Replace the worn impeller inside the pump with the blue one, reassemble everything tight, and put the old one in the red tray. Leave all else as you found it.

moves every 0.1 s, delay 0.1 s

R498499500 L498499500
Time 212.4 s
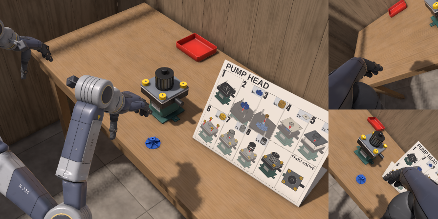C544 R476700445500600500556500583096t515488623i521606624m504606625r487607622l472604602e447701367 L395709520500600500444500417096t515512623i521394624m504394625r487393622l472396602e364709445

B502500497
B509500488
L500500500 B518499476
B527499464
B535498454
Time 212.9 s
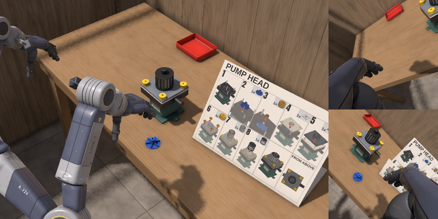C544 R480700441500600500560500580096t515488623i521606624m504606625r487607622l472604602e448700366 L403708520500600500440500420096t515512623i521394624m504394625r487393622l472396602e368709447

L500501501 B542497444
B547496436
B552496430
B555496426
B557495424
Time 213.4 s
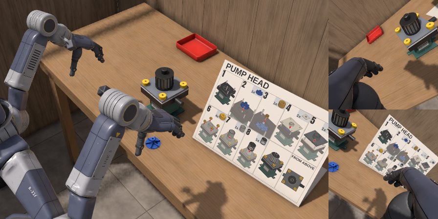C544 R499700426500600500577500564096t515488623i521606624m504606625r487607622l472604602e450701360 L442709520500600500423500436096t515512623i521394624m504394625r487393622l472396602e389709456

B557495423
B556495424
B553495428
B549496433
B544497440
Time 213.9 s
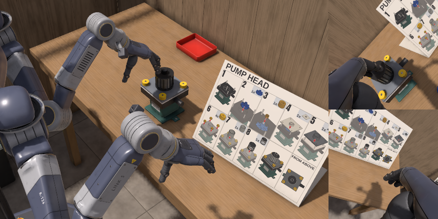C544 R516700400500600500592500539096t515488623i521606624m504606625r487607622l472604602e450701351 L488709507500600500408500460096t515512623i521394624m504394625r487393622l472396602e419709460

B538498449
B531498459
B522499470
B513500481
R497498500
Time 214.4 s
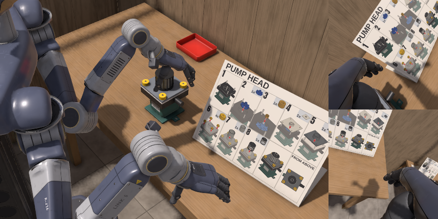C544 R522701384499600500597500524096t515488623i521606624m504606625r487607622l472604602e449701346 L512709494500600500403500476096t515512623i521394624m504394625r487393622l472396602e438709459

hold
hold
hold
hold
L500485501
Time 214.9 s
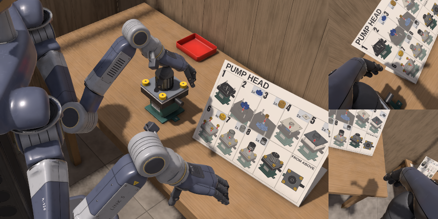C544 R521700384500600500597500523096t515488623i521606624m504606625r487607622l472604602e448700345 L512709493500600500403500476096t515512623i521394624m504394625r487393622l472396602e439709459

L498471501
L498477501
hold
L498499501
hold
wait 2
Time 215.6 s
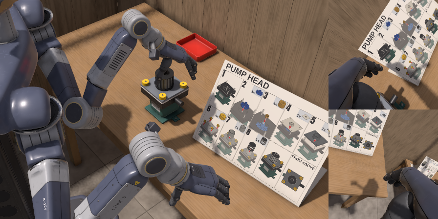C544 R522700384500600500597500524096t515488623i521606624m504606625r487607622l472604602e449700345 L512701493500600500403500476096t515512623i521394624m504394625r487393622l472396602e443703458

hold
L498499501
hold
L498499501
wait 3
L501497500500501499500
L504492500499501497500
L508487500499502494500e507500505
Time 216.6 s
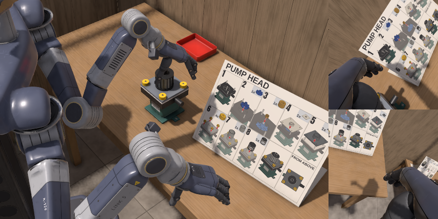C544 R522700384500600500597500524096t515488623i521606624m504606625r487607622l472604602e449700345 L512700493501600500403501477096t515512623i521394624m504394625r487393622l472396602e443703458

L511482499499503492500e511502510
L513477498499505490500e513502512
L515471496499506488500e515501514
L516467495499507487500e518501517
L516464493500508486500e519501519
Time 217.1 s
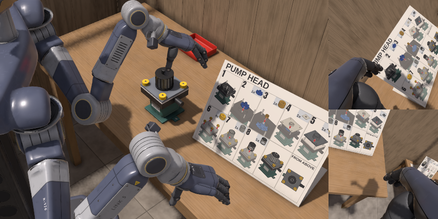C544 R522700384500600500597500524096t515488623i521606624m504606625r487607622l472604602e448700345 L521687491518598498403518485096t515512623i521394624m504394625r487393622l472396602e449703463

L515463491501510485500e520502523
L513462489502512485500e521502527
L510463487503513486500e521501530
L507467484505514487500e520501533
L505472481506516488500e519503537
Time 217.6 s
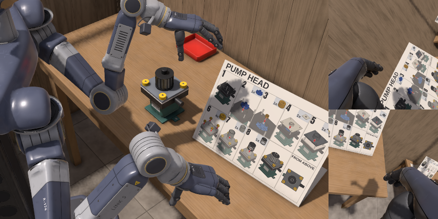C544 R522700384500600500597500524096t515488623i521606624m504606625r487607622l472604602e448700345 L529667484542590495410543507096t515512623i521394624m504394625r487393622l472396602e460703476

L502478480507517490500e519501541
L498485482507516493500e518499546
L495492487506514496500e515498550
L493497495504510498500e512495554
R498499501 L491500504502506501500e509492557
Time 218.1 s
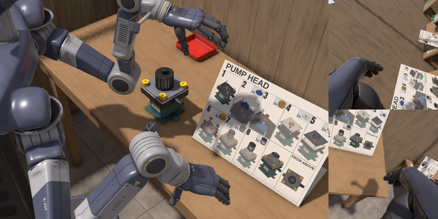C544 R522700384500600500597500524096t515488623i521606624m504606625r487607622l472604602e448700345 L530658475553585494422551536096t515512623i521394624m504394625r487393622l472396602e470703499

L490502512500502503500e506488559
L489505519498497504500e501486558
L488508524497494505500e495486558
L488511527497492506500e490484557
L487516529497490508500e486484554
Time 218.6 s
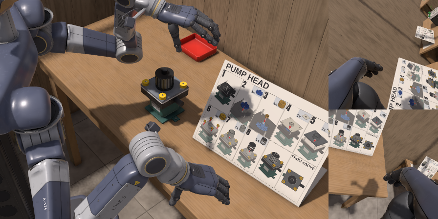C544 R522700384500600500597500524096t515488623i521606624m504606625r487607622l472604602e448701345 L525662484547588495418546534096t515512623i521394624m504394625r487393622l472396602e473696530

L486522530498489510500e483484549
L486526530498489511500e479485547
L486528531498488511500e476485543
L485529532498487512500e474486540
L483530532498487512500e474486533
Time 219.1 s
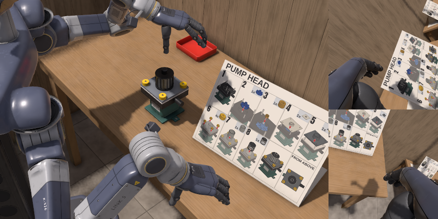C544 R522700384500600500597500524096t515488623i521606624m504606625r487607622l472604602e448701345 L517676500530595500405530512096t515512623i521394624m504394625r487393622l472396602e463688558

L482529530498487512500e474489530
L482527528498487511500e475488525
L483525526498488510500e477489520
L484522523498489509500e479491517
L485518520499491508500e481492515
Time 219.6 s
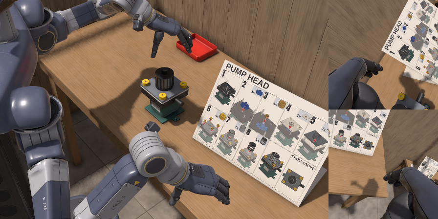C544 R521700384500600500597500524096t515488623i521606624m504606625r487607622l472604602e448701345 L508692516509600501401510488096t515512623i521394624m504394625r487393622l472396602e449682573

L487514516499493507500e485494511
L490510512499494505500e490495506
L493506507500496503500e494496504
L496503503500498501500
L498501501
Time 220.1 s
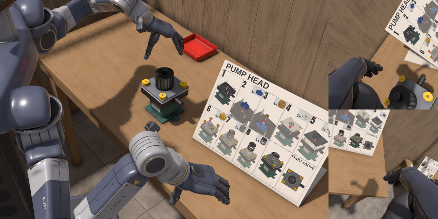C544 R521700384500600500597500524096t515488623i521606624m504606625r487607622l472604602e448700345 L503698522500600500403500477096t515512623i521394624m504394625r487393622l472396602e441678579

hold
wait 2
Li501500500r500508501l500501501
Li502500500m501500500r500538496l502520507
Lm502500500r502563471l505552499
Li502500500r502555450l507563472
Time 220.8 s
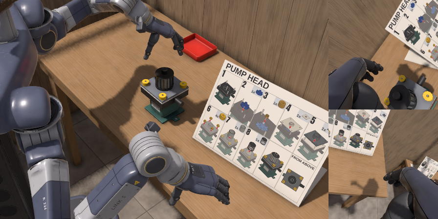C544 R522700384500600500597500524096t515488623i521606624m504606625r487607622l472604602e448701345 L503698522500600500403500477096t515512623i522395624m504394625r487417622l473407607e441679579

Lr502529451l505543453
Lr501506474l502516460
Ll500501483
Lr501500498l501500497
L499503501500494500500t500492501i500511501m500508500r500500496l501499497e501489499
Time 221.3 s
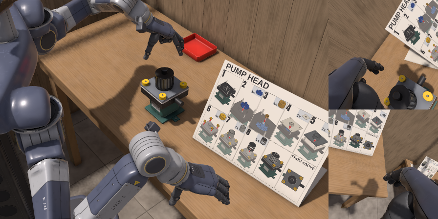C544 R522700384500600500597500524096t515488623i521606624m504606625r487607622l472604602e448701345 L503698522500600500403500477096t515512623i524395624m506394625r490460570l478462563e441679579

L500511503500482500500t500488501i500515501m500512500e505479498
L501516504500473500500t500488501i500514500m500512500e508469495
L501518504500471500500t500487500i500511500m500512500l500500499e511463490
L501513503500478500500t500487500i500512500m500512500e509470491
L500506502500489500500t500487500i500513500m500512500e505486495
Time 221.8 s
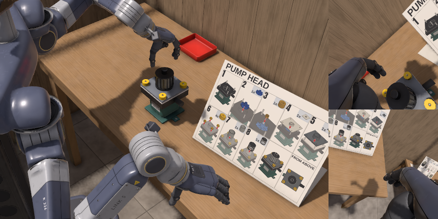C544 R522700384500600500597500524096t515488623i521606624m504606625r487607622l472604602e448701345 L503705524500600500419500442070t515496624i524413625m506409625r490460566l479461560e444666577

Lt500488500i500512500m500512500
Lt500489500i500512500m500512500
Lt500490500i500505500m500512500
Lt500492500i500505500m500505500
Lt500498500m500505500
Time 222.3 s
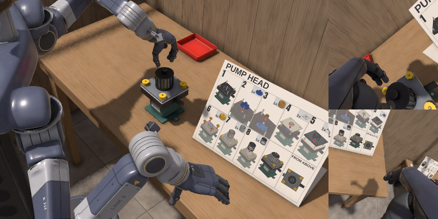C544 R521700384500600500597500524096t515488623i521606624m504606625r487607622l472604602e448701345 L503706524500600500422500437035t515479624i524429625m506428625r490460566l479461560e445663576

Lt500497500i500502500
Lt501489497i499507498m500508498r500499499l500500499
L498504501t500495499i500503499m500503499r500499500
L498514501t500501500i500499500m500499500
L498520501r500500501l501500500
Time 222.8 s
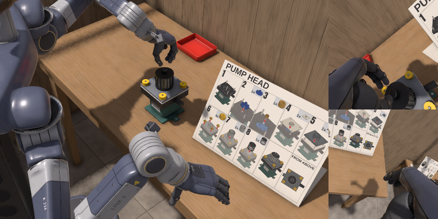C544 R521700384500600500597500524096t515488623i521606624m504606625r487607622l472604602e448701345 L503707524500600500422500437020t516470623i523435624m506434624r490460566l478461559e445663576

L498521500500500499500
L498518500
L499512500e499504502
L499507501
hold
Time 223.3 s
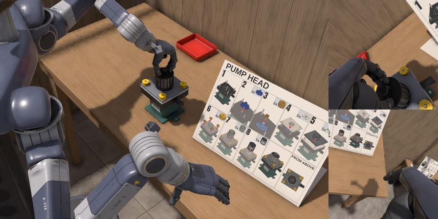C544 R521700384500600500597500524096t515488623i521606624m504606625r487607622l472604602e448701345 L503716524500600500422500437029t515476624i524432625m506431625r490460566l479461559e445668576

hold
Lt500495500i500502500m500502500r500500499
L499503501t501488498i499505499m500506498r500500497l500500498
L499502501t502476493i499511497m500511496
L499500501t504463485i498518494m500517493r500500497l500500497
L499498501t504466484i498517494m499516493r500500497
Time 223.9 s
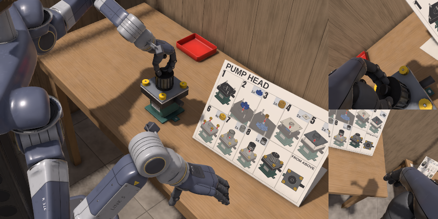C544 R521700384500600500597500524096t515488623i521606624m504606625r487607622l472604602e448701345 L503717524500600500422500437016t515467623i523436624m506436624r490460564l479461558e445668577

Lt504467483i498517494m499517493l501499498
Lt504466483m499517493r500500497l501499498
Li497518493m500519492r500500497l501499498
Lt503473488i497515495m500516493l500500498
L499497501t502478491i497512496m501514494r500499497l500500498
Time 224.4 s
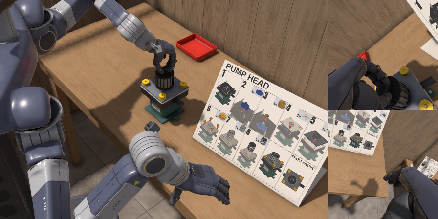C544 R521700384500600500597500524096t515488623i521606624m504606625r487607622l472604602e448701345 L503716524500600500422500437012t516464622i524438624m505437624r490460560l479460554e445668577

L499493501l500500498
L499489500r500499498l500499498
L499486500
L499488500t502476490m500513494r500499499
hold
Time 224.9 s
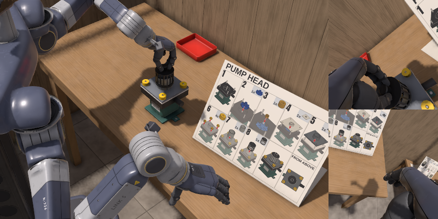C544 R522700384500600500597500524096t515488623i521606624m504606625r487607622l472604602e448701345 L503712524500600500422500437013t516466623i523439624m506437624r490459557l478459552e445666576

hold
Lr499499499l500499499
hold
L499494501t501479492i498510497m499512495
L498484501t501481493i499509497m499510496r500499500e499490499
L498477501t501483494i499508498e498482498
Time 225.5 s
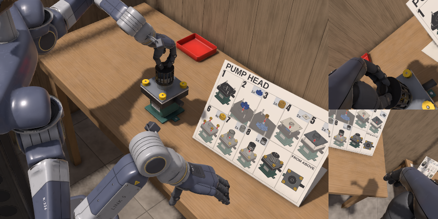C544 R522700384500600500597500524096t515488623i521606624m504606625r487607622l472604602e448701345 L503710524500600500422500437013t516466623i523439624m506437624r490457556l478458551e445665576

L499475500t501484495i499507498m500509497e497479498
L500477507t501485495
L502481519t501486495m500508497e489500507
L505492535i498506498
L508506550
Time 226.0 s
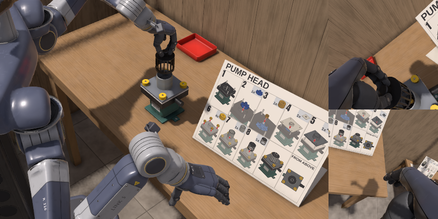C544 R522700384500600500597500524096t515488623i521606624m504606625r487607622l472604602e448701345 L504698528500600500422500437013t516466623i524438625m506437625r490457556l478458550e441659577

L509519557t500487496
L508529556t501485495i499508498m500509496e469523515
L508536552t501482493i499509497m500511495e473523511
L507542547t501480492i499510497e476525509
L506548540e482528505
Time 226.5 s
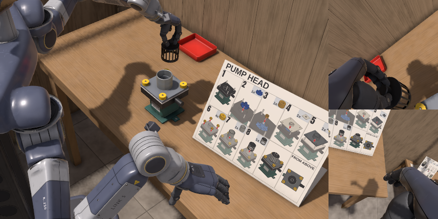C544 R521700384500600500597500524096t515488623i521606624m504606625r487607622l472604602e448701345 L509709556500600500422500437013t516466623i524439625m505437624r490457556l478458550e426670586

L505554533e487530502
L504556524m500511495e490530500
L502556515e495529497
L500547507e497524497
L499530501
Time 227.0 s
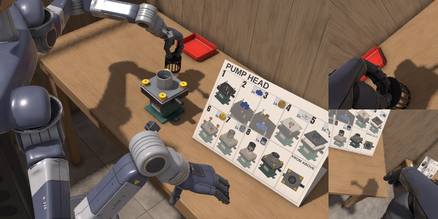C544 R522700384500600500597500524096t515488623i521606624m504606625r487607622l472604602e448701345 L512738572500600500422500437013t515466623i524439625m505437624r490457556l478458550e418685587

L499515499t501490497i499505499m500506498
L499506499t500501500i500501500m500501500
Lt500502500i500499500m500499500
Lt500502500i500497500m500497500
L500500500t500502500i500496500m500496500
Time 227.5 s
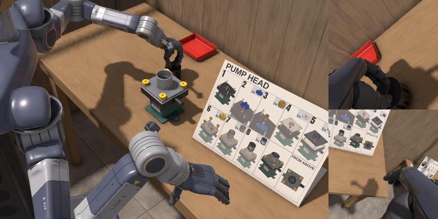C544 R521700384500600500597500524096t515488623i521606624m504606625r487607622l472604602e448701345 L512747573500600500422500437016t515468623i524438625m505437625r490457556l478458550e418690586

Lt500503500i500496500m500496500
Lm500498500
Lt500504500i500497500r500502503l500502504
Lt500503501m501499500r500501503l500501503
L499499499t500503501r500502507l501502506
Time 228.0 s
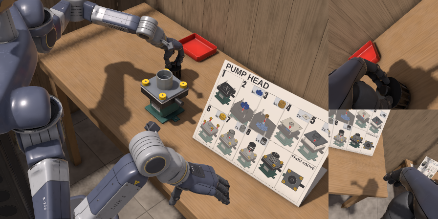C544 R522700384500600500597500524096t515488623i521606624m504606625r487607622l472604602e448701345 L513747573500600500422500437024t515472623i524433625m505432625r490457556l478458551e418690586

Lr500501504l501501502
Ll501502504
Lt500501500r500500502
Ll500500504
L499497500r500500502l500500502
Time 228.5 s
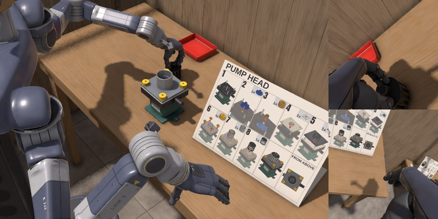C544 R521700384500600500597500524096t515488623i521606624m504606625r487607622l472604602e448701345 L513747572500600500422500437028t515475624i524432625m506431625r490459563l479461558e418690586

L499487500r500500502
L499475498t500505500i499495500m500495500
L497464488t500513500i499487500m500487500e506481502
L495457476t500517500i500482500m500483500e508477502
L492458462e515478499
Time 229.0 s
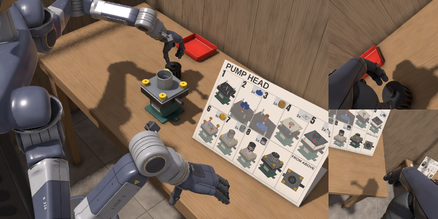C544 R521700384500600500597500524096t515488623i521606624m504606625r487607622l472604602e448701345 L512735569500600500422500437044t515483624i524424625m506423625r490459565l478461559e419685587

L491464452i500493500m500493500e522481496
L490469447r500501501e529483492
L490473445e532484490
L489478443e538487486
L489484444e538489483
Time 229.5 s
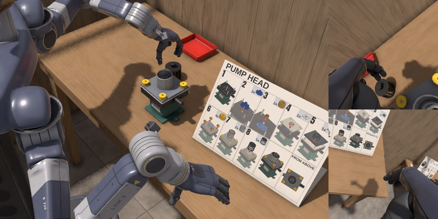C544 R522700384500600500597500524096t515488623i521606624m504606625r487607622l472604602e448700345 L507717542501600500422501437065t515493624i524413625m506413625r490460566l478461559e430675584

L491494454e534494482
L493502468e524499486
L496504484
hold
L499500500
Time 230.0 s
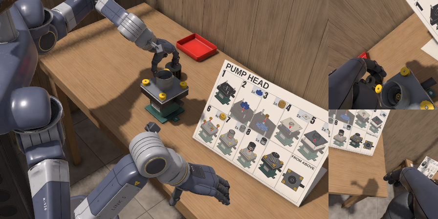C544 R522700384500600500597500524096t515488623i521606624m504606625r487607622l472604602e448701345 L504716524500600500422501437065t515493624i524413625m506413625r490460566l478461559e445672576

hold
L499501500
L499509500
L499517500
L498518501
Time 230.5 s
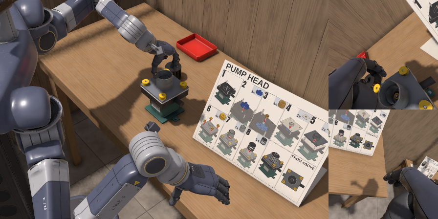C544 R522700384500600500597500524096t515488623i521606624m504606625r487607622l472604602e448701345 L504718524500600500422500437065t515493624i524413625m506413625r490460566l478461559e445673576

L498514501t500495500i500504500m500504500
L499509500t500494500i500505500m500505500
L499504500t500494500i500505500
L499501500t500495500i500505500m500505500
Lt500496500i500505500m500505500
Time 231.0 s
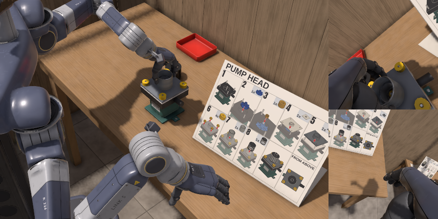C544 R522700384500600500597500524096t515488623i521606624m504606625r487607622l472604602e448701345 L504724524500600500422500437054t515488624i524419625m506418625r490460566l478461559e445677576

Lt500500501i500501500m500500501
Lt500492500i500503500m500503500r500499499
L499498501t501483498i499506500m500506499r500500497l501499498
L499490501t502477496i499510499m500510497e501494499
L499482501r500500497l501499497e501488500
L499477501t501478496i499513498m500513497r500500497
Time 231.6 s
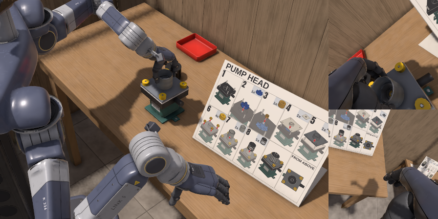C544 R522700384500600500597500524096t515488623i521606624m504606625r487607622l472604602e448701345 L504723524500600500422500437051t515485625i524420626m506419626r490460564l479461558e445676576

L499476499r500500497l500500498
L501479489r500500497l500500498e510475491
L503484476r500500497l500500498e519469483
L506495459e531472470
L509508447t501477495r500499497l500499498e540486459
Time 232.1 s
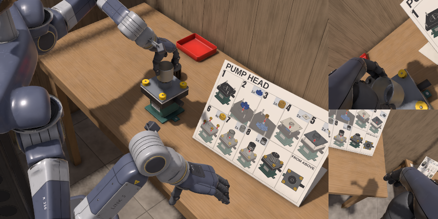C544 R521700384500600500597500524096t515488623i521606624m504606625r487607622l472604602e448701345 L504712519500600500422500437050t515486625i524421625m506420625r490460560l479460554e449665573

L510518444e541502455
L509526446e537513454
L507533451t502477496r500499499l500499498e531519455
L506538456e524522459
Re502501501 L505545462e518526462
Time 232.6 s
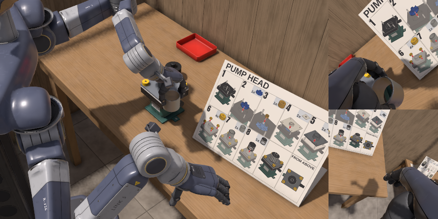C544 R522700384500600500597500524096t515488623i521606624m504606625r487607622l472604602e448701345 L510723490500600500422500437050t515486624i524421625m506420625r490459557l478459552e469666549

L504550468499500500500r499499499e513529466
L502551479e508527474
L501550488
L500536496
L499520500t502482497i499508499m500509498
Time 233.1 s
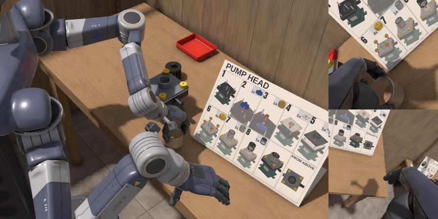C544 R522700384500600500597500524096t515488623i521606624m504606625r487607622l472604602e449701345 L512749475499600500422500437050t515486624i524421625m506420625r490458556l478458551e476681532

L499509501t500494500i500503500m500503500
L498504501t500501500i500499500m500499500
Lt500502500i500498500m500498500
Lt500503500i500496500m500496500
Lt500504500i500496500m500496500
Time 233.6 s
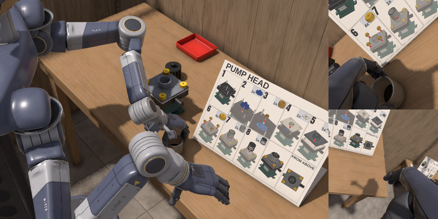C544 R521700384500600500597500524096t515488623i521606624m504606625r487607622l472604602e449701345 L512755475500600500422500437054t515488624i524419625m507418625r490458556l478458551e475684532

Lt500506500i500494500m500494500r500500503l500502504
Lt500504500i500496500m500497500r500501504l500501503
Lr500502507l501502506
Ll501500503
L499499501r500500504l500500503
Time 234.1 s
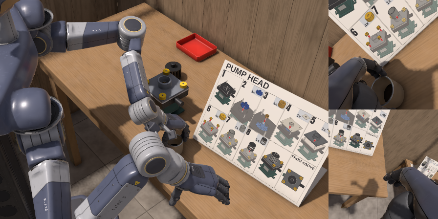C544 R522700384500600500597500524096t515488623i521606624m504606625r487607622l472604602e449701345 L512756475500600500422500437065t515493625i524413625m507413625r490459560l478460554e475684532

Lr500500502l500500502
Lr500500502
hold
Lr500500502l501500501
L499490501r500500501
L499472501e501484502
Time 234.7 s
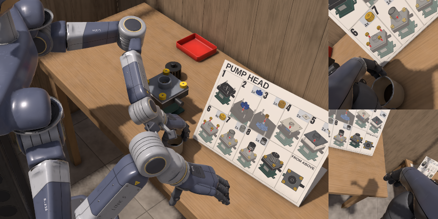C544 R522700384500600500597500524096t515488623i521606624m504606625r487607622l472604602e449701345 L512755475500600500422500437065t515494624i524413625m507413625r490460565l478460558e475684532

L498463504500511500500t500492500i500508500m500508500l500501501e498475514
L495465508500530500500t500488500i500512500m500512500e490471536
L490469518500544500500i500512500m500512500e476473559
L486470528500549500500t500490500i500511500m500511500e461473572
L483473533500546500500t500492500i500506500m500505500e451476569
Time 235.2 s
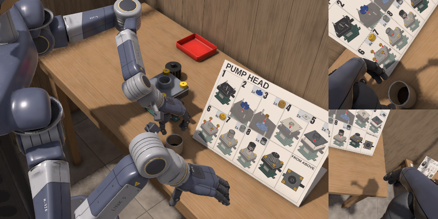C544 R522700383500600500597500524096t515488623i521606624m504606625r487607622l472604602e449701345 L510739478500600500404500471045t515484625i524424626m507423625r490460566l478461560e470672547

L482477534499540500500t500497500i500504500m500505500e445477559
L482481533499536500500t500497500m500502500e443477548
L483484531499533500500t500495499i499504499m500504499e447481535
L485487530500530500500t500499500i500501500m500501500e453490527
L486488529500527500500t500499500e458504523
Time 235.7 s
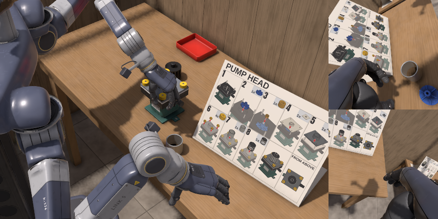C544 R521700384500600500597500524096t515488623i521606624m504606625r487607622l472604602e448701345 L501728496500600501410499544031t515477624i524431625m507431625r490460566l478461560e443659576

L486489529499527501500m500499500e464523520
L486491530499530501500i500499500e470546517
L485492531499532500500e476556511
L483494532500534500500e485544504
L482497533500540501500e498525499
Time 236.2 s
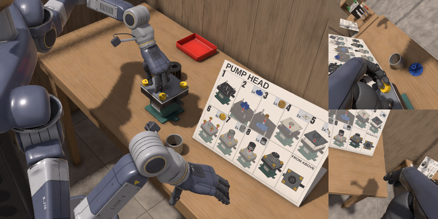C544 R522700384500600500597500524096t515488623i521606624m504606625r487607622l472604602e448701346 L494722512500600500446500584030t515476624i524431625m507431625r490460566l478461560e424674587

L483501531500546501500e512514495
L488507523500549501500e524508492
L492513515501545501500
L495518507501528501500
L497520502t500495500i500505500m500504500
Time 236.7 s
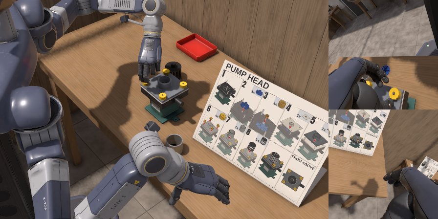C544 R522700384500600500597500524096t515488623i521606624m504606625r487607622l472604602e449701345 L487724526501600499524500597030t515476624i524431625m507431625r490460566l478461560e429683584

L498514501
L499506501t500495500i500505500m500504500
L499502500t500495500i500503500m500505500
Lt500496499i499503499m500502499
Lt501484495i498509497m499507497r500500498l501499498
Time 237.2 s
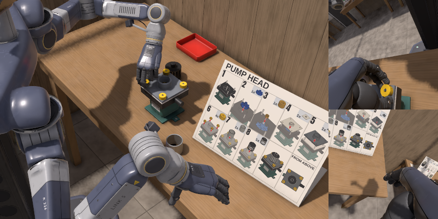C544 R521700384500600500597500524096t515488623i521606624m504606625r487607622l472604602e449701345 L487730527500600500532500595020t515470625i524435626m507435625r490460566l478461560e431686583

Lt503470487i497516495m499513494r500500497
Lt505463481i497520492m499518492l501499497
Lm499517492r500500497l501500497
L499499500500491500500t506462480i497523491m499519491r500500497
L499499500500476500500m499520491l500500498e477500508
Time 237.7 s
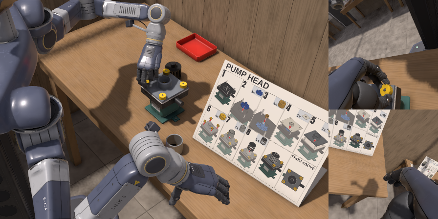C544 R522700384500600500597500524096t515488623i521606624m504606625r487607622l472604602e449701346 L487730527500600500530500595015t515466623i523436625m505437624r490460563l479460556e431687583

L499499500500460500500m500519491r500500497l500500498
L499499500501448500500t504465482i496520492m501517492l500500498e454500511
L499499500500446499500t503469485i496518493m502514493r500499497l500499498e453494509
L499499500500451499500t502473488i497516494m501513494r500499497l500499498e463479507
L499499500500455500500t502476490i497514495m500511495l500499498
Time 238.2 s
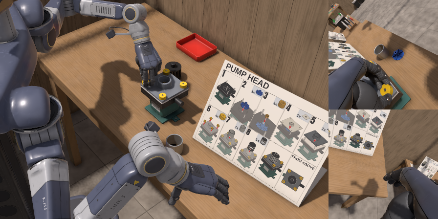C544 R521700384500600500597500524096t515488623i521606624m504606625r487607622l472604602e449701345 L486730527500600500451500587014t516467624i524437625m506438625r490459559l479460553e411686588

L499499500500459500500t501478492i498513496m500510496r500499498e484474503
L499499500499462500500t501479492l500499499e495472501
L499500500499464500500t501480492m501509496r500499499e505474499
L499500500500464500500t501480493i497512496r500498499
L499500500500463500500t501478492m500510496
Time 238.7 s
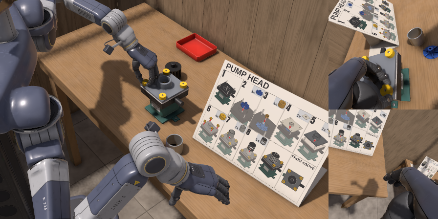C544 R521700384500600500597500524096t515488623i521606624m504606625r487607622l472604602e449701346 L486730526500600500405500532015t515467624i525437625m506437625r490458556l478458551e404672589

L500500500500461500500t502474490i496515495m500513495
L500499500500458500500t503472488i496515494m499513494e546508495
L500500501500452500500e561505487
L500500501500446500500t503473489
L500499501500443500500t503472488e570507470
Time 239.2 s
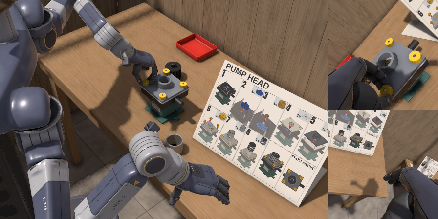C544 R521700384500600500597500524096t515488623i521606624m504606625r487607622l472604602e449701345 L486730526500600500411500454015t515468624i524437625m505438624r490457556l478458551e425674586

Re501500501 L499500501500443501500t504469486i498517494m501514494e562487465
L499500501500442501500i498516494m501513494e552464462
L499500502501442501500t502478491i498511496m500510496e539455464
L499500501500450501500t501493498i498503499m499503499e525462470
L499499502500465500500t500501500i499498500m499499500e512467479
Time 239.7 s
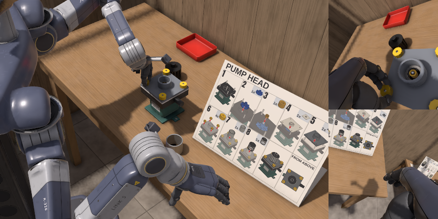C544 R522700384500600500597500524096t515488623i521606624m504606625r487607622l472604602e449701346 L487730526500600501496501400015t514468624i525438625m505438624r490457556l478458551e455664568

L498499502499495500500t500502500i499497500m500498500e500466488
L498499501499525500500t500503500i499496500m500496500e491473498
L498500501499546501500t500504500i499495500m500495500
L497500501500555501500t500506500m500494500r500501502l500501501e470505530
L498500501500557500500t501504500i500498500m501497500r500502506l501502505e459522541
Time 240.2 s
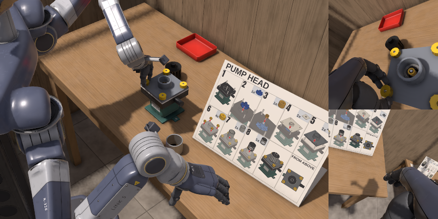C544 R521700384500600500597500524096t515488623i521606624m504606625r487607622l472604602e449701346 L486730526500600500469500405025t514473624i523433625m505433625r490457556l478458551e453649565

L498500501499555500500r500502504l500501504e446533546
L499499501499551499500r500502507l500501503
L499499501499547499500l501502503e438518528
L498499500500544499500r500501505l501502503e440516521
L499499500500540499500
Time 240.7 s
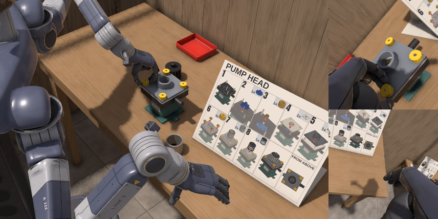C544 R521700384500600500597500524096t515488623i521606624m504606625r487607622l472604602e449701346 L486730526499600500404499471030t515476624i523431625m506431625r490460564l479461557e426660585

L499499501499537500500
L500500502499536500500l500499501
L500499502499535499500
L501499501499532499500m501498501
L501499501499531499500l500500501
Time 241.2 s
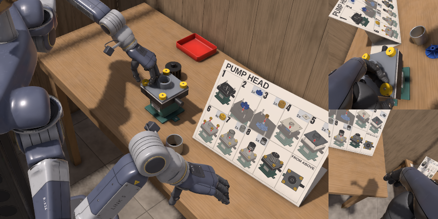C544 R521700384500600500597500524096t515488623i521606624m504606625r487607622l472604602e449701346 L486730527499600501408499538029t515476624i523431625m506432624r490460566l479461559e407659588

L501499500499533499500l500500501e496544506
L501499500500538500500e506571504
L500500501500544500500e521573496
L499500501500549500500t500496500i500504500m500505500
L499500500501555501500
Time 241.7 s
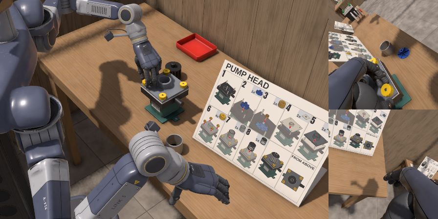C544 R521700384500600500597500524096t515488623i521606624m504606625r487607622l472604602e449701346 L487730527500600499455501589030t515476624i523431625m507431625r490460566l479461560e408683589

L499500500501554500500m500505500
L500500500500546500500t500497500i500499500m499500500
Lt500497500m500499500
L498499501501491500500t500497500e493497503
L497500501501465500500t500497500
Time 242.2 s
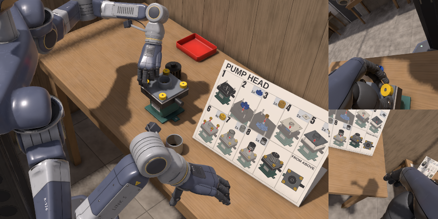C544 R522700384500600500597500524096t515488623i521606624m504606625r487607622l472604602e449701346 L487730527500600500522500597022t515470624i523432625m506434625r490460566l479461560e428688583

L497500501500449500500t500494498i500504499m500504498e455501510
L498499501500445500500t502479492i499512497m499513495r500499498l500499498
L499499500500450499500t505465483i498519493m499520491r500500497l501500497e462483507
L499499499500454499500t506463480i497521492m499521490l501499497
L499498499500458499500m499520491r500500497l501499497e481475504
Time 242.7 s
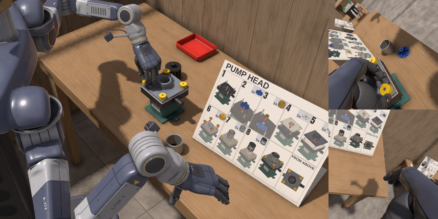C544 R521700384500600500597500524096t515488623i521606624m504606625r487607622l472604602e449701346 L486730527499600501438499579015t515466623i524435625m506436625r490460564l479461558e408685588

Re500500500 L499498499499462499500r500500497l501500498e492472502
L499499499500465500500l500500498
L499499499500464500500m499520490r500500497l500500498
L500499500500462500500
L500499500500460500500r500500497l500499498e533506497
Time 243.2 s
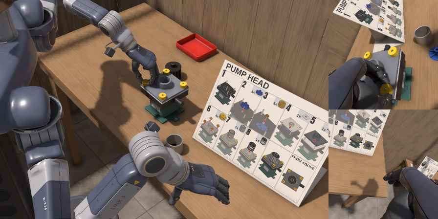C544 R521700384500600500597500524096t515488623i521606624m504606625r487607622l472604602e449701346 L486730527499600500402499519015t515466623i523435625m507436625r491460560l479460554e405674589

L500499499500457500500e547507494
L501499499500451500500e563505487
L501499500500446500500t506464481i497519493r499499499l500499498
L501499500500444500500e571508468
L501499500500443501500t506465482i497517494m497518491e563489466
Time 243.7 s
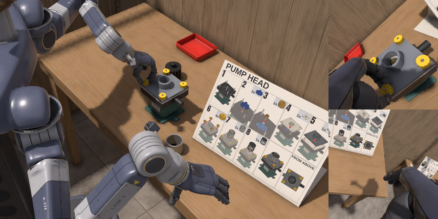C544 R521700384500600500597500524096t515488623i521606624m504606625r487607622l472604602e449701346 L486730526500600499423500436015t515466623i524436624m508437625r490460557l479459552e432678584

Re500501500 L501499501501441501500r500499499e554463464
L501499501501442501500t504475490i498512497m498513495e541454465
L500499502501450501500t501492498i500504499m501503499e526461471
L500499503500461500500t500501500i501500500m501499500r500501501e514472480
L499499502500478500500t500502500i500498500m501497500
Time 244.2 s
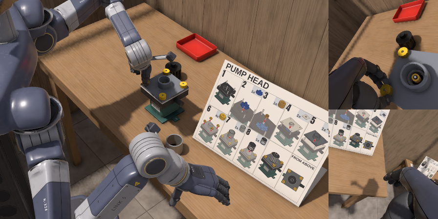C544 R522700383500600500597500523096t515488623i521606624m504606625r487607622l472604602e449701346 L487730526501600500511500401017t514468624i523436625m507436625r490459556l478458551e456663566

Lt501502500i500496500m501496500
Lt502503500i500495500m501496500l500500501
Lt503506500m500497500r500500502l500501503
Lt503506500i500499500m499498500r500499505
Lt501504500r500500505l501502506
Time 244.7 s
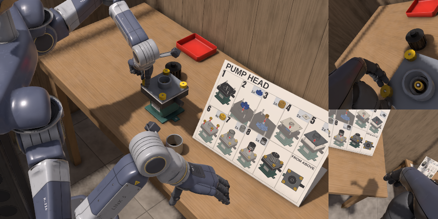C544 R522700384500600500597500524096t515488623i521606624m504606625r487607622l472604602e449701346 L487730526501600500523500403028t515474624i524431625m508431625r490460558l478459553e458660563

Lt500501500l500501503
Lm499500500r500500502l500500503
Li500499500r500500502l500500502
Lr500500502
Lr500500502
Lr500500502l500500501
L498500500500509500500e498485498
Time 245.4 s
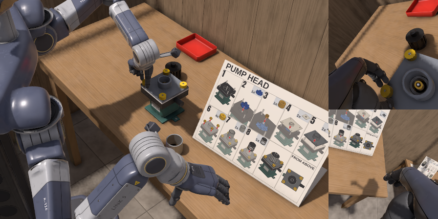C544 R522700384500600500597500524096t515488623i521606624m504606625r487607622l472604602e449701346 L487730526500600500523500403031t515476624i524431625m506431625r490460565l478460558e458660563

L498500500500524500500e493469497
L498500501500540500500l501501501e485469504
L498500501499552500500e474489520
L497500501499557501500e463515538
L498500502500557500500e451530546
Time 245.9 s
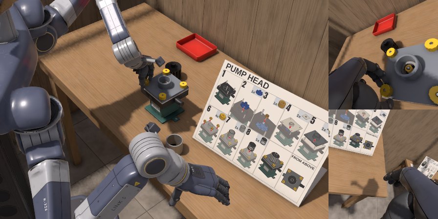C544 R521700383500600500597500524096t515488623i521606624m504606625r487607622l472604602e449701346 L486730526499600500458499409031t515476624i524430625m506431625r490460566l479461560e452650566

L499499502500555499500e440530543
L499499501500552499500e434524535
L499499501499549499500
L499498501499542499500
L499499501499535499500e460491505
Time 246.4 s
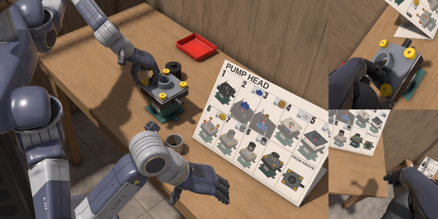C544 R521700384500600500597500524096t515488623i521606624m504606625r487607622l472604602e449701346 L486730526499600500401499484031t515476624i524430625m506431625r490460566l479461560e421661586

L500500501499532500500
L500500501499531500500e478502502
L500499501499531499500e483512503
L500499501499531499500t500499501
L501499502500531500500e496530504
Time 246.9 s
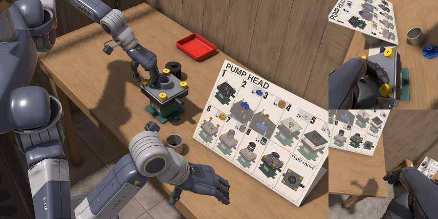C544 R521700384500600500597500524096t515488623i521606624m504606625r487607622l472604602e449701346 L486730526500600500410499543030t515476624i524430625m506432625r490460566l479461560e406660588

L501499501500536500500m500499501e502559504
L500500500500542500500e513572499
L499500500500546500500t500495500i500502501m500504500e526560493
L499501501500552500500t500494500i500509501m500506500
L499500500501556500500t500494499i500504500m500506499
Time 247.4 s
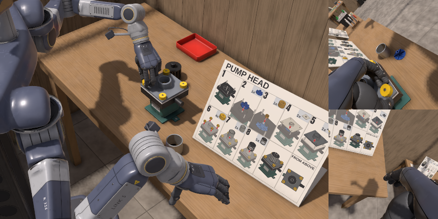C544 R521700384500600500597500524096t515488623i521606624m504606625r487607622l472604602e449701346 L486730527500600500464500593027t515474625i524431625m506432626r490460566l479461560e410687588

L500500499501550500500t500495500i500507500m500503500e547495490
L500500500501537500500t500494498i499504498m500503498r500500499l500500499
L499499501500507500500t501485495i499508497m500507497r500500497l500500498
L498499501500477500500t502475490i498513495m500511495l501500497e480501506
L497499501501456500500t501481493i499509497m500508497r500500497
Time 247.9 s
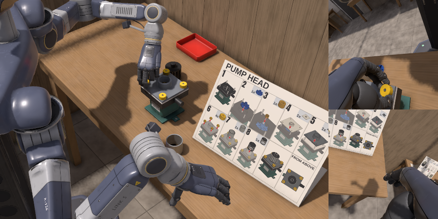C544 R522700384500600500597500524096t515488623i521606624m504606625r487607622l472604602e449701346 L487730526500600500516500599016t515468624i524436625m506437625r490460564l479461558e428689584

L497499501501446500500t502483494i498510497r500500497l501499497e452499510
L498499500500446500500t503481493i498511497m500510496r500500497
L498499500500451499500t504478492i497512496m499512495r500500497l500500498e466488505
L499499500500454499500t505476490i497514495m499513494r500500497l500500498
L499499500499457499500l500500498e487490501
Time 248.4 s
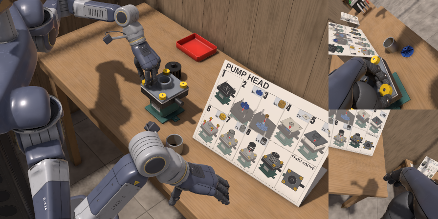C544 R521700384500600500597500524096t515488623i521606624m504606625r487607622l472604602e449701346 L486730526499600501431499573015t514467623i524437625m506436625r491460560l479461555e407687588

L499499500500459499500r500499497l500499498
L499499500500460500500l500499498
L499499500500458500500
L499499500500457500500m501512495r499499499l500499499
L499499500500454500500
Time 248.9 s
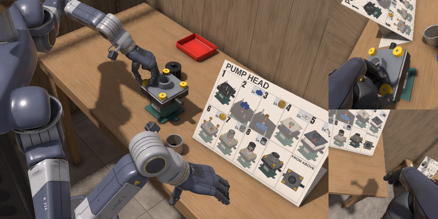C544 R522700384500600500597500524096t515488623i521606624m504606625r487607622l472604602e449701346 L486730526500600500400500503015t516466623i524436625m505437624r491459557l479460552e408684589

L500499500500449500500
L500498500500448500500t502476490r500499499l500499499e569509476
L500498500500451500500e561508472
L500499500500454500500e553484474
L500499500500453501500e549450475
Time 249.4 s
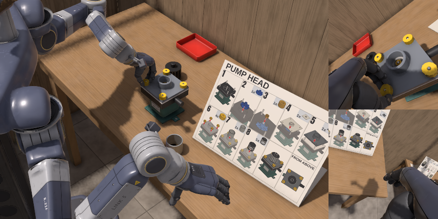C544 R522700384500600500597500524096t515488623i521606624m504606625r487607622l472604602e449701346 L486730526500600499436500423015t516467624i524437625m506437625r490458556l478458551e438689579

Re501499500 L500499501500450501500e541438474
L500499501500451500500t501486496i499508498m500506498e530451474
L499499501500456500500t500498500i500501500m500501500e519468480
L499498501499475500500t500501500i500498500m500499500e509472486
L499499501499505501500t501502500i500497500m500497500e498463494
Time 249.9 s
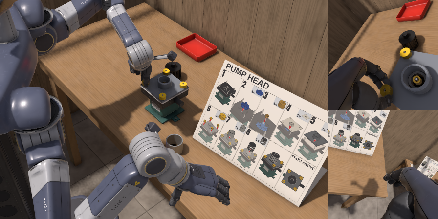C544 R522700384500600500597500524096t515488623i521606624m504606625r487607622l472604602e449701346 L487730526501600501514501401017t515469624i524437625m506437625r490458556l478458551e457666566

L498499501499532501500t501503500i500496500m500496500e488460500
L498499501500549500500t501505500i500495500m500495500r500501502l500501501e477469512
L497500501500556500500t500505500i500497500r500501504l500502504e466494528
L497500501499556501500r500503505l501503504e455517539
L498500501499554500500t499502500r500501506l501502505e444527542
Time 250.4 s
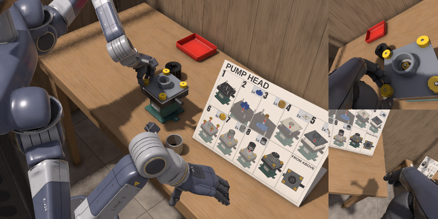C544 R521700383500600500597500524096t515488623i521606624m504606625r487607622l472604602e449701346 L486730526499600500444500417029t516475624i524431625m506431625r490459559l478460553e448652570

L499499501499551499500e436529538
L499499501500549499500r500499503e434520528
L499499501500545499500r500500502l500500502
L500499500499540499500r500500502
L500499501499537500500r500500502l500500502
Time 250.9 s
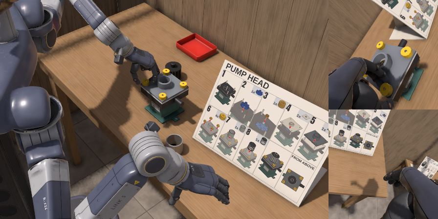C544 R521700384500600500597500524096t515488623i521606624m504606625r487607622l472604602e449701346 L486730526499600501400499493030t515476624i524431625m506431625r490460564l479461558e418662587

L500500501499535500500e476487500
L501499502499532499500
L501499502499530499500m500499501
L501499501499530500500e494529506
L501499500499534500500e500560507
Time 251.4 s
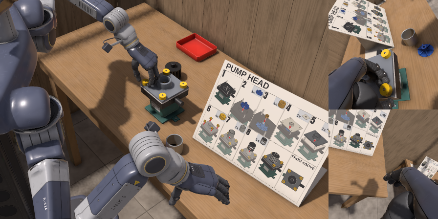C544 R521700384500600500597500524096t515488623i521606624m504606625r487607622l472604602e449701346 L486730527500600501415499553030t515476624i524431625m506431625r490460566l479461559e406658588

L500499501499541500500e509576502
L499500501500546500500t500497500i499503500m500504500e524563495
L499501501500551500500t500496500i499505500m500506499
L500500500501556500500t500496500
L500499499501551500500t500496500i500502500m500501500
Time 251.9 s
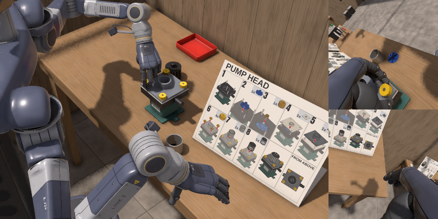C544 R521700384500600500597500524096t515488623i521606624m504606625r487607622l472604602e449701346 L486730527500600499482501598024t515473624i524433625m506434625r490460566l479461559e414687587

L499499500500539500500t500496500i500499500e540494489
L498499501500510500500
L498500501501480500500i500502499m500502499
L498500501501457500500t501488496i499508498m500507497r500500498l500500499e462502510
L498500501500446500500t502480493i499512497m500511496r500500497l501500497
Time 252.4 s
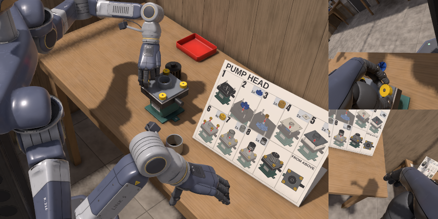C544 R522700384500600500597500524096t515488623i521606624m504606625r487607622l472604602e449701346 L486730527500600500503500600020t515470624i524435625m506434625r490460566l479461559e425688585

L498499501500447499500t503475490i498513496m499514494e455492508
L499499500500452499500i498513496r500500497l501499497e465477507
L499499500500455499500i498513496m499514494r500500497l501499498
L499499500500459499500l501499498
L499499500500463499500r500500497l500500498e497473502
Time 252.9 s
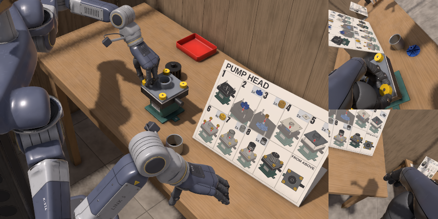C544 R521700384500600500597500524096t515488623i521606624m504606625r487607622l472604602e449701346 L486730526500600500422499563015t515466623i524437625m505436625r490460561l479460555e405680589

L499499500500465500500
L499499500500464500500i497513496r500499497l500500498
Re500499500 L499499500500461500500e525500499
L499499501499459500500
L500499501500455500500i498514495r499499498l500499499
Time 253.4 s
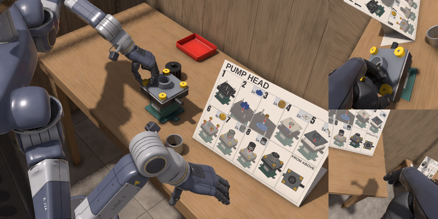C544 R522700384500600500597500524096t515488623i521606624m504606625r487607622l472604602e449701346 L486730526499600500400499499015t515466623i524436625m505437625r491459558l479460552e410673589

L500499500500449500500e567505484
L500499501500445500500
L500499501501443500500e569500467
Re500500501 L499500501501442501500m501511495r500499499l500499499e560477464
L499500501501441501500e547457465
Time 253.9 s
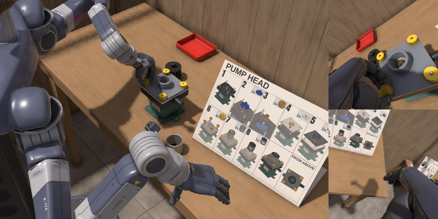C544 R522700384500600500597500524096t515488623i521606624m504606625r487607622l472604602e449701345 L486730526500600499445500416014t516467623i524438625m505438624r490458556l479459551e442677578

L499499501500445501500t501487496i498506498m500505498r500499500e533457467
L499499501500454501500t500499500i499500500m499500500r500501500l500501501e520464474
L499499501500468500500t500501500i500498500m499499500e510477485
L498499501500485500500t500502500i500497500m500497500
Lt501503500i500496500m500497500
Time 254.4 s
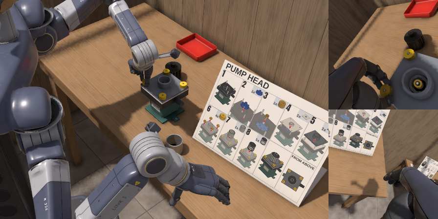C544 R522700384500600500597500524096t515488623i521606624m504606625r487607622l472604602e449701346 L487730526501600501523501403018t515470624i524436625m505436625r490458556l478459551e458658563

Lt501505500i500495500m500495500r500501502l501500502
Lt500506500i500497500m501497500r500501504l501501504
Lt500504500m501498500r500501507l501501503
L499500500499509500500l501501505e497487499
L499499501499523500500e492476500
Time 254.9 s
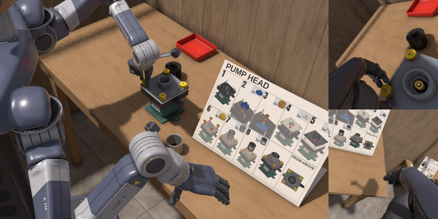C544 R522700384500600500597500524096t515488623i521606624m504606625r487607622l472604602e449701346 L486730526500600500522500402029t515476624i524431625m506432625r490460561l479460555e458658563

L498498501500538500500m500499500r500500502l500500504
L498499501500551500500i499500500r500500502l500500502
L498500501499556500500t499500500r500500502e465506532
L498500501499556500500r500500502e453526543
L498500501499554499500e442535544
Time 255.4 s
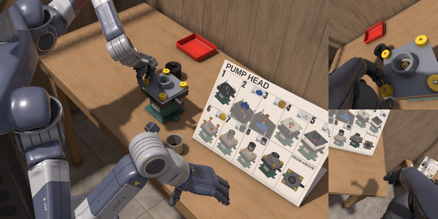C544 R521700384500600500597500524096t515488623i521606624m504606625r487607622l472604602e449701346 L486730526499600500442499419030t515476624i523431625m506431625r490460565l479461559e448652570

L499499502500553499500
L499499501500551499500
L499499501499544499500
L499499501499537499500
L500499501499534499500e466504505
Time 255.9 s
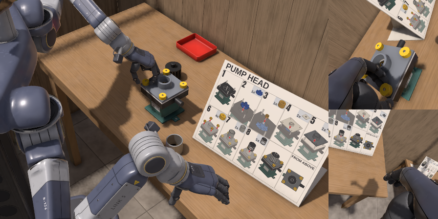C544 R521700384500600500597500524096t515488623i521606624m504606625r487607622l472604602e449701346 L486730526499600501400499496030t515476624i523431625m506431625r490460566l479461559e417659587

L500499501499534500500
L500499502499533500500e485504501
L501499502499532499500m501499501
L501499501499532499500e495537505
L500500501500537499500e504561503
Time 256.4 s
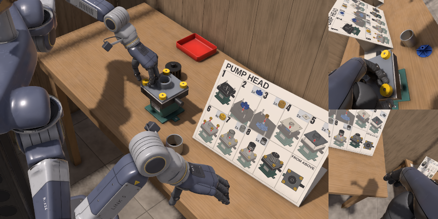C544 R521700384500600500597500524096t515488623i521606624m504606625r487607622l472604602e449701346 L486730527500600500417500555030t515476624i523431625m506431625r490460566l479461559e405662589

L499500501500543500500e516574497
L499500500500547500500t500496501i500504501m500506500e530556492
L499500500501553500500
L500500500501556500500t500496500i500504500m500506500
L500500500501549500500t500494500i500504500m500500499e548495489
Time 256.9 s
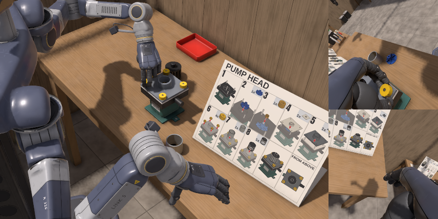C544 R522700384500600500597500524096t515488623i521606624m504606625r487607622l472604602e449701346 L486730527500600500488500599024t515473625i523434626m507434626r490460566l479461559e416689587

L499500500500532500500t501495499i500504499m500503499
L498499501501500500500t501487496i499507498m499507497r500499498l500500499
L498499501501472500500t502481493i499511496m499511496r500500497l501500497e476502507
L498500501500453500500t502481493e459501510
L498499501500445500500t503479492i498511496m500512495r500500497
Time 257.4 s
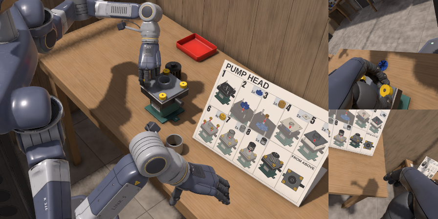C544 R521700384500600500597500524096t515488623i521606624m504606625r487607622l472604602e449701346 L486730527500600500497500600016t515468624i524437625m506436625r490460564l479461557e423689585

L498499501500447500500t503477491i498512496m500513494r500500497l500500498e458492507
L498499501500451499500t503476491m499514494l500500498
L498499501500455499500r500500497l500500498
L498499500500458499500l500499498e489492501
L499499500500459500500t504477491i497513496r500499497l500499498
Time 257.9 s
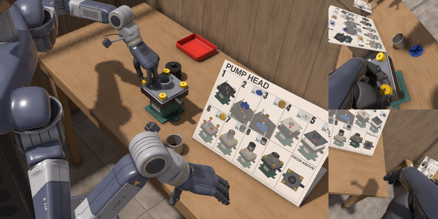C544 R521700384500600500597500524096t515488623i521606624m504606625r487607622l472604602e449701346 L486730526499600500419499558015t514467624i524438625m505436625r490460560l479461554e404684589

L499499500500459500500
L499499500501458499500r500499498l500499498
L499499500501457499500
L499499500500453500500
L500499500499448500500i498514495r499499499l500499499e567507482
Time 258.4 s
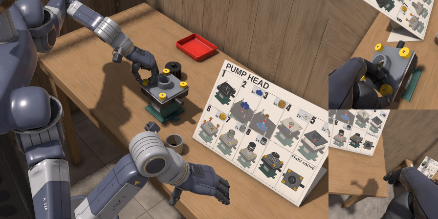C544 R522700384500600500597500524096t515488623i521606624m504606625r487607622l472604602e449701346 L486730526500600500401500483015t515467624i524437625m505437625r490459557l478459552e413685588

L500499501500448500500
L499499501501452500500e559508472
L499499500501454501500t503476490r500499499e552479476
L499499501500453501500e546445477
L499499501500450500500t503477491i497512496m500511495e538440473
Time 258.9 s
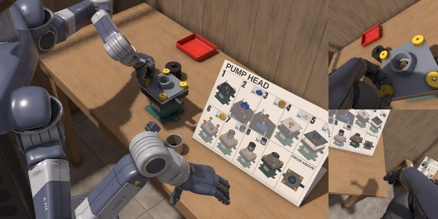C544 R522700384500600500597500524096t515488623i521606624m504606625r487607622l472604602e449701346 L486730526500600500453500412015t515468624i525438625m505438625r490458556l478458551e445685576

L499499501500451500500t501489497i498506498m500505498e528456474
L499499501500457501500t501500500i500499500m500499500r500501500e518471480
L499499501500481501500t501501500i500498500m500498500e507471488
L498499501499512500500t501502500i500497500m500497500e496462494
L498499501499536500500t501503500i500496500m500496500e485462504
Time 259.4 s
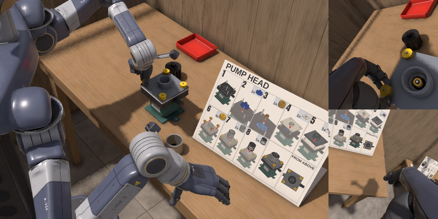C544 R522700384500600500597500524096t515488623i521606624m504606625r487607622l472604602e449701346 L487730526500600500512500401019t514470624i525436625m505436625r490458556l478458551e458662564

L498499501500551500500t500505500i500495500m500495500r500500503l500501502
L497500501500557500500t500505500m501497500r500501504l500501503e464500530
L497500501499556500500r500501508l501502506e453520540
L498500501499554500500i499499500r500501506l500501504e443527541
L499499501499551499500l500500503e435529536
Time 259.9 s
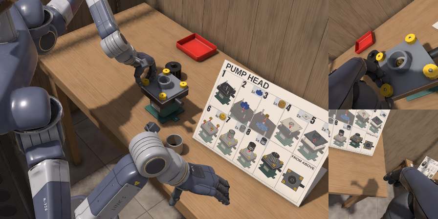C544 R522700384500600500597500524096t515488623i521606624m504606625r487607622l472604602e449701346 L486730526499600500426499432029t515476624i525431625m506431625r490460562l478460555e442655576

L499499501500548499500r500500502l500500502
L499498501500544499500r500500502
L499499500499540499500
L500499500499538499500l501500501
L500499501499536499500
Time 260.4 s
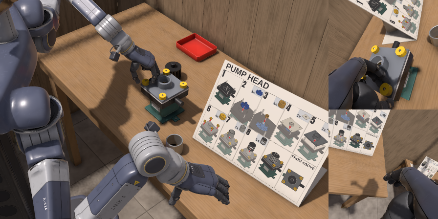C544 R521700384500600500597500524096t515488623i521606624m504606625r487607622l472604602e449701346 L485730526499600501400499510030t515476624i524431625m506431625r490460566l478460558e412661588

L501499502499532499500
L501499502499530499500l500501501
L501499501499531499500e496534505
L501499500499536500500e504563505
L500499500500541500500e513574500
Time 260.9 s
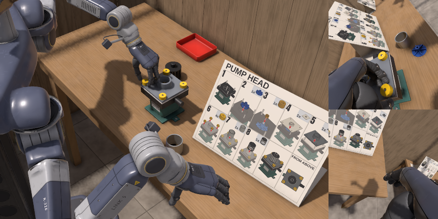C544 R521700384500600500597500524096t515488623i521606624m504606625r487607622l472604602e449701346 L486730527500600500424500565030t515476624i524431625m506431625r490460566l479461559e405664589

L499500501500545500500t500496500i500504500m501504500e526556494
L499501501500551500500
L500500500500555500500i500504500
L500499499501549500500t500497500i500499500m500499500
L499499500501534500500t500497500i500499500e534494491
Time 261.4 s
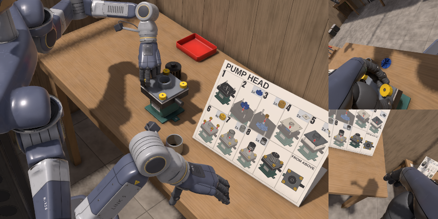C544 R522700384500600500597500524096t515488623i521606624m504606625r487607622l472604602e449701346 L487730527500600499505501600023t515472624i524435625m507434625r490460566l479461559e420688586

L498500501501504500500t500497500
L498500501500475500500t500497500e477500507
L498500501500455500500t500499500i500501500m500501500
L498499501500446500500t501490497i499506498m500505498r500500498l500500499e454498509
L498499500500447499500t502480493i499511497m499511496r500500497l501500497e458489507
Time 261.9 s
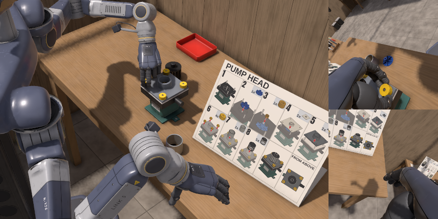C544 R521700384500600500597500524096t515488623i521606624m504606625r487607622l472604602e449701346 L486730527499600500477500597021t515469624i524433625m507433625r490460566l479461559e419688586

L499499500500452499500t502475490i498514496m499514495e467476506
L500499500500457499500r500500497
Re501499500 L500498500500461499500r500500497l501499498e489475502
L500499500500464499500l501499498e499475502
L499499500500464500500r500500497l500500498
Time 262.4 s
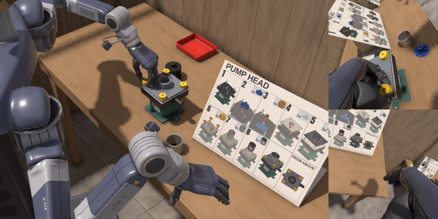C544 R521700384500600500597500524096t515488623i521606624m504606625r487607622l472604602e449701346 L486730526500600500413499549015t516466623i524436625m506435625r490460561l479460556e404677589

L499499500500463500500t502476490l500500498
L500499500500461500500i498513496r500499497l500500498
Re500501500 L500499501499458499500e540504495
L500499501500453499500r500499498l500499498
L500499501500448500500e569507480
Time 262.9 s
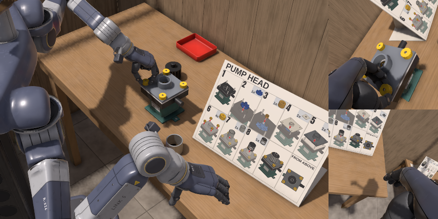C544 R521700384500600500597500524096t515488623i521606624m504606625r487607622l472604602e449701346 L486730526500600499402500478015t516466623i524436625m506436625r490459558l479460553e415674588

L501499501500445500500r499499499
L500499501500443501500e566494467
Re501500500 L499498502500442501500r499499499l500499499e557469464
L499498502501441501500e544455464
L499497502501447501500e530457468
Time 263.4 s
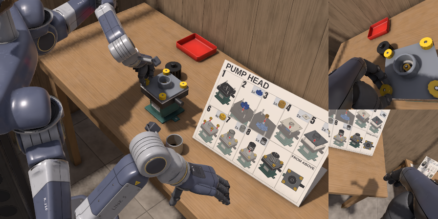C544 R522700384500600500597500524096t515488623i521606624m504606625r487607622l472604602e449701346 L486730526501600499469499405015t516467623i524437625m506436625r490458557l478459551e449672574

L498497502500457501500e517465476
L498498502500473501500e508478486
L498499502499488501500
hold
hold
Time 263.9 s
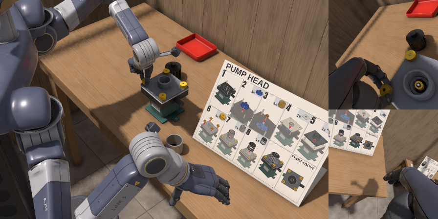C544 R522700384500600500597500524096t515488623i521606624m504606625r487607622l472604602e449701346 L487729526500600500523500403015t516466623i524437625m506436625r490458556l478458551e458657563

L498489502e497485497
L498479502500503500500t501479492i498510496m500509496r500499499e493469495
L496480507500517500500t501481493i498509497m500508497e485477506
L494489514499532501500t501483494e476503525
L493506524499539501500t501484494i498509497m501508497r500499500e465520538
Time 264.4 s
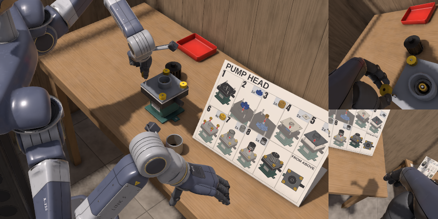C544 R522700383500600500597500524096t515488623i521606624m504606625r487607622l472604602e449701346 L486722528500600501506500400015t515466623i524436625m505436625r490457556l478458551e454649563

L493523532500540500500t501485495m501507497e454524542
L492535534500538499500t501486495i499508497e447520536
L492542532500535500500i499508498e443520532
L492546527500534500500e444520524
L493549523500533499500t501486496m500507498e450515516
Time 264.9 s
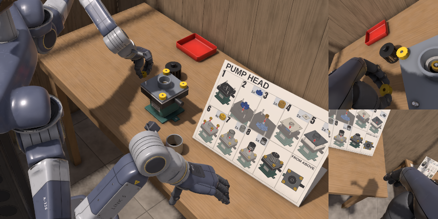C544 R521700384500600500597500524096t515488623i521606624m504606625r487607622l472604602e449701346 L483738544499600500440500420016t515467623i524436625m507435625r490457556l478458551e430660583

L495548517500531499500e460511511
L496545511499528500500t501487496
L497534505499518500500
L498521502t501490497i499506498m500505498
L498511500t500496499i499502499m500502499
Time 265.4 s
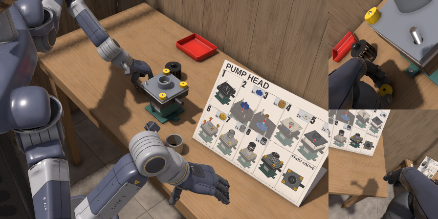C544 R521700384500600500597500524096t515488623i521606624m504606625r487607622l472604602e449701346 L482759550500600500410500456016t515467624i524436625m507435625r490457556l478458551e411668589

L498505500t500501500i500499500m500499500
L499502501t500502500i500498500m500498500
Lt500503500i500497500m500497500
Lt500503500i500496500m500496500
Lt500503500
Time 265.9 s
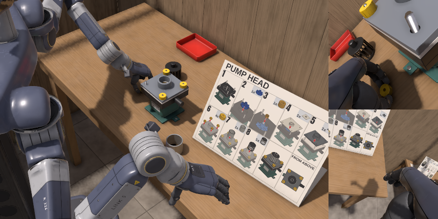C544 R521700384500600500597500524096t515488623i521606624m504606625r487607622l472604602e449701346 L481762551500600500411500455022t515470624i524433625m507432625r490457556l478458551e411671589

Lt500504500i500499500m500499500r500502504l500501503
hold
Lr500501504l500501503
Lr500500502l501501502
L500499500t500501500r500500503l501502503
Lr500500502l501501504
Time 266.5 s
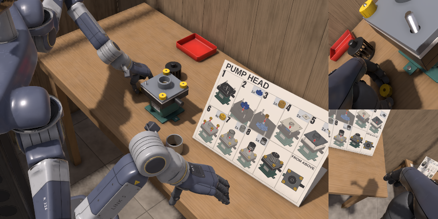C544 R521700384500600500597500524096t515488623i521606624m504606625r487607622l472604602e449701346 L481762551500600500411500455028t515474624i524431625m507431625r490458560l478460554e411671589

Li500499500r500500502
L499500500r500500502
Lr500500502l500500502e498505500
Lr500500502e487519501
Le478530501
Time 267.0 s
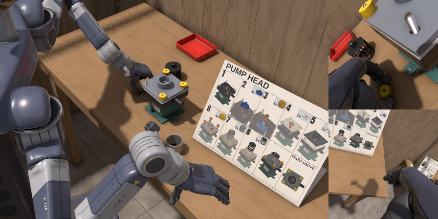C544 R522700384500600500597500524096t515488623i521606624m504606625r487607622l472604602e449701346 L482762551500600500411500455029t515475624i524431625m507431625r490459564l479461558e411671589

Lr500501501e477535498
Lr500501501e477536496
Le479537493
Le480537490
Lr500500501e481538487
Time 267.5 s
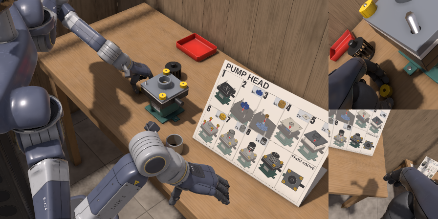C544 R521700384500600500597500524096t515488623i521606624m504606625r487607622l472604602e449701346 L482762551500600500411500455029t515475624i524430625m507431625r490459565l478461559e399690588

Le483537485
L499497500e486532485
L499486500e494514493
L500473500500503500500
L502458498500516500500
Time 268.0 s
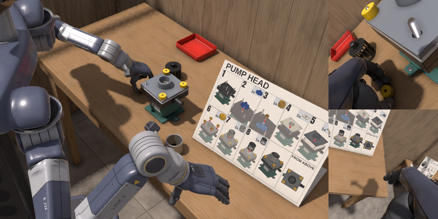C544 R521700384500600500597500524096t515488623i521606624m504606625r487607622l472604602e449701346 L482759551500600500411500455029t515475624i524430625m507431625r490460566l478461559e391706581

L505448496500528500500
L511444492500536500500
L518446487500541500500
L527451481500545500500
L534458476499547500500
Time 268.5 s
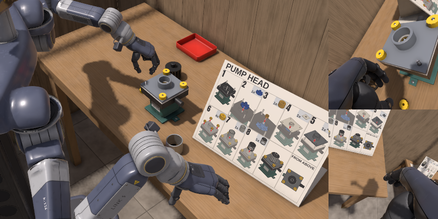C544 R521700384500600500597500524096t515488623i521606624m504606625r487607622l472604602e449701346 L486733547499600501400499506029t515475624i524430625m507431625r490460566l478461559e393682588

L538468474499547500500
L539478473499548499500
L538488472499548499500e572509485
L536496473499548500500e575504476
L533503476500548500500e572501468
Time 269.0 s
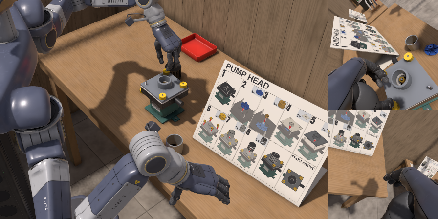C544 R522700384500600500597500524096t515488623i521606624m504606625r487607622l472604602e449701346 L507718533499600500442500581029t515475624i524430625m507431625r490460566l478461559e425680586

L528509480500547499500e565501462
L519515486500547499500e558499458
L511519492500543499500e547501459
L505522497500525499500e526505474
L500523500500508500500t500497500i499504500m500505500e508508490
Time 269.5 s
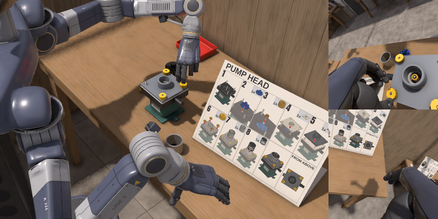C544 R522700384500600500597500524096t515488623i521606624m504606625r487607622l472604602e449701346 L520723523500600500525500597029t515475624i524430625m507431625r490460566l478461559e457681566

L498515502
L499506502i500504500m500505500
Lt500497500i500504500m500505500
L499500500i500504500m499500500
Lt500497501i500499500m500499500
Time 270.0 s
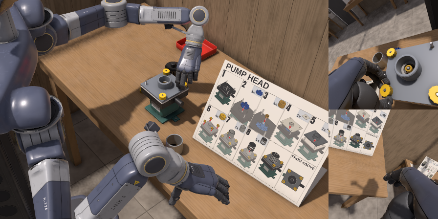C544 R521700384500600500597500524096t515488623i521606624m504606625r487607622l472604602e449701346 L520730523499600500532501595022t515472624i524435625m507435626r490460566l478461559e459683563

Lt500500501
Lt501486496i499508498m500509497r500500498l501500499
Lt503473489i498516495m499517493r500500497l501500497
L499499500500491499500t504465483i497521493m499521491
L498499501500476499500t505465483r500500497
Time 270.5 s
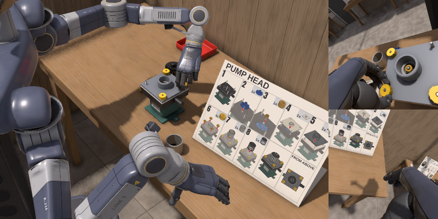C544 R522700384500600500597500524096t515488623i521606624m504606625r487607622l472604602e449701346 L520730523499600500532500595016t515468624i524436625m506437625r490460565l479461558e459683563

L498499501500460500500t505464482i496521492m499520491r500500497l501500498e467509528
L498499502501448500500l501500498
L498499501500446500500t505465483i497519493m498519491r500500497l500500498e460495529
L498499501500450499500t505471487i498517494m498517492l500500498
L498499501500454500500t504477491i499513496m499513494r500499497l500500498e476478516
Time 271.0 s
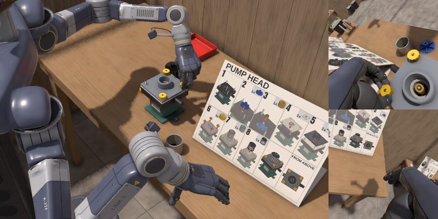C544 R521700384500600500597500524096t515488623i521606624m504606625r487607622l472604602e449701346 L520730523500600500459499591015t514468624i523437625m507438625r490460561l479461555e442685577

L499499501500458500500t503483494i498511497m500510496l500499498
L499499500500461499500t502486495i498509497m500508496r500499497l500499498
Re501500500 L498500500500462499500t501489497i498507498m500507498e500489501
L498500500500462500500r500499498l500499499
L499499500500461500500t502483494i498510497m500509496
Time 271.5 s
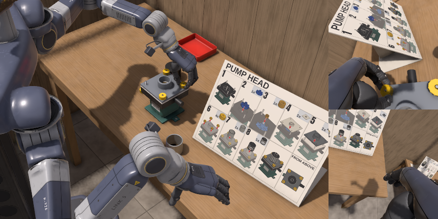C544 R522700384500600500597500524096t515488623i521606624m504606625r487607622l472604602e449701346 L520730523500600500407500536016t515469624i524437625m506438625r490459557l479460552e435675582

L499500500500460500500t503477491i498513495m499512494r499498499l500499500
L498500500500454500500l500499500
L499499500500447501500t503474490i497515495m499514494e541497473
L500499500500443500500t504470487i497517494m500516493
L500499500500441500500t504467485i497519493m500517492e546502459
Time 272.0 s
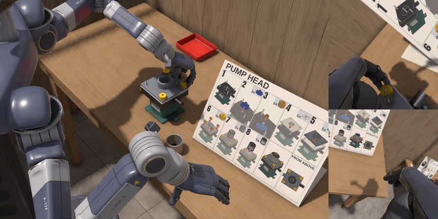C544 R522700384500600500597500524096t515488623i521606624m504606625r487607622l472604602e449701346 L520730523500600500410500456015t515468624i524437625m505439625r490457556l478458551e448673574

Re501501500 L499500500500440500500t504469487i497517494m500515493e541496456
L499500500500440501500t503473489i497514495m500513494e537480452
L499500500500446501500t501487496i498506498m500506497e528472456
L499499500500455500500t501500500i501500500m501500500e519480465
L499499500500480500500t501502500i500498500m500499500
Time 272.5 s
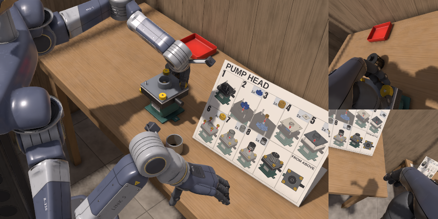C544 R522700384500600500597500524096t515488623i521606624m504606625r487607622l472604602e449701346 L520730523500600500497500400015t515469624i525438625m506439625r490457556l478458551e468667552

L499499501499512500500t501503500i500497500m500498500e496491505
L499500501499537500500t501503500i500497500m499497500
L499499501500552500500t500505500i500495500m500493500r500502502l500501502e477483531
L498499501500558500500i499496500m500493499r500501504l501502503e470482536
L497500501500560500500m501496499r500502507l501502506
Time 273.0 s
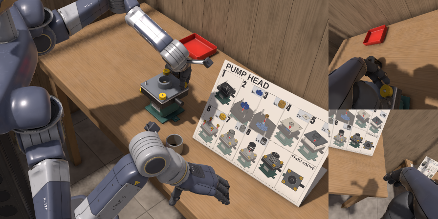C544 R521700384500600500597500524096t515488623i521606624m504606625r487607622l472604602e449701346 L521730523500600500469500405024t515473624i525434625m506434626r490457556l478458551e464660555

L498500501499559500500t500501500l500500504e459493540
L498499501499558500500m500501500r500500504l500500502
L498499501500552499500r500500502l500500502e461501530
L499499501499543499500r500500502
L500499501499537500500
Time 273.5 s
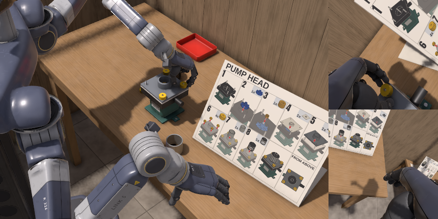C544 R521700384500600500597500524096t515488623i521606624m504606625r487607622l472604602e449701346 L520731523499600501402499482030t515476624i524431625m506430625r490459564l478460557e444656575

L500499501499535500500r500500502l501500501
L500499501499534499500
L500499501499533499500r500501501
L500499501499532499500l500501501e498542505
L500499502500535500500e503557500
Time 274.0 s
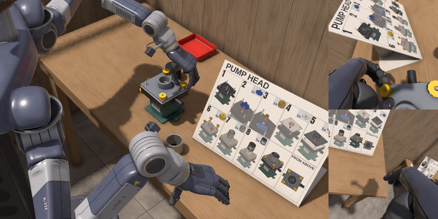C544 R522700384500600500597500524096t515488623i521606624m504606625r487607622l472604602e449701346 L520730523500600500411500546030t515476624i524431625m506431625r490459566l479460559e436665581

L500499502501541500500e513562490
L499500501500545500500t500498500i500503500m500502500e524551480
L499502500500551500500t500496500i500505500m500504500
L499501500501556500500t500496500i500505500
L499499499501552500500t500496500i500505500m500504500
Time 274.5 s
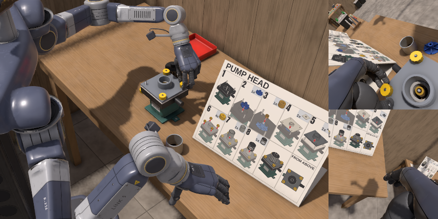C544 R522700384500600500597500524096t515488623i521606624m504606625r487607622l472604602e449701346 L520730523500600499470500595026t515474624i524433625m506432625r490460566l478461560e444690575

L500499500500541500500t500496500i500501499m500504500
L499499501500513500500t500496500m500499500e512492490
L498499501501482500500t500496500
L497499502501459500500t501488497i499508499m500505498r500500499l501500499
L498499502501447499500t503473489i497516496m500515495r500500497l501499498e459510530
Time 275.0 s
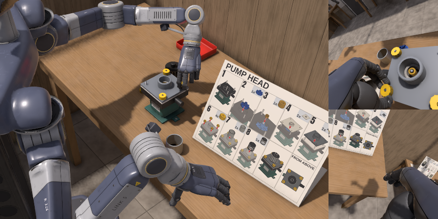C544 R522700384500600500597500524096t515488623i521606624m504606625r487607622l472604602e449701346 L521730523499600500512500599020t515470624i524435625m506434625r490460566l478461560e454687568

L499499500500446499500t506461479i496524491m499522490l501500497
L499499500500450499500r500500497l501500497e468497520
L499499500500453499500i496523491m499521490r500500497l501500497
L499499500500456499500t505465482i495522491m500519491r500500497
L500499500499458500500t504469485i495520493m501516493r500500497l500500498
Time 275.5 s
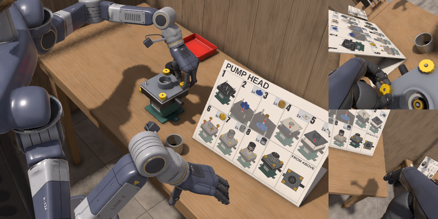C544 R521700384500600500597500524096t515488623i521606624m504606625r487607622l472604602e449701346 L520730523500600501427499568013t515466623i525438625m504438625r490460562l479461556e436688580

L500499500499459500500t503474489i496517494m502512495r500499497l500500498
L500499500500458500500t501479492i499515495m503509496l500500498
L500499500500457500500t500483494i499513496m502507497r500499497l500499498
L499499500500454500500t499488496i498510497m501505498
L499499500500448500500t500491497i498508497m500504498r500499498l500499499e540498474
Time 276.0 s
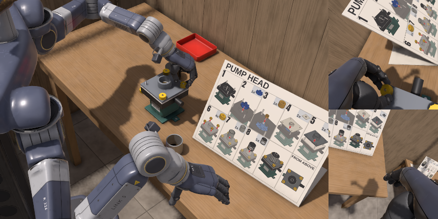C544 R522700384500600500597500524096t515488623i521606624m504606625r487607622l472604602e449701346 L520730523500600500400500497014t515468624i525438626m506438625r490460558l479460553e439684580

L500499500500443500500t500494498i498506498m500503499l500499499
L500499500500441500500t501489497i498508498m500504498r500498499l500499499e546500460
L499500500500440501500t503481494i497510497m500507497e544486457
L499500500500440501500t505472489i497514495m500512495e539469457
Re500499500 L499499501501444501500t502484495i498508497m500507497e531463460
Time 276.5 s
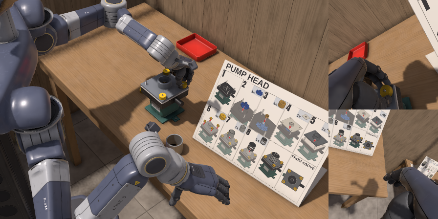C544 R522700384500600500597500524096t515488623i521606624m504606625r487607622l472604602e449701346 L520730522500600499453499412015t513469624i525439625m506438625r490458556l478459551e461682562

L499499501501453501500t500499500i500501500m500501500r500501500e520470467
L499499501500467500500t500503500i500498500m500498500e512482477
L498499501500485500500t500504500i500497500m500497500
L498499501499496500500t500504500i500496500m500496500
Lt501505500i500494500m500495500r500501502l500501501
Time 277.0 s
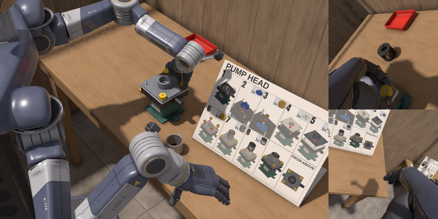C544 R522700384500600500597500524096t515488623i521606624m504606625r487607622l472604602e448701346 L520730522500600501523501403020t513471624i525436626m506436625r490458556l478459551e470669547

Li499495500r500501504l500501504
L499500500t502502500r500501503l501503504
L499500500500507500500r500500506l501501505e499493501
L499499500500522500500e494476506
L499499501500537499500l500500503e487466514
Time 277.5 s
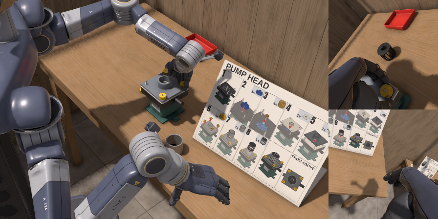C544 R522700384500600500597500524096t515488623i521606624m504606625r487607622l472604602e448701346 L520730522500600500520500402030t515476624i524431626m506431625r491460560l479461555e470668548

L497499502500550500500r499500502
L497499502500557500500r499500502l500500502
L498500501499559500500
L498500501499559500500e460494540
L499499501500558499500
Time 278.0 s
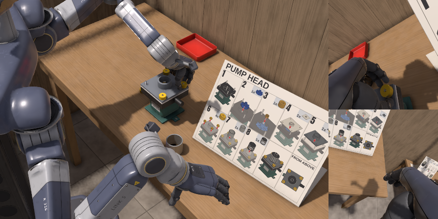C544 R521700384500600500597500524096t515488623i521606624m504606625r487607622l472604602e449701346 L520730523499600500434499425030t515475624i524431626m506431625r490460565l478461559e457657563

L499498500500554499500e460502532
L499498501499545499500
L499499501499538500500
L500500501499535500500e483510512
L501499501499533499500
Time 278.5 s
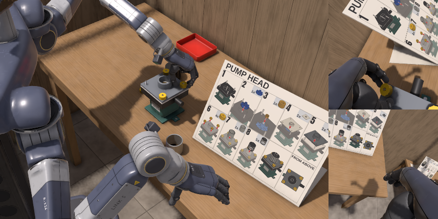C544 R521700384500600500597500524096t515488623i521606624m504606625r487607622l472604602e449701346 L519730523499600501400499508030t515475624i524431626m506431625r490459566l478461559e439657578

L501498501499532499500
L500499501500533499500e496541507
L499499502500535500500e502556502
L499500502500539500500e511564492
L500500501500544500500i500502500e522557481
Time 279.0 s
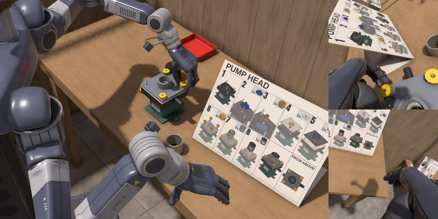C544 R521700384500600500597500524096t515488623i521606624m504606625r487607622l472604602e449701345 L520730523500600500424500565030t515475624i524431626m506431625r490459566l478461559e436675582

L499501501500550500500t500496500i500506500m500505500
L499502500501556500500
L500499499501553500500t500496500i500506500
L500499499501544500500t500496500i499501499m500499500
L499499500500520500500
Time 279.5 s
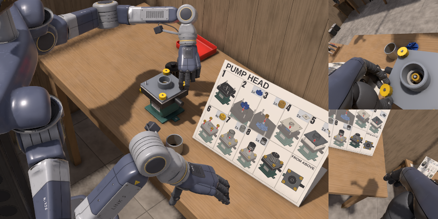C544 R522700384500600500597500524096t515488623i521606624m504606625r487607622l472604602e449701346 L520730523500600500506500600022t515472624i524435626m506435625r490459566l478461559e453688569

L498499502500488500500t500499500e491500509
L497499502501463500500t500492498i499507499m500506499r500500499l501500499
L497499502501448500500t501486495i499511498m500509497r500500497l501500497e459509531
L499499501500445499500t501484495i499512498m500510497
L499499501500449499500t502483494i498512497m500510496r500500497e465498522
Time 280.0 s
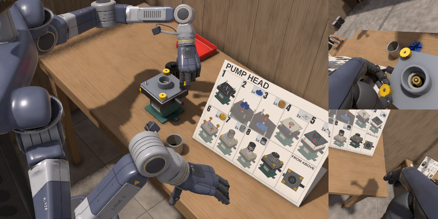C544 R521700384500600500597500524096t515488623i521606624m504606625r487607622l472604602e449701346 L520730523499600501478499598017t515468624i524436625m506435625r490459565l479461558e446689574

L499499501500453499500t503479492i498513495m500512495r500500497l501499498
L499499501500456499500t504476491i497514495m499512495l501499498
L499499501500457499500r500500497l500500498e493491505
L499499501500458499500r500499497l500500498
L499499501500458500500l500500498
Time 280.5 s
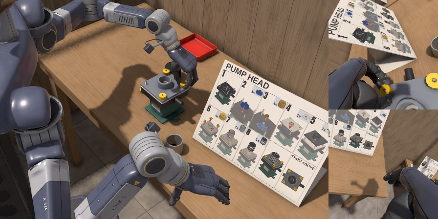C544 R521700384500600500597500524096t515488623i521606624m504606625r487607622l472604602e449701346 L520730523499600500411499545015t515467623i524438625m505437625r490459560l479460555e434686581

L500499501500457500500
L500499501500455500500r500499498l500499498
L499499501500449500500e537494478
L500499501500444500500
L500499501501442500500t502477490i498515494r500499499l500499499
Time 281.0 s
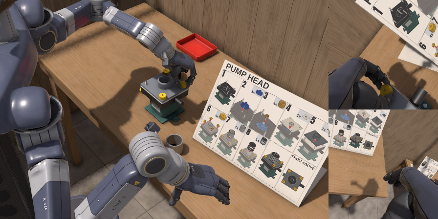C544 R522700384500600500597500524096t515488623i521606624m504606625r487607622l472604602e449701346 L520730522499600499407499464015t516467624i524437626m505438625r490458557l478459552e446683575

L499500501501440500500e543493458
L499500501500440500500e540470457
Re500500500 L499500501500443501500t501484494i498509497m501506497e532461460
Re500501500 L499499501500451500500t501496500i499501500m500501500e523469465
L499499501500468500500t501501500i500498500m500499500e513476476
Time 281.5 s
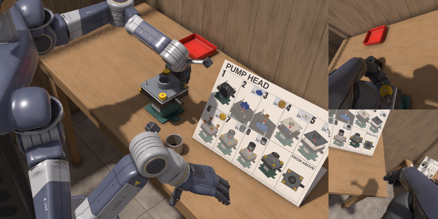C544 R522700384500600500597500524096t515488623i521606624m504606625r487607622l472604602e449701346 L520730522500600500490500401015t515468623i525439625m505438624r490457556l478458551e467674554

L499498501500500500500t501502500i500497500m499498500e501470493
L498499501500528500500t501503500i500496500m500497500e490465509
L498499501500547500500t501505500i500495500m500495500r500501501l500501501e481470522
L498500501499556500500t500505500i499495500m501495500r500502504l500500503
L498500501499559500500m501497500r500501503l500501503
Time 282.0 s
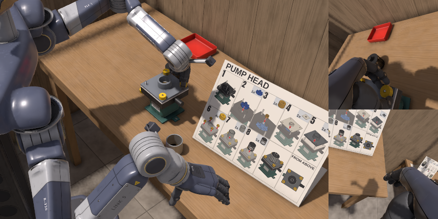C544 R521700384500600500597500524096t515488623i521606624m504606625r487607622l472604602e449701346 L521730523500600500477500403023t516472624i524434625m505434625r490457556l478459551e465658553

L498499501500560500500t499501500r500501507l501502506
L498499500500559500500l501501504e458499539
L498499500499556500500l500500503
L499498500499547499500r500500502l500500502e466504525
L499499500499539499500r500500502l501501502
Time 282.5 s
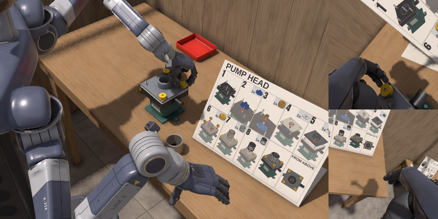C544 R521700384500600500597500524096t515488623i521606624m504606625r487607622l472604602e449701346 L520730523498600501403499475030t515475624i523431625m506431625r490459564l478460557e445656574

L500499501499536499500l501501502
L501499501499534499500
L501498502499533499500
L500499501499533500500e494537508
L499499501500534500500e502552502
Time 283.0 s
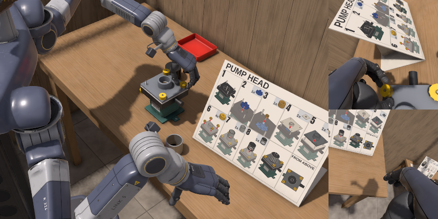C544 R522700384500600500597500524096t515488623i521606624m504606625r487607622l472604602e449701346 L520730523500600500409500541029t515475624i523431625m506431625r490459566l479461559e436663581

L499500501500538499500e509562494
L499500501500543499500e518559484
L499501501501548500500t500497500i500504500m500504500
L499501500501554501500
L500499500501555500500i500504500m500504500
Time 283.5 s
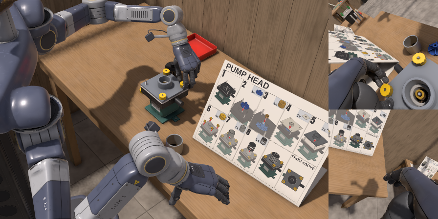C544 R521700384500600500597500524096t515488623i521606624m504606625r487607622l472604602e449701346 L520730523500600500462500592028t515475624i523431625m506432625r490459566l479461559e442689576

L500499500500547500500t500497500i500499500m500499500
L499499500500526500500m500499500
L498498500501494500500
L497499501501467500500t500497500e474506523
L497500502500451499500t500499500i500501500m500501500
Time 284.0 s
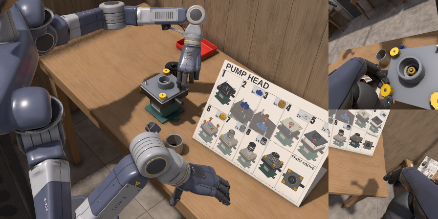C544 R522700383500600500597500524096t515488623i521606624m504606625r487607622l472604602e449701346 L521730523499600500517500598024t515471624i524432625m506433625r490459566l479461559e456687566

L498499501500446499500t501491498i499506499m500505499r500500498l500500499
L499499500500448500500t502482494i499511497m500510496r500500497l500500497e465500522
L499499499500452499500t502475490i498514496m500513495l501500497
L499499499500455499500r500500497
L499499499499457499500t503476491m499512496r500500497l501499497
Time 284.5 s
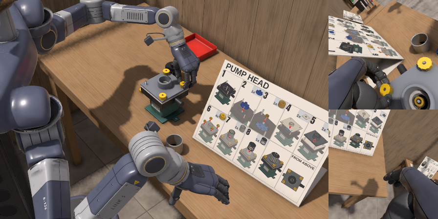C544 R521700384500600500597500524096t515488623i521606624m504606625r487607622l472604602e449701346 L520730523499600501432499573016t515467623i523435625m506436624r490460563l479461557e437688580

L499498499499458499500
L499498499500458500500i499512496r500500497
L500499499500458500500t503476490r500500497l500500498
L500499500500456499500
L500499500500450500500
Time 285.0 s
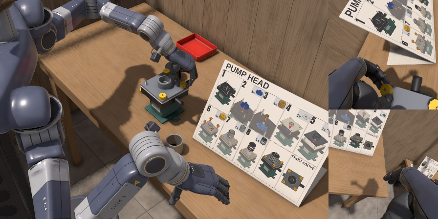C544 R522700384500600500597500524096t515488623i521606624m504606625r487607622l472604602e449701346 L520730523499600500400499503016t515467623i524436625m505437625r490460560l479460554e438683580

L501499500500445500500m500510495r499499498l500499499e543499471
L501499500500441500500
L501499500500440500500e545493458
L500500501501440501500r500499499l500499499e541475457
L500500501501441501500t503481493i499508498m500508497e536463457
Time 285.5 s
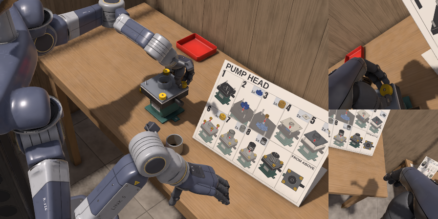C544 R521700384500600500597500524096t515488623i521606624m504606625r487607622l472604602e449701346 L520730522501600499445499417016t514467623i524436625m505437624r490459557l479459552e459683564

L500499502501448501500t501493498i500503499m500503499e525466462
L500498502500460501500t500501500i500499500m500499500r500501500l500501501e517477470
L499499502500477501500t500502500i500498500m500498500
Lt501503500i500496500m500497500
L498499501499498500500t501502500i500496500m500497500
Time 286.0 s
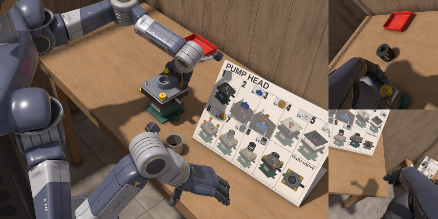C544 R522700384500600500597500524096t515488623i521606624m504606625r487607622l472604602e449701346 L521730522500600501522501402020t513470624i524435625m505435625r490459557l478459552e470670547

Lt501502500i500499500m500498500
hold
L499500500500503501500e500495499
L499499500500516500500t501502500i500499500m500499500r500500503l501501502e496479504
L499499500500531500500t501502500r500501504l501502503e490466510
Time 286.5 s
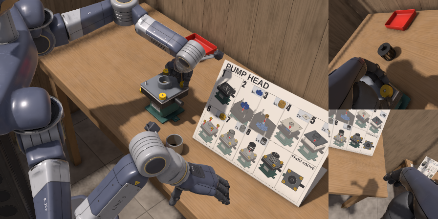C544 R522700384500600500597500524096t515488623i521606624m504606625r487607622l472604602e449701346 L520730522500600500522500402025t514473624i524433625m505433625r490459557l478460552e470669547

L497499502500545500500t501502501i500498501r500500507l501501505
L497500502500554500500t500502501m501499501r500500505
L498500502499558500500r500500504l500500502
L498499501499559500500m501499500r500500502l500500502e462492540
L498499500500559500500r500500502
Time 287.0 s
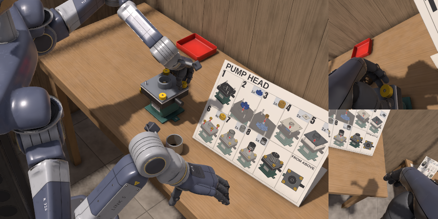C544 R521700384500600500597500524096t515488623i521606624m504606625r487607622l472604602e449701346 L520730523500600500441500419030t515476625i524431626m506431626r490460564l479461557e459657562

L498499500500557499500e458499534
L499499501499548499500l500500501
L500498502499540500500
L500499502499536500500e481509513
L500499502499534499500
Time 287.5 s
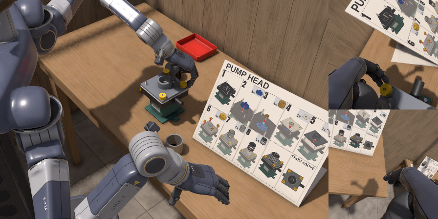C544 R521700384500600500597500524096t515488623i521606624m504606625r487607622l472604602e449701346 L520730523499600501400499503030t515476625i524431626m507431625r490460566l478461559e440657578

L501499501499533499500
L501499501499533499500e496537507
L500499501500534500500e499553504
L499499501500538500500e509562495
L499500501500543500500e519560484
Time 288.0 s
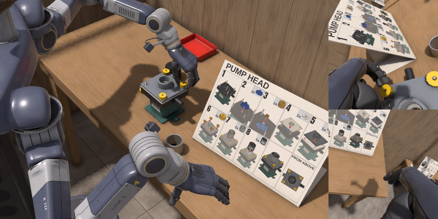C544 R521700384500600500597500524096t515488623i521606624m504606625r487607622l472604602e449701346 L520730523500600500421500561030t515476625i524431626m507431625r490460566l478461559e435673582

L499501501501548500500t500494500i500506500m500505500e530539476
L499502501501554500500
L500500500500555500500t500494500i500506500
L500499500500548500500t500499499i500502499m499500500e541485468
L499498500501529500500t501492497i499506498m499503498r500500499l501500499
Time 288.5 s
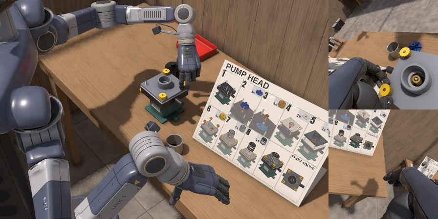C544 R522700384500600500597500524096t515488623i521606624m504606625r487607622l472604602e449701346 L520730523500600499500501600021t515471625i524435626m507435625r490460566l478461559e451689570

L498498501501498500500t502482494i498510497m499508497r500500497l501499498
L498500502501470500500t502479493i498512497m500509497l501499497
L498499502501451499500t502486496i498509498m500505499r500500497e461509531
L498499501500445499500t503484495i498510497m500506498r500500497l500500498
L498499500499448499500t503482494i498512496m500508497r500500497l500500498
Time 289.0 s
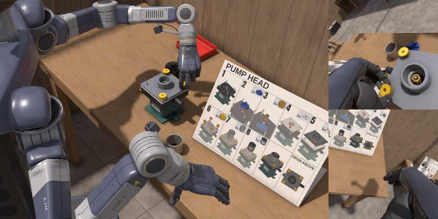C544 R521700384500600500597500524096t515488623i521606624m504606625r487607622l472604602e449701346 L520730523499600501484499599016t514467623i524436626m506437624r490460563l479460557e448689572

L499499500500451500500t503479492i498514495m500510496r500500497l500500498e473493517
L499499500500454500500t504477490i498515494m500510495r500500497l500499498
L498499500500457499500i497514495l500499498
L499499500500459499500r500499497l500499498e499492502
L499499500500458499500t504477491l500499498
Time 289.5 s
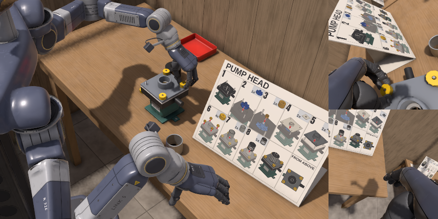C544 R521700384500600500597500524096t515488623i521606624m504606625r487607622l472604602e449701346 L520730523499600500413499549015t515467623i525437625m506437624r490460559l479459553e435686581

L499499500500457500500
L499499500500456500500
L500499500500451500500r499499499e534494481
L500499500500446500500
L500499500500442500500e545499464
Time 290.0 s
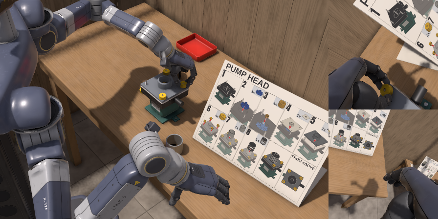C544 R522700384500600500597500524096t515488623i521606624m504606625r487607622l472604602e449701346 L520730523499600500405499469015t515467623i524437625m506438624r490459557l478458551e445683576

L500499500500440500500e544495459
L500500500500440500500e540480458
L500500501500441500500t503481493i498511496m500508497r500499499e535464459
L500499501500449501500t501493498i499504499m500503499e525466462
L500499501500461501500t500501500i500499500m500499500r500501500e517475470
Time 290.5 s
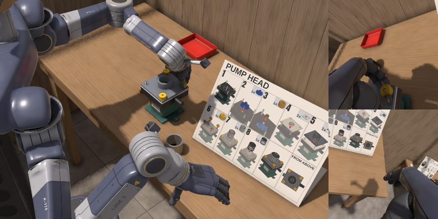C544 R522700384500600500597500524096t515488623i521606624m504606625r487607622l472604602e449701346 L520730522500600500484500401015t515468623i524437625m506438623r490458556l478458551e466675555

L499499501500489500500t500502500i500498500m500498500r500501500e505472487
L499499501499519500500t501503500i500497500m500497500e493464504
L498499502499541500500t501503500i500496500m500496500e483469520
L497500501499554500500t501503500
L498500501499559501500m500499500
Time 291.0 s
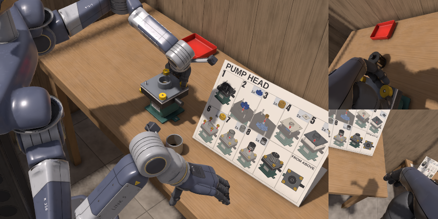C544 R522700384500600500597500524096t515488623i521606624m504606625r487607622l472604602e449701346 L521730523500600500484500401023t515472624i524434625m506434624r490459556l478458551e466659552

L498499501500559500500t500502500m500501500r500500501e463492540
L498499501500559500500i500499500m500500501r500501504l500500503
L498499500499557500500t500502501m500499501r500501503l500501504e457501536
L499499500499550499500m501498501r500501506l500501503
L499499501499541499500l501502505e473506519
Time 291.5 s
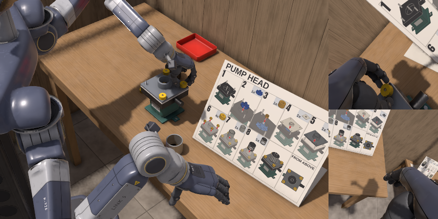C544 R521700384500600500597500524096t515488623i521606624m504606625r487607622l472604602e449701346 L520730523499600501405499469027t515474624i524431625m506433625r490460559l478459554e446656573

L500499501499536500500i499500500
L501499501499535500500m500499500r500500502
L501499501499534499500r500500502l500500502
L500499502499533499500r500500502
L499499501499533500500r500500502e499549505
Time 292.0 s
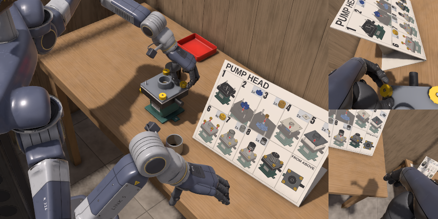C544 R522700384500600500597500524096t515488623i521606624m504606625r487607622l472604602e449701346 L520730523499600501407499538029t515475624i523431625m506431625r490460564l479461559e436662581

L500499501500538500500e506566497
L500500501500543500500e518565485
L499501501500547500500t500494500i500505500m500504500e529541477
L499501500501553500500
L499499500501555500500i500505500m500504500
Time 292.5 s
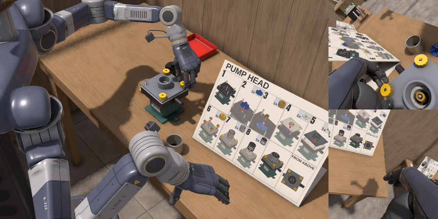C544 R522700384500600500597500524096t515488623i521606624m504606625r487607622l472604602e449701346 L520730523499600500457500590028t515475625i523432625m506431625r490460566l478461560e442689577

L500499500500548500500t500496500i501500500m500505500
L499499500500531500500t500499500i500502500m500501500e528488477
L498499501501501499500t501490497i499505498m500504498r500499499l501500499
L498499501501473499500t501479492i498511496m500507496r500500497l501500497
L498499502500454500500t502473489i498513496m499511495e464510528
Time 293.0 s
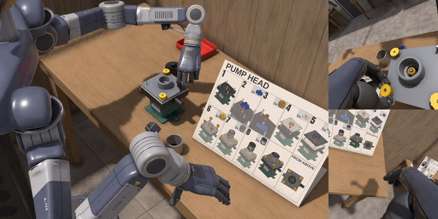C544 R522700384500600500597500524096t515488623i521606624m504606625r487607622l472604602e449701346 L521730523500600500518500598019t516470625i524436625m506435625r490460566l478461559e456687566

L498499501500446500500t502482494i499508498m499508497r500500497
L499499500500447499500t502482493i499509497m499510496r500500497l501500498e463500524
L499498500500451499500t503480492i498511496m500511496l501499498
L499498500500455499500t503476490i498513496m500512495r500500497l501500498
L499498500499457499500r500500497l500500498
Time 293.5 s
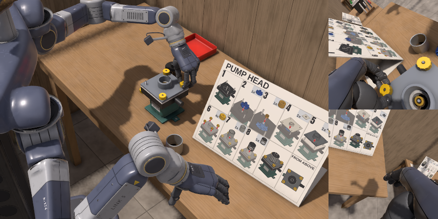C544 R521700384500600500597500524096t515488623i521606624m504606625r487607622l472604602e449701346 L520730523499600501434499575016t515467624i524437625m506436624r490460561l479460556e437689579

L499498500499458499500t503475490i498513496m500513495l500500498e499491502
L499498500500458500500r500499497l500500498
L500498500500458500500
L500499500500456500500l500499498
L500499500500451500500e534494481
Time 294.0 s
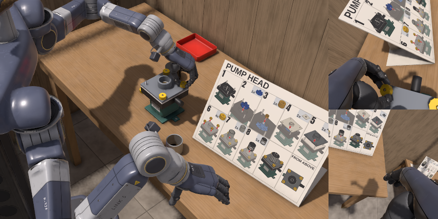C544 R522700384500600500597500524096t515488623i521606624m504606625r487607622l472604602e449701346 L520730523500600500400500506015t515467624i524437625m506436625r490460558l479460553e437684580

L500499500500446500500r499499499
L500498501500442500500e546499463
L500498501500440501500e545498458
L500498501501440501500m499512495r500498499l500499500e541479458
L499498501501440501500e536463458
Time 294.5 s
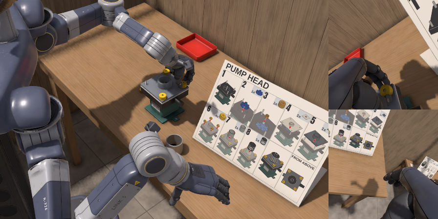C544 R522700384500600500597500524096t515488623i521606624m504606625r487607622l472604602e449701346 L520730522500600499442499419015t514468624i524438625m506437625r490459556l478459551e458683564

Re501499500 L499497501501448501500e527464462
L499497501500458501500e517474470
L499498501500474500500e510484480
L498498501500490500500
L498499501t505474490
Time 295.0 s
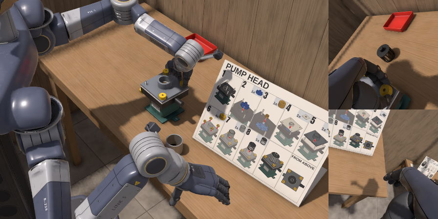C544 R522700384500600500597500524096t515488623i521606624m504606625r487607622l472604602e449701346 L521729522500600500522500402015t514467624i524438625m505436625r490457556l478458551e470668547

hold
L499499501t505476490m500511495
L499491501t504478492i498510497m500510496e500491498
L498480500500501500500t504480493i498509497m500509496e498479498
L490473496500514500500t503481493e491462504
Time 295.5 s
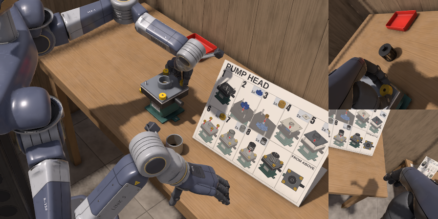C544 R522700384500600500597500524096t515488623i521606624m504606625r487607622l472604602e449701346 L520727522500600500523500403015t515467624i524438625m505437625r490457556l478458551e470666547

L478474490500530500500t503482494i498509497m500508497e482451511
L462484482500537500500t502483494i498509497e477460517
L449495475500538501500m500507497e479476518
L446508473500535501500t502484494e487496517
L447519473499532501500t502484495i498508497
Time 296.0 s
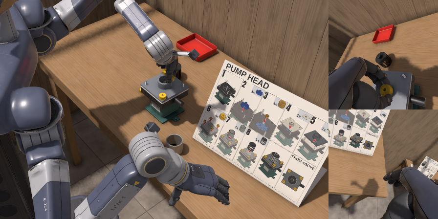C544 R521700384500600500597500524096t515488623i521606624m504606625r487607622l472604602e449701346 L506718515500600501473501404016t516467624i524437625m505436625r490457556l478458551e461647553

L452531475499530501500
L457539478499528500500
L464547482499526500500e512521494
L472553486500524500500t501486496i499507498m501506498e515525491
L481556491500522500500t501485495i499508498m501507498e514529491
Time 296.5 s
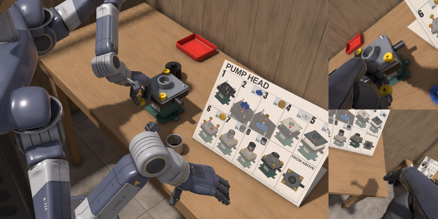C544 R522700384500600500597500524096t515488623i521606624m504606625r487607622l472604602e449701346 L481736503500600500426500433016t516468624i523437625m505436625r490457556l478458551e463655555

L489555495499519500500e509533494
L495541499500512500500e506525497
L498524501500504500500t500487496i499507498m500506497e501522501
L499510501t500494499i500503499m500503499e499513504
L499504501t500501500i500499500m500499500e499507502
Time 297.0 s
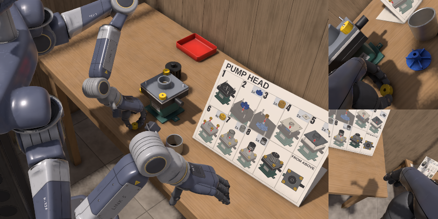C544 R522700384500600500597500524096t515488623i521606624m504606625r487607622l472604602e449701346 L476760500500600500410500456016t516468624i523437625m507436625r490457556l478458551e468670552

Lt500502500i500498500m500498500
Lt501503500i499497500m500497500
L499500501t500504500i500496500m500496500
Li500496500
Lt500503500i500498500m500498500r500502504l501502502
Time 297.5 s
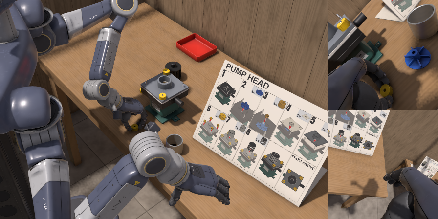C544 R522700384500600500597500524096t515488623i521606624m504606625r487607622l472604602e449701346 L476761500500600500411500455023t516472624i523434625m507433625r490457556l478458551e468671552

Lt500503500l501502503
L499500500t500503500r500501504e498506503
Lt500501500r500500502e491521514
Lr500500502l500500502e484534521
Lr500500502e479540523
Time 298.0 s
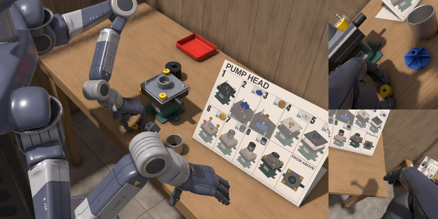C544 R522700384500600500597500524096t515488623i521606624m504606625r487607622l472604602e449701346 L476762500500600500411500455029t515475624i523431625m507431625r490459560l479460554e466675555

Le477541519
Lr500500502l500500502e475542515
Lt500501500i500499500r500501503l501501502e474541512
Lr500500502l500500502e473539508
Lr500500502e472538504
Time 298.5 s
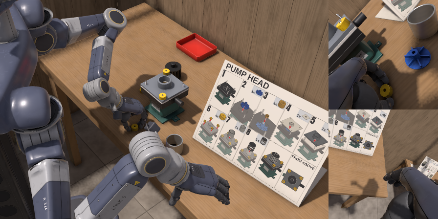C544 R521700384500600500597500524096t515488623i521606624m504606625r487607622l472604602e449701346 L476762500500600500411500455029t515475624i523431625m507431625r490459563l478460557e453698565

Lr500500501l500500501e470538501
Lr500501501e469537498
Ll501500501e468536494
Lr500500501e468534491
L499495501l500500501e475527490
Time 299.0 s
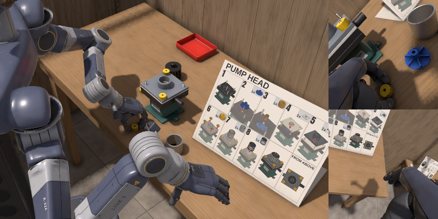C544 R522700384500600500597500524096t515488623i521606624m504606625r487607622l472604602e449701346 L476762500500600500411500455030t515476624i523431625m507431625r490460565l479461559e437718564

L499484501e491514492
L500471501500507500500
L503459501500523500500
L507452503500537500500
L510453505500544500500e487456539
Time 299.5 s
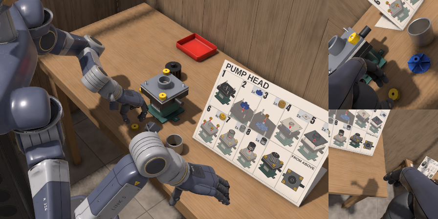C544 R522700384500600500597500524096t515488623i521606624m504606625r487607622l472604602e449701346 L477750500499600500405499470030t515476624i523431625m507431625r490459566l478461559e432721565

L514457506500546500500
L518461507499545500500
L522466508499545500500
L524472508499545500500
L525477508498545500500
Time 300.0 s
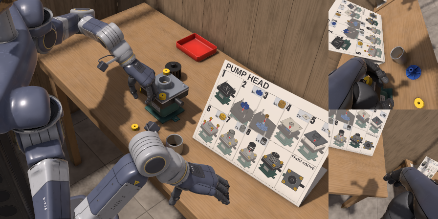C544 R521700384500600500597500524096t515488623i521606624m504606625r487607622l472604602e449701346 L485728503499600502414498550030t515476624i523430625m507431625r490459566l478461559e426700581

L525483508498545500500
L523490508499545500500
L519497507499545500500
L514503505499545499500e536494481
L510509504500545499500e535488481
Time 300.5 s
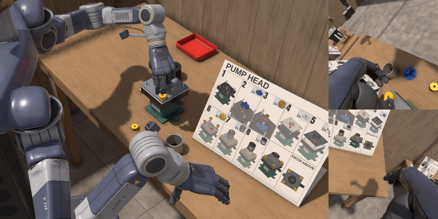C544 R522700384500600500597500524096t515488623i521606624m504606625r487607622l472604602e449701346 L498720507499600500480500598030t515476624i523430625m507431625r490459566l478461559e439695576

L506515503500538499500e529490482
L502521501500521500500
L499521501t500496500i500504500m500505500
L498513501
L498505501t500496500i500504500m500505500
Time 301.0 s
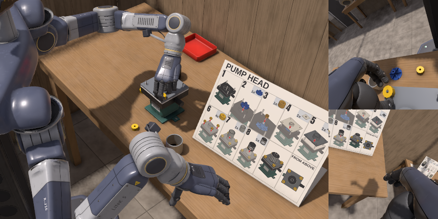C544 R522700384500600500597500524096t515488623i521606624m504606625r487607622l472604602e449701346 L502729508499600500533500595029t515475624i523431625m507431625r490459566l478461559e450694569

Lt500496500i500504500m500505500
Lt500496500i500504500m499500500
Li500504500m500499500
Lt500496499i500502499m500503499
Lt501481494i499509497m500511496r500500498l501500498
Lt503472488i498514494m499516493r500500497
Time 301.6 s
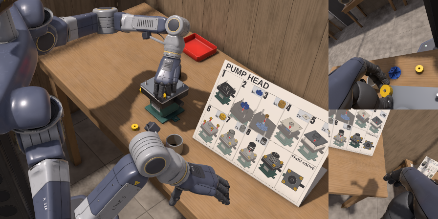C544 R522700384500600500597500524096t515488623i521606624m504606625r487607622l472604602e449701346 L502730508499600500532500595019t515470624i524436625m506436625r490459566l478461559e450694569

L499500502t503473489i498514495m499514494l501500497
Lt503473489i498515495m499515494r500500497
Lr500500497l501500498
Ll501500498
Lt503473489m500516493r500500497l500500498
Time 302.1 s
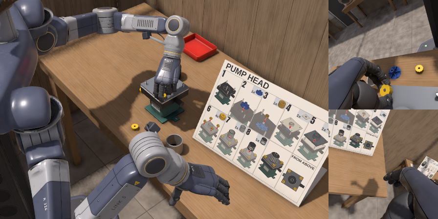C544 R522700384500600500597500524096t515488623i521606624m504606625r487607622l472604602e449701346 L502730508499600500532500595015t515467624i525438625m506437625r490460561l479461555e450695569

L499500501500499499500t504470487i496516494m500517492l500500498
L499500501500487499500t504468485m499518491r500500497l500500498
L498500501501472500500t504470486m499517492r500499497l500499498e480506513
L498500502501458500500t504471487i497516494l500499498
L499500502500449500500e464507519
L499500501500447500500
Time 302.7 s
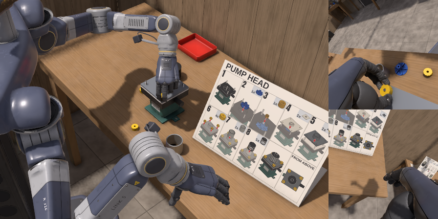C544 R521700384500600500597500524096t515488623i521606624m504606625r487607622l472604602e449701346 L502730508500600501495499600015t516467623i524438625m506437625r490459557l479460552e441697574

L498500501500449500500t502473489i496515495m499516493r499499499l500499499
L498500501500451499500t502474489i496514495m499515493e483505506
L499500501500452499500t502475490
L499500501500453500500t502476491m500514494r500498499l500499500
L499500501500453500500
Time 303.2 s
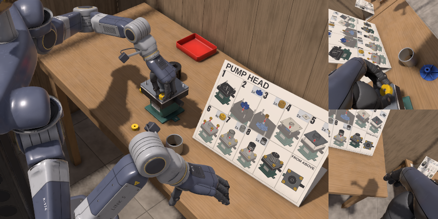C544 R521700384500600500597500524096t515488623i521606624m504606625r487607622l472604602e449701346 L501730508500600500416500555015t517467624i524437625m505437625r490458556l478459551e430699579

L499500501500450500500t500476490
L499500501500447500500t500477490i498514495e542502475
L500500501500443500500
L500500501500444500500t500474490i498515495m500514494e548500460
L499500500500451500500t500471488i497515495e543472471
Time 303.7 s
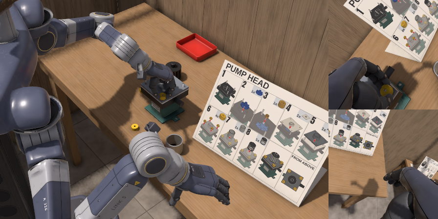C544 R522700384500600500597500524096t515488623i521606624m504606625r487607622l472604602e449701346 L501730507500600499407500463015t517468624i524438625m505439625r490457556l478458551e448701568

L499500500500457501500t501470487i497515494m500514493e539441480
L499500501500457501500t501471488i497514495e533429480
Re500501500 L499500502500449501500t501472489m500514494e528434471
L499500501500446500500t500483494i499508497m500508496e521447467
L499499501500452500500t500497499i500501500m500501500e513466473
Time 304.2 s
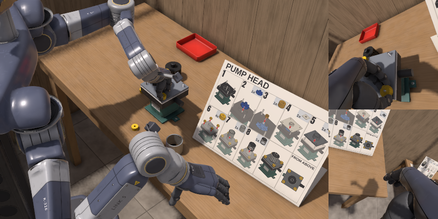C544 R522700384500600500597500524096t515488623i521606624m504606625r487607622l472604602e449701346 L502730507500600500471500404015t516469624i524439625m505439625r490457556l478458551e467674553

L498499501499471500500t500501500i500499500m500499500e506476483
L498500501499503500500t501502500i499497500m500498500e498469494
L498500501499531500500t501503500i499496500m500497500e491463502
L498499501500548500500t500505500i500494500m500494500r500501501l500501501e485469513
L498499501500557500500t499505500m501494500r500501502l500500503
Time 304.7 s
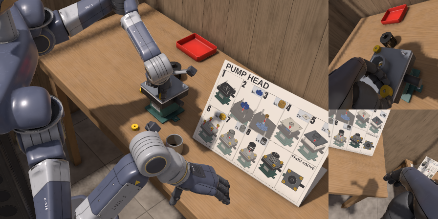C544 R522700384500600500597500524096t515488623i521606624m504606625r487607622l472604602e449701346 L502730508500600500495500400021t516472624i523436625m505436625r490457556l478458551e469656546

L498500502500559500500t499503500r500502506l500501504
L499500502500559500500m501495500r500501504l501502506
L498500501499559500500r500502507e458504547
L498499500499556500500m500501500l500501502e453515550
L498499500499550499500r500501504l500500502e455526543
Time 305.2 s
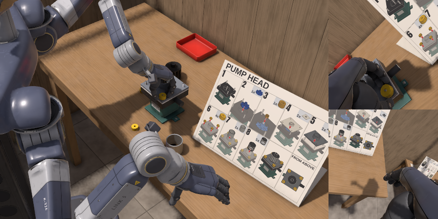C544 R522700384500600500597500524096t515488623i521606624m504606625r487607622l472604602e449701346 L501731508499600500409499458031t515476624i524431625m506429625r490459561l478460557e453650565

L499499501499545499500r500500502e459524534
L500499501499541499500e467519523
L501499501499537499500e476520516
L501499501499534500500l501501501
L501499501499533500500m500499500
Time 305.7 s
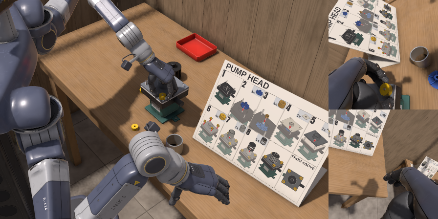C544 R521700384500600500597500524096t515488623i521606624m504606625r487607622l472604602e449701346 L501731508499600501408499539030t515476624i524431625m506431625r490460566l478460559e434661582

L500498501499534499500e494531506
L500499501500535499500e500552503
L499500501500536499500e507560496
L499500501500540500500t500496500i500504500m500504500e517559486
L500500501501549500500
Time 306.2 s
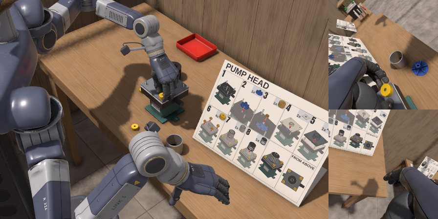C544 R521700384500600500597500524096t515488623i521606624m504606625r487607622l472604602e449701346 L502730508500600500449500586030t515476624i524431625m506430625r490460566l479461560e432680583

L500500500501553500500i500504500m500504500
L500500499500547500500t500497500i500499500m500505500
L499500500500526500500t500497500m500499500
L498499501501494500500t500497500
L497499502501468500500t500497500e476501516
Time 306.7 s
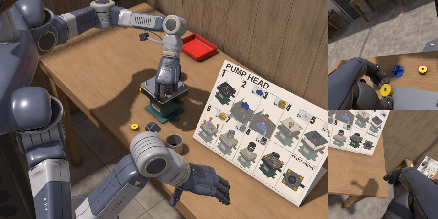C544 R522700384500600500597500524096t515488623i521606624m504606625r487607622l472604602e449701346 L502730508500600499524501597022t515471624i524433625m506436625r490460566l479461560e448690572

L497500502500452500500t500496499i499503499m500503499
L498500501500448499500t502480493i498511497m500512496r500500498l500499498e466496519
L499499500500452499500t504467484i497519494m499519492r500500497l501500497
L499498500499457499500t505463480i497521493m499521490
L499498500499460499500r500500497l501500497e490477508
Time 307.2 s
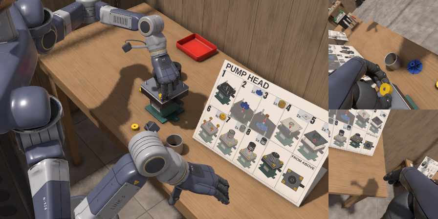C544 R521700384500600500597500524096t515488623i521606624m504606625r487607622l472604602e449701346 L501731508499600501449499586016t515466623i523434625m506436625r490460564l479461558e433688582

L499498500500461499500t505464481m499520491r500500497
L499499499500460500500i498521492l500500498
L500499499500459500500r500500497l500500498
L500499500500456500500
L500499500500454500500t505465482i497519493m502516492r500499497l500499498e538498480
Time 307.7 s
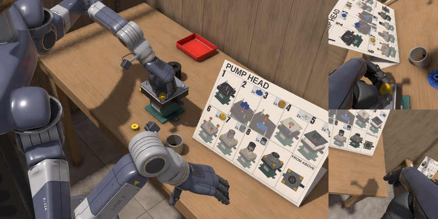C544 R521700384500600500597500524096t515488623i521606624m504606625r487607622l472604602e449701346 L501730508499600500404499528014t515466623i524435625m504438624r490460560l479461555e434681582

L501499500500449500500t504467483i497518493m502515492l500499498
L501499500500444500500t504468484i497517494m501514493e553504459
L501499499500441500500t503469485i497516494m499514493r499499498e552496454
L501500500501440501500t503470486i497514495m499513494l500499499e547472453
Re500501500 L501500501501439501500e538457454
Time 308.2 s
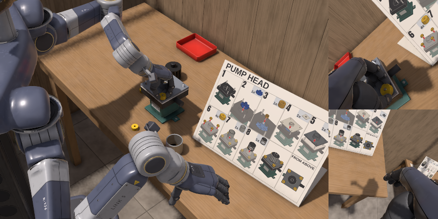C544 R521700384500600500597500524096t515488623i521606624m504606625r487607622l472604602e449701346 L501730507500600499423499436014t515467623i524436625m505438624r490459557l479460552e457681566

L500499502501439501500t504472488i498513496m500511495r500499499e528455455
L500499502501446501500t502487496i499506499m500505498e518463463
L500499503501456501500t500501500i501500500m500500499r500500501l500501501e510473473
L499499503500472500500t500502500i500498500m500499500r500501501e505484484
L499499502500488500500t501502500i500497500m500497500
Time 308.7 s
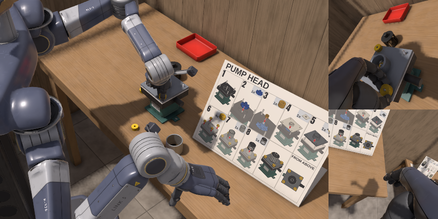C544 R522700383500600500597500523096t515488623i521606624m504606625r487607622l472604602e449701346 L502730507500600500513500401017t514468624i523436625m505438625r490458556l478459551e470661545

Lt502502500i500495500m500496500
Lt502505500i500496500m501495500r500500502l501500502
Lt502505500i500498500r500500504l501501504
Lr500501503l500501503
Lt501501501m501499501r500499504
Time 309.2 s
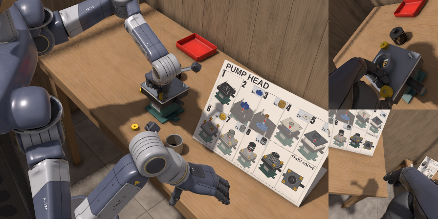C544 R522700384500600500597500524096t515488623i521606624m504606625r487607622l472604602e449701346 L502730508500600501523501403028t515475624i524431625m505432624r490459559l479460554e471660544

L497500500r500500504l500500502
Lt500499500
hold
L499499500r500500502l501500502
hold
L499499500499504500500e499493499
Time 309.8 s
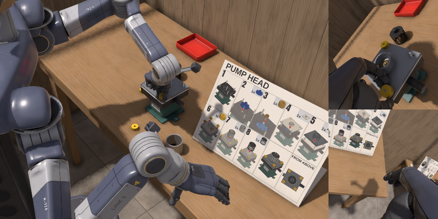C544 R522700384500600500597500524096t515488623i521606624m504606625r487607622l472604602e449701346 L502730507500600501523500403030t515476624i524431625m506431625r490459565l478461558e471660544

L499499500499518500500l500500501e495477498
L498499501500534500500e490471503
L498499502500548500500
L498499502500556500500e479480526
L498499502500559500500m500498500e474492537
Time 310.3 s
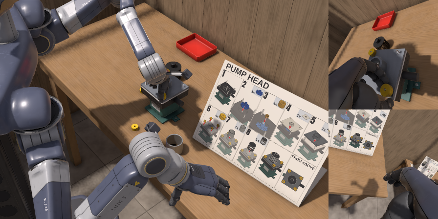C544 R521700383500600500597500524096t515488623i521606624m504606625r487607622l472604602e449701346 L501730507500600500477500403029t515476624i524431625m506432625r490459566l479461559e467650546

L498500502500558500500
L498500501499556499500e461508550
L498499501499554499500e456522552
L499499501499548499500e457531546
L500498501499541499500
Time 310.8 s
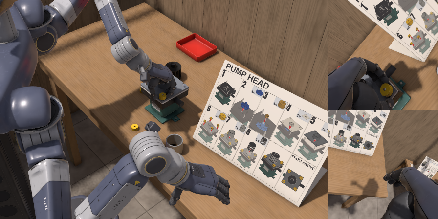C544 R522700384500600500597500524096t515488623i521606624m504606625r487607622l472604602e449701346 L501730507499600500403499474030t515476624i524431625m506430625r490459566l479461559e449651570

L500499501499537500500e468520524
L500500501499535500500
L500499502499533499500
L500499502500532499500
L500499501500532500500
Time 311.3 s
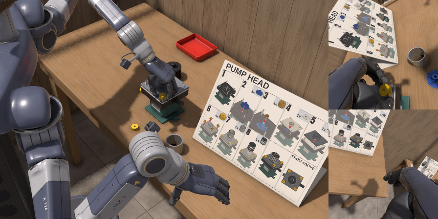C544 R522700384500600500597500524096t515488623i521606624m504606625r487607622l472604602e449701346 L501730508499600500410499543030t515476624i524431625m506430625r490459566l479461559e433660582

L501499501499534500500e496541507
L500499501499535499500e502561502
L499500501500536500500t500499500m500501500e510562494
L499500501501543500500t500496500i500503500m500505500e523553483
L499501500501552500500
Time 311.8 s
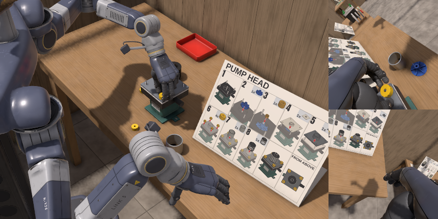C544 R522700384500600500597500524096t515488623i521606624m504606625r487607622l472604602e449701346 L501730508500600500453500588030t515475624i524431625m506430625r490459566l479461559e433681583

L500500500500552500500t500496500i500503500m500505500
L500499500500543500500t500497500i500503500m501500500
L499499500500517500500t500497500i500503500m500499500
L498499501501485500500t500497500i500504500e489499508
L497500502501462499500t500501500i500504500
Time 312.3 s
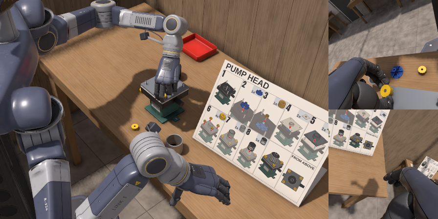C544 R522700384500600500597500524096t515488623i521606624m504606625r487607622l472604602e449701346 L502730508499600499524501597021t515471624i524435625m507434625r490459566l479461559e448690573

L497500502500449499500t500495499i500501500m500504499e462500522
L499499501500448500500t501489497i499504499m500507498r500500497l500500498
L500499500500454500500t502482494i498507497m500510496l501500497e478487513
L500500500500459499500t502481493i498509497m499512495r500500497e485481510
L500499501500460499500t502479492i498510497m499513495r500500497l501499497e493475507
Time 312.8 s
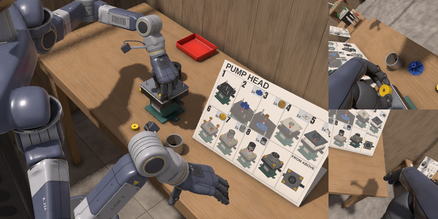C544 R521700384500600500597500523096t515488623i521606624m504606625r487607622l472604602e449701346 L501730508499600501445499583016t516467624i524437625m506434625r490459564l479461558e432687582

L500499501500461499500t501477490i498511496r500500497
L500499501500461499500t501478491m500513495l500500498
L500499501500459500500r500500497l500500498
L500499502500456500500l500500498
L500499502500454500500e538499479
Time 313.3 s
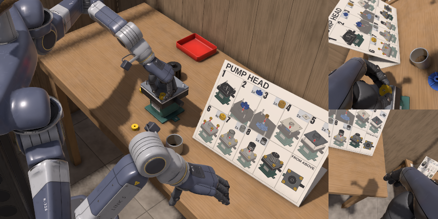C544 R521700384500600500597500524096t515488623i521606624m504606625r487607622l472604602e449701346 L501730507499600500403499524015t516466623i523437625m507435625r490459560l479460554e435680582

L500499502500449500500t500478491i499511496r500499498l500499498
L500499502500443500500e552505458
L499500502501440500500e551491453
L498500502501440501500r499499499l500499499e545469453
L498500502501440501500e534454455
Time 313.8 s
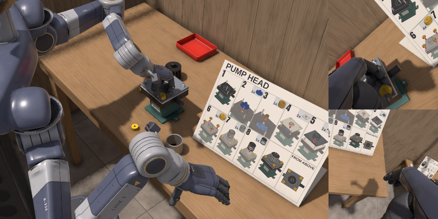C544 R522700384500600500597500524096t515488623i521606624m504606625r487607622l472604602e449701346 L502730507500600499426499433015t516466623i524438624m507435625r490459557l478459551e459679564

L498500502501441501500t500481493i498508498m499511496e524453458
L497499502500448501500t500493498i499503499m500504499r501500500e515464465
L497499502500460501500t500501500i500499500m500499500l500501501e508473474
L497499502500489501500t500502500i500498500m500498500e500471485
L496499501499520501500t500502500i500497500m500496500e493473499
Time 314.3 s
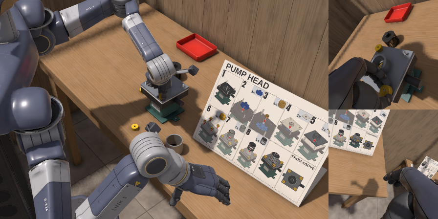C544 R522700384500600500597500524096t515488623i521606624m504606625r487607622l472604602e449701346 L502730507501600501514501401017t516468624i524437625m507435625r491458557l478458551e470659544

L496500501499542501500t500502500i500495500m500496500e488480512
L497501501499554500500t499502500i500498500e482487526
L498500501499559500500t499501499m500499500
L498500502500560501500m500498500e469499544
L498501501500559500500t500502500r500501502l501500501
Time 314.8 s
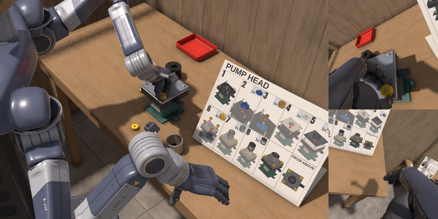C544 R521700384500600500597500524096t515488623i521606624m504606625r487607622l472604602e449701346 L501730507500600500444500417024t516472624i524433625m507431625r491458557l478459552e462648553

L498501500499557500500i500499500e456515551
L497499500499552500500t499502501r500502503l500500503e455521545
L498499500499546499500i500498500r499502503l500500503e458526538
L499499500499542500500t499502500r499502503l500500503e464524529
L499499501499539500500r500500502
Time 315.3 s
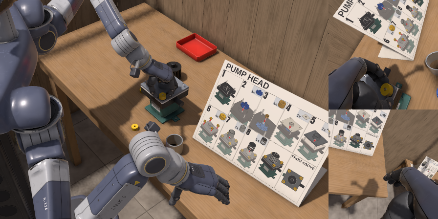C544 R521700384500600500597500524096t515488623i521606624m504606625r487607622l472604602e449701346 L501730508499600501400499502027t516474624i524432625m507430625r491460560l478459554e441656576

L500499501499535499500t500501500r500500502l500500502
L500499501499533499500r500500502
L500499501499532499500r500500502l500500502
L501499501499533499500r500500502e498536505
L500499500499534500500r500499503l501502502e502556503
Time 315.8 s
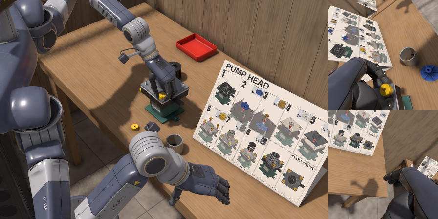C544 R521700384500600500597500524096t515488623i521606624m504606625r487607622l472604602e449701346 L501730508500600501422499563029t515475624i524431625m507430625r490461563l478459557e432662583

L499499501500534500500i500499500e508561496
L499500501500541500500t500496500i500503500m500504500e520556485
L500500501501552500500
L500500500500552500500i500505500m500504500
L500500499500544500500t499497500m499500500
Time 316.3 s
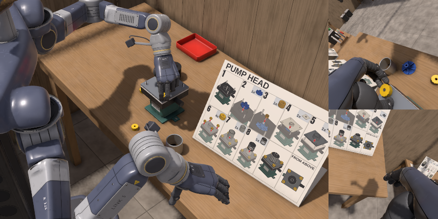C544 R521700384500600500597500524096t515488623i521606624m504606625r487607622l472604602e449701346 L501730508500600500487500599025t516473624i524433625m507433625r490460566l479461559e439688578

L499500500500520500500t499497500i500503500
L498499501501488500500t500497500i500498500m500498500
L498499501501464500500t500496499i499501500m500503499e473500518
L498499501501452499500t502487496i499506498m500508497r500500497l500499498
L498499501500450499500t503478492i498511497m499512496l500500497e467493519
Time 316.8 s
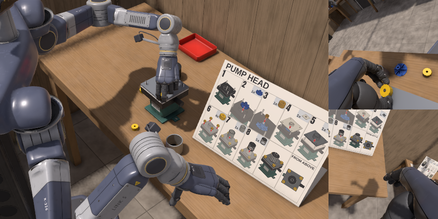C544 R522700384500600500597500524096t515488623i521606624m504606625r487607622l472604602e449701346 L502730508499600500499500600021t514470624i524435625m506433625r490460566l479461559e442689576

L499499500499453499500t503476490i498512496m499513495r500500497l501500497
L499499500499457499500t503477491i498512496m499514495r500500497l501500498
L499499500500459499500r500500497l501499498e492475507
L499499500500461500500t502477491i499512496m500513495r500500497l500500498
L499499500500462500500r500500497l500500498e509483499
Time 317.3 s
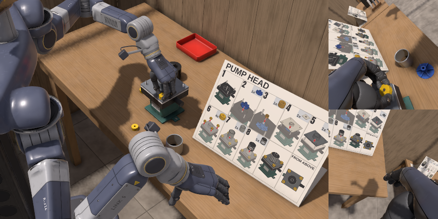C544 R521700384500600500597500524096t515488623i521606624m504606625r487607622l472604602e449701346 L501730508500600500424500565015t516467623i523437625m505436625r490460562l479461556e430682584

L499499501500461500500
L499499501500458500500t501477491r500499497l500499498
L499499501500455500500e537499480
L500499501500449500500
L500499501500443500500r499499499l500499499e553504459
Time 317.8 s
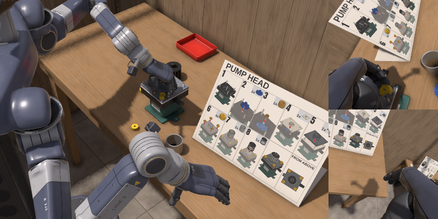C544 R522700384500600500597500524096t515488623i521606624m504606625r487607622l472604602e449701346 L501730507499600500400499495015t515467623i524437624m506435625r491460558l479460553e442678578

L499500501500441500500e550496455
Re500500500 L499500501501440500500e544472453
L498500502501440501500r500499499l500499499e536456452
L498499502501440500500t501479492i498510497m500512495e525454456
L498499502500447500500t500490497i499504499m500505498e515463464
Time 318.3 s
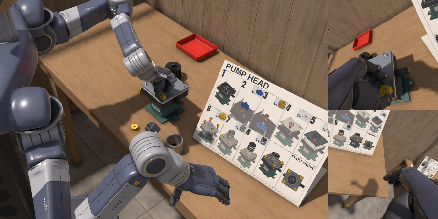C544 R522700384500600500597500524096t515488623i521606624m504606625r487607622l472604602e449701346 L502730507500600500459500409015t515467623i524438624m506436625r490459557l478459552e466669555

L498499502500456500500t500501500i500499500m499500500r500501501l500501501e509473471
L497499502499472500500t500502500i500498500m499498500e504484483
L497499501499489500500t500502500i500497500m500497500
Lt500503500i500496500m500496500
L499500501m500498500
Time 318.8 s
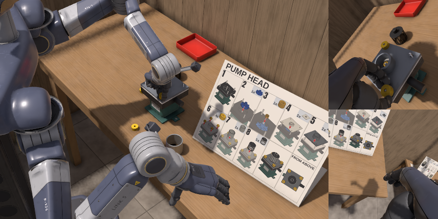C544 R522700384500600500597500524096t515488623i521606624m504606625r487607622l472604602e449701346 L502730507501600500523500403021t515470624i525436625m505434625r490459557l478459552e470656543

hold
Lt500502500r500500502l501500501
Lt500503500m501499500r500500504l500500503
L499500501i499499500r500501504l500501503
Li499499501r500500506
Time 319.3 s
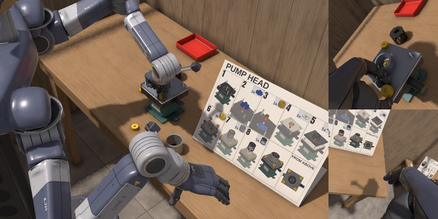C544 R522700384500600500597500524096t515488623i521606624m504606625r487607622l472604602e449701346 L502730507500600500523500403026t515473624i525433625m506432625r490459559l478459553e470656543

Li499499501l500500502
Ll501500502
Li500499500r500500502
L499500501500504500500t500501501l500500502e500495498
L499499501500518500500l500500502e496482498
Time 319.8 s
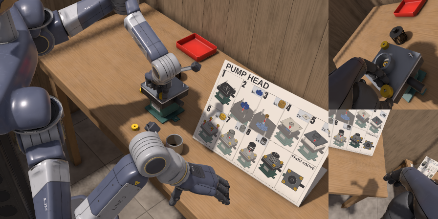C544 R522700384500600500597500524096t515488623i521606624m504606625r487607622l472604602e449701346 L502730507500600500523500403029t515475624i524431626m506431625r490460565l479460557e470656543

L499499500500534500500
L498499501500548500500
L498499501500556500500l500501501
L498500502500559500500m500498501
L498500502499559500500e466505549
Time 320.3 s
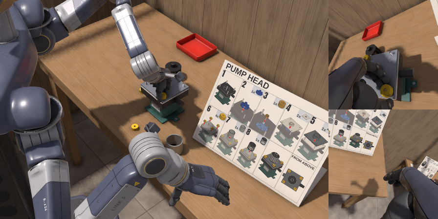C544 R521700383500600500597500524096t515488623i521606624m504606625r487607622l472604602e449701346 L502730507500600500456500410030t514476625i524430625m506432624r490460566l478460559e464648549

L498499502499557500500l501500500e460513552
L499499501499554499500e456519550
L499499500499547499500e459525541
L499499501499541499500e462522532
L500499502499538499500e467517523
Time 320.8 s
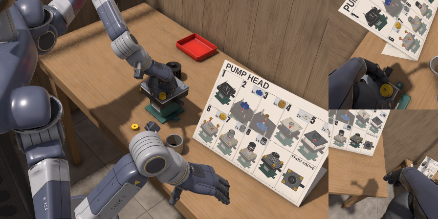C544 R521700384500600500597500524096t515488623i521606624m504606625r487607622l472604602e449701346 L501730508499600500400499490030t514476625i524430625m506430625r490460566l479461559e444654574

L500499502499535500500e474517517
L500499501499533500500
L500499501499533499500
L500499501500534499500
L500499501500534499500e499540504
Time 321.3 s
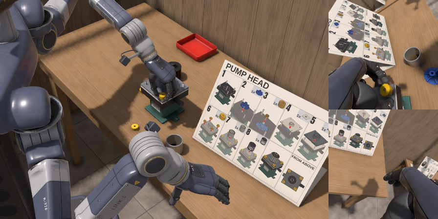C544 R522700384500600500597500524096t515488623i521606624m504606625r487607622l472604602e449701346 L501730508499600500416499554030t514476625i524430625m506430625r490460566l479461559e432662583

L500499501500535500500e505558500
L500500501500536500500t501496500i500503500m500503500e512561492
L499501501500544500500t501493500i500505500m500505500e523552482
L499501501500553500500i500505500m500505500
L499500500500551500500t500494500i500506500m500505500
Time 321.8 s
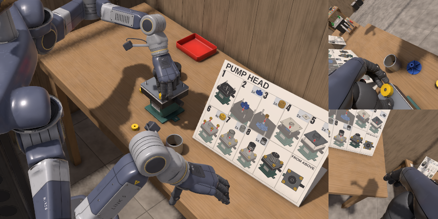C544 R521700384500600500597500524096t515488623i521606624m504606625r487607622l472604602e449701346 L502730508500600500470500595025t515473625i524433626m506433625r490460566l479461559e436688580

L499499500501541500500t500498499i500502499m500502499
L499499500501514500500t500490496i499505498m500505497r500500499l500500499
L499500501500483500500t502479492i498510497m500509496r500500497l500500497e488499509
L498499502500460499500t503472489i498513496m499511495
L498499501501448499500t503474490r500500497
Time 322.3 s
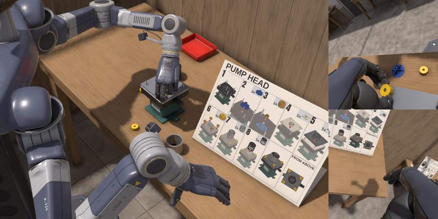C544 R522700384500600500597500524096t515488623i521606624m504606625r487607622l472604602e449701346 L502730508499600500513500599017t515469624i524436625m506437624r490460565l479461558e445690574

L498499500500449500500i498514495m499512495r500500497l501499498e468494518
L498498500499455500500l501499498
L499498500500459499500r500500497l501499498e485482510
L499499500500460499500t504475490r500500497l500500498e494476506
L499499500500460499500
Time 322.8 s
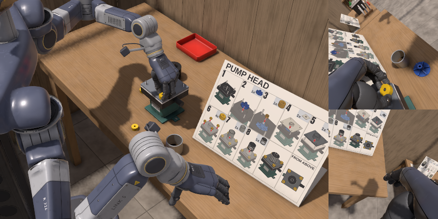C544 R522700384500600500597500524096t515488623i521606624m504606625r487607622l472604602e449701346 L501730508499600500432499574015t515467624i524436625m505437624r490460561l479460555e431686583

L499499500500460500500r500499497l500500498
L499499500500458500500
L499499500500455500500e532498485
L500499500500452500500r499499499l500499499
L500499500500447500500e550502466
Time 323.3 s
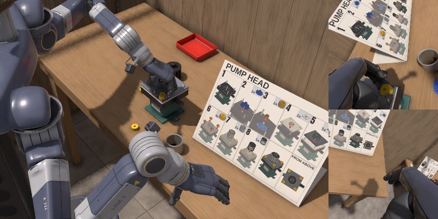C544 R522700384500600500597500524096t515488623i521606624m504606625r487607622l472604602e449701346 L501730508499600500400499505015t515467624i524436625m505437624r491459557l479460552e439680580

L500499500500442500500e552502459
L500499500500440500500m500510496r500498499l500499499e549486455
Re500500500 L500499500501440500500e542464453
L500499501501440501500e533454454
L500499501501442501500t502481493i499510497m500507497e523457458
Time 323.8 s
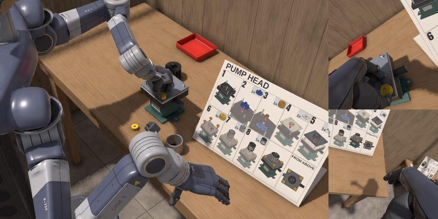C544 R522700384500600500597500524096t515488623i521606624m504606625r487607622l472604602e449701346 L501730507500600499447499415015t515468624i524436625m506438624r490457556l478458551e464674558

L500499502500450500500t501494498i500503499m500502499r500501500e514466466
L500499502500465500500t500501500i500499500m500499500e506471477
L500499502499495500500t501502500i500497500m500498500e499470487
L499499502499524501500t501502500i500496500m500497500
L498499502499544501500t501504500i500495500m500496500r500500501l500501501e486480516
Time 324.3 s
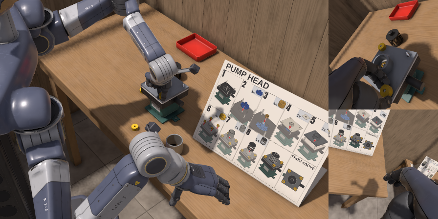C544 R522700384500600500597500524096t515488623i521606624m504606625r487607622l472604602e449701346 L502730507501600501512501401020t514471624i524435625m506436625r490458556l478458551e470655543

L498500501499555500500t501505500i500498500r500500503l500502503
L497500501500559500500t500504500i500499500r500501504l501502505
L497500501500559501500t500502500m501496501r500502507l500501503e468500544
L498500501499556501500i500499500l501501505
L498500501499553500500r500501504e458516548
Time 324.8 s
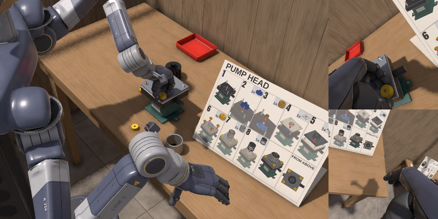C544 R521700384500600500597500524096t515488623i521606624m504606625r487607622l472604602e449701346 L501730508499600501424500435029t515476624i524432625m506432625r490459560l478460555e458649559

L498499501499548499500r500500502l501501504e458520542
L499499501499543499500r500500502l500500502e461522534
L500499501499540500500e465525528
L500500501499537500500
L500499501499534500500
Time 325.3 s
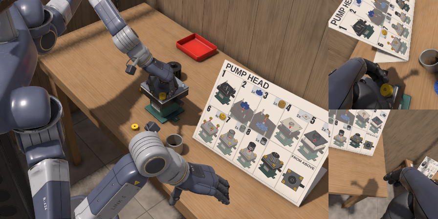C544 R521700384500600500597500524096t515488623i521606624m504606625r487607622l472604602e449701346 L501730508499600501402499517030t515476624i524431625m507430625r490460565l479461559e438658579

L500499501499533500500
L500499501499532500500
L500499501499533499500e495538507
L500499501499534499500e501557503
L500500501500534500500m500501500e508561496
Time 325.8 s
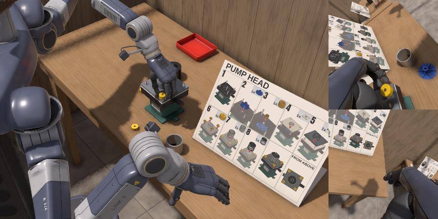C544 R521700384500600500597500524096t515488623i521606624m504606625r487607622l472604602e449701346 L501730508500600500430500572030t515476624i524431625m507430625r490460566l479461559e431667584

L500500501501541500500t500496500i500508500m500505500e520556485
L499501500501552500500
L499500500500552500500t500496500i500504500m500505500
L500499500500544500500t500496500i499498500m499500500
L499499501500519500500t500496500m500499500
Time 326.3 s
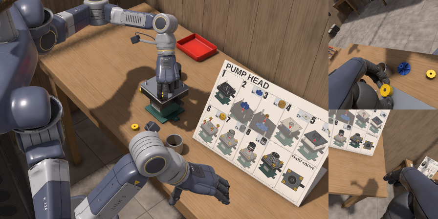C544 R522700384500600500597500524096t515488623i521606624m504606625r487607622l472604602e449701346 L502730508500600500505500600022t515472624i525435626m507435625r490460566l479461559e443690576

L498499501501488500500t500496500e492498506
L497500502501465500500t500496499i500504499m500503499
L497500501500452500500t501486495i499509498m500509497r500499498l500500498e465499521
L498499500500450499500t503477491i498514496m499514495r500500497l501500497
L499499500500454499500t504475490i498513496m499514494
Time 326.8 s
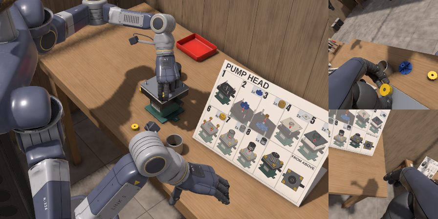C544 R521700384500600500597500524096t515488623i521606624m504606625r487607622l472604602e449701346 L501730508499600500479499598018t514468624i524435625m506435625r490460565l479461559e438689579

L499499500499458499500i498514496m499514494r500500497l501499497e483484510
L499498500499460499500m500513495r500500497e492473507
L499499500500461500500l500500498
L499499500500461500500r500500497l500500498
L499499500500460500500
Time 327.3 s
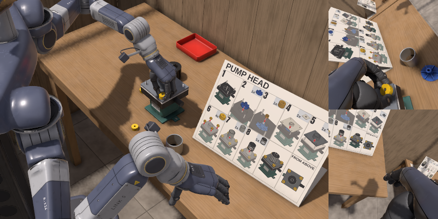C544 R521700384500600500597500524096t515488623i521606624m504606625r487607622l472604602e449701346 L501730508500600500416500554015t515467624i524436625m506437625r490460561l479460555e431680584

L499499500500457500500r500499497l500499498e528497488
L500499500500454500500
L500499500500450500500e547499470
L500499500500444500500r499499499l500499498
L500499500500441500500e551487455
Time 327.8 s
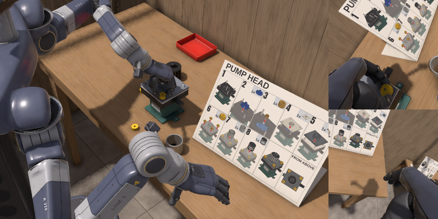C544 R521700384500600500597500524096t515488623i521606624m504606625r487607622l472604602e449701346 L501730508499600500403499474015t515467624i524436625m507437625r491459557l479459552e447679575

Re499500500 L500499500501440500500e545463452
L500498500501440500500t503475490i498512496m499511495r500499499e536453451
L500498501500440501500e525453453
L500497501500446501500e515460461
L500496502500456500500e508470470
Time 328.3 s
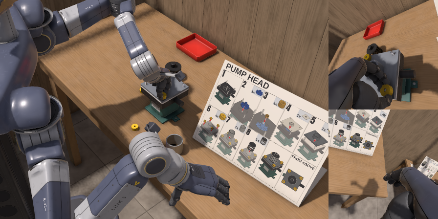C544 R522700383500600500597500524096t515488623i521606624m504606625r487607622l472604602e449701346 L501730507500600500480500402016t515468624i523437625m506438625r490458556l478458551e468662550

L499498502499473500500e503482483
L499499501499489500500
hold
hold
L499489501e497488498
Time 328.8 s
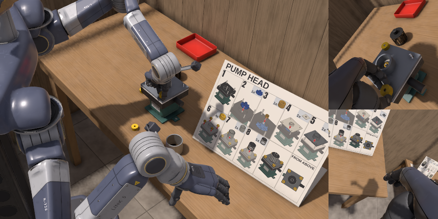C544 R522700384500600500597500524096t515488623i521606624m504606625r487607622l472604602e449701346 L502729507501600501523500403015t515468624i523437625m506438625r490458556l478458551e470654542

L498478503500502501500t503478492i499511497m500510496e493476497
L491473510500516500500t502480493i499510497m500509496e484471510
L482476518499532500500t502482494i499509497m500508497e476484533
L470487531499538501500t502483494e467505556
L462499541500538501500t502484495i498508497m499507497e458524568
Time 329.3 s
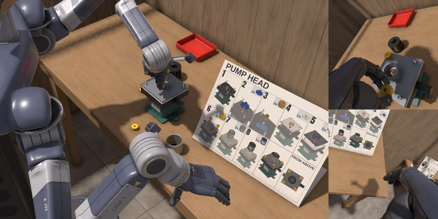C544 R522700383500600500597500524096t515488623i521606624m504606625r487607622l472604602e449701346 L498719511500600500499500400016t515468624i524436625m506437625r490458556l478458551e463644548

L460512544500535500500e448534568
L462522541500532499500e437537561
L465533536500530499500t501485495i499508498e429533548
L470541531500528500500m500506497e425529536
L476548524500525500500
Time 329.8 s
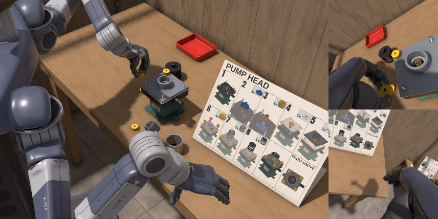C544 R522700384500600500597500524096t515488623i521606624m504606625r487607622l472604602e449701346 L479727533500600500439500421016t515468624i523436625m506438625r490458556l478458551e433660582

L482553518500523500500
L488555511500521500500e463520506
L493552507500517500500e480520502
Re500500500 L496539503501510500500e492519501
L498523502t500489497i499506498m500505498e499516500
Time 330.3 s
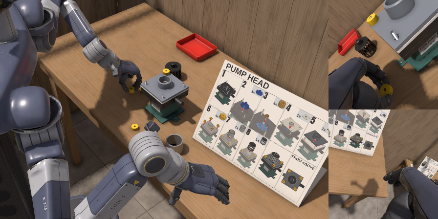C544 R521700384500600500597500524096t515488623i521606624m504606625r487607622l472604602e449701346 L471755541500600499412499453016t515468624i524436625m506437625r490458556l478458551e407672589

L499510501t500496499i500502499m500502499e500508501
L499504501t500501500i500499500m500499500e502502500
Lt500502500i500498500m500498500
Lt500503500i500497500m500497500
Lt500503500i500496500m500496500
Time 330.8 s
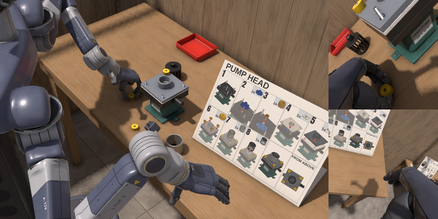C544 R522700384500600500597500524096t515488623i521606624m504606625r487607622l472604602e449701346 L471761542500600500410500455020t515470624i524434625m506436625r490458556l478458551e407676589

Lt500503500i500497500m500497500
L499500500t500503500m500498500r500502503l500501501
Lt500503500m500499500r500502506l500502505e487515500
Lr500502505l500502504e475531497
Ll501501506e471535495
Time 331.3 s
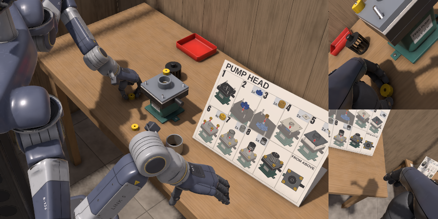C544 R522700384500600500597500524096t515488623i521606624m504606625r487607622l472604602e449701346 L471762542500600500411500455028t515474624i524431625m506432625r490459559l478459552e405679589

Lr500500502e472535492
Lr500500502l501500504e474535489
Lm501499500r500500502l500500502e475536485
Lr500500502e476536482
Lr500500502l500500501e478535480
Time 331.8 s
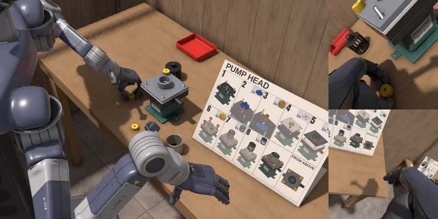C544 R521700384500600500597500524096t515488623i521606624m504606625r487607622l472604602e449701346 L471761542500600500411500455029t515475624i524431625m506431625r490460563l479461559e390698584

L500498500r500500502e482532480
L499489500e493513491
L500477500500502500500e501493506
L502466501500516500500e499467516
L505460501500532500500e493441522
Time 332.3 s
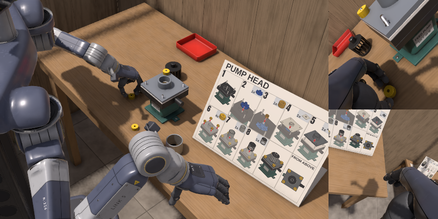C544 R521700384500600500597500524096t515488623i521606624m504606625r487607622l472604602e449701346 L471757542500600500410500456029t515475624i524431625m507430625r490460566l479461560e384708578

L510459500500539500500e496437519
L515462499499539500500e505446513
L520465500499538500500e514456510
L524468501499538500500e521470509
L528470501499539499500
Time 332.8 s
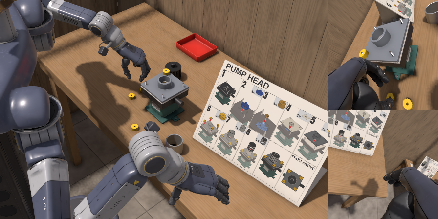C544 R521700384500600500597500524096t515488623i521606624m504606625r487607622l472604602e449701346 L477736542499600501402498521029t515475624i524431625m507430625r490460566l479461560e385680587

L531473501499542499500
L532477500499544500500
L531482499499545500500e562506499
L529487499499545499500e564503493
L526493500500545499500e564500487
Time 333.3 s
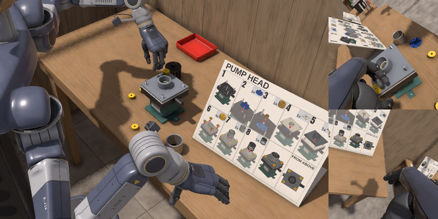C544 R522700384500600500597500524096t515488623i521606624m504606625r487607622l472604602e449701346 L494723542499600500446499584029t515475624i524431625m507430625r490460566l479461560e410679589

L521500500500545500500e564496481
L515507500501545500500e556493478
L509513501501540500500e548497477
L504518501500524500500e526503485
L500519501t500496500i500504500m500505500
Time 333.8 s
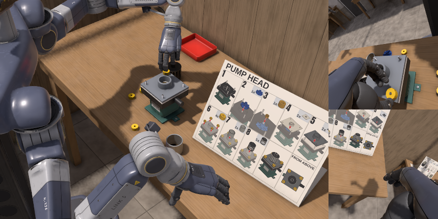C544 R522700384500600500597500524096t515488623i521606624m504606625r487607622l472604602e449701346 L505724542499600500525500597029t515475624i524431625m507430625r490460566l479461560e441678579

L498514501
Li500504500
L499501500t500497500i500505500
Lt500497500m500499500
Li500499500
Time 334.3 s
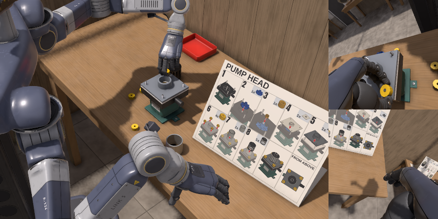C544 R521700384500600500597500524096t515488623i521606624m504606625r487607622l472604602e449701346 L505730542500600500532500595021t515471624i524435625m507434625r490460566l479461560e443680577

Lt500501500i500501500m499500500
L499500501500497499500t501486495i498509497m499508497r500500499l500500499
L499500501500483499500t503470488i497518494m499516494r500500497l500500497
L499500501500467500500t505460480i496523491m499520491l501500497e471505515
L498500501500454500500t505466484i497521492m499516493r500500497
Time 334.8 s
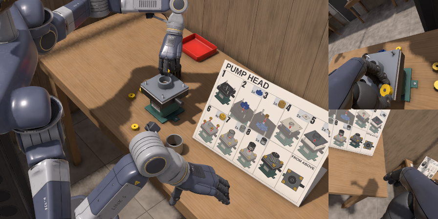C544 R522700384500600500597500524096t515488623i521606624m504606625r487607622l472604602e449701346 L505730542500600500522500598016t515468623i524436625m506437624r490460565l478461559e440681579

L498500501500446500500t506463480i497523490m500518491r500500497l501499498e450499519
L499499501500445499500l501500498
L499499500500448499500t506464481i496522491m500518491r500500497l500500498e461479511
L499499500500455500500t505465482m498518491r500500497l500500498e473469507
L499499500500462500500t505467484i495520492m498516492l500500498
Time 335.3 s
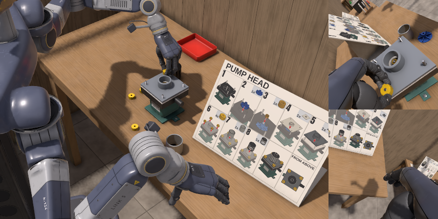C544 R521700384500600500597500524096t515488623i521606624m504606625r487607622l472604602e449701346 L505730542500600500434500575014t514467623i525437625m507437625r490460560l479460555e417678588

L500499500500465499500t505471486i496518493m500515493r500499498l500499498e494464499
L500499500500466499500t504473488i496517494m500513494r500499498l500499498
L500500500500467500500t503481493i497513496m500509497l500499498e507484497
L499500500500467501500t502480492m500509496r499499499
L499500501499466500500t502481493m501508497l500499499
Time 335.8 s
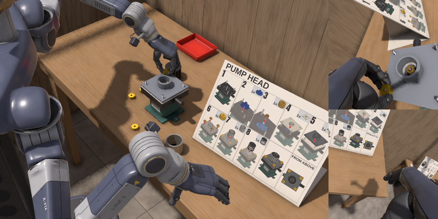C544 R521700384500600500597500524096t515488623i521606624m504606625r487607622l472604602e449701346 L505730541500600500402500519015t515467623i524437625m505438624r490459557l479459552e414662588

L500500501500463500500t502482494i498513496r500499499
L500500500500457500500t503476490i497516494m500511495r500498499
L500500500500452500500t504470486i497518493m499513494e545499486
L500500501500447500500t504466484i496519492m499515493
L500499501500442500500t505463481i496521491m500516492e556506474
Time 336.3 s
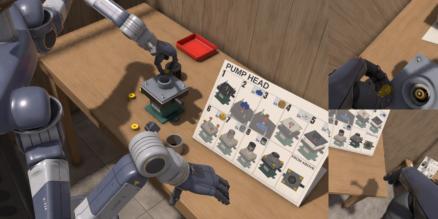C544 R521700384500600500597500524096t515488623i521606624m504606625r487607622l472604602e449701346 L505730541500600499415500447015t515468623i524437625m506438624r490457556l478458551e429662584

L500500501500440500500t505462480m500516492e554508469
L500500501500442501500t504470487i498516494m500512494e547493465
L499500501500449501500t502489497i500505499m499504499e536480466
L499500501500462501500t501501500i501499500m499500500e523478473
L499499501500493500500t501502500i500498500m500498500e505481489
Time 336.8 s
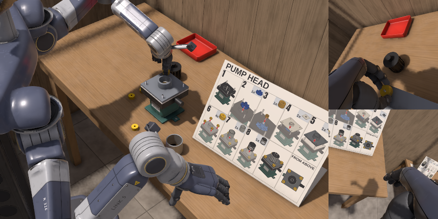C544 R522700384500600500597500524096t515488623i521606624m504606625r487607622l472604602e449701346 L505730541500600500503500400015t514468624i524437625m505438624r490457556l478458551e454660568

L498500501499523500500t501503500i500497500m500497500
L498500502499544500500t501503500i500496500m500496500
L498500501500554501500t501505500i500496500m500495500r500502504l500502504e463500531
L497500500500558501500t500505500m501497500r500501504l500501503e454514536
L498500500499557500500m501498500r500502507l501502506e445526538
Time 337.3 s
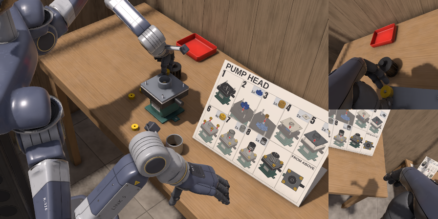C544 R521700384500600500597500524096t515488623i521606624m504606625r487607622l472604602e449701346 L505730541500600500461500408026t515473624i524432625m505433625r490458556l478459552e446654572

L498499501499554499500t500501500i500499500l500500503
L498499501499550499500r500500504l500500503
L499500500499546500500r500500502l500500502e460502512
L500500500499540499500r500500502
L500499501499535499500
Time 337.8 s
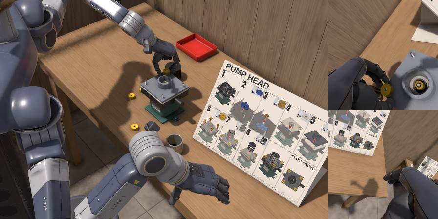C544 R521700384500600500597500524096t515488623i521606624m504606625r487607622l472604602e449701346 L504730541499600500402499481030t515476624i524431625m506431625r490459564l478460557e420661586

L500499501499533499500r500500502l501500501
L500499501499533499500
L500499501499533499500
L500499501500533500500l500501501e501546502
L500499500500536500500e511558497
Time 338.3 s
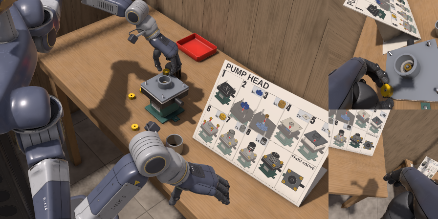C544 R521700384500600500597500524096t515488623i521606624m504606625r487607622l472604602e449701346 L505730542500600500410500543030t515476624i524431625m506431625r490459566l479460559e413668589

L499500500500544500500e526559489
L499501501501551500500t500497500i500504500m500503500
L499501501501556500500t500491500m500504500
L500500500500558500500t500496500i500504500
L500499499500551500500t500497500i500499500m500504500
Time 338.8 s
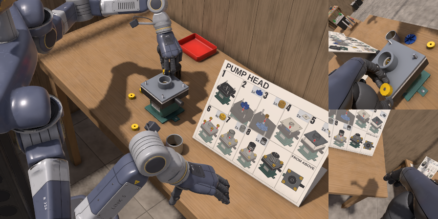C544 R522700384500600500597500524096t515488623i521606624m504606625r487607622l472604602e449701346 L505730542500600500473500596025t515473624i524433625m506433625r490459566l479461560e427690584

L500499500501537500500t500498500i500499500m500499500e536487484
L499499501501507500500
L498499501501477500500t500497500
L497499501501456500500t501494498i499504499m500504499r500500499l500500499e461509517
L497499501500445500500t502478492i498512497m500512496r500500497l500499498
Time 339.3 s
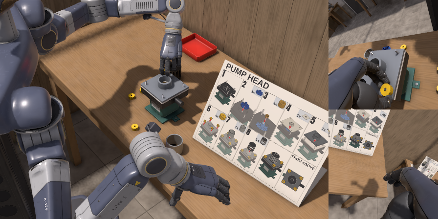C544 R522700384500600500597500524096t515488623i521606624m504606625r487607622l472604602e449701346 L505730542500600500509500600021t515469624i524433625m506433625r490459566l479461560e437688580

L498500500499444500500t505465483i497520493m499519492l501500497e453506514
L499499500500446499500t506463480i497521492m499520490r500500497l501499497
L499499499500450499500t506463480i497521492m499520491r500500497e469490508
L499499499500455499500r500500497l501500498
L500499499500458499500i498521492r500500497l500500498e491491503
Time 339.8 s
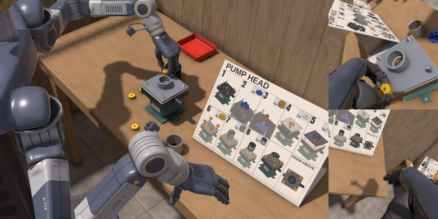C544 R521700384500600500597500524096t515488623i521606624m504606625r487607622l472604602e449701346 L505730542499600500422499563014t515465623i523435625m505437624r490459563l479460556e415689587

L500499500500459499500r500500497l500500498
L500499500499459500500
L500499500500458500500t505465482i496519493m501517492r500499497l500499498
L501499500500454500500t505467484i496518494m501515493l500499498
L501499500500450500500t505469485i496517494l500499498e545499489
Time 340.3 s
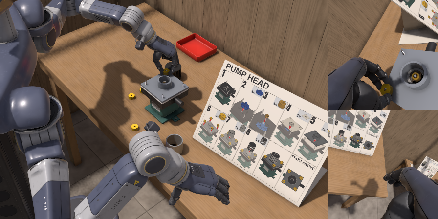C544 R521700384500600500597500524096t515488623i521606624m504606625r487607622l472604602e449701346 L504730542500600500401500490014t514466623i525436625m505438624r490459559l479460554e416685587

L501499500500446500500t505470486i497516494m499514493r499499498
L501499500500442501500t504472488i497514495m499513494l500499499e561500474
L501500500500440501500t504473488m499512494e560483471
L501500501501439501500t504475490i498512496m500511495r500499499e554461471
Re499498499 L500499501501445501500t503487496i499506498m500505498r500499500e543459471
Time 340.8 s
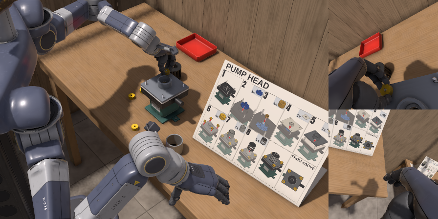C544 R521700384500600500597500524096t515488623i521606624m504606625r487607622l472604602e449701346 L505730541500600499456499410015t513467623i523436625m506438624r490458556l478458551e443683577

L500499502501455501500t501500500i500499500m501500500r500500501l500501500e529469476
L500499502500470501500t501501500i500498500m500499500r500501500e518481483
L499499502500486501500t501502500i500497500m500497500
Lt502502500i500495500m500496500
Lt503506500i500495500m500494500r500501502l501500501
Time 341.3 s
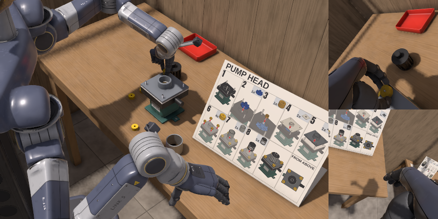C544 R521700384500600500597500524096t515488623i521606624m504606625r487607622l472604602e448701345 L505730541501600500523500403020t512470624i523435625m506436625r490458556l478459551e456669567

Lt503506500i500498500m500497500r500501506l501501505
L498500500500510500500e497486501
L498499500500525500500t501501501e490467504
L498499500500540500500i500500501m500500501r500500502l500500502e480465511
L497499501499551500500r500500502l500500502
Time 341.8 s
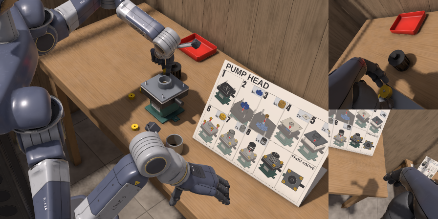C544 R522700384500600500597500524096t515488623i521606624m504606625r487607622l472604602e448701345 L506730541500600500506500400031t515477624i523431625m506431625r490460562l478460556e454663568

L497500501499557501500t500499500r500500502
L498500501500559500500r500500502l500500502e448511534
L498499501500557499500r500500502
L498499501499552499500r500500502
L499499501499548499500e456502513
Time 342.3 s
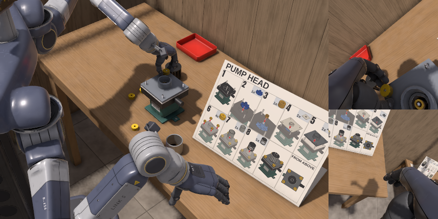C544 R521700384500600500597500524096t515488623i521606624m504606625r487607622l472604602e448701345 L505730541499600500417499444030t515476625i523431626m506431626r490460565l478460558e431660583

L500499501499541499500l501501501
L500499501500535499500
L500499501499533500500
L500499501499533500500
L500499502500533499500e495532504
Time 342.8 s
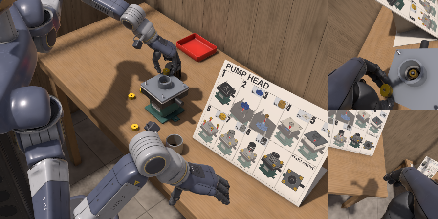C544 R521700384500600500597500524096t515488623i521606624m504606625r487607622l472604602e448701345 L505730541499600500401499516029t515476625i523431626m506431626r490460566l479461560e415661588

L500499501500533499500e499550503
L499500501500534500500e508558498
L499500501500542500500e522561490
L499500501500550500500t500498500i500503500m500502500e534544486
L499501500500555500500t500494500i500506500m500506500
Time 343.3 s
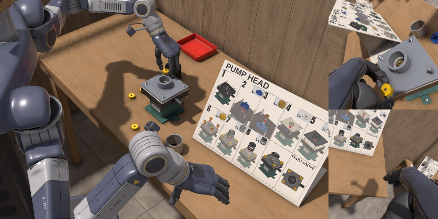C544 R521700384500600500597500524096t515488623i521606624m504606625r487607622l472604602e448701345 L505730542500600500432500574029t515476625i523431626m506431626r490460566l479461560e417687587

L500500500501558500500i500506500
L500499500501553500500t500495500i500506500m500506500e550486482
L500499500501544500500t500499499i500503499m500502499
L499499501501517500500t500492498i499507498m500504498r500500499l500500499
L498499501501485500500t501482494i498512496m500508496r500500497l500500497
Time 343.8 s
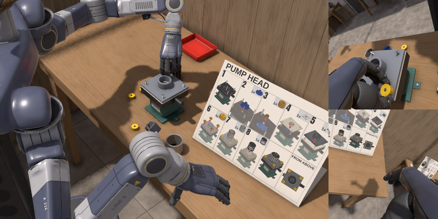C544 R522700384500600500597500524096t515488623i521606624m504606625r487607622l472604602e448701345 L506730542500600500522500597019t516470625i524435626m506437626r490460566l479461560e441687578

L497499502500461500500t502476491i498514495m500510495l501500497e465508516
L498499502500447500500t504475490i498515495m499512495r500500497
L498499501500443500500r500500497l501499497e451506516
L498499501500444499500t506477491
L498498500500448499500m500512495r500500497
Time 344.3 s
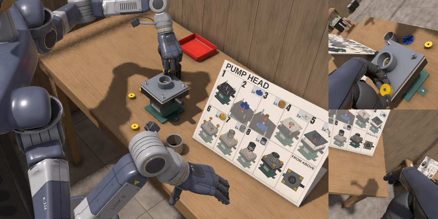C544 R521700384500600500597500524096t515488623i521606624m504606625r487607622l472604602e448701345 L505730542499600500457499590015t513467623i524436626m505438625r490460562l479461556e424691584

L499498500500452499500r500500497l500500498e475488507
L499499500500455499500e486490504
L498498499500457499500m500511495r500499497l500500498
L499498499500458499500
L499499499500459499500
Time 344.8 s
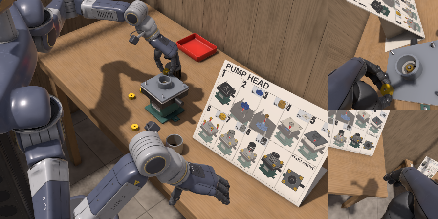C544 R522700384500600500597500524096t515488623i521606624m504606625r487607622l472604602e448701345 L505730542499600500403499523015t515467624i524436626m506438625r490460558l479460553e412687588

L499499499500456499500t505477491r500499499l500499499
L500499499500451500500
L500499499500447500500e553499484
L501499499500443500500t505478491m499509496r499499499l500499499
L501499499500441500500e559485473
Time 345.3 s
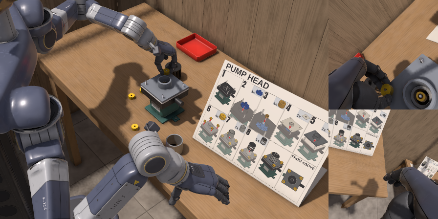C544 R521700384500600500597500524096t515488623i521606624m504606625r487607622l472604602e448701345 L505730541500600499420499441015t515468624i524436626m506439625r490458557l478459551e429687583

L500499500500440501500e554464472
Re500500500 L500499500501444501500t503487496i499507498m500505498e545457472
Re501501500 L500499500501453500500t500499500i500501500m501500500r501500500e533465475
L500498501500474500500t500501500i500498500m501498500l500501500e517468484
L500498501499506500500t501502500i500497500m500498500e500461496
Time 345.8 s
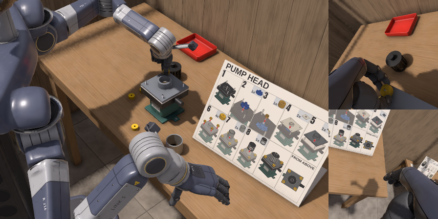C544 R522700384500600500597500524096t515488623i521606624m504606625r487607622l472604602e448701345 L505730541500600501509501400016t514469624i524437626m505439625r490458556l478458551e454673569

L500499501499533500500t502503500i500496500m500497500e484463509
L498499501499549501500t502505500i500495500m500495500r499501502l501500501e470473520
L497500501499556501500t501505500m500494500r500503503l501501503
L497500501500556500500t500503500m500496500r500502506l501501506
L498500500500554500500r500501504e449512529
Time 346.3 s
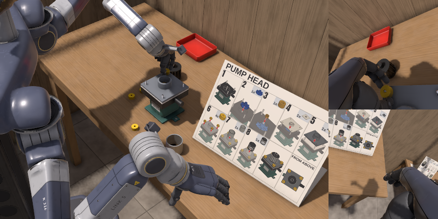C544 R521700384500600500597500524096t515488623i521606624m504606625r487607622l472604602e448701345 L505730541500600500453500412028t515475624i524431626m506432625r490459558l478459552e444658575

L498500500499552500500r500500503
L498499501499549500500r500500502l500500502
L498499501499544499500r500500502l500500502
L500499501499538499500r500500502
L500499501499535499500r500500502l500500502e482502503
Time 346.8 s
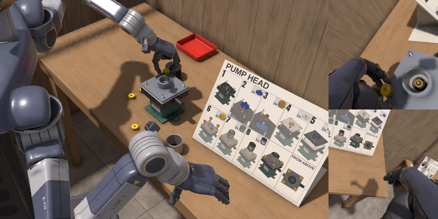C544 R521700384500600500597500524096t515488623i521606624m504606625r487607622l472604602e448701345 L504730542499600501401499485030t515476624i524430626m506431625r491460563l479460557e419662587

L500499501499534499500r500500502
L500499501499533499500
L500499500499533500500e500540503
L500499501500534500500e505553500
L500500501500539500500e517559493
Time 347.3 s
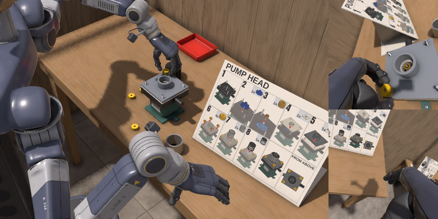C544 R521700384500600500597500524096t515488623i521606624m504606625r487607622l472604602e448701345 L505730542500600500412500547030t515476624i524430626m506431625r491460565l478460559e413671589

L499500501500547500500e531545488
L499501500500554500500t500496500i499506499m501504500
L500500500501558500500
L500499499501555500500i500506500m500504500e552488482
L500499500501547500500t500497500i500499500m500505500
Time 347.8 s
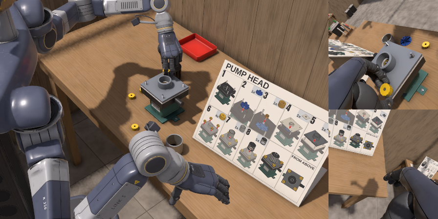C544 R522700384500600500597500524096t515488623i521606624m504606625r487607622l472604602e448701345 L505730542500600500482500598025t515473624i524434625m507433625r491460565l479460559e430690583

L499499501500526500500t500497500i500499500
L498499501500494500500t500497500m500499500
L497500501501467500500t500497500e471506514
L497500502501450500500i500502500m500503499
L498499501500444500500t501487496i499507498m500510497r499499498l500500498e450506517
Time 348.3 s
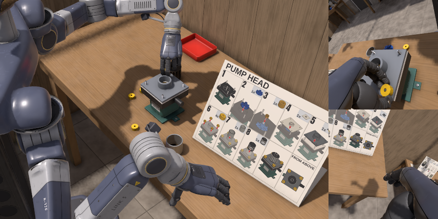C544 R522700384500600500597500524096t515488623i521606624m504606625r487607622l472604602e448701345 L505730542500600500503500600021t515470624i524433625m506434625r491460565l479460559e435688581

L499499500500444499500t503478492i498513497m499515495r500500497
L499499500500447499500t503475490i498513496m499516494l501500497e462493510
L499498500499452499500i498513496m499516493r500500497
L499499500499456499500t502475490r500500497l501499498
L500499500500458499500m499515494l500500498e495490502
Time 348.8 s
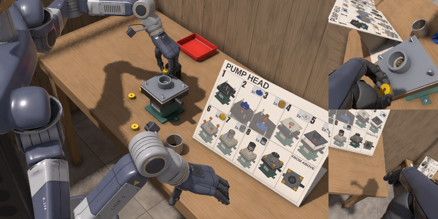C544 R521700384500600500597500524096t515488623i521606624m504606625r487607622l472604602e448701345 L505730542499600500419499558016t515467624i524436625m506437625r490460562l479460557e414687588

L500498500500459499500r500500497l500500498
L500498500500458499500
L500499500500456500500r500499497l500499498
L500499500500453500500
L500499500500449500500e548498487
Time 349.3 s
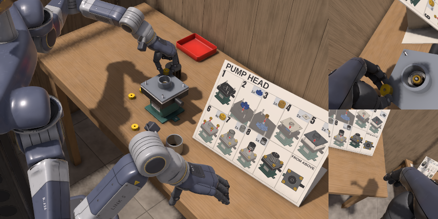C544 R521700384500600500597500524096t515488623i521606624m504606625r487607622l472604602e448701345 L505730541499600499402499483015t516468624i523436625m505438625r490460559l479460554e418683587

L500499501501444500500m500513494r499499499l500499498
L500499501501441500500e560494473
L500499500500440501500e557473470
Re500500500 L500499501501442501500t501480493i499509498m500510496r500499499e549458469
L500499501501449501500t500493498i500503499m500503499r501500500e537462471
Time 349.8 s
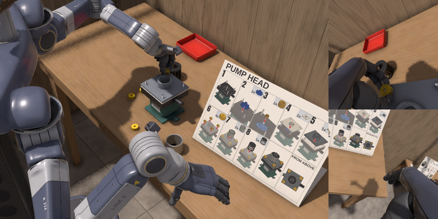C544 R522700384500600500597500524096t515488623i521606624m504606625r487607622l472604602e448701345 L505730541500600499465499406016t515468624i523437625m506438625r490459557l478458551e445679576

L500499501500460500500t500501500i500499500m500499500l500500501e525471476
L499499501500477500500t501502500i500497500m500498500r500501501
Lt502502500i500496500m500498499
Lt502503500i500495500m500497499
Lt501505500m500495500r500500502l501502503
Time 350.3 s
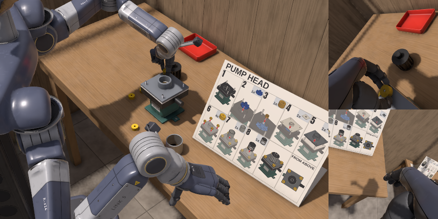C544 R522700384500600500597500524096t515488623i521606624m504606625r487607622l472604602e448701345 L505730541501600501523500403022t515472624i524434625m506435626r490459557l478458552e456667567

Lt500504500m500496500r500499504l500501503
Lr500501506l501503504
L499499501500508500500r500501503l501502503e497488501
L499499501500522500500r500500502l501501503e491470503
L498499501500538500500r500500502e481465509
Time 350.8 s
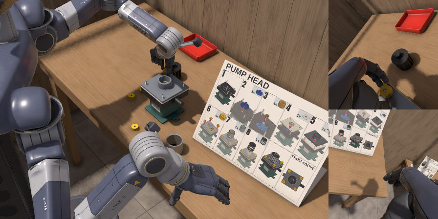C544 R522700384500600500597500524096t515488623i521606624m504606625r487607622l472604602e448701345 L506730541500600500518500402030t515476624i524431625m506431625r490460563l479461556e456665567

L497500501499551500500
L497500500499557501500r500500502l500500502e457500532
L498499500500558500500r500500502e450514535
L498499501500555499500
L499499501499551499500
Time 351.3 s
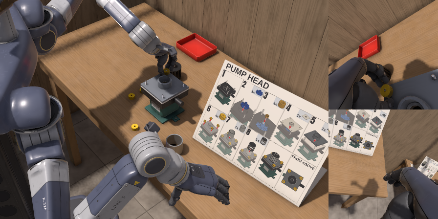C544 R521700384500600500597500524096t515488623i521606624m504606625r487607622l472604602e448701345 L505730541499600500433499426030t515476624i524431625m506431625r490460565l479461559e438658579

L499499501499548499500
L499499501499542499500
L500499501499536499500e476501505
L500499501499534500500
L500499502500533499500
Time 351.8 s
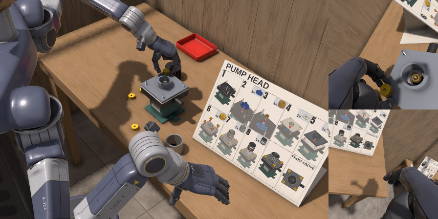C544 R521700384500600500597500524096t515488623i521606624m504606625r487607622l472604602e448701345 L504730541499600500400499501030t515476624i524431625m506431625r490460566l479461560e416660587

L500499502500533499500e492529505
L500499501500533500500e499548504
L500499501500534500500e505559500
L500500500500540500500e519562492
L499501501500548500500
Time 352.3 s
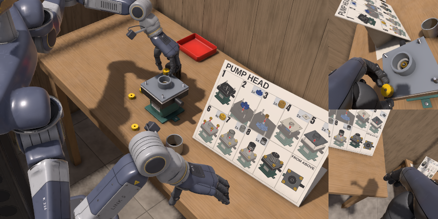C544 R521700384500600500597500524096t515488623i521606624m504606625r487607622l472604602e448701345 L505730542500600500419500559030t515476624i524431625m506431625r490460566l479461560e414678589

L499501500500554500500t500495500i500504500m500505500
L500500500501558500500
L500499499501555500500m500505500
L500499500500546500500t500496500i500504500m501500500e545487481
L499499500t500496500i500499500m500499500
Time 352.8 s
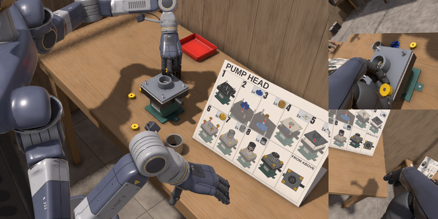C544 R522700384500600500597500524096t515488623i521606624m504606625r487607622l472604602e448701345 L505730542500600500504500600022t515472624i524434625m506435625r490460566l479461560e436688580

L499499501501491500500i500499500
L498500502501465500500t500497499i500502499m500504499
L497499501501449500500t501489496i499507498m500508497r500500497l500499498e455509518
L498499500500444500500t502482493i499511497m500511496l501500497
L498499500500445499500t503476491i498513497m499513495e455500513
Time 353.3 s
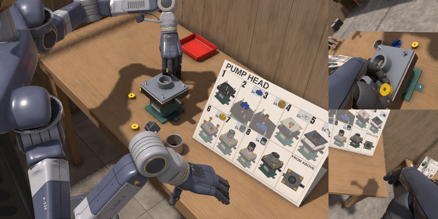C544 R521700384500600500597500524096t515488623i521606624m504606625r487607622l472604602e448701345 L505730542500600501480499598018t515468624i524434625m506435625r490460566l479461559e429689583

L499498500500448499500t504476490i498513496m499513494r500500497l501499497
L499498500500453499500i498514496m499513495l501500497e475486507
L499499499500456499500r500500497
L499499499500458499500r500500497l500500498e495491502
L499498499499459499500l500500498
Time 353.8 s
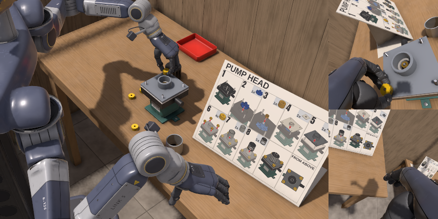C544 R521700384500600500597500524096t515488623i521606624m504606625r487607622l472604602e448701345 L505730542499600501409499542015t515467623i524436625m506437625r491460561l480461555e413685588

L500498500499459500500r500499497
L500499500500457500500l500499498
L500499499501452500500e540496492
L500499499501448500500t503475490r499499499
L501499500500444500500e558502478
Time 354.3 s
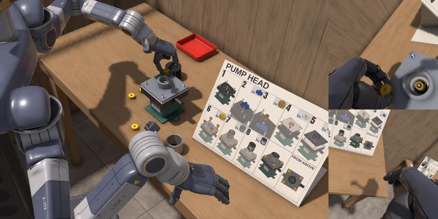C544 R521700384500600500597500524096t515488623i521606624m504606625r487607622l472604602e448701345 L505730541500600499407500464015t515467623i524436625m506438625r491459557l479460552e422683586

L501499500500441500500r499499499l500499499e560492473
L500499500501440501500e557470471
Re502501500 L500499501501441501500t503482494i498508498m500508497e549457469
L500499501501449501500t501495498i499502499m500502499l500501500e536461471
L500498501500465501500t500501500i500499500m500499500r500500501l500501501e522470479
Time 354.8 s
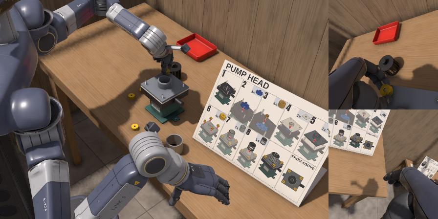C544 R522700384500600500597500524096t515488623i521606624m504606625r487607622l472604602e449701345 L505730541501600500487500401015t514468624i524437625m506438625r490458556l478459551e450674573

L500498501500495501500t501502500i501498500m500498500e505467491
L499499502500524500500t501503500i501497500m500497500e489460502
L497499502499544501500t501504500i500495500m500496500
L497499501499555501500t501505500i500497500m500496500r500500503l501500502
L497500500499557500500i499498500r500501504l501501505e454507532
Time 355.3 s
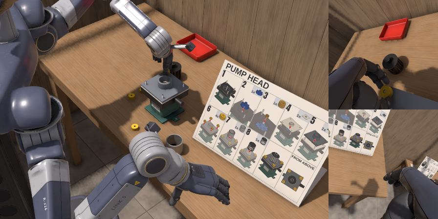C544 R522700384500600500597500524096t515488623i521606624m504606625r487607622l472604602e448701345 L505730541500600500480500402024t514472624i525433625m506434625r490458557l478460552e450656570

L497500501500555500500t501502500r500501503e448518533
L499500501500553500500m501499500r500503504e446521529
L499499501500551500500t500500501i500499500r500502503l500500502
L499499501499546499500r500501503l500500502
L499499501499540499500e468504508
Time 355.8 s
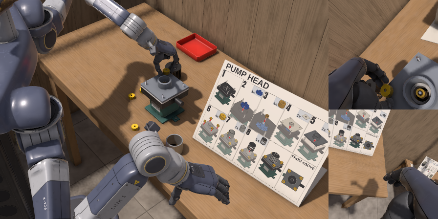C544 R521700384500600500597500524096t515488623i521606624m504606625r487607622l472604602e448701345 L505730541499600501406499465030t515476624i524431625m506431625r490461563l479461557e424662586

L499500501499536500500r500499502l500500502
L500500502499534500500
L501499502499533499500
L500499501499534499500e497535502
L499499500500534500500e504549500
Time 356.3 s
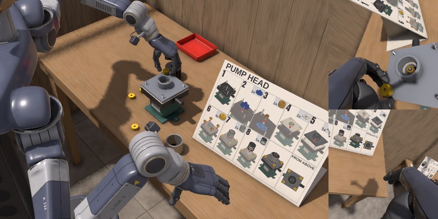C544 R522700384500600500597500524096t515488623i521606624m504606625r487607622l472604602e448701345 L505730542499600500406499533030t515476625i524431625m507431625r490460565l478461559e413667589

L500499501500539500500e516558494
L500500501500547500500e531548488
L499501500500554500500t500494500i500504500m500505500
L499501500501558500500
L500500500501556500500t500494500i500504500m500505500e552490482
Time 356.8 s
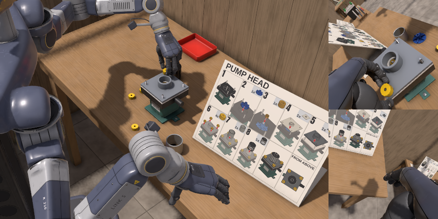C544 R521700384500600500597500524096t515488623i521606624m504606625r487607622l472604602e448701345 L505730542500600500459500591029t515475625i524431625m507431625r490460566l478461559e424690585

L500498500500547500500t500495500i500504500m499500500
L499498500500528500500t500498499i500501500m500501499
L498499500501497500500t501491497i499504499m500505498r500500499l501500499e500497501
L498500501501470500500t502483494i499507498m500509497r500500497l501500497e476504512
L498499501501452500500t502481493i499509497m499509497
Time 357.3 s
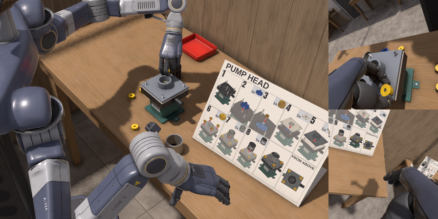C544 R522700384500600500597500524096t515488623i521606624m504606625r487607622l472604602e448701345 L505730542500600500517500598019t515469624i524435625m506435625r490460565l478461559e439687579

L498499501500444500500t503479493i498510497m499510496r500500497e453508516
L498499500500444499500t503478491i498511496m499511495r500500497l501500498
L499499500500447499500t504476490i498512496m500512495l501499498e463493510
L499499500499452499500i498513496r500500497l501499498
L499498500499456499500r500499497l500500498
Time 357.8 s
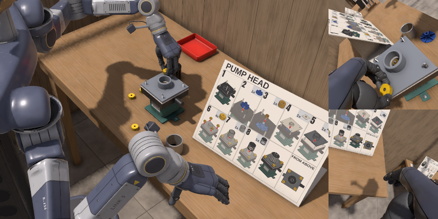C544 R521700384500600500597500524096t515488623i521606624m504606625r487607622l472604602e448701345 L505730542499600501430499571015t515466623i524436625m505437624r490460561l479460555e417688587

L499498499500458499500m500512495l500500498e494491502
L500499499500459500500
L500499500500459500500r500499498l500499498
L500499500500457500500
L500499500500453500500e536497493
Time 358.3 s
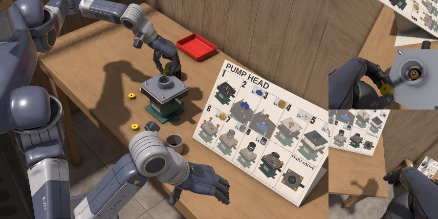C544 R521700384500600500597500524096t515488623i521606624m504606625r487607622l472604602e448701345 L505730542499600500400499500015t515466624i524436625m506437625r490459558l479460553e414684588

L501499500500449500500t502476490r499499499l500499499
L501498500500445500500e557499480
L501498500500441500500e560494474
L500498501501440501500e559474469
Re500500500 L500498501501441501500e551458468
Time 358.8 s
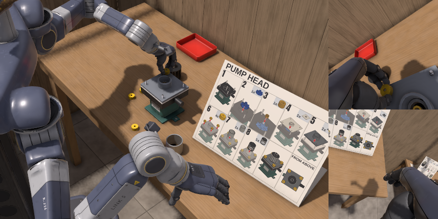C544 R521700384500600500597500524096t515488623i521606624m504606625r487607622l472604602e449701345 L505730541501600499443499418015t514467624i524437625m506437624r490458556l478458551e439683580

L500497501501448501500e537460472
L499496501500459501500e525470476
L499497502500476501500e514483485
L499499501500491501500
hold
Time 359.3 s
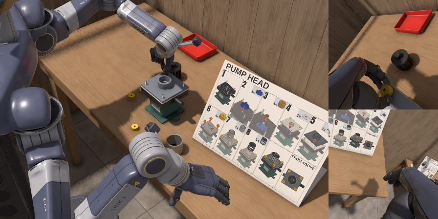C544 R522700384500600500597500524096t515488623i521606624m504606625r487607622l472604602e448701345 L505729541500600500521500402015t514467624i524437625m506437624r490458556l478458551e456666567

hold
L499488501t505475490i498511496r500499499e499487499
L497477500499502500500t505478492i498509497m500510496e496471498
L490473493500517500500t504480493m500509496e487454499
L479476485500532500500t502488496i498506498m500506497r500499500e479464507
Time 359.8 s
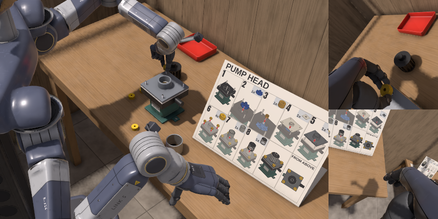C544 R522700384500600500597500524096t515488623i521606624m504606625r487607622l472604602e448701345 L505724541500600500522500402015t515467624i524436625m506437625r490458556l478458551e456660566

L465486474500538500500t501489497m500506498e478493517
L456498467499538500500t501487496m500506497e484513517
L455511465500535500500t501486495i499508497m500507497e491508511
L457522466500532501500t501485495i499508498e499503502
L461534468500530501500t500488496i499506498m500505498e507510499
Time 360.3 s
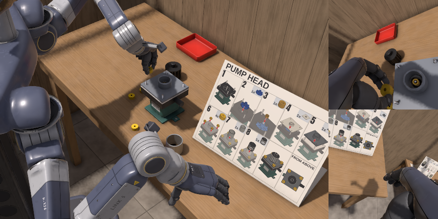C544 R521700384500600500597500524096t515488623i521606624m504606625r487607622l472604602e448701345 L487720527501600500458501409016t516467624i524435625m506437624r490457556l478458551e447654572

L466542472499528500500t500486496i498507499m500506498e512519496
L473549479499525500500t500489497i499506499e515524494
L480553485500523501500t500487496i499507498e513534497
L486555490500520501500t501486496i499508497m500507497e509536499
L492551495499517500500e504529498
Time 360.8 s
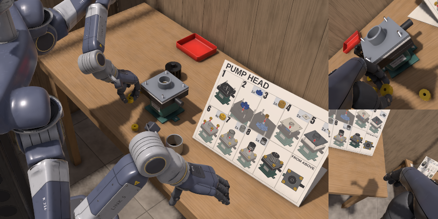C544 R522700384500600500597500524096t515488623i521606624m504606625r487607622l472604602e448701345 L471744514500600500419500441016t515467624i524435625m506437625r490457556l478458551e453665570

L496536499499510499500e503519498
L498521500t501489497i499505499m500505498
L499510500t500496499i500502500m500502500
L500504501500500500500t500501500i500499500m500499500
L500501501t500502500i500498500m500498500
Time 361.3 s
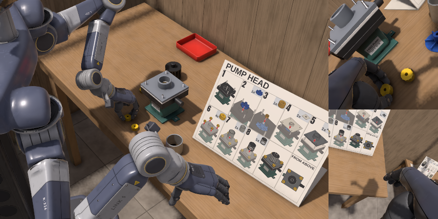C544 R521700384500600500597500524096t515488623i521606624m504606625r487607622l472604602e448701345 L469761512500600499411500455017t515468624i524435625m506437625r490457556l478458551e455676569

Lt500503500i500497500m500497500
Lt500504500i500496500m500496500
hold
Lt500504500i499500500r500501502l500500502
L499497501
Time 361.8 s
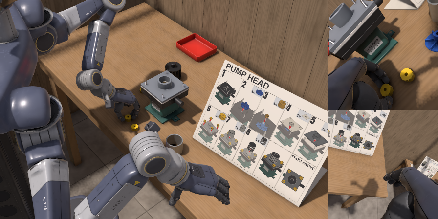C544 R522700384500600500597500524096t515488623i521606624m504606625r487607622l472604602e448701345 L469762512500600500411500455025t515472624i524431625m506432625r490457556l478458551e455676569

L499484501l500500503
L500469501500499500500t500505500i500496500m500496500r500503504l501502504e495476503
L502455502500498500500t500513500i500487500m500487500r500502506l500501503e490464505
L506445503500497500500t500514500i500486500m500486500l501503504e482459508
L512443505500497500500r500500504e475458509
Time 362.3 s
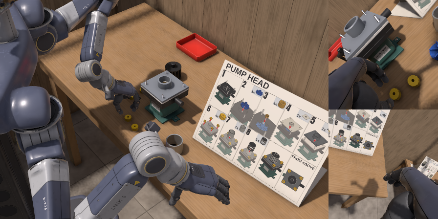C544 R522700384500600500597500524096t515488623i521606624m504606625r487607622l472604602e448701345 L470749512500600500411500454036t515479624i524427625m506427625r490460561l478460556e452666570

L518445507500497500500l501501503e471478515
L529452511500496500500r500500502e475501517
L538461516500494500500e484512514
L547477520500493500500e495511506
L551491520500493500500e504508500
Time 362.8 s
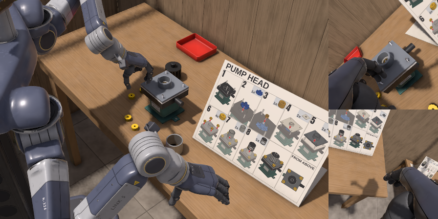C544 R521700384500600500597500524096t515488623i521606624m504606625r487607622l472604602e448701345 L483722517500600500415500447057t515489624i524417625m506417625r490460565l479461559e440658578

L545502517500493500500e510507496
L533508513500493499500e512505493
L517506508500495499500e508503495
L504502503
hold
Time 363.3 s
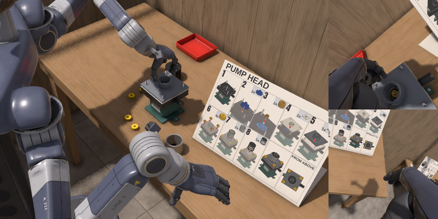C544 R522700384500600500597500524096t515488623i521606624m504606625r487607622l472604602e448701345 L503722525499600500422499437057t515489624i524417625m506417625r490460566l479461559e444660576

hold
L499509500
L500517500
L499517500
L499513500500500499500t500495500i500505500m500504500
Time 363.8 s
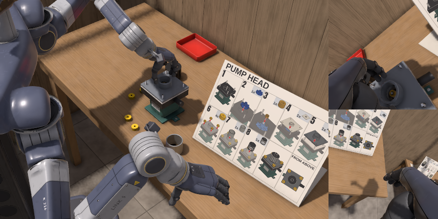C544 R521700384500600500597500524096t515488623i521606624m504606625r487607622l472604602e448701345 L503726525499600500422499437057t515489624i524417625m506417625r490460566l479461559e445663576

L498508500t500494500m500510500
L499504501i500505500m500505500
L499501501t500496500i500505500m500505500
Lt500501500i500505500m500499500
Lt500499500i500499500m500501500
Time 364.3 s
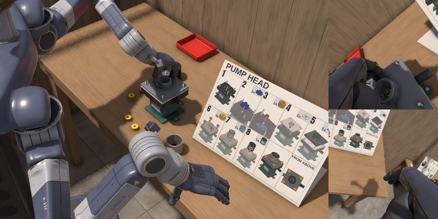C544 R521700384500600500597500524096t515488623i521606624m504606625r487607622l472604602e448701345 L503730525500600500422500437046t515485624i524423625m506424625r490460566l479461559e445665576

Lt501488499i500504500m500505499r500500499l500500499
L499498500t502475495i499509498m500511497r500500497l500500497
L499491500t503468492i499515497m500515496l501500497
L499483500t502470492r500500497e498489500
L499478501t503469491i498517496m499517495r500500497l501499498e498485498
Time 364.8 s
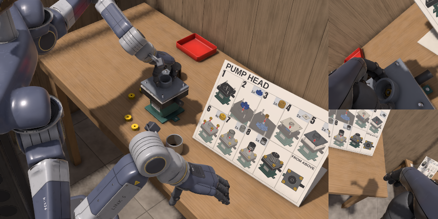C544 R522700384500600500597500524096t515488623i521606624m504606625r487607622l472604602e448701345 L503727524500600500422500437042t515482624i524425625m507425625r490460563l479461557e445665576

L500475502l501499498
L508471508r500500497l500500498
L517469516r500499497l500500498
L530476526t502471492i498516497m500515495l500500498
L540488533t502473493i499515497m500514496r500499498l500499498e500500500
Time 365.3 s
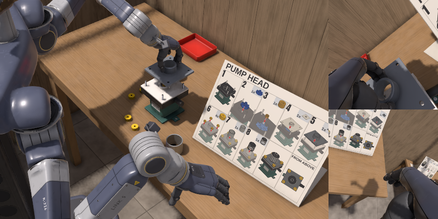C544 R521700384500600500597500524096t515488623i521606624m504606625r487607622l472604602e448701345 L509713529500600500422500437041t515482624i524425625m506426625r490460559l479460554e442658576

L542507535t502475494i499514498r500499498l500499498e504506499
L539525533t501477495i499513498m500512497
L531541527t501479495i498512498l500499499
L523551520t501481496i499511498m500511497r499499499e512530496
L516557513t501482496i499510498m500510497e510531496
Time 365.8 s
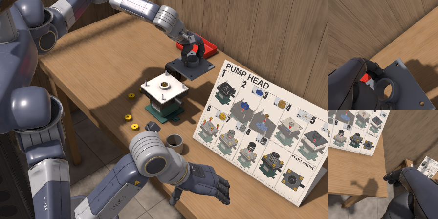C544 R522700384500600500597500524096t515488623i521606624m504606625r487607622l472604602e448701345 L530725546499600499422499437042t515482624i524425626m506426625r490459557l478459551e445665576

Re500499500 L510559509t501480496r499498499e509532495
L505559505t501476495i498512498m500512497e506532495
L501555501t502472493i498514497m500514496e505530494
L500539500t502471493i498515497e505522494
L499522499t501478495i499511498m500511497e503512496
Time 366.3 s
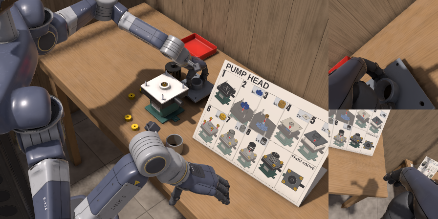C544 R522700384500600500597500524096t515488623i521606624m504606625r487607622l472604602e448701345 L535755549500600500422499437042t515482624i524425625m506426625r489457556l478458551e448681574

L498510499t500493499i500504499m500504499
L498504499t500501500i500499500m500499500
Lt500502500i500498500m500498500
Lt500503500i500496500m500497500
Lt500504500i500496500m500496500
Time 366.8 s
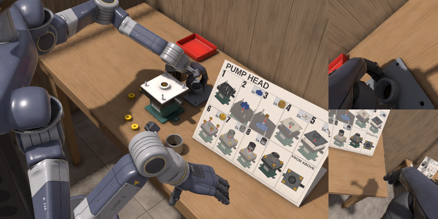C544 R521700384500600500597500524096t515488623i521606624m504606625r487607622l472604602e448701345 L535759549500600500422500437046t515485624i524423625m506424625r489457556l478458551e449684573

Lt500506500i500494500m500493500r500502503l500501501
Lt500504500i500496500m500495500r500501503l501502505
L499499501t500502500r500502507l500501504
L499497501r500501504l500501503
L499484501l500500502
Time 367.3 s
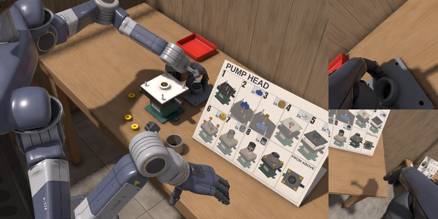C544 R521700384500600500597500524096t515488623i521606624m504606625r487607622l472604602e448701345 L534759549500600500422500437057t515490624i524417625m506417625r490459561l478460555e449684573

L498469500t500495500i500504500m500504500r500501504l501501504
L495456497t500494500i500505500m500505500e498477504
L490450493i500505500m500505500e496472505
Re501499500 L482451487t500496500i500505500m500505500e494472505
L474457480t500497500i500502500m500502500e493475504
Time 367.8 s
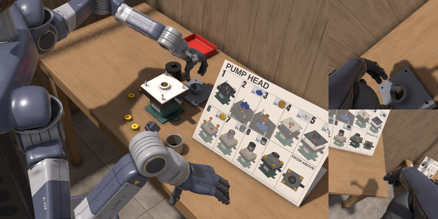C544 R522700384500600500597500524096t515488623i521606624m504606625r487607622l472604602e448701345 L532739547501600500422501437047t515485624i524422625m506422625r490460566l479461559e447675575

L466466473t501487498i499507499m500507498r500499498l500500499e493479503
L460476469t500496500i500503500m500503500r500499500l501500500e495484501
L457486467t500501500i499500500m500499500r500500501l500500501
L458494467i500497501m500497501
L466503473i500498500
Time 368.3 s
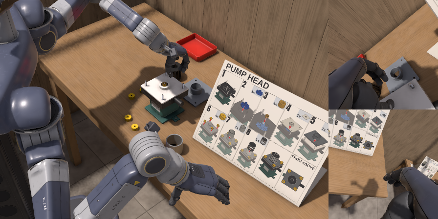C544 R521700384500600500597500524096t515488623i521606624m504606625r487607622l472604602e448701345 L512725531501600500422501437038t515479624i523426625m506426625r490460566l479461559e443665577

L476508481e507501495
L487507491
hold
hold
L499500500
hold
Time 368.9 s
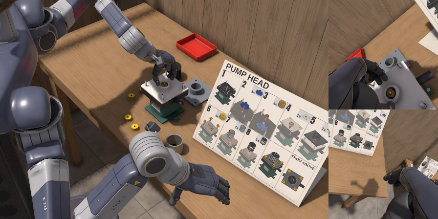C544 R522700384500600500597500524096t515488623i521606624m504606625r487607622l472604602e448700345 L503727525500600500422500437042t515482624i523425625m506425625r490460566l478461560e444665576

hold
L499509500
L499517500t500496500i500504500m500504500
L499514500t500495500i500505500m500505500
L499506500500499500500t500495500m500505500
Lt500499500i500505500m500505500
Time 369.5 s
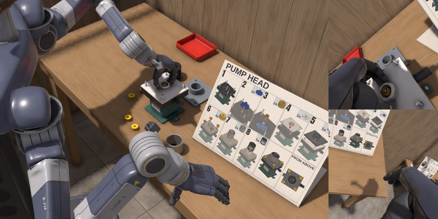C544 R522700384500600500597500524096t515488623i521606624m504606625r487607622l472604602e448700345 L503732525500600500422500437036t515479624i524428625m506428625r490460566l478461560e445668576

Lt500497500i500501500m500501500
Lt501491498i500504499m500504498r500500498l501500498
Lt502484496i499506498m500506497r500500497
L499500501t502483496i499507498m500507497l501499497
L499491501t502483496i499508498m500508498r500500497l501499497
L499480501r500500497
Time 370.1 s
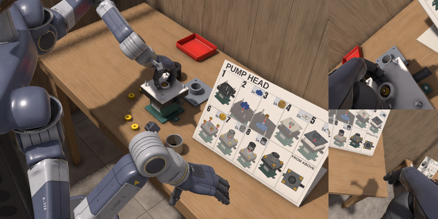C544 R521700384500600500597500524096t515488623i521606624m504606625r487607622l472604602e448700345 L503733524500600500423500437031t515477624i524430625m506430625r490460564l479461558e446668576

L499474500l500500498e497485501
L498473502r500500497l500500498e496483500
L492476509
L484482518t501484496r500499497l500499498
L474491530
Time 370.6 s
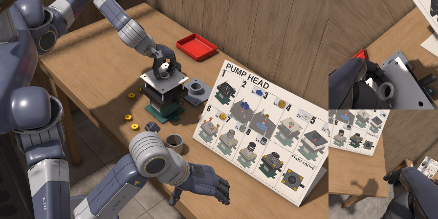C544 R522700384500600500597500524096t515488623i521606624m504606625r487607622l472604602e448700345 L502721526500600500423500437031t515476624i524430625m507431625r490460560l479460554e442662577

L467500539r500499498l500499498e446500523
L464508543e436502521
L463514543e433507515
L465519541r500499499l500499499e433512509
L467524539e436513502
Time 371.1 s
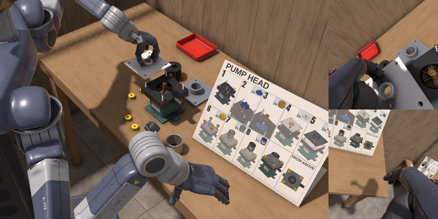C544 R521700384500600500597500524096t515488623i521606624m504606625r487607622l472604602e448701345 L486722546500600500423500437031t515476624i524430625m507430625r490459557l478459552e413663588

L468529537e440515496
L470533535r500499499e444518492
L474539530e456521490
Re501499500 L478544525e467522490
L485547517501500500500e480526493
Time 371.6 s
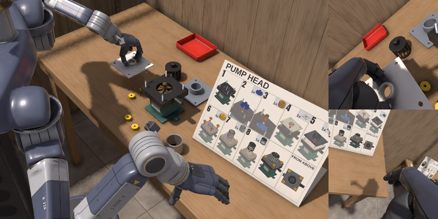C544 R521700384500600500597500524096t515488623i521606624m504606625r487607622l472604602e448701345 L470739566500600499423500437031t515476624i524430625m507430625r490458556l478458551e381672586

L491545510
L495533504
L498519501500500500500t501488498i499506499m499506498
L499509500t500496500i500502500m500502500
L499504500t500501500i500499500m500499500
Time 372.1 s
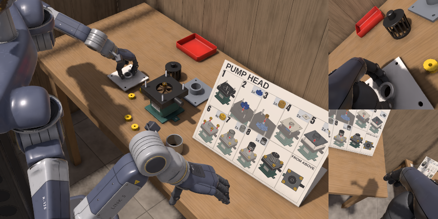C544 R522700384500600500597500524096t515488623i521606624m504606625r487607622l472604602e448700345 L466760571500600500422500437031t515477624i524430625m506430625r490457556l478458551e375684583

Lt500502500i500498500m501498500
Lt500503500i500497500m500496500
Lt500503500i500497500
Lt500503500
L499499500t500503500i500498500m500498500
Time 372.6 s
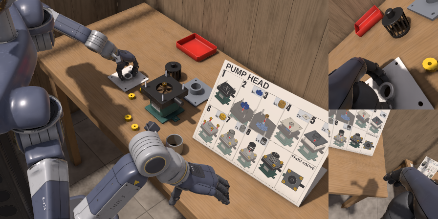C544 R521700384500600500597500524096t515488623i521606624m504606625r487607622l472604602e448700345 L466760571500600500422500437037t515479624i524427625m506427625r490457556l478458551e375685583

L499490500t500503500
L500479498t500497500i500503500m500504500r500502510l501503508
L507468491t500495500i500504500e510480507
L515461481i500504500m500505500e524480511
L523461471t500496500i500504500m500505500e541486513
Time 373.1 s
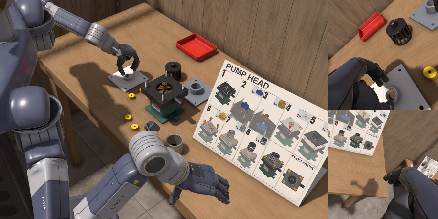C544 R521700384500600500597500524096t515488623i521606624m504606625r487607622l472604602e448700345 L468750569500600500422500437033t515478624i524429625m506430625r490460565l479461558e377680584

L529465463t500497500i500504500m500505500l500500501e554492514
L532469460t500497500i500504500e565495510
L533472458t500497500i500503500e571494504
L534475457i500501500m500501500e574492497
L535478456t500492498i499504499m500504498r500500498l500499498e573493489
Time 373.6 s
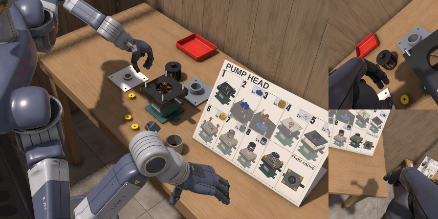C544 R522700384500600500597500524096t515488623i521606624m504606625r487607622l472604602e448700345 L485732548500600500422500437024t515473624i524434625m506435625r490459566l479461560e406675589

Re499499500 L535482456t500499500i500501500m500501500r500501500l501500500e569495481
L533486458t500493499i500504499m500503499r500500499l500500499e563496475
L527494465t500501501i500499501m500499501r500500501l500500501e548500477
L519501476t500502501m500498501e531500483
L509502488i500498501m500497501e516501490
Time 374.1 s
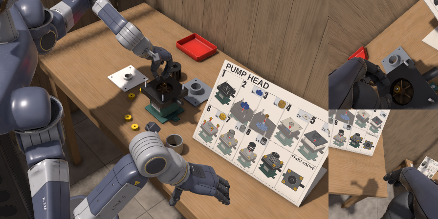C544 R522700384500600500597500524096t515488623i521606624m504606625r487607622l472604602e448700345 L502726526499600500422500437016t515468624i523436625m506437625r490460565l478461559e441672579

hold
hold
hold
L499509501
L499516500t500495500i500505500m500505500
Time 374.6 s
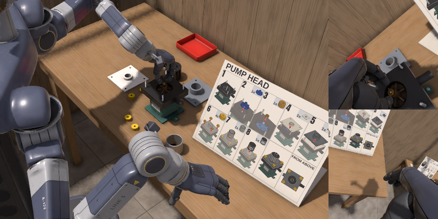C544 R521700384500600500597500524096t515488623i521606624m504606625r487607622l472604602e448700345 L503727524500600500422500437021t515471624i524435626m506435625r490460566l478461559e445672577

L499513500t500494500i500506500
L499505500i500506500m500505500
L498502501t500495500i500505500m500505500
Lt500497499i500503499m500502499
Lt500494498i499503498m500503498r500500497l501500498
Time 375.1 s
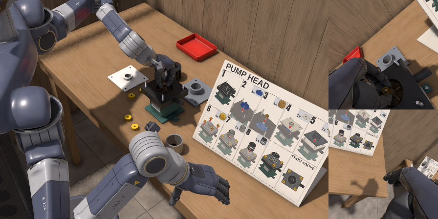C544 R522700384500600500597500524096t515488623i521606624m504606625r487607622l472604602e448700345 L503732524500600500422500437010t515466625i524441626m506441626r490460566l478461559e445675577

hold
L499497500t501493498i499504499m500503499l501500497
L499485500r500500497
Re501500500 L498473502l500500498e498485502
L496472511r500500497l500500498e489484507
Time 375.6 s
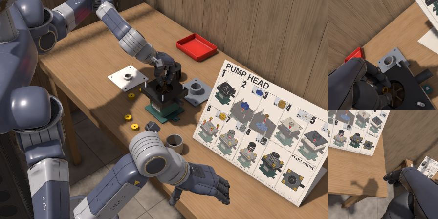C544 R522700384500600500597500524096t515488623i521606624m504606625r487607622l472604602e448700345 L503727524500600500422500437008t515465624i524442625m507442625r490460562l479461556e445675577

L492478522e477489514
L487493537r500499498l500499498e462499520
L484509549e449507523
L484525550e447514520
L485536546t501493498i500505499r499499499e450518513
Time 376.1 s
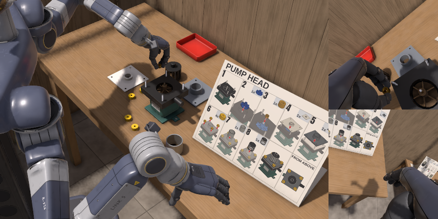C544 R521700384500600500597500524096t515488623i521606624m504606625r487607622l472604602e448700345 L498724542500600500422500437008t515465624i524442626m507442625r490459559l479460554e429671585

L487545537t501492498m500504499r499499498l500499499e461523507
L490551529t501491498i499505498l500499498e472526502
L493555519t501492498r500499498e482529499
L496554512e490529497
L498542505r500499499l500500499e497521497
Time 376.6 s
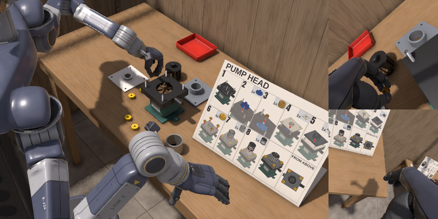C544 R521700384500600500597500524096t515488623i521606624m504606625r487607622l472604602e448700345 L493751558499600500422499437006t515464624i524443625m507442625r490458557l478459552e410684588

L498528501t501494498i499503499
L499515499t500498500i500501500m500501500
L499506500t500501500i500499500m500499500r500501500l500500501
Lt500502500i500498500m500497500
Lt500504500i500496500m500496500
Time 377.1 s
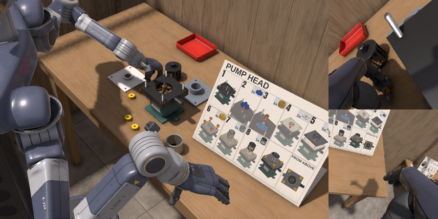C544 R521700384500600500597500524096t515488623i521606624m504606625r487607622l472604602e448700345 L493762559500600500422500437007t515464624i524442625m507441625r490458557l478459552e409691587

Lt500505500i500496500m500495500
Lt500508500i500493500m500494500r500500503l501502502
Lt500508500i500493500m500494500r500501503l500501503
Lt500508500i500494500r500503505l501502505
L499499500i500496500m500499500r500501506l501501504
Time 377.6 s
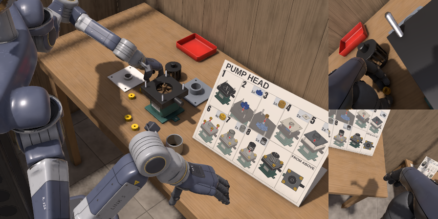C544 R521700384500600500597500524096t515488623i521606624m504606625r487607622l472604602e448700345 L493762559500600500422500437022t515471624i524435625m507434625r490459559l478460554e409691587

L499491500t500504501l501501504
L500480499t500497500i499500500r500499504
L500463497t501490499i499504500m499503499r500499500l500499500e502480504
L501448493t500496500i500502500m500501500r500500501l500500501e507471504
L504442485t500498500m500502500e514469503
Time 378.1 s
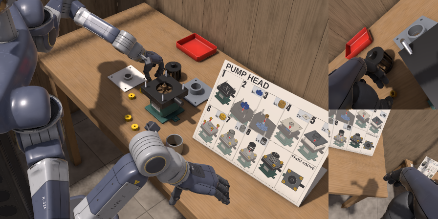C544 R522700384500600500597500524096t515488623i521606624m504606625r487607622l472604602e448700345 L493750559500600500423500437020t515470624i523434625m506435625r490459565l478461558e409687588

L507444476t500496499i500502499m500503499r500500499l501500499e525472499
L510451466t500502500i500501500m500499500r500500501l501500500e536476496
L513459457e546480490
L515471450m500498501l500500501e555486483
L515485449e555491479
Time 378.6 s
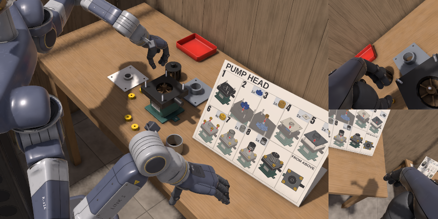C544 R522700384500600500597500524096t515488623i521606624m504606625r487607622l472604602e448700345 L498723541500600500422500437020t515471624i523435625m506435625r490460566l479461559e424673586

L512503457e546502478
L508515471e531506483
L503519486
L500515496
L499509500
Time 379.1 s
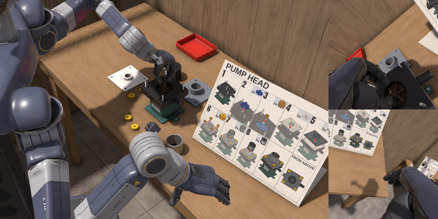C544 R522700384500600500597500524096t515488623i521606624m504606625r487607622l472604602e448700345 L503727524500600500423500437022t515472624i523435625m506435625r490460566l479461559e445673577

L499503501
hold
hold
hold
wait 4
L498508500
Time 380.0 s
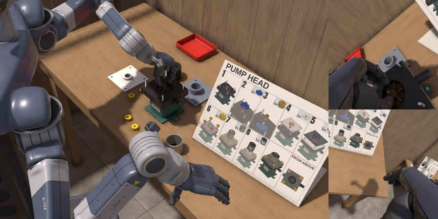C544 R522700384500600500597500524096t515488623i521606624m504606625r487607622l472604602e448700345 L503729524500600500422500437022t515472624i523435625m506435625r490460566l479461559e445674577

L498516500t500497500i500503500m500504500
L499513500t500496500i500504500m500505500
L499506500m500505500
Lt500497500i500504500m500505500
Lt500497500i500504500m500504500
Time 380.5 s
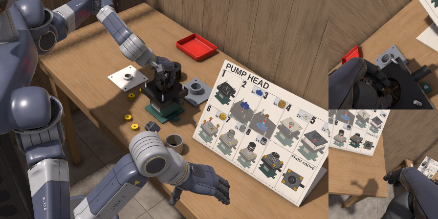C544 R522700384500600500597500524096t515488623i521606624m504606625r487607622l472604602e448700345 L503734524500600500422500437014t515468624i523439625m506440625r490460566l479461559e445677576

Lt500497500i500504500
Lt500497500i501500500m500500499
L499498501i500501499m500503498
L499488500t500492498i499504499m500505498r500500497l500500498
L499476500t501487495i498507497m499508497e500487501
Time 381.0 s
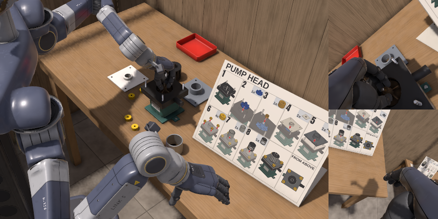C544 R522700384500600500597500524096t515488623i521606624m504606625r487607622l472604602e448700345 L503733524500600500422500437010t515467625i524441625m506441625r490460566l479461559e445677576

Re500499500 L499470500i499507498r500500497l501500497e499483501
L499470502t501487495i499508497m499508497r500500497e499484500
L502476512500499500500t501487496i499508498r500500497l501499498e492489505
L507482524m500505498r500500497l500500498e484492510
L513493539500498500500r500500497l500500498e478498513
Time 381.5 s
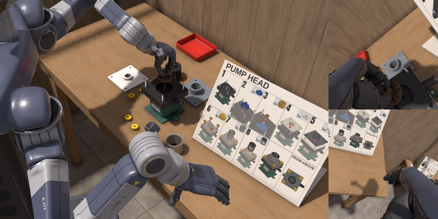C544 R522700384500600500597500524096t515488623i521606624m504606625r487607622l472604602e448700345 L504719527500600500423500436006t515464623i524441625m505445625r490460561l479460556e444670577

L516503551500497500500e474503514
L517510556r500499497l500499498e475509512
L518512556500499499500e476510511
L518514555500499499500e483511507
L517516554500498499500r499499498l500499498e488510504
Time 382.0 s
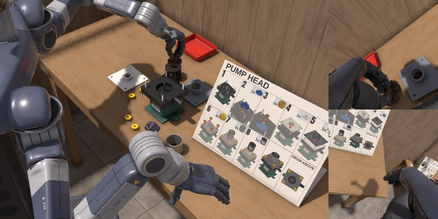C544 R522700384500600500597500524096t515488623i521606624m504606625r487607622l472604602e448700345 L514723555500600500425500434006t515464624i524442626m506445625r490459558l479460553e431671584

L517517554
L517518554500499499500
L517519554501499500500i498509496r500498499e502511499
L518520554501498500500e506510497
L518520553e511512495
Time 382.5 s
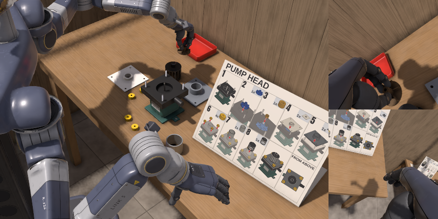C544 R521700384500600500597500524096t515488623i521606624m504606625r487607622l472604602e448700345 L524732585499600500427499432006t515465624i524442625m506445625r490458556l478459551e427678585

L518521552500499499500e515514493
L518522551500498499500e520513490
L517522549501498499500
L514519541501498499500i498508498m501504499
L510516530501498499500
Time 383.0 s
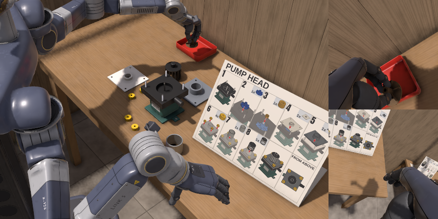C544 R522700384500600500597500524096t515488623i521606624m504606625r487607622l472604602e448700345 L534744613499600499429499430006t515465624i524442625m506445625r490457556l478459551e436684581

L506508515
L502502503
hold
hold
hold
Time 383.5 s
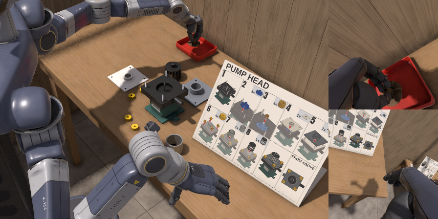C544 R521700384500600500597500524096t515488623i521606624m504606625r487607622l472604602e448700345 L536748619500600500430500429006t515465624i524442626m507444626r490457556l478459551e442687577

hold
L500499498
Lt503488496i498509496
L499499498
hold
hold
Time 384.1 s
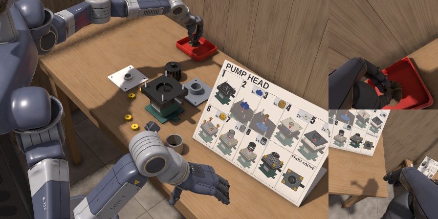C544 R521700384500600500597500524096t515488623i521606624m504606625r487607622l472604602e448700345 L537748618500600500430500429006t515465624i524442625m507444626r490457556l478459551e442687577

Lt502492498i498506498m499503499
L498505500
L496516499
L495522498
L496520499
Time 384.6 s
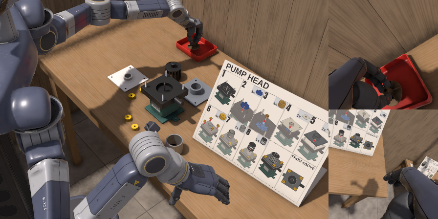C544 R521700384500600500597500524096t515488623i521606624m504606625r487607622l472604602e448700345 L536752618500600500430500429007t515465624i524442625m506444626r490457556l478459551e442689577

L498514500500499500500t501495499i499503499m500501499
L499507499t500500499i501500500m501500500
L499502499t500501500i500498500m500498500
Lt500503500i500497500m500497500
Lt500504500i499496500m499495500
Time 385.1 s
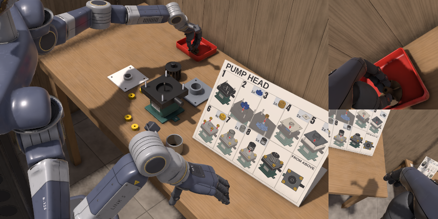C544 R521700384500600500597500524096t515488623i521606624m504606625r487607622l472604602e448700345 L535758618500600500430500428010t515467624i524440625m506443625r490457556l478459551e442692576

Lt500506500i500494500m500491500r500501502l500501501
Lt500503500i500496500m500493500r500504503l501503503
Li500497500r500501505l501502505
Lr500501504
L498498500r500498505
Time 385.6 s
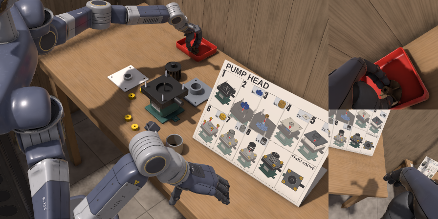C544 R521700384500600500597500524096t515488623i521606624m504606625r487607622l472604602e448700345 L535758618500600500430500428022t515472624i524435625m506434625r490459560l479461555e442692576

Lr500501505l500499503
hold
Lr500501503l500500503
hold
L499498500
L499489500e501492501
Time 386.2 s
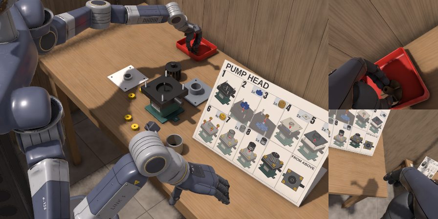C544 R521700384500600500597500524096t515488623i521606624m504606625r487607622l472604602e448700345 L535757618500600500430500428022t515471624i523435625m506434625r490460566l478461559e442692576

L498478498500502500500t500501500
L494471485500508500500
L490470470500514500500
L486470459500516500500e470489516
L484472451499514500500e472486514
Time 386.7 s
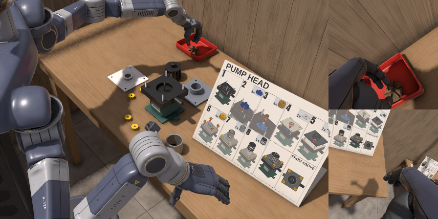C544 R522700384500600500597500524096t515488623i521606624m504606625r487607622l472604602e448700345 L533747611500600500423500436023t515472624i523435625m506434625r490460566l478461559e435687581

L483474446499512500500
L482477444499511500500
L482479444499510500500
L482480444500509501500e492489503
L482482443500508501500e496487502
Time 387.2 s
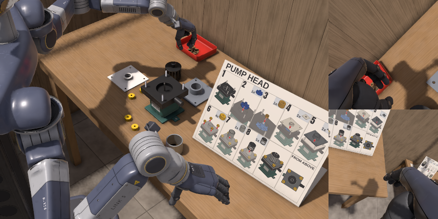C544 R521700384500600500597500524096t515488623i521606624m504606625r487607622l472604602e448700345 L524733583501600500411501455023t515472624i523435625m506434625r490460566l478461559e422682587

L482484442499508501500e499491501
L482485442499509500500e502494500
L483486442499509500500e507492499
L482489441499508501500e513491497
L482490441499508501500e518494495
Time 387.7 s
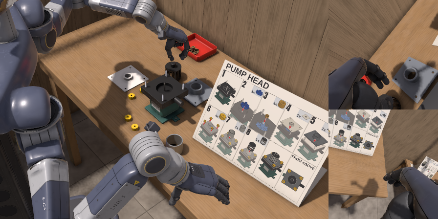C544 R521700384500600500597500524096t515488623i521606624m504606625r487607622l472604602e448700345 L515725552501600500405501470023t515472624i523435625m506434625r490460566l478461559e422676587

L482493442500509500500e522494493
L481496442500509500500e525496492
L481499442500509500500e530498488
L482502442499509500500e534500485
L482508442499510501500e537502481
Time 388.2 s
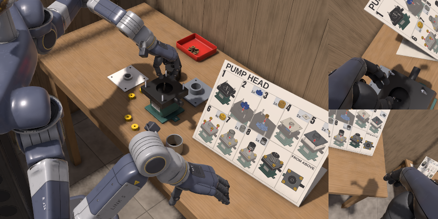C544 R521700384500600500597500524096t515488623i521606624m504606625r487607622l472604602e448700345 L505722521501600501401501486023t515472624i523435625m506434625r490460566l478461559e434673583

Re500500500 L482514444500511501500e537506477
L482522447500511500500e535513476
L484530452499511500500e530518476
L487541460499512500500e522523479
L490548471500512500500e513527484
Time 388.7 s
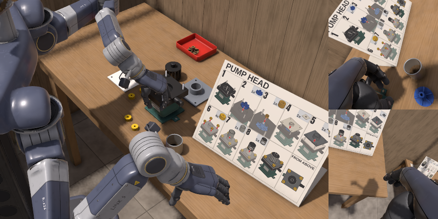C544 R522700384500600500597500524096t515488623i521606624m504606625r487607622l472604602e448700345 L495732491500600500400500506023t515472624i523435625m506434625r490460566l478461559e453678570

L493546483500510500500e504526491
L496538493499507500500e498520497
L497522498
L499507501500501499500
hold
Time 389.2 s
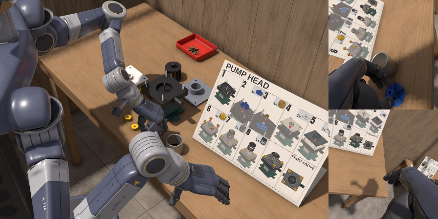C544 R522700384500600500597500524096t515488623i521606624m504606625r487607622l472604602e448700345 L492753482499600500402499521023t515472624i523435625m506434625r490460566l478461559e456689565

L499499501
hold
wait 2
L499499502
hold
hold
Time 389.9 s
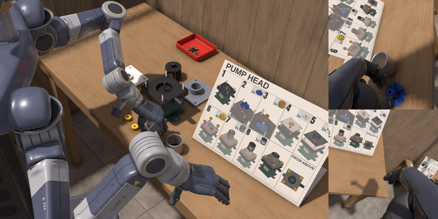C544 R522700384500600500597500524096t515488623i521606624m504606625r487607622l472604602e448700345 L492753482500600500402500521023t515472624i523435625m506434625r490460566l478461559e456689565

hold
L499510501
L499518502t500496500i500504500m501504500
L500514502m501505500
L500506501t500496500i500504500m500505500
Lt500496500i500505500m500505500
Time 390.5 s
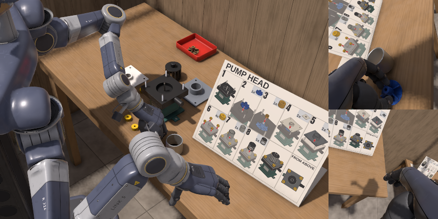C544 R522700384500600500597500524096t515488623i521606624m504606625r487607622l472604602e448700345 L493758483500600500402500521018t515470624i523437625m507437625r490460566l478461559e455693565

Lt500496500m500504500
Li500504500
Lt500499500i500501500
L499497501t500495498i499503498m500503498r500500499l500500499
L499485501500498500500t501489496i499505497m499505497r500500497l501500497e503491500
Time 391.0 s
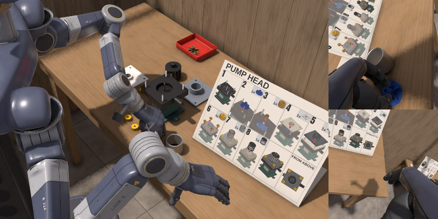C544 R522700384500600500597500524096t515488623i521606624m504606625r487607622l472604602e448700345 L493758483500600500402500521010t515467625i524441626m507442626r490460566l478461559e455693565

L499471502500495500500t501486495i499507497m499506497e505484501
L500457506500491500500r500500497e505480501
L502448512500488500500t501489496r500500497l501499498e503476503
L504446520500485500500l501500498e499473507
L505449528500483500500t501490497r500500497l500500498e494473510
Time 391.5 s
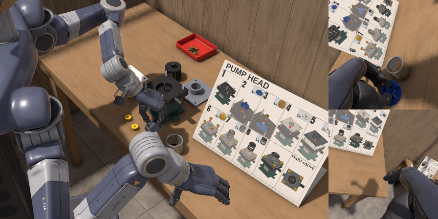C544 R522700384500600500597500524096t515488623i521606624m504606625r487607622l472604602e448700345 L494738486500600500400500506006t516464623i524442625m506444624r490460562l479460556e456684566

L507456536500482500500r500500497l500500498
L509463544500481500500
L511472550500479500500t500489497r500499497l500499498e479486518
L512481553500477500500e478489515
L511494550500476500500e483495511
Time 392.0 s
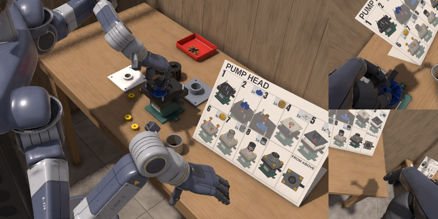C544 R522700384500600500597500524096t515488623i521606624m504606625r487607622l472604602e448700345 L499718508500600499405500470006t516464624i524442625m506444624r490459558l479460553e448674574

L509505543500476500500r499499499l500499499
L506513529501479500500
L503516514501485500500
L500511504501492500500r500499499
hold
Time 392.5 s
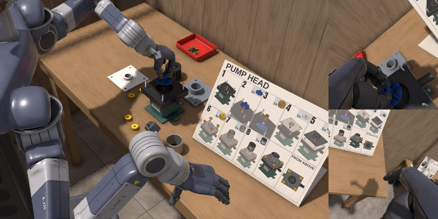C544 R522700384500600500597500524096t515488623i521606624m504606625r487607622l472604602e448700345 L503723525500600500422500438006t516464624i524442625m506444624r490458557l478459551e444675577

hold
L499500500
L499501500
L499506500
L499510500
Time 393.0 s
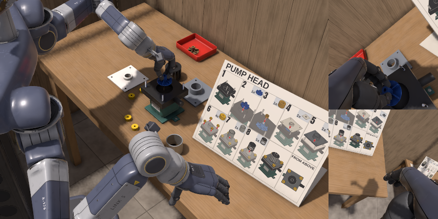C544 R521700384500600500597500524096t515488623i521606624m504606625r487607622l472604602e448700345 L503723525500600500422500437006t516464624i524442625m506444624r490458556l478459551e445675577

L498507500
hold
hold
hold
L499507501e499502501
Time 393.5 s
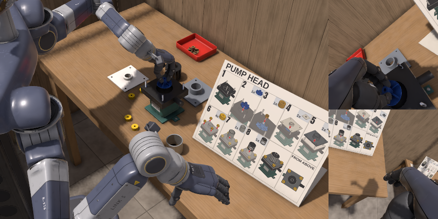C544 R522700384500600500597500524096t515488623i521606624m504606625r487607622l472604602e448700345 L503726524500600500422500437006t516464624i524442625m506444624r490458556l478459551e445677577

L500515501e499505501
L499518501e500508499
L499516500e499508501
L499512501e499504501
L499506501e499503501
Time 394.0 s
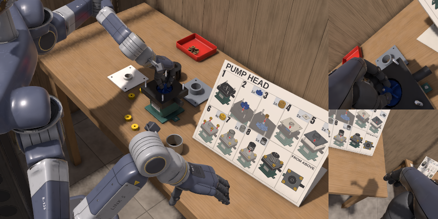C544 R522700384500600500597500524096t515488623i521606624m504606625r487607622l472604602e448700345 L503734524500600500422500437006t516464624i524442625m506444624r490458556l478459551e444680577

L499502500t499489496i498507498m500504498r500499499
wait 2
L499500501t500494498i500503499m500502499
L499499501t501500500i501500500m500501500r500501500
Lt500501500i500498500m500498500
Lt500503500i500497500m500497500
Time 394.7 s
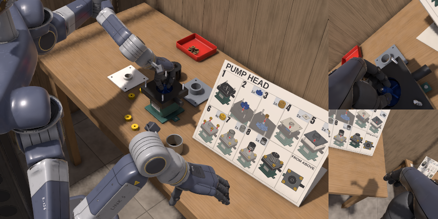C544 R522700384500600500597500524096t515488623i521606624m504606625r487607622l472604602e448700345 L503735525500600500422500437008t516466624i524441625m506443625r490457556l478459551e444680577

L499499500t500503500i500496500m500496500
Lt500505500i500494500m500493500r500501502l500501501
Li500496500r500501504l500501504
Ll500501503
Lm500498501r500501506l501501506
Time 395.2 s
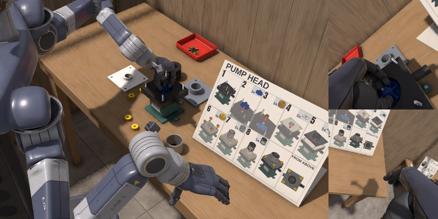C544 R522700384500600500597500524096t515488623i521606624m504606625r487607622l472604602e448700345 L503734524500600500422500437020t515471624i524435625m506436624r490459559l478460553e444680577

hold
Lr500501504
Li500499500l500500502
Lr500500502
hold
L498491500
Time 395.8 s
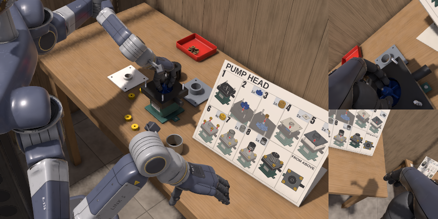C544 R522700384500600500597500524096t515488623i521606624m504606625r487607622l472604602e448700345 L503734524500600500422500437022t515472624i524434625m506434625r490460565l479461559e444680577

L498475500
L497468505t500498500m500502499e497483503
L495472513t500494499i499502500m500504499r500500499l500500499
L491484525t500498500i499500500m500501500r500500501l500501500
L487497538t500502501i500500501m501499501
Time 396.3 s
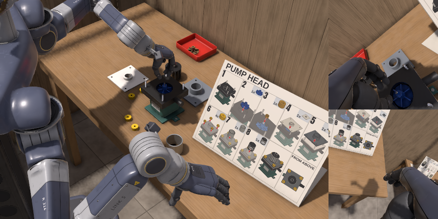C544 R522700384500600500597500524096t515488623i521606624m504606625r487607622l472604602e448700345 L502722528500600500422500437018t515469624i523435625m506437625r490460565l478460559e442675578

L485510546r500500501e451506521
L485521547i501500500m500498500e448509518
L486531541e455514511
L488538535e460519507
L491543529e470521502
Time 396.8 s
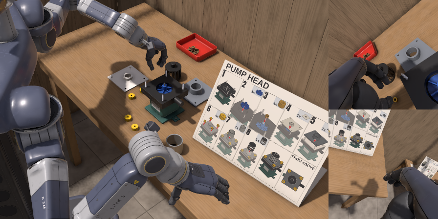C544 R521700384500600500597500524096t515488623i521606624m504606625r487607622l472604602e448700345 L495733551500600500422500437022t515472625i524435625m506435625r490460566l478461559e418679588

L493547522e478523499
L495546514e487523497
L496538507e494520496
L498525503e497512498
L499511501e499506499
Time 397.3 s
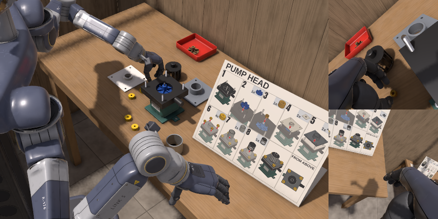C544 R522700384500600500597500524096t515488623i521606624m504606625r487607622l472604602e448700345 L493756560500600500422500437022t515472625i524435625m506434625r490460566l478461559e407690587

L499502500500500500500
hold
hold
hold
L499507499
L499515498t500495500i500504500m500504500
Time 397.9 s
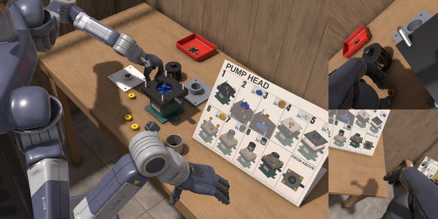C544 R521700384500600500597500524096t515488623i521606624m504606625r487607622l472604602e448700345 L493757560500600500422500437022t515472625i524435625m506434625r490460566l478461559e407692587

L499513499t500494500m500505500
L499505500t500494500i500505500
L499501500t500495500i500505500m500505500
Li500505500m500504500
Lt500494498i499502499m500502499r500500499
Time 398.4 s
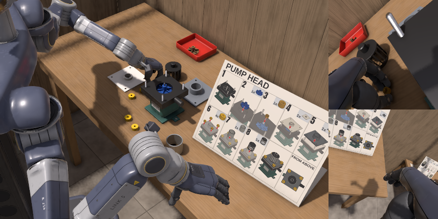C544 R521700384500600500597500524096t515488623i521606624m504606625r487607622l472604602e448700345 L493761559500600500422500437011t515467625i524441625m506440625r490460566l478461559e407695586

Lt501488497i499504499m500504499r500500497l501499498
L499501501l501499497
L499495500i499504499m500504499r500500497
L499485500t500492498m500504498r500500497l501500498
L500468498t500493498r500500497l500500498e504482504
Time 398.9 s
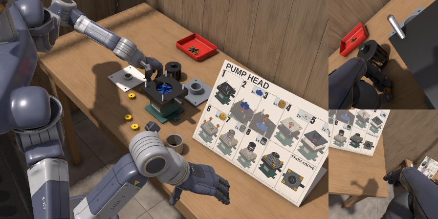C544 R522700384500600500597500524096t515488623i521606624m504606625r487607622l472604602e448700345 L493760559500600500422500437006t515463625i524442625m506442626r490460563l479460557e407695586

L501453495t500494498i500503499m500503498r500500497l500500498e506474506
L503446487t500495498m500502499r500500497l500500498e514473504
L505446480m500503499r500499498l500499498e521474502
L508451472t500493498i499504499e532476498
L510456465m500504498r499499499l500499499e539479495
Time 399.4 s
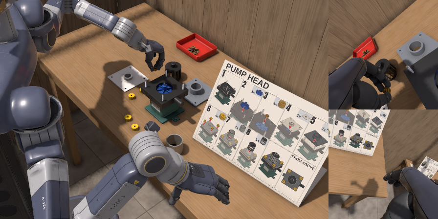C544 R521700384500600500597500524096t515488623i521606624m504606625r487607622l472604602e448700345 L495734553500600500422500437006t515464624i524442625m506442625r491460559l479460553e412682588

L512464457t501492498m500505498r499499498l500499499e549484488
Re502502501 L514474453l500499498e554486482
L513488454r500499498e551492479
L511500460e542499479
L507510475e526503485
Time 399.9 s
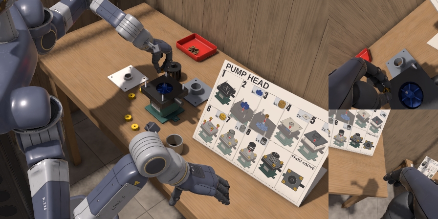C544 R522700384500600500597500524096t515488623i521606624m504606625r487607622l472604602e448701345 L502721529500600500422500437006t515464625i524442625m506442625r490458557l478458551e438674581

L502516489t500493498m500503499r500499500
L500511497l500500501
Lt500494498i499503499r500499501
Lr500500501
Lt500495499m499502499r500500501l501501501
L499501500t501494498m499503498
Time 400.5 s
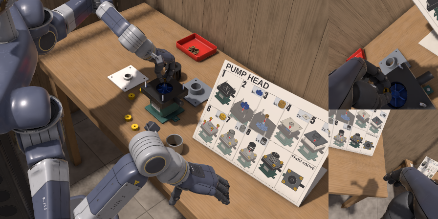C544 R521700384500600500597500524096t515488623i521606624m504606625r487607622l472604602e448700345 L503726524500600500422500437006t515464625i524442625m507442625r490457557l478458552e445676577

L499506500t501492498i499504499m500504498
L499510500
L499507501r500500499l500499499
Li499504498
Lt500493498i500503499m499503499
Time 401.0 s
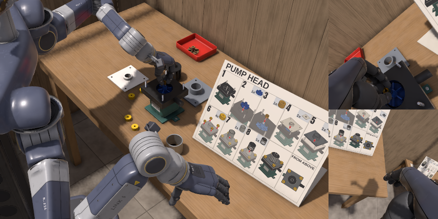C544 R522700384500600500597500524096t515488623i521606624m504606625r487607622l472604602e448700345 L503729524500600500422500437006t515464625i523442626m506442625r490458558l479459553e445678577

Lt500494498i500502499
L498500500t500493498i500503499
L499502500
L499505501i499504499
L499506501t501492497m500504498
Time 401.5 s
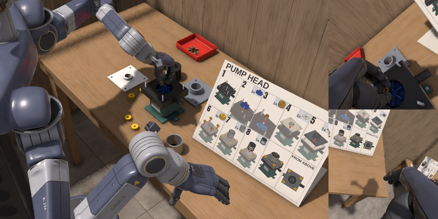C544 R522700384500600500597500524096t515488623i521606624m504606625r487607622l472604602e448700345 L503729524500600500422500437006t515463625i524442625m506442625r490458557l478458552e445678577

L499505501
Li499504498r500499499
hold
hold
hold
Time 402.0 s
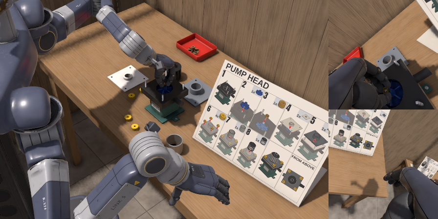C544 R521700384500600500597500524096t515488623i521606624m504606625r487607622l472604602e448700345 L503731524500600500422500437006t515464624i524443625m506443624r490457556l478458552e445679577

L499499500t500494498i499503499m500502499l500500499
L499498500t500498500i500501500m500501500l500500499
Lt500501500i500499500m500499500l500500501
Lt500502500i500498500m500498500l500500501
Lt500503500i500496500m500497500
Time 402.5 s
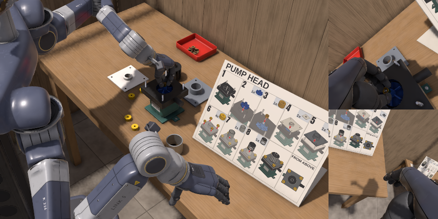C544 R522700384500600500597500524096t515488623i521606624m504606625r487607622l472604602e448700345 L503731524500600500422500437007t515465625i524442625m506442625r490457556l478458551e445679576

Lt500504500i500496500m500496500
Lt500506500i500495500m500495500r500502503l501502503
Lm500496500r500501503l500501503
Lm501497501r500502506l501502505
L498497501
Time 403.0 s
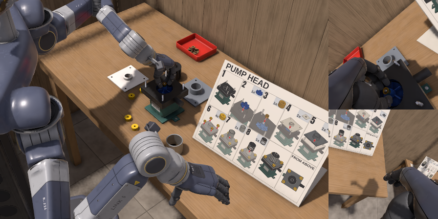C544 R522700384500600500597500524096t515488623i521606624m504606625r487607622l472604602e448700345 L503731524500600500422500437019t515471624i524436625m506437625r490458558l478460554e445679576

L497488503l501501504
L494480506t500504500i500496501m500496500r500500502l500500502
L486484516t500510500i500489501m500490500r500500502l500500502e481489512
L477495528i500490500
L470508537r500500502
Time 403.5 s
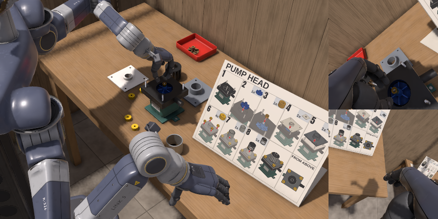C544 R522700384500600500597500524096t515488623i521606624m504606625r487607622l472604602e448701345 L501725527500600500422500437029t515475624i524432626m506431626r490459564l478461559e441676579

L466518541e439508521
L465525542e433508516
L466527540r500501501e432510509
L467529539e432510502
L468531539e433508496
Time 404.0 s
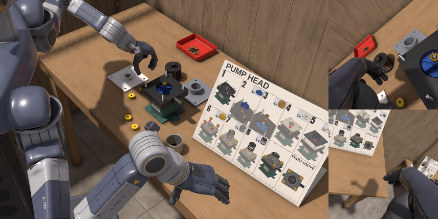C544 R521700384500600500597500524096t515488623i521606624m504606625r487607622l472604602e448700345 L484735549500600500422500437042t515482624i524425625m507425626r490459566l479461559e408680589

L469532538e440506490
L470532536e445504487
L475528529e459504487
L481522521e475504489
L490512511e486501495
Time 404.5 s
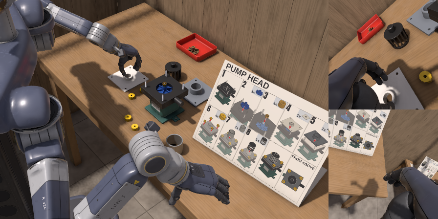C544 R521700384500600500597500524096t515488623i521606624m504606625r487607622l472604602e448700345 L468752568500600500422500437042t515482624i524425625m507425626r490460566l479461559e377683584

L497504503
hold
hold
L499508500
L499516500t500496500i500503500m500505500
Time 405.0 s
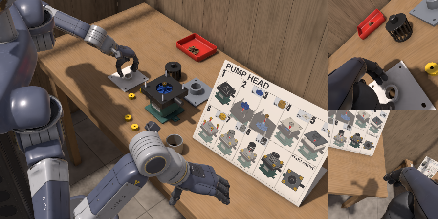C544 R522700384500600500597500524096t515488623i521606624m504606625r487607622l472604602e448700345 L466755571500600500422500437042t515482624i524425625m507425626r490460566l479461559e374683583

L499514500t500495500i500504500m500506500
L499506500t500495500i500504500
L499502500t500496500i500504500m500504499
Lt500501500i500504500m500501500
Li500504500
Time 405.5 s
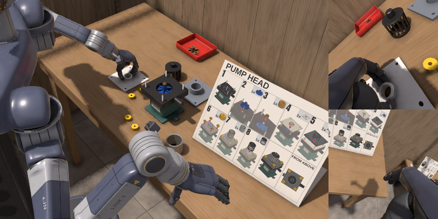C544 R521700384500600500597500524096t515488623i521606624m504606625r487607622l472604602e448700345 L466760571500600500422500437034t515478624i524429625m507430626r490460566l479461559e374688582

Lt501494499i500502500m500504499r500500499
L499500500t501486497i499504499m500506498r500500497l500500498
L499494500t502480495i499506498m499508497l501500497
L500486499t502482496r500500497
L501469497i499508498m499509497r500500497l501499497e503479504
L503454494r500500497e507468506
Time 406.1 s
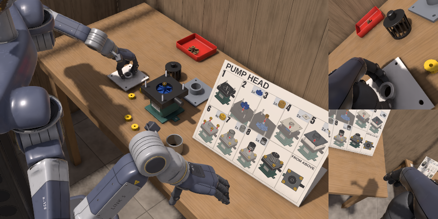C544 R521700384500600500597500524096t515488623i521606624m504606625r487607622l472604602e448700345 L466758571500600500422500437030t515476624i524430625m506431625r491460563l479461557e374686583

L509447488t501484496m500509497r500500497l500500498e514465509
Re500500500 L515449480r500500497l500500498e525470510
L522455472e541477512
L527462467r500499498l500499498e553482512
L532471461500501500500e565486509
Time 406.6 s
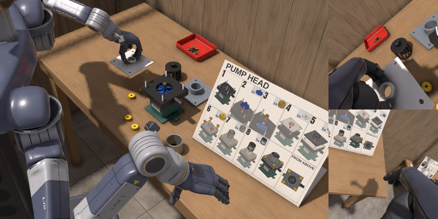C544 R521700384500600500597500524096t515488623i521606624m504606625r487607622l472604602e448700345 L473732563500600500422500437030t515476624i524430625m506431625r491460559l479460553e385670587

L534478458e573489502
L535486456t500484496r499499499l500499499e575491495
L535491455e574495487
L535497456e570498480
L534501458r500499499e562503477
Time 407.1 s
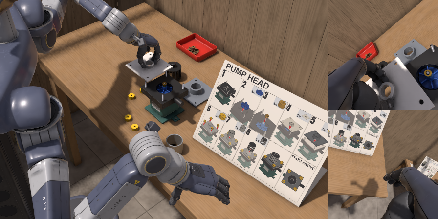C544 R522700384500600500597500524096t515488623i521606624m504606625r487607622l472604602e448700345 L491722540500600500422500438030t515476624i524430625m506431625r490459557l478459552e423664586

L526504467e545504480
L516506478500501499500e527504486
L506504490
Lr500499499l500500499
L499499501
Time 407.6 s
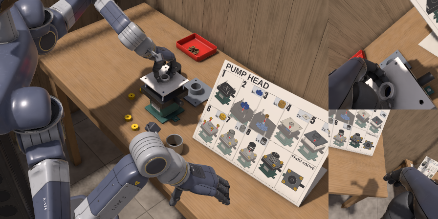C544 R522700384500600500597500524096t515488623i521606624m504606625r487607622l472604602e448701345 L503724524500600500421500438030t515476624i524430625m506431625r490458556l478458551e444666577

hold
hold
L499500501500502500500
L498502501500504500500
L498505501
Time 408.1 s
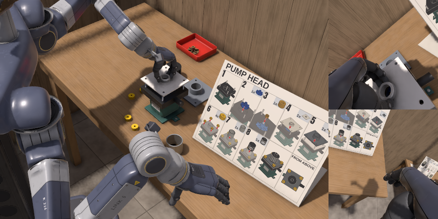C544 R522700384500600500597500524096t515488623i521606624m504606625r487607622l472604602e448700345 L504724524500600500421500439030t515476624i524430625m506431625r490457556l478458551e444666577

L498507500
L499505500
L499502500
hold
hold
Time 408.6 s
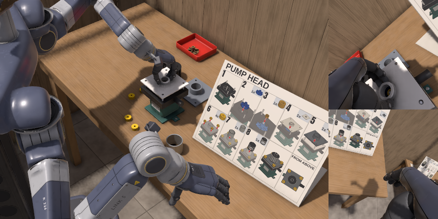C544 R522700384500600500597500524096t515488623i521606624m504606625r487607622l472604602e448700345 L503727524500600500419500441030t515476624i524430625m506431625r490457556l478458551e443668577

L499509501
L499518501
L499515500t499484496e502506499
L499507500
hold
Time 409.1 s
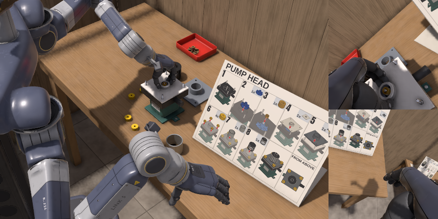C544 R522700384500600500597500524096t515488623i521606624m504606625r487607622l472604602e448701345 L503732525500600500419500441030t515476624i524430625m506431625r490457556l478458551e444670577

hold
hold
Lt500488498i499506499m500507498
L499498501t500496499i500502499m500502499
Lt500501500i500499500m500499500
Lt500502500i500498500m500498500
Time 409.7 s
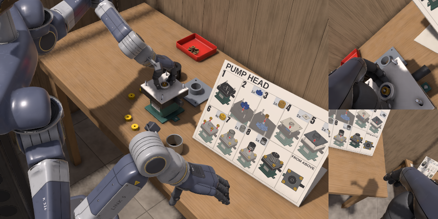C544 R522700384500600500597500524096t515488623i521606624m504606625r487607622l472604602e448701345 L503732525500600500419500441032t514477624i524430625m506431625r490457556l478458551e444670577

Lt500502500i500496500m500497500
Lt500503500i500496500m500496500
Li500498500
L499499500i500499500m500497500r500501502l500501502
L499493500t501501500r500501503l500501503
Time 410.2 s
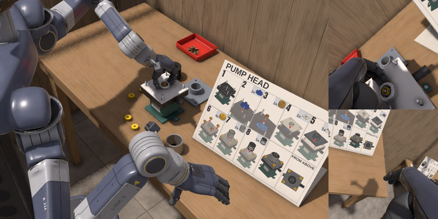C544 R522700384500600500597500524096t515488623i521606624m504606625r487607622l472604602e448701345 L503732525500600500419500441040t514481624i524426625m506426625r490457556l478458551e444670577

L500485501t501504500i500496500m500496500r500502507l501502506
L508480508t501508500i500492500m500492500r500500505l500500504
L518480516500499500500r500501503l500500502e496490502
L531490526500498500500r500500502l500500502e498494501
L541504534500498500500i500498500r500500502e501503500
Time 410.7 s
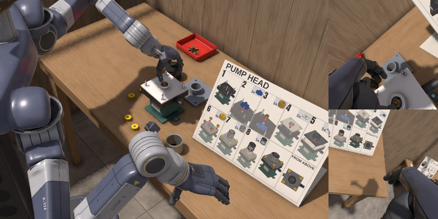C544 R521700384500600500597500524096t515488623i521606624m504606625r487607622l472604602e448700345 L509724529500600500420500440055t515488624i524419625m506418625r490459562l478460556e443667578

L544518536r500500502e505513498
L541528534500499499500r500500502l500500502e508519496
Re502501501 L534538529500498499500e510524494
L527545523r500500502e510526493
L516544514500499499500r500501501l501501501e510524492
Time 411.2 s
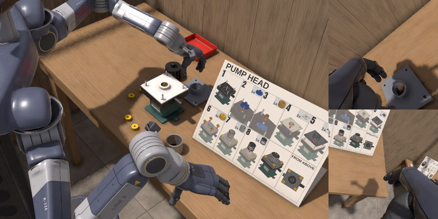C544 R522700384500600500597500524096t515488623i521606624m504606625r487607622l472604602e449701345 L531738546499600500422499438057t515489624i524417625m506417625r490459565l478460559e446674576

L507537506
L502521501
L499507500
hold
hold
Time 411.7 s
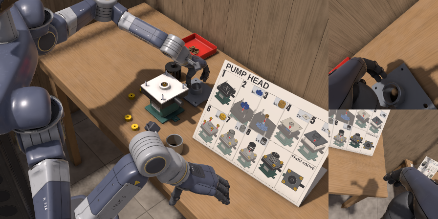C544 R522700384500600500597500524096t515488623i521606624m504606625r487607622l472604602e448701345 L535751549500600500422500437057t515489624i524417625m506417625r490460566l479461560e448682574

L499508501
L499516501
L499517500
L499513500t500495500i500504500m500504500
L499508500i500505500m500505500
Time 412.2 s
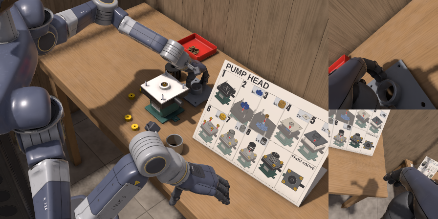C544 R522700384500600500597500524096t515488623i521606624m504606625r487607622l472604602e449701345 L535757549500600500422500437057t515489624i524418625m506417625r490460566l479461560e448685573

L499504500t500495500i500505500m500505500
Lt500496500i500505500m500505500
Lt500496500i500505500m500505500
Lt500501500m500504500
Lt501490499i499504500m500504499r500500499l500500499
L499497500t502477496i499509499m500509497r500500497l500500497e501495500
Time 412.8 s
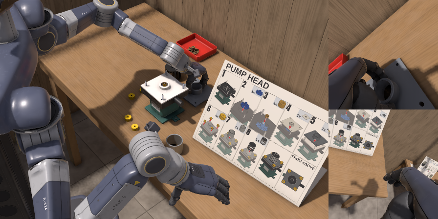C544 R522700384500600500597500524096t515488623i521606624m504606625r487607622l472604602e448701345 L535759549500600500422500437045t515485624i524424625m506425626r490460566l479461560e448687573

L499486500t503467491i499513497m500513495l501500497e501490501
L499472500t503469492i499514497r500500497e501485502
L497457499t502468491i498518496m500516495r500500497l501499497e499478504
L494447497t502469491m500517495e497472505
L491444494r500500497e496472505
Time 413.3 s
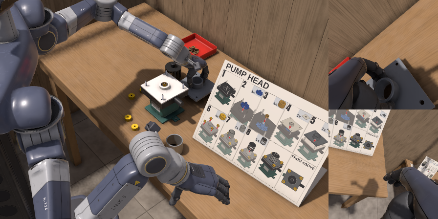C544 R522700384500600500597500524096t515488623i521606624m504606625r487607622l472604602e448701345 L535748549500600500422500437041t515481624i524424625m506425625r491460562l479461556e448680574

L487446491t502471492i498516497m499515496r500500497l500500498e494474504
L480451485t502474493i499514497m499513496l500500498e494475503
L473457480500501501500t502477495i499512498m500512497r499499497l500500498e492476503
L466470473t501479496i499511498m500510497l500499498e493480502
L460485469t501481496i499510498e494490503
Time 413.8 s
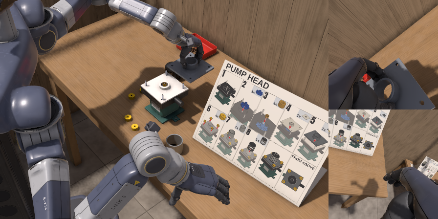C544 R522700384500600500597500524096t515488623i521606624m504606625r487607622l472604602e448701345 L526721542500600500422500438041t515482624i524425625m506426625r491460558l479460553e444665577

L458499468t501483496m500509497r500499499l500499499e498496501
L460509470500501500500t501483497i499509499m500508498r500498499l500499499e501502500
L470513476t501478495i499511498m500510497e504505499
L480511484t502470493i498515497m500514496e504503499
L490506492t503469491r500499500
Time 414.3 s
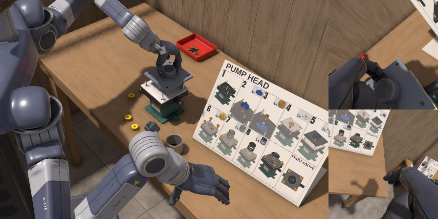C544 R521700384500600500597500524096t515488623i521606624m504606625r487607622l472604602e448701345 L506720527501600501421501439042t515483624i524425626m506426625r490458556l478459551e443663577

L496502498i498516496m500515495
Lt503470492
Lt502472493m500514496
L499499501499501500500t502474494i498514497m500513496
L499500501t502477495i498512498m500511497
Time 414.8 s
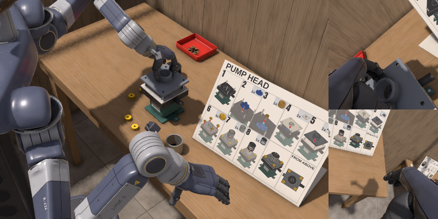C544 R522700384500600500597500524096t515488623i521606624m504606625r487607622l472604602e448701345 L503722525500600500421500439041t515482624i524426625m506426625r490457556l478459551e444664577

L498502501499502499500t502480496i499510498m499509498
L498505500t501483497i499509499m499508498
L498507500t501484497
L498504500500500499500t501482497m500509498
L499501500t502479495i499511497m500510497
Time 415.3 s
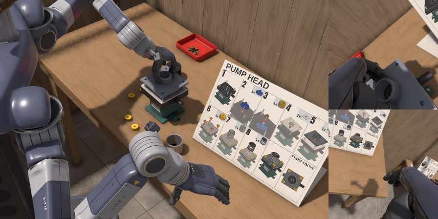C544 R521700384500600500597500524096t515488623i521606624m504606625r487607622l472604602e448701345 L503725525501600499420500440042t515483624i524425626m506426626r490457556l478459551e443666578

Lt502477495i499512497m500511497
hold
L499500501t502472493i498515497m500513496
L499506501t502470492m500514496
L499512500
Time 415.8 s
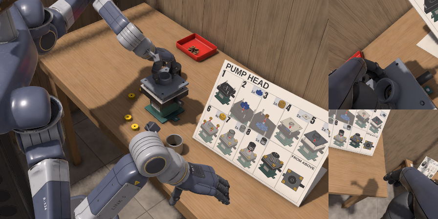C544 R522700384500600500597500524096t515488623i521606624m504606625r487607622l472604602e448701345 L503725525502600499420501440042t515482624i524425625m506426626r490457556l478459551e443666578

L499511500
L499506501t502472493
Lt502474494i498514497m500513496
L498500500t502476495i498513498m500512497
Lt502478495i499512498m500511497
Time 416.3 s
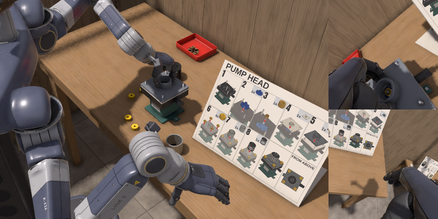C544 R521700384500600500597500524096t515488623i521606624m504606625r487607622l472604602e448701345 L503730525502600499420501440041t515482624i524425625m506426626r490457556l478459551e443669578

Lt502479496i499511498m500510497
Lt501485497i499509498m500507498
Lt500495500i499503500m500503500
L499499500t500501500i500499500m500499500
Lt500502500i500498500m500498500
L499499501t500503500i500497500m500497500
Lt500504500i500496500m500496500
Lt500506500i500494500m500493500r500501502l500501503
L499499500t500504500r500502506
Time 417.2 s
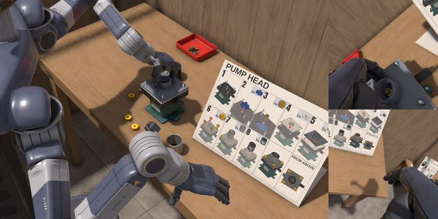C544 R522700384500600500597500524096t515488623i521606624m504606625r487607622l472604602e448701345 L503729525502600499420501440049t515486625i524422626m506422626r490457556l478459551e443669578

Lt500502500r500501504l501502506
L499497500r500501503l500501503
L499486501t500499500r500500502e498490501
L497474502t500495500i500504500m500505500r500501505l500500504e495485502
L491474509500503500500t500488500i500512500m500513500e483486508
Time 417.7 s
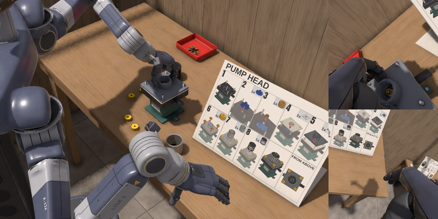C544 R522700384500600500597500524096t515488623i521606624m504606625r487607622l472604602e448701345 L503727525502600499420501440058t515490625i524417626m506417626r490459561l478460556e443667578

L483483518500505501500t500488500e470490514
L474501531500506501500t500490500i500505500m500506500e453500520
L467520539500506500500t500497500i500504500m500504500e438511523
L466535540500505500500t500501500i500502500m500502500
L470545535500505500500t501494498i499507499m500506498r500500499l501500499
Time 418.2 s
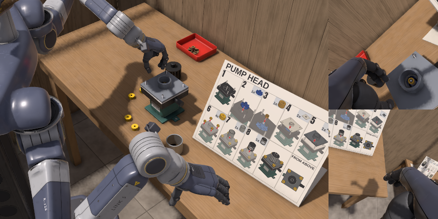C544 R522700384500600500597500524096t515488623i521606624m504606625r487607622l472604602e449701345 L493724537501600499415500447034t515477625i524427626m506429626r490460566l478461560e422665586

L476552527500505501500t500498500i500502500m500501500r500500501l501500500e456526505
Re501500501 L482555519500504501500e469526501
L489549512500503500500m500498500r500500501e483526498
L494539506501502500500i500499500e492525498
L497521502501501500500e498514499
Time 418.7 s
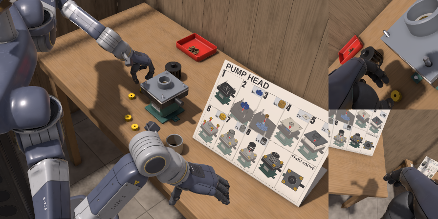C544 R521700384500600500597500524096t515488623i521606624m504606625r487607622l472604602e449701346 L482751551500600499411499454029t515475625i524431626m506431626r490460567l479461560e400679589

L499506500
L499500500
hold
L499501500
L499508500
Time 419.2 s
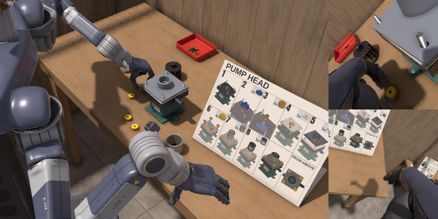C544 R521700384500600500597500524096t515488623i521606624m504606625r487607622l472604602e449701346 L481756551500600500411500455030t515476625i524431626m506431625r490460567l479461560e400683589

L499515500t500495500i500505500m500503501
L500512500t500494500m500504501
L499506500t500494500i500506500m500504500
Lt500495500i500505500m500506500
Lt500496499i499503499m500502499r500500499
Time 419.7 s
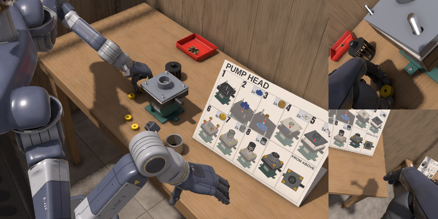C544 R522700384500600500597500524096t515488623i521606624m504606625r487607622l472604602e449701346 L482761551500600500411500455021t515471625i524435626m506434626r490460567l479461560e400687588

Lt501491497i499505498m500504498r500500497l500500498
Lt501488496i499506498m500504498
L500497500r500500497l500500497
L500483499500496500500t501489497i499507498m500505499r500500497
L499467498500491500500i499508498m500505498r500500497l501500498e507486503
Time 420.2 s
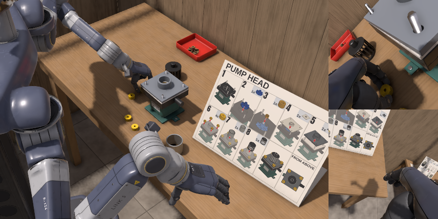C544 R521700384500600500597500524096t515488623i521606624m504606625r487607622l472604602e449701346 L482761551500600500411500455017t515468624i524436626m506437625r490460564l479460558e400687588

L500452494500483500500r500500497l501499498e520484503
L502443488500475500500t502488497m500505498r500500497l501499498e539486501
L504444479500467500500t502486496i498509498m500506498l500500498e565490494
L506450470500462500500t502484495i498509497r500499497l500500498e585479484
Re500500500 L507463462500458501500l500500498e595463468
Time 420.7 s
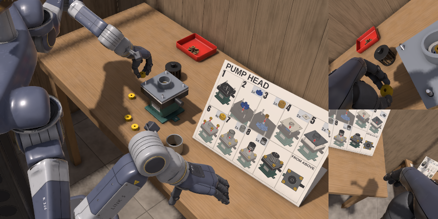C544 R521700384500600500597500524096t515488623i521606624m504606625r487607622l472604602e449701346 L483736546501600500434500425016t515468624i524437626m506437625r491460560l479460554e416680588

L508474458500454501500m500506497l500499498e588455454
L507486463500452501500r499499498e568459450
L505497473500453501500e546463454
L502501486500467500500e524476471
L500500495r500498499l500499499e509490487
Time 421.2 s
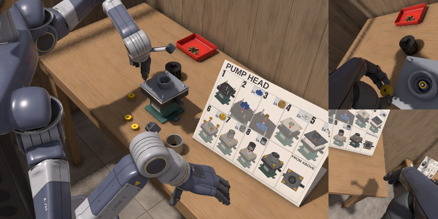C544 R522700383500600500597500524096t515488623i521606624m504606625r487607622l472604602e449701346 L486725527500600500511500401016t515468624i524437625m506438625r490459556l479459552e455659567

L499500500500497500500t502486495m500505498
Lt501489497i499507498m500504499
hold
hold
L499500501
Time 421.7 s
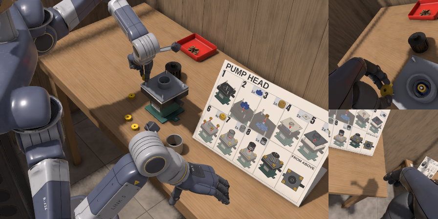C544 R521700384500600500597500524096t515488623i521606624m504606625r487607622l472604602e449701346 L487725526500600500524500403016t515469624i524437625m506437625r490457556l478458551e457657563

L498502501
L498508500e501496498
L499512500e502491495
L499511500e502492495
L499508500e502495496
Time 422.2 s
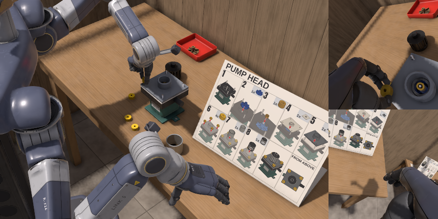C544 R521700384500600500597500524096t515488623i521606624m504606625r487607622l472604602e449701346 L487728526500600500524500403016t515469624i524437625m506437625r490457556l478458551e458655562

hold
hold
Lt502488496i498508497m500505498
Lt503486496i498509498m500506498
L499500501499506500500t503479493i498512496m499509496e498494499
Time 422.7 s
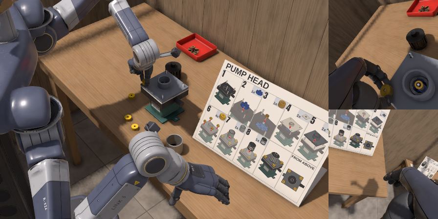C544 R521700384500600500597500524096t515488623i521606624m504606625r487607622l472604602e449701346 L487730526500600500524500403016t515468624i524437625m506437625r490457556l478458551e458654561

L499500501499520500500t504474490i497515495m499511495
L499501501500535500500t503476491e488486507
L498501501500549500500t502481493i498511496m500508497e479494518
L498501501500557500500t502479493i498513496m501509497e467511535
L498501501499559500500t502476491i498514495m501510496e453530547
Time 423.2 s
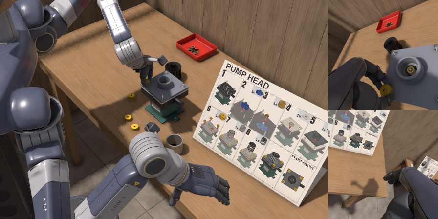C544 R521700383500600500597500524096t515488623i521606624m504606625r487607622l472604602e449701346 L486730526500600500464500407015t516468624i524437625m505438624r490457556l478458551e453649565

L498501501499558500500t502474489i497516494m500511495e440533547
L499500501499554499500e433524537
L499500501500551499500
L499500501500545499500e443498514
L498500501500538500500
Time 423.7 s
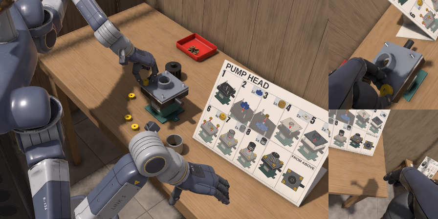C544 R521700384500600500597500524096t515488623i521606624m504606625r487607622l472604602e449701346 L486730526499600500402499481014t517467624i524437625m505438624r490457556l478458551e422660586

L499500501499534500500e467503505
L499501501499533500500t501475490
L499500501499532500500e484504502
L499500501500531500500
L499500501499531500500e495531504
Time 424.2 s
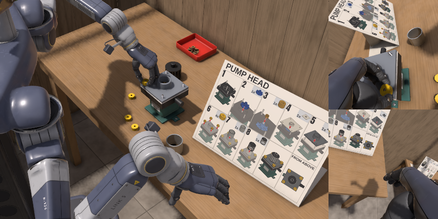C544 R521700384500600500597500524096t515488623i521606624m504606625r487607622l472604602e449701346 L486730526499600500410499543014t516467624i524437625m505438624r490457556l478458551e406660588

L500500501499536500500e500558505
L500500501500542500500t499478492i498514495m501509496e514572499
L500500501500546500500t500474490i498516495m501511496e527560493
L499500501500552500500
L499501501501556500500t500480493i498512496m500509497
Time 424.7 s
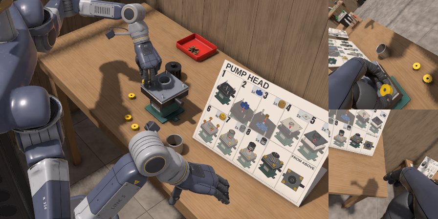C544 R521700384500600500597500524096t515488623i521606624m504606625r487607622l472604602e449701346 L486730527499600499464500593015t515467624i525437625m506437625r490457556l478458551e411687588

L499501500501550500500t501494498i498504498m500504498e548497489
L499500501500537500500t501501500i499499500m499500500
L499500501501507500500t501502500i499497500m500498500
L499500501501477500500t501503500i500497500m500497500e481500506
L498501501501456499500t500504500i500496500m500496500
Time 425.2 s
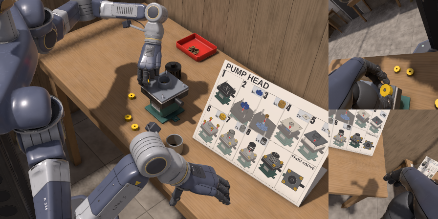C544 R522700384500600500597500524096t515488623i521606624m504606625r487607622l472604602e449701346 L487730527499600500516500599019t515470624i524435626m505436625r490457556l478458551e428688584

L498500501501446499500t500506500i500495500m500495500r500502504l500502504e452500510
L498499500500446499500i500497500m501496500l500501503e455493508
L499499500499450499500t500503500m501497500r500502507l501502506
L499499499499454499500m501500500r500500504l500500503
L499499499500458499500r500500503l500500503
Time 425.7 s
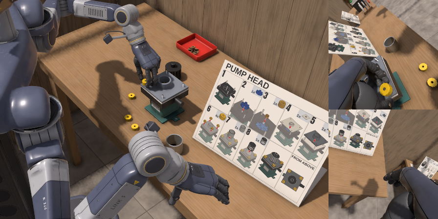C544 R521700384500600500597500524096t515488623i521606624m504606625r487607622l472604602e449701346 L486730527499600500430499572030t515476624i524430625m506430625r490459561l478460556e406686588

L499499499500460500500r500500502l500500502e499495501
L499500499500460500500r500500502
L499500499500458500500m500499500r500500502
L500499500500457499500r500500502l500500501
L500499500500454499500e549507492
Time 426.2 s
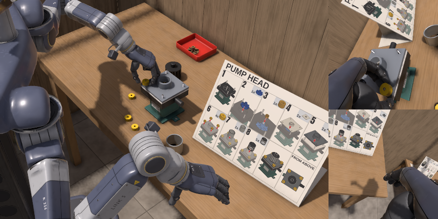C544 R521700384500600500597500524096t515488623i521606624m504606625r487607622l472604602e449701346 L486730526499600500400499503030t515476624i524430625m507431625r490459565l478460558e408684589

L500499499500449500500r500501501e565505486
L500499499500448500500l501501501
L500500500501451500500e563510471
L499501500501454501500t500499500i500502500m500501500e554488474
L499500500500453501500t500496500i500505500m500505500e549452475
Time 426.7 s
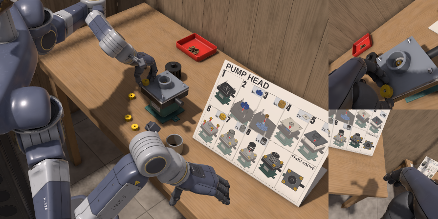C544 R522700384500600500597500524096t515488623i521606624m504606625r487607622l472604602e449701346 L486730526501600499436500423030t515476624i524430625m507431625r490460566l479461560e438689579

Re500500500 L499499500501450501500e543439473
L499498500501451501500t500496500i500505500m500505500e532452473
L500498500500456501500t500497500i500505500m500505500e521470478
L499499500499475501500t500497500e510472485
L499500501499506501500i499502499m500502499e499463492
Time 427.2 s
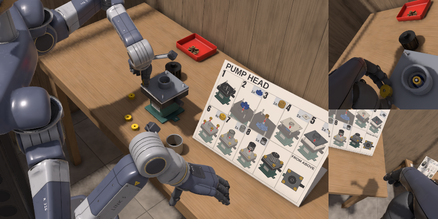C544 R522700384500600500597500524096t515488623i521606624m504606625r487607622l472604602e449701346 L487730526501600500514500401020t515472624i524437626m507436626r490460566l479461560e457666566

L498500501500533500500t501488497i498506498m499507497r500499498l500500498e488461501
L497499500500549500500t502477492i498510496m499511495r500500497e477471513
L497500501500556501500t502473490i498512496m499512495l501500497e466494527
L497500501500557501500t501475490i498513495r500500497e454516541
L497499502500554500500t500475490i498514495m500513494r500500497l501499497e444528543
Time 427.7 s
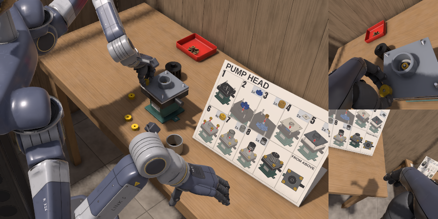C544 R522700383500600500597500524096t515488623i521606624m504606625r487607622l472604602e449701345 L487730526499600500444500417015t517469624i524438625m506438625r490460563l479461557e448652570

L497499502499551499500e435530538
L498499502500549499500r500500497l500500498e433521529
L498499502500545499500m499514494r500500497l500500498
L498499502500540500500
L498499502500537500500t499476490r499499498l500499498e464488503
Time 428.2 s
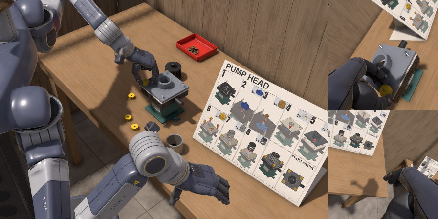C544 R521700384500600500597500524096t515488623i521606624m504606625r487607622l472604602e448701346 L486730526499600500400499493015t517468624i524438625m507437625r491460559l479460554e418662587

L498499502499535500500
L498499503499532500500
L499499503499530499500r500499499l500499499
L500499503500530499500e493529506
L500499503500534500500e500556506
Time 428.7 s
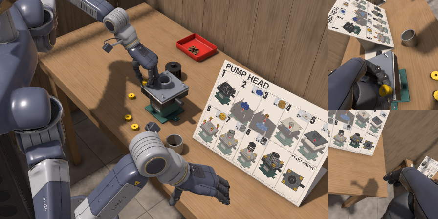C544 R522700384500600500597500524096t515488623i521606624m504606625r487607622l472604602e449701345 L486730526500600500415500553015t516468624i524439625m507437625r490459557l478459552e406659588

L500499503500540500500r500499499e510575501
L500499503499545500500e524566494
L500499503499551501500
L501499502500556501500t500480493i498511497m499512495r500499499
L501499502500551500500t500492498i499504499m500505498r500499500
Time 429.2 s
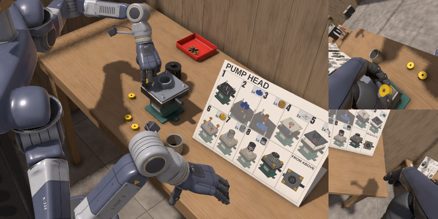C544 R521700384500600500597500524096t515488623i521606624m504606625r487607622l472604602e449701346 L486730526500600500482500598015t516468623i524439625m507437625r490458556l478459551e414687587

L500499502500540500500t500501500i500499500m500499500r500501500e540495489
L500499501500511501500t500502500i500498500m500498500r500501500
L499499501500480501500t500503500i500497500m500497500
L498499502500457500500t499504500i500496500m500496500e461503510
L498499501500446500500t499505500i499495500m500496500r500501504l500501503
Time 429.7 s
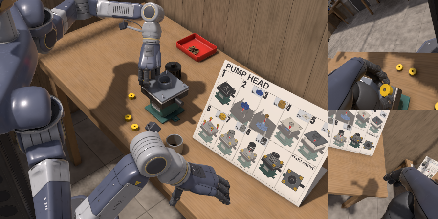C544 R522700384500600500597500524096t515488623i521606624m504606625r487607622l472604602e449701346 L487730527499600500502500600022t516471624i525435626m507434626r490458556l478459551e425688585

L498499500500447499500i499495500e456493508
L498499499499452499500r500501507l501503504e465479506
L499500500499456500500i500499500l501501505
L499500500500461500500i500501500r500500504
L499499499500464500500e498474502
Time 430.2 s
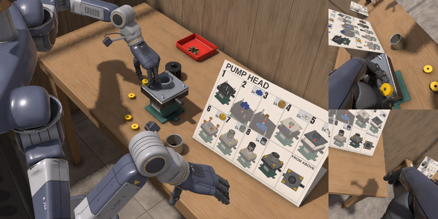C544 R521700384500600500597500523096t515488623i521606624m504606625r487607622l472604602e449701346 L486730527499600500422499563030t515475624i524430626m507430626r490460563l479461557e405680589

L498499499500464500500r500500502l500500502
L499500500500463500500
L500500499500461499500m499499500
L500499499500460499500
L500499500500455500500e552511491
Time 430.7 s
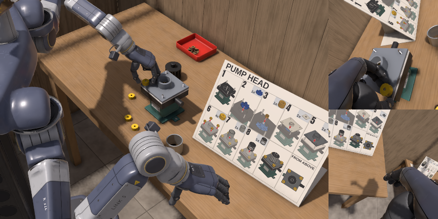C544 R522700384500600500597500524096t515488623i521606624m504606625r487607622l472604602e449701345 L486730526500600500400500499030t515476624i524431626m506430625r490460566l479461560e410674589

L500500500500449500500e567506483
L500500499500445500500
L500500499501443501500e570502468
Re500499500 L499500499501442501500t500497501i500505500m500505500e561477464
L499500500501441501500e549459464
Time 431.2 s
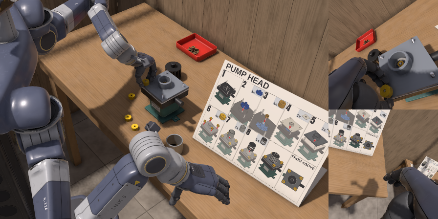C544 R522700384500600500597500524096t515488623i521606624m504606625r487607622l472604602e449701346 L487730526500600499445499416030t515476624i524431626m506430625r490460566l479461560e441678579

L498499500501445501500t500496500i500506500m500505500e535456466
L498499500500454501500t500495500i500505500m500505500e522464472
L499499500500468501500t500495500e511477484
L499499501500485501500t500496500i500501500m501500500
Lt500495498i499504498m500503498
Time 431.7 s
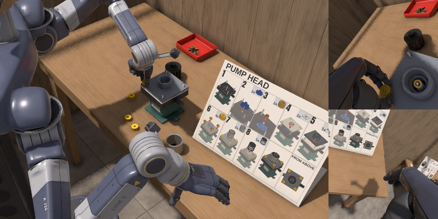C544 R522700384500600500597500524096t515488623i521606624m504606625r487607622l472604602e449701345 L487730526501600500523500403019t515470625i524437626m506436626r490460566l479461560e458659564

Lt502485495i498509497m500508496r500500498l500500498
Lt503476490i498513495m499513494r500500497
L498499500500509500500t503474490i498514495m499513494l501500497e498487498
L498499500500523500500t503474490i498514495m500513495r500500497l501499497e493477500
L498499501499538500500i497514495r500500497
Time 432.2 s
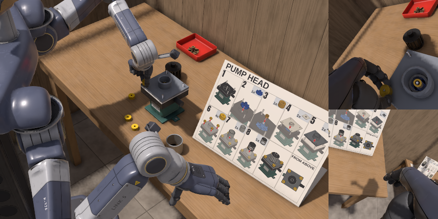C544 R522700384500600500597500524096t515488623i521606624m504606625r487607622l472604602e448701345 L487730526500600500514500401015t516468624i525439625m505438625r490460563l479461557e458657563

L498499501499550500500l500500498
L498499501500557500500r500500497l500500498e465504532
L498499501500558500500e452521542
L498499501499556500500t502476491m499512495r500499497l500499498e440533543
L498499501500553499500
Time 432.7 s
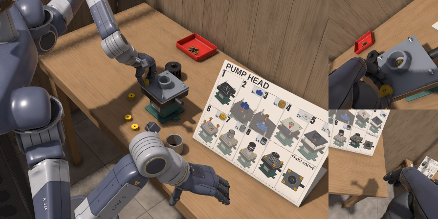C544 R522700384500600500597500524096t515488623i521606624m504606625r487607622l472604602e449701345 L486730526499600500426499433015t516468624i524439625m506438625r491460559l479460554e442655576

L498499501500549499500t501477491i497513496m499511495l500499498
L498499501500542499500t500478492r499499498
L498499501499536500500
L498499502499533500500t500480493m500510496r499499499l500499499e467496503
L498499502499532500500t499481493i498513495r500498499e476505502
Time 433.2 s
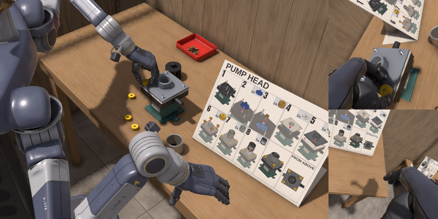C544 R522700384500600500597500524096t515488623i521606624m504606625r487607622l472604602e448701345 L486730526499600501400499508015t517468624i524438626m505438625r490458556l478459551e413659587

L498499502499531500500t499482494m501509496
L499499502499531500500t499483494i498512496
L499499502499531500500e495529504
L500499502499534500500e500556505
L500499502499540500500e512573499
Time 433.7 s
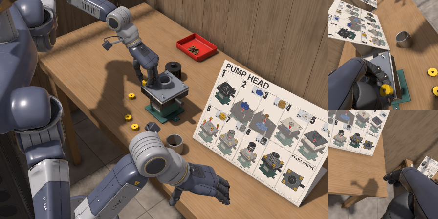C544 R522700384500600500597500524096t515488623i521606624m504606625r487607622l472604602e448701345 L486730526500600501422499563015t516468624i525438626m506437625r490457556l478458551e405665589

L499499502500545500500t499481493i497513496m499511496e525564493
L499500502500551501500
L500499502500556501500t499484494i498511496m500509496
L500499501500551501500t500494499i499504499m501504499
L500499501500539501500t500501500i500499500m501499500e539494490
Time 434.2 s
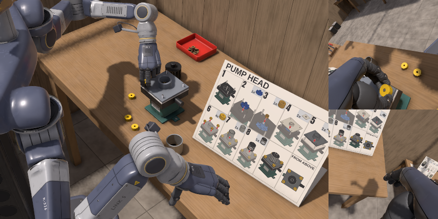C544 R522700384500600500597500524096t515488623i521606624m504606625r487607622l472604602e449701346 L487730526501600500503500600015t516468624i525438626m506437625r490457556l478458551e420689586

L499499502500510501500t500502500i500497500m500498500
L498499502500479501500t500503500i500497500m500497500
L498500501500457500500t500504500i500496500m500496500e463503509
L498500501500447500500t500505500i499494499m500495499r500501502l500501501
L498499500500447500500t499504500i499496499r500502506l501502505e456494508
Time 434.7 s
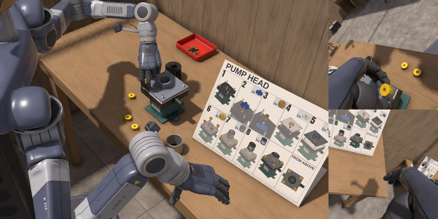C544 R521700384500600500597500524096t515488623i521606624m504606625r487607622l472604602e449701345 L486730527500600501482499598024t516472624i525433626m506433626r490457556l478458551e420689586

L499499499499450500500r500502504l500502504
L499499499499454500500m500500501r500502507l501502506
L499500499500458499500i500501500m500501500
L498500499500460499500r500501505l501501504e497494500
L498499499500459500500
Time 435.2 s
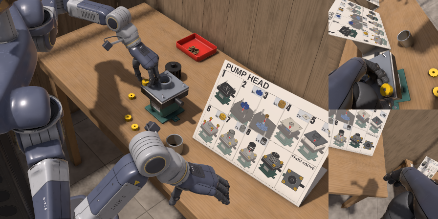C544 R521700384500600500597500524096t515488623i521606624m504606625r487607622l472604602e449701346 L486730526500600500413499549030t515475624i524430625m507431625r490460564l479461558e403684589

L500500500500458500500
L501499500500457500500
L500499500500454500500
L500500500500450500500e563507485
L500500500500448500500
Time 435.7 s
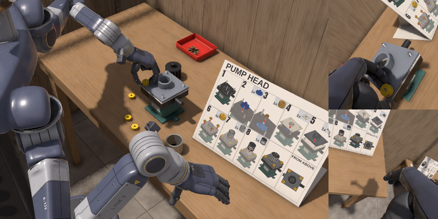C544 R522700384500600500597500524096t515488623i521606624m504606625r487607622l472604602e449701346 L486730526500600499405499470029t515475624i524431625m506431625r490460566l479461559e417686587

L500499500501450500500e564510472
L499500499501454501500e556489473
L499500499501454501500t500496500i500504500m500504500e551454475
Re501499500 L499500500501450501500e544439473
L499498501501450501500m500504500e533450473
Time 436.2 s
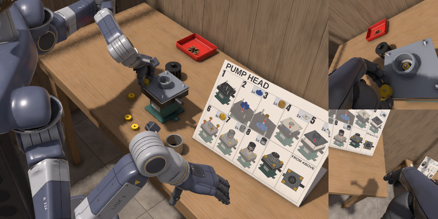C544 R522700384500600500597500524096t515488623i521606624m504606625r487607622l472604602e449701346 L486731526501600499465500406026t515474624i524433625m506432625r490460566l479461559e448681574

L499498500500456501500t500497500i500504500m500504500e521469479
L499499500499472501500t500497500i500504500m500504500e511474485
L499500501500502501500t500496500m500504500e500464493
L499499501500530500500t500498500i499500500m500501500e490459498
L498499501500548500500t501487496i499505498m500505497r500499498l500499498e478468511
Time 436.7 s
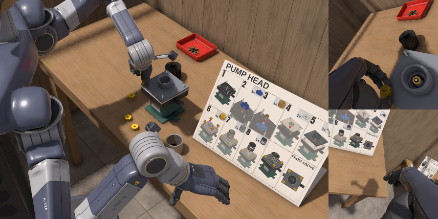C544 R522700384500600500597500524096t515488623i521606624m504606625r487607622l472604602e448701345 L487730526500600500503500400019t515471625i524437625m506437625r490460566l479461559e457659564

L498500501500556501500t502477491i498510496m499509495r500500497l500500497e467492527
L498500501500557501500t502474490i498512496m499511495l501500497e456515539
L498499501499554500500t501475490i498513496m499511495r500500497l501500497e445528543
L498499502499550499500r500500497
L498499502500548499500l500500498e435521529
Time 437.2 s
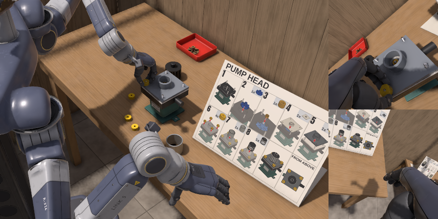C544 R522700384500600500597500524096t515488623i521606624m504606625r487607622l472604602e449701345 L486730526499600499417499444016t517468624i523437625m505438624r490460562l479461556e438657579

L499499501500544499500r500500497l500500498
L499499502499540499500
L499499502499537500500t500477491i498514495r500499497l500499498
L499499501500535500500e475485500
L499499501500533500500
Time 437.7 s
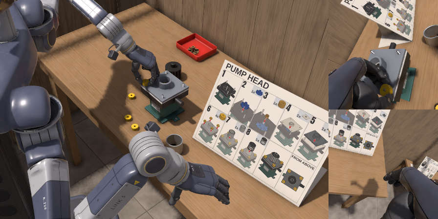C544 R521700384500600500597500524096t515488623i521606624m504606625r487607622l472604602e448701345 L486730526499600500402499518015t517468623i524436625m505438624r491459558l479460553e410660588

L499499502499531500500t499477491r499499499l500499499
L500499502499530500500e493523505
L500499502499532500500e497553507
L500499502499539500500r500499499l500499499e507574503
L500499502499544500500e520571496
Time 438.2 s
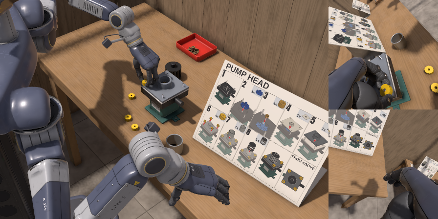C544 R521700384500600500597500524096t515488623i521606624m504606625r487607622l472604602e449701345 L486730526500600501430499571015t516468623i524437625m505438624r490458557l478459552e405668589

L500499502500550501500
L500499501500556501500t499480492i498512496m500510496r500499499
L500499501500552501500t499491497i499506498m500505498
L500499501499543501500t500501500i500499500m500500499r500501500e543497488
L499499501500517501500t500502500i500498500m500498500r500501501
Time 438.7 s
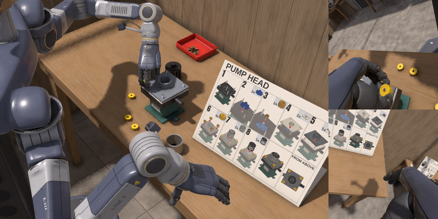C544 R522700384500600500597500524096t515488623i521606624m504606625r487607622l472604602e449701345 L487731527500600500515500599016t516468623i524436625m505437624r490457556l478458551e424688585

L498499501500485500500t500503500i500497500m500497500
L498499501500461500500t500504500i500497500m500496500e464503510
L497499501500448500500i500497500
L498499500500447500500i500499500e454495509
L499499499499451500500e465483506
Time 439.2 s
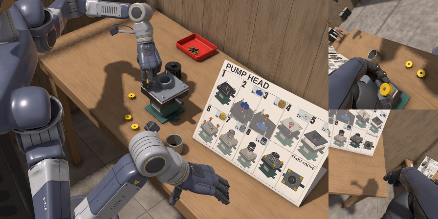C544 R521700384500600500597500524096t515488623i521606624m504606625r487607622l472604602e448701345 L486730527500600501466499594026t516473624i525431625m505432624r490458557l478458551e416687587

L499499499499455500500t500501500r500500501l500501501e474474505
L498499499499459499500t499502501i499500500m501499501r500501504
L498500499500463499500i499499500l501502505e495474502
L499500499500465500500r500501507l501501504
L499500499500464500500t500501500m500499500
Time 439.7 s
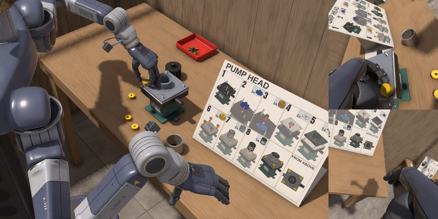C544 R521700384500600500597500524096t515488623i521606624m504606625r487607622l472604602e449701345 L486730527500600501410499543028t515475624i524431625m506432625r490459560l478460554e403675590

L500499500499461500500l500500502
L500499500499460500500
Re500500501 L500499500500456500500r500500501l500500502e550505493
L500500500501450500500
L500500499501446500500r500500501l500500502e573510476
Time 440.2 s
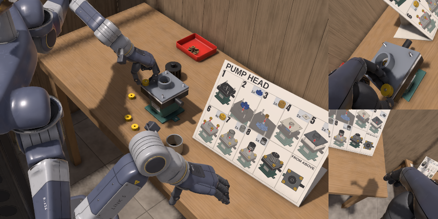C544 R521700384500600500597500524096t515488623i521606624m504606625r487607622l472604602e449701345 L486730526500600499405499468030t515476624i524431625m506431625r490460565l478460557e418675588

L500500499500443500500e570505469
L499500499501442501500t500495500i500504500m500504500l501501502e564485465
L498500500501441502500e553462462
L499499500501444501500i500504500m500504500e538456466
L499499500501452501500t500496500i500504500m500504500e524462472
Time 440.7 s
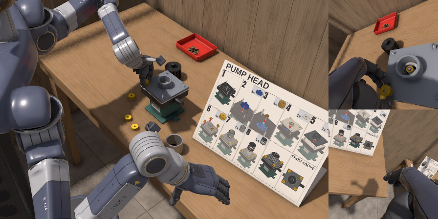C544 R522700384500600500597500524096t515488623i521606624m504606625r487607622l472604602e448701346 L487730526501600499481500402022t515472624i524434625m506434625r490460566l479461560e451670572

L499499500500465501500t500501500i500504500m500504500e514474480
L499499501500482501500t500498500i500501500m500501500
Lt501487496i499505498m500505497r500500498l500499498
Lt502477492i498509497m500510495r500500497l500500497
Lt503473490i498511496m500512495
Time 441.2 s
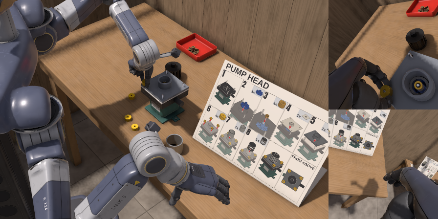C544 R522700384500600500597500524096t515488623i521606624m504606625r487607622l472604602e448701346 L487730526500600500523500403017t515470624i523438625m506436625r490460565l479461559e458659563

L498499500499506500500t502477491m499511495r500500497l501500497e498491499
L498499501499520500500t502475490i499511496m499512495r500500497e493477499
L498499501500535500500l501499498
L497499501500548500500t501474489i499512495m500513494r500500497l500500498
L497500502500556500500t502470486i498514494m500515493l500500498e466500531
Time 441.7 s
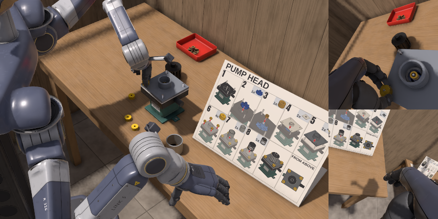C544 R522700383500600500597500524096t515488623i521606624m504606625r487607622l472604602e448701346 L487730526500600500485500401015t516468624i524438625m506437624r490460561l479460555e455652564

L497500502500558500500t502467484i497516494m499517492r500500497l500500498e454519542
L498499502500556500500t502465483i497516494l500499498e442532546
L498499502500553500500r499499498e434527540
L498499502500551499500i498518493l500499499
L499499502500545499500
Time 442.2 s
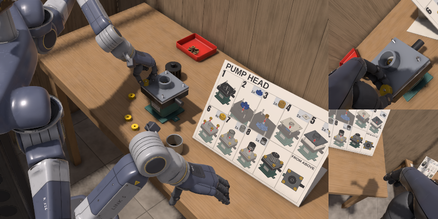C544 R522700384500600500597500524096t515488623i521606624m504606625r487607622l472604602e449701346 L486731526499600500407499462014t517467623i523438624m504437624r490460557l479460552e430661583

L499499502499538499500t501466483m501517492r500499499l500499499e454491507
L499499502499535500500e465500504
L499499502499534500500t500467484i496517493r500498499
L499499502499533499500t500468484m500516492e482502501
L499499502499531499500t500469485i497516494
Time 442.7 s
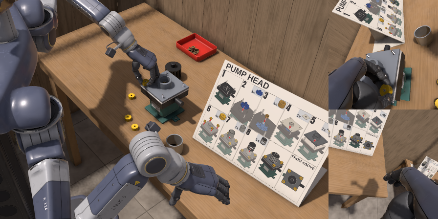C544 R522700384500600500597500524096t515488623i521606624m504606625r487607622l472604602e449701346 L486731526499600500405499532014t517467623i524438624m506437625r490458556l478458551e408660588

L500499503500531500500e494528505
L500499502500534500500e502556504
L500499502499540500500e511574499
L500499502499545500500t499470486i497515494m499516493e525564493
L500499502499552500500
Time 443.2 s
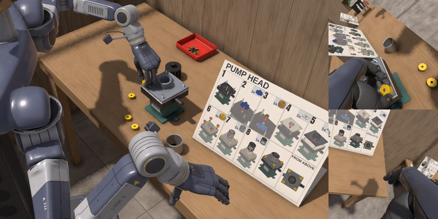C544 R521700384500600500597500524096t515488623i521606624m504606625r487607622l472604602e449701346 L486731526500600500445500584014t516467623i524438625m506436625r490457556l478458551e407680589

L500499502500556501500t499476490i498512496m500513495
L501499501500551501500t500491497i500505499m500505498e549498489
L501499501500539500500t501501500i501500500m501500500
L500499501500510500500t501502500i500498500m500498500
L499499501500480500500t500503500i500497500m500497500e483501505
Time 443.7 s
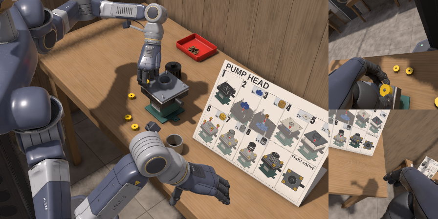C544 R522700384500600500597500524096t515488623i521606624m504606625r487607622l472604602e449701346 L487730527500600500525500597018t517469624i525437625m506435625r490457556l478458551e428688584

L498499501500458500500t499503500i500496500m500496500
L498500501500447500500t499506500i499495500m500496500r500501504l501502502e453500510
L498500500499446500500i499495500l500502505
L498499500499451500500m500499500r500503504l500501504e465489505
L499499499500455499500i500500501r500501505l500501503
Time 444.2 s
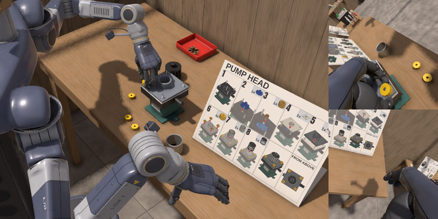C544 R521700384500600500597500524096t515488623i521606624m504606625r487607622l472604602e449701346 L486731527499600500445499584030t516475624i524430625m506430625r490458560l478460554e410688588

L499499499500457499500t499501501i500502500m500501500r500501505e485491502
L498499499499459500500i500502500l500500502
L499500500500460500500l501500502
L500500500500459500500r500500502
L500499500500457500500r500500501l501500502
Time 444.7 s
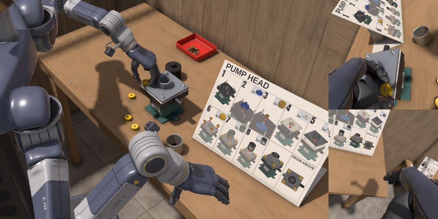C544 R521700384500600500597500524096t515488623i521606624m504606625r487607622l472604602e449701346 L486730527499600500402499521030t515476625i524431625m507432625r490460565l479461557e405683589

L500500499500454500500l500500502
L500500499500449500500
L500499500500448500500e569508477
L500499500501451500500
L499500499501454501500t500498500e556491473
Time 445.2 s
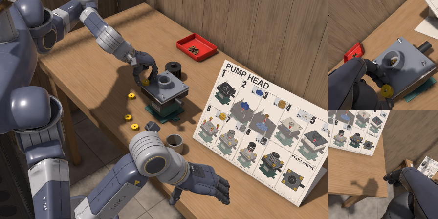C544 R522700384500600500597500524096t515488623i521606624m504606625r487607622l472604602e449701346 L486730526501600498423500437030t515476625i524431625m506431625r490460566l479461559e431688583

L499501499501453502500t500494500i500505500m500504500e551456476
Re500500500 L499500501501451501500e543440474
L499499501501452501500t500494500i500504500m500505500e532450474
L499499500500456501500t500498500i500504500m500505500e522467477
L499499500500470500500t501497499i500501500m500501500e512475485
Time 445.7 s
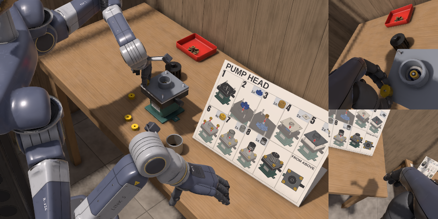C544 R522700384500600500597500524096t515488623i521606624m504606625r487607622l472604602e449701345 L486731526500600500499500400021t514471625i524436625m506435625r490460566l479461559e455670569

L500499501500500500500t504481494i499508498m499507497r500500498l500500499e501467492
L500499501499528500500t507467486i497516494m499513493r500500497l501500497e490460499
L499499501499546500500t509459480i497520492m499517491e479467510
L499499502500555501500t507463481r500500497e468486524
L498499502500557501500t507462481i497520492m500518491r500500497l501499498e456513539
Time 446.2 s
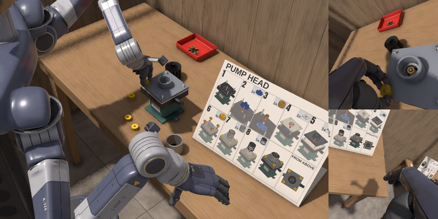C544 R521700383500600500597500524096t515488623i521606624m504606625r487607622l472604602e449701346 L486731526500600500467500405014t513467623i524437625m506438624r490460563l479461557e453652566

L499499502500555500500t507463481l501500498e445528545
L499499501499552499500t506465483i495519493m499517492r500500497l500500498
L499499500499548499500t506469486i495515494m498514494l500500498e436520529
L499499500500545499500t505476491i496512496m498511496r500499497l500500498
L499499501500541500500t504478492i498512496m500510496l500499498
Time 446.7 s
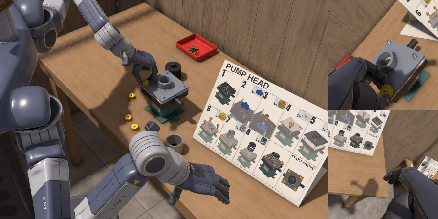C544 R521700384500600500597500524096t515488623i521606624m504606625r487607622l472604602e449701346 L486731526499600500404499473014t513467624i524437625m506438624r490460559l479460554e425661585

L499499501499537500500t503480493i498511497m500509496r500499498l500499498
L499500500499536500500t502481494i497510497m500508497
L498500500499534500500t501482494r499499499l500499499
L499500501499531500500t501481493i498512496m500508496
L499500501500530500500t500482494i498512496l500499499e494520504
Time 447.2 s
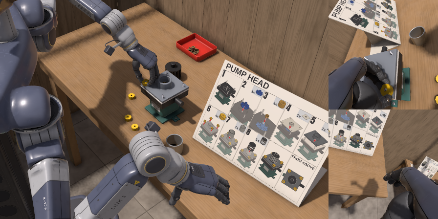C544 R522700384500600500597500524096t515488623i521606624m504606625r487607622l472604602e449701346 L486730527499600500408499540015t514467624i524436626m506438625r490459557l478459551e407657588

L499499500500533500500t500478491i498514495m500510495r500499499e499549506
L499499500500539500500t499479492m500509496e508570503
L499499500500544500500t500475490i497516495m500511495r500499499e521571496
L499499500500550500500t499472488i497517494m500512494
L498500500500556500500
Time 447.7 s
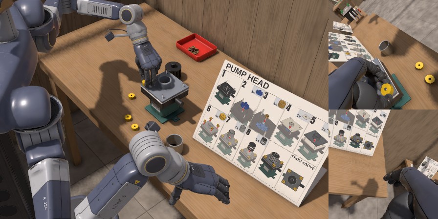C544 R522700384500600500597500524096t515488623i521606624m504606625r487607622l472604602e449701345 L487731527500600500456500590015t517467624i524435626m506439625r490458556l478458551e409683589

L497500499500554500500t497487496i499509498m500506498
L497499499501546501500t498501500i500501500m500499500e543495489
L495499500501522501500t499502500i501499500m500496501
L494500501501490500500t500504500i501498500m500493501
L495500502501464500500t500503499i500496499m500494500e466501510
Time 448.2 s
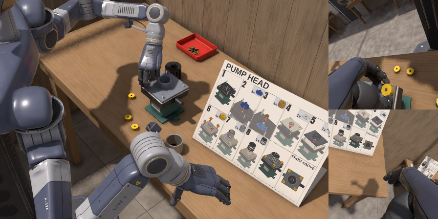C544 R522700384500600500597500524096t515488623i521606624m504606625r487607622l472604602e448701346 L487730526499600499521501598019t515470624i524434626m505438625r490457556l478458551e429687584

L498500502501449500500t500503500i500499500m501497500r500501504l500501503e455498511
L500500501501445500500t500491498i499507498m501504499r500502510l501503509
L500500500500448499500t502475492i498515496m500513496r500502507l501502506e461482507
L499499501500453499500t504462484i497521493m499520492r500500501l501500501
L499499501500458499500t505463482i497520493m499519492l501499497e482473503
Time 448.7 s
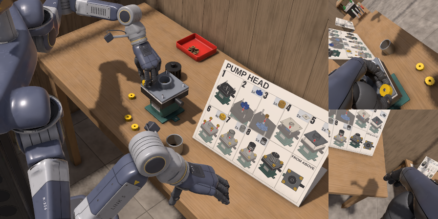C544 R521700384500600500597500524096t515488623i521606624m504606625r487607622l472604602e449701346 L486731527499600500437499578016t514467623i524436625m506436625r490460564l479461558e408684589

L500499501500467499500t508464482m500519491
L500499501500493499500r500500497l500500498
L501499502500520499500t509464482l500500498
L501499501500536500500t508466483r500499497l500500498e512526498
L500499500500543500500t505469485i496518493m499516492r500499497l500499498e524537494
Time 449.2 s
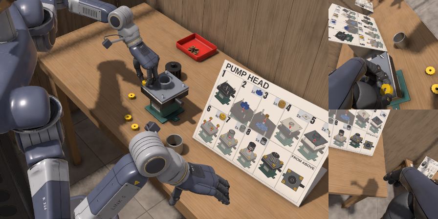C544 R522700384500600500597500524096t515488623i521606624m504606625r487607622l472604602e449701346 L486730527500600500427500568014t517466623i525436625m507437625r490459559l479460553e404678589

L499500500500548500500t501474488i496515494m499512494
L498500499500554501500t497476490m499510495r500499498
L497499499500555501500t493478491i497517494m500508496l500499499e549497491
L496499499500547500500t491475489i497520493m501509496
L495499499500534500500t489473487i497522492m501509495e532488492
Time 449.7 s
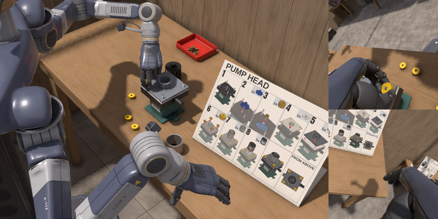C544 R522700384500600500597500524096t515488623i521606624m504606625r487607622l472604602e449701345 L488731527500600500509500600011t527464622i523434625m505442624r490458556l478459551e422689585

L495499500501518501500t487473487
Lt484474487m501506496
Lt483475488m501505496
Lt482475489i500521493m501505497
L494498501t492485494i500513496m501503498
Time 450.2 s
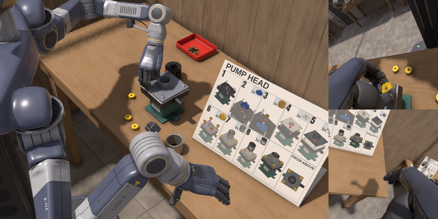C544 R522700384500600500597500524096t515488623i521606624m504606625r487607622l472604602e448701345 L488731527500600500531500595009t528463622i522434625m505443623r490457556l478458551e431686583

Lt498497499i500502499m500501499
L495497501t503500499i497498500m500501499
Lt503501499i499497500m500499499
Lt502502499i499497500m500498499
Lt499506501i500495500m501494500r500501501l500501501
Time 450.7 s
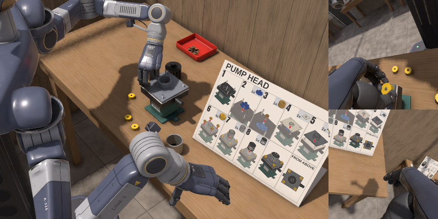C544 R522700384500600500597500524096t515488623i521606624m504606625r487607622l472604602e448701345 L487730527500600500531500595015t528466622i522431625m504440624r490457556l478458551e431686583

Lt493508502i501496500m501492501r500503503
L498496501500500500500t490507502i501500500m502492501r500502506l501502505
L499488501t491505501i501503500m502495501l501501503
L500482499500493500500t494503500i501503500m501498500l500500504
L498483496501475500500t496502500m501501500r500500502l500501504e481490508
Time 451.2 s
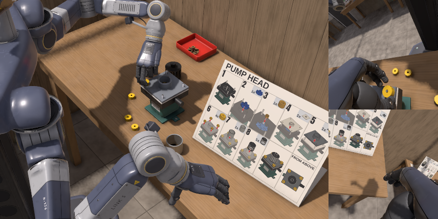C544 R522700384500600500597500524096t515488623i521606624m504606625r487607622l472604602e449701346 L486726527500600500531500595029t518474624i523430625m506430625r490460562l479460555e431685583

L495487492500460500500m500501500r500500502e465492512
L492494487500454499500r500500502l501501503e459495511
L492501483500454499500r500500502e463493508
L492508480499458500500r500500502e472489505
L492512479499461500500r500500502e482476504
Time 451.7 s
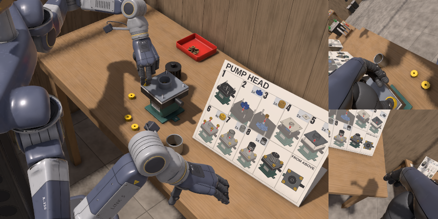C544 R521700384500600500597500524096t515488623i521606624m504606625r487607622l472604602e449701346 L484723521499600501458499591030t516476624i524431625m506431625r490460564l479461559e415680588

L492514481500466499500e491472502
L492515483500471499500e503475499
L492515484500473499500e514481497
L492517484499473500500
L492520483499471500500
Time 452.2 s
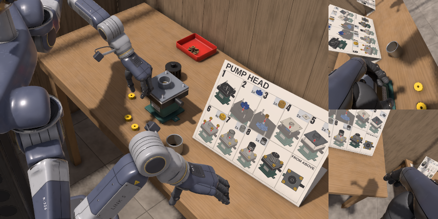C544 R521700384500600500597500524096t515488623i521606624m504606625r487607622l472604602e449701346 L480731511499600501415499552030t516476624i524431625m506431625r490460566l479461559e413668589

L493522484500469499500
L495525484500466499500
L495532484500460499500e558559468
L494537486501457499500e556561457
L495536491501460500500e539556455
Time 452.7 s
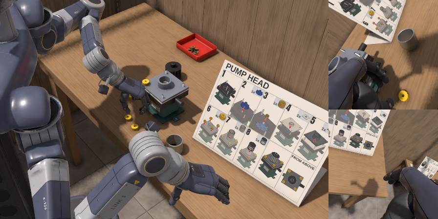C544 R521700384500600500597500524096t515488623i521606624m504606625r487607622l472604602e449701346 L477746502500600499400500490030t516476624i524431625m506431625r490460566l479461559e435690580

L496529496501469500500e521542465
L497516500501484500500
L498505501501495500500
hold
hold
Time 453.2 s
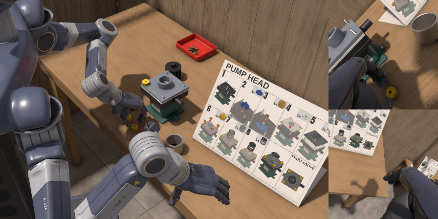C544 R521700384500600500597500524096t515488623i521606624m504606625r487607622l472604602e449701346 L476756500500600500411500455030t516476624i524431625m506431625r490460566l479461559e445708566

hold
L499509500
L499516500t499497500i500504500m500504500
L499513501t499496500i500505500m500505500
L499506501i500505500
L499502501t500496500i500505500m500505500
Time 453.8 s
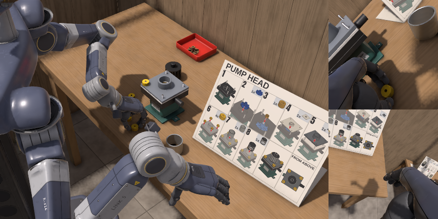C544 R522700384500600500597500524096t515488623i521606624m504606625r487607622l472604602e449701346 L476761500500600500411500455025t515474624i524434625m506434625r490460566l479461559e445709566

Lt500496500i500504500m500504500
Lt500499500
Lt501495499i500502499m500502499r500500499
L499497500t501488496i499505498m500504497r500500497l500500498
L499485501500497500500t502482495i499507498m500506497l501500497
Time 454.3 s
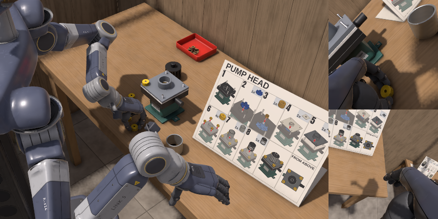C544 R522700384500600500597500524096t515488623i521606624m504606625r487607622l472604602e449701346 L476761500500600500411500455019t515472624i524438626m506437626r490460566l479461559e444709566

L500471501500494500500t502484495i499507498m500507497r500500497e508498494
L503463502500490500500i499508497m499508497r500500497l501499497e514497490
L506460504500487500500i498509497m499509497r500500497e524482490
L511459507500484501500t501485496r500500497l500500498e536450494
L519455511500480500500m500508497r500500497l500500498e536425498
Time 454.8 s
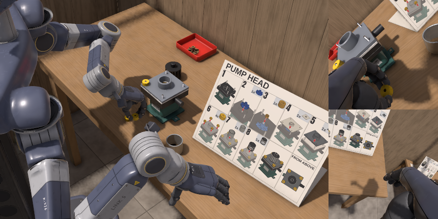C544 R521700384500600500597500524096t515488623i521606624m504606625r487607622l472604602e449701346 L478746501500600500418500443016t515469624i524438625m506438625r491460561l479460555e451706562

L528453515500476500500e525422496
Re500500500 L536459519500474500500t501484495i499507498r499499497l500499498e512428497
L541467523500472500500e505436494
L546477526500471501500e503443488
L549487527500469501500r500499499l500499499e505452480
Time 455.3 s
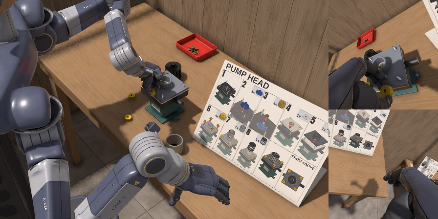C544 R522700384500600500597500524096t515488623i521606624m504606625r487607622l472604602e449701346 L495724509500600500451500413016t515470624i524438625m506438625r490459557l479460552e462668560

L549496527500466500500e510465472
L544503524500465499500e515487470
L530509518500468499500i499508498r500498499e516503474
L515511511501474499500e513505478
L506506505501486499500e506501487
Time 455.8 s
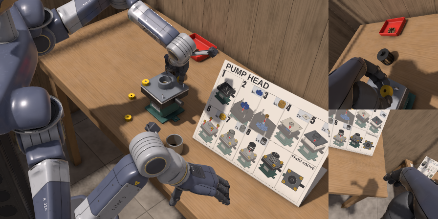C544 R522700384500600500597500524096t515488623i521606624m504606625r487607622l472604602e448701345 L519723521499600499511499401016t515470624i524438625m506438625r490458556l478459551e468654547

L500501502500496499500
hold
hold
hold
L499506501
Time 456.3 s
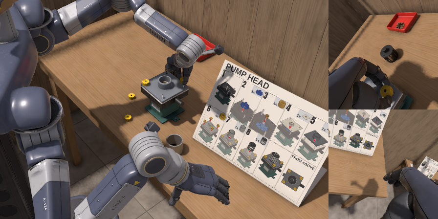C544 R521700384500600500597500524096t515488623i521606624m504606625r487607622l472604602e448701345 L520725522500600500523500403016t515470624i524439625m506438625r490457556l478459551e469654544

L499512501
L499512501
L498509501
L498504501
L499501501
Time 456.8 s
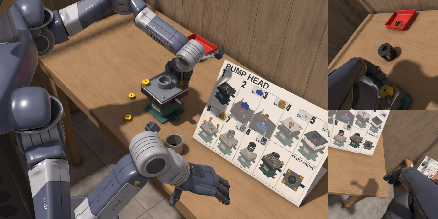C544 R522700384500600500597500524096t515488623i521606624m504606625r487607622l472604602e449701345 L520730523500600500523500403016t515470624i524439625m506438625r490457556l478459551e470657544

hold
hold
L499501501500515500500t503477492i498511496m500511496
L499501501500532500500t503474490i498512495m500512495e489486514
L498501501500546500500t503472489i498514495m499514494
L498501501500555500500e475482531
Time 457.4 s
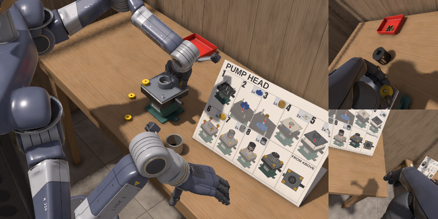C544 R522700384500600500597500524096t515488623i521606624m504606625r487607622l472604602e449701345 L520730523500600500500500400016t515469624i524439625m506438625r490457556l478459551e468654547

L498500501499559500500
L498501501499560500500
L498501501500558500500e461509544
L498501501500554500500t503476491i497512496m501511495e460523544
L498500501500547500500t503477492i497511496m501511496
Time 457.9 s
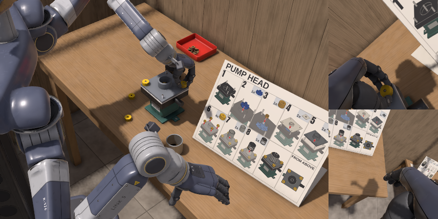C544 R521700384500600500597500524096t515488623i521606624m504606625r487607622l472604602e449701346 L520730523499600500413499451014t515469624i525440625m505439625r490457556l478459551e451650567

L498500501500540499500t503478492m501510496
L498501501499536500500t502480493i497511496m500510496
L498500501499534500500t502481494i497510496m500509496
L498500501500533499500t502482494
L498500501500533499500
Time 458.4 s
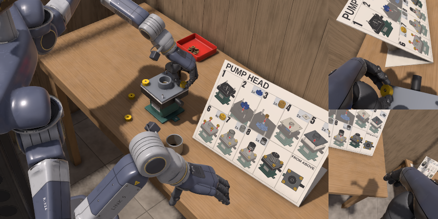C544 R522700384500600500597500524096t515488623i521606624m504606625r487607622l472604602e449701346 L520730523499600500403499524015t515469624i525439625m506438625r490457556l478459551e437658579

L499500501500533500500t502480493i497512496m500511495e498545506
L499500501500536501500t503475490i497514495m499513494e504561500
L499500501500541500500t503474490i497515495m499514494e515563489
L499500502500545500500e524553479
L499500502500551500500t502474490
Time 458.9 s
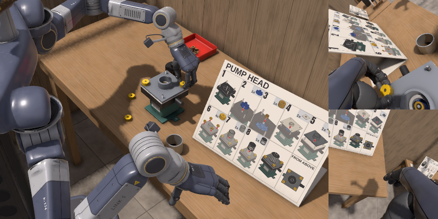C544 R521700384500600500597500524096t515488623i521606624m504606625r487607622l472604602e448701345 L520730523500600501439500579015t516469624i524438625m506438625r490457556l478459551e438683580

L499501502500556501500t501479492i498513495m500511495
L499500501501551500500t500492498i499505499m500504499
L499500501501539500500t500501500i500499500m500499500
L498500501501511500500t501502500i499497500m500498500
L498500502501480500500t501503500i500497500m500497500e485504514
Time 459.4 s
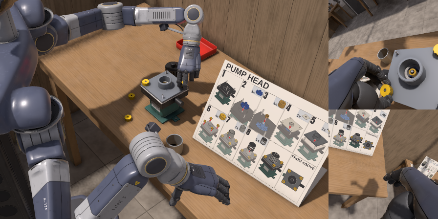C544 R522700384500600500597500524096t515488623i521606624m504606625r487607622l472604602e448701346 L521730523500600500523500597017t515469624i524437626m505437626r490457556l478459551e457687565

L498500503501457500500t500503500i500496500m500496500
L498500502501446500500t500505500i500494500m500495500r500501502l500501503e458510530
L499499500500446499500m501495499r500502506
L499499499500450498500i499496500m501497500r500501504l501503504e468497520
L499499499499453499500i499500500m501499500r500501503l501501505
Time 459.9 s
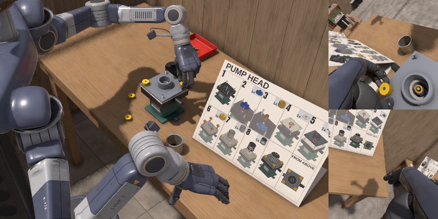C544 R521700384500600500597500524096t515488623i521606624m504606625r487607622l472604602e448701345 L520730524499600501454498589029t516475624i524430626m505431625r490458558l478459553e441691576

L498499499499456499500i500501500r500502504e485494509
L498499499500457499500m500501500
L499498499500457499500l500500502
L499499499500456500500r500500502
L499499499500455500500t499500500
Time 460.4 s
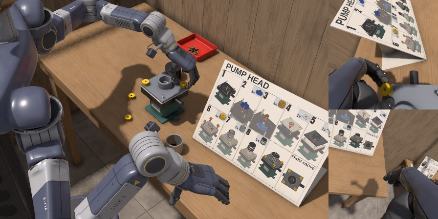C544 R521700384500600500597500524096t515488623i521606624m504606625r487607622l472604602e449701345 L520730523500600500403499525030t516476624i524430626m506430625r490461564l479461558e435687581

L500499499500451500500r500499501
L500500499500446500500r500499501e541498473
L500500500500443500500
L500499500501441500500i500502500m500502500e545497459
L499500499501440501500t500496501i500506500m500505500e542480459
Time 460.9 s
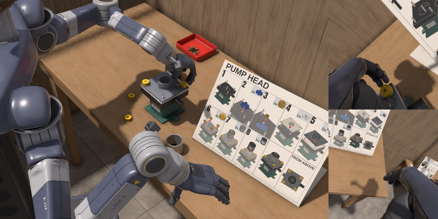C544 R522700384500600500597500524096t515488623i521606624m504606625r487607622l472604602e449701346 L520730523500600499423499436030t515476624i524430626m506431625r490460566l479461559e453687569

L498500500501440501500e538465458
L499499500500446501500t500496500i500506500m500505500e529464463
Re501500500 L499498500500456501500t501494500i500504500m500505500e519474469
L499498500500483500500t501495499i499502499m500502499e508476485
L498499500500515500500t501487496i498506497m500506497r500500498l500500498e496468503
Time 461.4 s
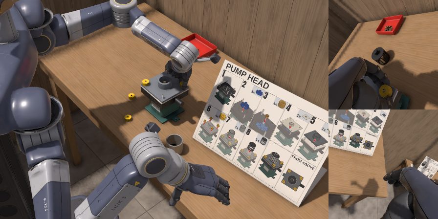C544 R522700384500600500597500524096t515488623i521606624m504606625r487607622l472604602e449701345 L521730523500600500514500401020t515471625i524437626m506436626r490460566l479461559e469673549

L498499501500540500500t503478492i498512496m499511495r500500497e486469518
L498499502500553500500t501483494i499510497m500509496l501500497
L498499502500558500500t501482494i499511497m500509496r500500497
L498498502500559500500t500479492i498511496m500510496r500500497l501499497
L498498501500559500500t500476491i497512496m500511496e458497541
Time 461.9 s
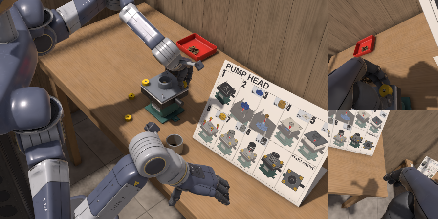C544 R521700383500600500597500524096t515488623i521606624m504606625r487607622l472604602e448701345 L520730522500600500447500415016t516469624i524438625m506438625r491460563l479461557e460661561

L498499501500558500500t500475490i497513495m499512495r500500497l500500498e456499537
L498498502499552500500l500500498
L498498502499543500500r499500497l500500498e470504520
L499499502499538499500i498514495l500499498
L499498502499536499500
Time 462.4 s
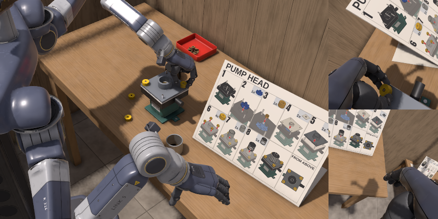C544 R522700384500600500597500524096t515488623i521606624m504606625r487607622l472604602e448701345 L520730523499600500400499498015t517467624i524438625m505437625r490460559l479460553e441660578

L500498502499535499500r500499499l500499499
L500498502500534500500
L500498502500534500500e500540502
L501498502500538500500t499477490r500499499l500499499e508557495
L501498502499543500500e517561485
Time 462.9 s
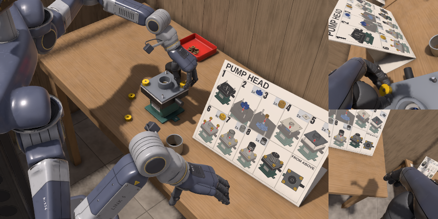C544 R522700384500600500597500524096t515488623i521606624m504606625r487607622l472604602e448701346 L520730523500600501420499560014t516467624i525438625m505438625r490459557l478459552e435673582

L500498502499547500500e528542477
L500499502500553501500r500498499
L500499501500555501500t499484495i498509498m501508497r500499500
L500498501499548501500t500496499i499502499m500502499r500501500
L500498501499532501500t500501500i500499500m500499500e528487476
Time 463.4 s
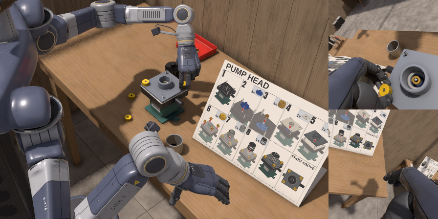C544 R522700384500600500597500524096t515488623i521606624m504606625r487607622l472604602e448701345 L520730523500600501499499600014t516467623i525438625m505437625r490457556l478458551e451689570

L499499501500501500500t500502500i500498500m499498500r500501500
L498499501501472500500t499503500i500497500m500497500
L497499502500453500500t499505500i500496500m500495500r500500501l500501501e462512529
L498499501499446500500t499505500i499495500r500502503l500502504
L498500500499448500500m501497500r500501506l500501503
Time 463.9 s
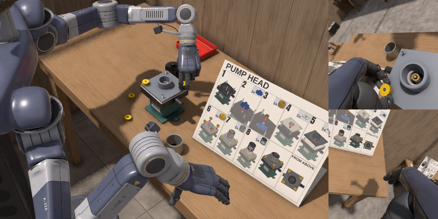C544 R521700384500600500597500524096t515488623i521606624m504606625r487607622l472604602e448701345 L520730523500600501486499599022t516471624i525433626m505434625r490459556l478458551e448689572

L499500499499452500500r500501504l501501505e473494517
L499500499500455500500t499501501i499500500r500500503
L498499499500457500500r500499504l500500503e489493507
L498499499499458499500l500500502
L499499500499458499500r500499503l500500502
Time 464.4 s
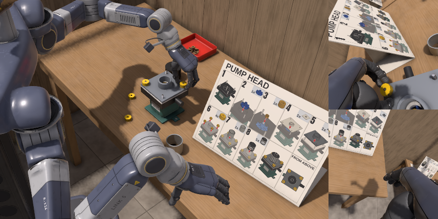C544 R521700384500600500597500524096t515488623i521606624m504606625r487607622l472604602e448701345 L520730523499600501414499551030t515475624i524430626m506431625r490460562l478460557e435687581

L500499500500457500500r500500502
L500499499500456500500
L500500499500452500500l500501501e534494481
L499500499500446500500l501501501
L500499500501442500500e547499463
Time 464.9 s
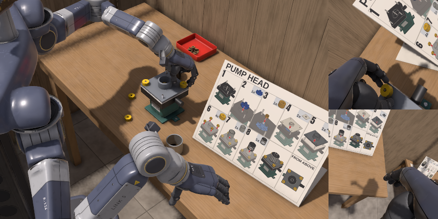C544 R521700384500600500597500524096t515488623i521606624m504606625r487607622l472604602e449701345 L520730523500600499404500472030t515475625i523431625m506431625r490460566l478460559e444685577

L500500500500440501500t500496500i500503500m500502500e546498457
L499501500500440502500t500494500i500505500m500505500e542480457
L498500500501440502500t500494500i500505500e537465457
Re500500500 L498499500501447501500t500495500i500506500m500505500e528465462
L499499500501457501500t501497499i500501500m500501500e518475469
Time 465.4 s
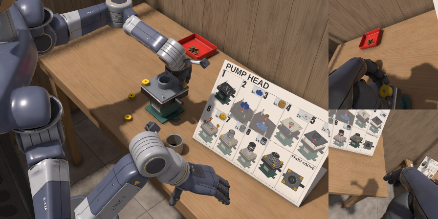C544 R522700384500600500597500524096t515488623i521606624m504606625r487607622l472604602e448701346 L520730523500600499482499402021t514471625i523435626m506435625r490460566l479461560e465677556

L499499501500474501500t502487496i499506498m500505498r500500498l500500498e509486482
L499499501500490500500t504477491i498510496m500509495r500500497
Lt504474490i498513496m500512495l501500497
Lt504482494i499509497m500508497r500500497l501500497
L499498502500501500500t504479492i499511496m499509496r500500497
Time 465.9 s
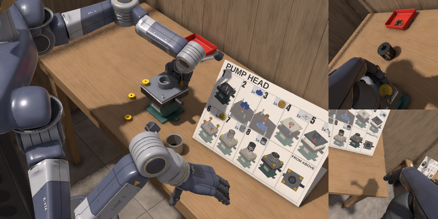C544 R522700384500600500597500524096t515488623i521606624m504606625r487607622l472604602e448701346 L520731522500600500523500403016t513468624i523437625m506437624r491460564l479461558e470670547

L499498501500513500500t505475490i498512495m499510495l500500498e496486505
L499498501500528500500t505474489i498513495m499511495r499500497l500500498e491469510
L499498502499542500500l500500498e483466520
L498498502499553500500t504475490m500510496r500500497l500499498
L499498502500559500500
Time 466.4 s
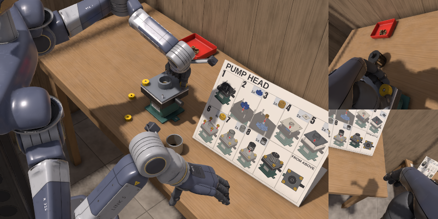C544 R521700384500600500597500524096t515488623i521606624m504606625r487607622l472604602e448701345 L520731522500600500486500401015t515467624i524437625m505438624r490460560l479461554e466660552

L499498502500561500500
L499498502500560499500r500499498l500499498e458498541
L499498501500559499500e457500536
L499498501500552499500
L499498501499543499500t501474489m500508496r499498499l500499499e471503519
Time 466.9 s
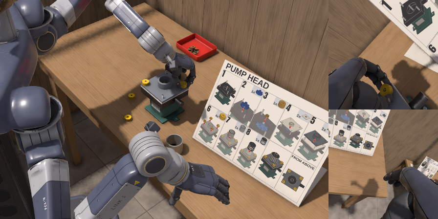C544 R521700384500600500597500524096t515488623i521606624m504606625r487607622l472604602e449701345 L520731523499600500406499467015t516468624i524437625m505439624r491459557l479459551e447657573

L499499501499537500500
L499498500500536499500
L499498500499535499500t500475490r500499500
L500498501499534499500
L500498501500533499500e499539504
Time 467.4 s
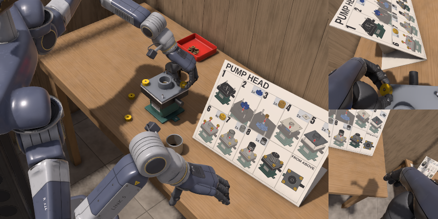C544 R522700384500600500597500524096t515488623i521606624m504606625r487607622l472604602e449701345 L520731523499600500407499537015t516467624i524436625m505438624r490458556l478458551e436663581

L500498500500537499500e507556497
L500497501500543500500e516563487
L500498501500547500500e527550477
L500499501500552500500
L499499500500555500500t500483494i498511497m500507497
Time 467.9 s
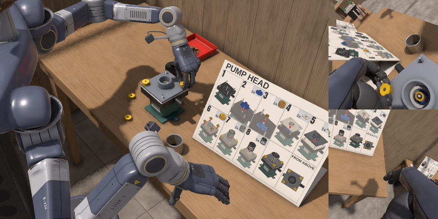C544 R522700384500600500597500524096t515488623i521606624m504606625r487607622l472604602e448701345 L520731523500600500457500590015t516467624i524436625m506438624r490457556l478458551e441689577

L499498500500550500500t500495498i499503499m500502499
L499498500501535500500t500501500i500499500m500499500
L498498500501504500500t500502500i500498500m500498500e506495496
L498499501501475500500t500503500i500497500m500497500e481504517
L497500502501455500500t500504500i500496500m500495500
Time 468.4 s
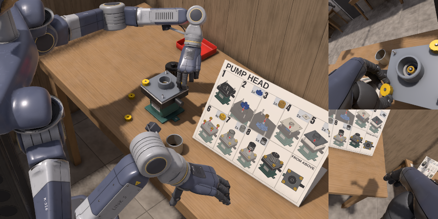C544 R522700384500600500597500524096t515488623i521606624m504606625r487607622l472604602e448701345 L521730523500600500520500598019t516470624i524434625m505436624r490457556l478458551e456687566

L497500501500446500500t500506500m500495500r500502503l500501501e458511529
L498499500499446499500i500499500r500502506l501502505
L499499499499451499500t499503500r500501505l500502504e470498518
L499499499499455499500m501500501r500501503l501501506
L499499499500457500500r500500502l500501504
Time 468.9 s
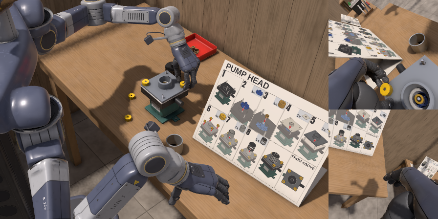C544 R521700384500600500597500524096t515488623i521606624m504606625r487607622l472604602e448701345 L520730523499600501436499576030t516476624i524431625m506430624r490459561l479460554e437690579

L499499499500458500500r500500502l501500504e499493502
L499499499500458500500r500500502l500500502
L499499499499457499500r500500502l500500502
L499500500500455499500r500500502
L499500499500450500500r500500502e534495481
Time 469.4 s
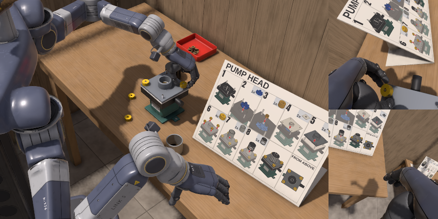C544 R521700384500600500597500524096t515488623i521606624m504606625r487607622l472604602e449701345 L520730523499600500400500507030t515476624i524431625m506431625r490459564l479461559e437687580

L500499499500445500500
L500499500500442500500e546498464
L499500500500441501500t500499500i500502500m500503500e546497457
L499500500501440502500t500496500i500504500m500505500e542479458
L498501499501440502500i500504500m500505500e537463458
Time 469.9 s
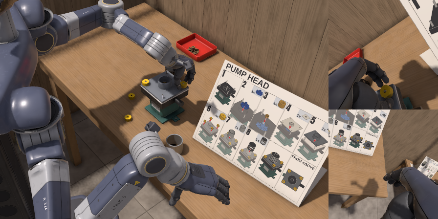C544 R522700384500600500597500524096t515488623i521606624m504606625r487607622l472604602e449701345 L520730523501600499441499419029t515476624i524431625m507431625r490459566l478461560e458685565

L498499500501447501500i500504500m500505500e528466463
L499499500500459500500t500497500i500504500m500504500e517475470
L499498500500487500500i500504500e507473486
L499499500500518500500t500497500m500500499e495469504
L498499501499541500500t500499500i499500500m500501499
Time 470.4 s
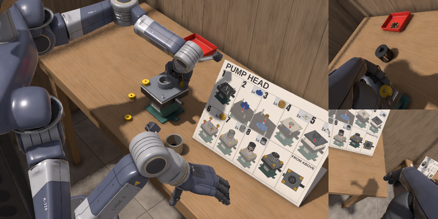C544 R522700384500600500597500524096t515488623i521606624m504606625r487607622l472604602e448701345 L521730522500600500515500401019t515471624i524437625m507436626r490459566l478461560e469669549

L498499501499553500500t500493498i499504499m500505498r500500499l501500499e475483534
L497500501500558500500t501482494i498509497m499511496r500500497l501500497
L498499501500560500500t502473490i498515495m499515494
L498499501500559500500t501474490i498514495m499513495r500500497
L497499502500558500500t501474490m499513495r500500497l501500497e456500536
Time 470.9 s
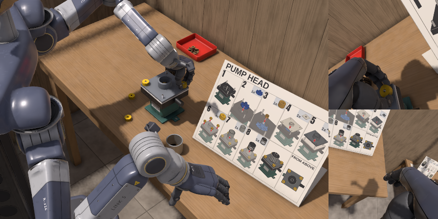C544 R522700384500600500597500524096t515488623i521606624m504606625r487607622l472604602e448701345 L520730522499600500428499431016t517469624i524438625m506438625r490459563l479461558e456660566

L497499502500551500500t500474490
L498499502499542499500t500475490r500500497
L498499503499537500500i497514495m500514494r500500497l500500498e478507514
L499499503499536500500
L499499503499535499500t500476491r500499497l500500498
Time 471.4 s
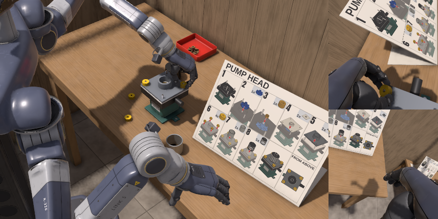C544 R522700384500600500597500524096t515488623i521606624m504606625r487607622l472604602e449701345 L520730522499600500401499513015t516468623i524438625m505437625r490460560l479461554e438662580

L499499503499534499500
L500499503500534500500e500542502
L500499503500538500500t499476491r499499499l500499499e509556494
L501499503500543500500e519561483
L500499503500548501500
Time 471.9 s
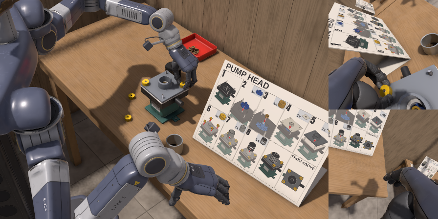C544 R521700384500600500597500524096t515488623i521606624m504606625r487607622l472604602e449701345 L520730523500600501431500572015t516469624i523438625m506438625r490459557l479461552e436680581

L500500503500554501500t499477491i499513495m500513494r500498499l500499499
L501500503500555501500t499486496i499508498m500508497r500499500
L501499502499547501500t500498500i500501500m500502500r500501500l500500501
L500499502499528501500t500502500i499499500m499499500l500501501
L499499502500498500500t500502500i499498500m499498500r500501500
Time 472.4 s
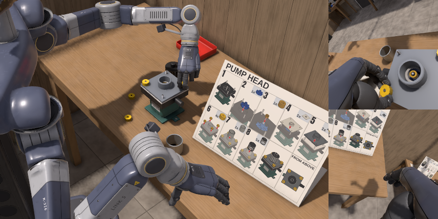C544 R522700384500600500597500524096t515488623i521606624m504606625r487607622l472604602e448701345 L520730523500600500517500599017t516469624i524438626m507437626r490458556l478459551e455687566

L499500502501470500500t499503499i499497499m500497499e477507520
L497500502500452500500t499505500i499495500m500494500r500500501l501500501
L497500501499445500500i500495499m500495499r500501502l501501502e458508529
L498499500499447500500r500501506l501501505
L499499500499452500500m500499500
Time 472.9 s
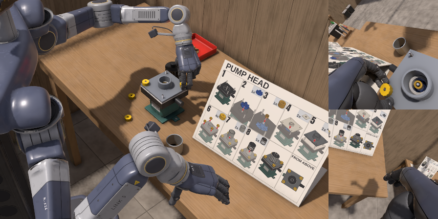C544 R521700384500600500597500524096t515488623i521606624m504606625r487607622l472604602e448701345 L520730523500600501464499593028t516475624i523431625m506431626r490459558l478460553e443690576

L499500499499455500500t499500500i500500501
L498500499500457500500m500501500r500500502l500500502
L498499499500459500500i500501500r500500502
L499499500500458499500r500500502l500500502
L499499499500457499500r500500502
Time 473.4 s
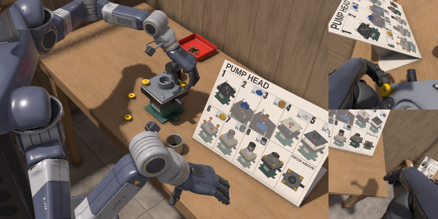C544 R522700384500600500597500524096t515488623i521606624m504606625r487607622l472604602e449701345 L520730523499600500407499536030t515476624i523430626m506430625r490460563l478461558e435686581

L499499499499456500500r500500502
L500500500500451500500
L500500500500445500500e543498471
L500500500500442500500
L500500500500441501500t500497500i500502500m500503500e545496458
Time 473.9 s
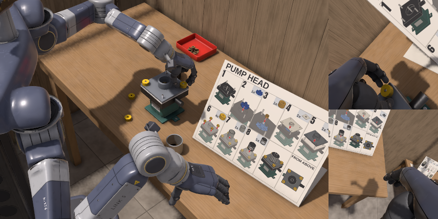C544 R521700384500600500597500524096t515488623i521606624m504606625r487607622l472604602e449701345 L520730523500600499413500450030t515476624i523431625m506431625r490460566l478461559e449685573

L499501499500440502500t500496500i500504500m500504500e542478457
L498500500501440502500t500496500m500504500e537462457
Re500500500 L498499500501448501500t500496500i500504500m500504500e527466462
Re500500500 L499499500500459501500t500496500i500504500m500504500e518477470
L498499501500476501500t500496500i500504500m500504500
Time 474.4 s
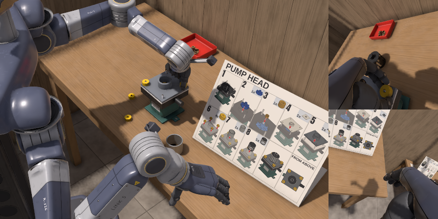C544 R522700384500600500597500524096t515488623i521606624m504606625r487607622l472604602e448701345 L520731522501600500502500400022t515472624i523435625m506435625r490460566l478461559e468673552

L498499501500491500500t501498499i500501500m500502499
L498499500t502487496i499504498m500506497r500500498l501499499
Lt503477492i498509497m500511495r500500497l501500497
L499499500500502500500t503477491i498510496e501495498
L499499501500514500500t503475490i498512496m499512495r500500497l501500497e496482505
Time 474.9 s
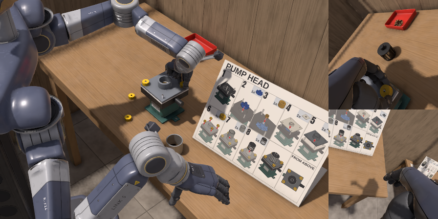C544 R522700384500600500597500524096t515488623i521606624m504606625r487607622l472604602e448701345 L520730522500600500523500403016t515469624i523437625m506437625r490460564l479461558e470671547

L499498501500529500500t503475490r500500497l501499498e490469512
L498498502500544500500m500513494l501499498e483469521
L498499502499554500500r500500497l500500498
L498499502499558500500t503473489i498513495l500500498
L499499502500559500500t503469486i498515494m499515493r500499497l500500498
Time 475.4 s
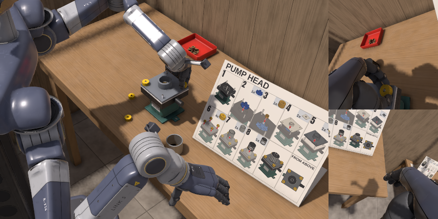C544 R521700383500600500597500524096t515488623i521606624m504606625r487607622l472604602e448701345 L520731522500600500463500407015t516468624i523437625m506437625r490460560l479460554e463659557

L499499501500559500500t503466483i498517493m499516492l500499498e458497540
L498499501500557500500t503464482i498518493m499517492e457497535
L499498502499550499500r499499498
L499499502499541499500i497517493m500518491l500499499e472505519
L499499502499536500500
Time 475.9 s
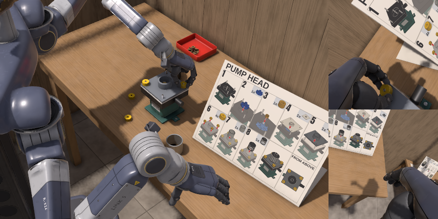C544 R522700384500600500597500524096t515488623i521606624m504606625r487607622l472604602e448701345 L520731523499600500401499487014t516467623i525438624m505437625r490459557l479459552e443658576

L499499502499535500500t502467484i496516494m501517492r500498499
L500499502499534499500t502468485
L500498501499533499500t501469485i497515494m500516492
L500498501500533500500t501472488i498514495m499515493e501541503
L500498501500537500500e508558496
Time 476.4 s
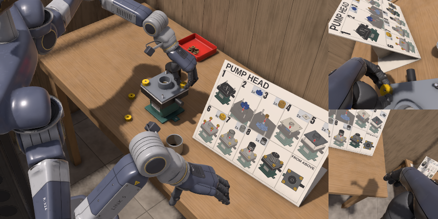C544 R522700384500600500597500524096t515488623i521606624m504606625r487607622l472604602e448701345 L520731523500600500413500550015t516467623i524438625m507437625r490457556l478459551e435667582

L500498501499542500500t501473488e517563486
L500499502499547501500i497513495m500514493e529547476
L500499501500553501500t500474489
L500499501500555501500t500483494i498509497m500509496
L500499501500549501500t500496499i500502499m500503499
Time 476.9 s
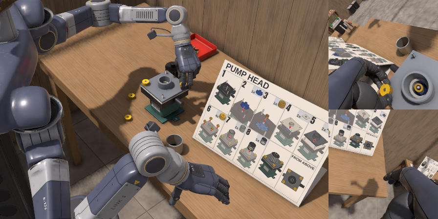C544 R521700384500600500597500524096t515488623i521606624m504606625r487607622l472604602e448701345 L520731523500600500478500598015t516467623i525438625m506437625r490457556l478459551e446690574

L499499500500532500500t500501500i500499500m499499500
L498499501500501500500t500502500i500498500m500498500e502498499
L498499501500472501500t499503500i500497500m500496500e479506518
L497499501500453501500t499506500i500495500m500495500r500501501l500500501
L498499501500445500500i499494500m500495500r500502504l500500503e458509529
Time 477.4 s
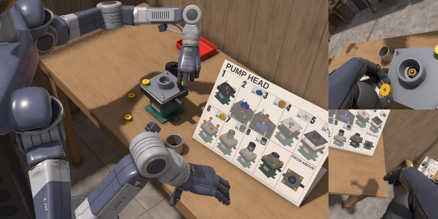C544 R522700384500600500597500524096t515488623i521606624m504606625r487607622l472604602e448701345 L520731523500600500506500600020t516470624i525435625m506434625r490457556l478459551e453688569

L498499500500447499500m500498500r500501503l500501503
L498499499500452499500i499499500r500502506l501502506
L499500499499455500500r500501504l500501503
L499500499499456500500r500500504l500500503
L499499499500457500500t500501501i500501501r500500503l500500502
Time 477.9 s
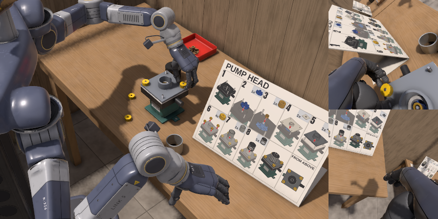C544 R521700384500600500597500524096t515488623i521606624m504606625r487607622l472604602e448701345 L520730523499600500423499563030t515475624i524430625m506430625r490460562l479460557e435690580

L498499500500457500500
L499500499500456499500r500500502
L500499500500454499500r500500501l501500501
L500499500500449500500r500500501
L500500499500445500500l500501501e544500469
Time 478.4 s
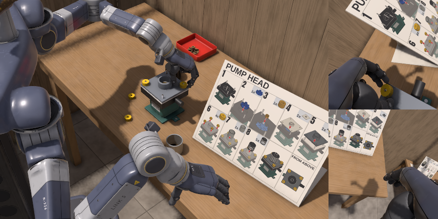C544 R521700384500600500597500524096t515488623i521606624m504606625r487607622l472604602e448701345 L520730523500600500401500487030t515476625i524431626m506430625r490459565l478460559e441686578

L500500499500442500500
L499500500500440501500t500495500i500506500m500504501e545493458
L498501500500440502500t500494500m500504501e542475457
L498500500501441501500i500507500m500505500e535461460
L498500500501449501500t500495500m500506500e527467464
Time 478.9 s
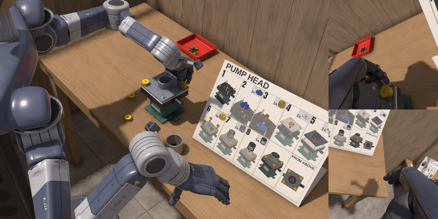C544 R522700384500600500597500524096t515488623i521606624m504606625r487607622l472604602e448701345 L520730523500600499465499407023t515473625i524435626m506433626r490460566l478461560e462682559

Re500500500 L499499500500463501500t501492498i499505499m500504499e516478473
L499499501500493500500t503477491i497513495m500510495r500500498l501499498e505475490
L498499501500523500500t504469487i497517493m499514493r500500497e493468508
L498499501499544500500t504473489i497516494m500512494l501499497e483470522
L498499502499555501500t504470487i497518493m500514494r500500497
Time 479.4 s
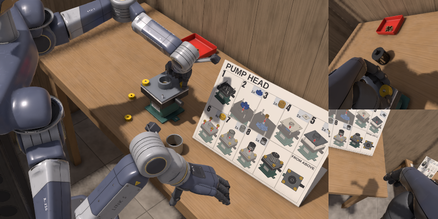C544 R522700384500600500597500524096t515488623i521606624m504606625r487607622l472604602e448701345 L520731522500600500500500400015t515468624i524438626m506437625r490459564l479461558e468665551

L498499502500559500500t504466484i496519492m500516492r500500497l501500498
L499499502500559500500m499516493l500500498
L499499501500559500500t502469486i496518493m499515493r500500497l500500498e457498540
L498499501500557500500t500472488i497517494m500512495l500500498
L499499500499550499500t496474490i498517495m501508497r500499497l500499498e463504527
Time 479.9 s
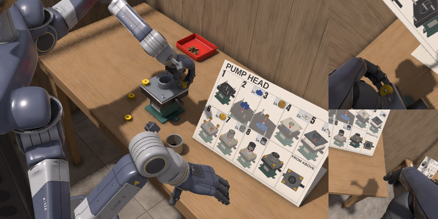C544 R521700384500600500597500524096t515488623i521606624m504606625r487607622l472604602e448701345 L520731523499600500413499451014t520468624i523436626m504440624r490460560l479460555e450659571

L499499499499543500500t491478491i499518494m501503498l500499498
L499499497499539500500t489481493i501517495m501500500r500499498l500499498
L499499495498537500500t496484495i501517495m501501499r499499498l500499498
L499499493498537500500t501489497i501516496m500499501
L496499490498537501500t504510504i501507498m500495503r500501506l500502505
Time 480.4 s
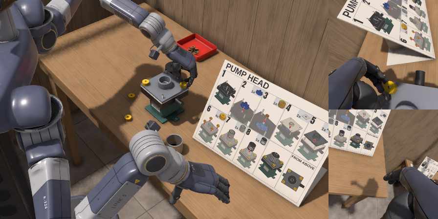C544 R522700385500600500597500524096t515488623i521606624m504606625r487607622l472604602e449701346 L521730526500600502404499527004t512458621i522432627m506444622r490459557l478459552e436663581

L494499488498538501500t503513504i502508498e505548499
L492499487498542502500t502514504e511564492
L491499487498547502500t500505501i504509497e523560481
L488499486498553503500i504510497r500500502l501500502e534536474
L485500486498560504500t499498500i504511497e543510469
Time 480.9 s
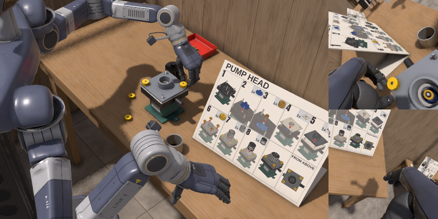C544 R522700385500600500597501524096t515488623i521606624m504606625r487607622l472604602e448701345 L524731527503600503443499582018t516470625i520434626m506440625r490460563l478461557e439686579

L482499486499559505500t499506500i505502498m500491500r500500502e547496465
L478498488499552506500i507498498r500500502l500500502e542490465
L475497493499529506500i508492499
L480497500499496503500i507494500l500500501
L493501506500468501500i503498500
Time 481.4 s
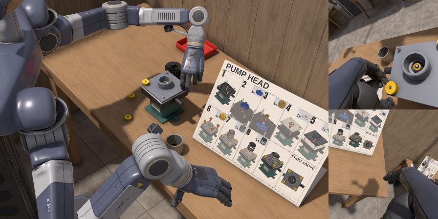C544 R522701383500600501597500523096t515488623i521606624m504606625r487607622l472604602e447701345 L522730522501600501523499597027t515475625i524433624m506431625r490460566l479461560e457686565

L502504503500451501500i498497502e466511525
L504502500499446501500t500493500i497502502m500505500e462505526
L500499498499449500500i497503501m501500500e465500522
L497499498499453499500i498500500
L497500499499458499500t501493498i499505499m500504499
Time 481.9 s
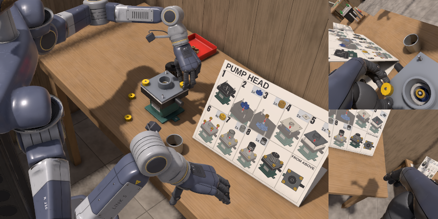C544 R522700384499600500597500524096t515488623i521606624m504606625r487607622l472604602e449701345 L521730524499600501445499583023t514471625i525433626m506433625r490460566l479461560e439689578

L498500500499466500500t503479492i498512497m499513496r500500498l500500498e491488507
L499499499500491500500t505465484i498520494m499520493r500500497l501500497
L500499500500519500500t506464482i497520492m499517492
L500499500500536500500t504472488i497515495m500512495r500500497l501499497
L499499500500543500500r500500497
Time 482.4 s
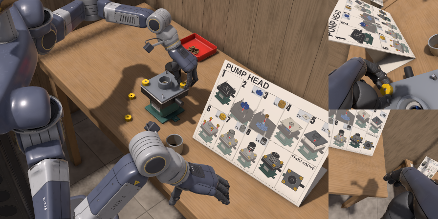C544 R522700384500600500597500524096t515488623i521606624m504606625r487607622l472604602e449701345 L520731523499600500421499562015t514467624i525436625m506437624r490460563l479461557e435687581

L500499500500548500500t505467483i497518493m500514493l500500498e530502482
L499500499500554500500t503472488i498517494m500512495r500500497l500500498
L498500499500555500500t502473488l500500498
L498499499500548500500t502470486i497519493m500513494r500500497l500499498e539486469
L497499499500534501500t502468485m500513494l500499498
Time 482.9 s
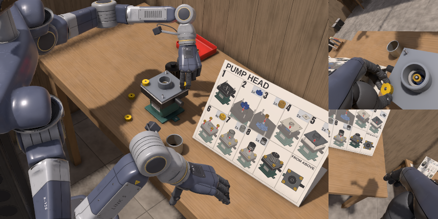C544 R522700384500600500597500524096t515488623i521606624m504606625r487607622l472604602e448701345 L521731523500600500501500600015t516466624i525435625m506437624r491460559l479460554e452688570

L496499500501517500500t502470486r499499498
L495499501501506500500t503472488i497517494m500509496l500499498
Lt503474488i497516494m500507496
Lt502475490i497515495m500507497r500499499l500499499
Lt501484494i498510497m500504498
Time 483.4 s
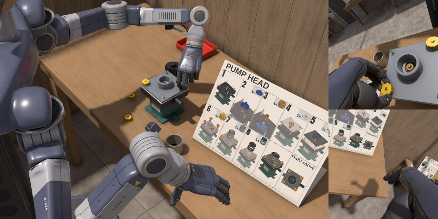C544 R522700384500600500597500524096t515488623i521606624m504606625r487607622l472604602e448701345 L521731523500600499532500595013t514466624i524435625m505440624r490459557l478459551e459685563

L495498501t500497500i500502500m500501500r500500501l500500501
L496497501t500501500i501499500m500499500r500501501
Lt501502500i501497500m500497500
Lt501502499i500496499m500497499
Lt501506500i500494500m501495500r500500501l500501501
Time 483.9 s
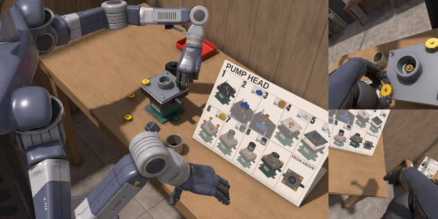C544 R522700384500600500597500524096t515488623i521606624m504606625r487607622l472604602e448701345 L521730523500600500532500595019t513470624i524434625m505437625r490459557l478459552e459685563

Lt502506500i500498500m501494500r500501503
Lm501495501r500501506l501502503
Lt501502500i499501500m501498501l501502504
L499500501
Lr500500502l500500504
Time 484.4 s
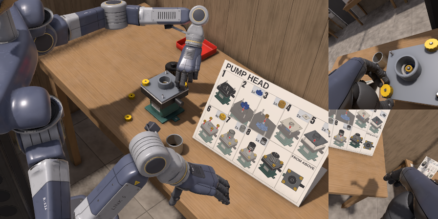C544 R522700384500600500597500524096t515488623i521606624m504606625r487607622l472604602e448701345 L521730523500600500532500595030t515476624i524431625m506431625r490461563l478461555e459685563

Lr500500502
hold
Ll501500501
L499499501r500499501
L499492501
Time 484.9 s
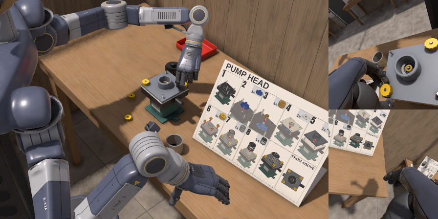C544 R522700384500600500597500524096t515488623i521606624m504606625r487607622l472604602e448701345 L521730523500600500532500595030t515476624i523431625m507431625r490460565l479461559e459685563

L498482500500498500500l500500501
L493478502500483500500
L486479506500463500500e461501536
L476482510500453500500e444502544
L466487513500452500500e437503540
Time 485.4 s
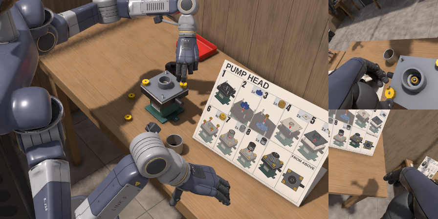C544 R522700384500600500597500524096t515488623i521606624m504606625r487607622l472604602e448701345 L517721525500600501496499600030t515476624i523431625m507431625r490460566l479461560e451684571

L458493515499453499500e428506534
L453500516499453499500e424503526
L448509518499451500500e420500517
L446517519499450500500e421498507
L447528517499451500500
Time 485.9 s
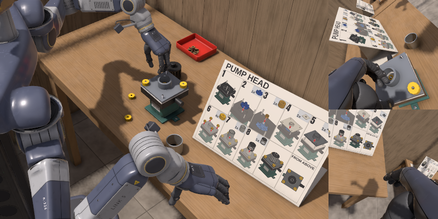C544 R521700384500600500597500524096t515488623i521606624m504606625r487607622l472604602e448701345 L493721535500600501419500558030t515476624i523431625m507431625r490460566l479461560e412685588

L452538515500452501500
L462546513500454501500e463520489
L473552510500457500500e480531488
L482552507500463500500e493543485
L490545504500471500500e502545483
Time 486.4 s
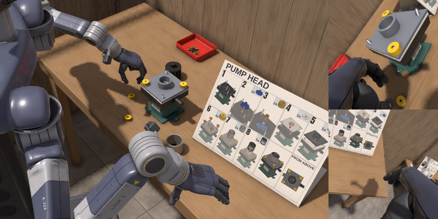C544 R521700384500600500597500524096t515488623i521606624m504606625r487607622l472604602e449701345 L473745541500600499403500477030t515476624i523431625m507431625r490460566l479461560e384694584

L495533501501481500500e506534486
L498516500501491501500
L499504501
hold
hold
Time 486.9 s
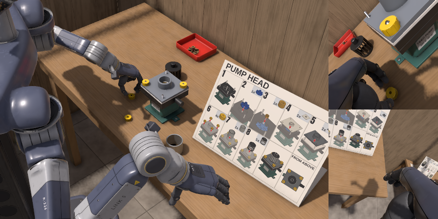C544 R522700384500600500597500524096t515488623i521606624m504606625r487607622l472604602e449701345 L471756542500600499411499455030t515476624i523431625m507431625r490460566l479461560e384708579

L499509500
L499517500t500497500i500503500m500504500
L499514500t500496500i500504500m500505500
L499506500m500505500
Lt500497500i500504500m500505500
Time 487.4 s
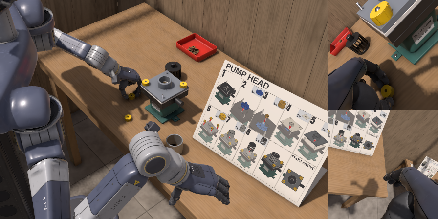C544 R521700384500600500597500524096t515488623i521606624m504606625r487607622l472604602e449701345 L471761542499600500411499455024t515473624i523434625m507435625r490460566l479461560e383709578

Lt500497500i500504500
Lt500497500i500504500
Lt500499500i500500499
L499498500t500492498i500502499m499504498r500500498l500500498
L499486500500498499500t501486496i499505498m499507497r500500497
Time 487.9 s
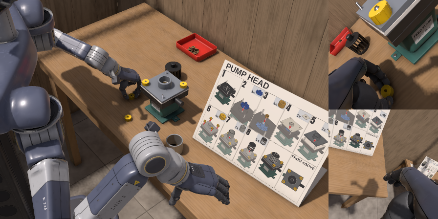C544 R521700384500600500597500524096t515488623i521606624m504606625r487607622l472604602e449701345 L471761542499600500411499455019t515472624i524437625m507438626r490460566l479461560e383709577

L500471499501495499500t501484495i499507498m499508496l501500497
L502456497501489500500i499508498m500508497r500500497l501499497e530504505
L505447494500484501500r500500497e552507506
L509447489500482501500l501500498e574504504
L513452484500480500500r500500497l500500498e589483506
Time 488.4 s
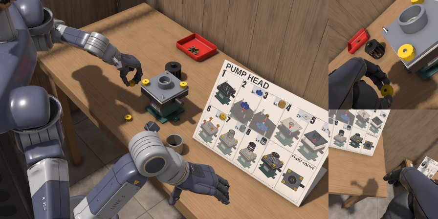C544 R521700384500600500597500524096t515488623i521606624m504606625r487607622l472604602e449701345 L473741540500600500421500439016t516469624i524437625m506439625r490460561l479460556e395711579

L515462481500481500500e588447510
L517472480500483500500r500499497l500500498e576423507
L517477481500484500500e562422496
L519480479500482500500r500499498l500499498e556429482
L527484470500476500500e561434462
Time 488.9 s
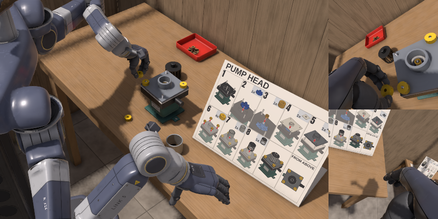C544 R522700384500600500597500524096t515488623i521606624m504606625r487607622l472604602e449701345 L482724530500600500445500417016t516469624i524437625m506439625r490459558l479460553e437684581

L534489461500469500500e562445447
L537498458499465500500r499499499l500499499e554462438
L533507462499464500500e542474438
L523511473500465500500e528482449
L513511485500470499500e516487464
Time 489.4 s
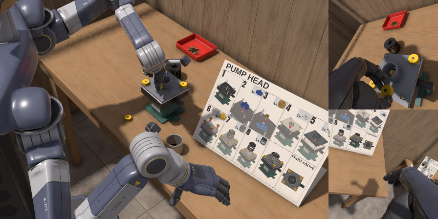C544 R522700383500600500597500524096t515488623i521606624m504606625r487607622l472604602e449701345 L499723510499600501502501400016t516469624i524437625m506439625r490458557l478458551e466658553

L505506495499484499500e507495483
L501501500e502500496
L499500501499500500500
hold
L498500500
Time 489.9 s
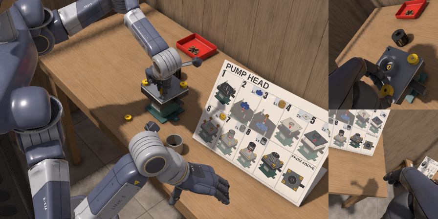C544 R521700384500600500597500524096t515488623i521606624m504606625r487607622l472604602e448701345 L502725508500600500523500403016t516469624i524437625m506439625r490458556l478458551e470655543

L497501500e500497498
L497503501e500494496
L498506501e500495496
L498509501e501497496
L498510501e502499495
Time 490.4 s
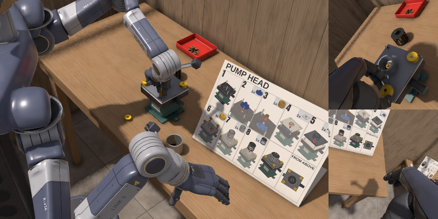C544 R521700384500600500597500524096t515488623i521606624m504606625r487607622l472604602e448701345 L501727507500600500523500403016t516469624i524437625m506439625r490458556l478458551e470653542

L499508501e501499497
Le501499497
hold
hold
L499501501500515500500
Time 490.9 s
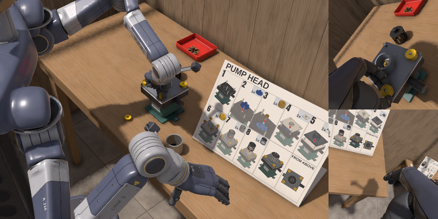C544 R521700384500600500597500524096t515488623i521606624m504606625r487607622l472604602e448701345 L501730507500600500523500403016t515470624i524437625m506439625r490458556l478458551e470652541

L499501501500532500500t502478492i498511496m499511495r500499499
L499500501500546500500t502475491i498513496m499512495e487485516
L499501501499555500500t502474491i498514496
L499501501499560500500m500512495e476496536
L498501501500560500500t502474490e470509549
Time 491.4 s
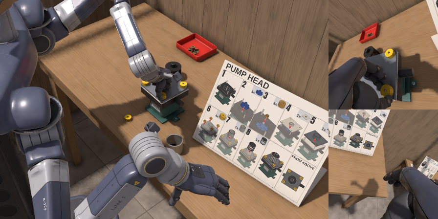C544 R521700384500600500597500524096t515488623i521606624m504606625r487607622l472604602e449701345 L501730508499600500451499413015t515469624i524438625m506440625r490457556l478458551e465647548

L498501501500558499500
L498501500499556500500t502476491i497513495e457518550
L498500500500549500500e458530546
L498500500499542499500t502478492i498512495m499511495
L497501500499539500500e466520526
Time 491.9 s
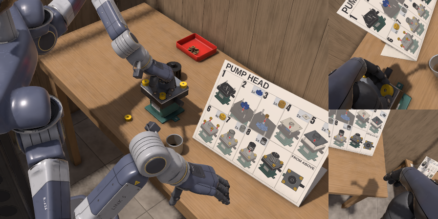C544 R522700384500600500597500524096t515488623i521606624m504606625r487607622l472604602e449701345 L502730508499600501400499494015t515469624i523437625m506440625r490457556l478458551e445655573

L497501501500537500500t502477491i498514495m499512494e473518518
L498501501499534500500t502476490m500513494
L498500501499533500500i498515495
L498500501499533500500
L498500501500533500500t502476491e496532506
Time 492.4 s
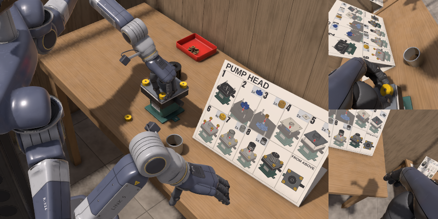C544 R522700384500600500597500524096t515488623i521606624m504606625r487607622l472604602e448701345 L502730508500600500418500557015t515468623i524437625m507439625r490457556l478458551e432661582

L498500501500534500500e501552503
L498500501499535500500e509560495
L498500501500541501500e518559486
L498500501501551501500
L498500501500553501500t501488496i498508498m499507497
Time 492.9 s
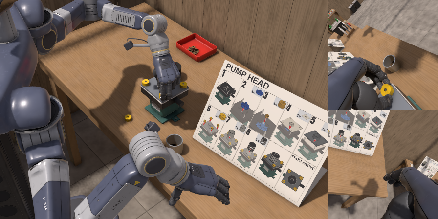C544 R522700384500600500597500523096t515488623i521606624m504606625r487607622l472604602e448701345 L502730508500600500474500597015t515468623i524437625m507439625r490457556l478458551e435686581

L498500502500546500500t501500500i500501500m500501500
L498500502500523500500t500502500i500498500m500499500
L498500502501491500500t500503500i500497500m501497500
L498501503501465500500t500503500i500496500m500496500e474502517
L497500503500450500500t500505500i500495500m500493500r500501502l500501501
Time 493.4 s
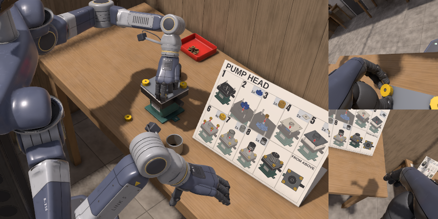C544 R522700384500600500597500524096t515488623i521606624m504606625r487607622l472604602e448701345 L502730508500600500510500600021t515471624i524434625m507436626r490457556l478458551e446690574

L498499501500447499500i500497500m499494499r500503503l500500503e465494520
L499499500500451499500m499496499r500502506l500501503
L499499499499455499500m500499499r500501504l501502506
L499499499499457499500t500500501m500501500r500500503e491492505
L499499499500458499500r500499504l500500503
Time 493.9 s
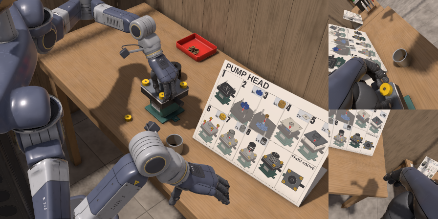C544 R521700384500600500597500524096t515488623i521606624m504606625r487607622l472604602e448701345 L501730508499600500428499570031t515476624i524431625m506429625r490460561l478460556e431686583

L499499499500458500500l500500502
L499499499500457500500r500500502
L499499499500454499500r500500502
L499499499500451499500l501500501e542501476
L500499499500446500500r500500501
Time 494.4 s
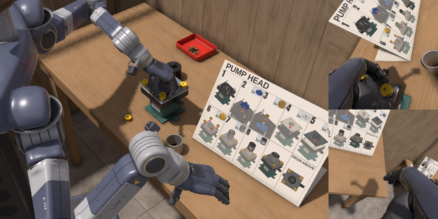C544 R522700384500600500597500524096t515488623i521606624m504606625r487607622l472604602e448701345 L501730508500600500400500495030t515475625i524431625m506430625r490459565l478461559e439685579

L500500500500441500500e554501455
L499501499500440501500e550484454
L499500499501440501500t500494500i500505500m500505500e543463457
Re501499500 L499499500501440501500e534455458
L498499502501442501500t500494499i500505500m499504500e523458464
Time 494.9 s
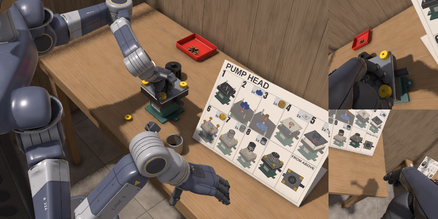C544 R522700384500600500597500524096t515488623i521606624m504606625r487607622l472604602e448701345 L502730507501600499458500409024t515473625i524433625m507434625r490459566l479461560e464679558

L498499502500451501500t500496500i499505500m500499500e514469472
L499498501500468501500t501492498i499503499m500503499l500500499e507475481
L499499501500499500500t502482494i498507497m500508497r500500497l500500497e500469490
L499499501500528500500t504472489i498511496m499513495e492462500
L498499502499547500500i498512496r500500497e485468512
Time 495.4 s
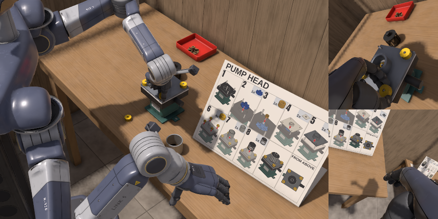C544 R522700384500600500597500524096t515488623i521606624m504606625r487607622l472604602e448701345 L502730507501600500505500400017t515469624i523438625m506436625r490459564l479461558e470660545

L498499502500556501500i499512496m499512495r500500497l501499498
L498499502500560501500t501474489l501499498
L498499502500560500500r500500497l501499498
L498499502500559500500r500500497l500500498e459502548
L498499502500557500500e453513551
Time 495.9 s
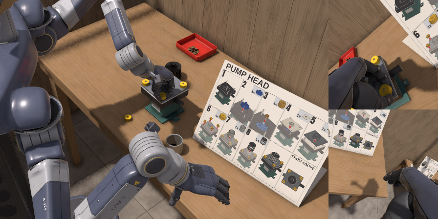C544 R521700384500600500597500524096t515488623i521606624m504606625r487607622l472604602e448701345 L501731507499600500416499446015t517468624i524438625m505437624r490459560l479460555e458650559

L498498503499551499500t499474489r500499497l500500498e453524545
L499498503499545499500e459524534
L499499502500541499500e466517525
L499499502500538499500t499475490m500512495r500499498l500499498e474518517
L500499502499535499500
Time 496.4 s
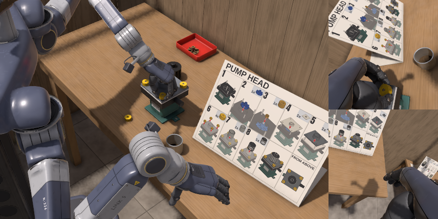C544 R522700384500600500597500524096t515488623i521606624m504606625r487607622l472604602e448701345 L501731508499600501405499530015t516467624i524437625m505436625r490458557l479460552e437658579

L500498503499534499500
L500498503499534499500e493526506
L501498502500534500500e499549504
L501498502500535500500e506560498
L501498502499539499500t499475490r499499500e514562488
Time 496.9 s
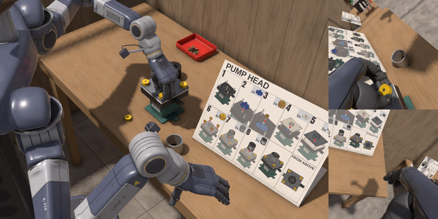C544 R522700384500600500597500524096t515488623i521606624m504606625r487607622l472604602e449701345 L501730508499600501441499581015t516467624i524438625m506436625r490458556l478459551e432672584

L501499502500548500500e527544480
L501499502500553500500t499484495i498508498m500509497
L501498501499549500500t500496499i500502499m500502499r501500500
L500498501499532500500t501501500i500499500m500499500r501501500
L500499501500501500500t500502500i500498500m500498500
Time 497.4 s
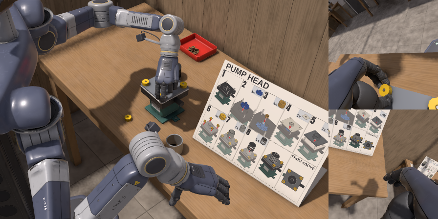C544 R522700384500600500597500524096t515488623i521606624m504606625r487607622l472604602e448701345 L502730508500600500521500598017t516468624i524437625m506436625r490457556l478459551e445690574

L499499501500473500500t499503500i500497500m500497500e481501513
L498499502500455499500t499506500i500495500m500495500r500500501l500500501
L498499501500448499500i500495500r500501504l501502503e465497520
L498499500499450499500i499495500m500498500r499501503l500502505
L498499499499455500500i499499500r499501506l500501503
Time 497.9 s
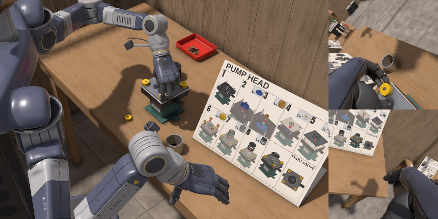C544 R521700384500600500597500524096t515488623i521606624m504606625r487607622l472604602e448701345 L502730508500600501458499591029t515474624i524431625m506430625r491459558l479460552e436690580

L499499499499457500500l500501502e490491506
L499499499500458500500i500502500l500499503
L499499500500459500500r500500502l500500503
L499499500500457500500r500500502
L499500500500454500500r500500502l500500502
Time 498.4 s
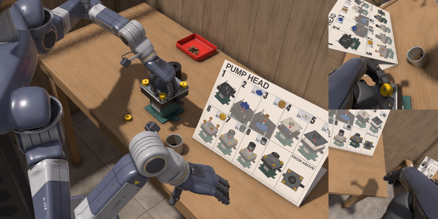C544 R521700384500600500597500524096t515488623i521606624m504606625r487607622l472604602e448701345 L501730508499600500406499534030t515475624i524431625m506430625r490459563l478460557e432685583

L500500499500452499500r500500502l501500501
L500500499500447500500l501500501
L500499499500442500500e553506458
L499500500501440501500l500501501e552489454
L499501500501440501500t500497500i500502500m501503500e546468455
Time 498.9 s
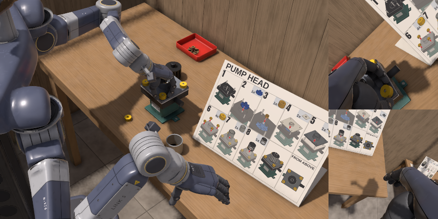C544 R522700384500600500597500524096t515488623i521606624m504606625r487607622l472604602e448701345 L502730507500600499419499441030t515475624i524431625m506430625r490459566l479460559e453688569

L499500500501440501500t500496500i500504500m501504500e538454457
L498499501501441501500t500496500m500504500e527452461
L498498502500448501500t500496500i500504500m499498500e517462468
L499498502500458501500t500496500i500504500m499498500e510476477
L499499501500476500500i500504500
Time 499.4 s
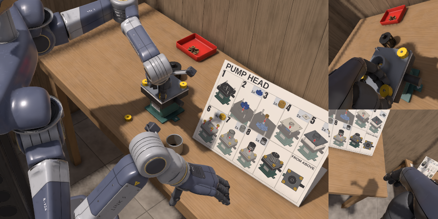C544 R522700384500600500597500524096t515488623i521606624m504606625r487607622l472604602e448701345 L502730507500600500509500400021t515471624i524435625m506434625r490460566l478461560e470667548

L499499500500491500500t500496499i500501500m500502500
Lt502486495i499505498m500508498r500500498l501499498e500497499
Lt503481493i498508497m500510497r500500497
Lt502489497i499505498m500504499l501499497
L499499501500502500500t502487496i499507498m500504498r500500497l501500497
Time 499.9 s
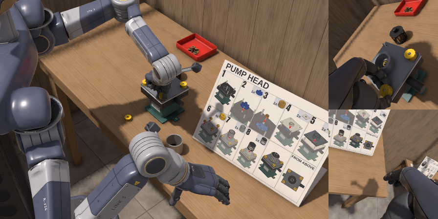C544 R522700384500600500597500524096t515488623i521606624m504606625r487607622l472604602e448701345 L502730507500600500524500403016t514468623i524437625m506437624r490459564l479460558e471664545

L499499501500514500500t503484495i499509497m500506498r500500497e497484501
L498499501499530500500t503483494l500500498e492466502
L498499502500544500500t503480493i498511496m500508497r500500497l500500498e486464511
L499499502500554500500t502479493m500508497l500500498
L499499502500558500500t502476491i498513496m500509496r500499497l500499498
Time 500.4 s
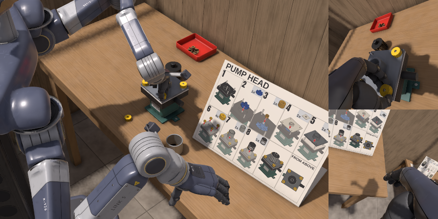C544 R521700383500600500597500524096t515488623i521606624m504606625r487607622l472604602e448701345 L502730507500600500473500404016t516468624i524437625m506437624r490460560l479460554e468654547

L499499502499559500500t502474490m500510496l500499498
L499499502499559500500r500499498l500499498
L499499502500557499500r500499498e455510549
L499499501500552499500t501475490l500499499e455520545
L499499501499546499500e458526537
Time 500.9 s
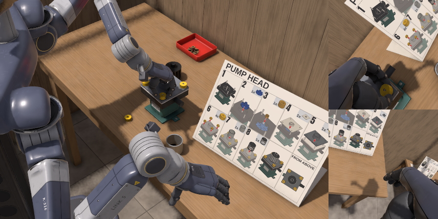C544 R521700384500600500597500524096t515488623i521606624m504606625r487607622l472604602e448701345 L501730508499600501402499479015t516468624i525437625m506437624r490458557l478459552e450651569

L499499501499543500500i497513495r499498499e465520526
L499499502499539500500e472520519
L499499501499535500500
L500499501499533500500
L500499501499533500500e494525506
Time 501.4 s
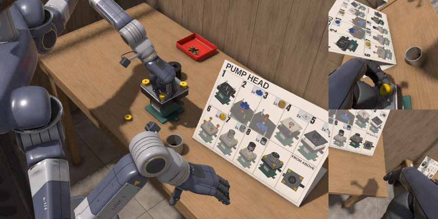C544 R522700384500600500597500524096t515488623i521606624m504606625r487607622l472604602e448701345 L501730508499600501414499551015t516467624i525437625m506437624r490457556l478458551e433661582

L500499501499534500500e499547505
L500499501499535500500e504560499
L500499501499537500500e513559490
L500499501500545500500e525547481
L500499501500553500500t500482494i497511497m499508497
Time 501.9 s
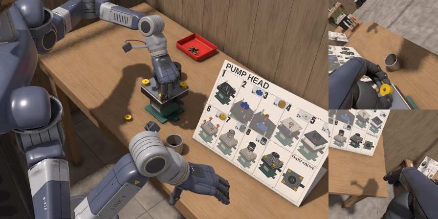C544 R521700384500600500597500524096t515488623i521606624m504606625r487607622l472604602e448701345 L502730508500600500465500594015t516467624i525437625m506437624r489457556l478458551e434684582

L499499501500550500500t500494498i499504499m500503499
L499499501500537500500t500501500i500499500m500499500
L499499501501507500500t500502500i501498500m501498500e507496496
L498499501501477500500t500503500i500497500m500497500
L498499501501457500500t500504500i500496500m500496500e467501521
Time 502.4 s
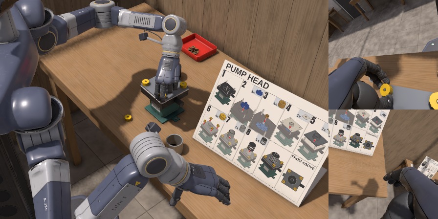C544 R522700384500600500597500524096t515488623i521606624m504606625r487607622l472604602e448701345 L502730508500600500516500599020t516469624i525434625m506435625r489457556l478458551e447690573

L498500501500448500500m500496500
L499499500500449499500i500499500m500498500e468494518
L499499499499454499500t500502500
L499499499499457499500t499502500r500502504l501502502
L498500499500458500500i499500500r500501503l501503503e497493503
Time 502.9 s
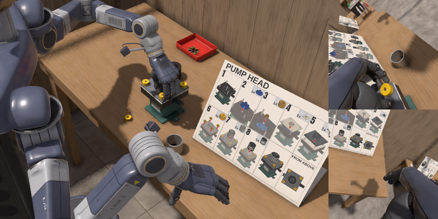C544 R521700384500600500597500524096t515488623i521606624m504606625r487607622l472604602e448701345 L502730508499600500434499575027t516473624i525432625m506431625r489457556l478458551e431688582

L498499499500459500500t499502500i499499500r500502507l501502506
L499499499500458499500r500501504l500501503
L500499500500455499500l500500502
L500500499500453500500r500500502l500500502
L500500499500448500500e548501470
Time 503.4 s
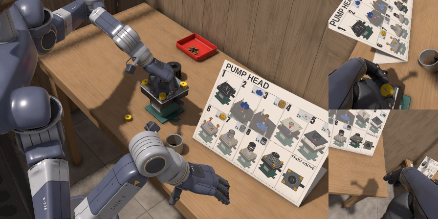C544 R521700384500600500597500524096t515488623i521606624m504606625r487607622l472604602e449701345 L501730508500600500400500504029t515475624i524431625m506431625r490459562l478461556e437686580

L500500500500443500500r500500502
L499500500501440501500r500500502l501500502e552495456
L498501499501440501500i500501500r500501502e548475454
L499499500501440501500t500497500i500505500m500504500e540455456
Re501499500 L499499501501440501500e529449460
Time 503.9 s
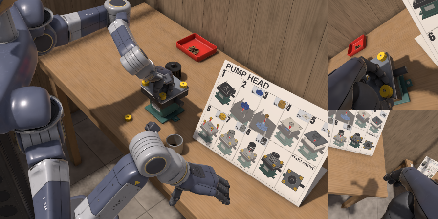C544 R522700384500600500597500524096t515488623i521606624m504606625r487607622l472604602e448701345 L502731507501600499448500415029t515475624i524431625m507432625r490459565l479461559e462683560

L498499503501446501500t500497501i500505500m499500501e519458466
L498499502500456500500t500497501i500505500m500498501e511472475
L499499501499483500500t500497500e503474487
L499499500499515500500t500499500i500501500m500501500e495465497
L498499500499539500500t501489497i499504498m500506498r500500499l500500499e489465505
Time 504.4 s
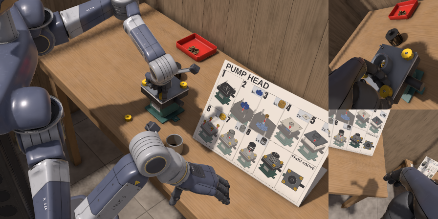C544 R522700384500600500597500524096t515488623i521606624m504606625r487607622l472604602e448701345 L502730508500600500511500401021t515472625i524438626m506433626r490460566l479461559e470662545

L498499501500553501500t501483495i498508497m499509497r500500497l501500497
L498499501500559501500t501478492i498511496m500509496
L498499502500559500500t501478492i498512496m500509496r500500497
L498499502500559499500t501476491i498514495m500510496r500500497l501500497e462492543
L498499502499558499500e455505548
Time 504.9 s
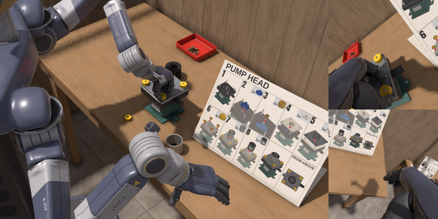C544 R522700384500600500597500524096t515488623i521606624m504606625r487607622l472604602e448701345 L502731507499600500422499437015t517468624i524438625m506437624r490460563l479461557e460651557

L498499502499553500500t500476490r500500497e453520549
L498499502500547499500r500499497l500500498e458528539
L499499502500544499500e463520528
L499499502499540500500t499478491r500499497l500499498e470519520
L499499503499535500500e478518514
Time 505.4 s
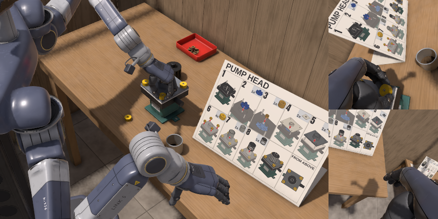C544 R522700384500600500597500524096t515488623i521606624m504606625r487607622l472604602e448701345 L501731508499600501403499525015t517467623i524438625m506437625r490459558l479461553e438657579

L500499502499533500500
L500498502499533499500m500511495r500499499l500499499
L500498502499534499500e498539504
L501498502500535500500e503557501
L501498502500536500500t499478491r499499499l500499499e511561492
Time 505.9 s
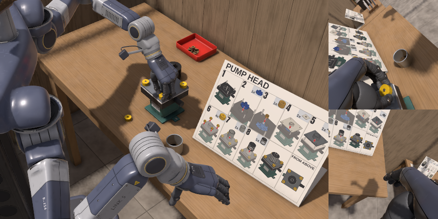C544 R522700384500600500597500524096t515488623i521606624m504606625r487607622l472604602e448700345 L501731508500600501437500578015t516467623i524438625m506437625r490458557l479459551e431669584

L501498502500543501500e523554482
L501499502500552501500t499481493i498512496m500509496l500499500
L500499502499551501500t499492498i499505499m500504499r501500500
L500499501499541501500t500501500i500499500m500499500l500501501
L500498501500513500500t500502500i500498500m500498500e512496493
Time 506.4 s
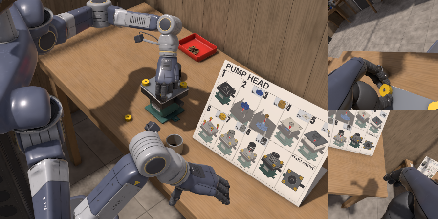C544 R522700384500600500597500524096t515488623i521606624m504606625r487607622l472604602e448701345 L502731508500600500517500599016t516468624i524437625m506436625r490458556l478458551e444690575

L499499502501483500500t500503500i500497500m500497500
L498499502500460500500t500503500i500497500m500496500
L498499501500448500500t500503500i499497500e465500520
L498499500499448500500m500499500
L498500500499453500500t500502500r500501501e477487513
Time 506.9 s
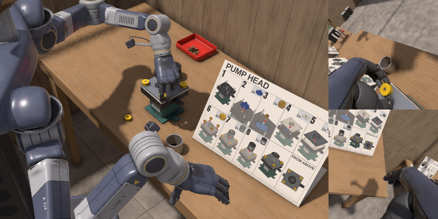C544 R521700384500600500597500524096t515488623i521606624m504606625r487607622l472604602e448701345 L502730508500600501465499594025t516472624i524432625m506431625r491458556l478459551e437690579

L499500499500457500500t499502500r499501502l501500502e486489509
L499499499500458500500l500500503
L499499500499458499500m500499500r500501506
L499499500500458499500t499501501i500499500r500501505l500500503
L499500499500456500500r500501503l500500503
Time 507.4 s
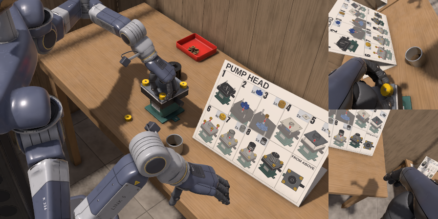C544 R522700384500600500597500524096t515488623i521606624m504606625r487607622l472604602e448701345 L501730508500600500408500540027t516474624i524432626m506432625r490459560l478460554e431685583

L499499499500453500500t500501501r500500502
L500499500500449500500r500500502
L500500500500444500500l501500502e552506461
L499501499500441501500r500500503l501501503e553498455
L499500499501440501500e549478455
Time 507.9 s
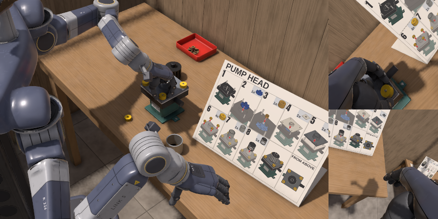C544 R522700384500600500597500524096t515488623i521606624m504606625r487607622l472604602e448701345 L502731508500600499414499449030t515476625i524431626m506431625r490460564l478460558e450688571

L499500500501440501500t500494500i500505500m500504501e541460457
Re500500500 L499500501501440501500e532450459
L498499502501444502500t500494500i500506500m499504501e521455465
L498499502500453501500t500499500i500501500m499501500e513470472
L499499501500469500500t501489497i499504499m500505498r500500499l500500499e507486483
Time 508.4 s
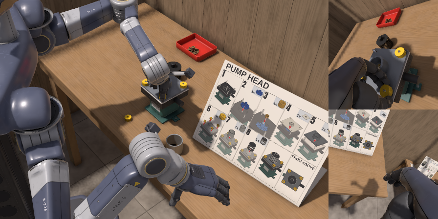C544 R522700383500600500597500524096t515488623i521606624m504606625r487607622l472604602e448701345 L502730507500600500504500400020t515471625i524436626m506435626r490460566l479461560e469669549

L499499501500486500500t502479493i498509497m500509496r500500497l500500497
Lt503472488i498513495m500513494l501500497
Lt503473489r500500497
Lt503473489i498513496m499514494r500500497l501499498
L498499501499508500500t504469487i498514495m498516493r500500497l500500498e498489501
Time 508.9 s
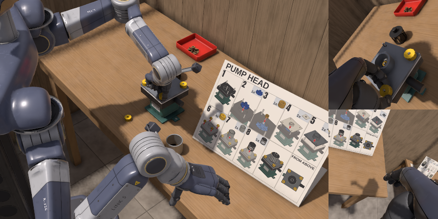C544 R522700384500600500597500524096t515488623i521606624m504606625r487607622l472604602e448701345 L502731507500600500523500403016t515468624i524438625m507437625r490460563l479460557e471665545

L498499501499523500500t505463482i497517493m498518491r500500497l500500498e495470499
L498499501500539500500t504465484i497517494m499517492r500500497l500500498e489463506
L498499501500551500500t502472489i498512496m501513495l500499498
L498499502500557500500t502470487i499514495m501513494r500499497l500499498
L498499502500560500500m500514494l500499498
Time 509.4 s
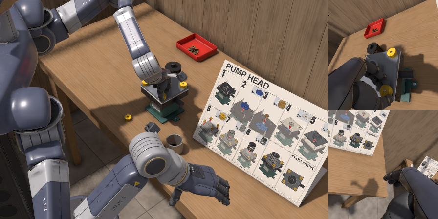C544 R521700383500600500597500524096t515488623i521606624m504606625r487607622l472604602e448701345 L502731507500600500461500408015t516468624i523438625m506438625r491460559l479460553e467653548

L498499502500560500500t501471488i498513495m499513494l500499498e463489541
L498499502500558500500t500475490i497510496m499512495r499499499e457504548
L498499502500555499500t500478492i498509497m500510496e454517548
L498499502499549499500t500480493i498509497r499499499e455526543
L498499502499545500500t500478492r500498499e460521532
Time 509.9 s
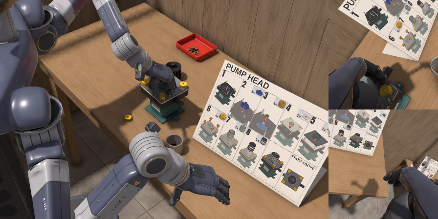C544 R522700384500600500597500524096t515488623i521606624m504606625r487607622l472604602e448700345 L501731507499600501401499490016t516468624i524438625m506437625r490459557l478458551e447653571

L499499502499541500500i498511497m499512495e468519522
L499499502499536499500t500476491i498512496m499513494e477517514
L499499502499534499500t500473489i498514495m499515493
L500499502499534499500
L500499502500534500500e496536506
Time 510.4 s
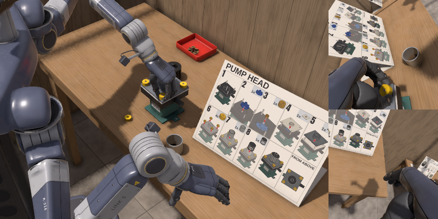C544 R522700384500600500597500524096t515488623i521606624m504606625r487607622l472604602e448701345 L501731508500600500418499557015t515468624i524438625m507437625r490457556l478458551e432662582

L500498502500534500500e502554502
L500498502499535500500e508560495
L501499502499542500500e520557484
L500499502500552500500t501475490i497512496m499514494
L500499502500552500500t500488496i499506498m499507497
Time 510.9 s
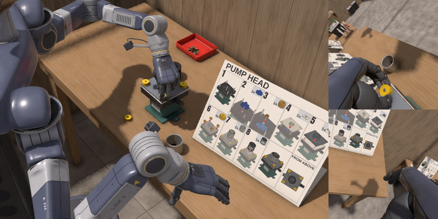C544 R521700384500600500597500524096t515488623i521606624m504606625r487607622l472604602e448701345 L501731508500600500476500597015t515468624i524438625m507437625r490457556l478458551e435687581

L501499501500544500500t500501500i501500500m500501500
L500499501500520500500t500502500i501499500m500499500
L499499501500489500500t500503500i500497500m500497500
L498499502500464500500t499503500i499496500m500496500e473502517
L498499502500450500500t500505500i499494500m500495500r500502502l500501502
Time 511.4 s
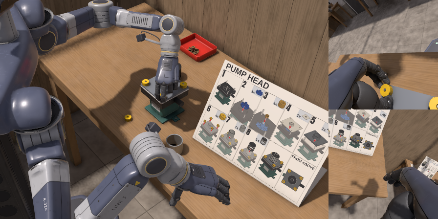C544 R522700384500600500597500524096t515488623i521606624m504606625r487607622l472604602e448701345 L502730508500600500508500600021t516471624i525435625m506434625r490457556l478458551e445690574

L498499501500447500500i499495500m500495500r500501504l501503503e466495519
L499500499499452500500t500503500i499496500m500498500r500503504l501502505
L499499499499456499500i499500500r500501506l500501503
L499499499500458499500i500501500m500502500r500501503l500500502e494492504
L498499499500458500500m500501500r500500502l500500502
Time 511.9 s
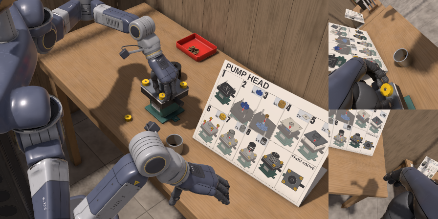C544 R522700384500600500597500524096t515488623i521606624m504606625r487607622l472604602e448701345 L502730508500600501427500568031t515475624i523430625m506430626r490460562l478461556e431687583

L499499500499458500500r500500502
L499500500500456500500
L499500499500454500500r500500502l500500502
L500499499500451500500r500500502e543502475
L500500500500445500500
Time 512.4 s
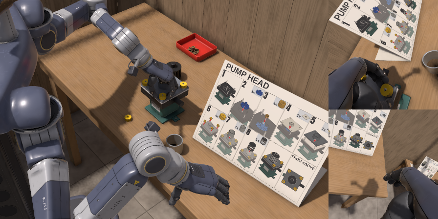C544 R521700384500600500597500524096t515488623i521606624m504606625r487607622l472604602e448701345 L501730508500600500400500493030t515476624i524431625m506430625r490460564l478461558e439687579

L500500500501441500500l501500501e553501457
L499500499501440501500e551481453
L499500499501440501500t500496500i500505500m500505500e543461457
Re501499500 L499500500501440501500e533451459
L498499502501443501500t500496500i500505500m499505500e523454463
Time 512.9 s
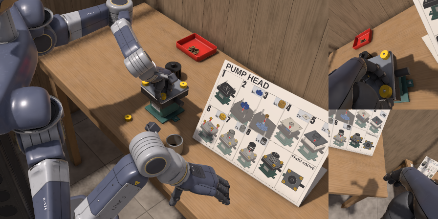C544 R522700384500600500597500524096t515488623i521606624m504606625r487607622l472604602e448701345 L502731507500600499460500408025t515474624i524433625m507434625r490460566l479461559e464680558

L498499502500451501500t500496500i500504500m500499500e514467471
L499499501499471500500t500496500i500504500m500499500e506475483
L499499500499503500500t500501500i500501500m500501500e499469492
L499499500500530500500t501489497i499505498m499507498r500500499l500500499e492464501
L498499501500548500500t503474490i498512495m499515494r500500497l500500498e485470513
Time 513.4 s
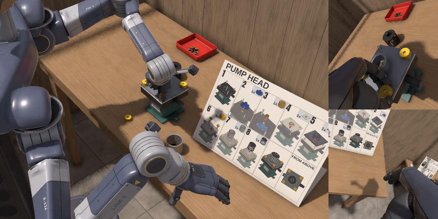C544 R522700384500600500597500524096t515488623i521606624m504606625r487607622l472604602e448700345 L502730507500600500503500400020t515471624i524437625m506435625r490460566l479461559e470660545

L498499501500557500500t504465484i497517493m499518491l500500497
L498499502500559500500t502470487i498514495m500515493r500500497
L498499502500559500500t501468485i497516494m500516492r500500497l501499497
L498499502500558500500t501465482i497517493m499518491r500500497e458503549
L498499502500556500500r500500497l501499498e454514549
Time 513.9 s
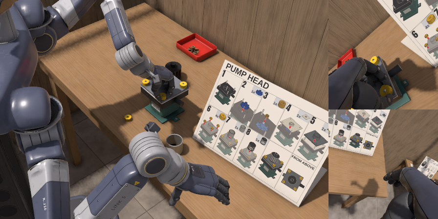C544 R521700384500600500597500524096t515488623i521606624m504606625r487607622l472604602e448700345 L502731507499600500414499448014t518468624i524439625m507438625r490460562l479460555e458650560

L498499502500550499500t501466483m499517492r500500497l500500498e454524545
L498499503499545499500t500467484l500500498e459523533
L499499503499541500500t500468485r500499497l500500498e466519524
L499499503500537500500t499470486i498517493l500499498e475519517
L499499503500534500500t498472487i498516494m500516493
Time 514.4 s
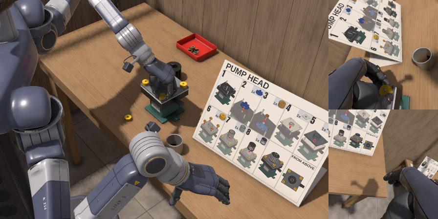C544 R522700384500600500597500524096t515488623i521606624m504606625r487607622l472604602e448700345 L501731507499600501406499533014t518467623i524438625m505437625r491459558l479460552e437659580

L500499503499533500500t498474488i497515494m500515493r499499499
L500498503499533500500t498475489i497513495m500514493l500499499e494530506
L500498502499534500500t497476490m500514494r499498499e500550503
L501498503499535500500t498474489i498514495m500514493e507560496
L501498503500540500500t498473488m500515493e517560486
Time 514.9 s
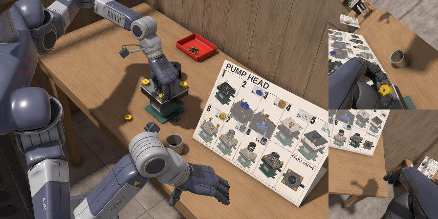C544 R521700384500600500597500524096t515488623i521606624m504606625r487607622l472604602e448701345 L501731508500600501444499583014t517467623i524438625m506437625r490458556l478458551e432673584

L501499503500549500500
L501499502500552501500t498485495i498508498m500509497
L501499502500546501500t500499500i500501500m500501500
L500499502499527501500t499502500i500499500m500499500
L499499502500496500500t498503500i500498500m500497500
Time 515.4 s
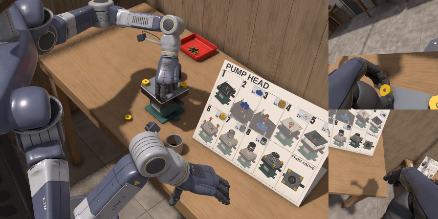C544 R522700384500600500597500524096t515488623i521606624m504606625r487607622l472604602e448700345 L502731508500600500522500597016t520468624i524436625m506437625r490457556l478458551e446689574

L498499502500469500500t497503500i500498500m500496500e477503515
L497499502500453500500t498506500i500496500m500495500r500501502l500501501
L498499501500448500500t498499501i499500500m501500500r500503510l501503509e465497520
L499500500499451500500t499488497i498508498m500508498r500502509l501503508
L499500499499455500500t501471490i498516495m499516494r500500504l501501504
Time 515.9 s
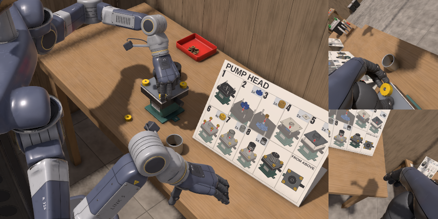C544 R521700384500600500597500524096t515488623i521606624m504606625r487607622l472604602e448701345 L501730508500600501456499590025t516472624i524433626m506432625r490460561l479461555e435690580

L499499500500459500500t504462481i497522492m499520491r500499497l500499498e490498505
L499499500500462499500t506464482r500500497l501499497
L500498501499479499500m499519491r500500497l501499498
L500498502500508500500r500499497l501499498
L501499502500529500500t508468485i498515495m499518492l500500498
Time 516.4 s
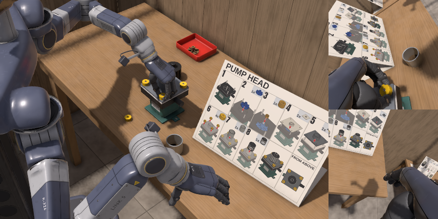C544 R521700384500600500597500524096t515488623i521606624m504606625r487607622l472604602e448700345 L501731508500600500416500554015t513467623i523438625m506436625r490459561l479460555e430688583

L501499502500539500500t508465482i497518493m500519491r500499497l500500498
L500499501500543500500i497519493m500517492r500499497l500500498
L499499500500548500500t502469485i497519493m500514493
L498500500500553501500t499475490i499518494m501509496r500499498l500499498
L498500499500551501500t496472488i499520493m501509495e539497478
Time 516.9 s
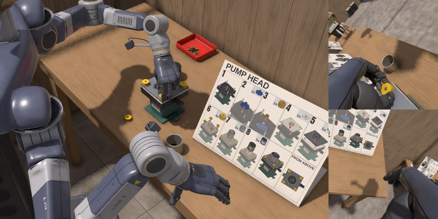C544 R522700384500600500597500524096t515488623i521606624m504606625r487607622l472604602e448700345 L502731508500600500478500597014t522466623i522434626m505440624r490458557l479459552e436692579

L496499499500544500500t495470486i498522492m500511495l500499499
L495499500500529500500t495468484
L495499501500513501500t492470486m500508496
L495499502501504501500t489472486i499522492m501506496
Lt488473487m501505497
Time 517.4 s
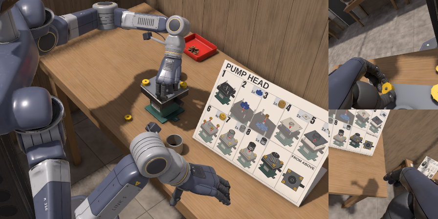C544 R522700384500600500597500524096t515488623i521606624m504606625r487607622l472604602e448701345 L503731508500600499531501595011t525465623i521434626m505443623r490457556l478458551e449691571

Lt490475489i499521493
L494498501t493488496i499510498m500503499
Lt500501500i499500500m499500500
L495497501t500502500i499498500m500498500
Lt500503500i499497500m500497500
L496498501t500503500i499496500m501496500
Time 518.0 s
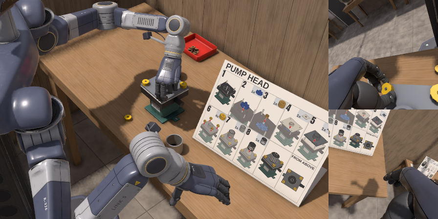C544 R522700384500600500597500524096t515488623i521606624m504606625r487607622l472604602e448700345 L503730508500600500531500595014t525467623i522432626m504442624r490457556l478458551e450690571

Lt497507500i500496499m501493500r500501502l500501502
Lt494507501i502499500m502491501r500501504l500501503
Lt492506501i502502500m502491501r500503505l501502506
L499494501t493503501m502495501r500501506l500500504
L499485501m501499501l500500502e502490501
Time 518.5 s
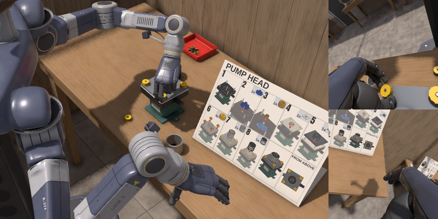C544 R521700384500600500597500524096t515488623i521606624m504606625r487607622l472604602e448700345 L502730508500600500532500595029t520474624i523429626m506431625r490459559l478460554e450690571

L497480501500487500500t497501500r500500504l500500502e492489509
L493481501500468500500e474494520
L486485502500456499500t499500500r500500502e460498526
L478491504500453499500i501500500l500500502e451498527
L473498504500453500500r500500501e449496524
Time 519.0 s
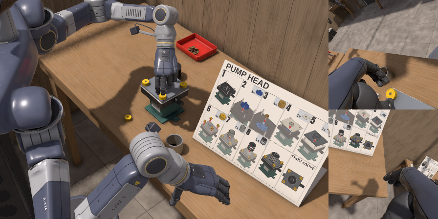C544 R522700384500600500597500524096t515488623i521606624m504606625r487607622l472604602e448700345 L499721508500600501492499600030t515476624i523431626m507430626r490460565l478460558e440686578

L471505503499453500500e452491518
L469512502499455500500l501501501e456498513
L467518502500457500500e467523503
L468523503500456500500e478538495
L470530504500453500500e488539491
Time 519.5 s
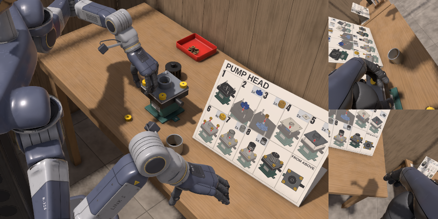C544 R521700384500600500597500524096t515488623i521606624m504606625r487607622l472604602e448700345 L483726510500600501420499560030t515476624i524431626m507430626r490460566l479461560e416688587

L473538503500453500500e501540486
L478544502500454500500e510545480
L483546502500457500500e516544475
L489543502501464500500e518535477
L493536501502473501500e515528480
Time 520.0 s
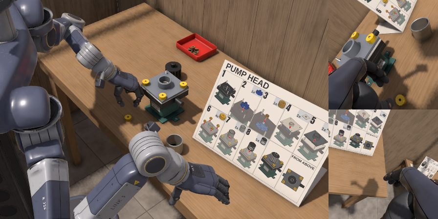C544 R521700384500600500597500524096t515488623i521606624m504606625r487607622l472604602e448700345 L471746512500600498402500479030t515476624i524431626m507430626r490460566l479461560e414711578

L496521501501485501500
hold
hold
hold
L499510500
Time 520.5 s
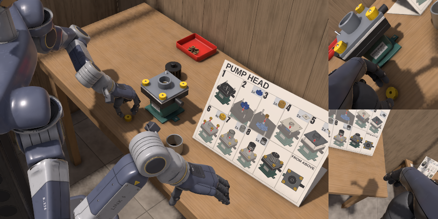C544 R521700384500600500597500524096t515488623i521606624m504606625r487607622l472604602e448700345 L469756512500600499411500455030t515476624i524431626m507430626r490460566l479461560e418718573

L499518500501500500500t500497500i500506499m500505499
L498514500t500496500m500506499
L498506500i500506500m500506500
Lt500496500i500504500m500505500
hold
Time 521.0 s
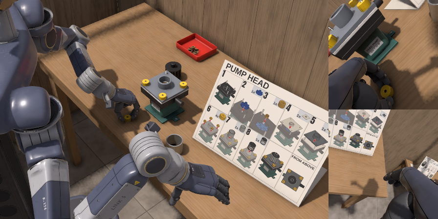C544 R522700384500600500597500524096t515488623i521606624m504606625r487607622l472604602e448700345 L469762512500600500411500455021t515472624i524436625m507436625r490460566l479461560e417719573

Lt500501500i500501500m500501500
Lt500494499i499503499m500503499r500500499l500500499
L499498501t501487496i498506498m499505497r500500497l500500497
L499485501500498500500t501483495i498508497m499507497l501500497
L500472501500495500500r500500497
L501471501500494500500t501485495i499510497m500508497r500500497l501499497
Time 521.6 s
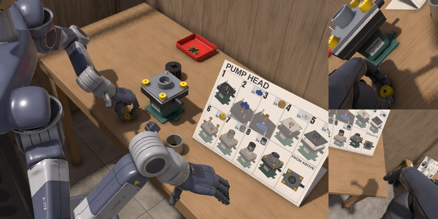C544 R522700384500600500597500524096t515488623i521606624m504606625r487607622l472604602e448700345 L469759512500600500411500454017t515470624i523438625m506438625r490460564l479461557e417719572

L501475502500494500500e515506490
L501478502500494500500r500500497e518502492
L502479502500494500500i498509498r500500497l500500498e534478505
L502478503500494500500e551444517
L506471506500490500500e557420517
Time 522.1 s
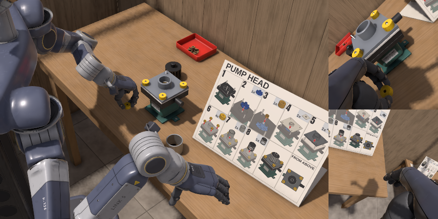C544 R521700384500600500597500524096t515488623i521606624m504606625r487607622l472604602e448700345 L470745513500600500417500444016t515470624i524439625m506439625r491460560l479460554e428718569

L511463510500485500500r499499498l500499498e547415510
L516459514500482500500e529421505
L523460520500477501500e514430502
L531466527500472501500e504435500
L538478533500470500500i499509497r500498499l500499499e498439498
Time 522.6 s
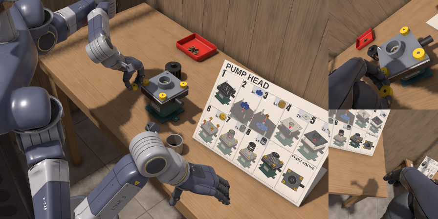C544 R522700384500600500597500524096t515488623i521606624m504606625r487607622l472604602e448700345 L478726519500600500437500422016t515470624i524439626m506439625r490459557l479459552e448677574

L542490537500468500500e500448491
L543502537500465500500e508461484
L539509533500464500500e516476479
L528511525500465499500e519493480
L516510516501470499500e517501484
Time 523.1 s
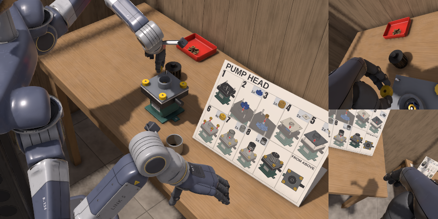C544 R522700384500600500597500524096t515488623i521606624m504606625r487607622l472604602e448700345 L501723537499600500495500400016t515470624i524439626m506439625r490458556l478458551e452653568

L506506508501483500500e510501490
hold
L498499501500500499500
hold
hold
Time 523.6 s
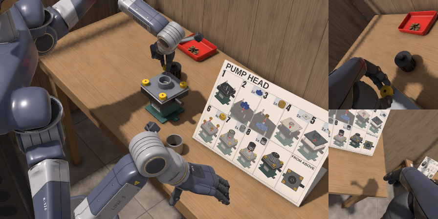C544 R521700384500600500597500524096t515488623i521606624m504606625r487607622l472604602e448701345 L505725541500600500523500403016t515470624i524439626m506439625r490458556l478458551e456652563

L500501501
L499502501
L499505501
L498509501
L499510500m500507498
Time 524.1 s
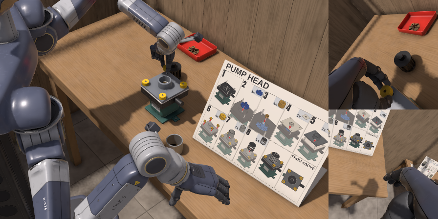C544 R522700384500600500597500524096t515488623i521606624m504606625r487607622l472604602e448701345 L505726541500600500523500403016t515470624i524439626m506439625r490458556l478458551e456653563

L499509500
hold
hold
hold
L499501500500515500500t502481494i498510496m499508496
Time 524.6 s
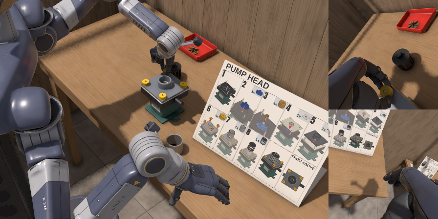C544 R521700384500600500597500524096t515488623i521606624m504606625r487607622l472604602e448701345 L505730541500600500523500403016t515470624i524440625m506439625r490458556l478458551e457655563

L499501500500532500500t503475491i497513495m499512495e485488511
L498500501499546500500t503474491i497513495
L498501501499555500500t503473490i497514495m500512495e462506533
L497501501499559500500m500512495e451524541
L497500501500559500500e444526539
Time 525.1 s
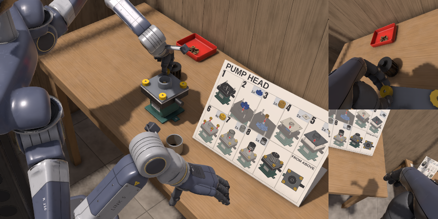C544 R522700383500600500597500524096t515488623i521606624m504606625r487607622l472604602e448701345 L505730541500600500461500408015t515470624i524440625m505439625r490458556l478458551e446653572

L498500501500555500500t501475491
L498501501500551500500t500476491i498514495m500511495e449505520
L497501501500545500500t500478492i498513495
L497501502500539500500t500481494i498511496m500509496e472500506
L498501502499535500500t500483494
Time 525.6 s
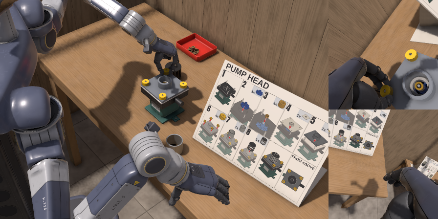C544 R521700384500600500597500524096t515488623i521606624m504606625r487607622l472604602e448701345 L505730541499600501402499482015t516469624i525440625m506439625r490458556l478458551e420660586

L498500502499533500500t500484495i497510496m500508497
L498500502499532500500t499485495
L499500502499532500500t500482494i497512496m500509496e495539505
L499500502500532500500t500478492i498514495m500511495e502555502
L499500503500535500500t501475490i497516494m500513494e509559497
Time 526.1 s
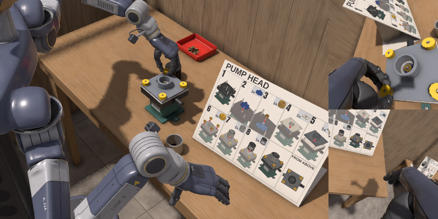C544 R522700384500600500597500524096t515488623i521606624m504606625r487607622l472604602e448700345 L505730541500600501410500544015t516469624i524439625m506439625r490458556l478458551e413668589

L499500503500543500500e524554490
L499501503500552501500t500475491
L499501503500557501500t500476491
L499501502500558501500t500482494i498512496m500510496e552489483
L499500502500550501500t500494498i499504499m500503499
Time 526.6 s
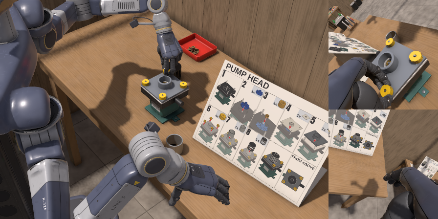C544 R521700384500600500597500524096t515488623i521606624m504606625r487607622l472604602e448701345 L505730541501600501474500596015t516469624i524439625m506438625r490458556l478458551e427689584

L499500502500537501500t500501500i500499500m500499500e536487484
L499500502500507501500t500502500i500498500m500498500
L499500502500477501500t500503500i500497500m500497500
L498500502500456500500t500504500i499497500m500496500e461508517
L498500502500446500500t499505500i499494499m500494499r500500503l500502504
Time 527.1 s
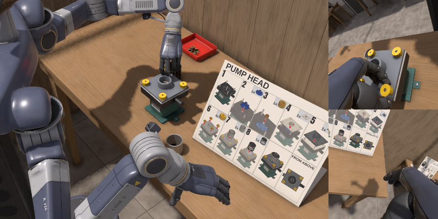C544 R522700384500600500597500524096t515488623i521606624m504606625r487607622l472604602e448701345 L505730542500600500509500600020t516471624i525435626m506435626r490458556l478458551e437686580

L497499500500445500500i499495499m500496499r500501504l500501503e453501515
L498499499500447500500i499496499m500498500r500502507l501502506e460487512
L499499499499453499500i500499500r500501504l501501503e470477509
L499499498499460499500i500501500r500499503l500500502
L498499499499464500500r500500502l500500502
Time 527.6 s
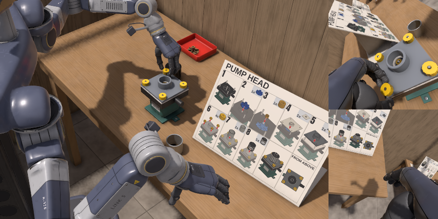C544 R521700384500600500597500524096t515488623i521606624m504606625r487607622l472604602e448700345 L505730542500600501423499564031t516475624i523429625m506430625r490459562l479461556e415682588

L499499499499465500500r500501503e499471501
L498500499500464500500
L498500499500464500500l500500502
L499499499500463499500r500500501
L500499500500459499500e531496493
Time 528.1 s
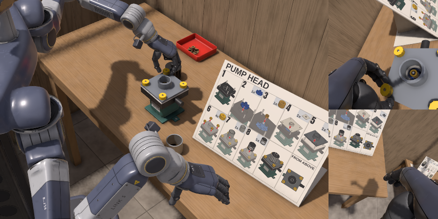C544 R521700384500600500597500524096t515488623i521606624m504606625r487607622l472604602e448701345 L505730542499600500400499503030t516476624i524430625m506431625r490460566l478461558e415670588

L500499500500454500500
L500499500500450500500e552500482
L501500500500445500500
L500500500500441500500t499494501i500506501m500505500e557505471
L499501499500440501500t499492501i500509501e553487466
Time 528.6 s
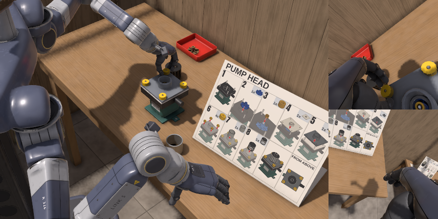C544 R522700384500600500597500524096t515488623i521606624m504606625r487607622l472604602e448700345 L505730542501600499434500425030t516476624i524430625m506431625r490460566l478461560e437670581

L498500499501444502500t500496500i500505500m500505500e545470463
L499498499501453501500i500503500e532471468
L499499500500474501500t502493498i499504499m500503499r500500499l501500499e517473478
L499499501499505501500t502482495i499509497m500507497r500500497l501500498e499476494
L498499501499532500500t502476492i498512495m499511495l501500497
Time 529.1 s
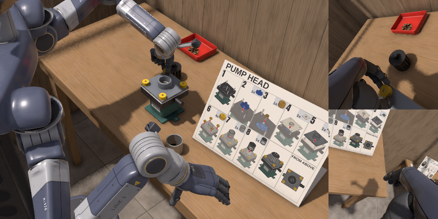C544 R522700384500600500597500524096t515488623i521606624m504606625r487607622l472604602e448700345 L506730541500600500515500401020t515471624i524437626m506436626r490460566l478461559e456659566

L497499501500549500500t501482494i499509496m500508496r500500497
L497499501500557500500t501480492i498510496m500509496r500500497l501500498e459502532
L498499501500560500500t501477491i498512496m500509496r500500497l501500498e448521539
L498499502500558500500t501475490i498514495m499511495r500500497l500500498
L498498502500553499500r500500497l500500498
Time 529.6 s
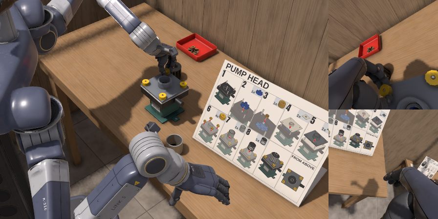C544 R522700384500600500597500524096t515488623i521606624m504606625r487607622l472604602e448701345 L505730541499600500434499425016t516468624i524437625m506437624r490460562l479460556e438657579

L499499502500549499500l500500498
L499499502500543500500t500476491r500499497l500499498e464500510
L499498502499537500500
L499499502499534499500
L500498502499533499500t499477491r499499499l500499499
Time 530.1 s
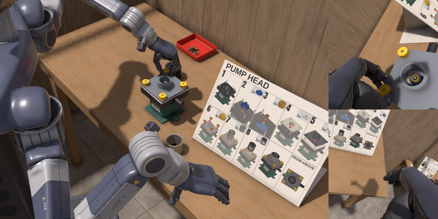C544 R521700384500600500597500524096t515488623i521606624m504606625r487607622l472604602e448701345 L505730541498600500400498501015t516467623i525438625m505437624r490459558l479460553e417660587

L500498503500533499500
L500498502500532499500e497545505
L501498502499532499500t498477491r500499499l500499499e505558500
L501498503499538500500e516563493
L501498503500547500500e530547488
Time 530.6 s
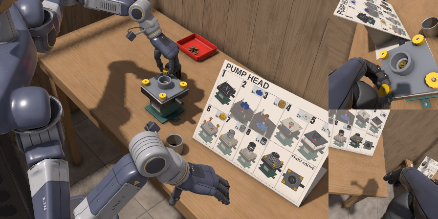C544 R521700384500600500597500524096t515488623i521606624m504606625r487607622l472604602e448701345 L505730541500600501419499558015t516467623i525438625m505438624r490458557l478458552e414677589

L501499502500554500500
L501499502500558500500e551499484
L501498502499555500500t498487496i498507498m501506498
L501498501499547500500t500499500i500501500m500501500
L500498500499526500500t500502500i500499500m500499500e527492488
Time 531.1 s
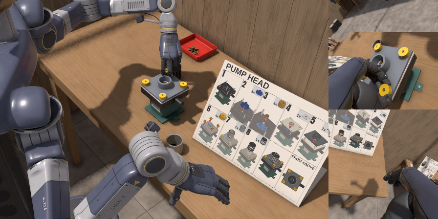C544 R522700384500600500597500524096t515488623i521606624m504606625r487607622l472604602e448700345 L505730542500600501502499600015t515467623i525438625m505437625r490458556l478458551e435688581

L500499501500495500500t500503500i500498500m499498500
L498499501500468500500t500503500i500497500m500496500e473506513
L498499501500451500500t500505500i499496500m500495500r500501502l500501501
L498499501500444500500t500505500i499496499m501497500r500501504l500502503e452508516
L498499499499445499500i499498500l501502506e454501513
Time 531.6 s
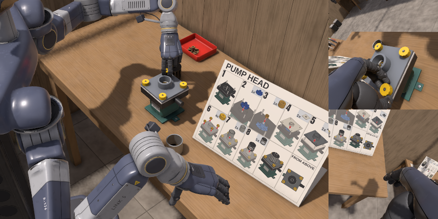C544 R521700384500600500597500524096t515488623i521606624m504606625r487607622l472604602e448701345 L505730542500600501482499598023t516471624i525433625m505433625r490458556l478458551e430689583

L498499499499448499500r500501507l501501503
L499499499499453499500l501502503
L499500499500457499500t500501501l501501503
L499500499500459500500r500500502
L499499499499459500500r500500502l500500502
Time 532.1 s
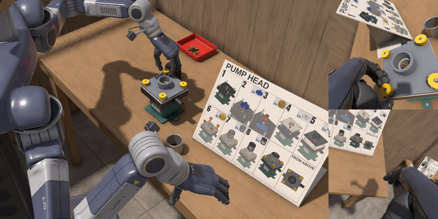C544 R521700384500600500597500524096t515488623i521606624m504606625r487607622l472604602e448701345 L505730542500600501410499544029t515475624i524431625m506431625r490460564l479461557e413686588

L499499499499458499500m500499500
L499499499500456500500l500500501
L500499499500453500500
L500499500500449500500
L500500500500444500500e557502479
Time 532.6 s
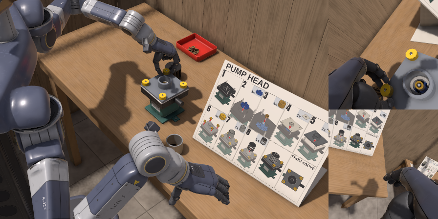C544 R521700384500600500597500524096t515488623i521606624m504606625r487607622l472604602e448700345 L505730541500600500406500465030t515476625i524431625m506430625r490460566l479461559e422683586

L500500500501441501500t500495500i500505500m500504500e561494473
L500500499501440501500t500494500e559474469
L499500499501441501500t500494500i500506500m500504500e551459469
Re500500499 L499499501501449501500t500495500i500505500m500504500e537461471
L499498501500460501500t500500499m500504500e525473477
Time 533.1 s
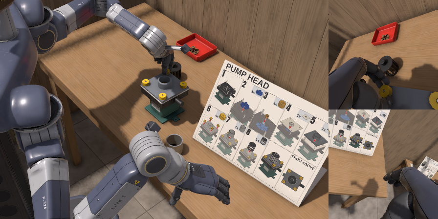C544 R522700384500600500597500524096t515488623i521606624m504606625r487607622l472604602e448700345 L505730541501600500485500401021t515471625i524436625m506434625r490460566l479461559e450674573

L499499501499477501500t501498499i499501499m500502500e513484486
L498499501499492501500t502488496i498505498m500503498r500500499l500500499
Lt503477493i498509497m500508496r500500497l501500498
Lt502478493i499510497l501500497
L498499501500502500500t502476492i498512496m500510496r500500497
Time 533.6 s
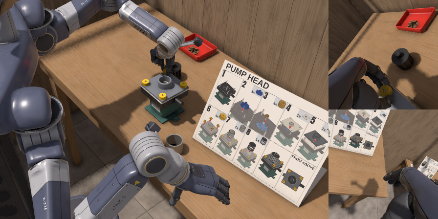C544 R522700384500600500597500524096t515488623i521606624m504606625r487607622l472604602e448700345 L506730541500600500523500403017t515469624i523438625m506436625r490460565l479461558e456667567

L498499501500515500500t502475490i498513495m500511495r500500497l501500497e495482502
L498499501500531500500t502474490m499512495r500500497e487465505
L498499501500545500500r500500497l500500498
L498499502500555500500r500500497l500500498
L497499502500557500500e454501532
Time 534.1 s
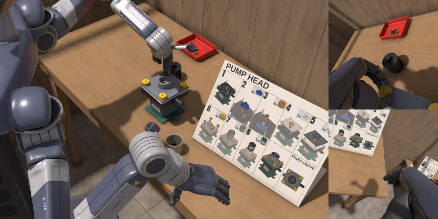C544 R522700384500600500597500524096t515488623i521606624m504606625r487607622l472604602e448700345 L506730541500600500482500402015t515468624i524439625m506437624r490460561l479461555e451657570

L497499502500556500500t501474489r500499497l500499498e448514533
L498499502500553500500
L498499502500550499500
L498499503500546499500
L498499503500540499500r499499499l500499499e467500508
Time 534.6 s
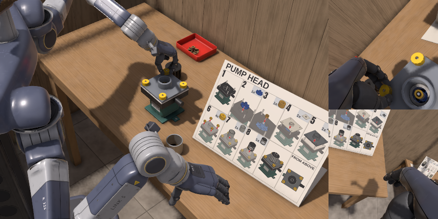C544 R521700384500600500597500524096t515488623i521606624m504606625r487607622l472604602e448700345 L505730541499600500407499463015t516468624i524439625m505437624r490459557l479460552e425660585

L499499503499535499500e479495503
L500499503499532500500
L500499503500532499500t499475490i497514495r500498499l500499500
L500499503500532499500e493531505
L501499503500532499500e500548504
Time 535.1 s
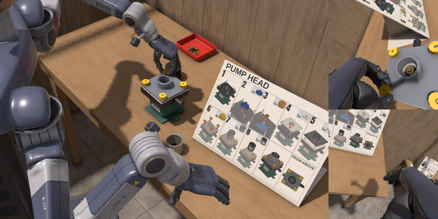C544 R521700384500600500597500524096t515488623i521606624m504606625r487607622l472604602e448700345 L505730541499600501404499529015t516467624i524438625m505437625r490458556l478459551e414662588

L501498503500533499500e507560499
L501499504500541500500e520562492
L501499503499550500500e533540488
L501499503499555500500
L502499502500558500500t499478491i498513496m500511495
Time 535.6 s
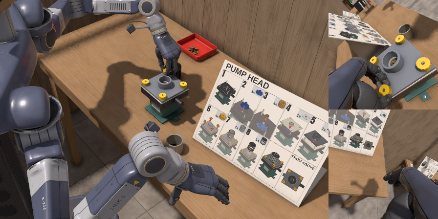C544 R521700384500600500597500524096t515488623i521606624m504606625r487607622l472604602e448700345 L505730541500600500448499586015t515467624i524438625m505436625r490457556l478458551e421688586

L502499502500553500500t499490497i499506498m500505498e550490481
L501499501499543500500t500501500i500499500m500499500
L501499501500517500500t500502500i500498500m500499500
L500499500500486500500t500503500i500498500m500498500
L498499501500461500500t499504500i500497500m500497500e467509515
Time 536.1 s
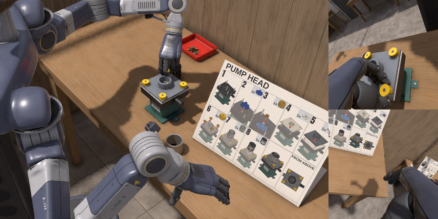C544 R522700384500600500597500524096t515488623i521606624m504606625r487607622l472604602e448700345 L505730542500600500523500597019t516469624i524436626m505435625r490457556l478458551e441686578

L498500501500447500500t499506500i499496500m500495500r500501502l500501501e454508518
L498499500500445499500i499496499m501497500r500500504l500500503
L498499499499447499500i499497499m501499500r500501504l501503504e457499512
L499499499499451499500i500499500r500502506l500501504
L499499499500456499500r500502505
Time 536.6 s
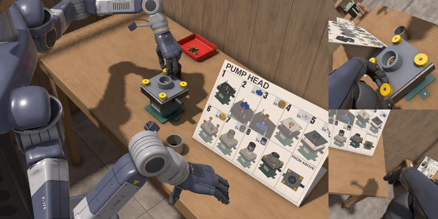C544 R521700384500600500597500524096t515488623i521606624m504606625r487607622l472604602e448700345 L505730542499600501439499580030t515475624i523430625m506430625r490458559l478459554e419688586

L499499499500459499500r500500503l500500502
L499499499499460500500r500500502l501500502e496490502
L499499499499460500500r500500502
L499500499500460500500l501500502
L500500500500458500500
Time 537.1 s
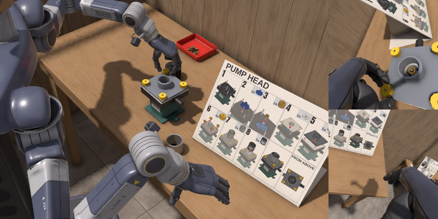C544 R521700384500600500597500524096t515488623i521606624m504606625r487607622l472604602e448700345 L505730542499600500401499514030t515475624i523430625m506431625r490459565l479460558e413682588

L500499500500453500500
L500499499500449500500l500500501e549499486
L500499499501444500500
L500500500501441500500t500497500i500504500m500504500e560495473
L499501499500440501500t500496500i500505500e556473471
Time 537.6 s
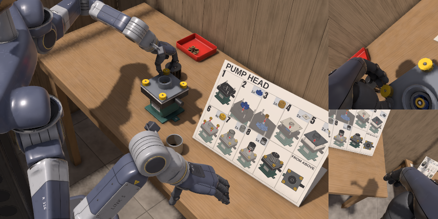C544 R521700384500600500597500524096t515488623i521606624m504606625r487607622l472604602e448700345 L505730541500600499428500431030t515475624i523430625m506431625r490459566l479460559e434682582

Re501500500 L499500500500441501500i500505500m500505500e550458468
L499498500501449501500t500497500i500505500m500504500e537461470
L499498500501463501500t500497500i500505500m500504500e524468476
L499498500500493501500m500499500e507466488
L498499501499523501500t500501501i500501500m500501500e490467502
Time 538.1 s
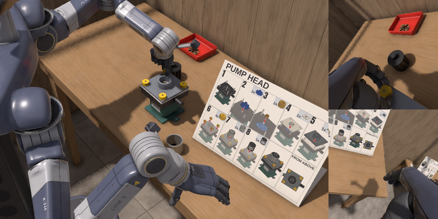C544 R522700384500600500597500524096t515488623i521606624m504606625r487607622l472604602e448700345 L505730541500600501515501401020t515471624i524437626m506436626r490459566l479460559e455666567

L497499501499544500500t501491498i499505498m500506498r500500499l500500499
L497499501500554500500t502481494i499509497m499511496r500500497l500500497
L498500501500559500500t503474489i498513495m499513494e453505533
L498500501500559500500t502474489i498513495r500500497l501499497e445515535
L498499501500556500500t501474490i498514495m500513495r500500497l501499498e443523531
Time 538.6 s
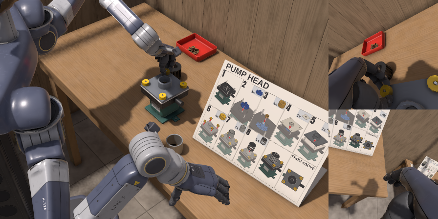C544 R521700384500600500597500524096t515488623i521606624m504606625r487607622l472604602e448700345 L505730541499600500441500419016t516469624i524439625m506438625r490459563l478460557e441657577

L498499502500552500500l501499498
L498499502499546499500t500475490r500500497l500500498
L498499501499540499500m499513494l500500498
L499499502499536500500r500499497l500500498
L499499502499534500500e487507503
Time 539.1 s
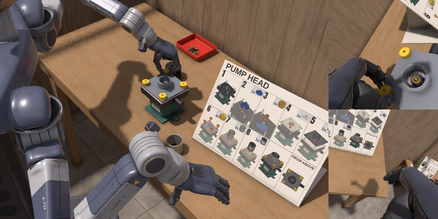C544 R522700384500600500597500524096t515488623i521606624m504606625r487607622l472604602e448700345 L505730541499600501400499498015t516468624i525439625m506437625r490459560l479460554e417663587

L499499502500533499500r500499498l500499498
L499498502500533499500e498534502
L500498502499533500500t500475490r499499498e504551500
L500498503499538500500e514560494
L500499503500547500500e530549488
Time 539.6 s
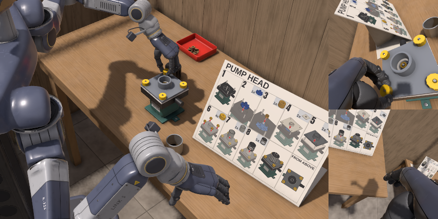C544 R522700384500600500597500524096t515488623i521606624m504606625r487607622l472604602e448700345 L505730541500600501418499557015t516468624i525439625m506438625r490458557l478458551e414677589

L500499503500553500500t499477491m500513495r500499499
L500499503500557501500
L500499502500556501500t499486495i498508497m500508497e553492481
L500499502499548500500t500498499i500501499m499502499r500501500
L500499502499529500500t500501500i500499500m499499500
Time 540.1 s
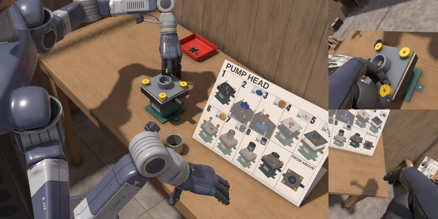C544 R522700384500600500597500524096t515488623i521606624m504606625r487607622l472604602e448700345 L505730542500600501500499600015t516468624i525439625m506437625r490457556l478458551e435688581

L499499502500498500500t500502500i500498500m500498500e500497501
L498499502501470501500t499503500i500497500m500497500e474502513
L498499501500452500500t499505500i500494500m500495499r500500501l500501501
L498500501499444500500i499494499m500495499r500501504l500501504e451511516
L498499500499444500500i498495500m500497500l500501503
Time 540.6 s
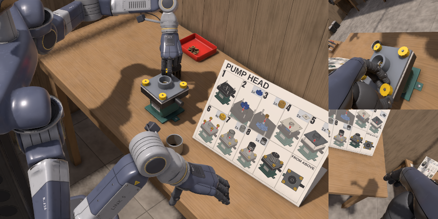C544 R521700384500600500597500524096t515488623i521606624m504606625r487607622l472604602e448700345 L505730542500600501484499599024t516472624i525434625m506433625r490458556l478459551e430688583

L498499499499447500500i499499500r500501507l501501506e462494510
L499499499499452499500t499501500m501501500l501501504
L499499499500457499500t499501501l501501504
L499499499500459499500i500501500r500500502l500500502e494492502
L499499499500458500500r500500502
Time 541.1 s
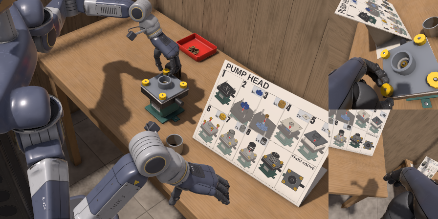C544 R521700384500600500597500524096t515488623i521606624m504606625r487607622l472604602e448700345 L505730542500600501411499546030t515475624i524430625m506430625r490460564l479461558e413685588

L499499499499458500500l500500501
L499499500500457500500
L500500500500453500500
L500500500500449500500e547500487
L500500499500445500500
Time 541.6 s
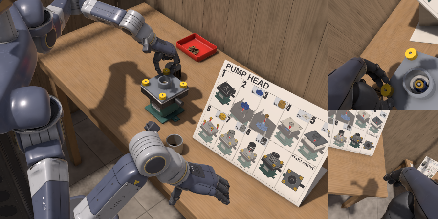C544 R521700384500600500597500524096t515488623i521606624m504606625r487607622l472604602e448700345 L505730542499600500406499467030t515476625i524431625m507431625r490460566l479461560e421684586

L500500500501441500500t500495500i500503500m500503500e560496474
L499500499501440501500t500494500i500505500m500504500e559476470
L499499500501441502500t500494500m500504500e552460469
Re501499500 L499499500501448501500t501495500i500505500m500505500e539461471
L499499501500459501500t501500499i500504500m500505500e526470476
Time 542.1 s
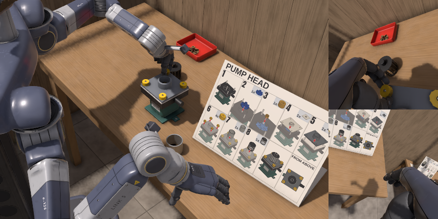C544 R522700384500600500597500524096t515488623i521606624m504606625r487607622l472604602e448700345 L505730541500600500483500401022t514472625i524435625m507434625r490460566l479461560e450675573

L499499501500476501500t501495499i500501500m500501500
L499499500500491500500t502484495i499505498m499505497r500500498l500500498
Lt503473491i498509497m499510495r500500497l501500497
Lt504472489i498512496m499513494
L498499501500501500500t504470488i497514495m499514494r500500497l501499497e500496500
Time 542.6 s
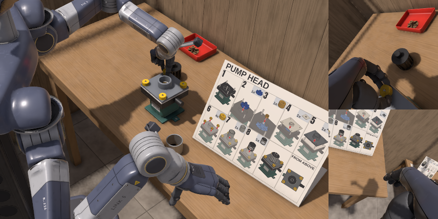C544 R522700384500600500597500524096t515488623i521606624m504606625r487607622l472604602e448700345 L505730541500600500523500403016t514468624i524437625m506436625r490460564l479461558e456668567

L498499502500513500500t505464482i497518492m499518491r500500497e495479502
L498499502500529500500t505464481i497519492l500500498e487464505
L498499502500544500500t505463481m500518491r500500497l500500498e476467513
L498499502500554501500t504464482i497518493l500500498
L498499503500559501500t504466484i496516494m501517492r500499497l500499498e453503534
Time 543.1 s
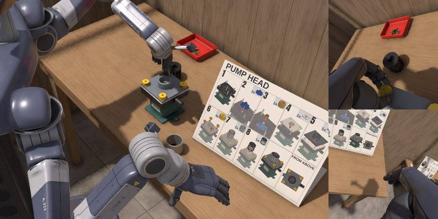C544 R521700383500600500597500523096t515488623i521606624m504606625r487607622l472604602e448700345 L505730541500600500484500401013t515466624i525439624m505437624r490460560l479460555e451657569

L498499503499560500500t503469486i496515495m501516493l500499498e443515537
L498499503499556499500t502471488i496513496m500514494r500499498l500499498
L499499502500552499500t501474490i497512496m500512495r500499498
L499499502500546499500t500478492i497511497m500511496l500499499
L499499502500539499500t499481493i498510497m501509496r499499499
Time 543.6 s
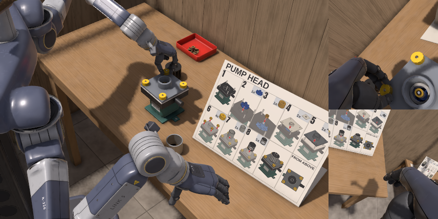C544 R521700384500600500597500524096t515488623i521606624m504606625r487607622l472604602e448700345 L505730541499600500406499465014t516467624i524438625m505437625r490459557l478459552e425660585

L499500502500535499500t499483494i498509497m500509497r499498499e480497503
L500500502499533499500t499484495
L500499502499532499500t499483494
L500499502500532499500t499480493i498510497m500510496e494533505
L500499502500533499500e500552503
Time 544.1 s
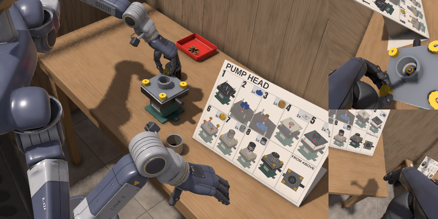C544 R521700384500600500597500524096t515488623i521606624m504606625r487607622l472604602e448700345 L505730541499600500405499530015t515468624i524438625m506437625r490457556l478458551e414662588

L501499502500534500500e507560499
L501499503500542500500e522559491
L501499503500550500500
L501500502500556500500t498482494
L501500502500559500500t498485495i498508497m500508496
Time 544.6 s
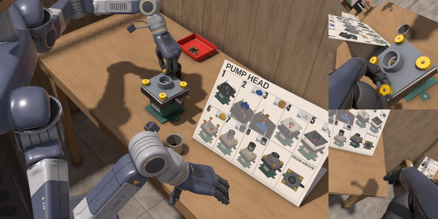C544 R521700384500600500597500524096t515488623i521606624m504606625r487607622l472604602e448700345 L505730542500600501450499586015t515467624i524438625m506436625r490457556l478458551e421688586

L501499501499553500500t499494498i499504499m500504499e549489481
L501499501499541500500t500501500i500499500m500499500
L500499500500513500500t500502500i500498500m500498500
L499499500500483500500t500503500i500497500m500497500
L498500501500460500500t500504500i500497500m500496500e464508516
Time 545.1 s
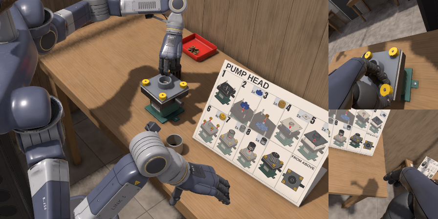C544 R522700384500600500597500524096t515488623i521606624m504606625r487607622l472604602e448700345 L505730542500600500522500597018t516469624i524435626m505435625r490457556l478458551e440686578

L498500501500447499500t500507500i499495500m500496500r500502504l501502502
L498499500500445499500t500505500m501498500l500501503e453504515
L498499499500448500500i499496500r500502507l501502506
L499499499500451500500i500499500r500500504l500501504e467490509
L499499499500456499500i500501500r500500503
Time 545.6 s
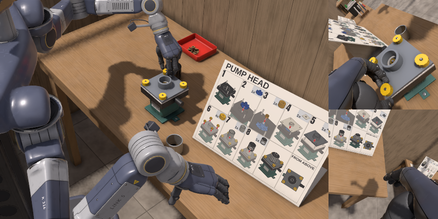C544 R521700384500600500597500524096t515488623i521606624m504606625r487607622l472604602e448700345 L505730542499600501438499579030t515475624i524430626m506431625r490459560l478460554e419688586

L499499499499459499500r500500502l500500502
L499499499499460499500r500500502e497493501
L499499499500460499500r500500502
L499500499500460500500r500500502l501500501
L500500499500458500500
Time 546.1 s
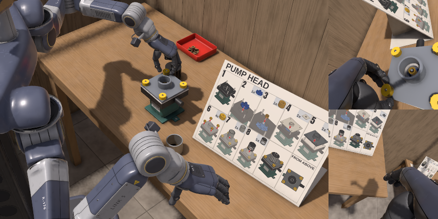C544 R521700384500600500597500524096t515488623i521606624m504606625r487607622l472604602e448700345 L505730542500600500401500512030t515475624i524430626m506431625r490459564l478460558e413683588

L500500499500453500500r500501501e540498491
L500499500500448500500l500501501
L500499500500444500500e557500479
L500500500500441501500t500495500i500506500m500505500e560491473
L499500500501440501500e558473468
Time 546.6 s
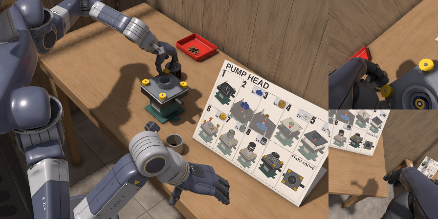C544 R522700384500600500597500524096t515488623i521606624m504606625r487607622l472604602e448700345 L505730541500600499429500429030t515475624i524430626m506431625r490460566l479461559e434683582

Re499498500 L499499500501442501500i500506500m500505500e549459467
Re502502501 L499499499501450501500i500505500m500501499e536462470
L499499500500465501500t502485496i499508498m500507497r500500499l501499499e523471477
L499499500500495501500t504470488i498515494m499514493r500500497l501500497e505466490
L498499501499525501500t505461481i497520491m499519491e489466503
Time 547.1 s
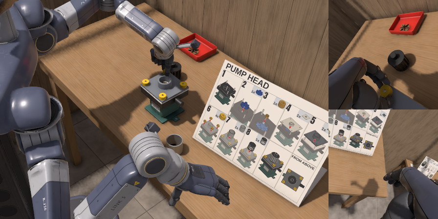C544 R522700384500600500597500524096t515488623i521606624m504606625r487607622l472604602e448701345 L506730541500600500515500401019t515470624i524437626m506435625r490460566l479461559e455666567

L497499502499545500500t504468485i497516493m499515493r500500497l501500497
L497499502500555500500t504466484i497518493m499517493r500500497l501499497
L497499502500559500500t505463481i496519492m499519491e451505534
L497499502500559500500m499518492r500500497l500500498
L497499503500555500500t503465483i496518493r500499497l500500498e442521530
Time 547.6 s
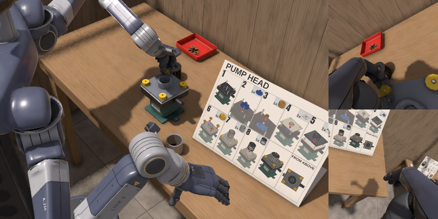C544 R521700383500600500597500524096t515488623i521606624m504606625r487607622l472604602e448701345 L505731541500600500440499420014t516468624i525439625m506437624r490460561l479460555e440657577

L498499503500551500500t502468485i497517493m499516493l500500498
L498499503500545500500t500470487i497516494m501515494r500499498l500499498
L498499504500539499500t499473488i497515494m501514494r500499498
L499499504500535499500t498475489i497514495m501513494
L500499504500534499500t498477490i497513495r500499499l500499499
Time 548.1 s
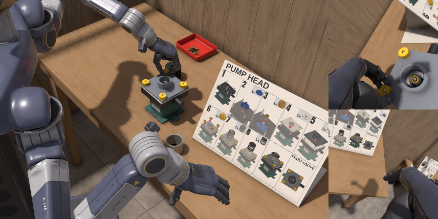C544 R521700384500600500597500524096t515488623i521606624m504606625r487607622l472604602e448701345 L505731541499600500400499498014t518467623i524439625m505437625r490459558l479460552e417663587

L500498504499533499500t497478492m501512495r500499499
L500498504499533500500i497512496l500499499e498533503
L501498504500533500500t498476491i498513496r499499499e504546500
L501498504500538500500e514558494
L501499504500547500500e530549488
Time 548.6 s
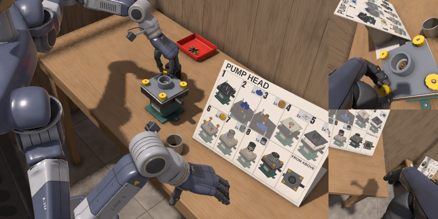C544 R522700384500600500597500524096t515488623i521606624m504606625r487607622l472604602e448701345 L505731541499600501418499557015t516468624i524439625m507437625r490458556l478458551e414677589

L501500504500554500500t498479492i497511496m499511495e541523486
L501500503500557500500t497480493i497510496r500499500e550502484
L501499502499556500500t498488497i498507498m500507498
L500499501499548500500t499498500i500502500m501501500r500500499e546490481
L499499501500530500500t500502500i501501500m501498500r500501500
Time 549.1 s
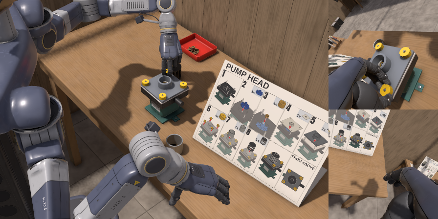C544 R522700384500600500597500524096t515488623i521606624m504606625r487607622l472604602e448700345 L505730542500600500500500600015t517467624i525437626m506437625r490457556l478458551e435688581

L498499501500499501500t499503500i500500499m501496500
L497500501500471501500t499504500i500499499m500495500e476507511
L497500502500453500500t499506500i499494499m500493500r500500501l500501501
L498499501500445499500t499499500i498501500m500502500r500502510l501503509e452507517
L499499500500445499500t500486496i497509498m500508498r500502509l501502508
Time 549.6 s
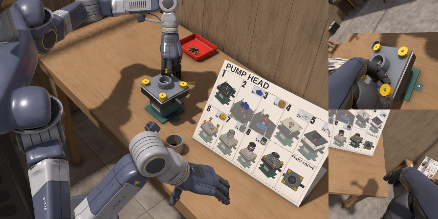C544 R521700384500600500597500524096t515488623i521606624m504606625r487607622l472604602e448700345 L505730542499600501485499599024t516472624i526434625m506432625r490458556l478459551e431689582

L499499499500448499500t502469490i497518496m499516495r500501504l501501504e462495510
L499499500499454499500t504461481i496523492m499520491r500499497l501499498
L500499501499466499500r500500497e484487505
L500499501499494499500t506464481m499518491r500500497l501499498
L501499501500521500500t506467484i497519492m499516492r500500497l500500498
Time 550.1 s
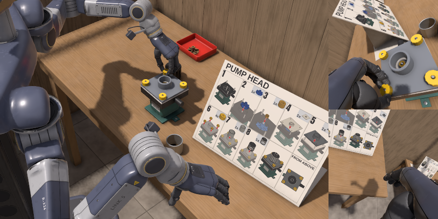C544 R521700384500600500597500524096t515488623i521606624m504606625r487607622l472604602e448701345 L505730542500600500415500552015t514466623i524437625m506436625r490459561l479460556e413686588

L501499501500539500500t506465482i497521491m499518491l500500498e524519492
L501499501500549500500t504467484i497520492m500516493r500499497l500500498
L500500500500555500500t502469486i496519493m500514494l500499498
L500500500500559500500t501472487i496518493m501513494r500499498e553490484
L499499499500554501500t498474488m501511495r500499498
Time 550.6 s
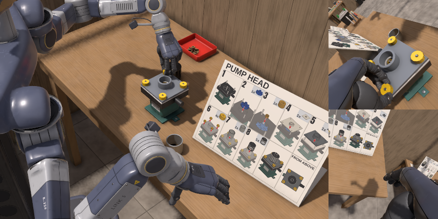C544 R522700384500600500597500524096t515488623i521606624m504606625r487607622l472604602e448700345 L505730542500600501467499594013t519465623i524436626m505438624r490459558l479460553e426691584

L498499499500545501500t495476490i498518494m501509496l500499499e542484482
L496499499499529501500t492476490i498520493m501507496r500499499
Lt490477490i498519494m501506497r499499499
Lt488477490m501505497
L495499501500502500500t488478490i498518494
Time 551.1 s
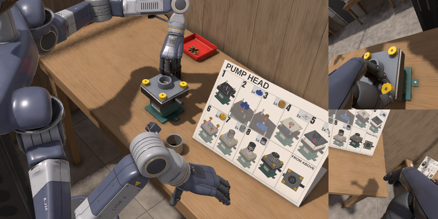C544 R522700384500600500597500524096t515488623i521606624m504606625r487607622l472604602e448701345 L506730542500600500530500595013t524465623i524435626m505440624r490458556l478458551e443686577

Lt487477490
Lt493480492i498517494
L496499500t495491497i499508498m501503499
L496498500t501500500i499500500m500501500
Lt501502500i499498500m500499500
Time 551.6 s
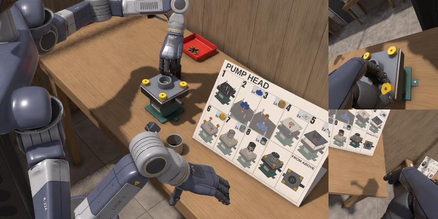C544 R522700384500600500597500524096t515488623i521606624m504606625r487607622l472604602e448701345 L506730542501600500530500595014t522465623i524435626m505439624r489457556l478458551e443686577

Lt501503500i499497500m500497500
Lt500503500i500496500m500496500
Lt497506501i500496500m501495500r500502502l500501501
Lt495506501i500499500m501495500r500502506l500501503
L499499500t494505501r500500505
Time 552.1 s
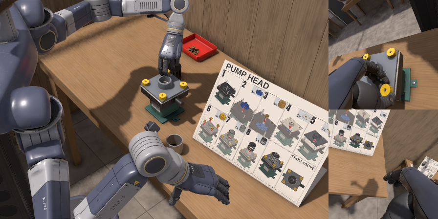C544 R521700384500600500597500524096t515488623i521606624m504606625r487607622l472604602e448701345 L505730542500600500531500595023t523470624i524430626m505434625r490458556l478458551e443685577

Lt495503500m501499500r500500504l501502506
L499498498t496502500
Lr500500502l500500503
Lm501499501r500500502l500500502
hold
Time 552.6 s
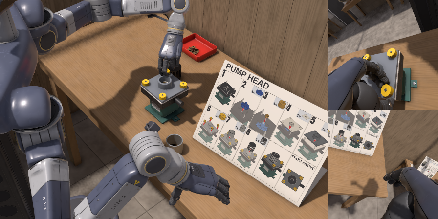C544 R521700384500600500597500524096t515488623i521606624m504606625r487607622l472604602e448701345 L505730542500600500532500595029t515475624i523430626m506432625r490459562l478461558e443685577

Lm500498501r500500502
L499495500m500498500r500500502l501500501
L498482500m500497500
L499472498500495500500t500505500i500496500m500494500
L500475493500478500500t500513500i500487500m500487500r500501501e487492509
L500484485500462500500t500517500i500484500m500484500e474498515
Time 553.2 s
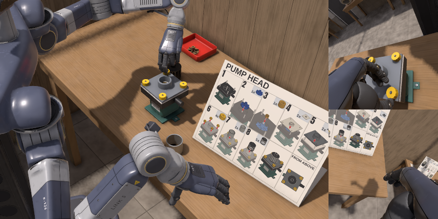C544 R522700384500600500597500524096t515488623i521606624m504606625r487607622l472604602e448701345 L505723541500600500529500596032t515476624i523430626m507429625r490459565l479461560e443683577

L501491475500455500500m500488500e470501515
L502496465500455500500
L504500458500457499500
L505503454500460499500e494482504
L504506455499464499500e504471500
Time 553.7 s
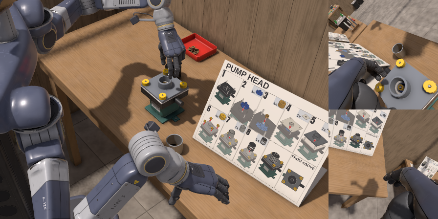C544 R521700384500600500597500524096t515488623i521606624m504606625r487607622l472604602e448701345 L507719526499600501454499589064t515493625i523414626m507413626r490460566l479461560e431682584

L503508459499469499500e515472494
L502510461499471499500e523475489
L502511462499472499500e530472483
L502512463500473499500e538477475
L503514463500472500500e544491469
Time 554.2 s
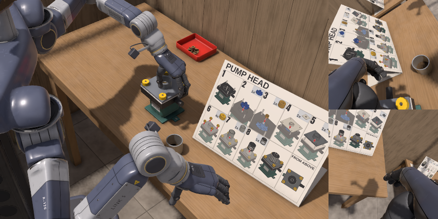C544 R522700384500600500597500524096t515488623i521606624m504606625r487607622l472604602e448700345 L509723504499600501412499548065t515493625i523414626m507413626r490460566l479461560e440666580

L503516462499468500500e549502461
L503520461499464499500e553510449
L504525462500461499500e552518440
L504530464500457499500e547524430
L502532472500458499500e535526434
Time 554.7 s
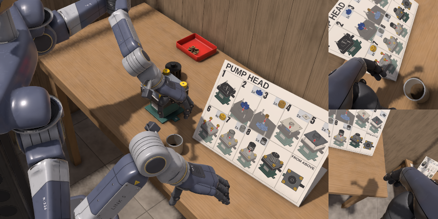C544 R522700384500600500597500524096t515488623i521606624m504606625r487607622l472604602e448700345 L511734483499600500401499488065t515493625i523414626m507413626r490460566l479461560e465668555

L499531484500462500500e521526446
L498522494500473500500e510521467
L498509499
L499502501500498500500
hold
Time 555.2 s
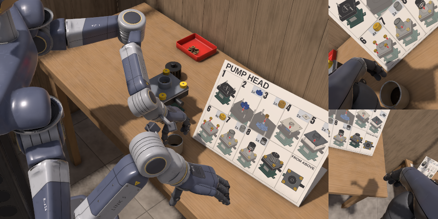C544 R522700384500600500597500524096t515488623i521606624m504606625r487607622l472604602e448700345 L512747474500600500422500437065t515493625i523414626m507413626r490460566l479461560e476678532

L499500500500500500500
L499505501
L498514502
L498518502
L499515501t500498500i500498500m500501500
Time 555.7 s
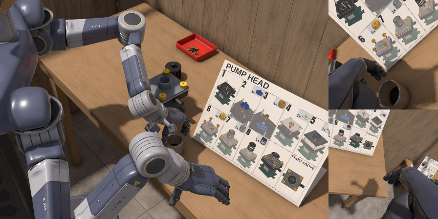C544 R522700384500600500597500524096t515488623i521606624m504606625r487607622l472604602e448701345 L512750475500600500422500437065t515493625i523414626m507413626r490460566l479461560e475680532

L499510501t500494500i500506500m500509500
L498506501i500509500m500505500
Lt500495500m500505500
L499500500t500496500m500504500
Lt500496500i500501499m500503499
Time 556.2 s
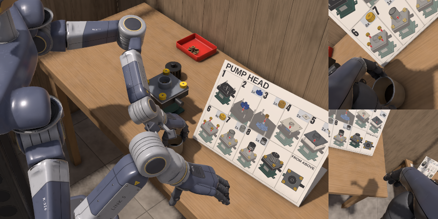C544 R522700384500600500597500524096t515488623i521606624m504606625r487607622l472604602e448701345 L512755475500600500422500437054t515489625i524420626m507419626r490460566l479461560e475684532

Lt501487499i500505499m499506499r500500498l500500498
Lt501479497i499509499m499509498r500500497
Lt501478497i499510499m499510498l501500497
Lt501477496i499512498m500512497r500500497
L499500502i499513498m500513497r500500497l501499497
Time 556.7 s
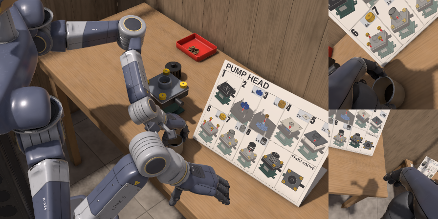C544 R522700384500600500597500524096t515488623i521606624m504606625r487607622l472604602e448701345 L512755475500600500422500437051t515486624i523421626m506420625r490460563l479461557e475684532

Li499512498
Lr500500497l500500498
Lm500512497r500499497l500500498
hold
L498496501r500499498l500499498e501495499
L498484501e501488502
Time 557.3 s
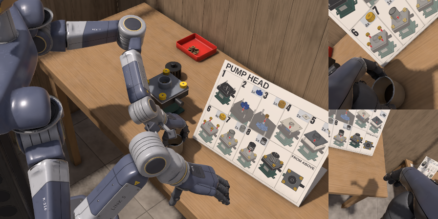C544 R522700384500600500597500524096t515488623i521606624m504606625r487607622l472604602e448700345 L512755475500600500422500437050t515487624i524421625m506421625r490459559l479460553e475684532

L499469503r500499498l500499498e500484506
L498455508e498478512
Re499499500 L496447515e496472517
L495448524r500499499l500499499e491470526
L493453533e486473531
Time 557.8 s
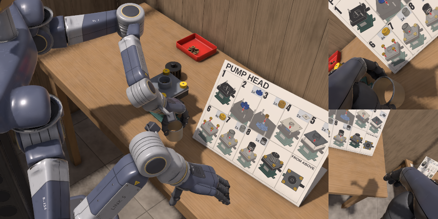C544 R522700384500600500597500524096t515488623i521606624m504606625r487607622l472604602e448700345 L511737478500600500422500437050t515487624i524422625m506421625r490458556l478459551e474673537

L492459541e480477538
L491467547e474482543
L490475552e468487545
L489482555e463491544
L489489555e459496543
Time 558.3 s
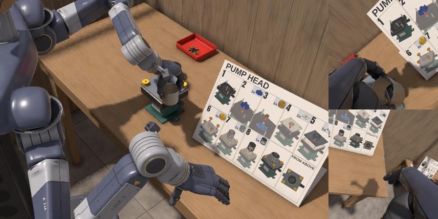C544 R522700384500600500597500524096t515488623i521606624m504606625r487607622l472604602e448700345 L507717501500600500422500437050t515487624i524422625m506421625r490458556l478458550e462662559

L490496551e459499537
L492503538e469502525
L495506523
L497504510
hold
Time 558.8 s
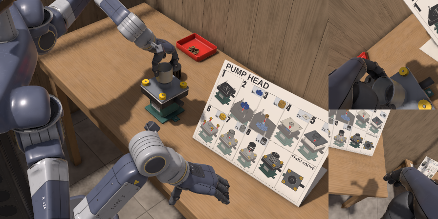C544 R521700384500600500597500524096t515488623i521606624m504606625r487607622l472604602e448700345 L503716524500600500422500437050t515487624i524422625m506421625r490458556l478458550e444661576

hold
hold
L499505500
L499512500
L499517500
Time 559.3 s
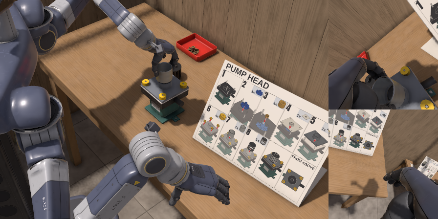C544 R521700384500600500597500524096t515488623i521606624m504606625r487607622l472604602e448700345 L503717525500600500422500437050t515487624i524422625m506421625r490458556l478458550e444662576

L499518500
L499514500
L499507500
hold
L498501501
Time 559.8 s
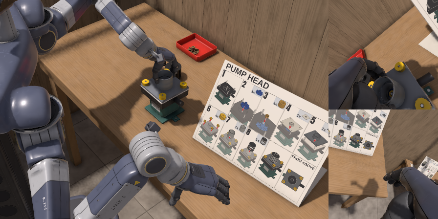C544 R522700384500600500597500524096t515488623i521606624m504606625r487607622l472604602e448700345 L504724524500600500422500437050t515487624i524422625m506421625r490458556l478458550e445667576

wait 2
L498500501t501483497i499509499m500509498r500499500
L498499501t500494500i500503500m500503500r500499500
Lt500501500i500499500m500499500r500501500
Lt500502500i500498500m500498500r500501500
Lt500503500i500497500m500497500
Lt500504500i500496500m500496500
Lt500505500i500494500m500494500r500502503l501502504
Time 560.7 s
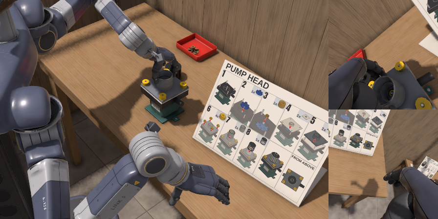C544 R521700384500600500597500524096t515488623i521606624m504606625r487607622l472604602e448700345 L503724524500600500422500437056t515490624i524418625m506418625r490458556l478458550e445667576

Lt500503500r500501506l500501503
L500499500r500501505l501502506
L499496500l500501503e501495498
L499484500r499499504l501502503e499489499
L499472501t500496500i500504500m500504500r500500505l500501504e497484499
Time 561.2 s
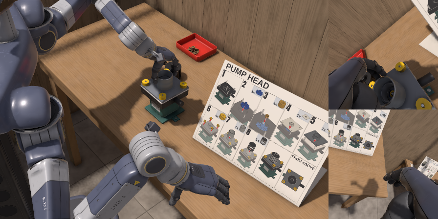C544 R522700384500600500597500524096t515488623i521606624m504606625r487607622l472604602e448700345 L503723524500600500422500437065t515493624i524413625m506413625r490460561l478460556e445666576

L500472509t500488500i500512500m500512500e492487502
L501481518m500512500
L504497531t500489500i500512500m500512500
L507510542t500491500i500505500m500506500
L507520547t500497500i500505500m500505500e471512515
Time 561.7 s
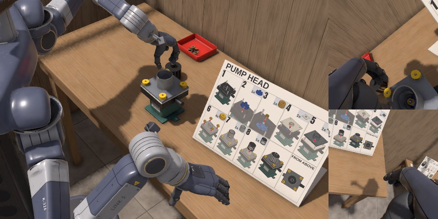C544 R521700384500600500597500524096t515488623i521606624m504606625r487607622l472604602e448700345 L505714534500600500422500437039t516481625i524427626m506426626r490459566l478461560e438661580

L507525549t499497500i500504500m500504500e472513513
L507528547i500502500m500502500e475516511
L506530546t500491498i499505499m500505498r500500498l501499499e479517508
L506532545t500497499i500502499m500502499r499500500l501500500
L506531542t500499500i500501500m499500500
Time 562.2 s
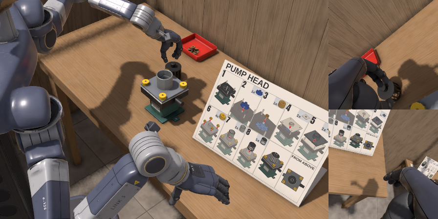C544 R521700384500600500597500524096t515488623i521606624m504606625r487607622l472604602e448700345 L510729560499600500422499437026t515474624i524432625m506432625r490459565l479461559e424669586

L505528534t500503501i500498501m500498501r500500501
L504522524
L501512512
hold
L499499500
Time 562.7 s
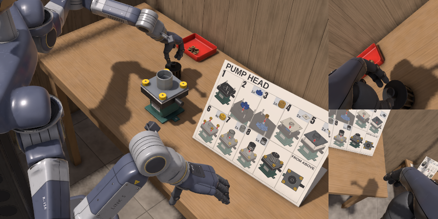C544 R522700384500600500597500524096t515488623i521606624m504606625r487607622l472604602e448700345 L512741573500600500422500437029t515475624i523431626m506431625r490460566l479461560e419678588

hold
L499501500
L499507500e504499499
L499513500e503504499
L499513500
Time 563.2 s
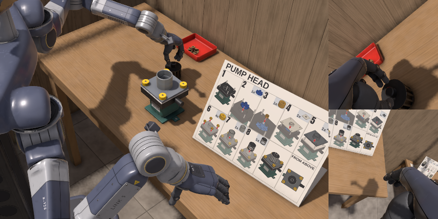C544 R521700384500600500597500524096t515488623i521606624m504606625r487607622l472604602e448700345 L512743574500600500422500437029t515475624i523431626m506431625r490460566l479461560e419678588

L499510500t500495500i500506500m500504500
L499506500t500494500m500510500
L499504500i500507500m500507500
Lt500495500i500507500m500505500
Lt500499500i500502500m500501500
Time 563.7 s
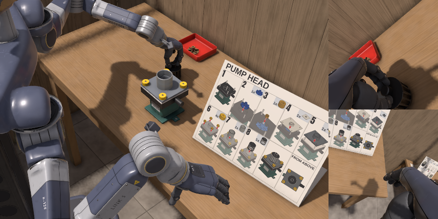C544 R521700384500600500597500524096t515488623i521606624m504606625r487607622l472604602e448700345 L512747573500600500422500437018t515471625i524437626m506438625r490460566l479461560e420681587

Lt501489497i499506498m500505498r500500499l500499499
Lt502479492i498510495m499510495r500500497l500500497
Lt503472488i498514494m499513493l501500497
Lt503474489m499512494r500500497l501500497
L499491500t503474490i498515495m500513495r500500497l501499497
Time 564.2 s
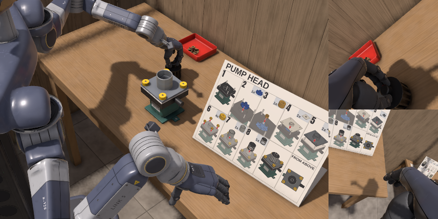C544 R522700384500600500597500524096t515488623i521606624m504606625r487607622l472604602e448700345 L512747573500600500422500437013t515468624i524438625m506440624r490460563l479461557e420681587

L499476499
L498460495r500500497l500500498e501477501
Re501500500 L497448488m499513494r500500497l500500498e502469500
L496443479e505468498
L494445470r500499497l500499498e508471496
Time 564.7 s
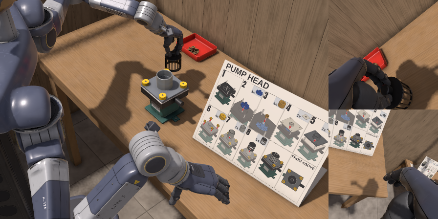C544 R521700384500600500597500524096t515488623i521606624m504606625r487607622l472604602e448700345 L512729570500600500422500437013t515468624i525439625m507440625r491460559l479460554e419672588

L493451463e512473494
L492456457e519486493
L490462452r499499499l500499499e525496492
L489468448e532500489
L490476446e537496484
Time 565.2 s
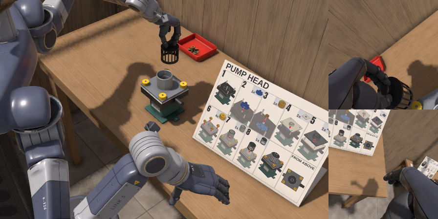C544 R522700384500600500597500524096t515488623i521606624m504606625r487607622l472604602e448700345 L507705548500600500422500437013t515468624i525439625m507440625r490458557l479459552e426662585

L490485445r500499499
L491495454e531488481
L493506470e519491487
L496510486e510498493
L498505496e504500497
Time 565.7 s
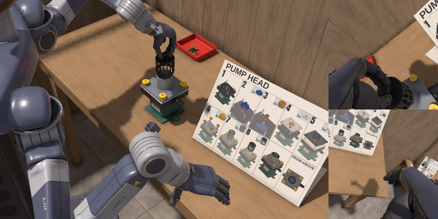C544 R522700384500600500597500524096t515488623i521606624m504606625r487607622l472604602e448700345 L503701525500600500422500437013t515468624i525439625m507440625r490458556l478459551e442657576

hold
hold
hold
L498506500
L498511500
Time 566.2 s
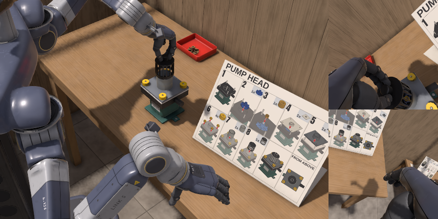C544 R522700384500600500597500524096t515488623i521606624m504606625r487607622l472604602e448700345 L503702524500600500422500437013t515468624i525439625m507440625r490458556l478459551e443657576

L498508500
hold
L499500500
Lt504474489i496515494
L499501500
L499509500
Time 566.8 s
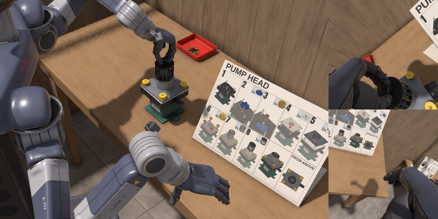C544 R522700384500600500597500524096t515488623i521606624m504606625r487607622l472604602e448700345 L503705524500600500422500437013t515468624i524439625m507440625r490458556l478459551e443659576

L499519500
L498524501
L498523501e501508500
L499516500e501505500
L499508500
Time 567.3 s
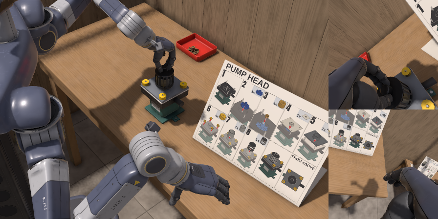C544 R522700384500600500597500524096t515488623i521606624m504606625r487607622l472604602e448700345 L503715524500600500422500437013t516468624i523438625m506441625r490458556l478459551e444663576

L498506500
L498510500
L498512500
L498514500
L498514500
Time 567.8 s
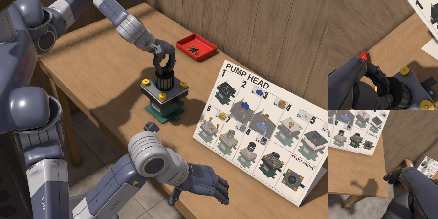C544 R521700384500600500597500524096t515488623i521606624m504606625r487607622l472604602e448700345 L503716525501600500422501437013t516468624i523439625m506441625r490458556l478459551e444665577

hold
L498508500
L498502500
L498499499
L498497499
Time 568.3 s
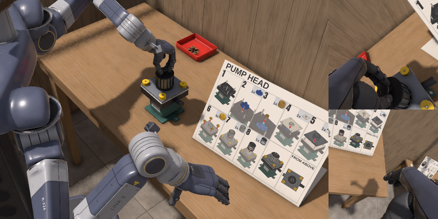C544 R522700384500600500597500524096t515488623i521606624m504606625r487607622l472604602e448700345 L503716525501600500422500437013t516468623i523439625m506441625r490458556l478459551e444665577

hold
L498497499
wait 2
L498496499t501486496i499508498m500507497
L498495499t500501500i500501500m500501500
Lt500502500i500499500m500499500
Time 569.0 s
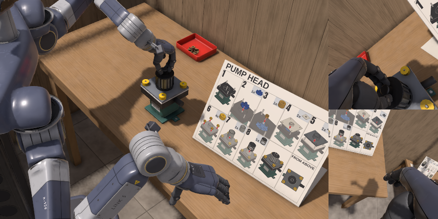C544 R522700384500600500597500524096t515488623i521606624m504606625r487607622l472604602e448700345 L503716525500600500422500437013t516468624i523438625m506440625r490458556l478459551e444665576

Lt500503500i500498500m500497500
L499497500t500503500i499497499m500497499
Lt500505500i500495499m500493499r500501502l500501502
Li500495499m500493499r500503503l501503503
Li501497500r500502506l500502505
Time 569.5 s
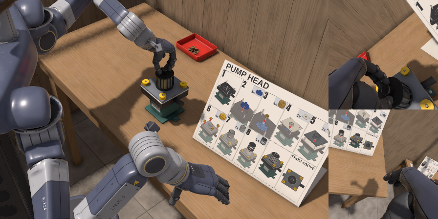C544 R521700384500600500597500524096t515488623i521606624m504606625r487607622l472604602e448700345 L503715524500600500422500437022t516472624i523434625m506436625r490458556l478459551e444664576

L499498501m500499500r500501504l500501503
L498489501t499501501r500500503l500500502
L497478500t499506501i500495501m500495501r500500502l501500502e499487498
L490467498t500514500i500487500m500486500r500500502e497482498
L481460496t500515500i500486500m500485500r500500502e496485499
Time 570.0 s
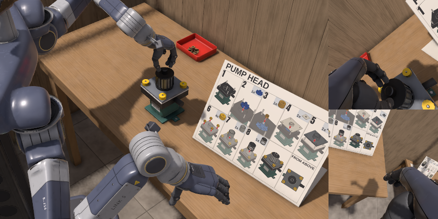C544 R522700384500600500597500524096t515488623i521606624m504606625r487607622l472604602e448700345 L503710524500600500422500437031t515476624i524430625m506430625r490460562l478461556e444662576

L471459494t500511500r500500502l500500502e499496499
L466462492r500500502e504503498
L473474494r500500502e504499496
L487489498l500500501e500496499
hold
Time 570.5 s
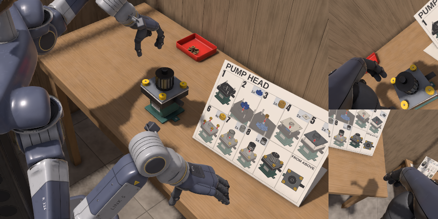C544 R521700384500600500597500524096t515488623i521606624m504606625r487607622l472604602e448700345 L490691521500600500422500437060t515491624i524416625m506416625r490460565l479461559e443658576

hold
L499499500
hold
hold
hold
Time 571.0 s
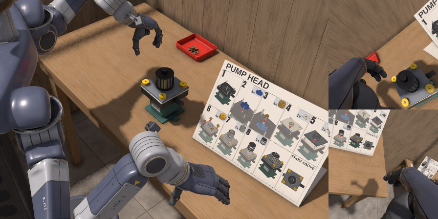C544 R522700384500600500597500524096t515488623i521606624m504606625r487607622l472604602e448700345 L489690521500600500422500437060t515491624i524416625m506415625r490460566l478461559e443657576

hold
hold
hold
hold
hold
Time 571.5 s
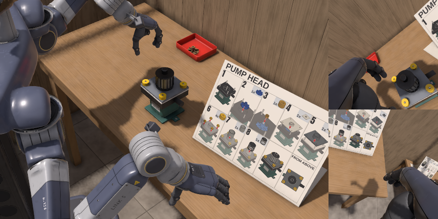C544 R522700384500600500597500524096t515488623i521606624m504606625r487607622l472604602e448700345 L489690521500600500422500437060t515491624i524416625m506415625r490460566l478461559e443657576

hold
hold
hold
hold
hold
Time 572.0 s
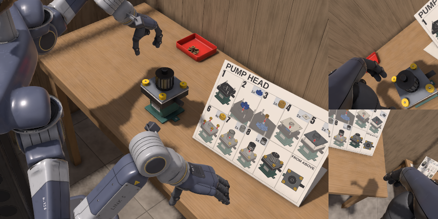C544 R522700384500600500597500524096t515488623i521606624m504606625r487607622l472604602e448700345 L489690521500600500422500437060t515491624i524416625m506415625r490460566l478461559e443657576

done
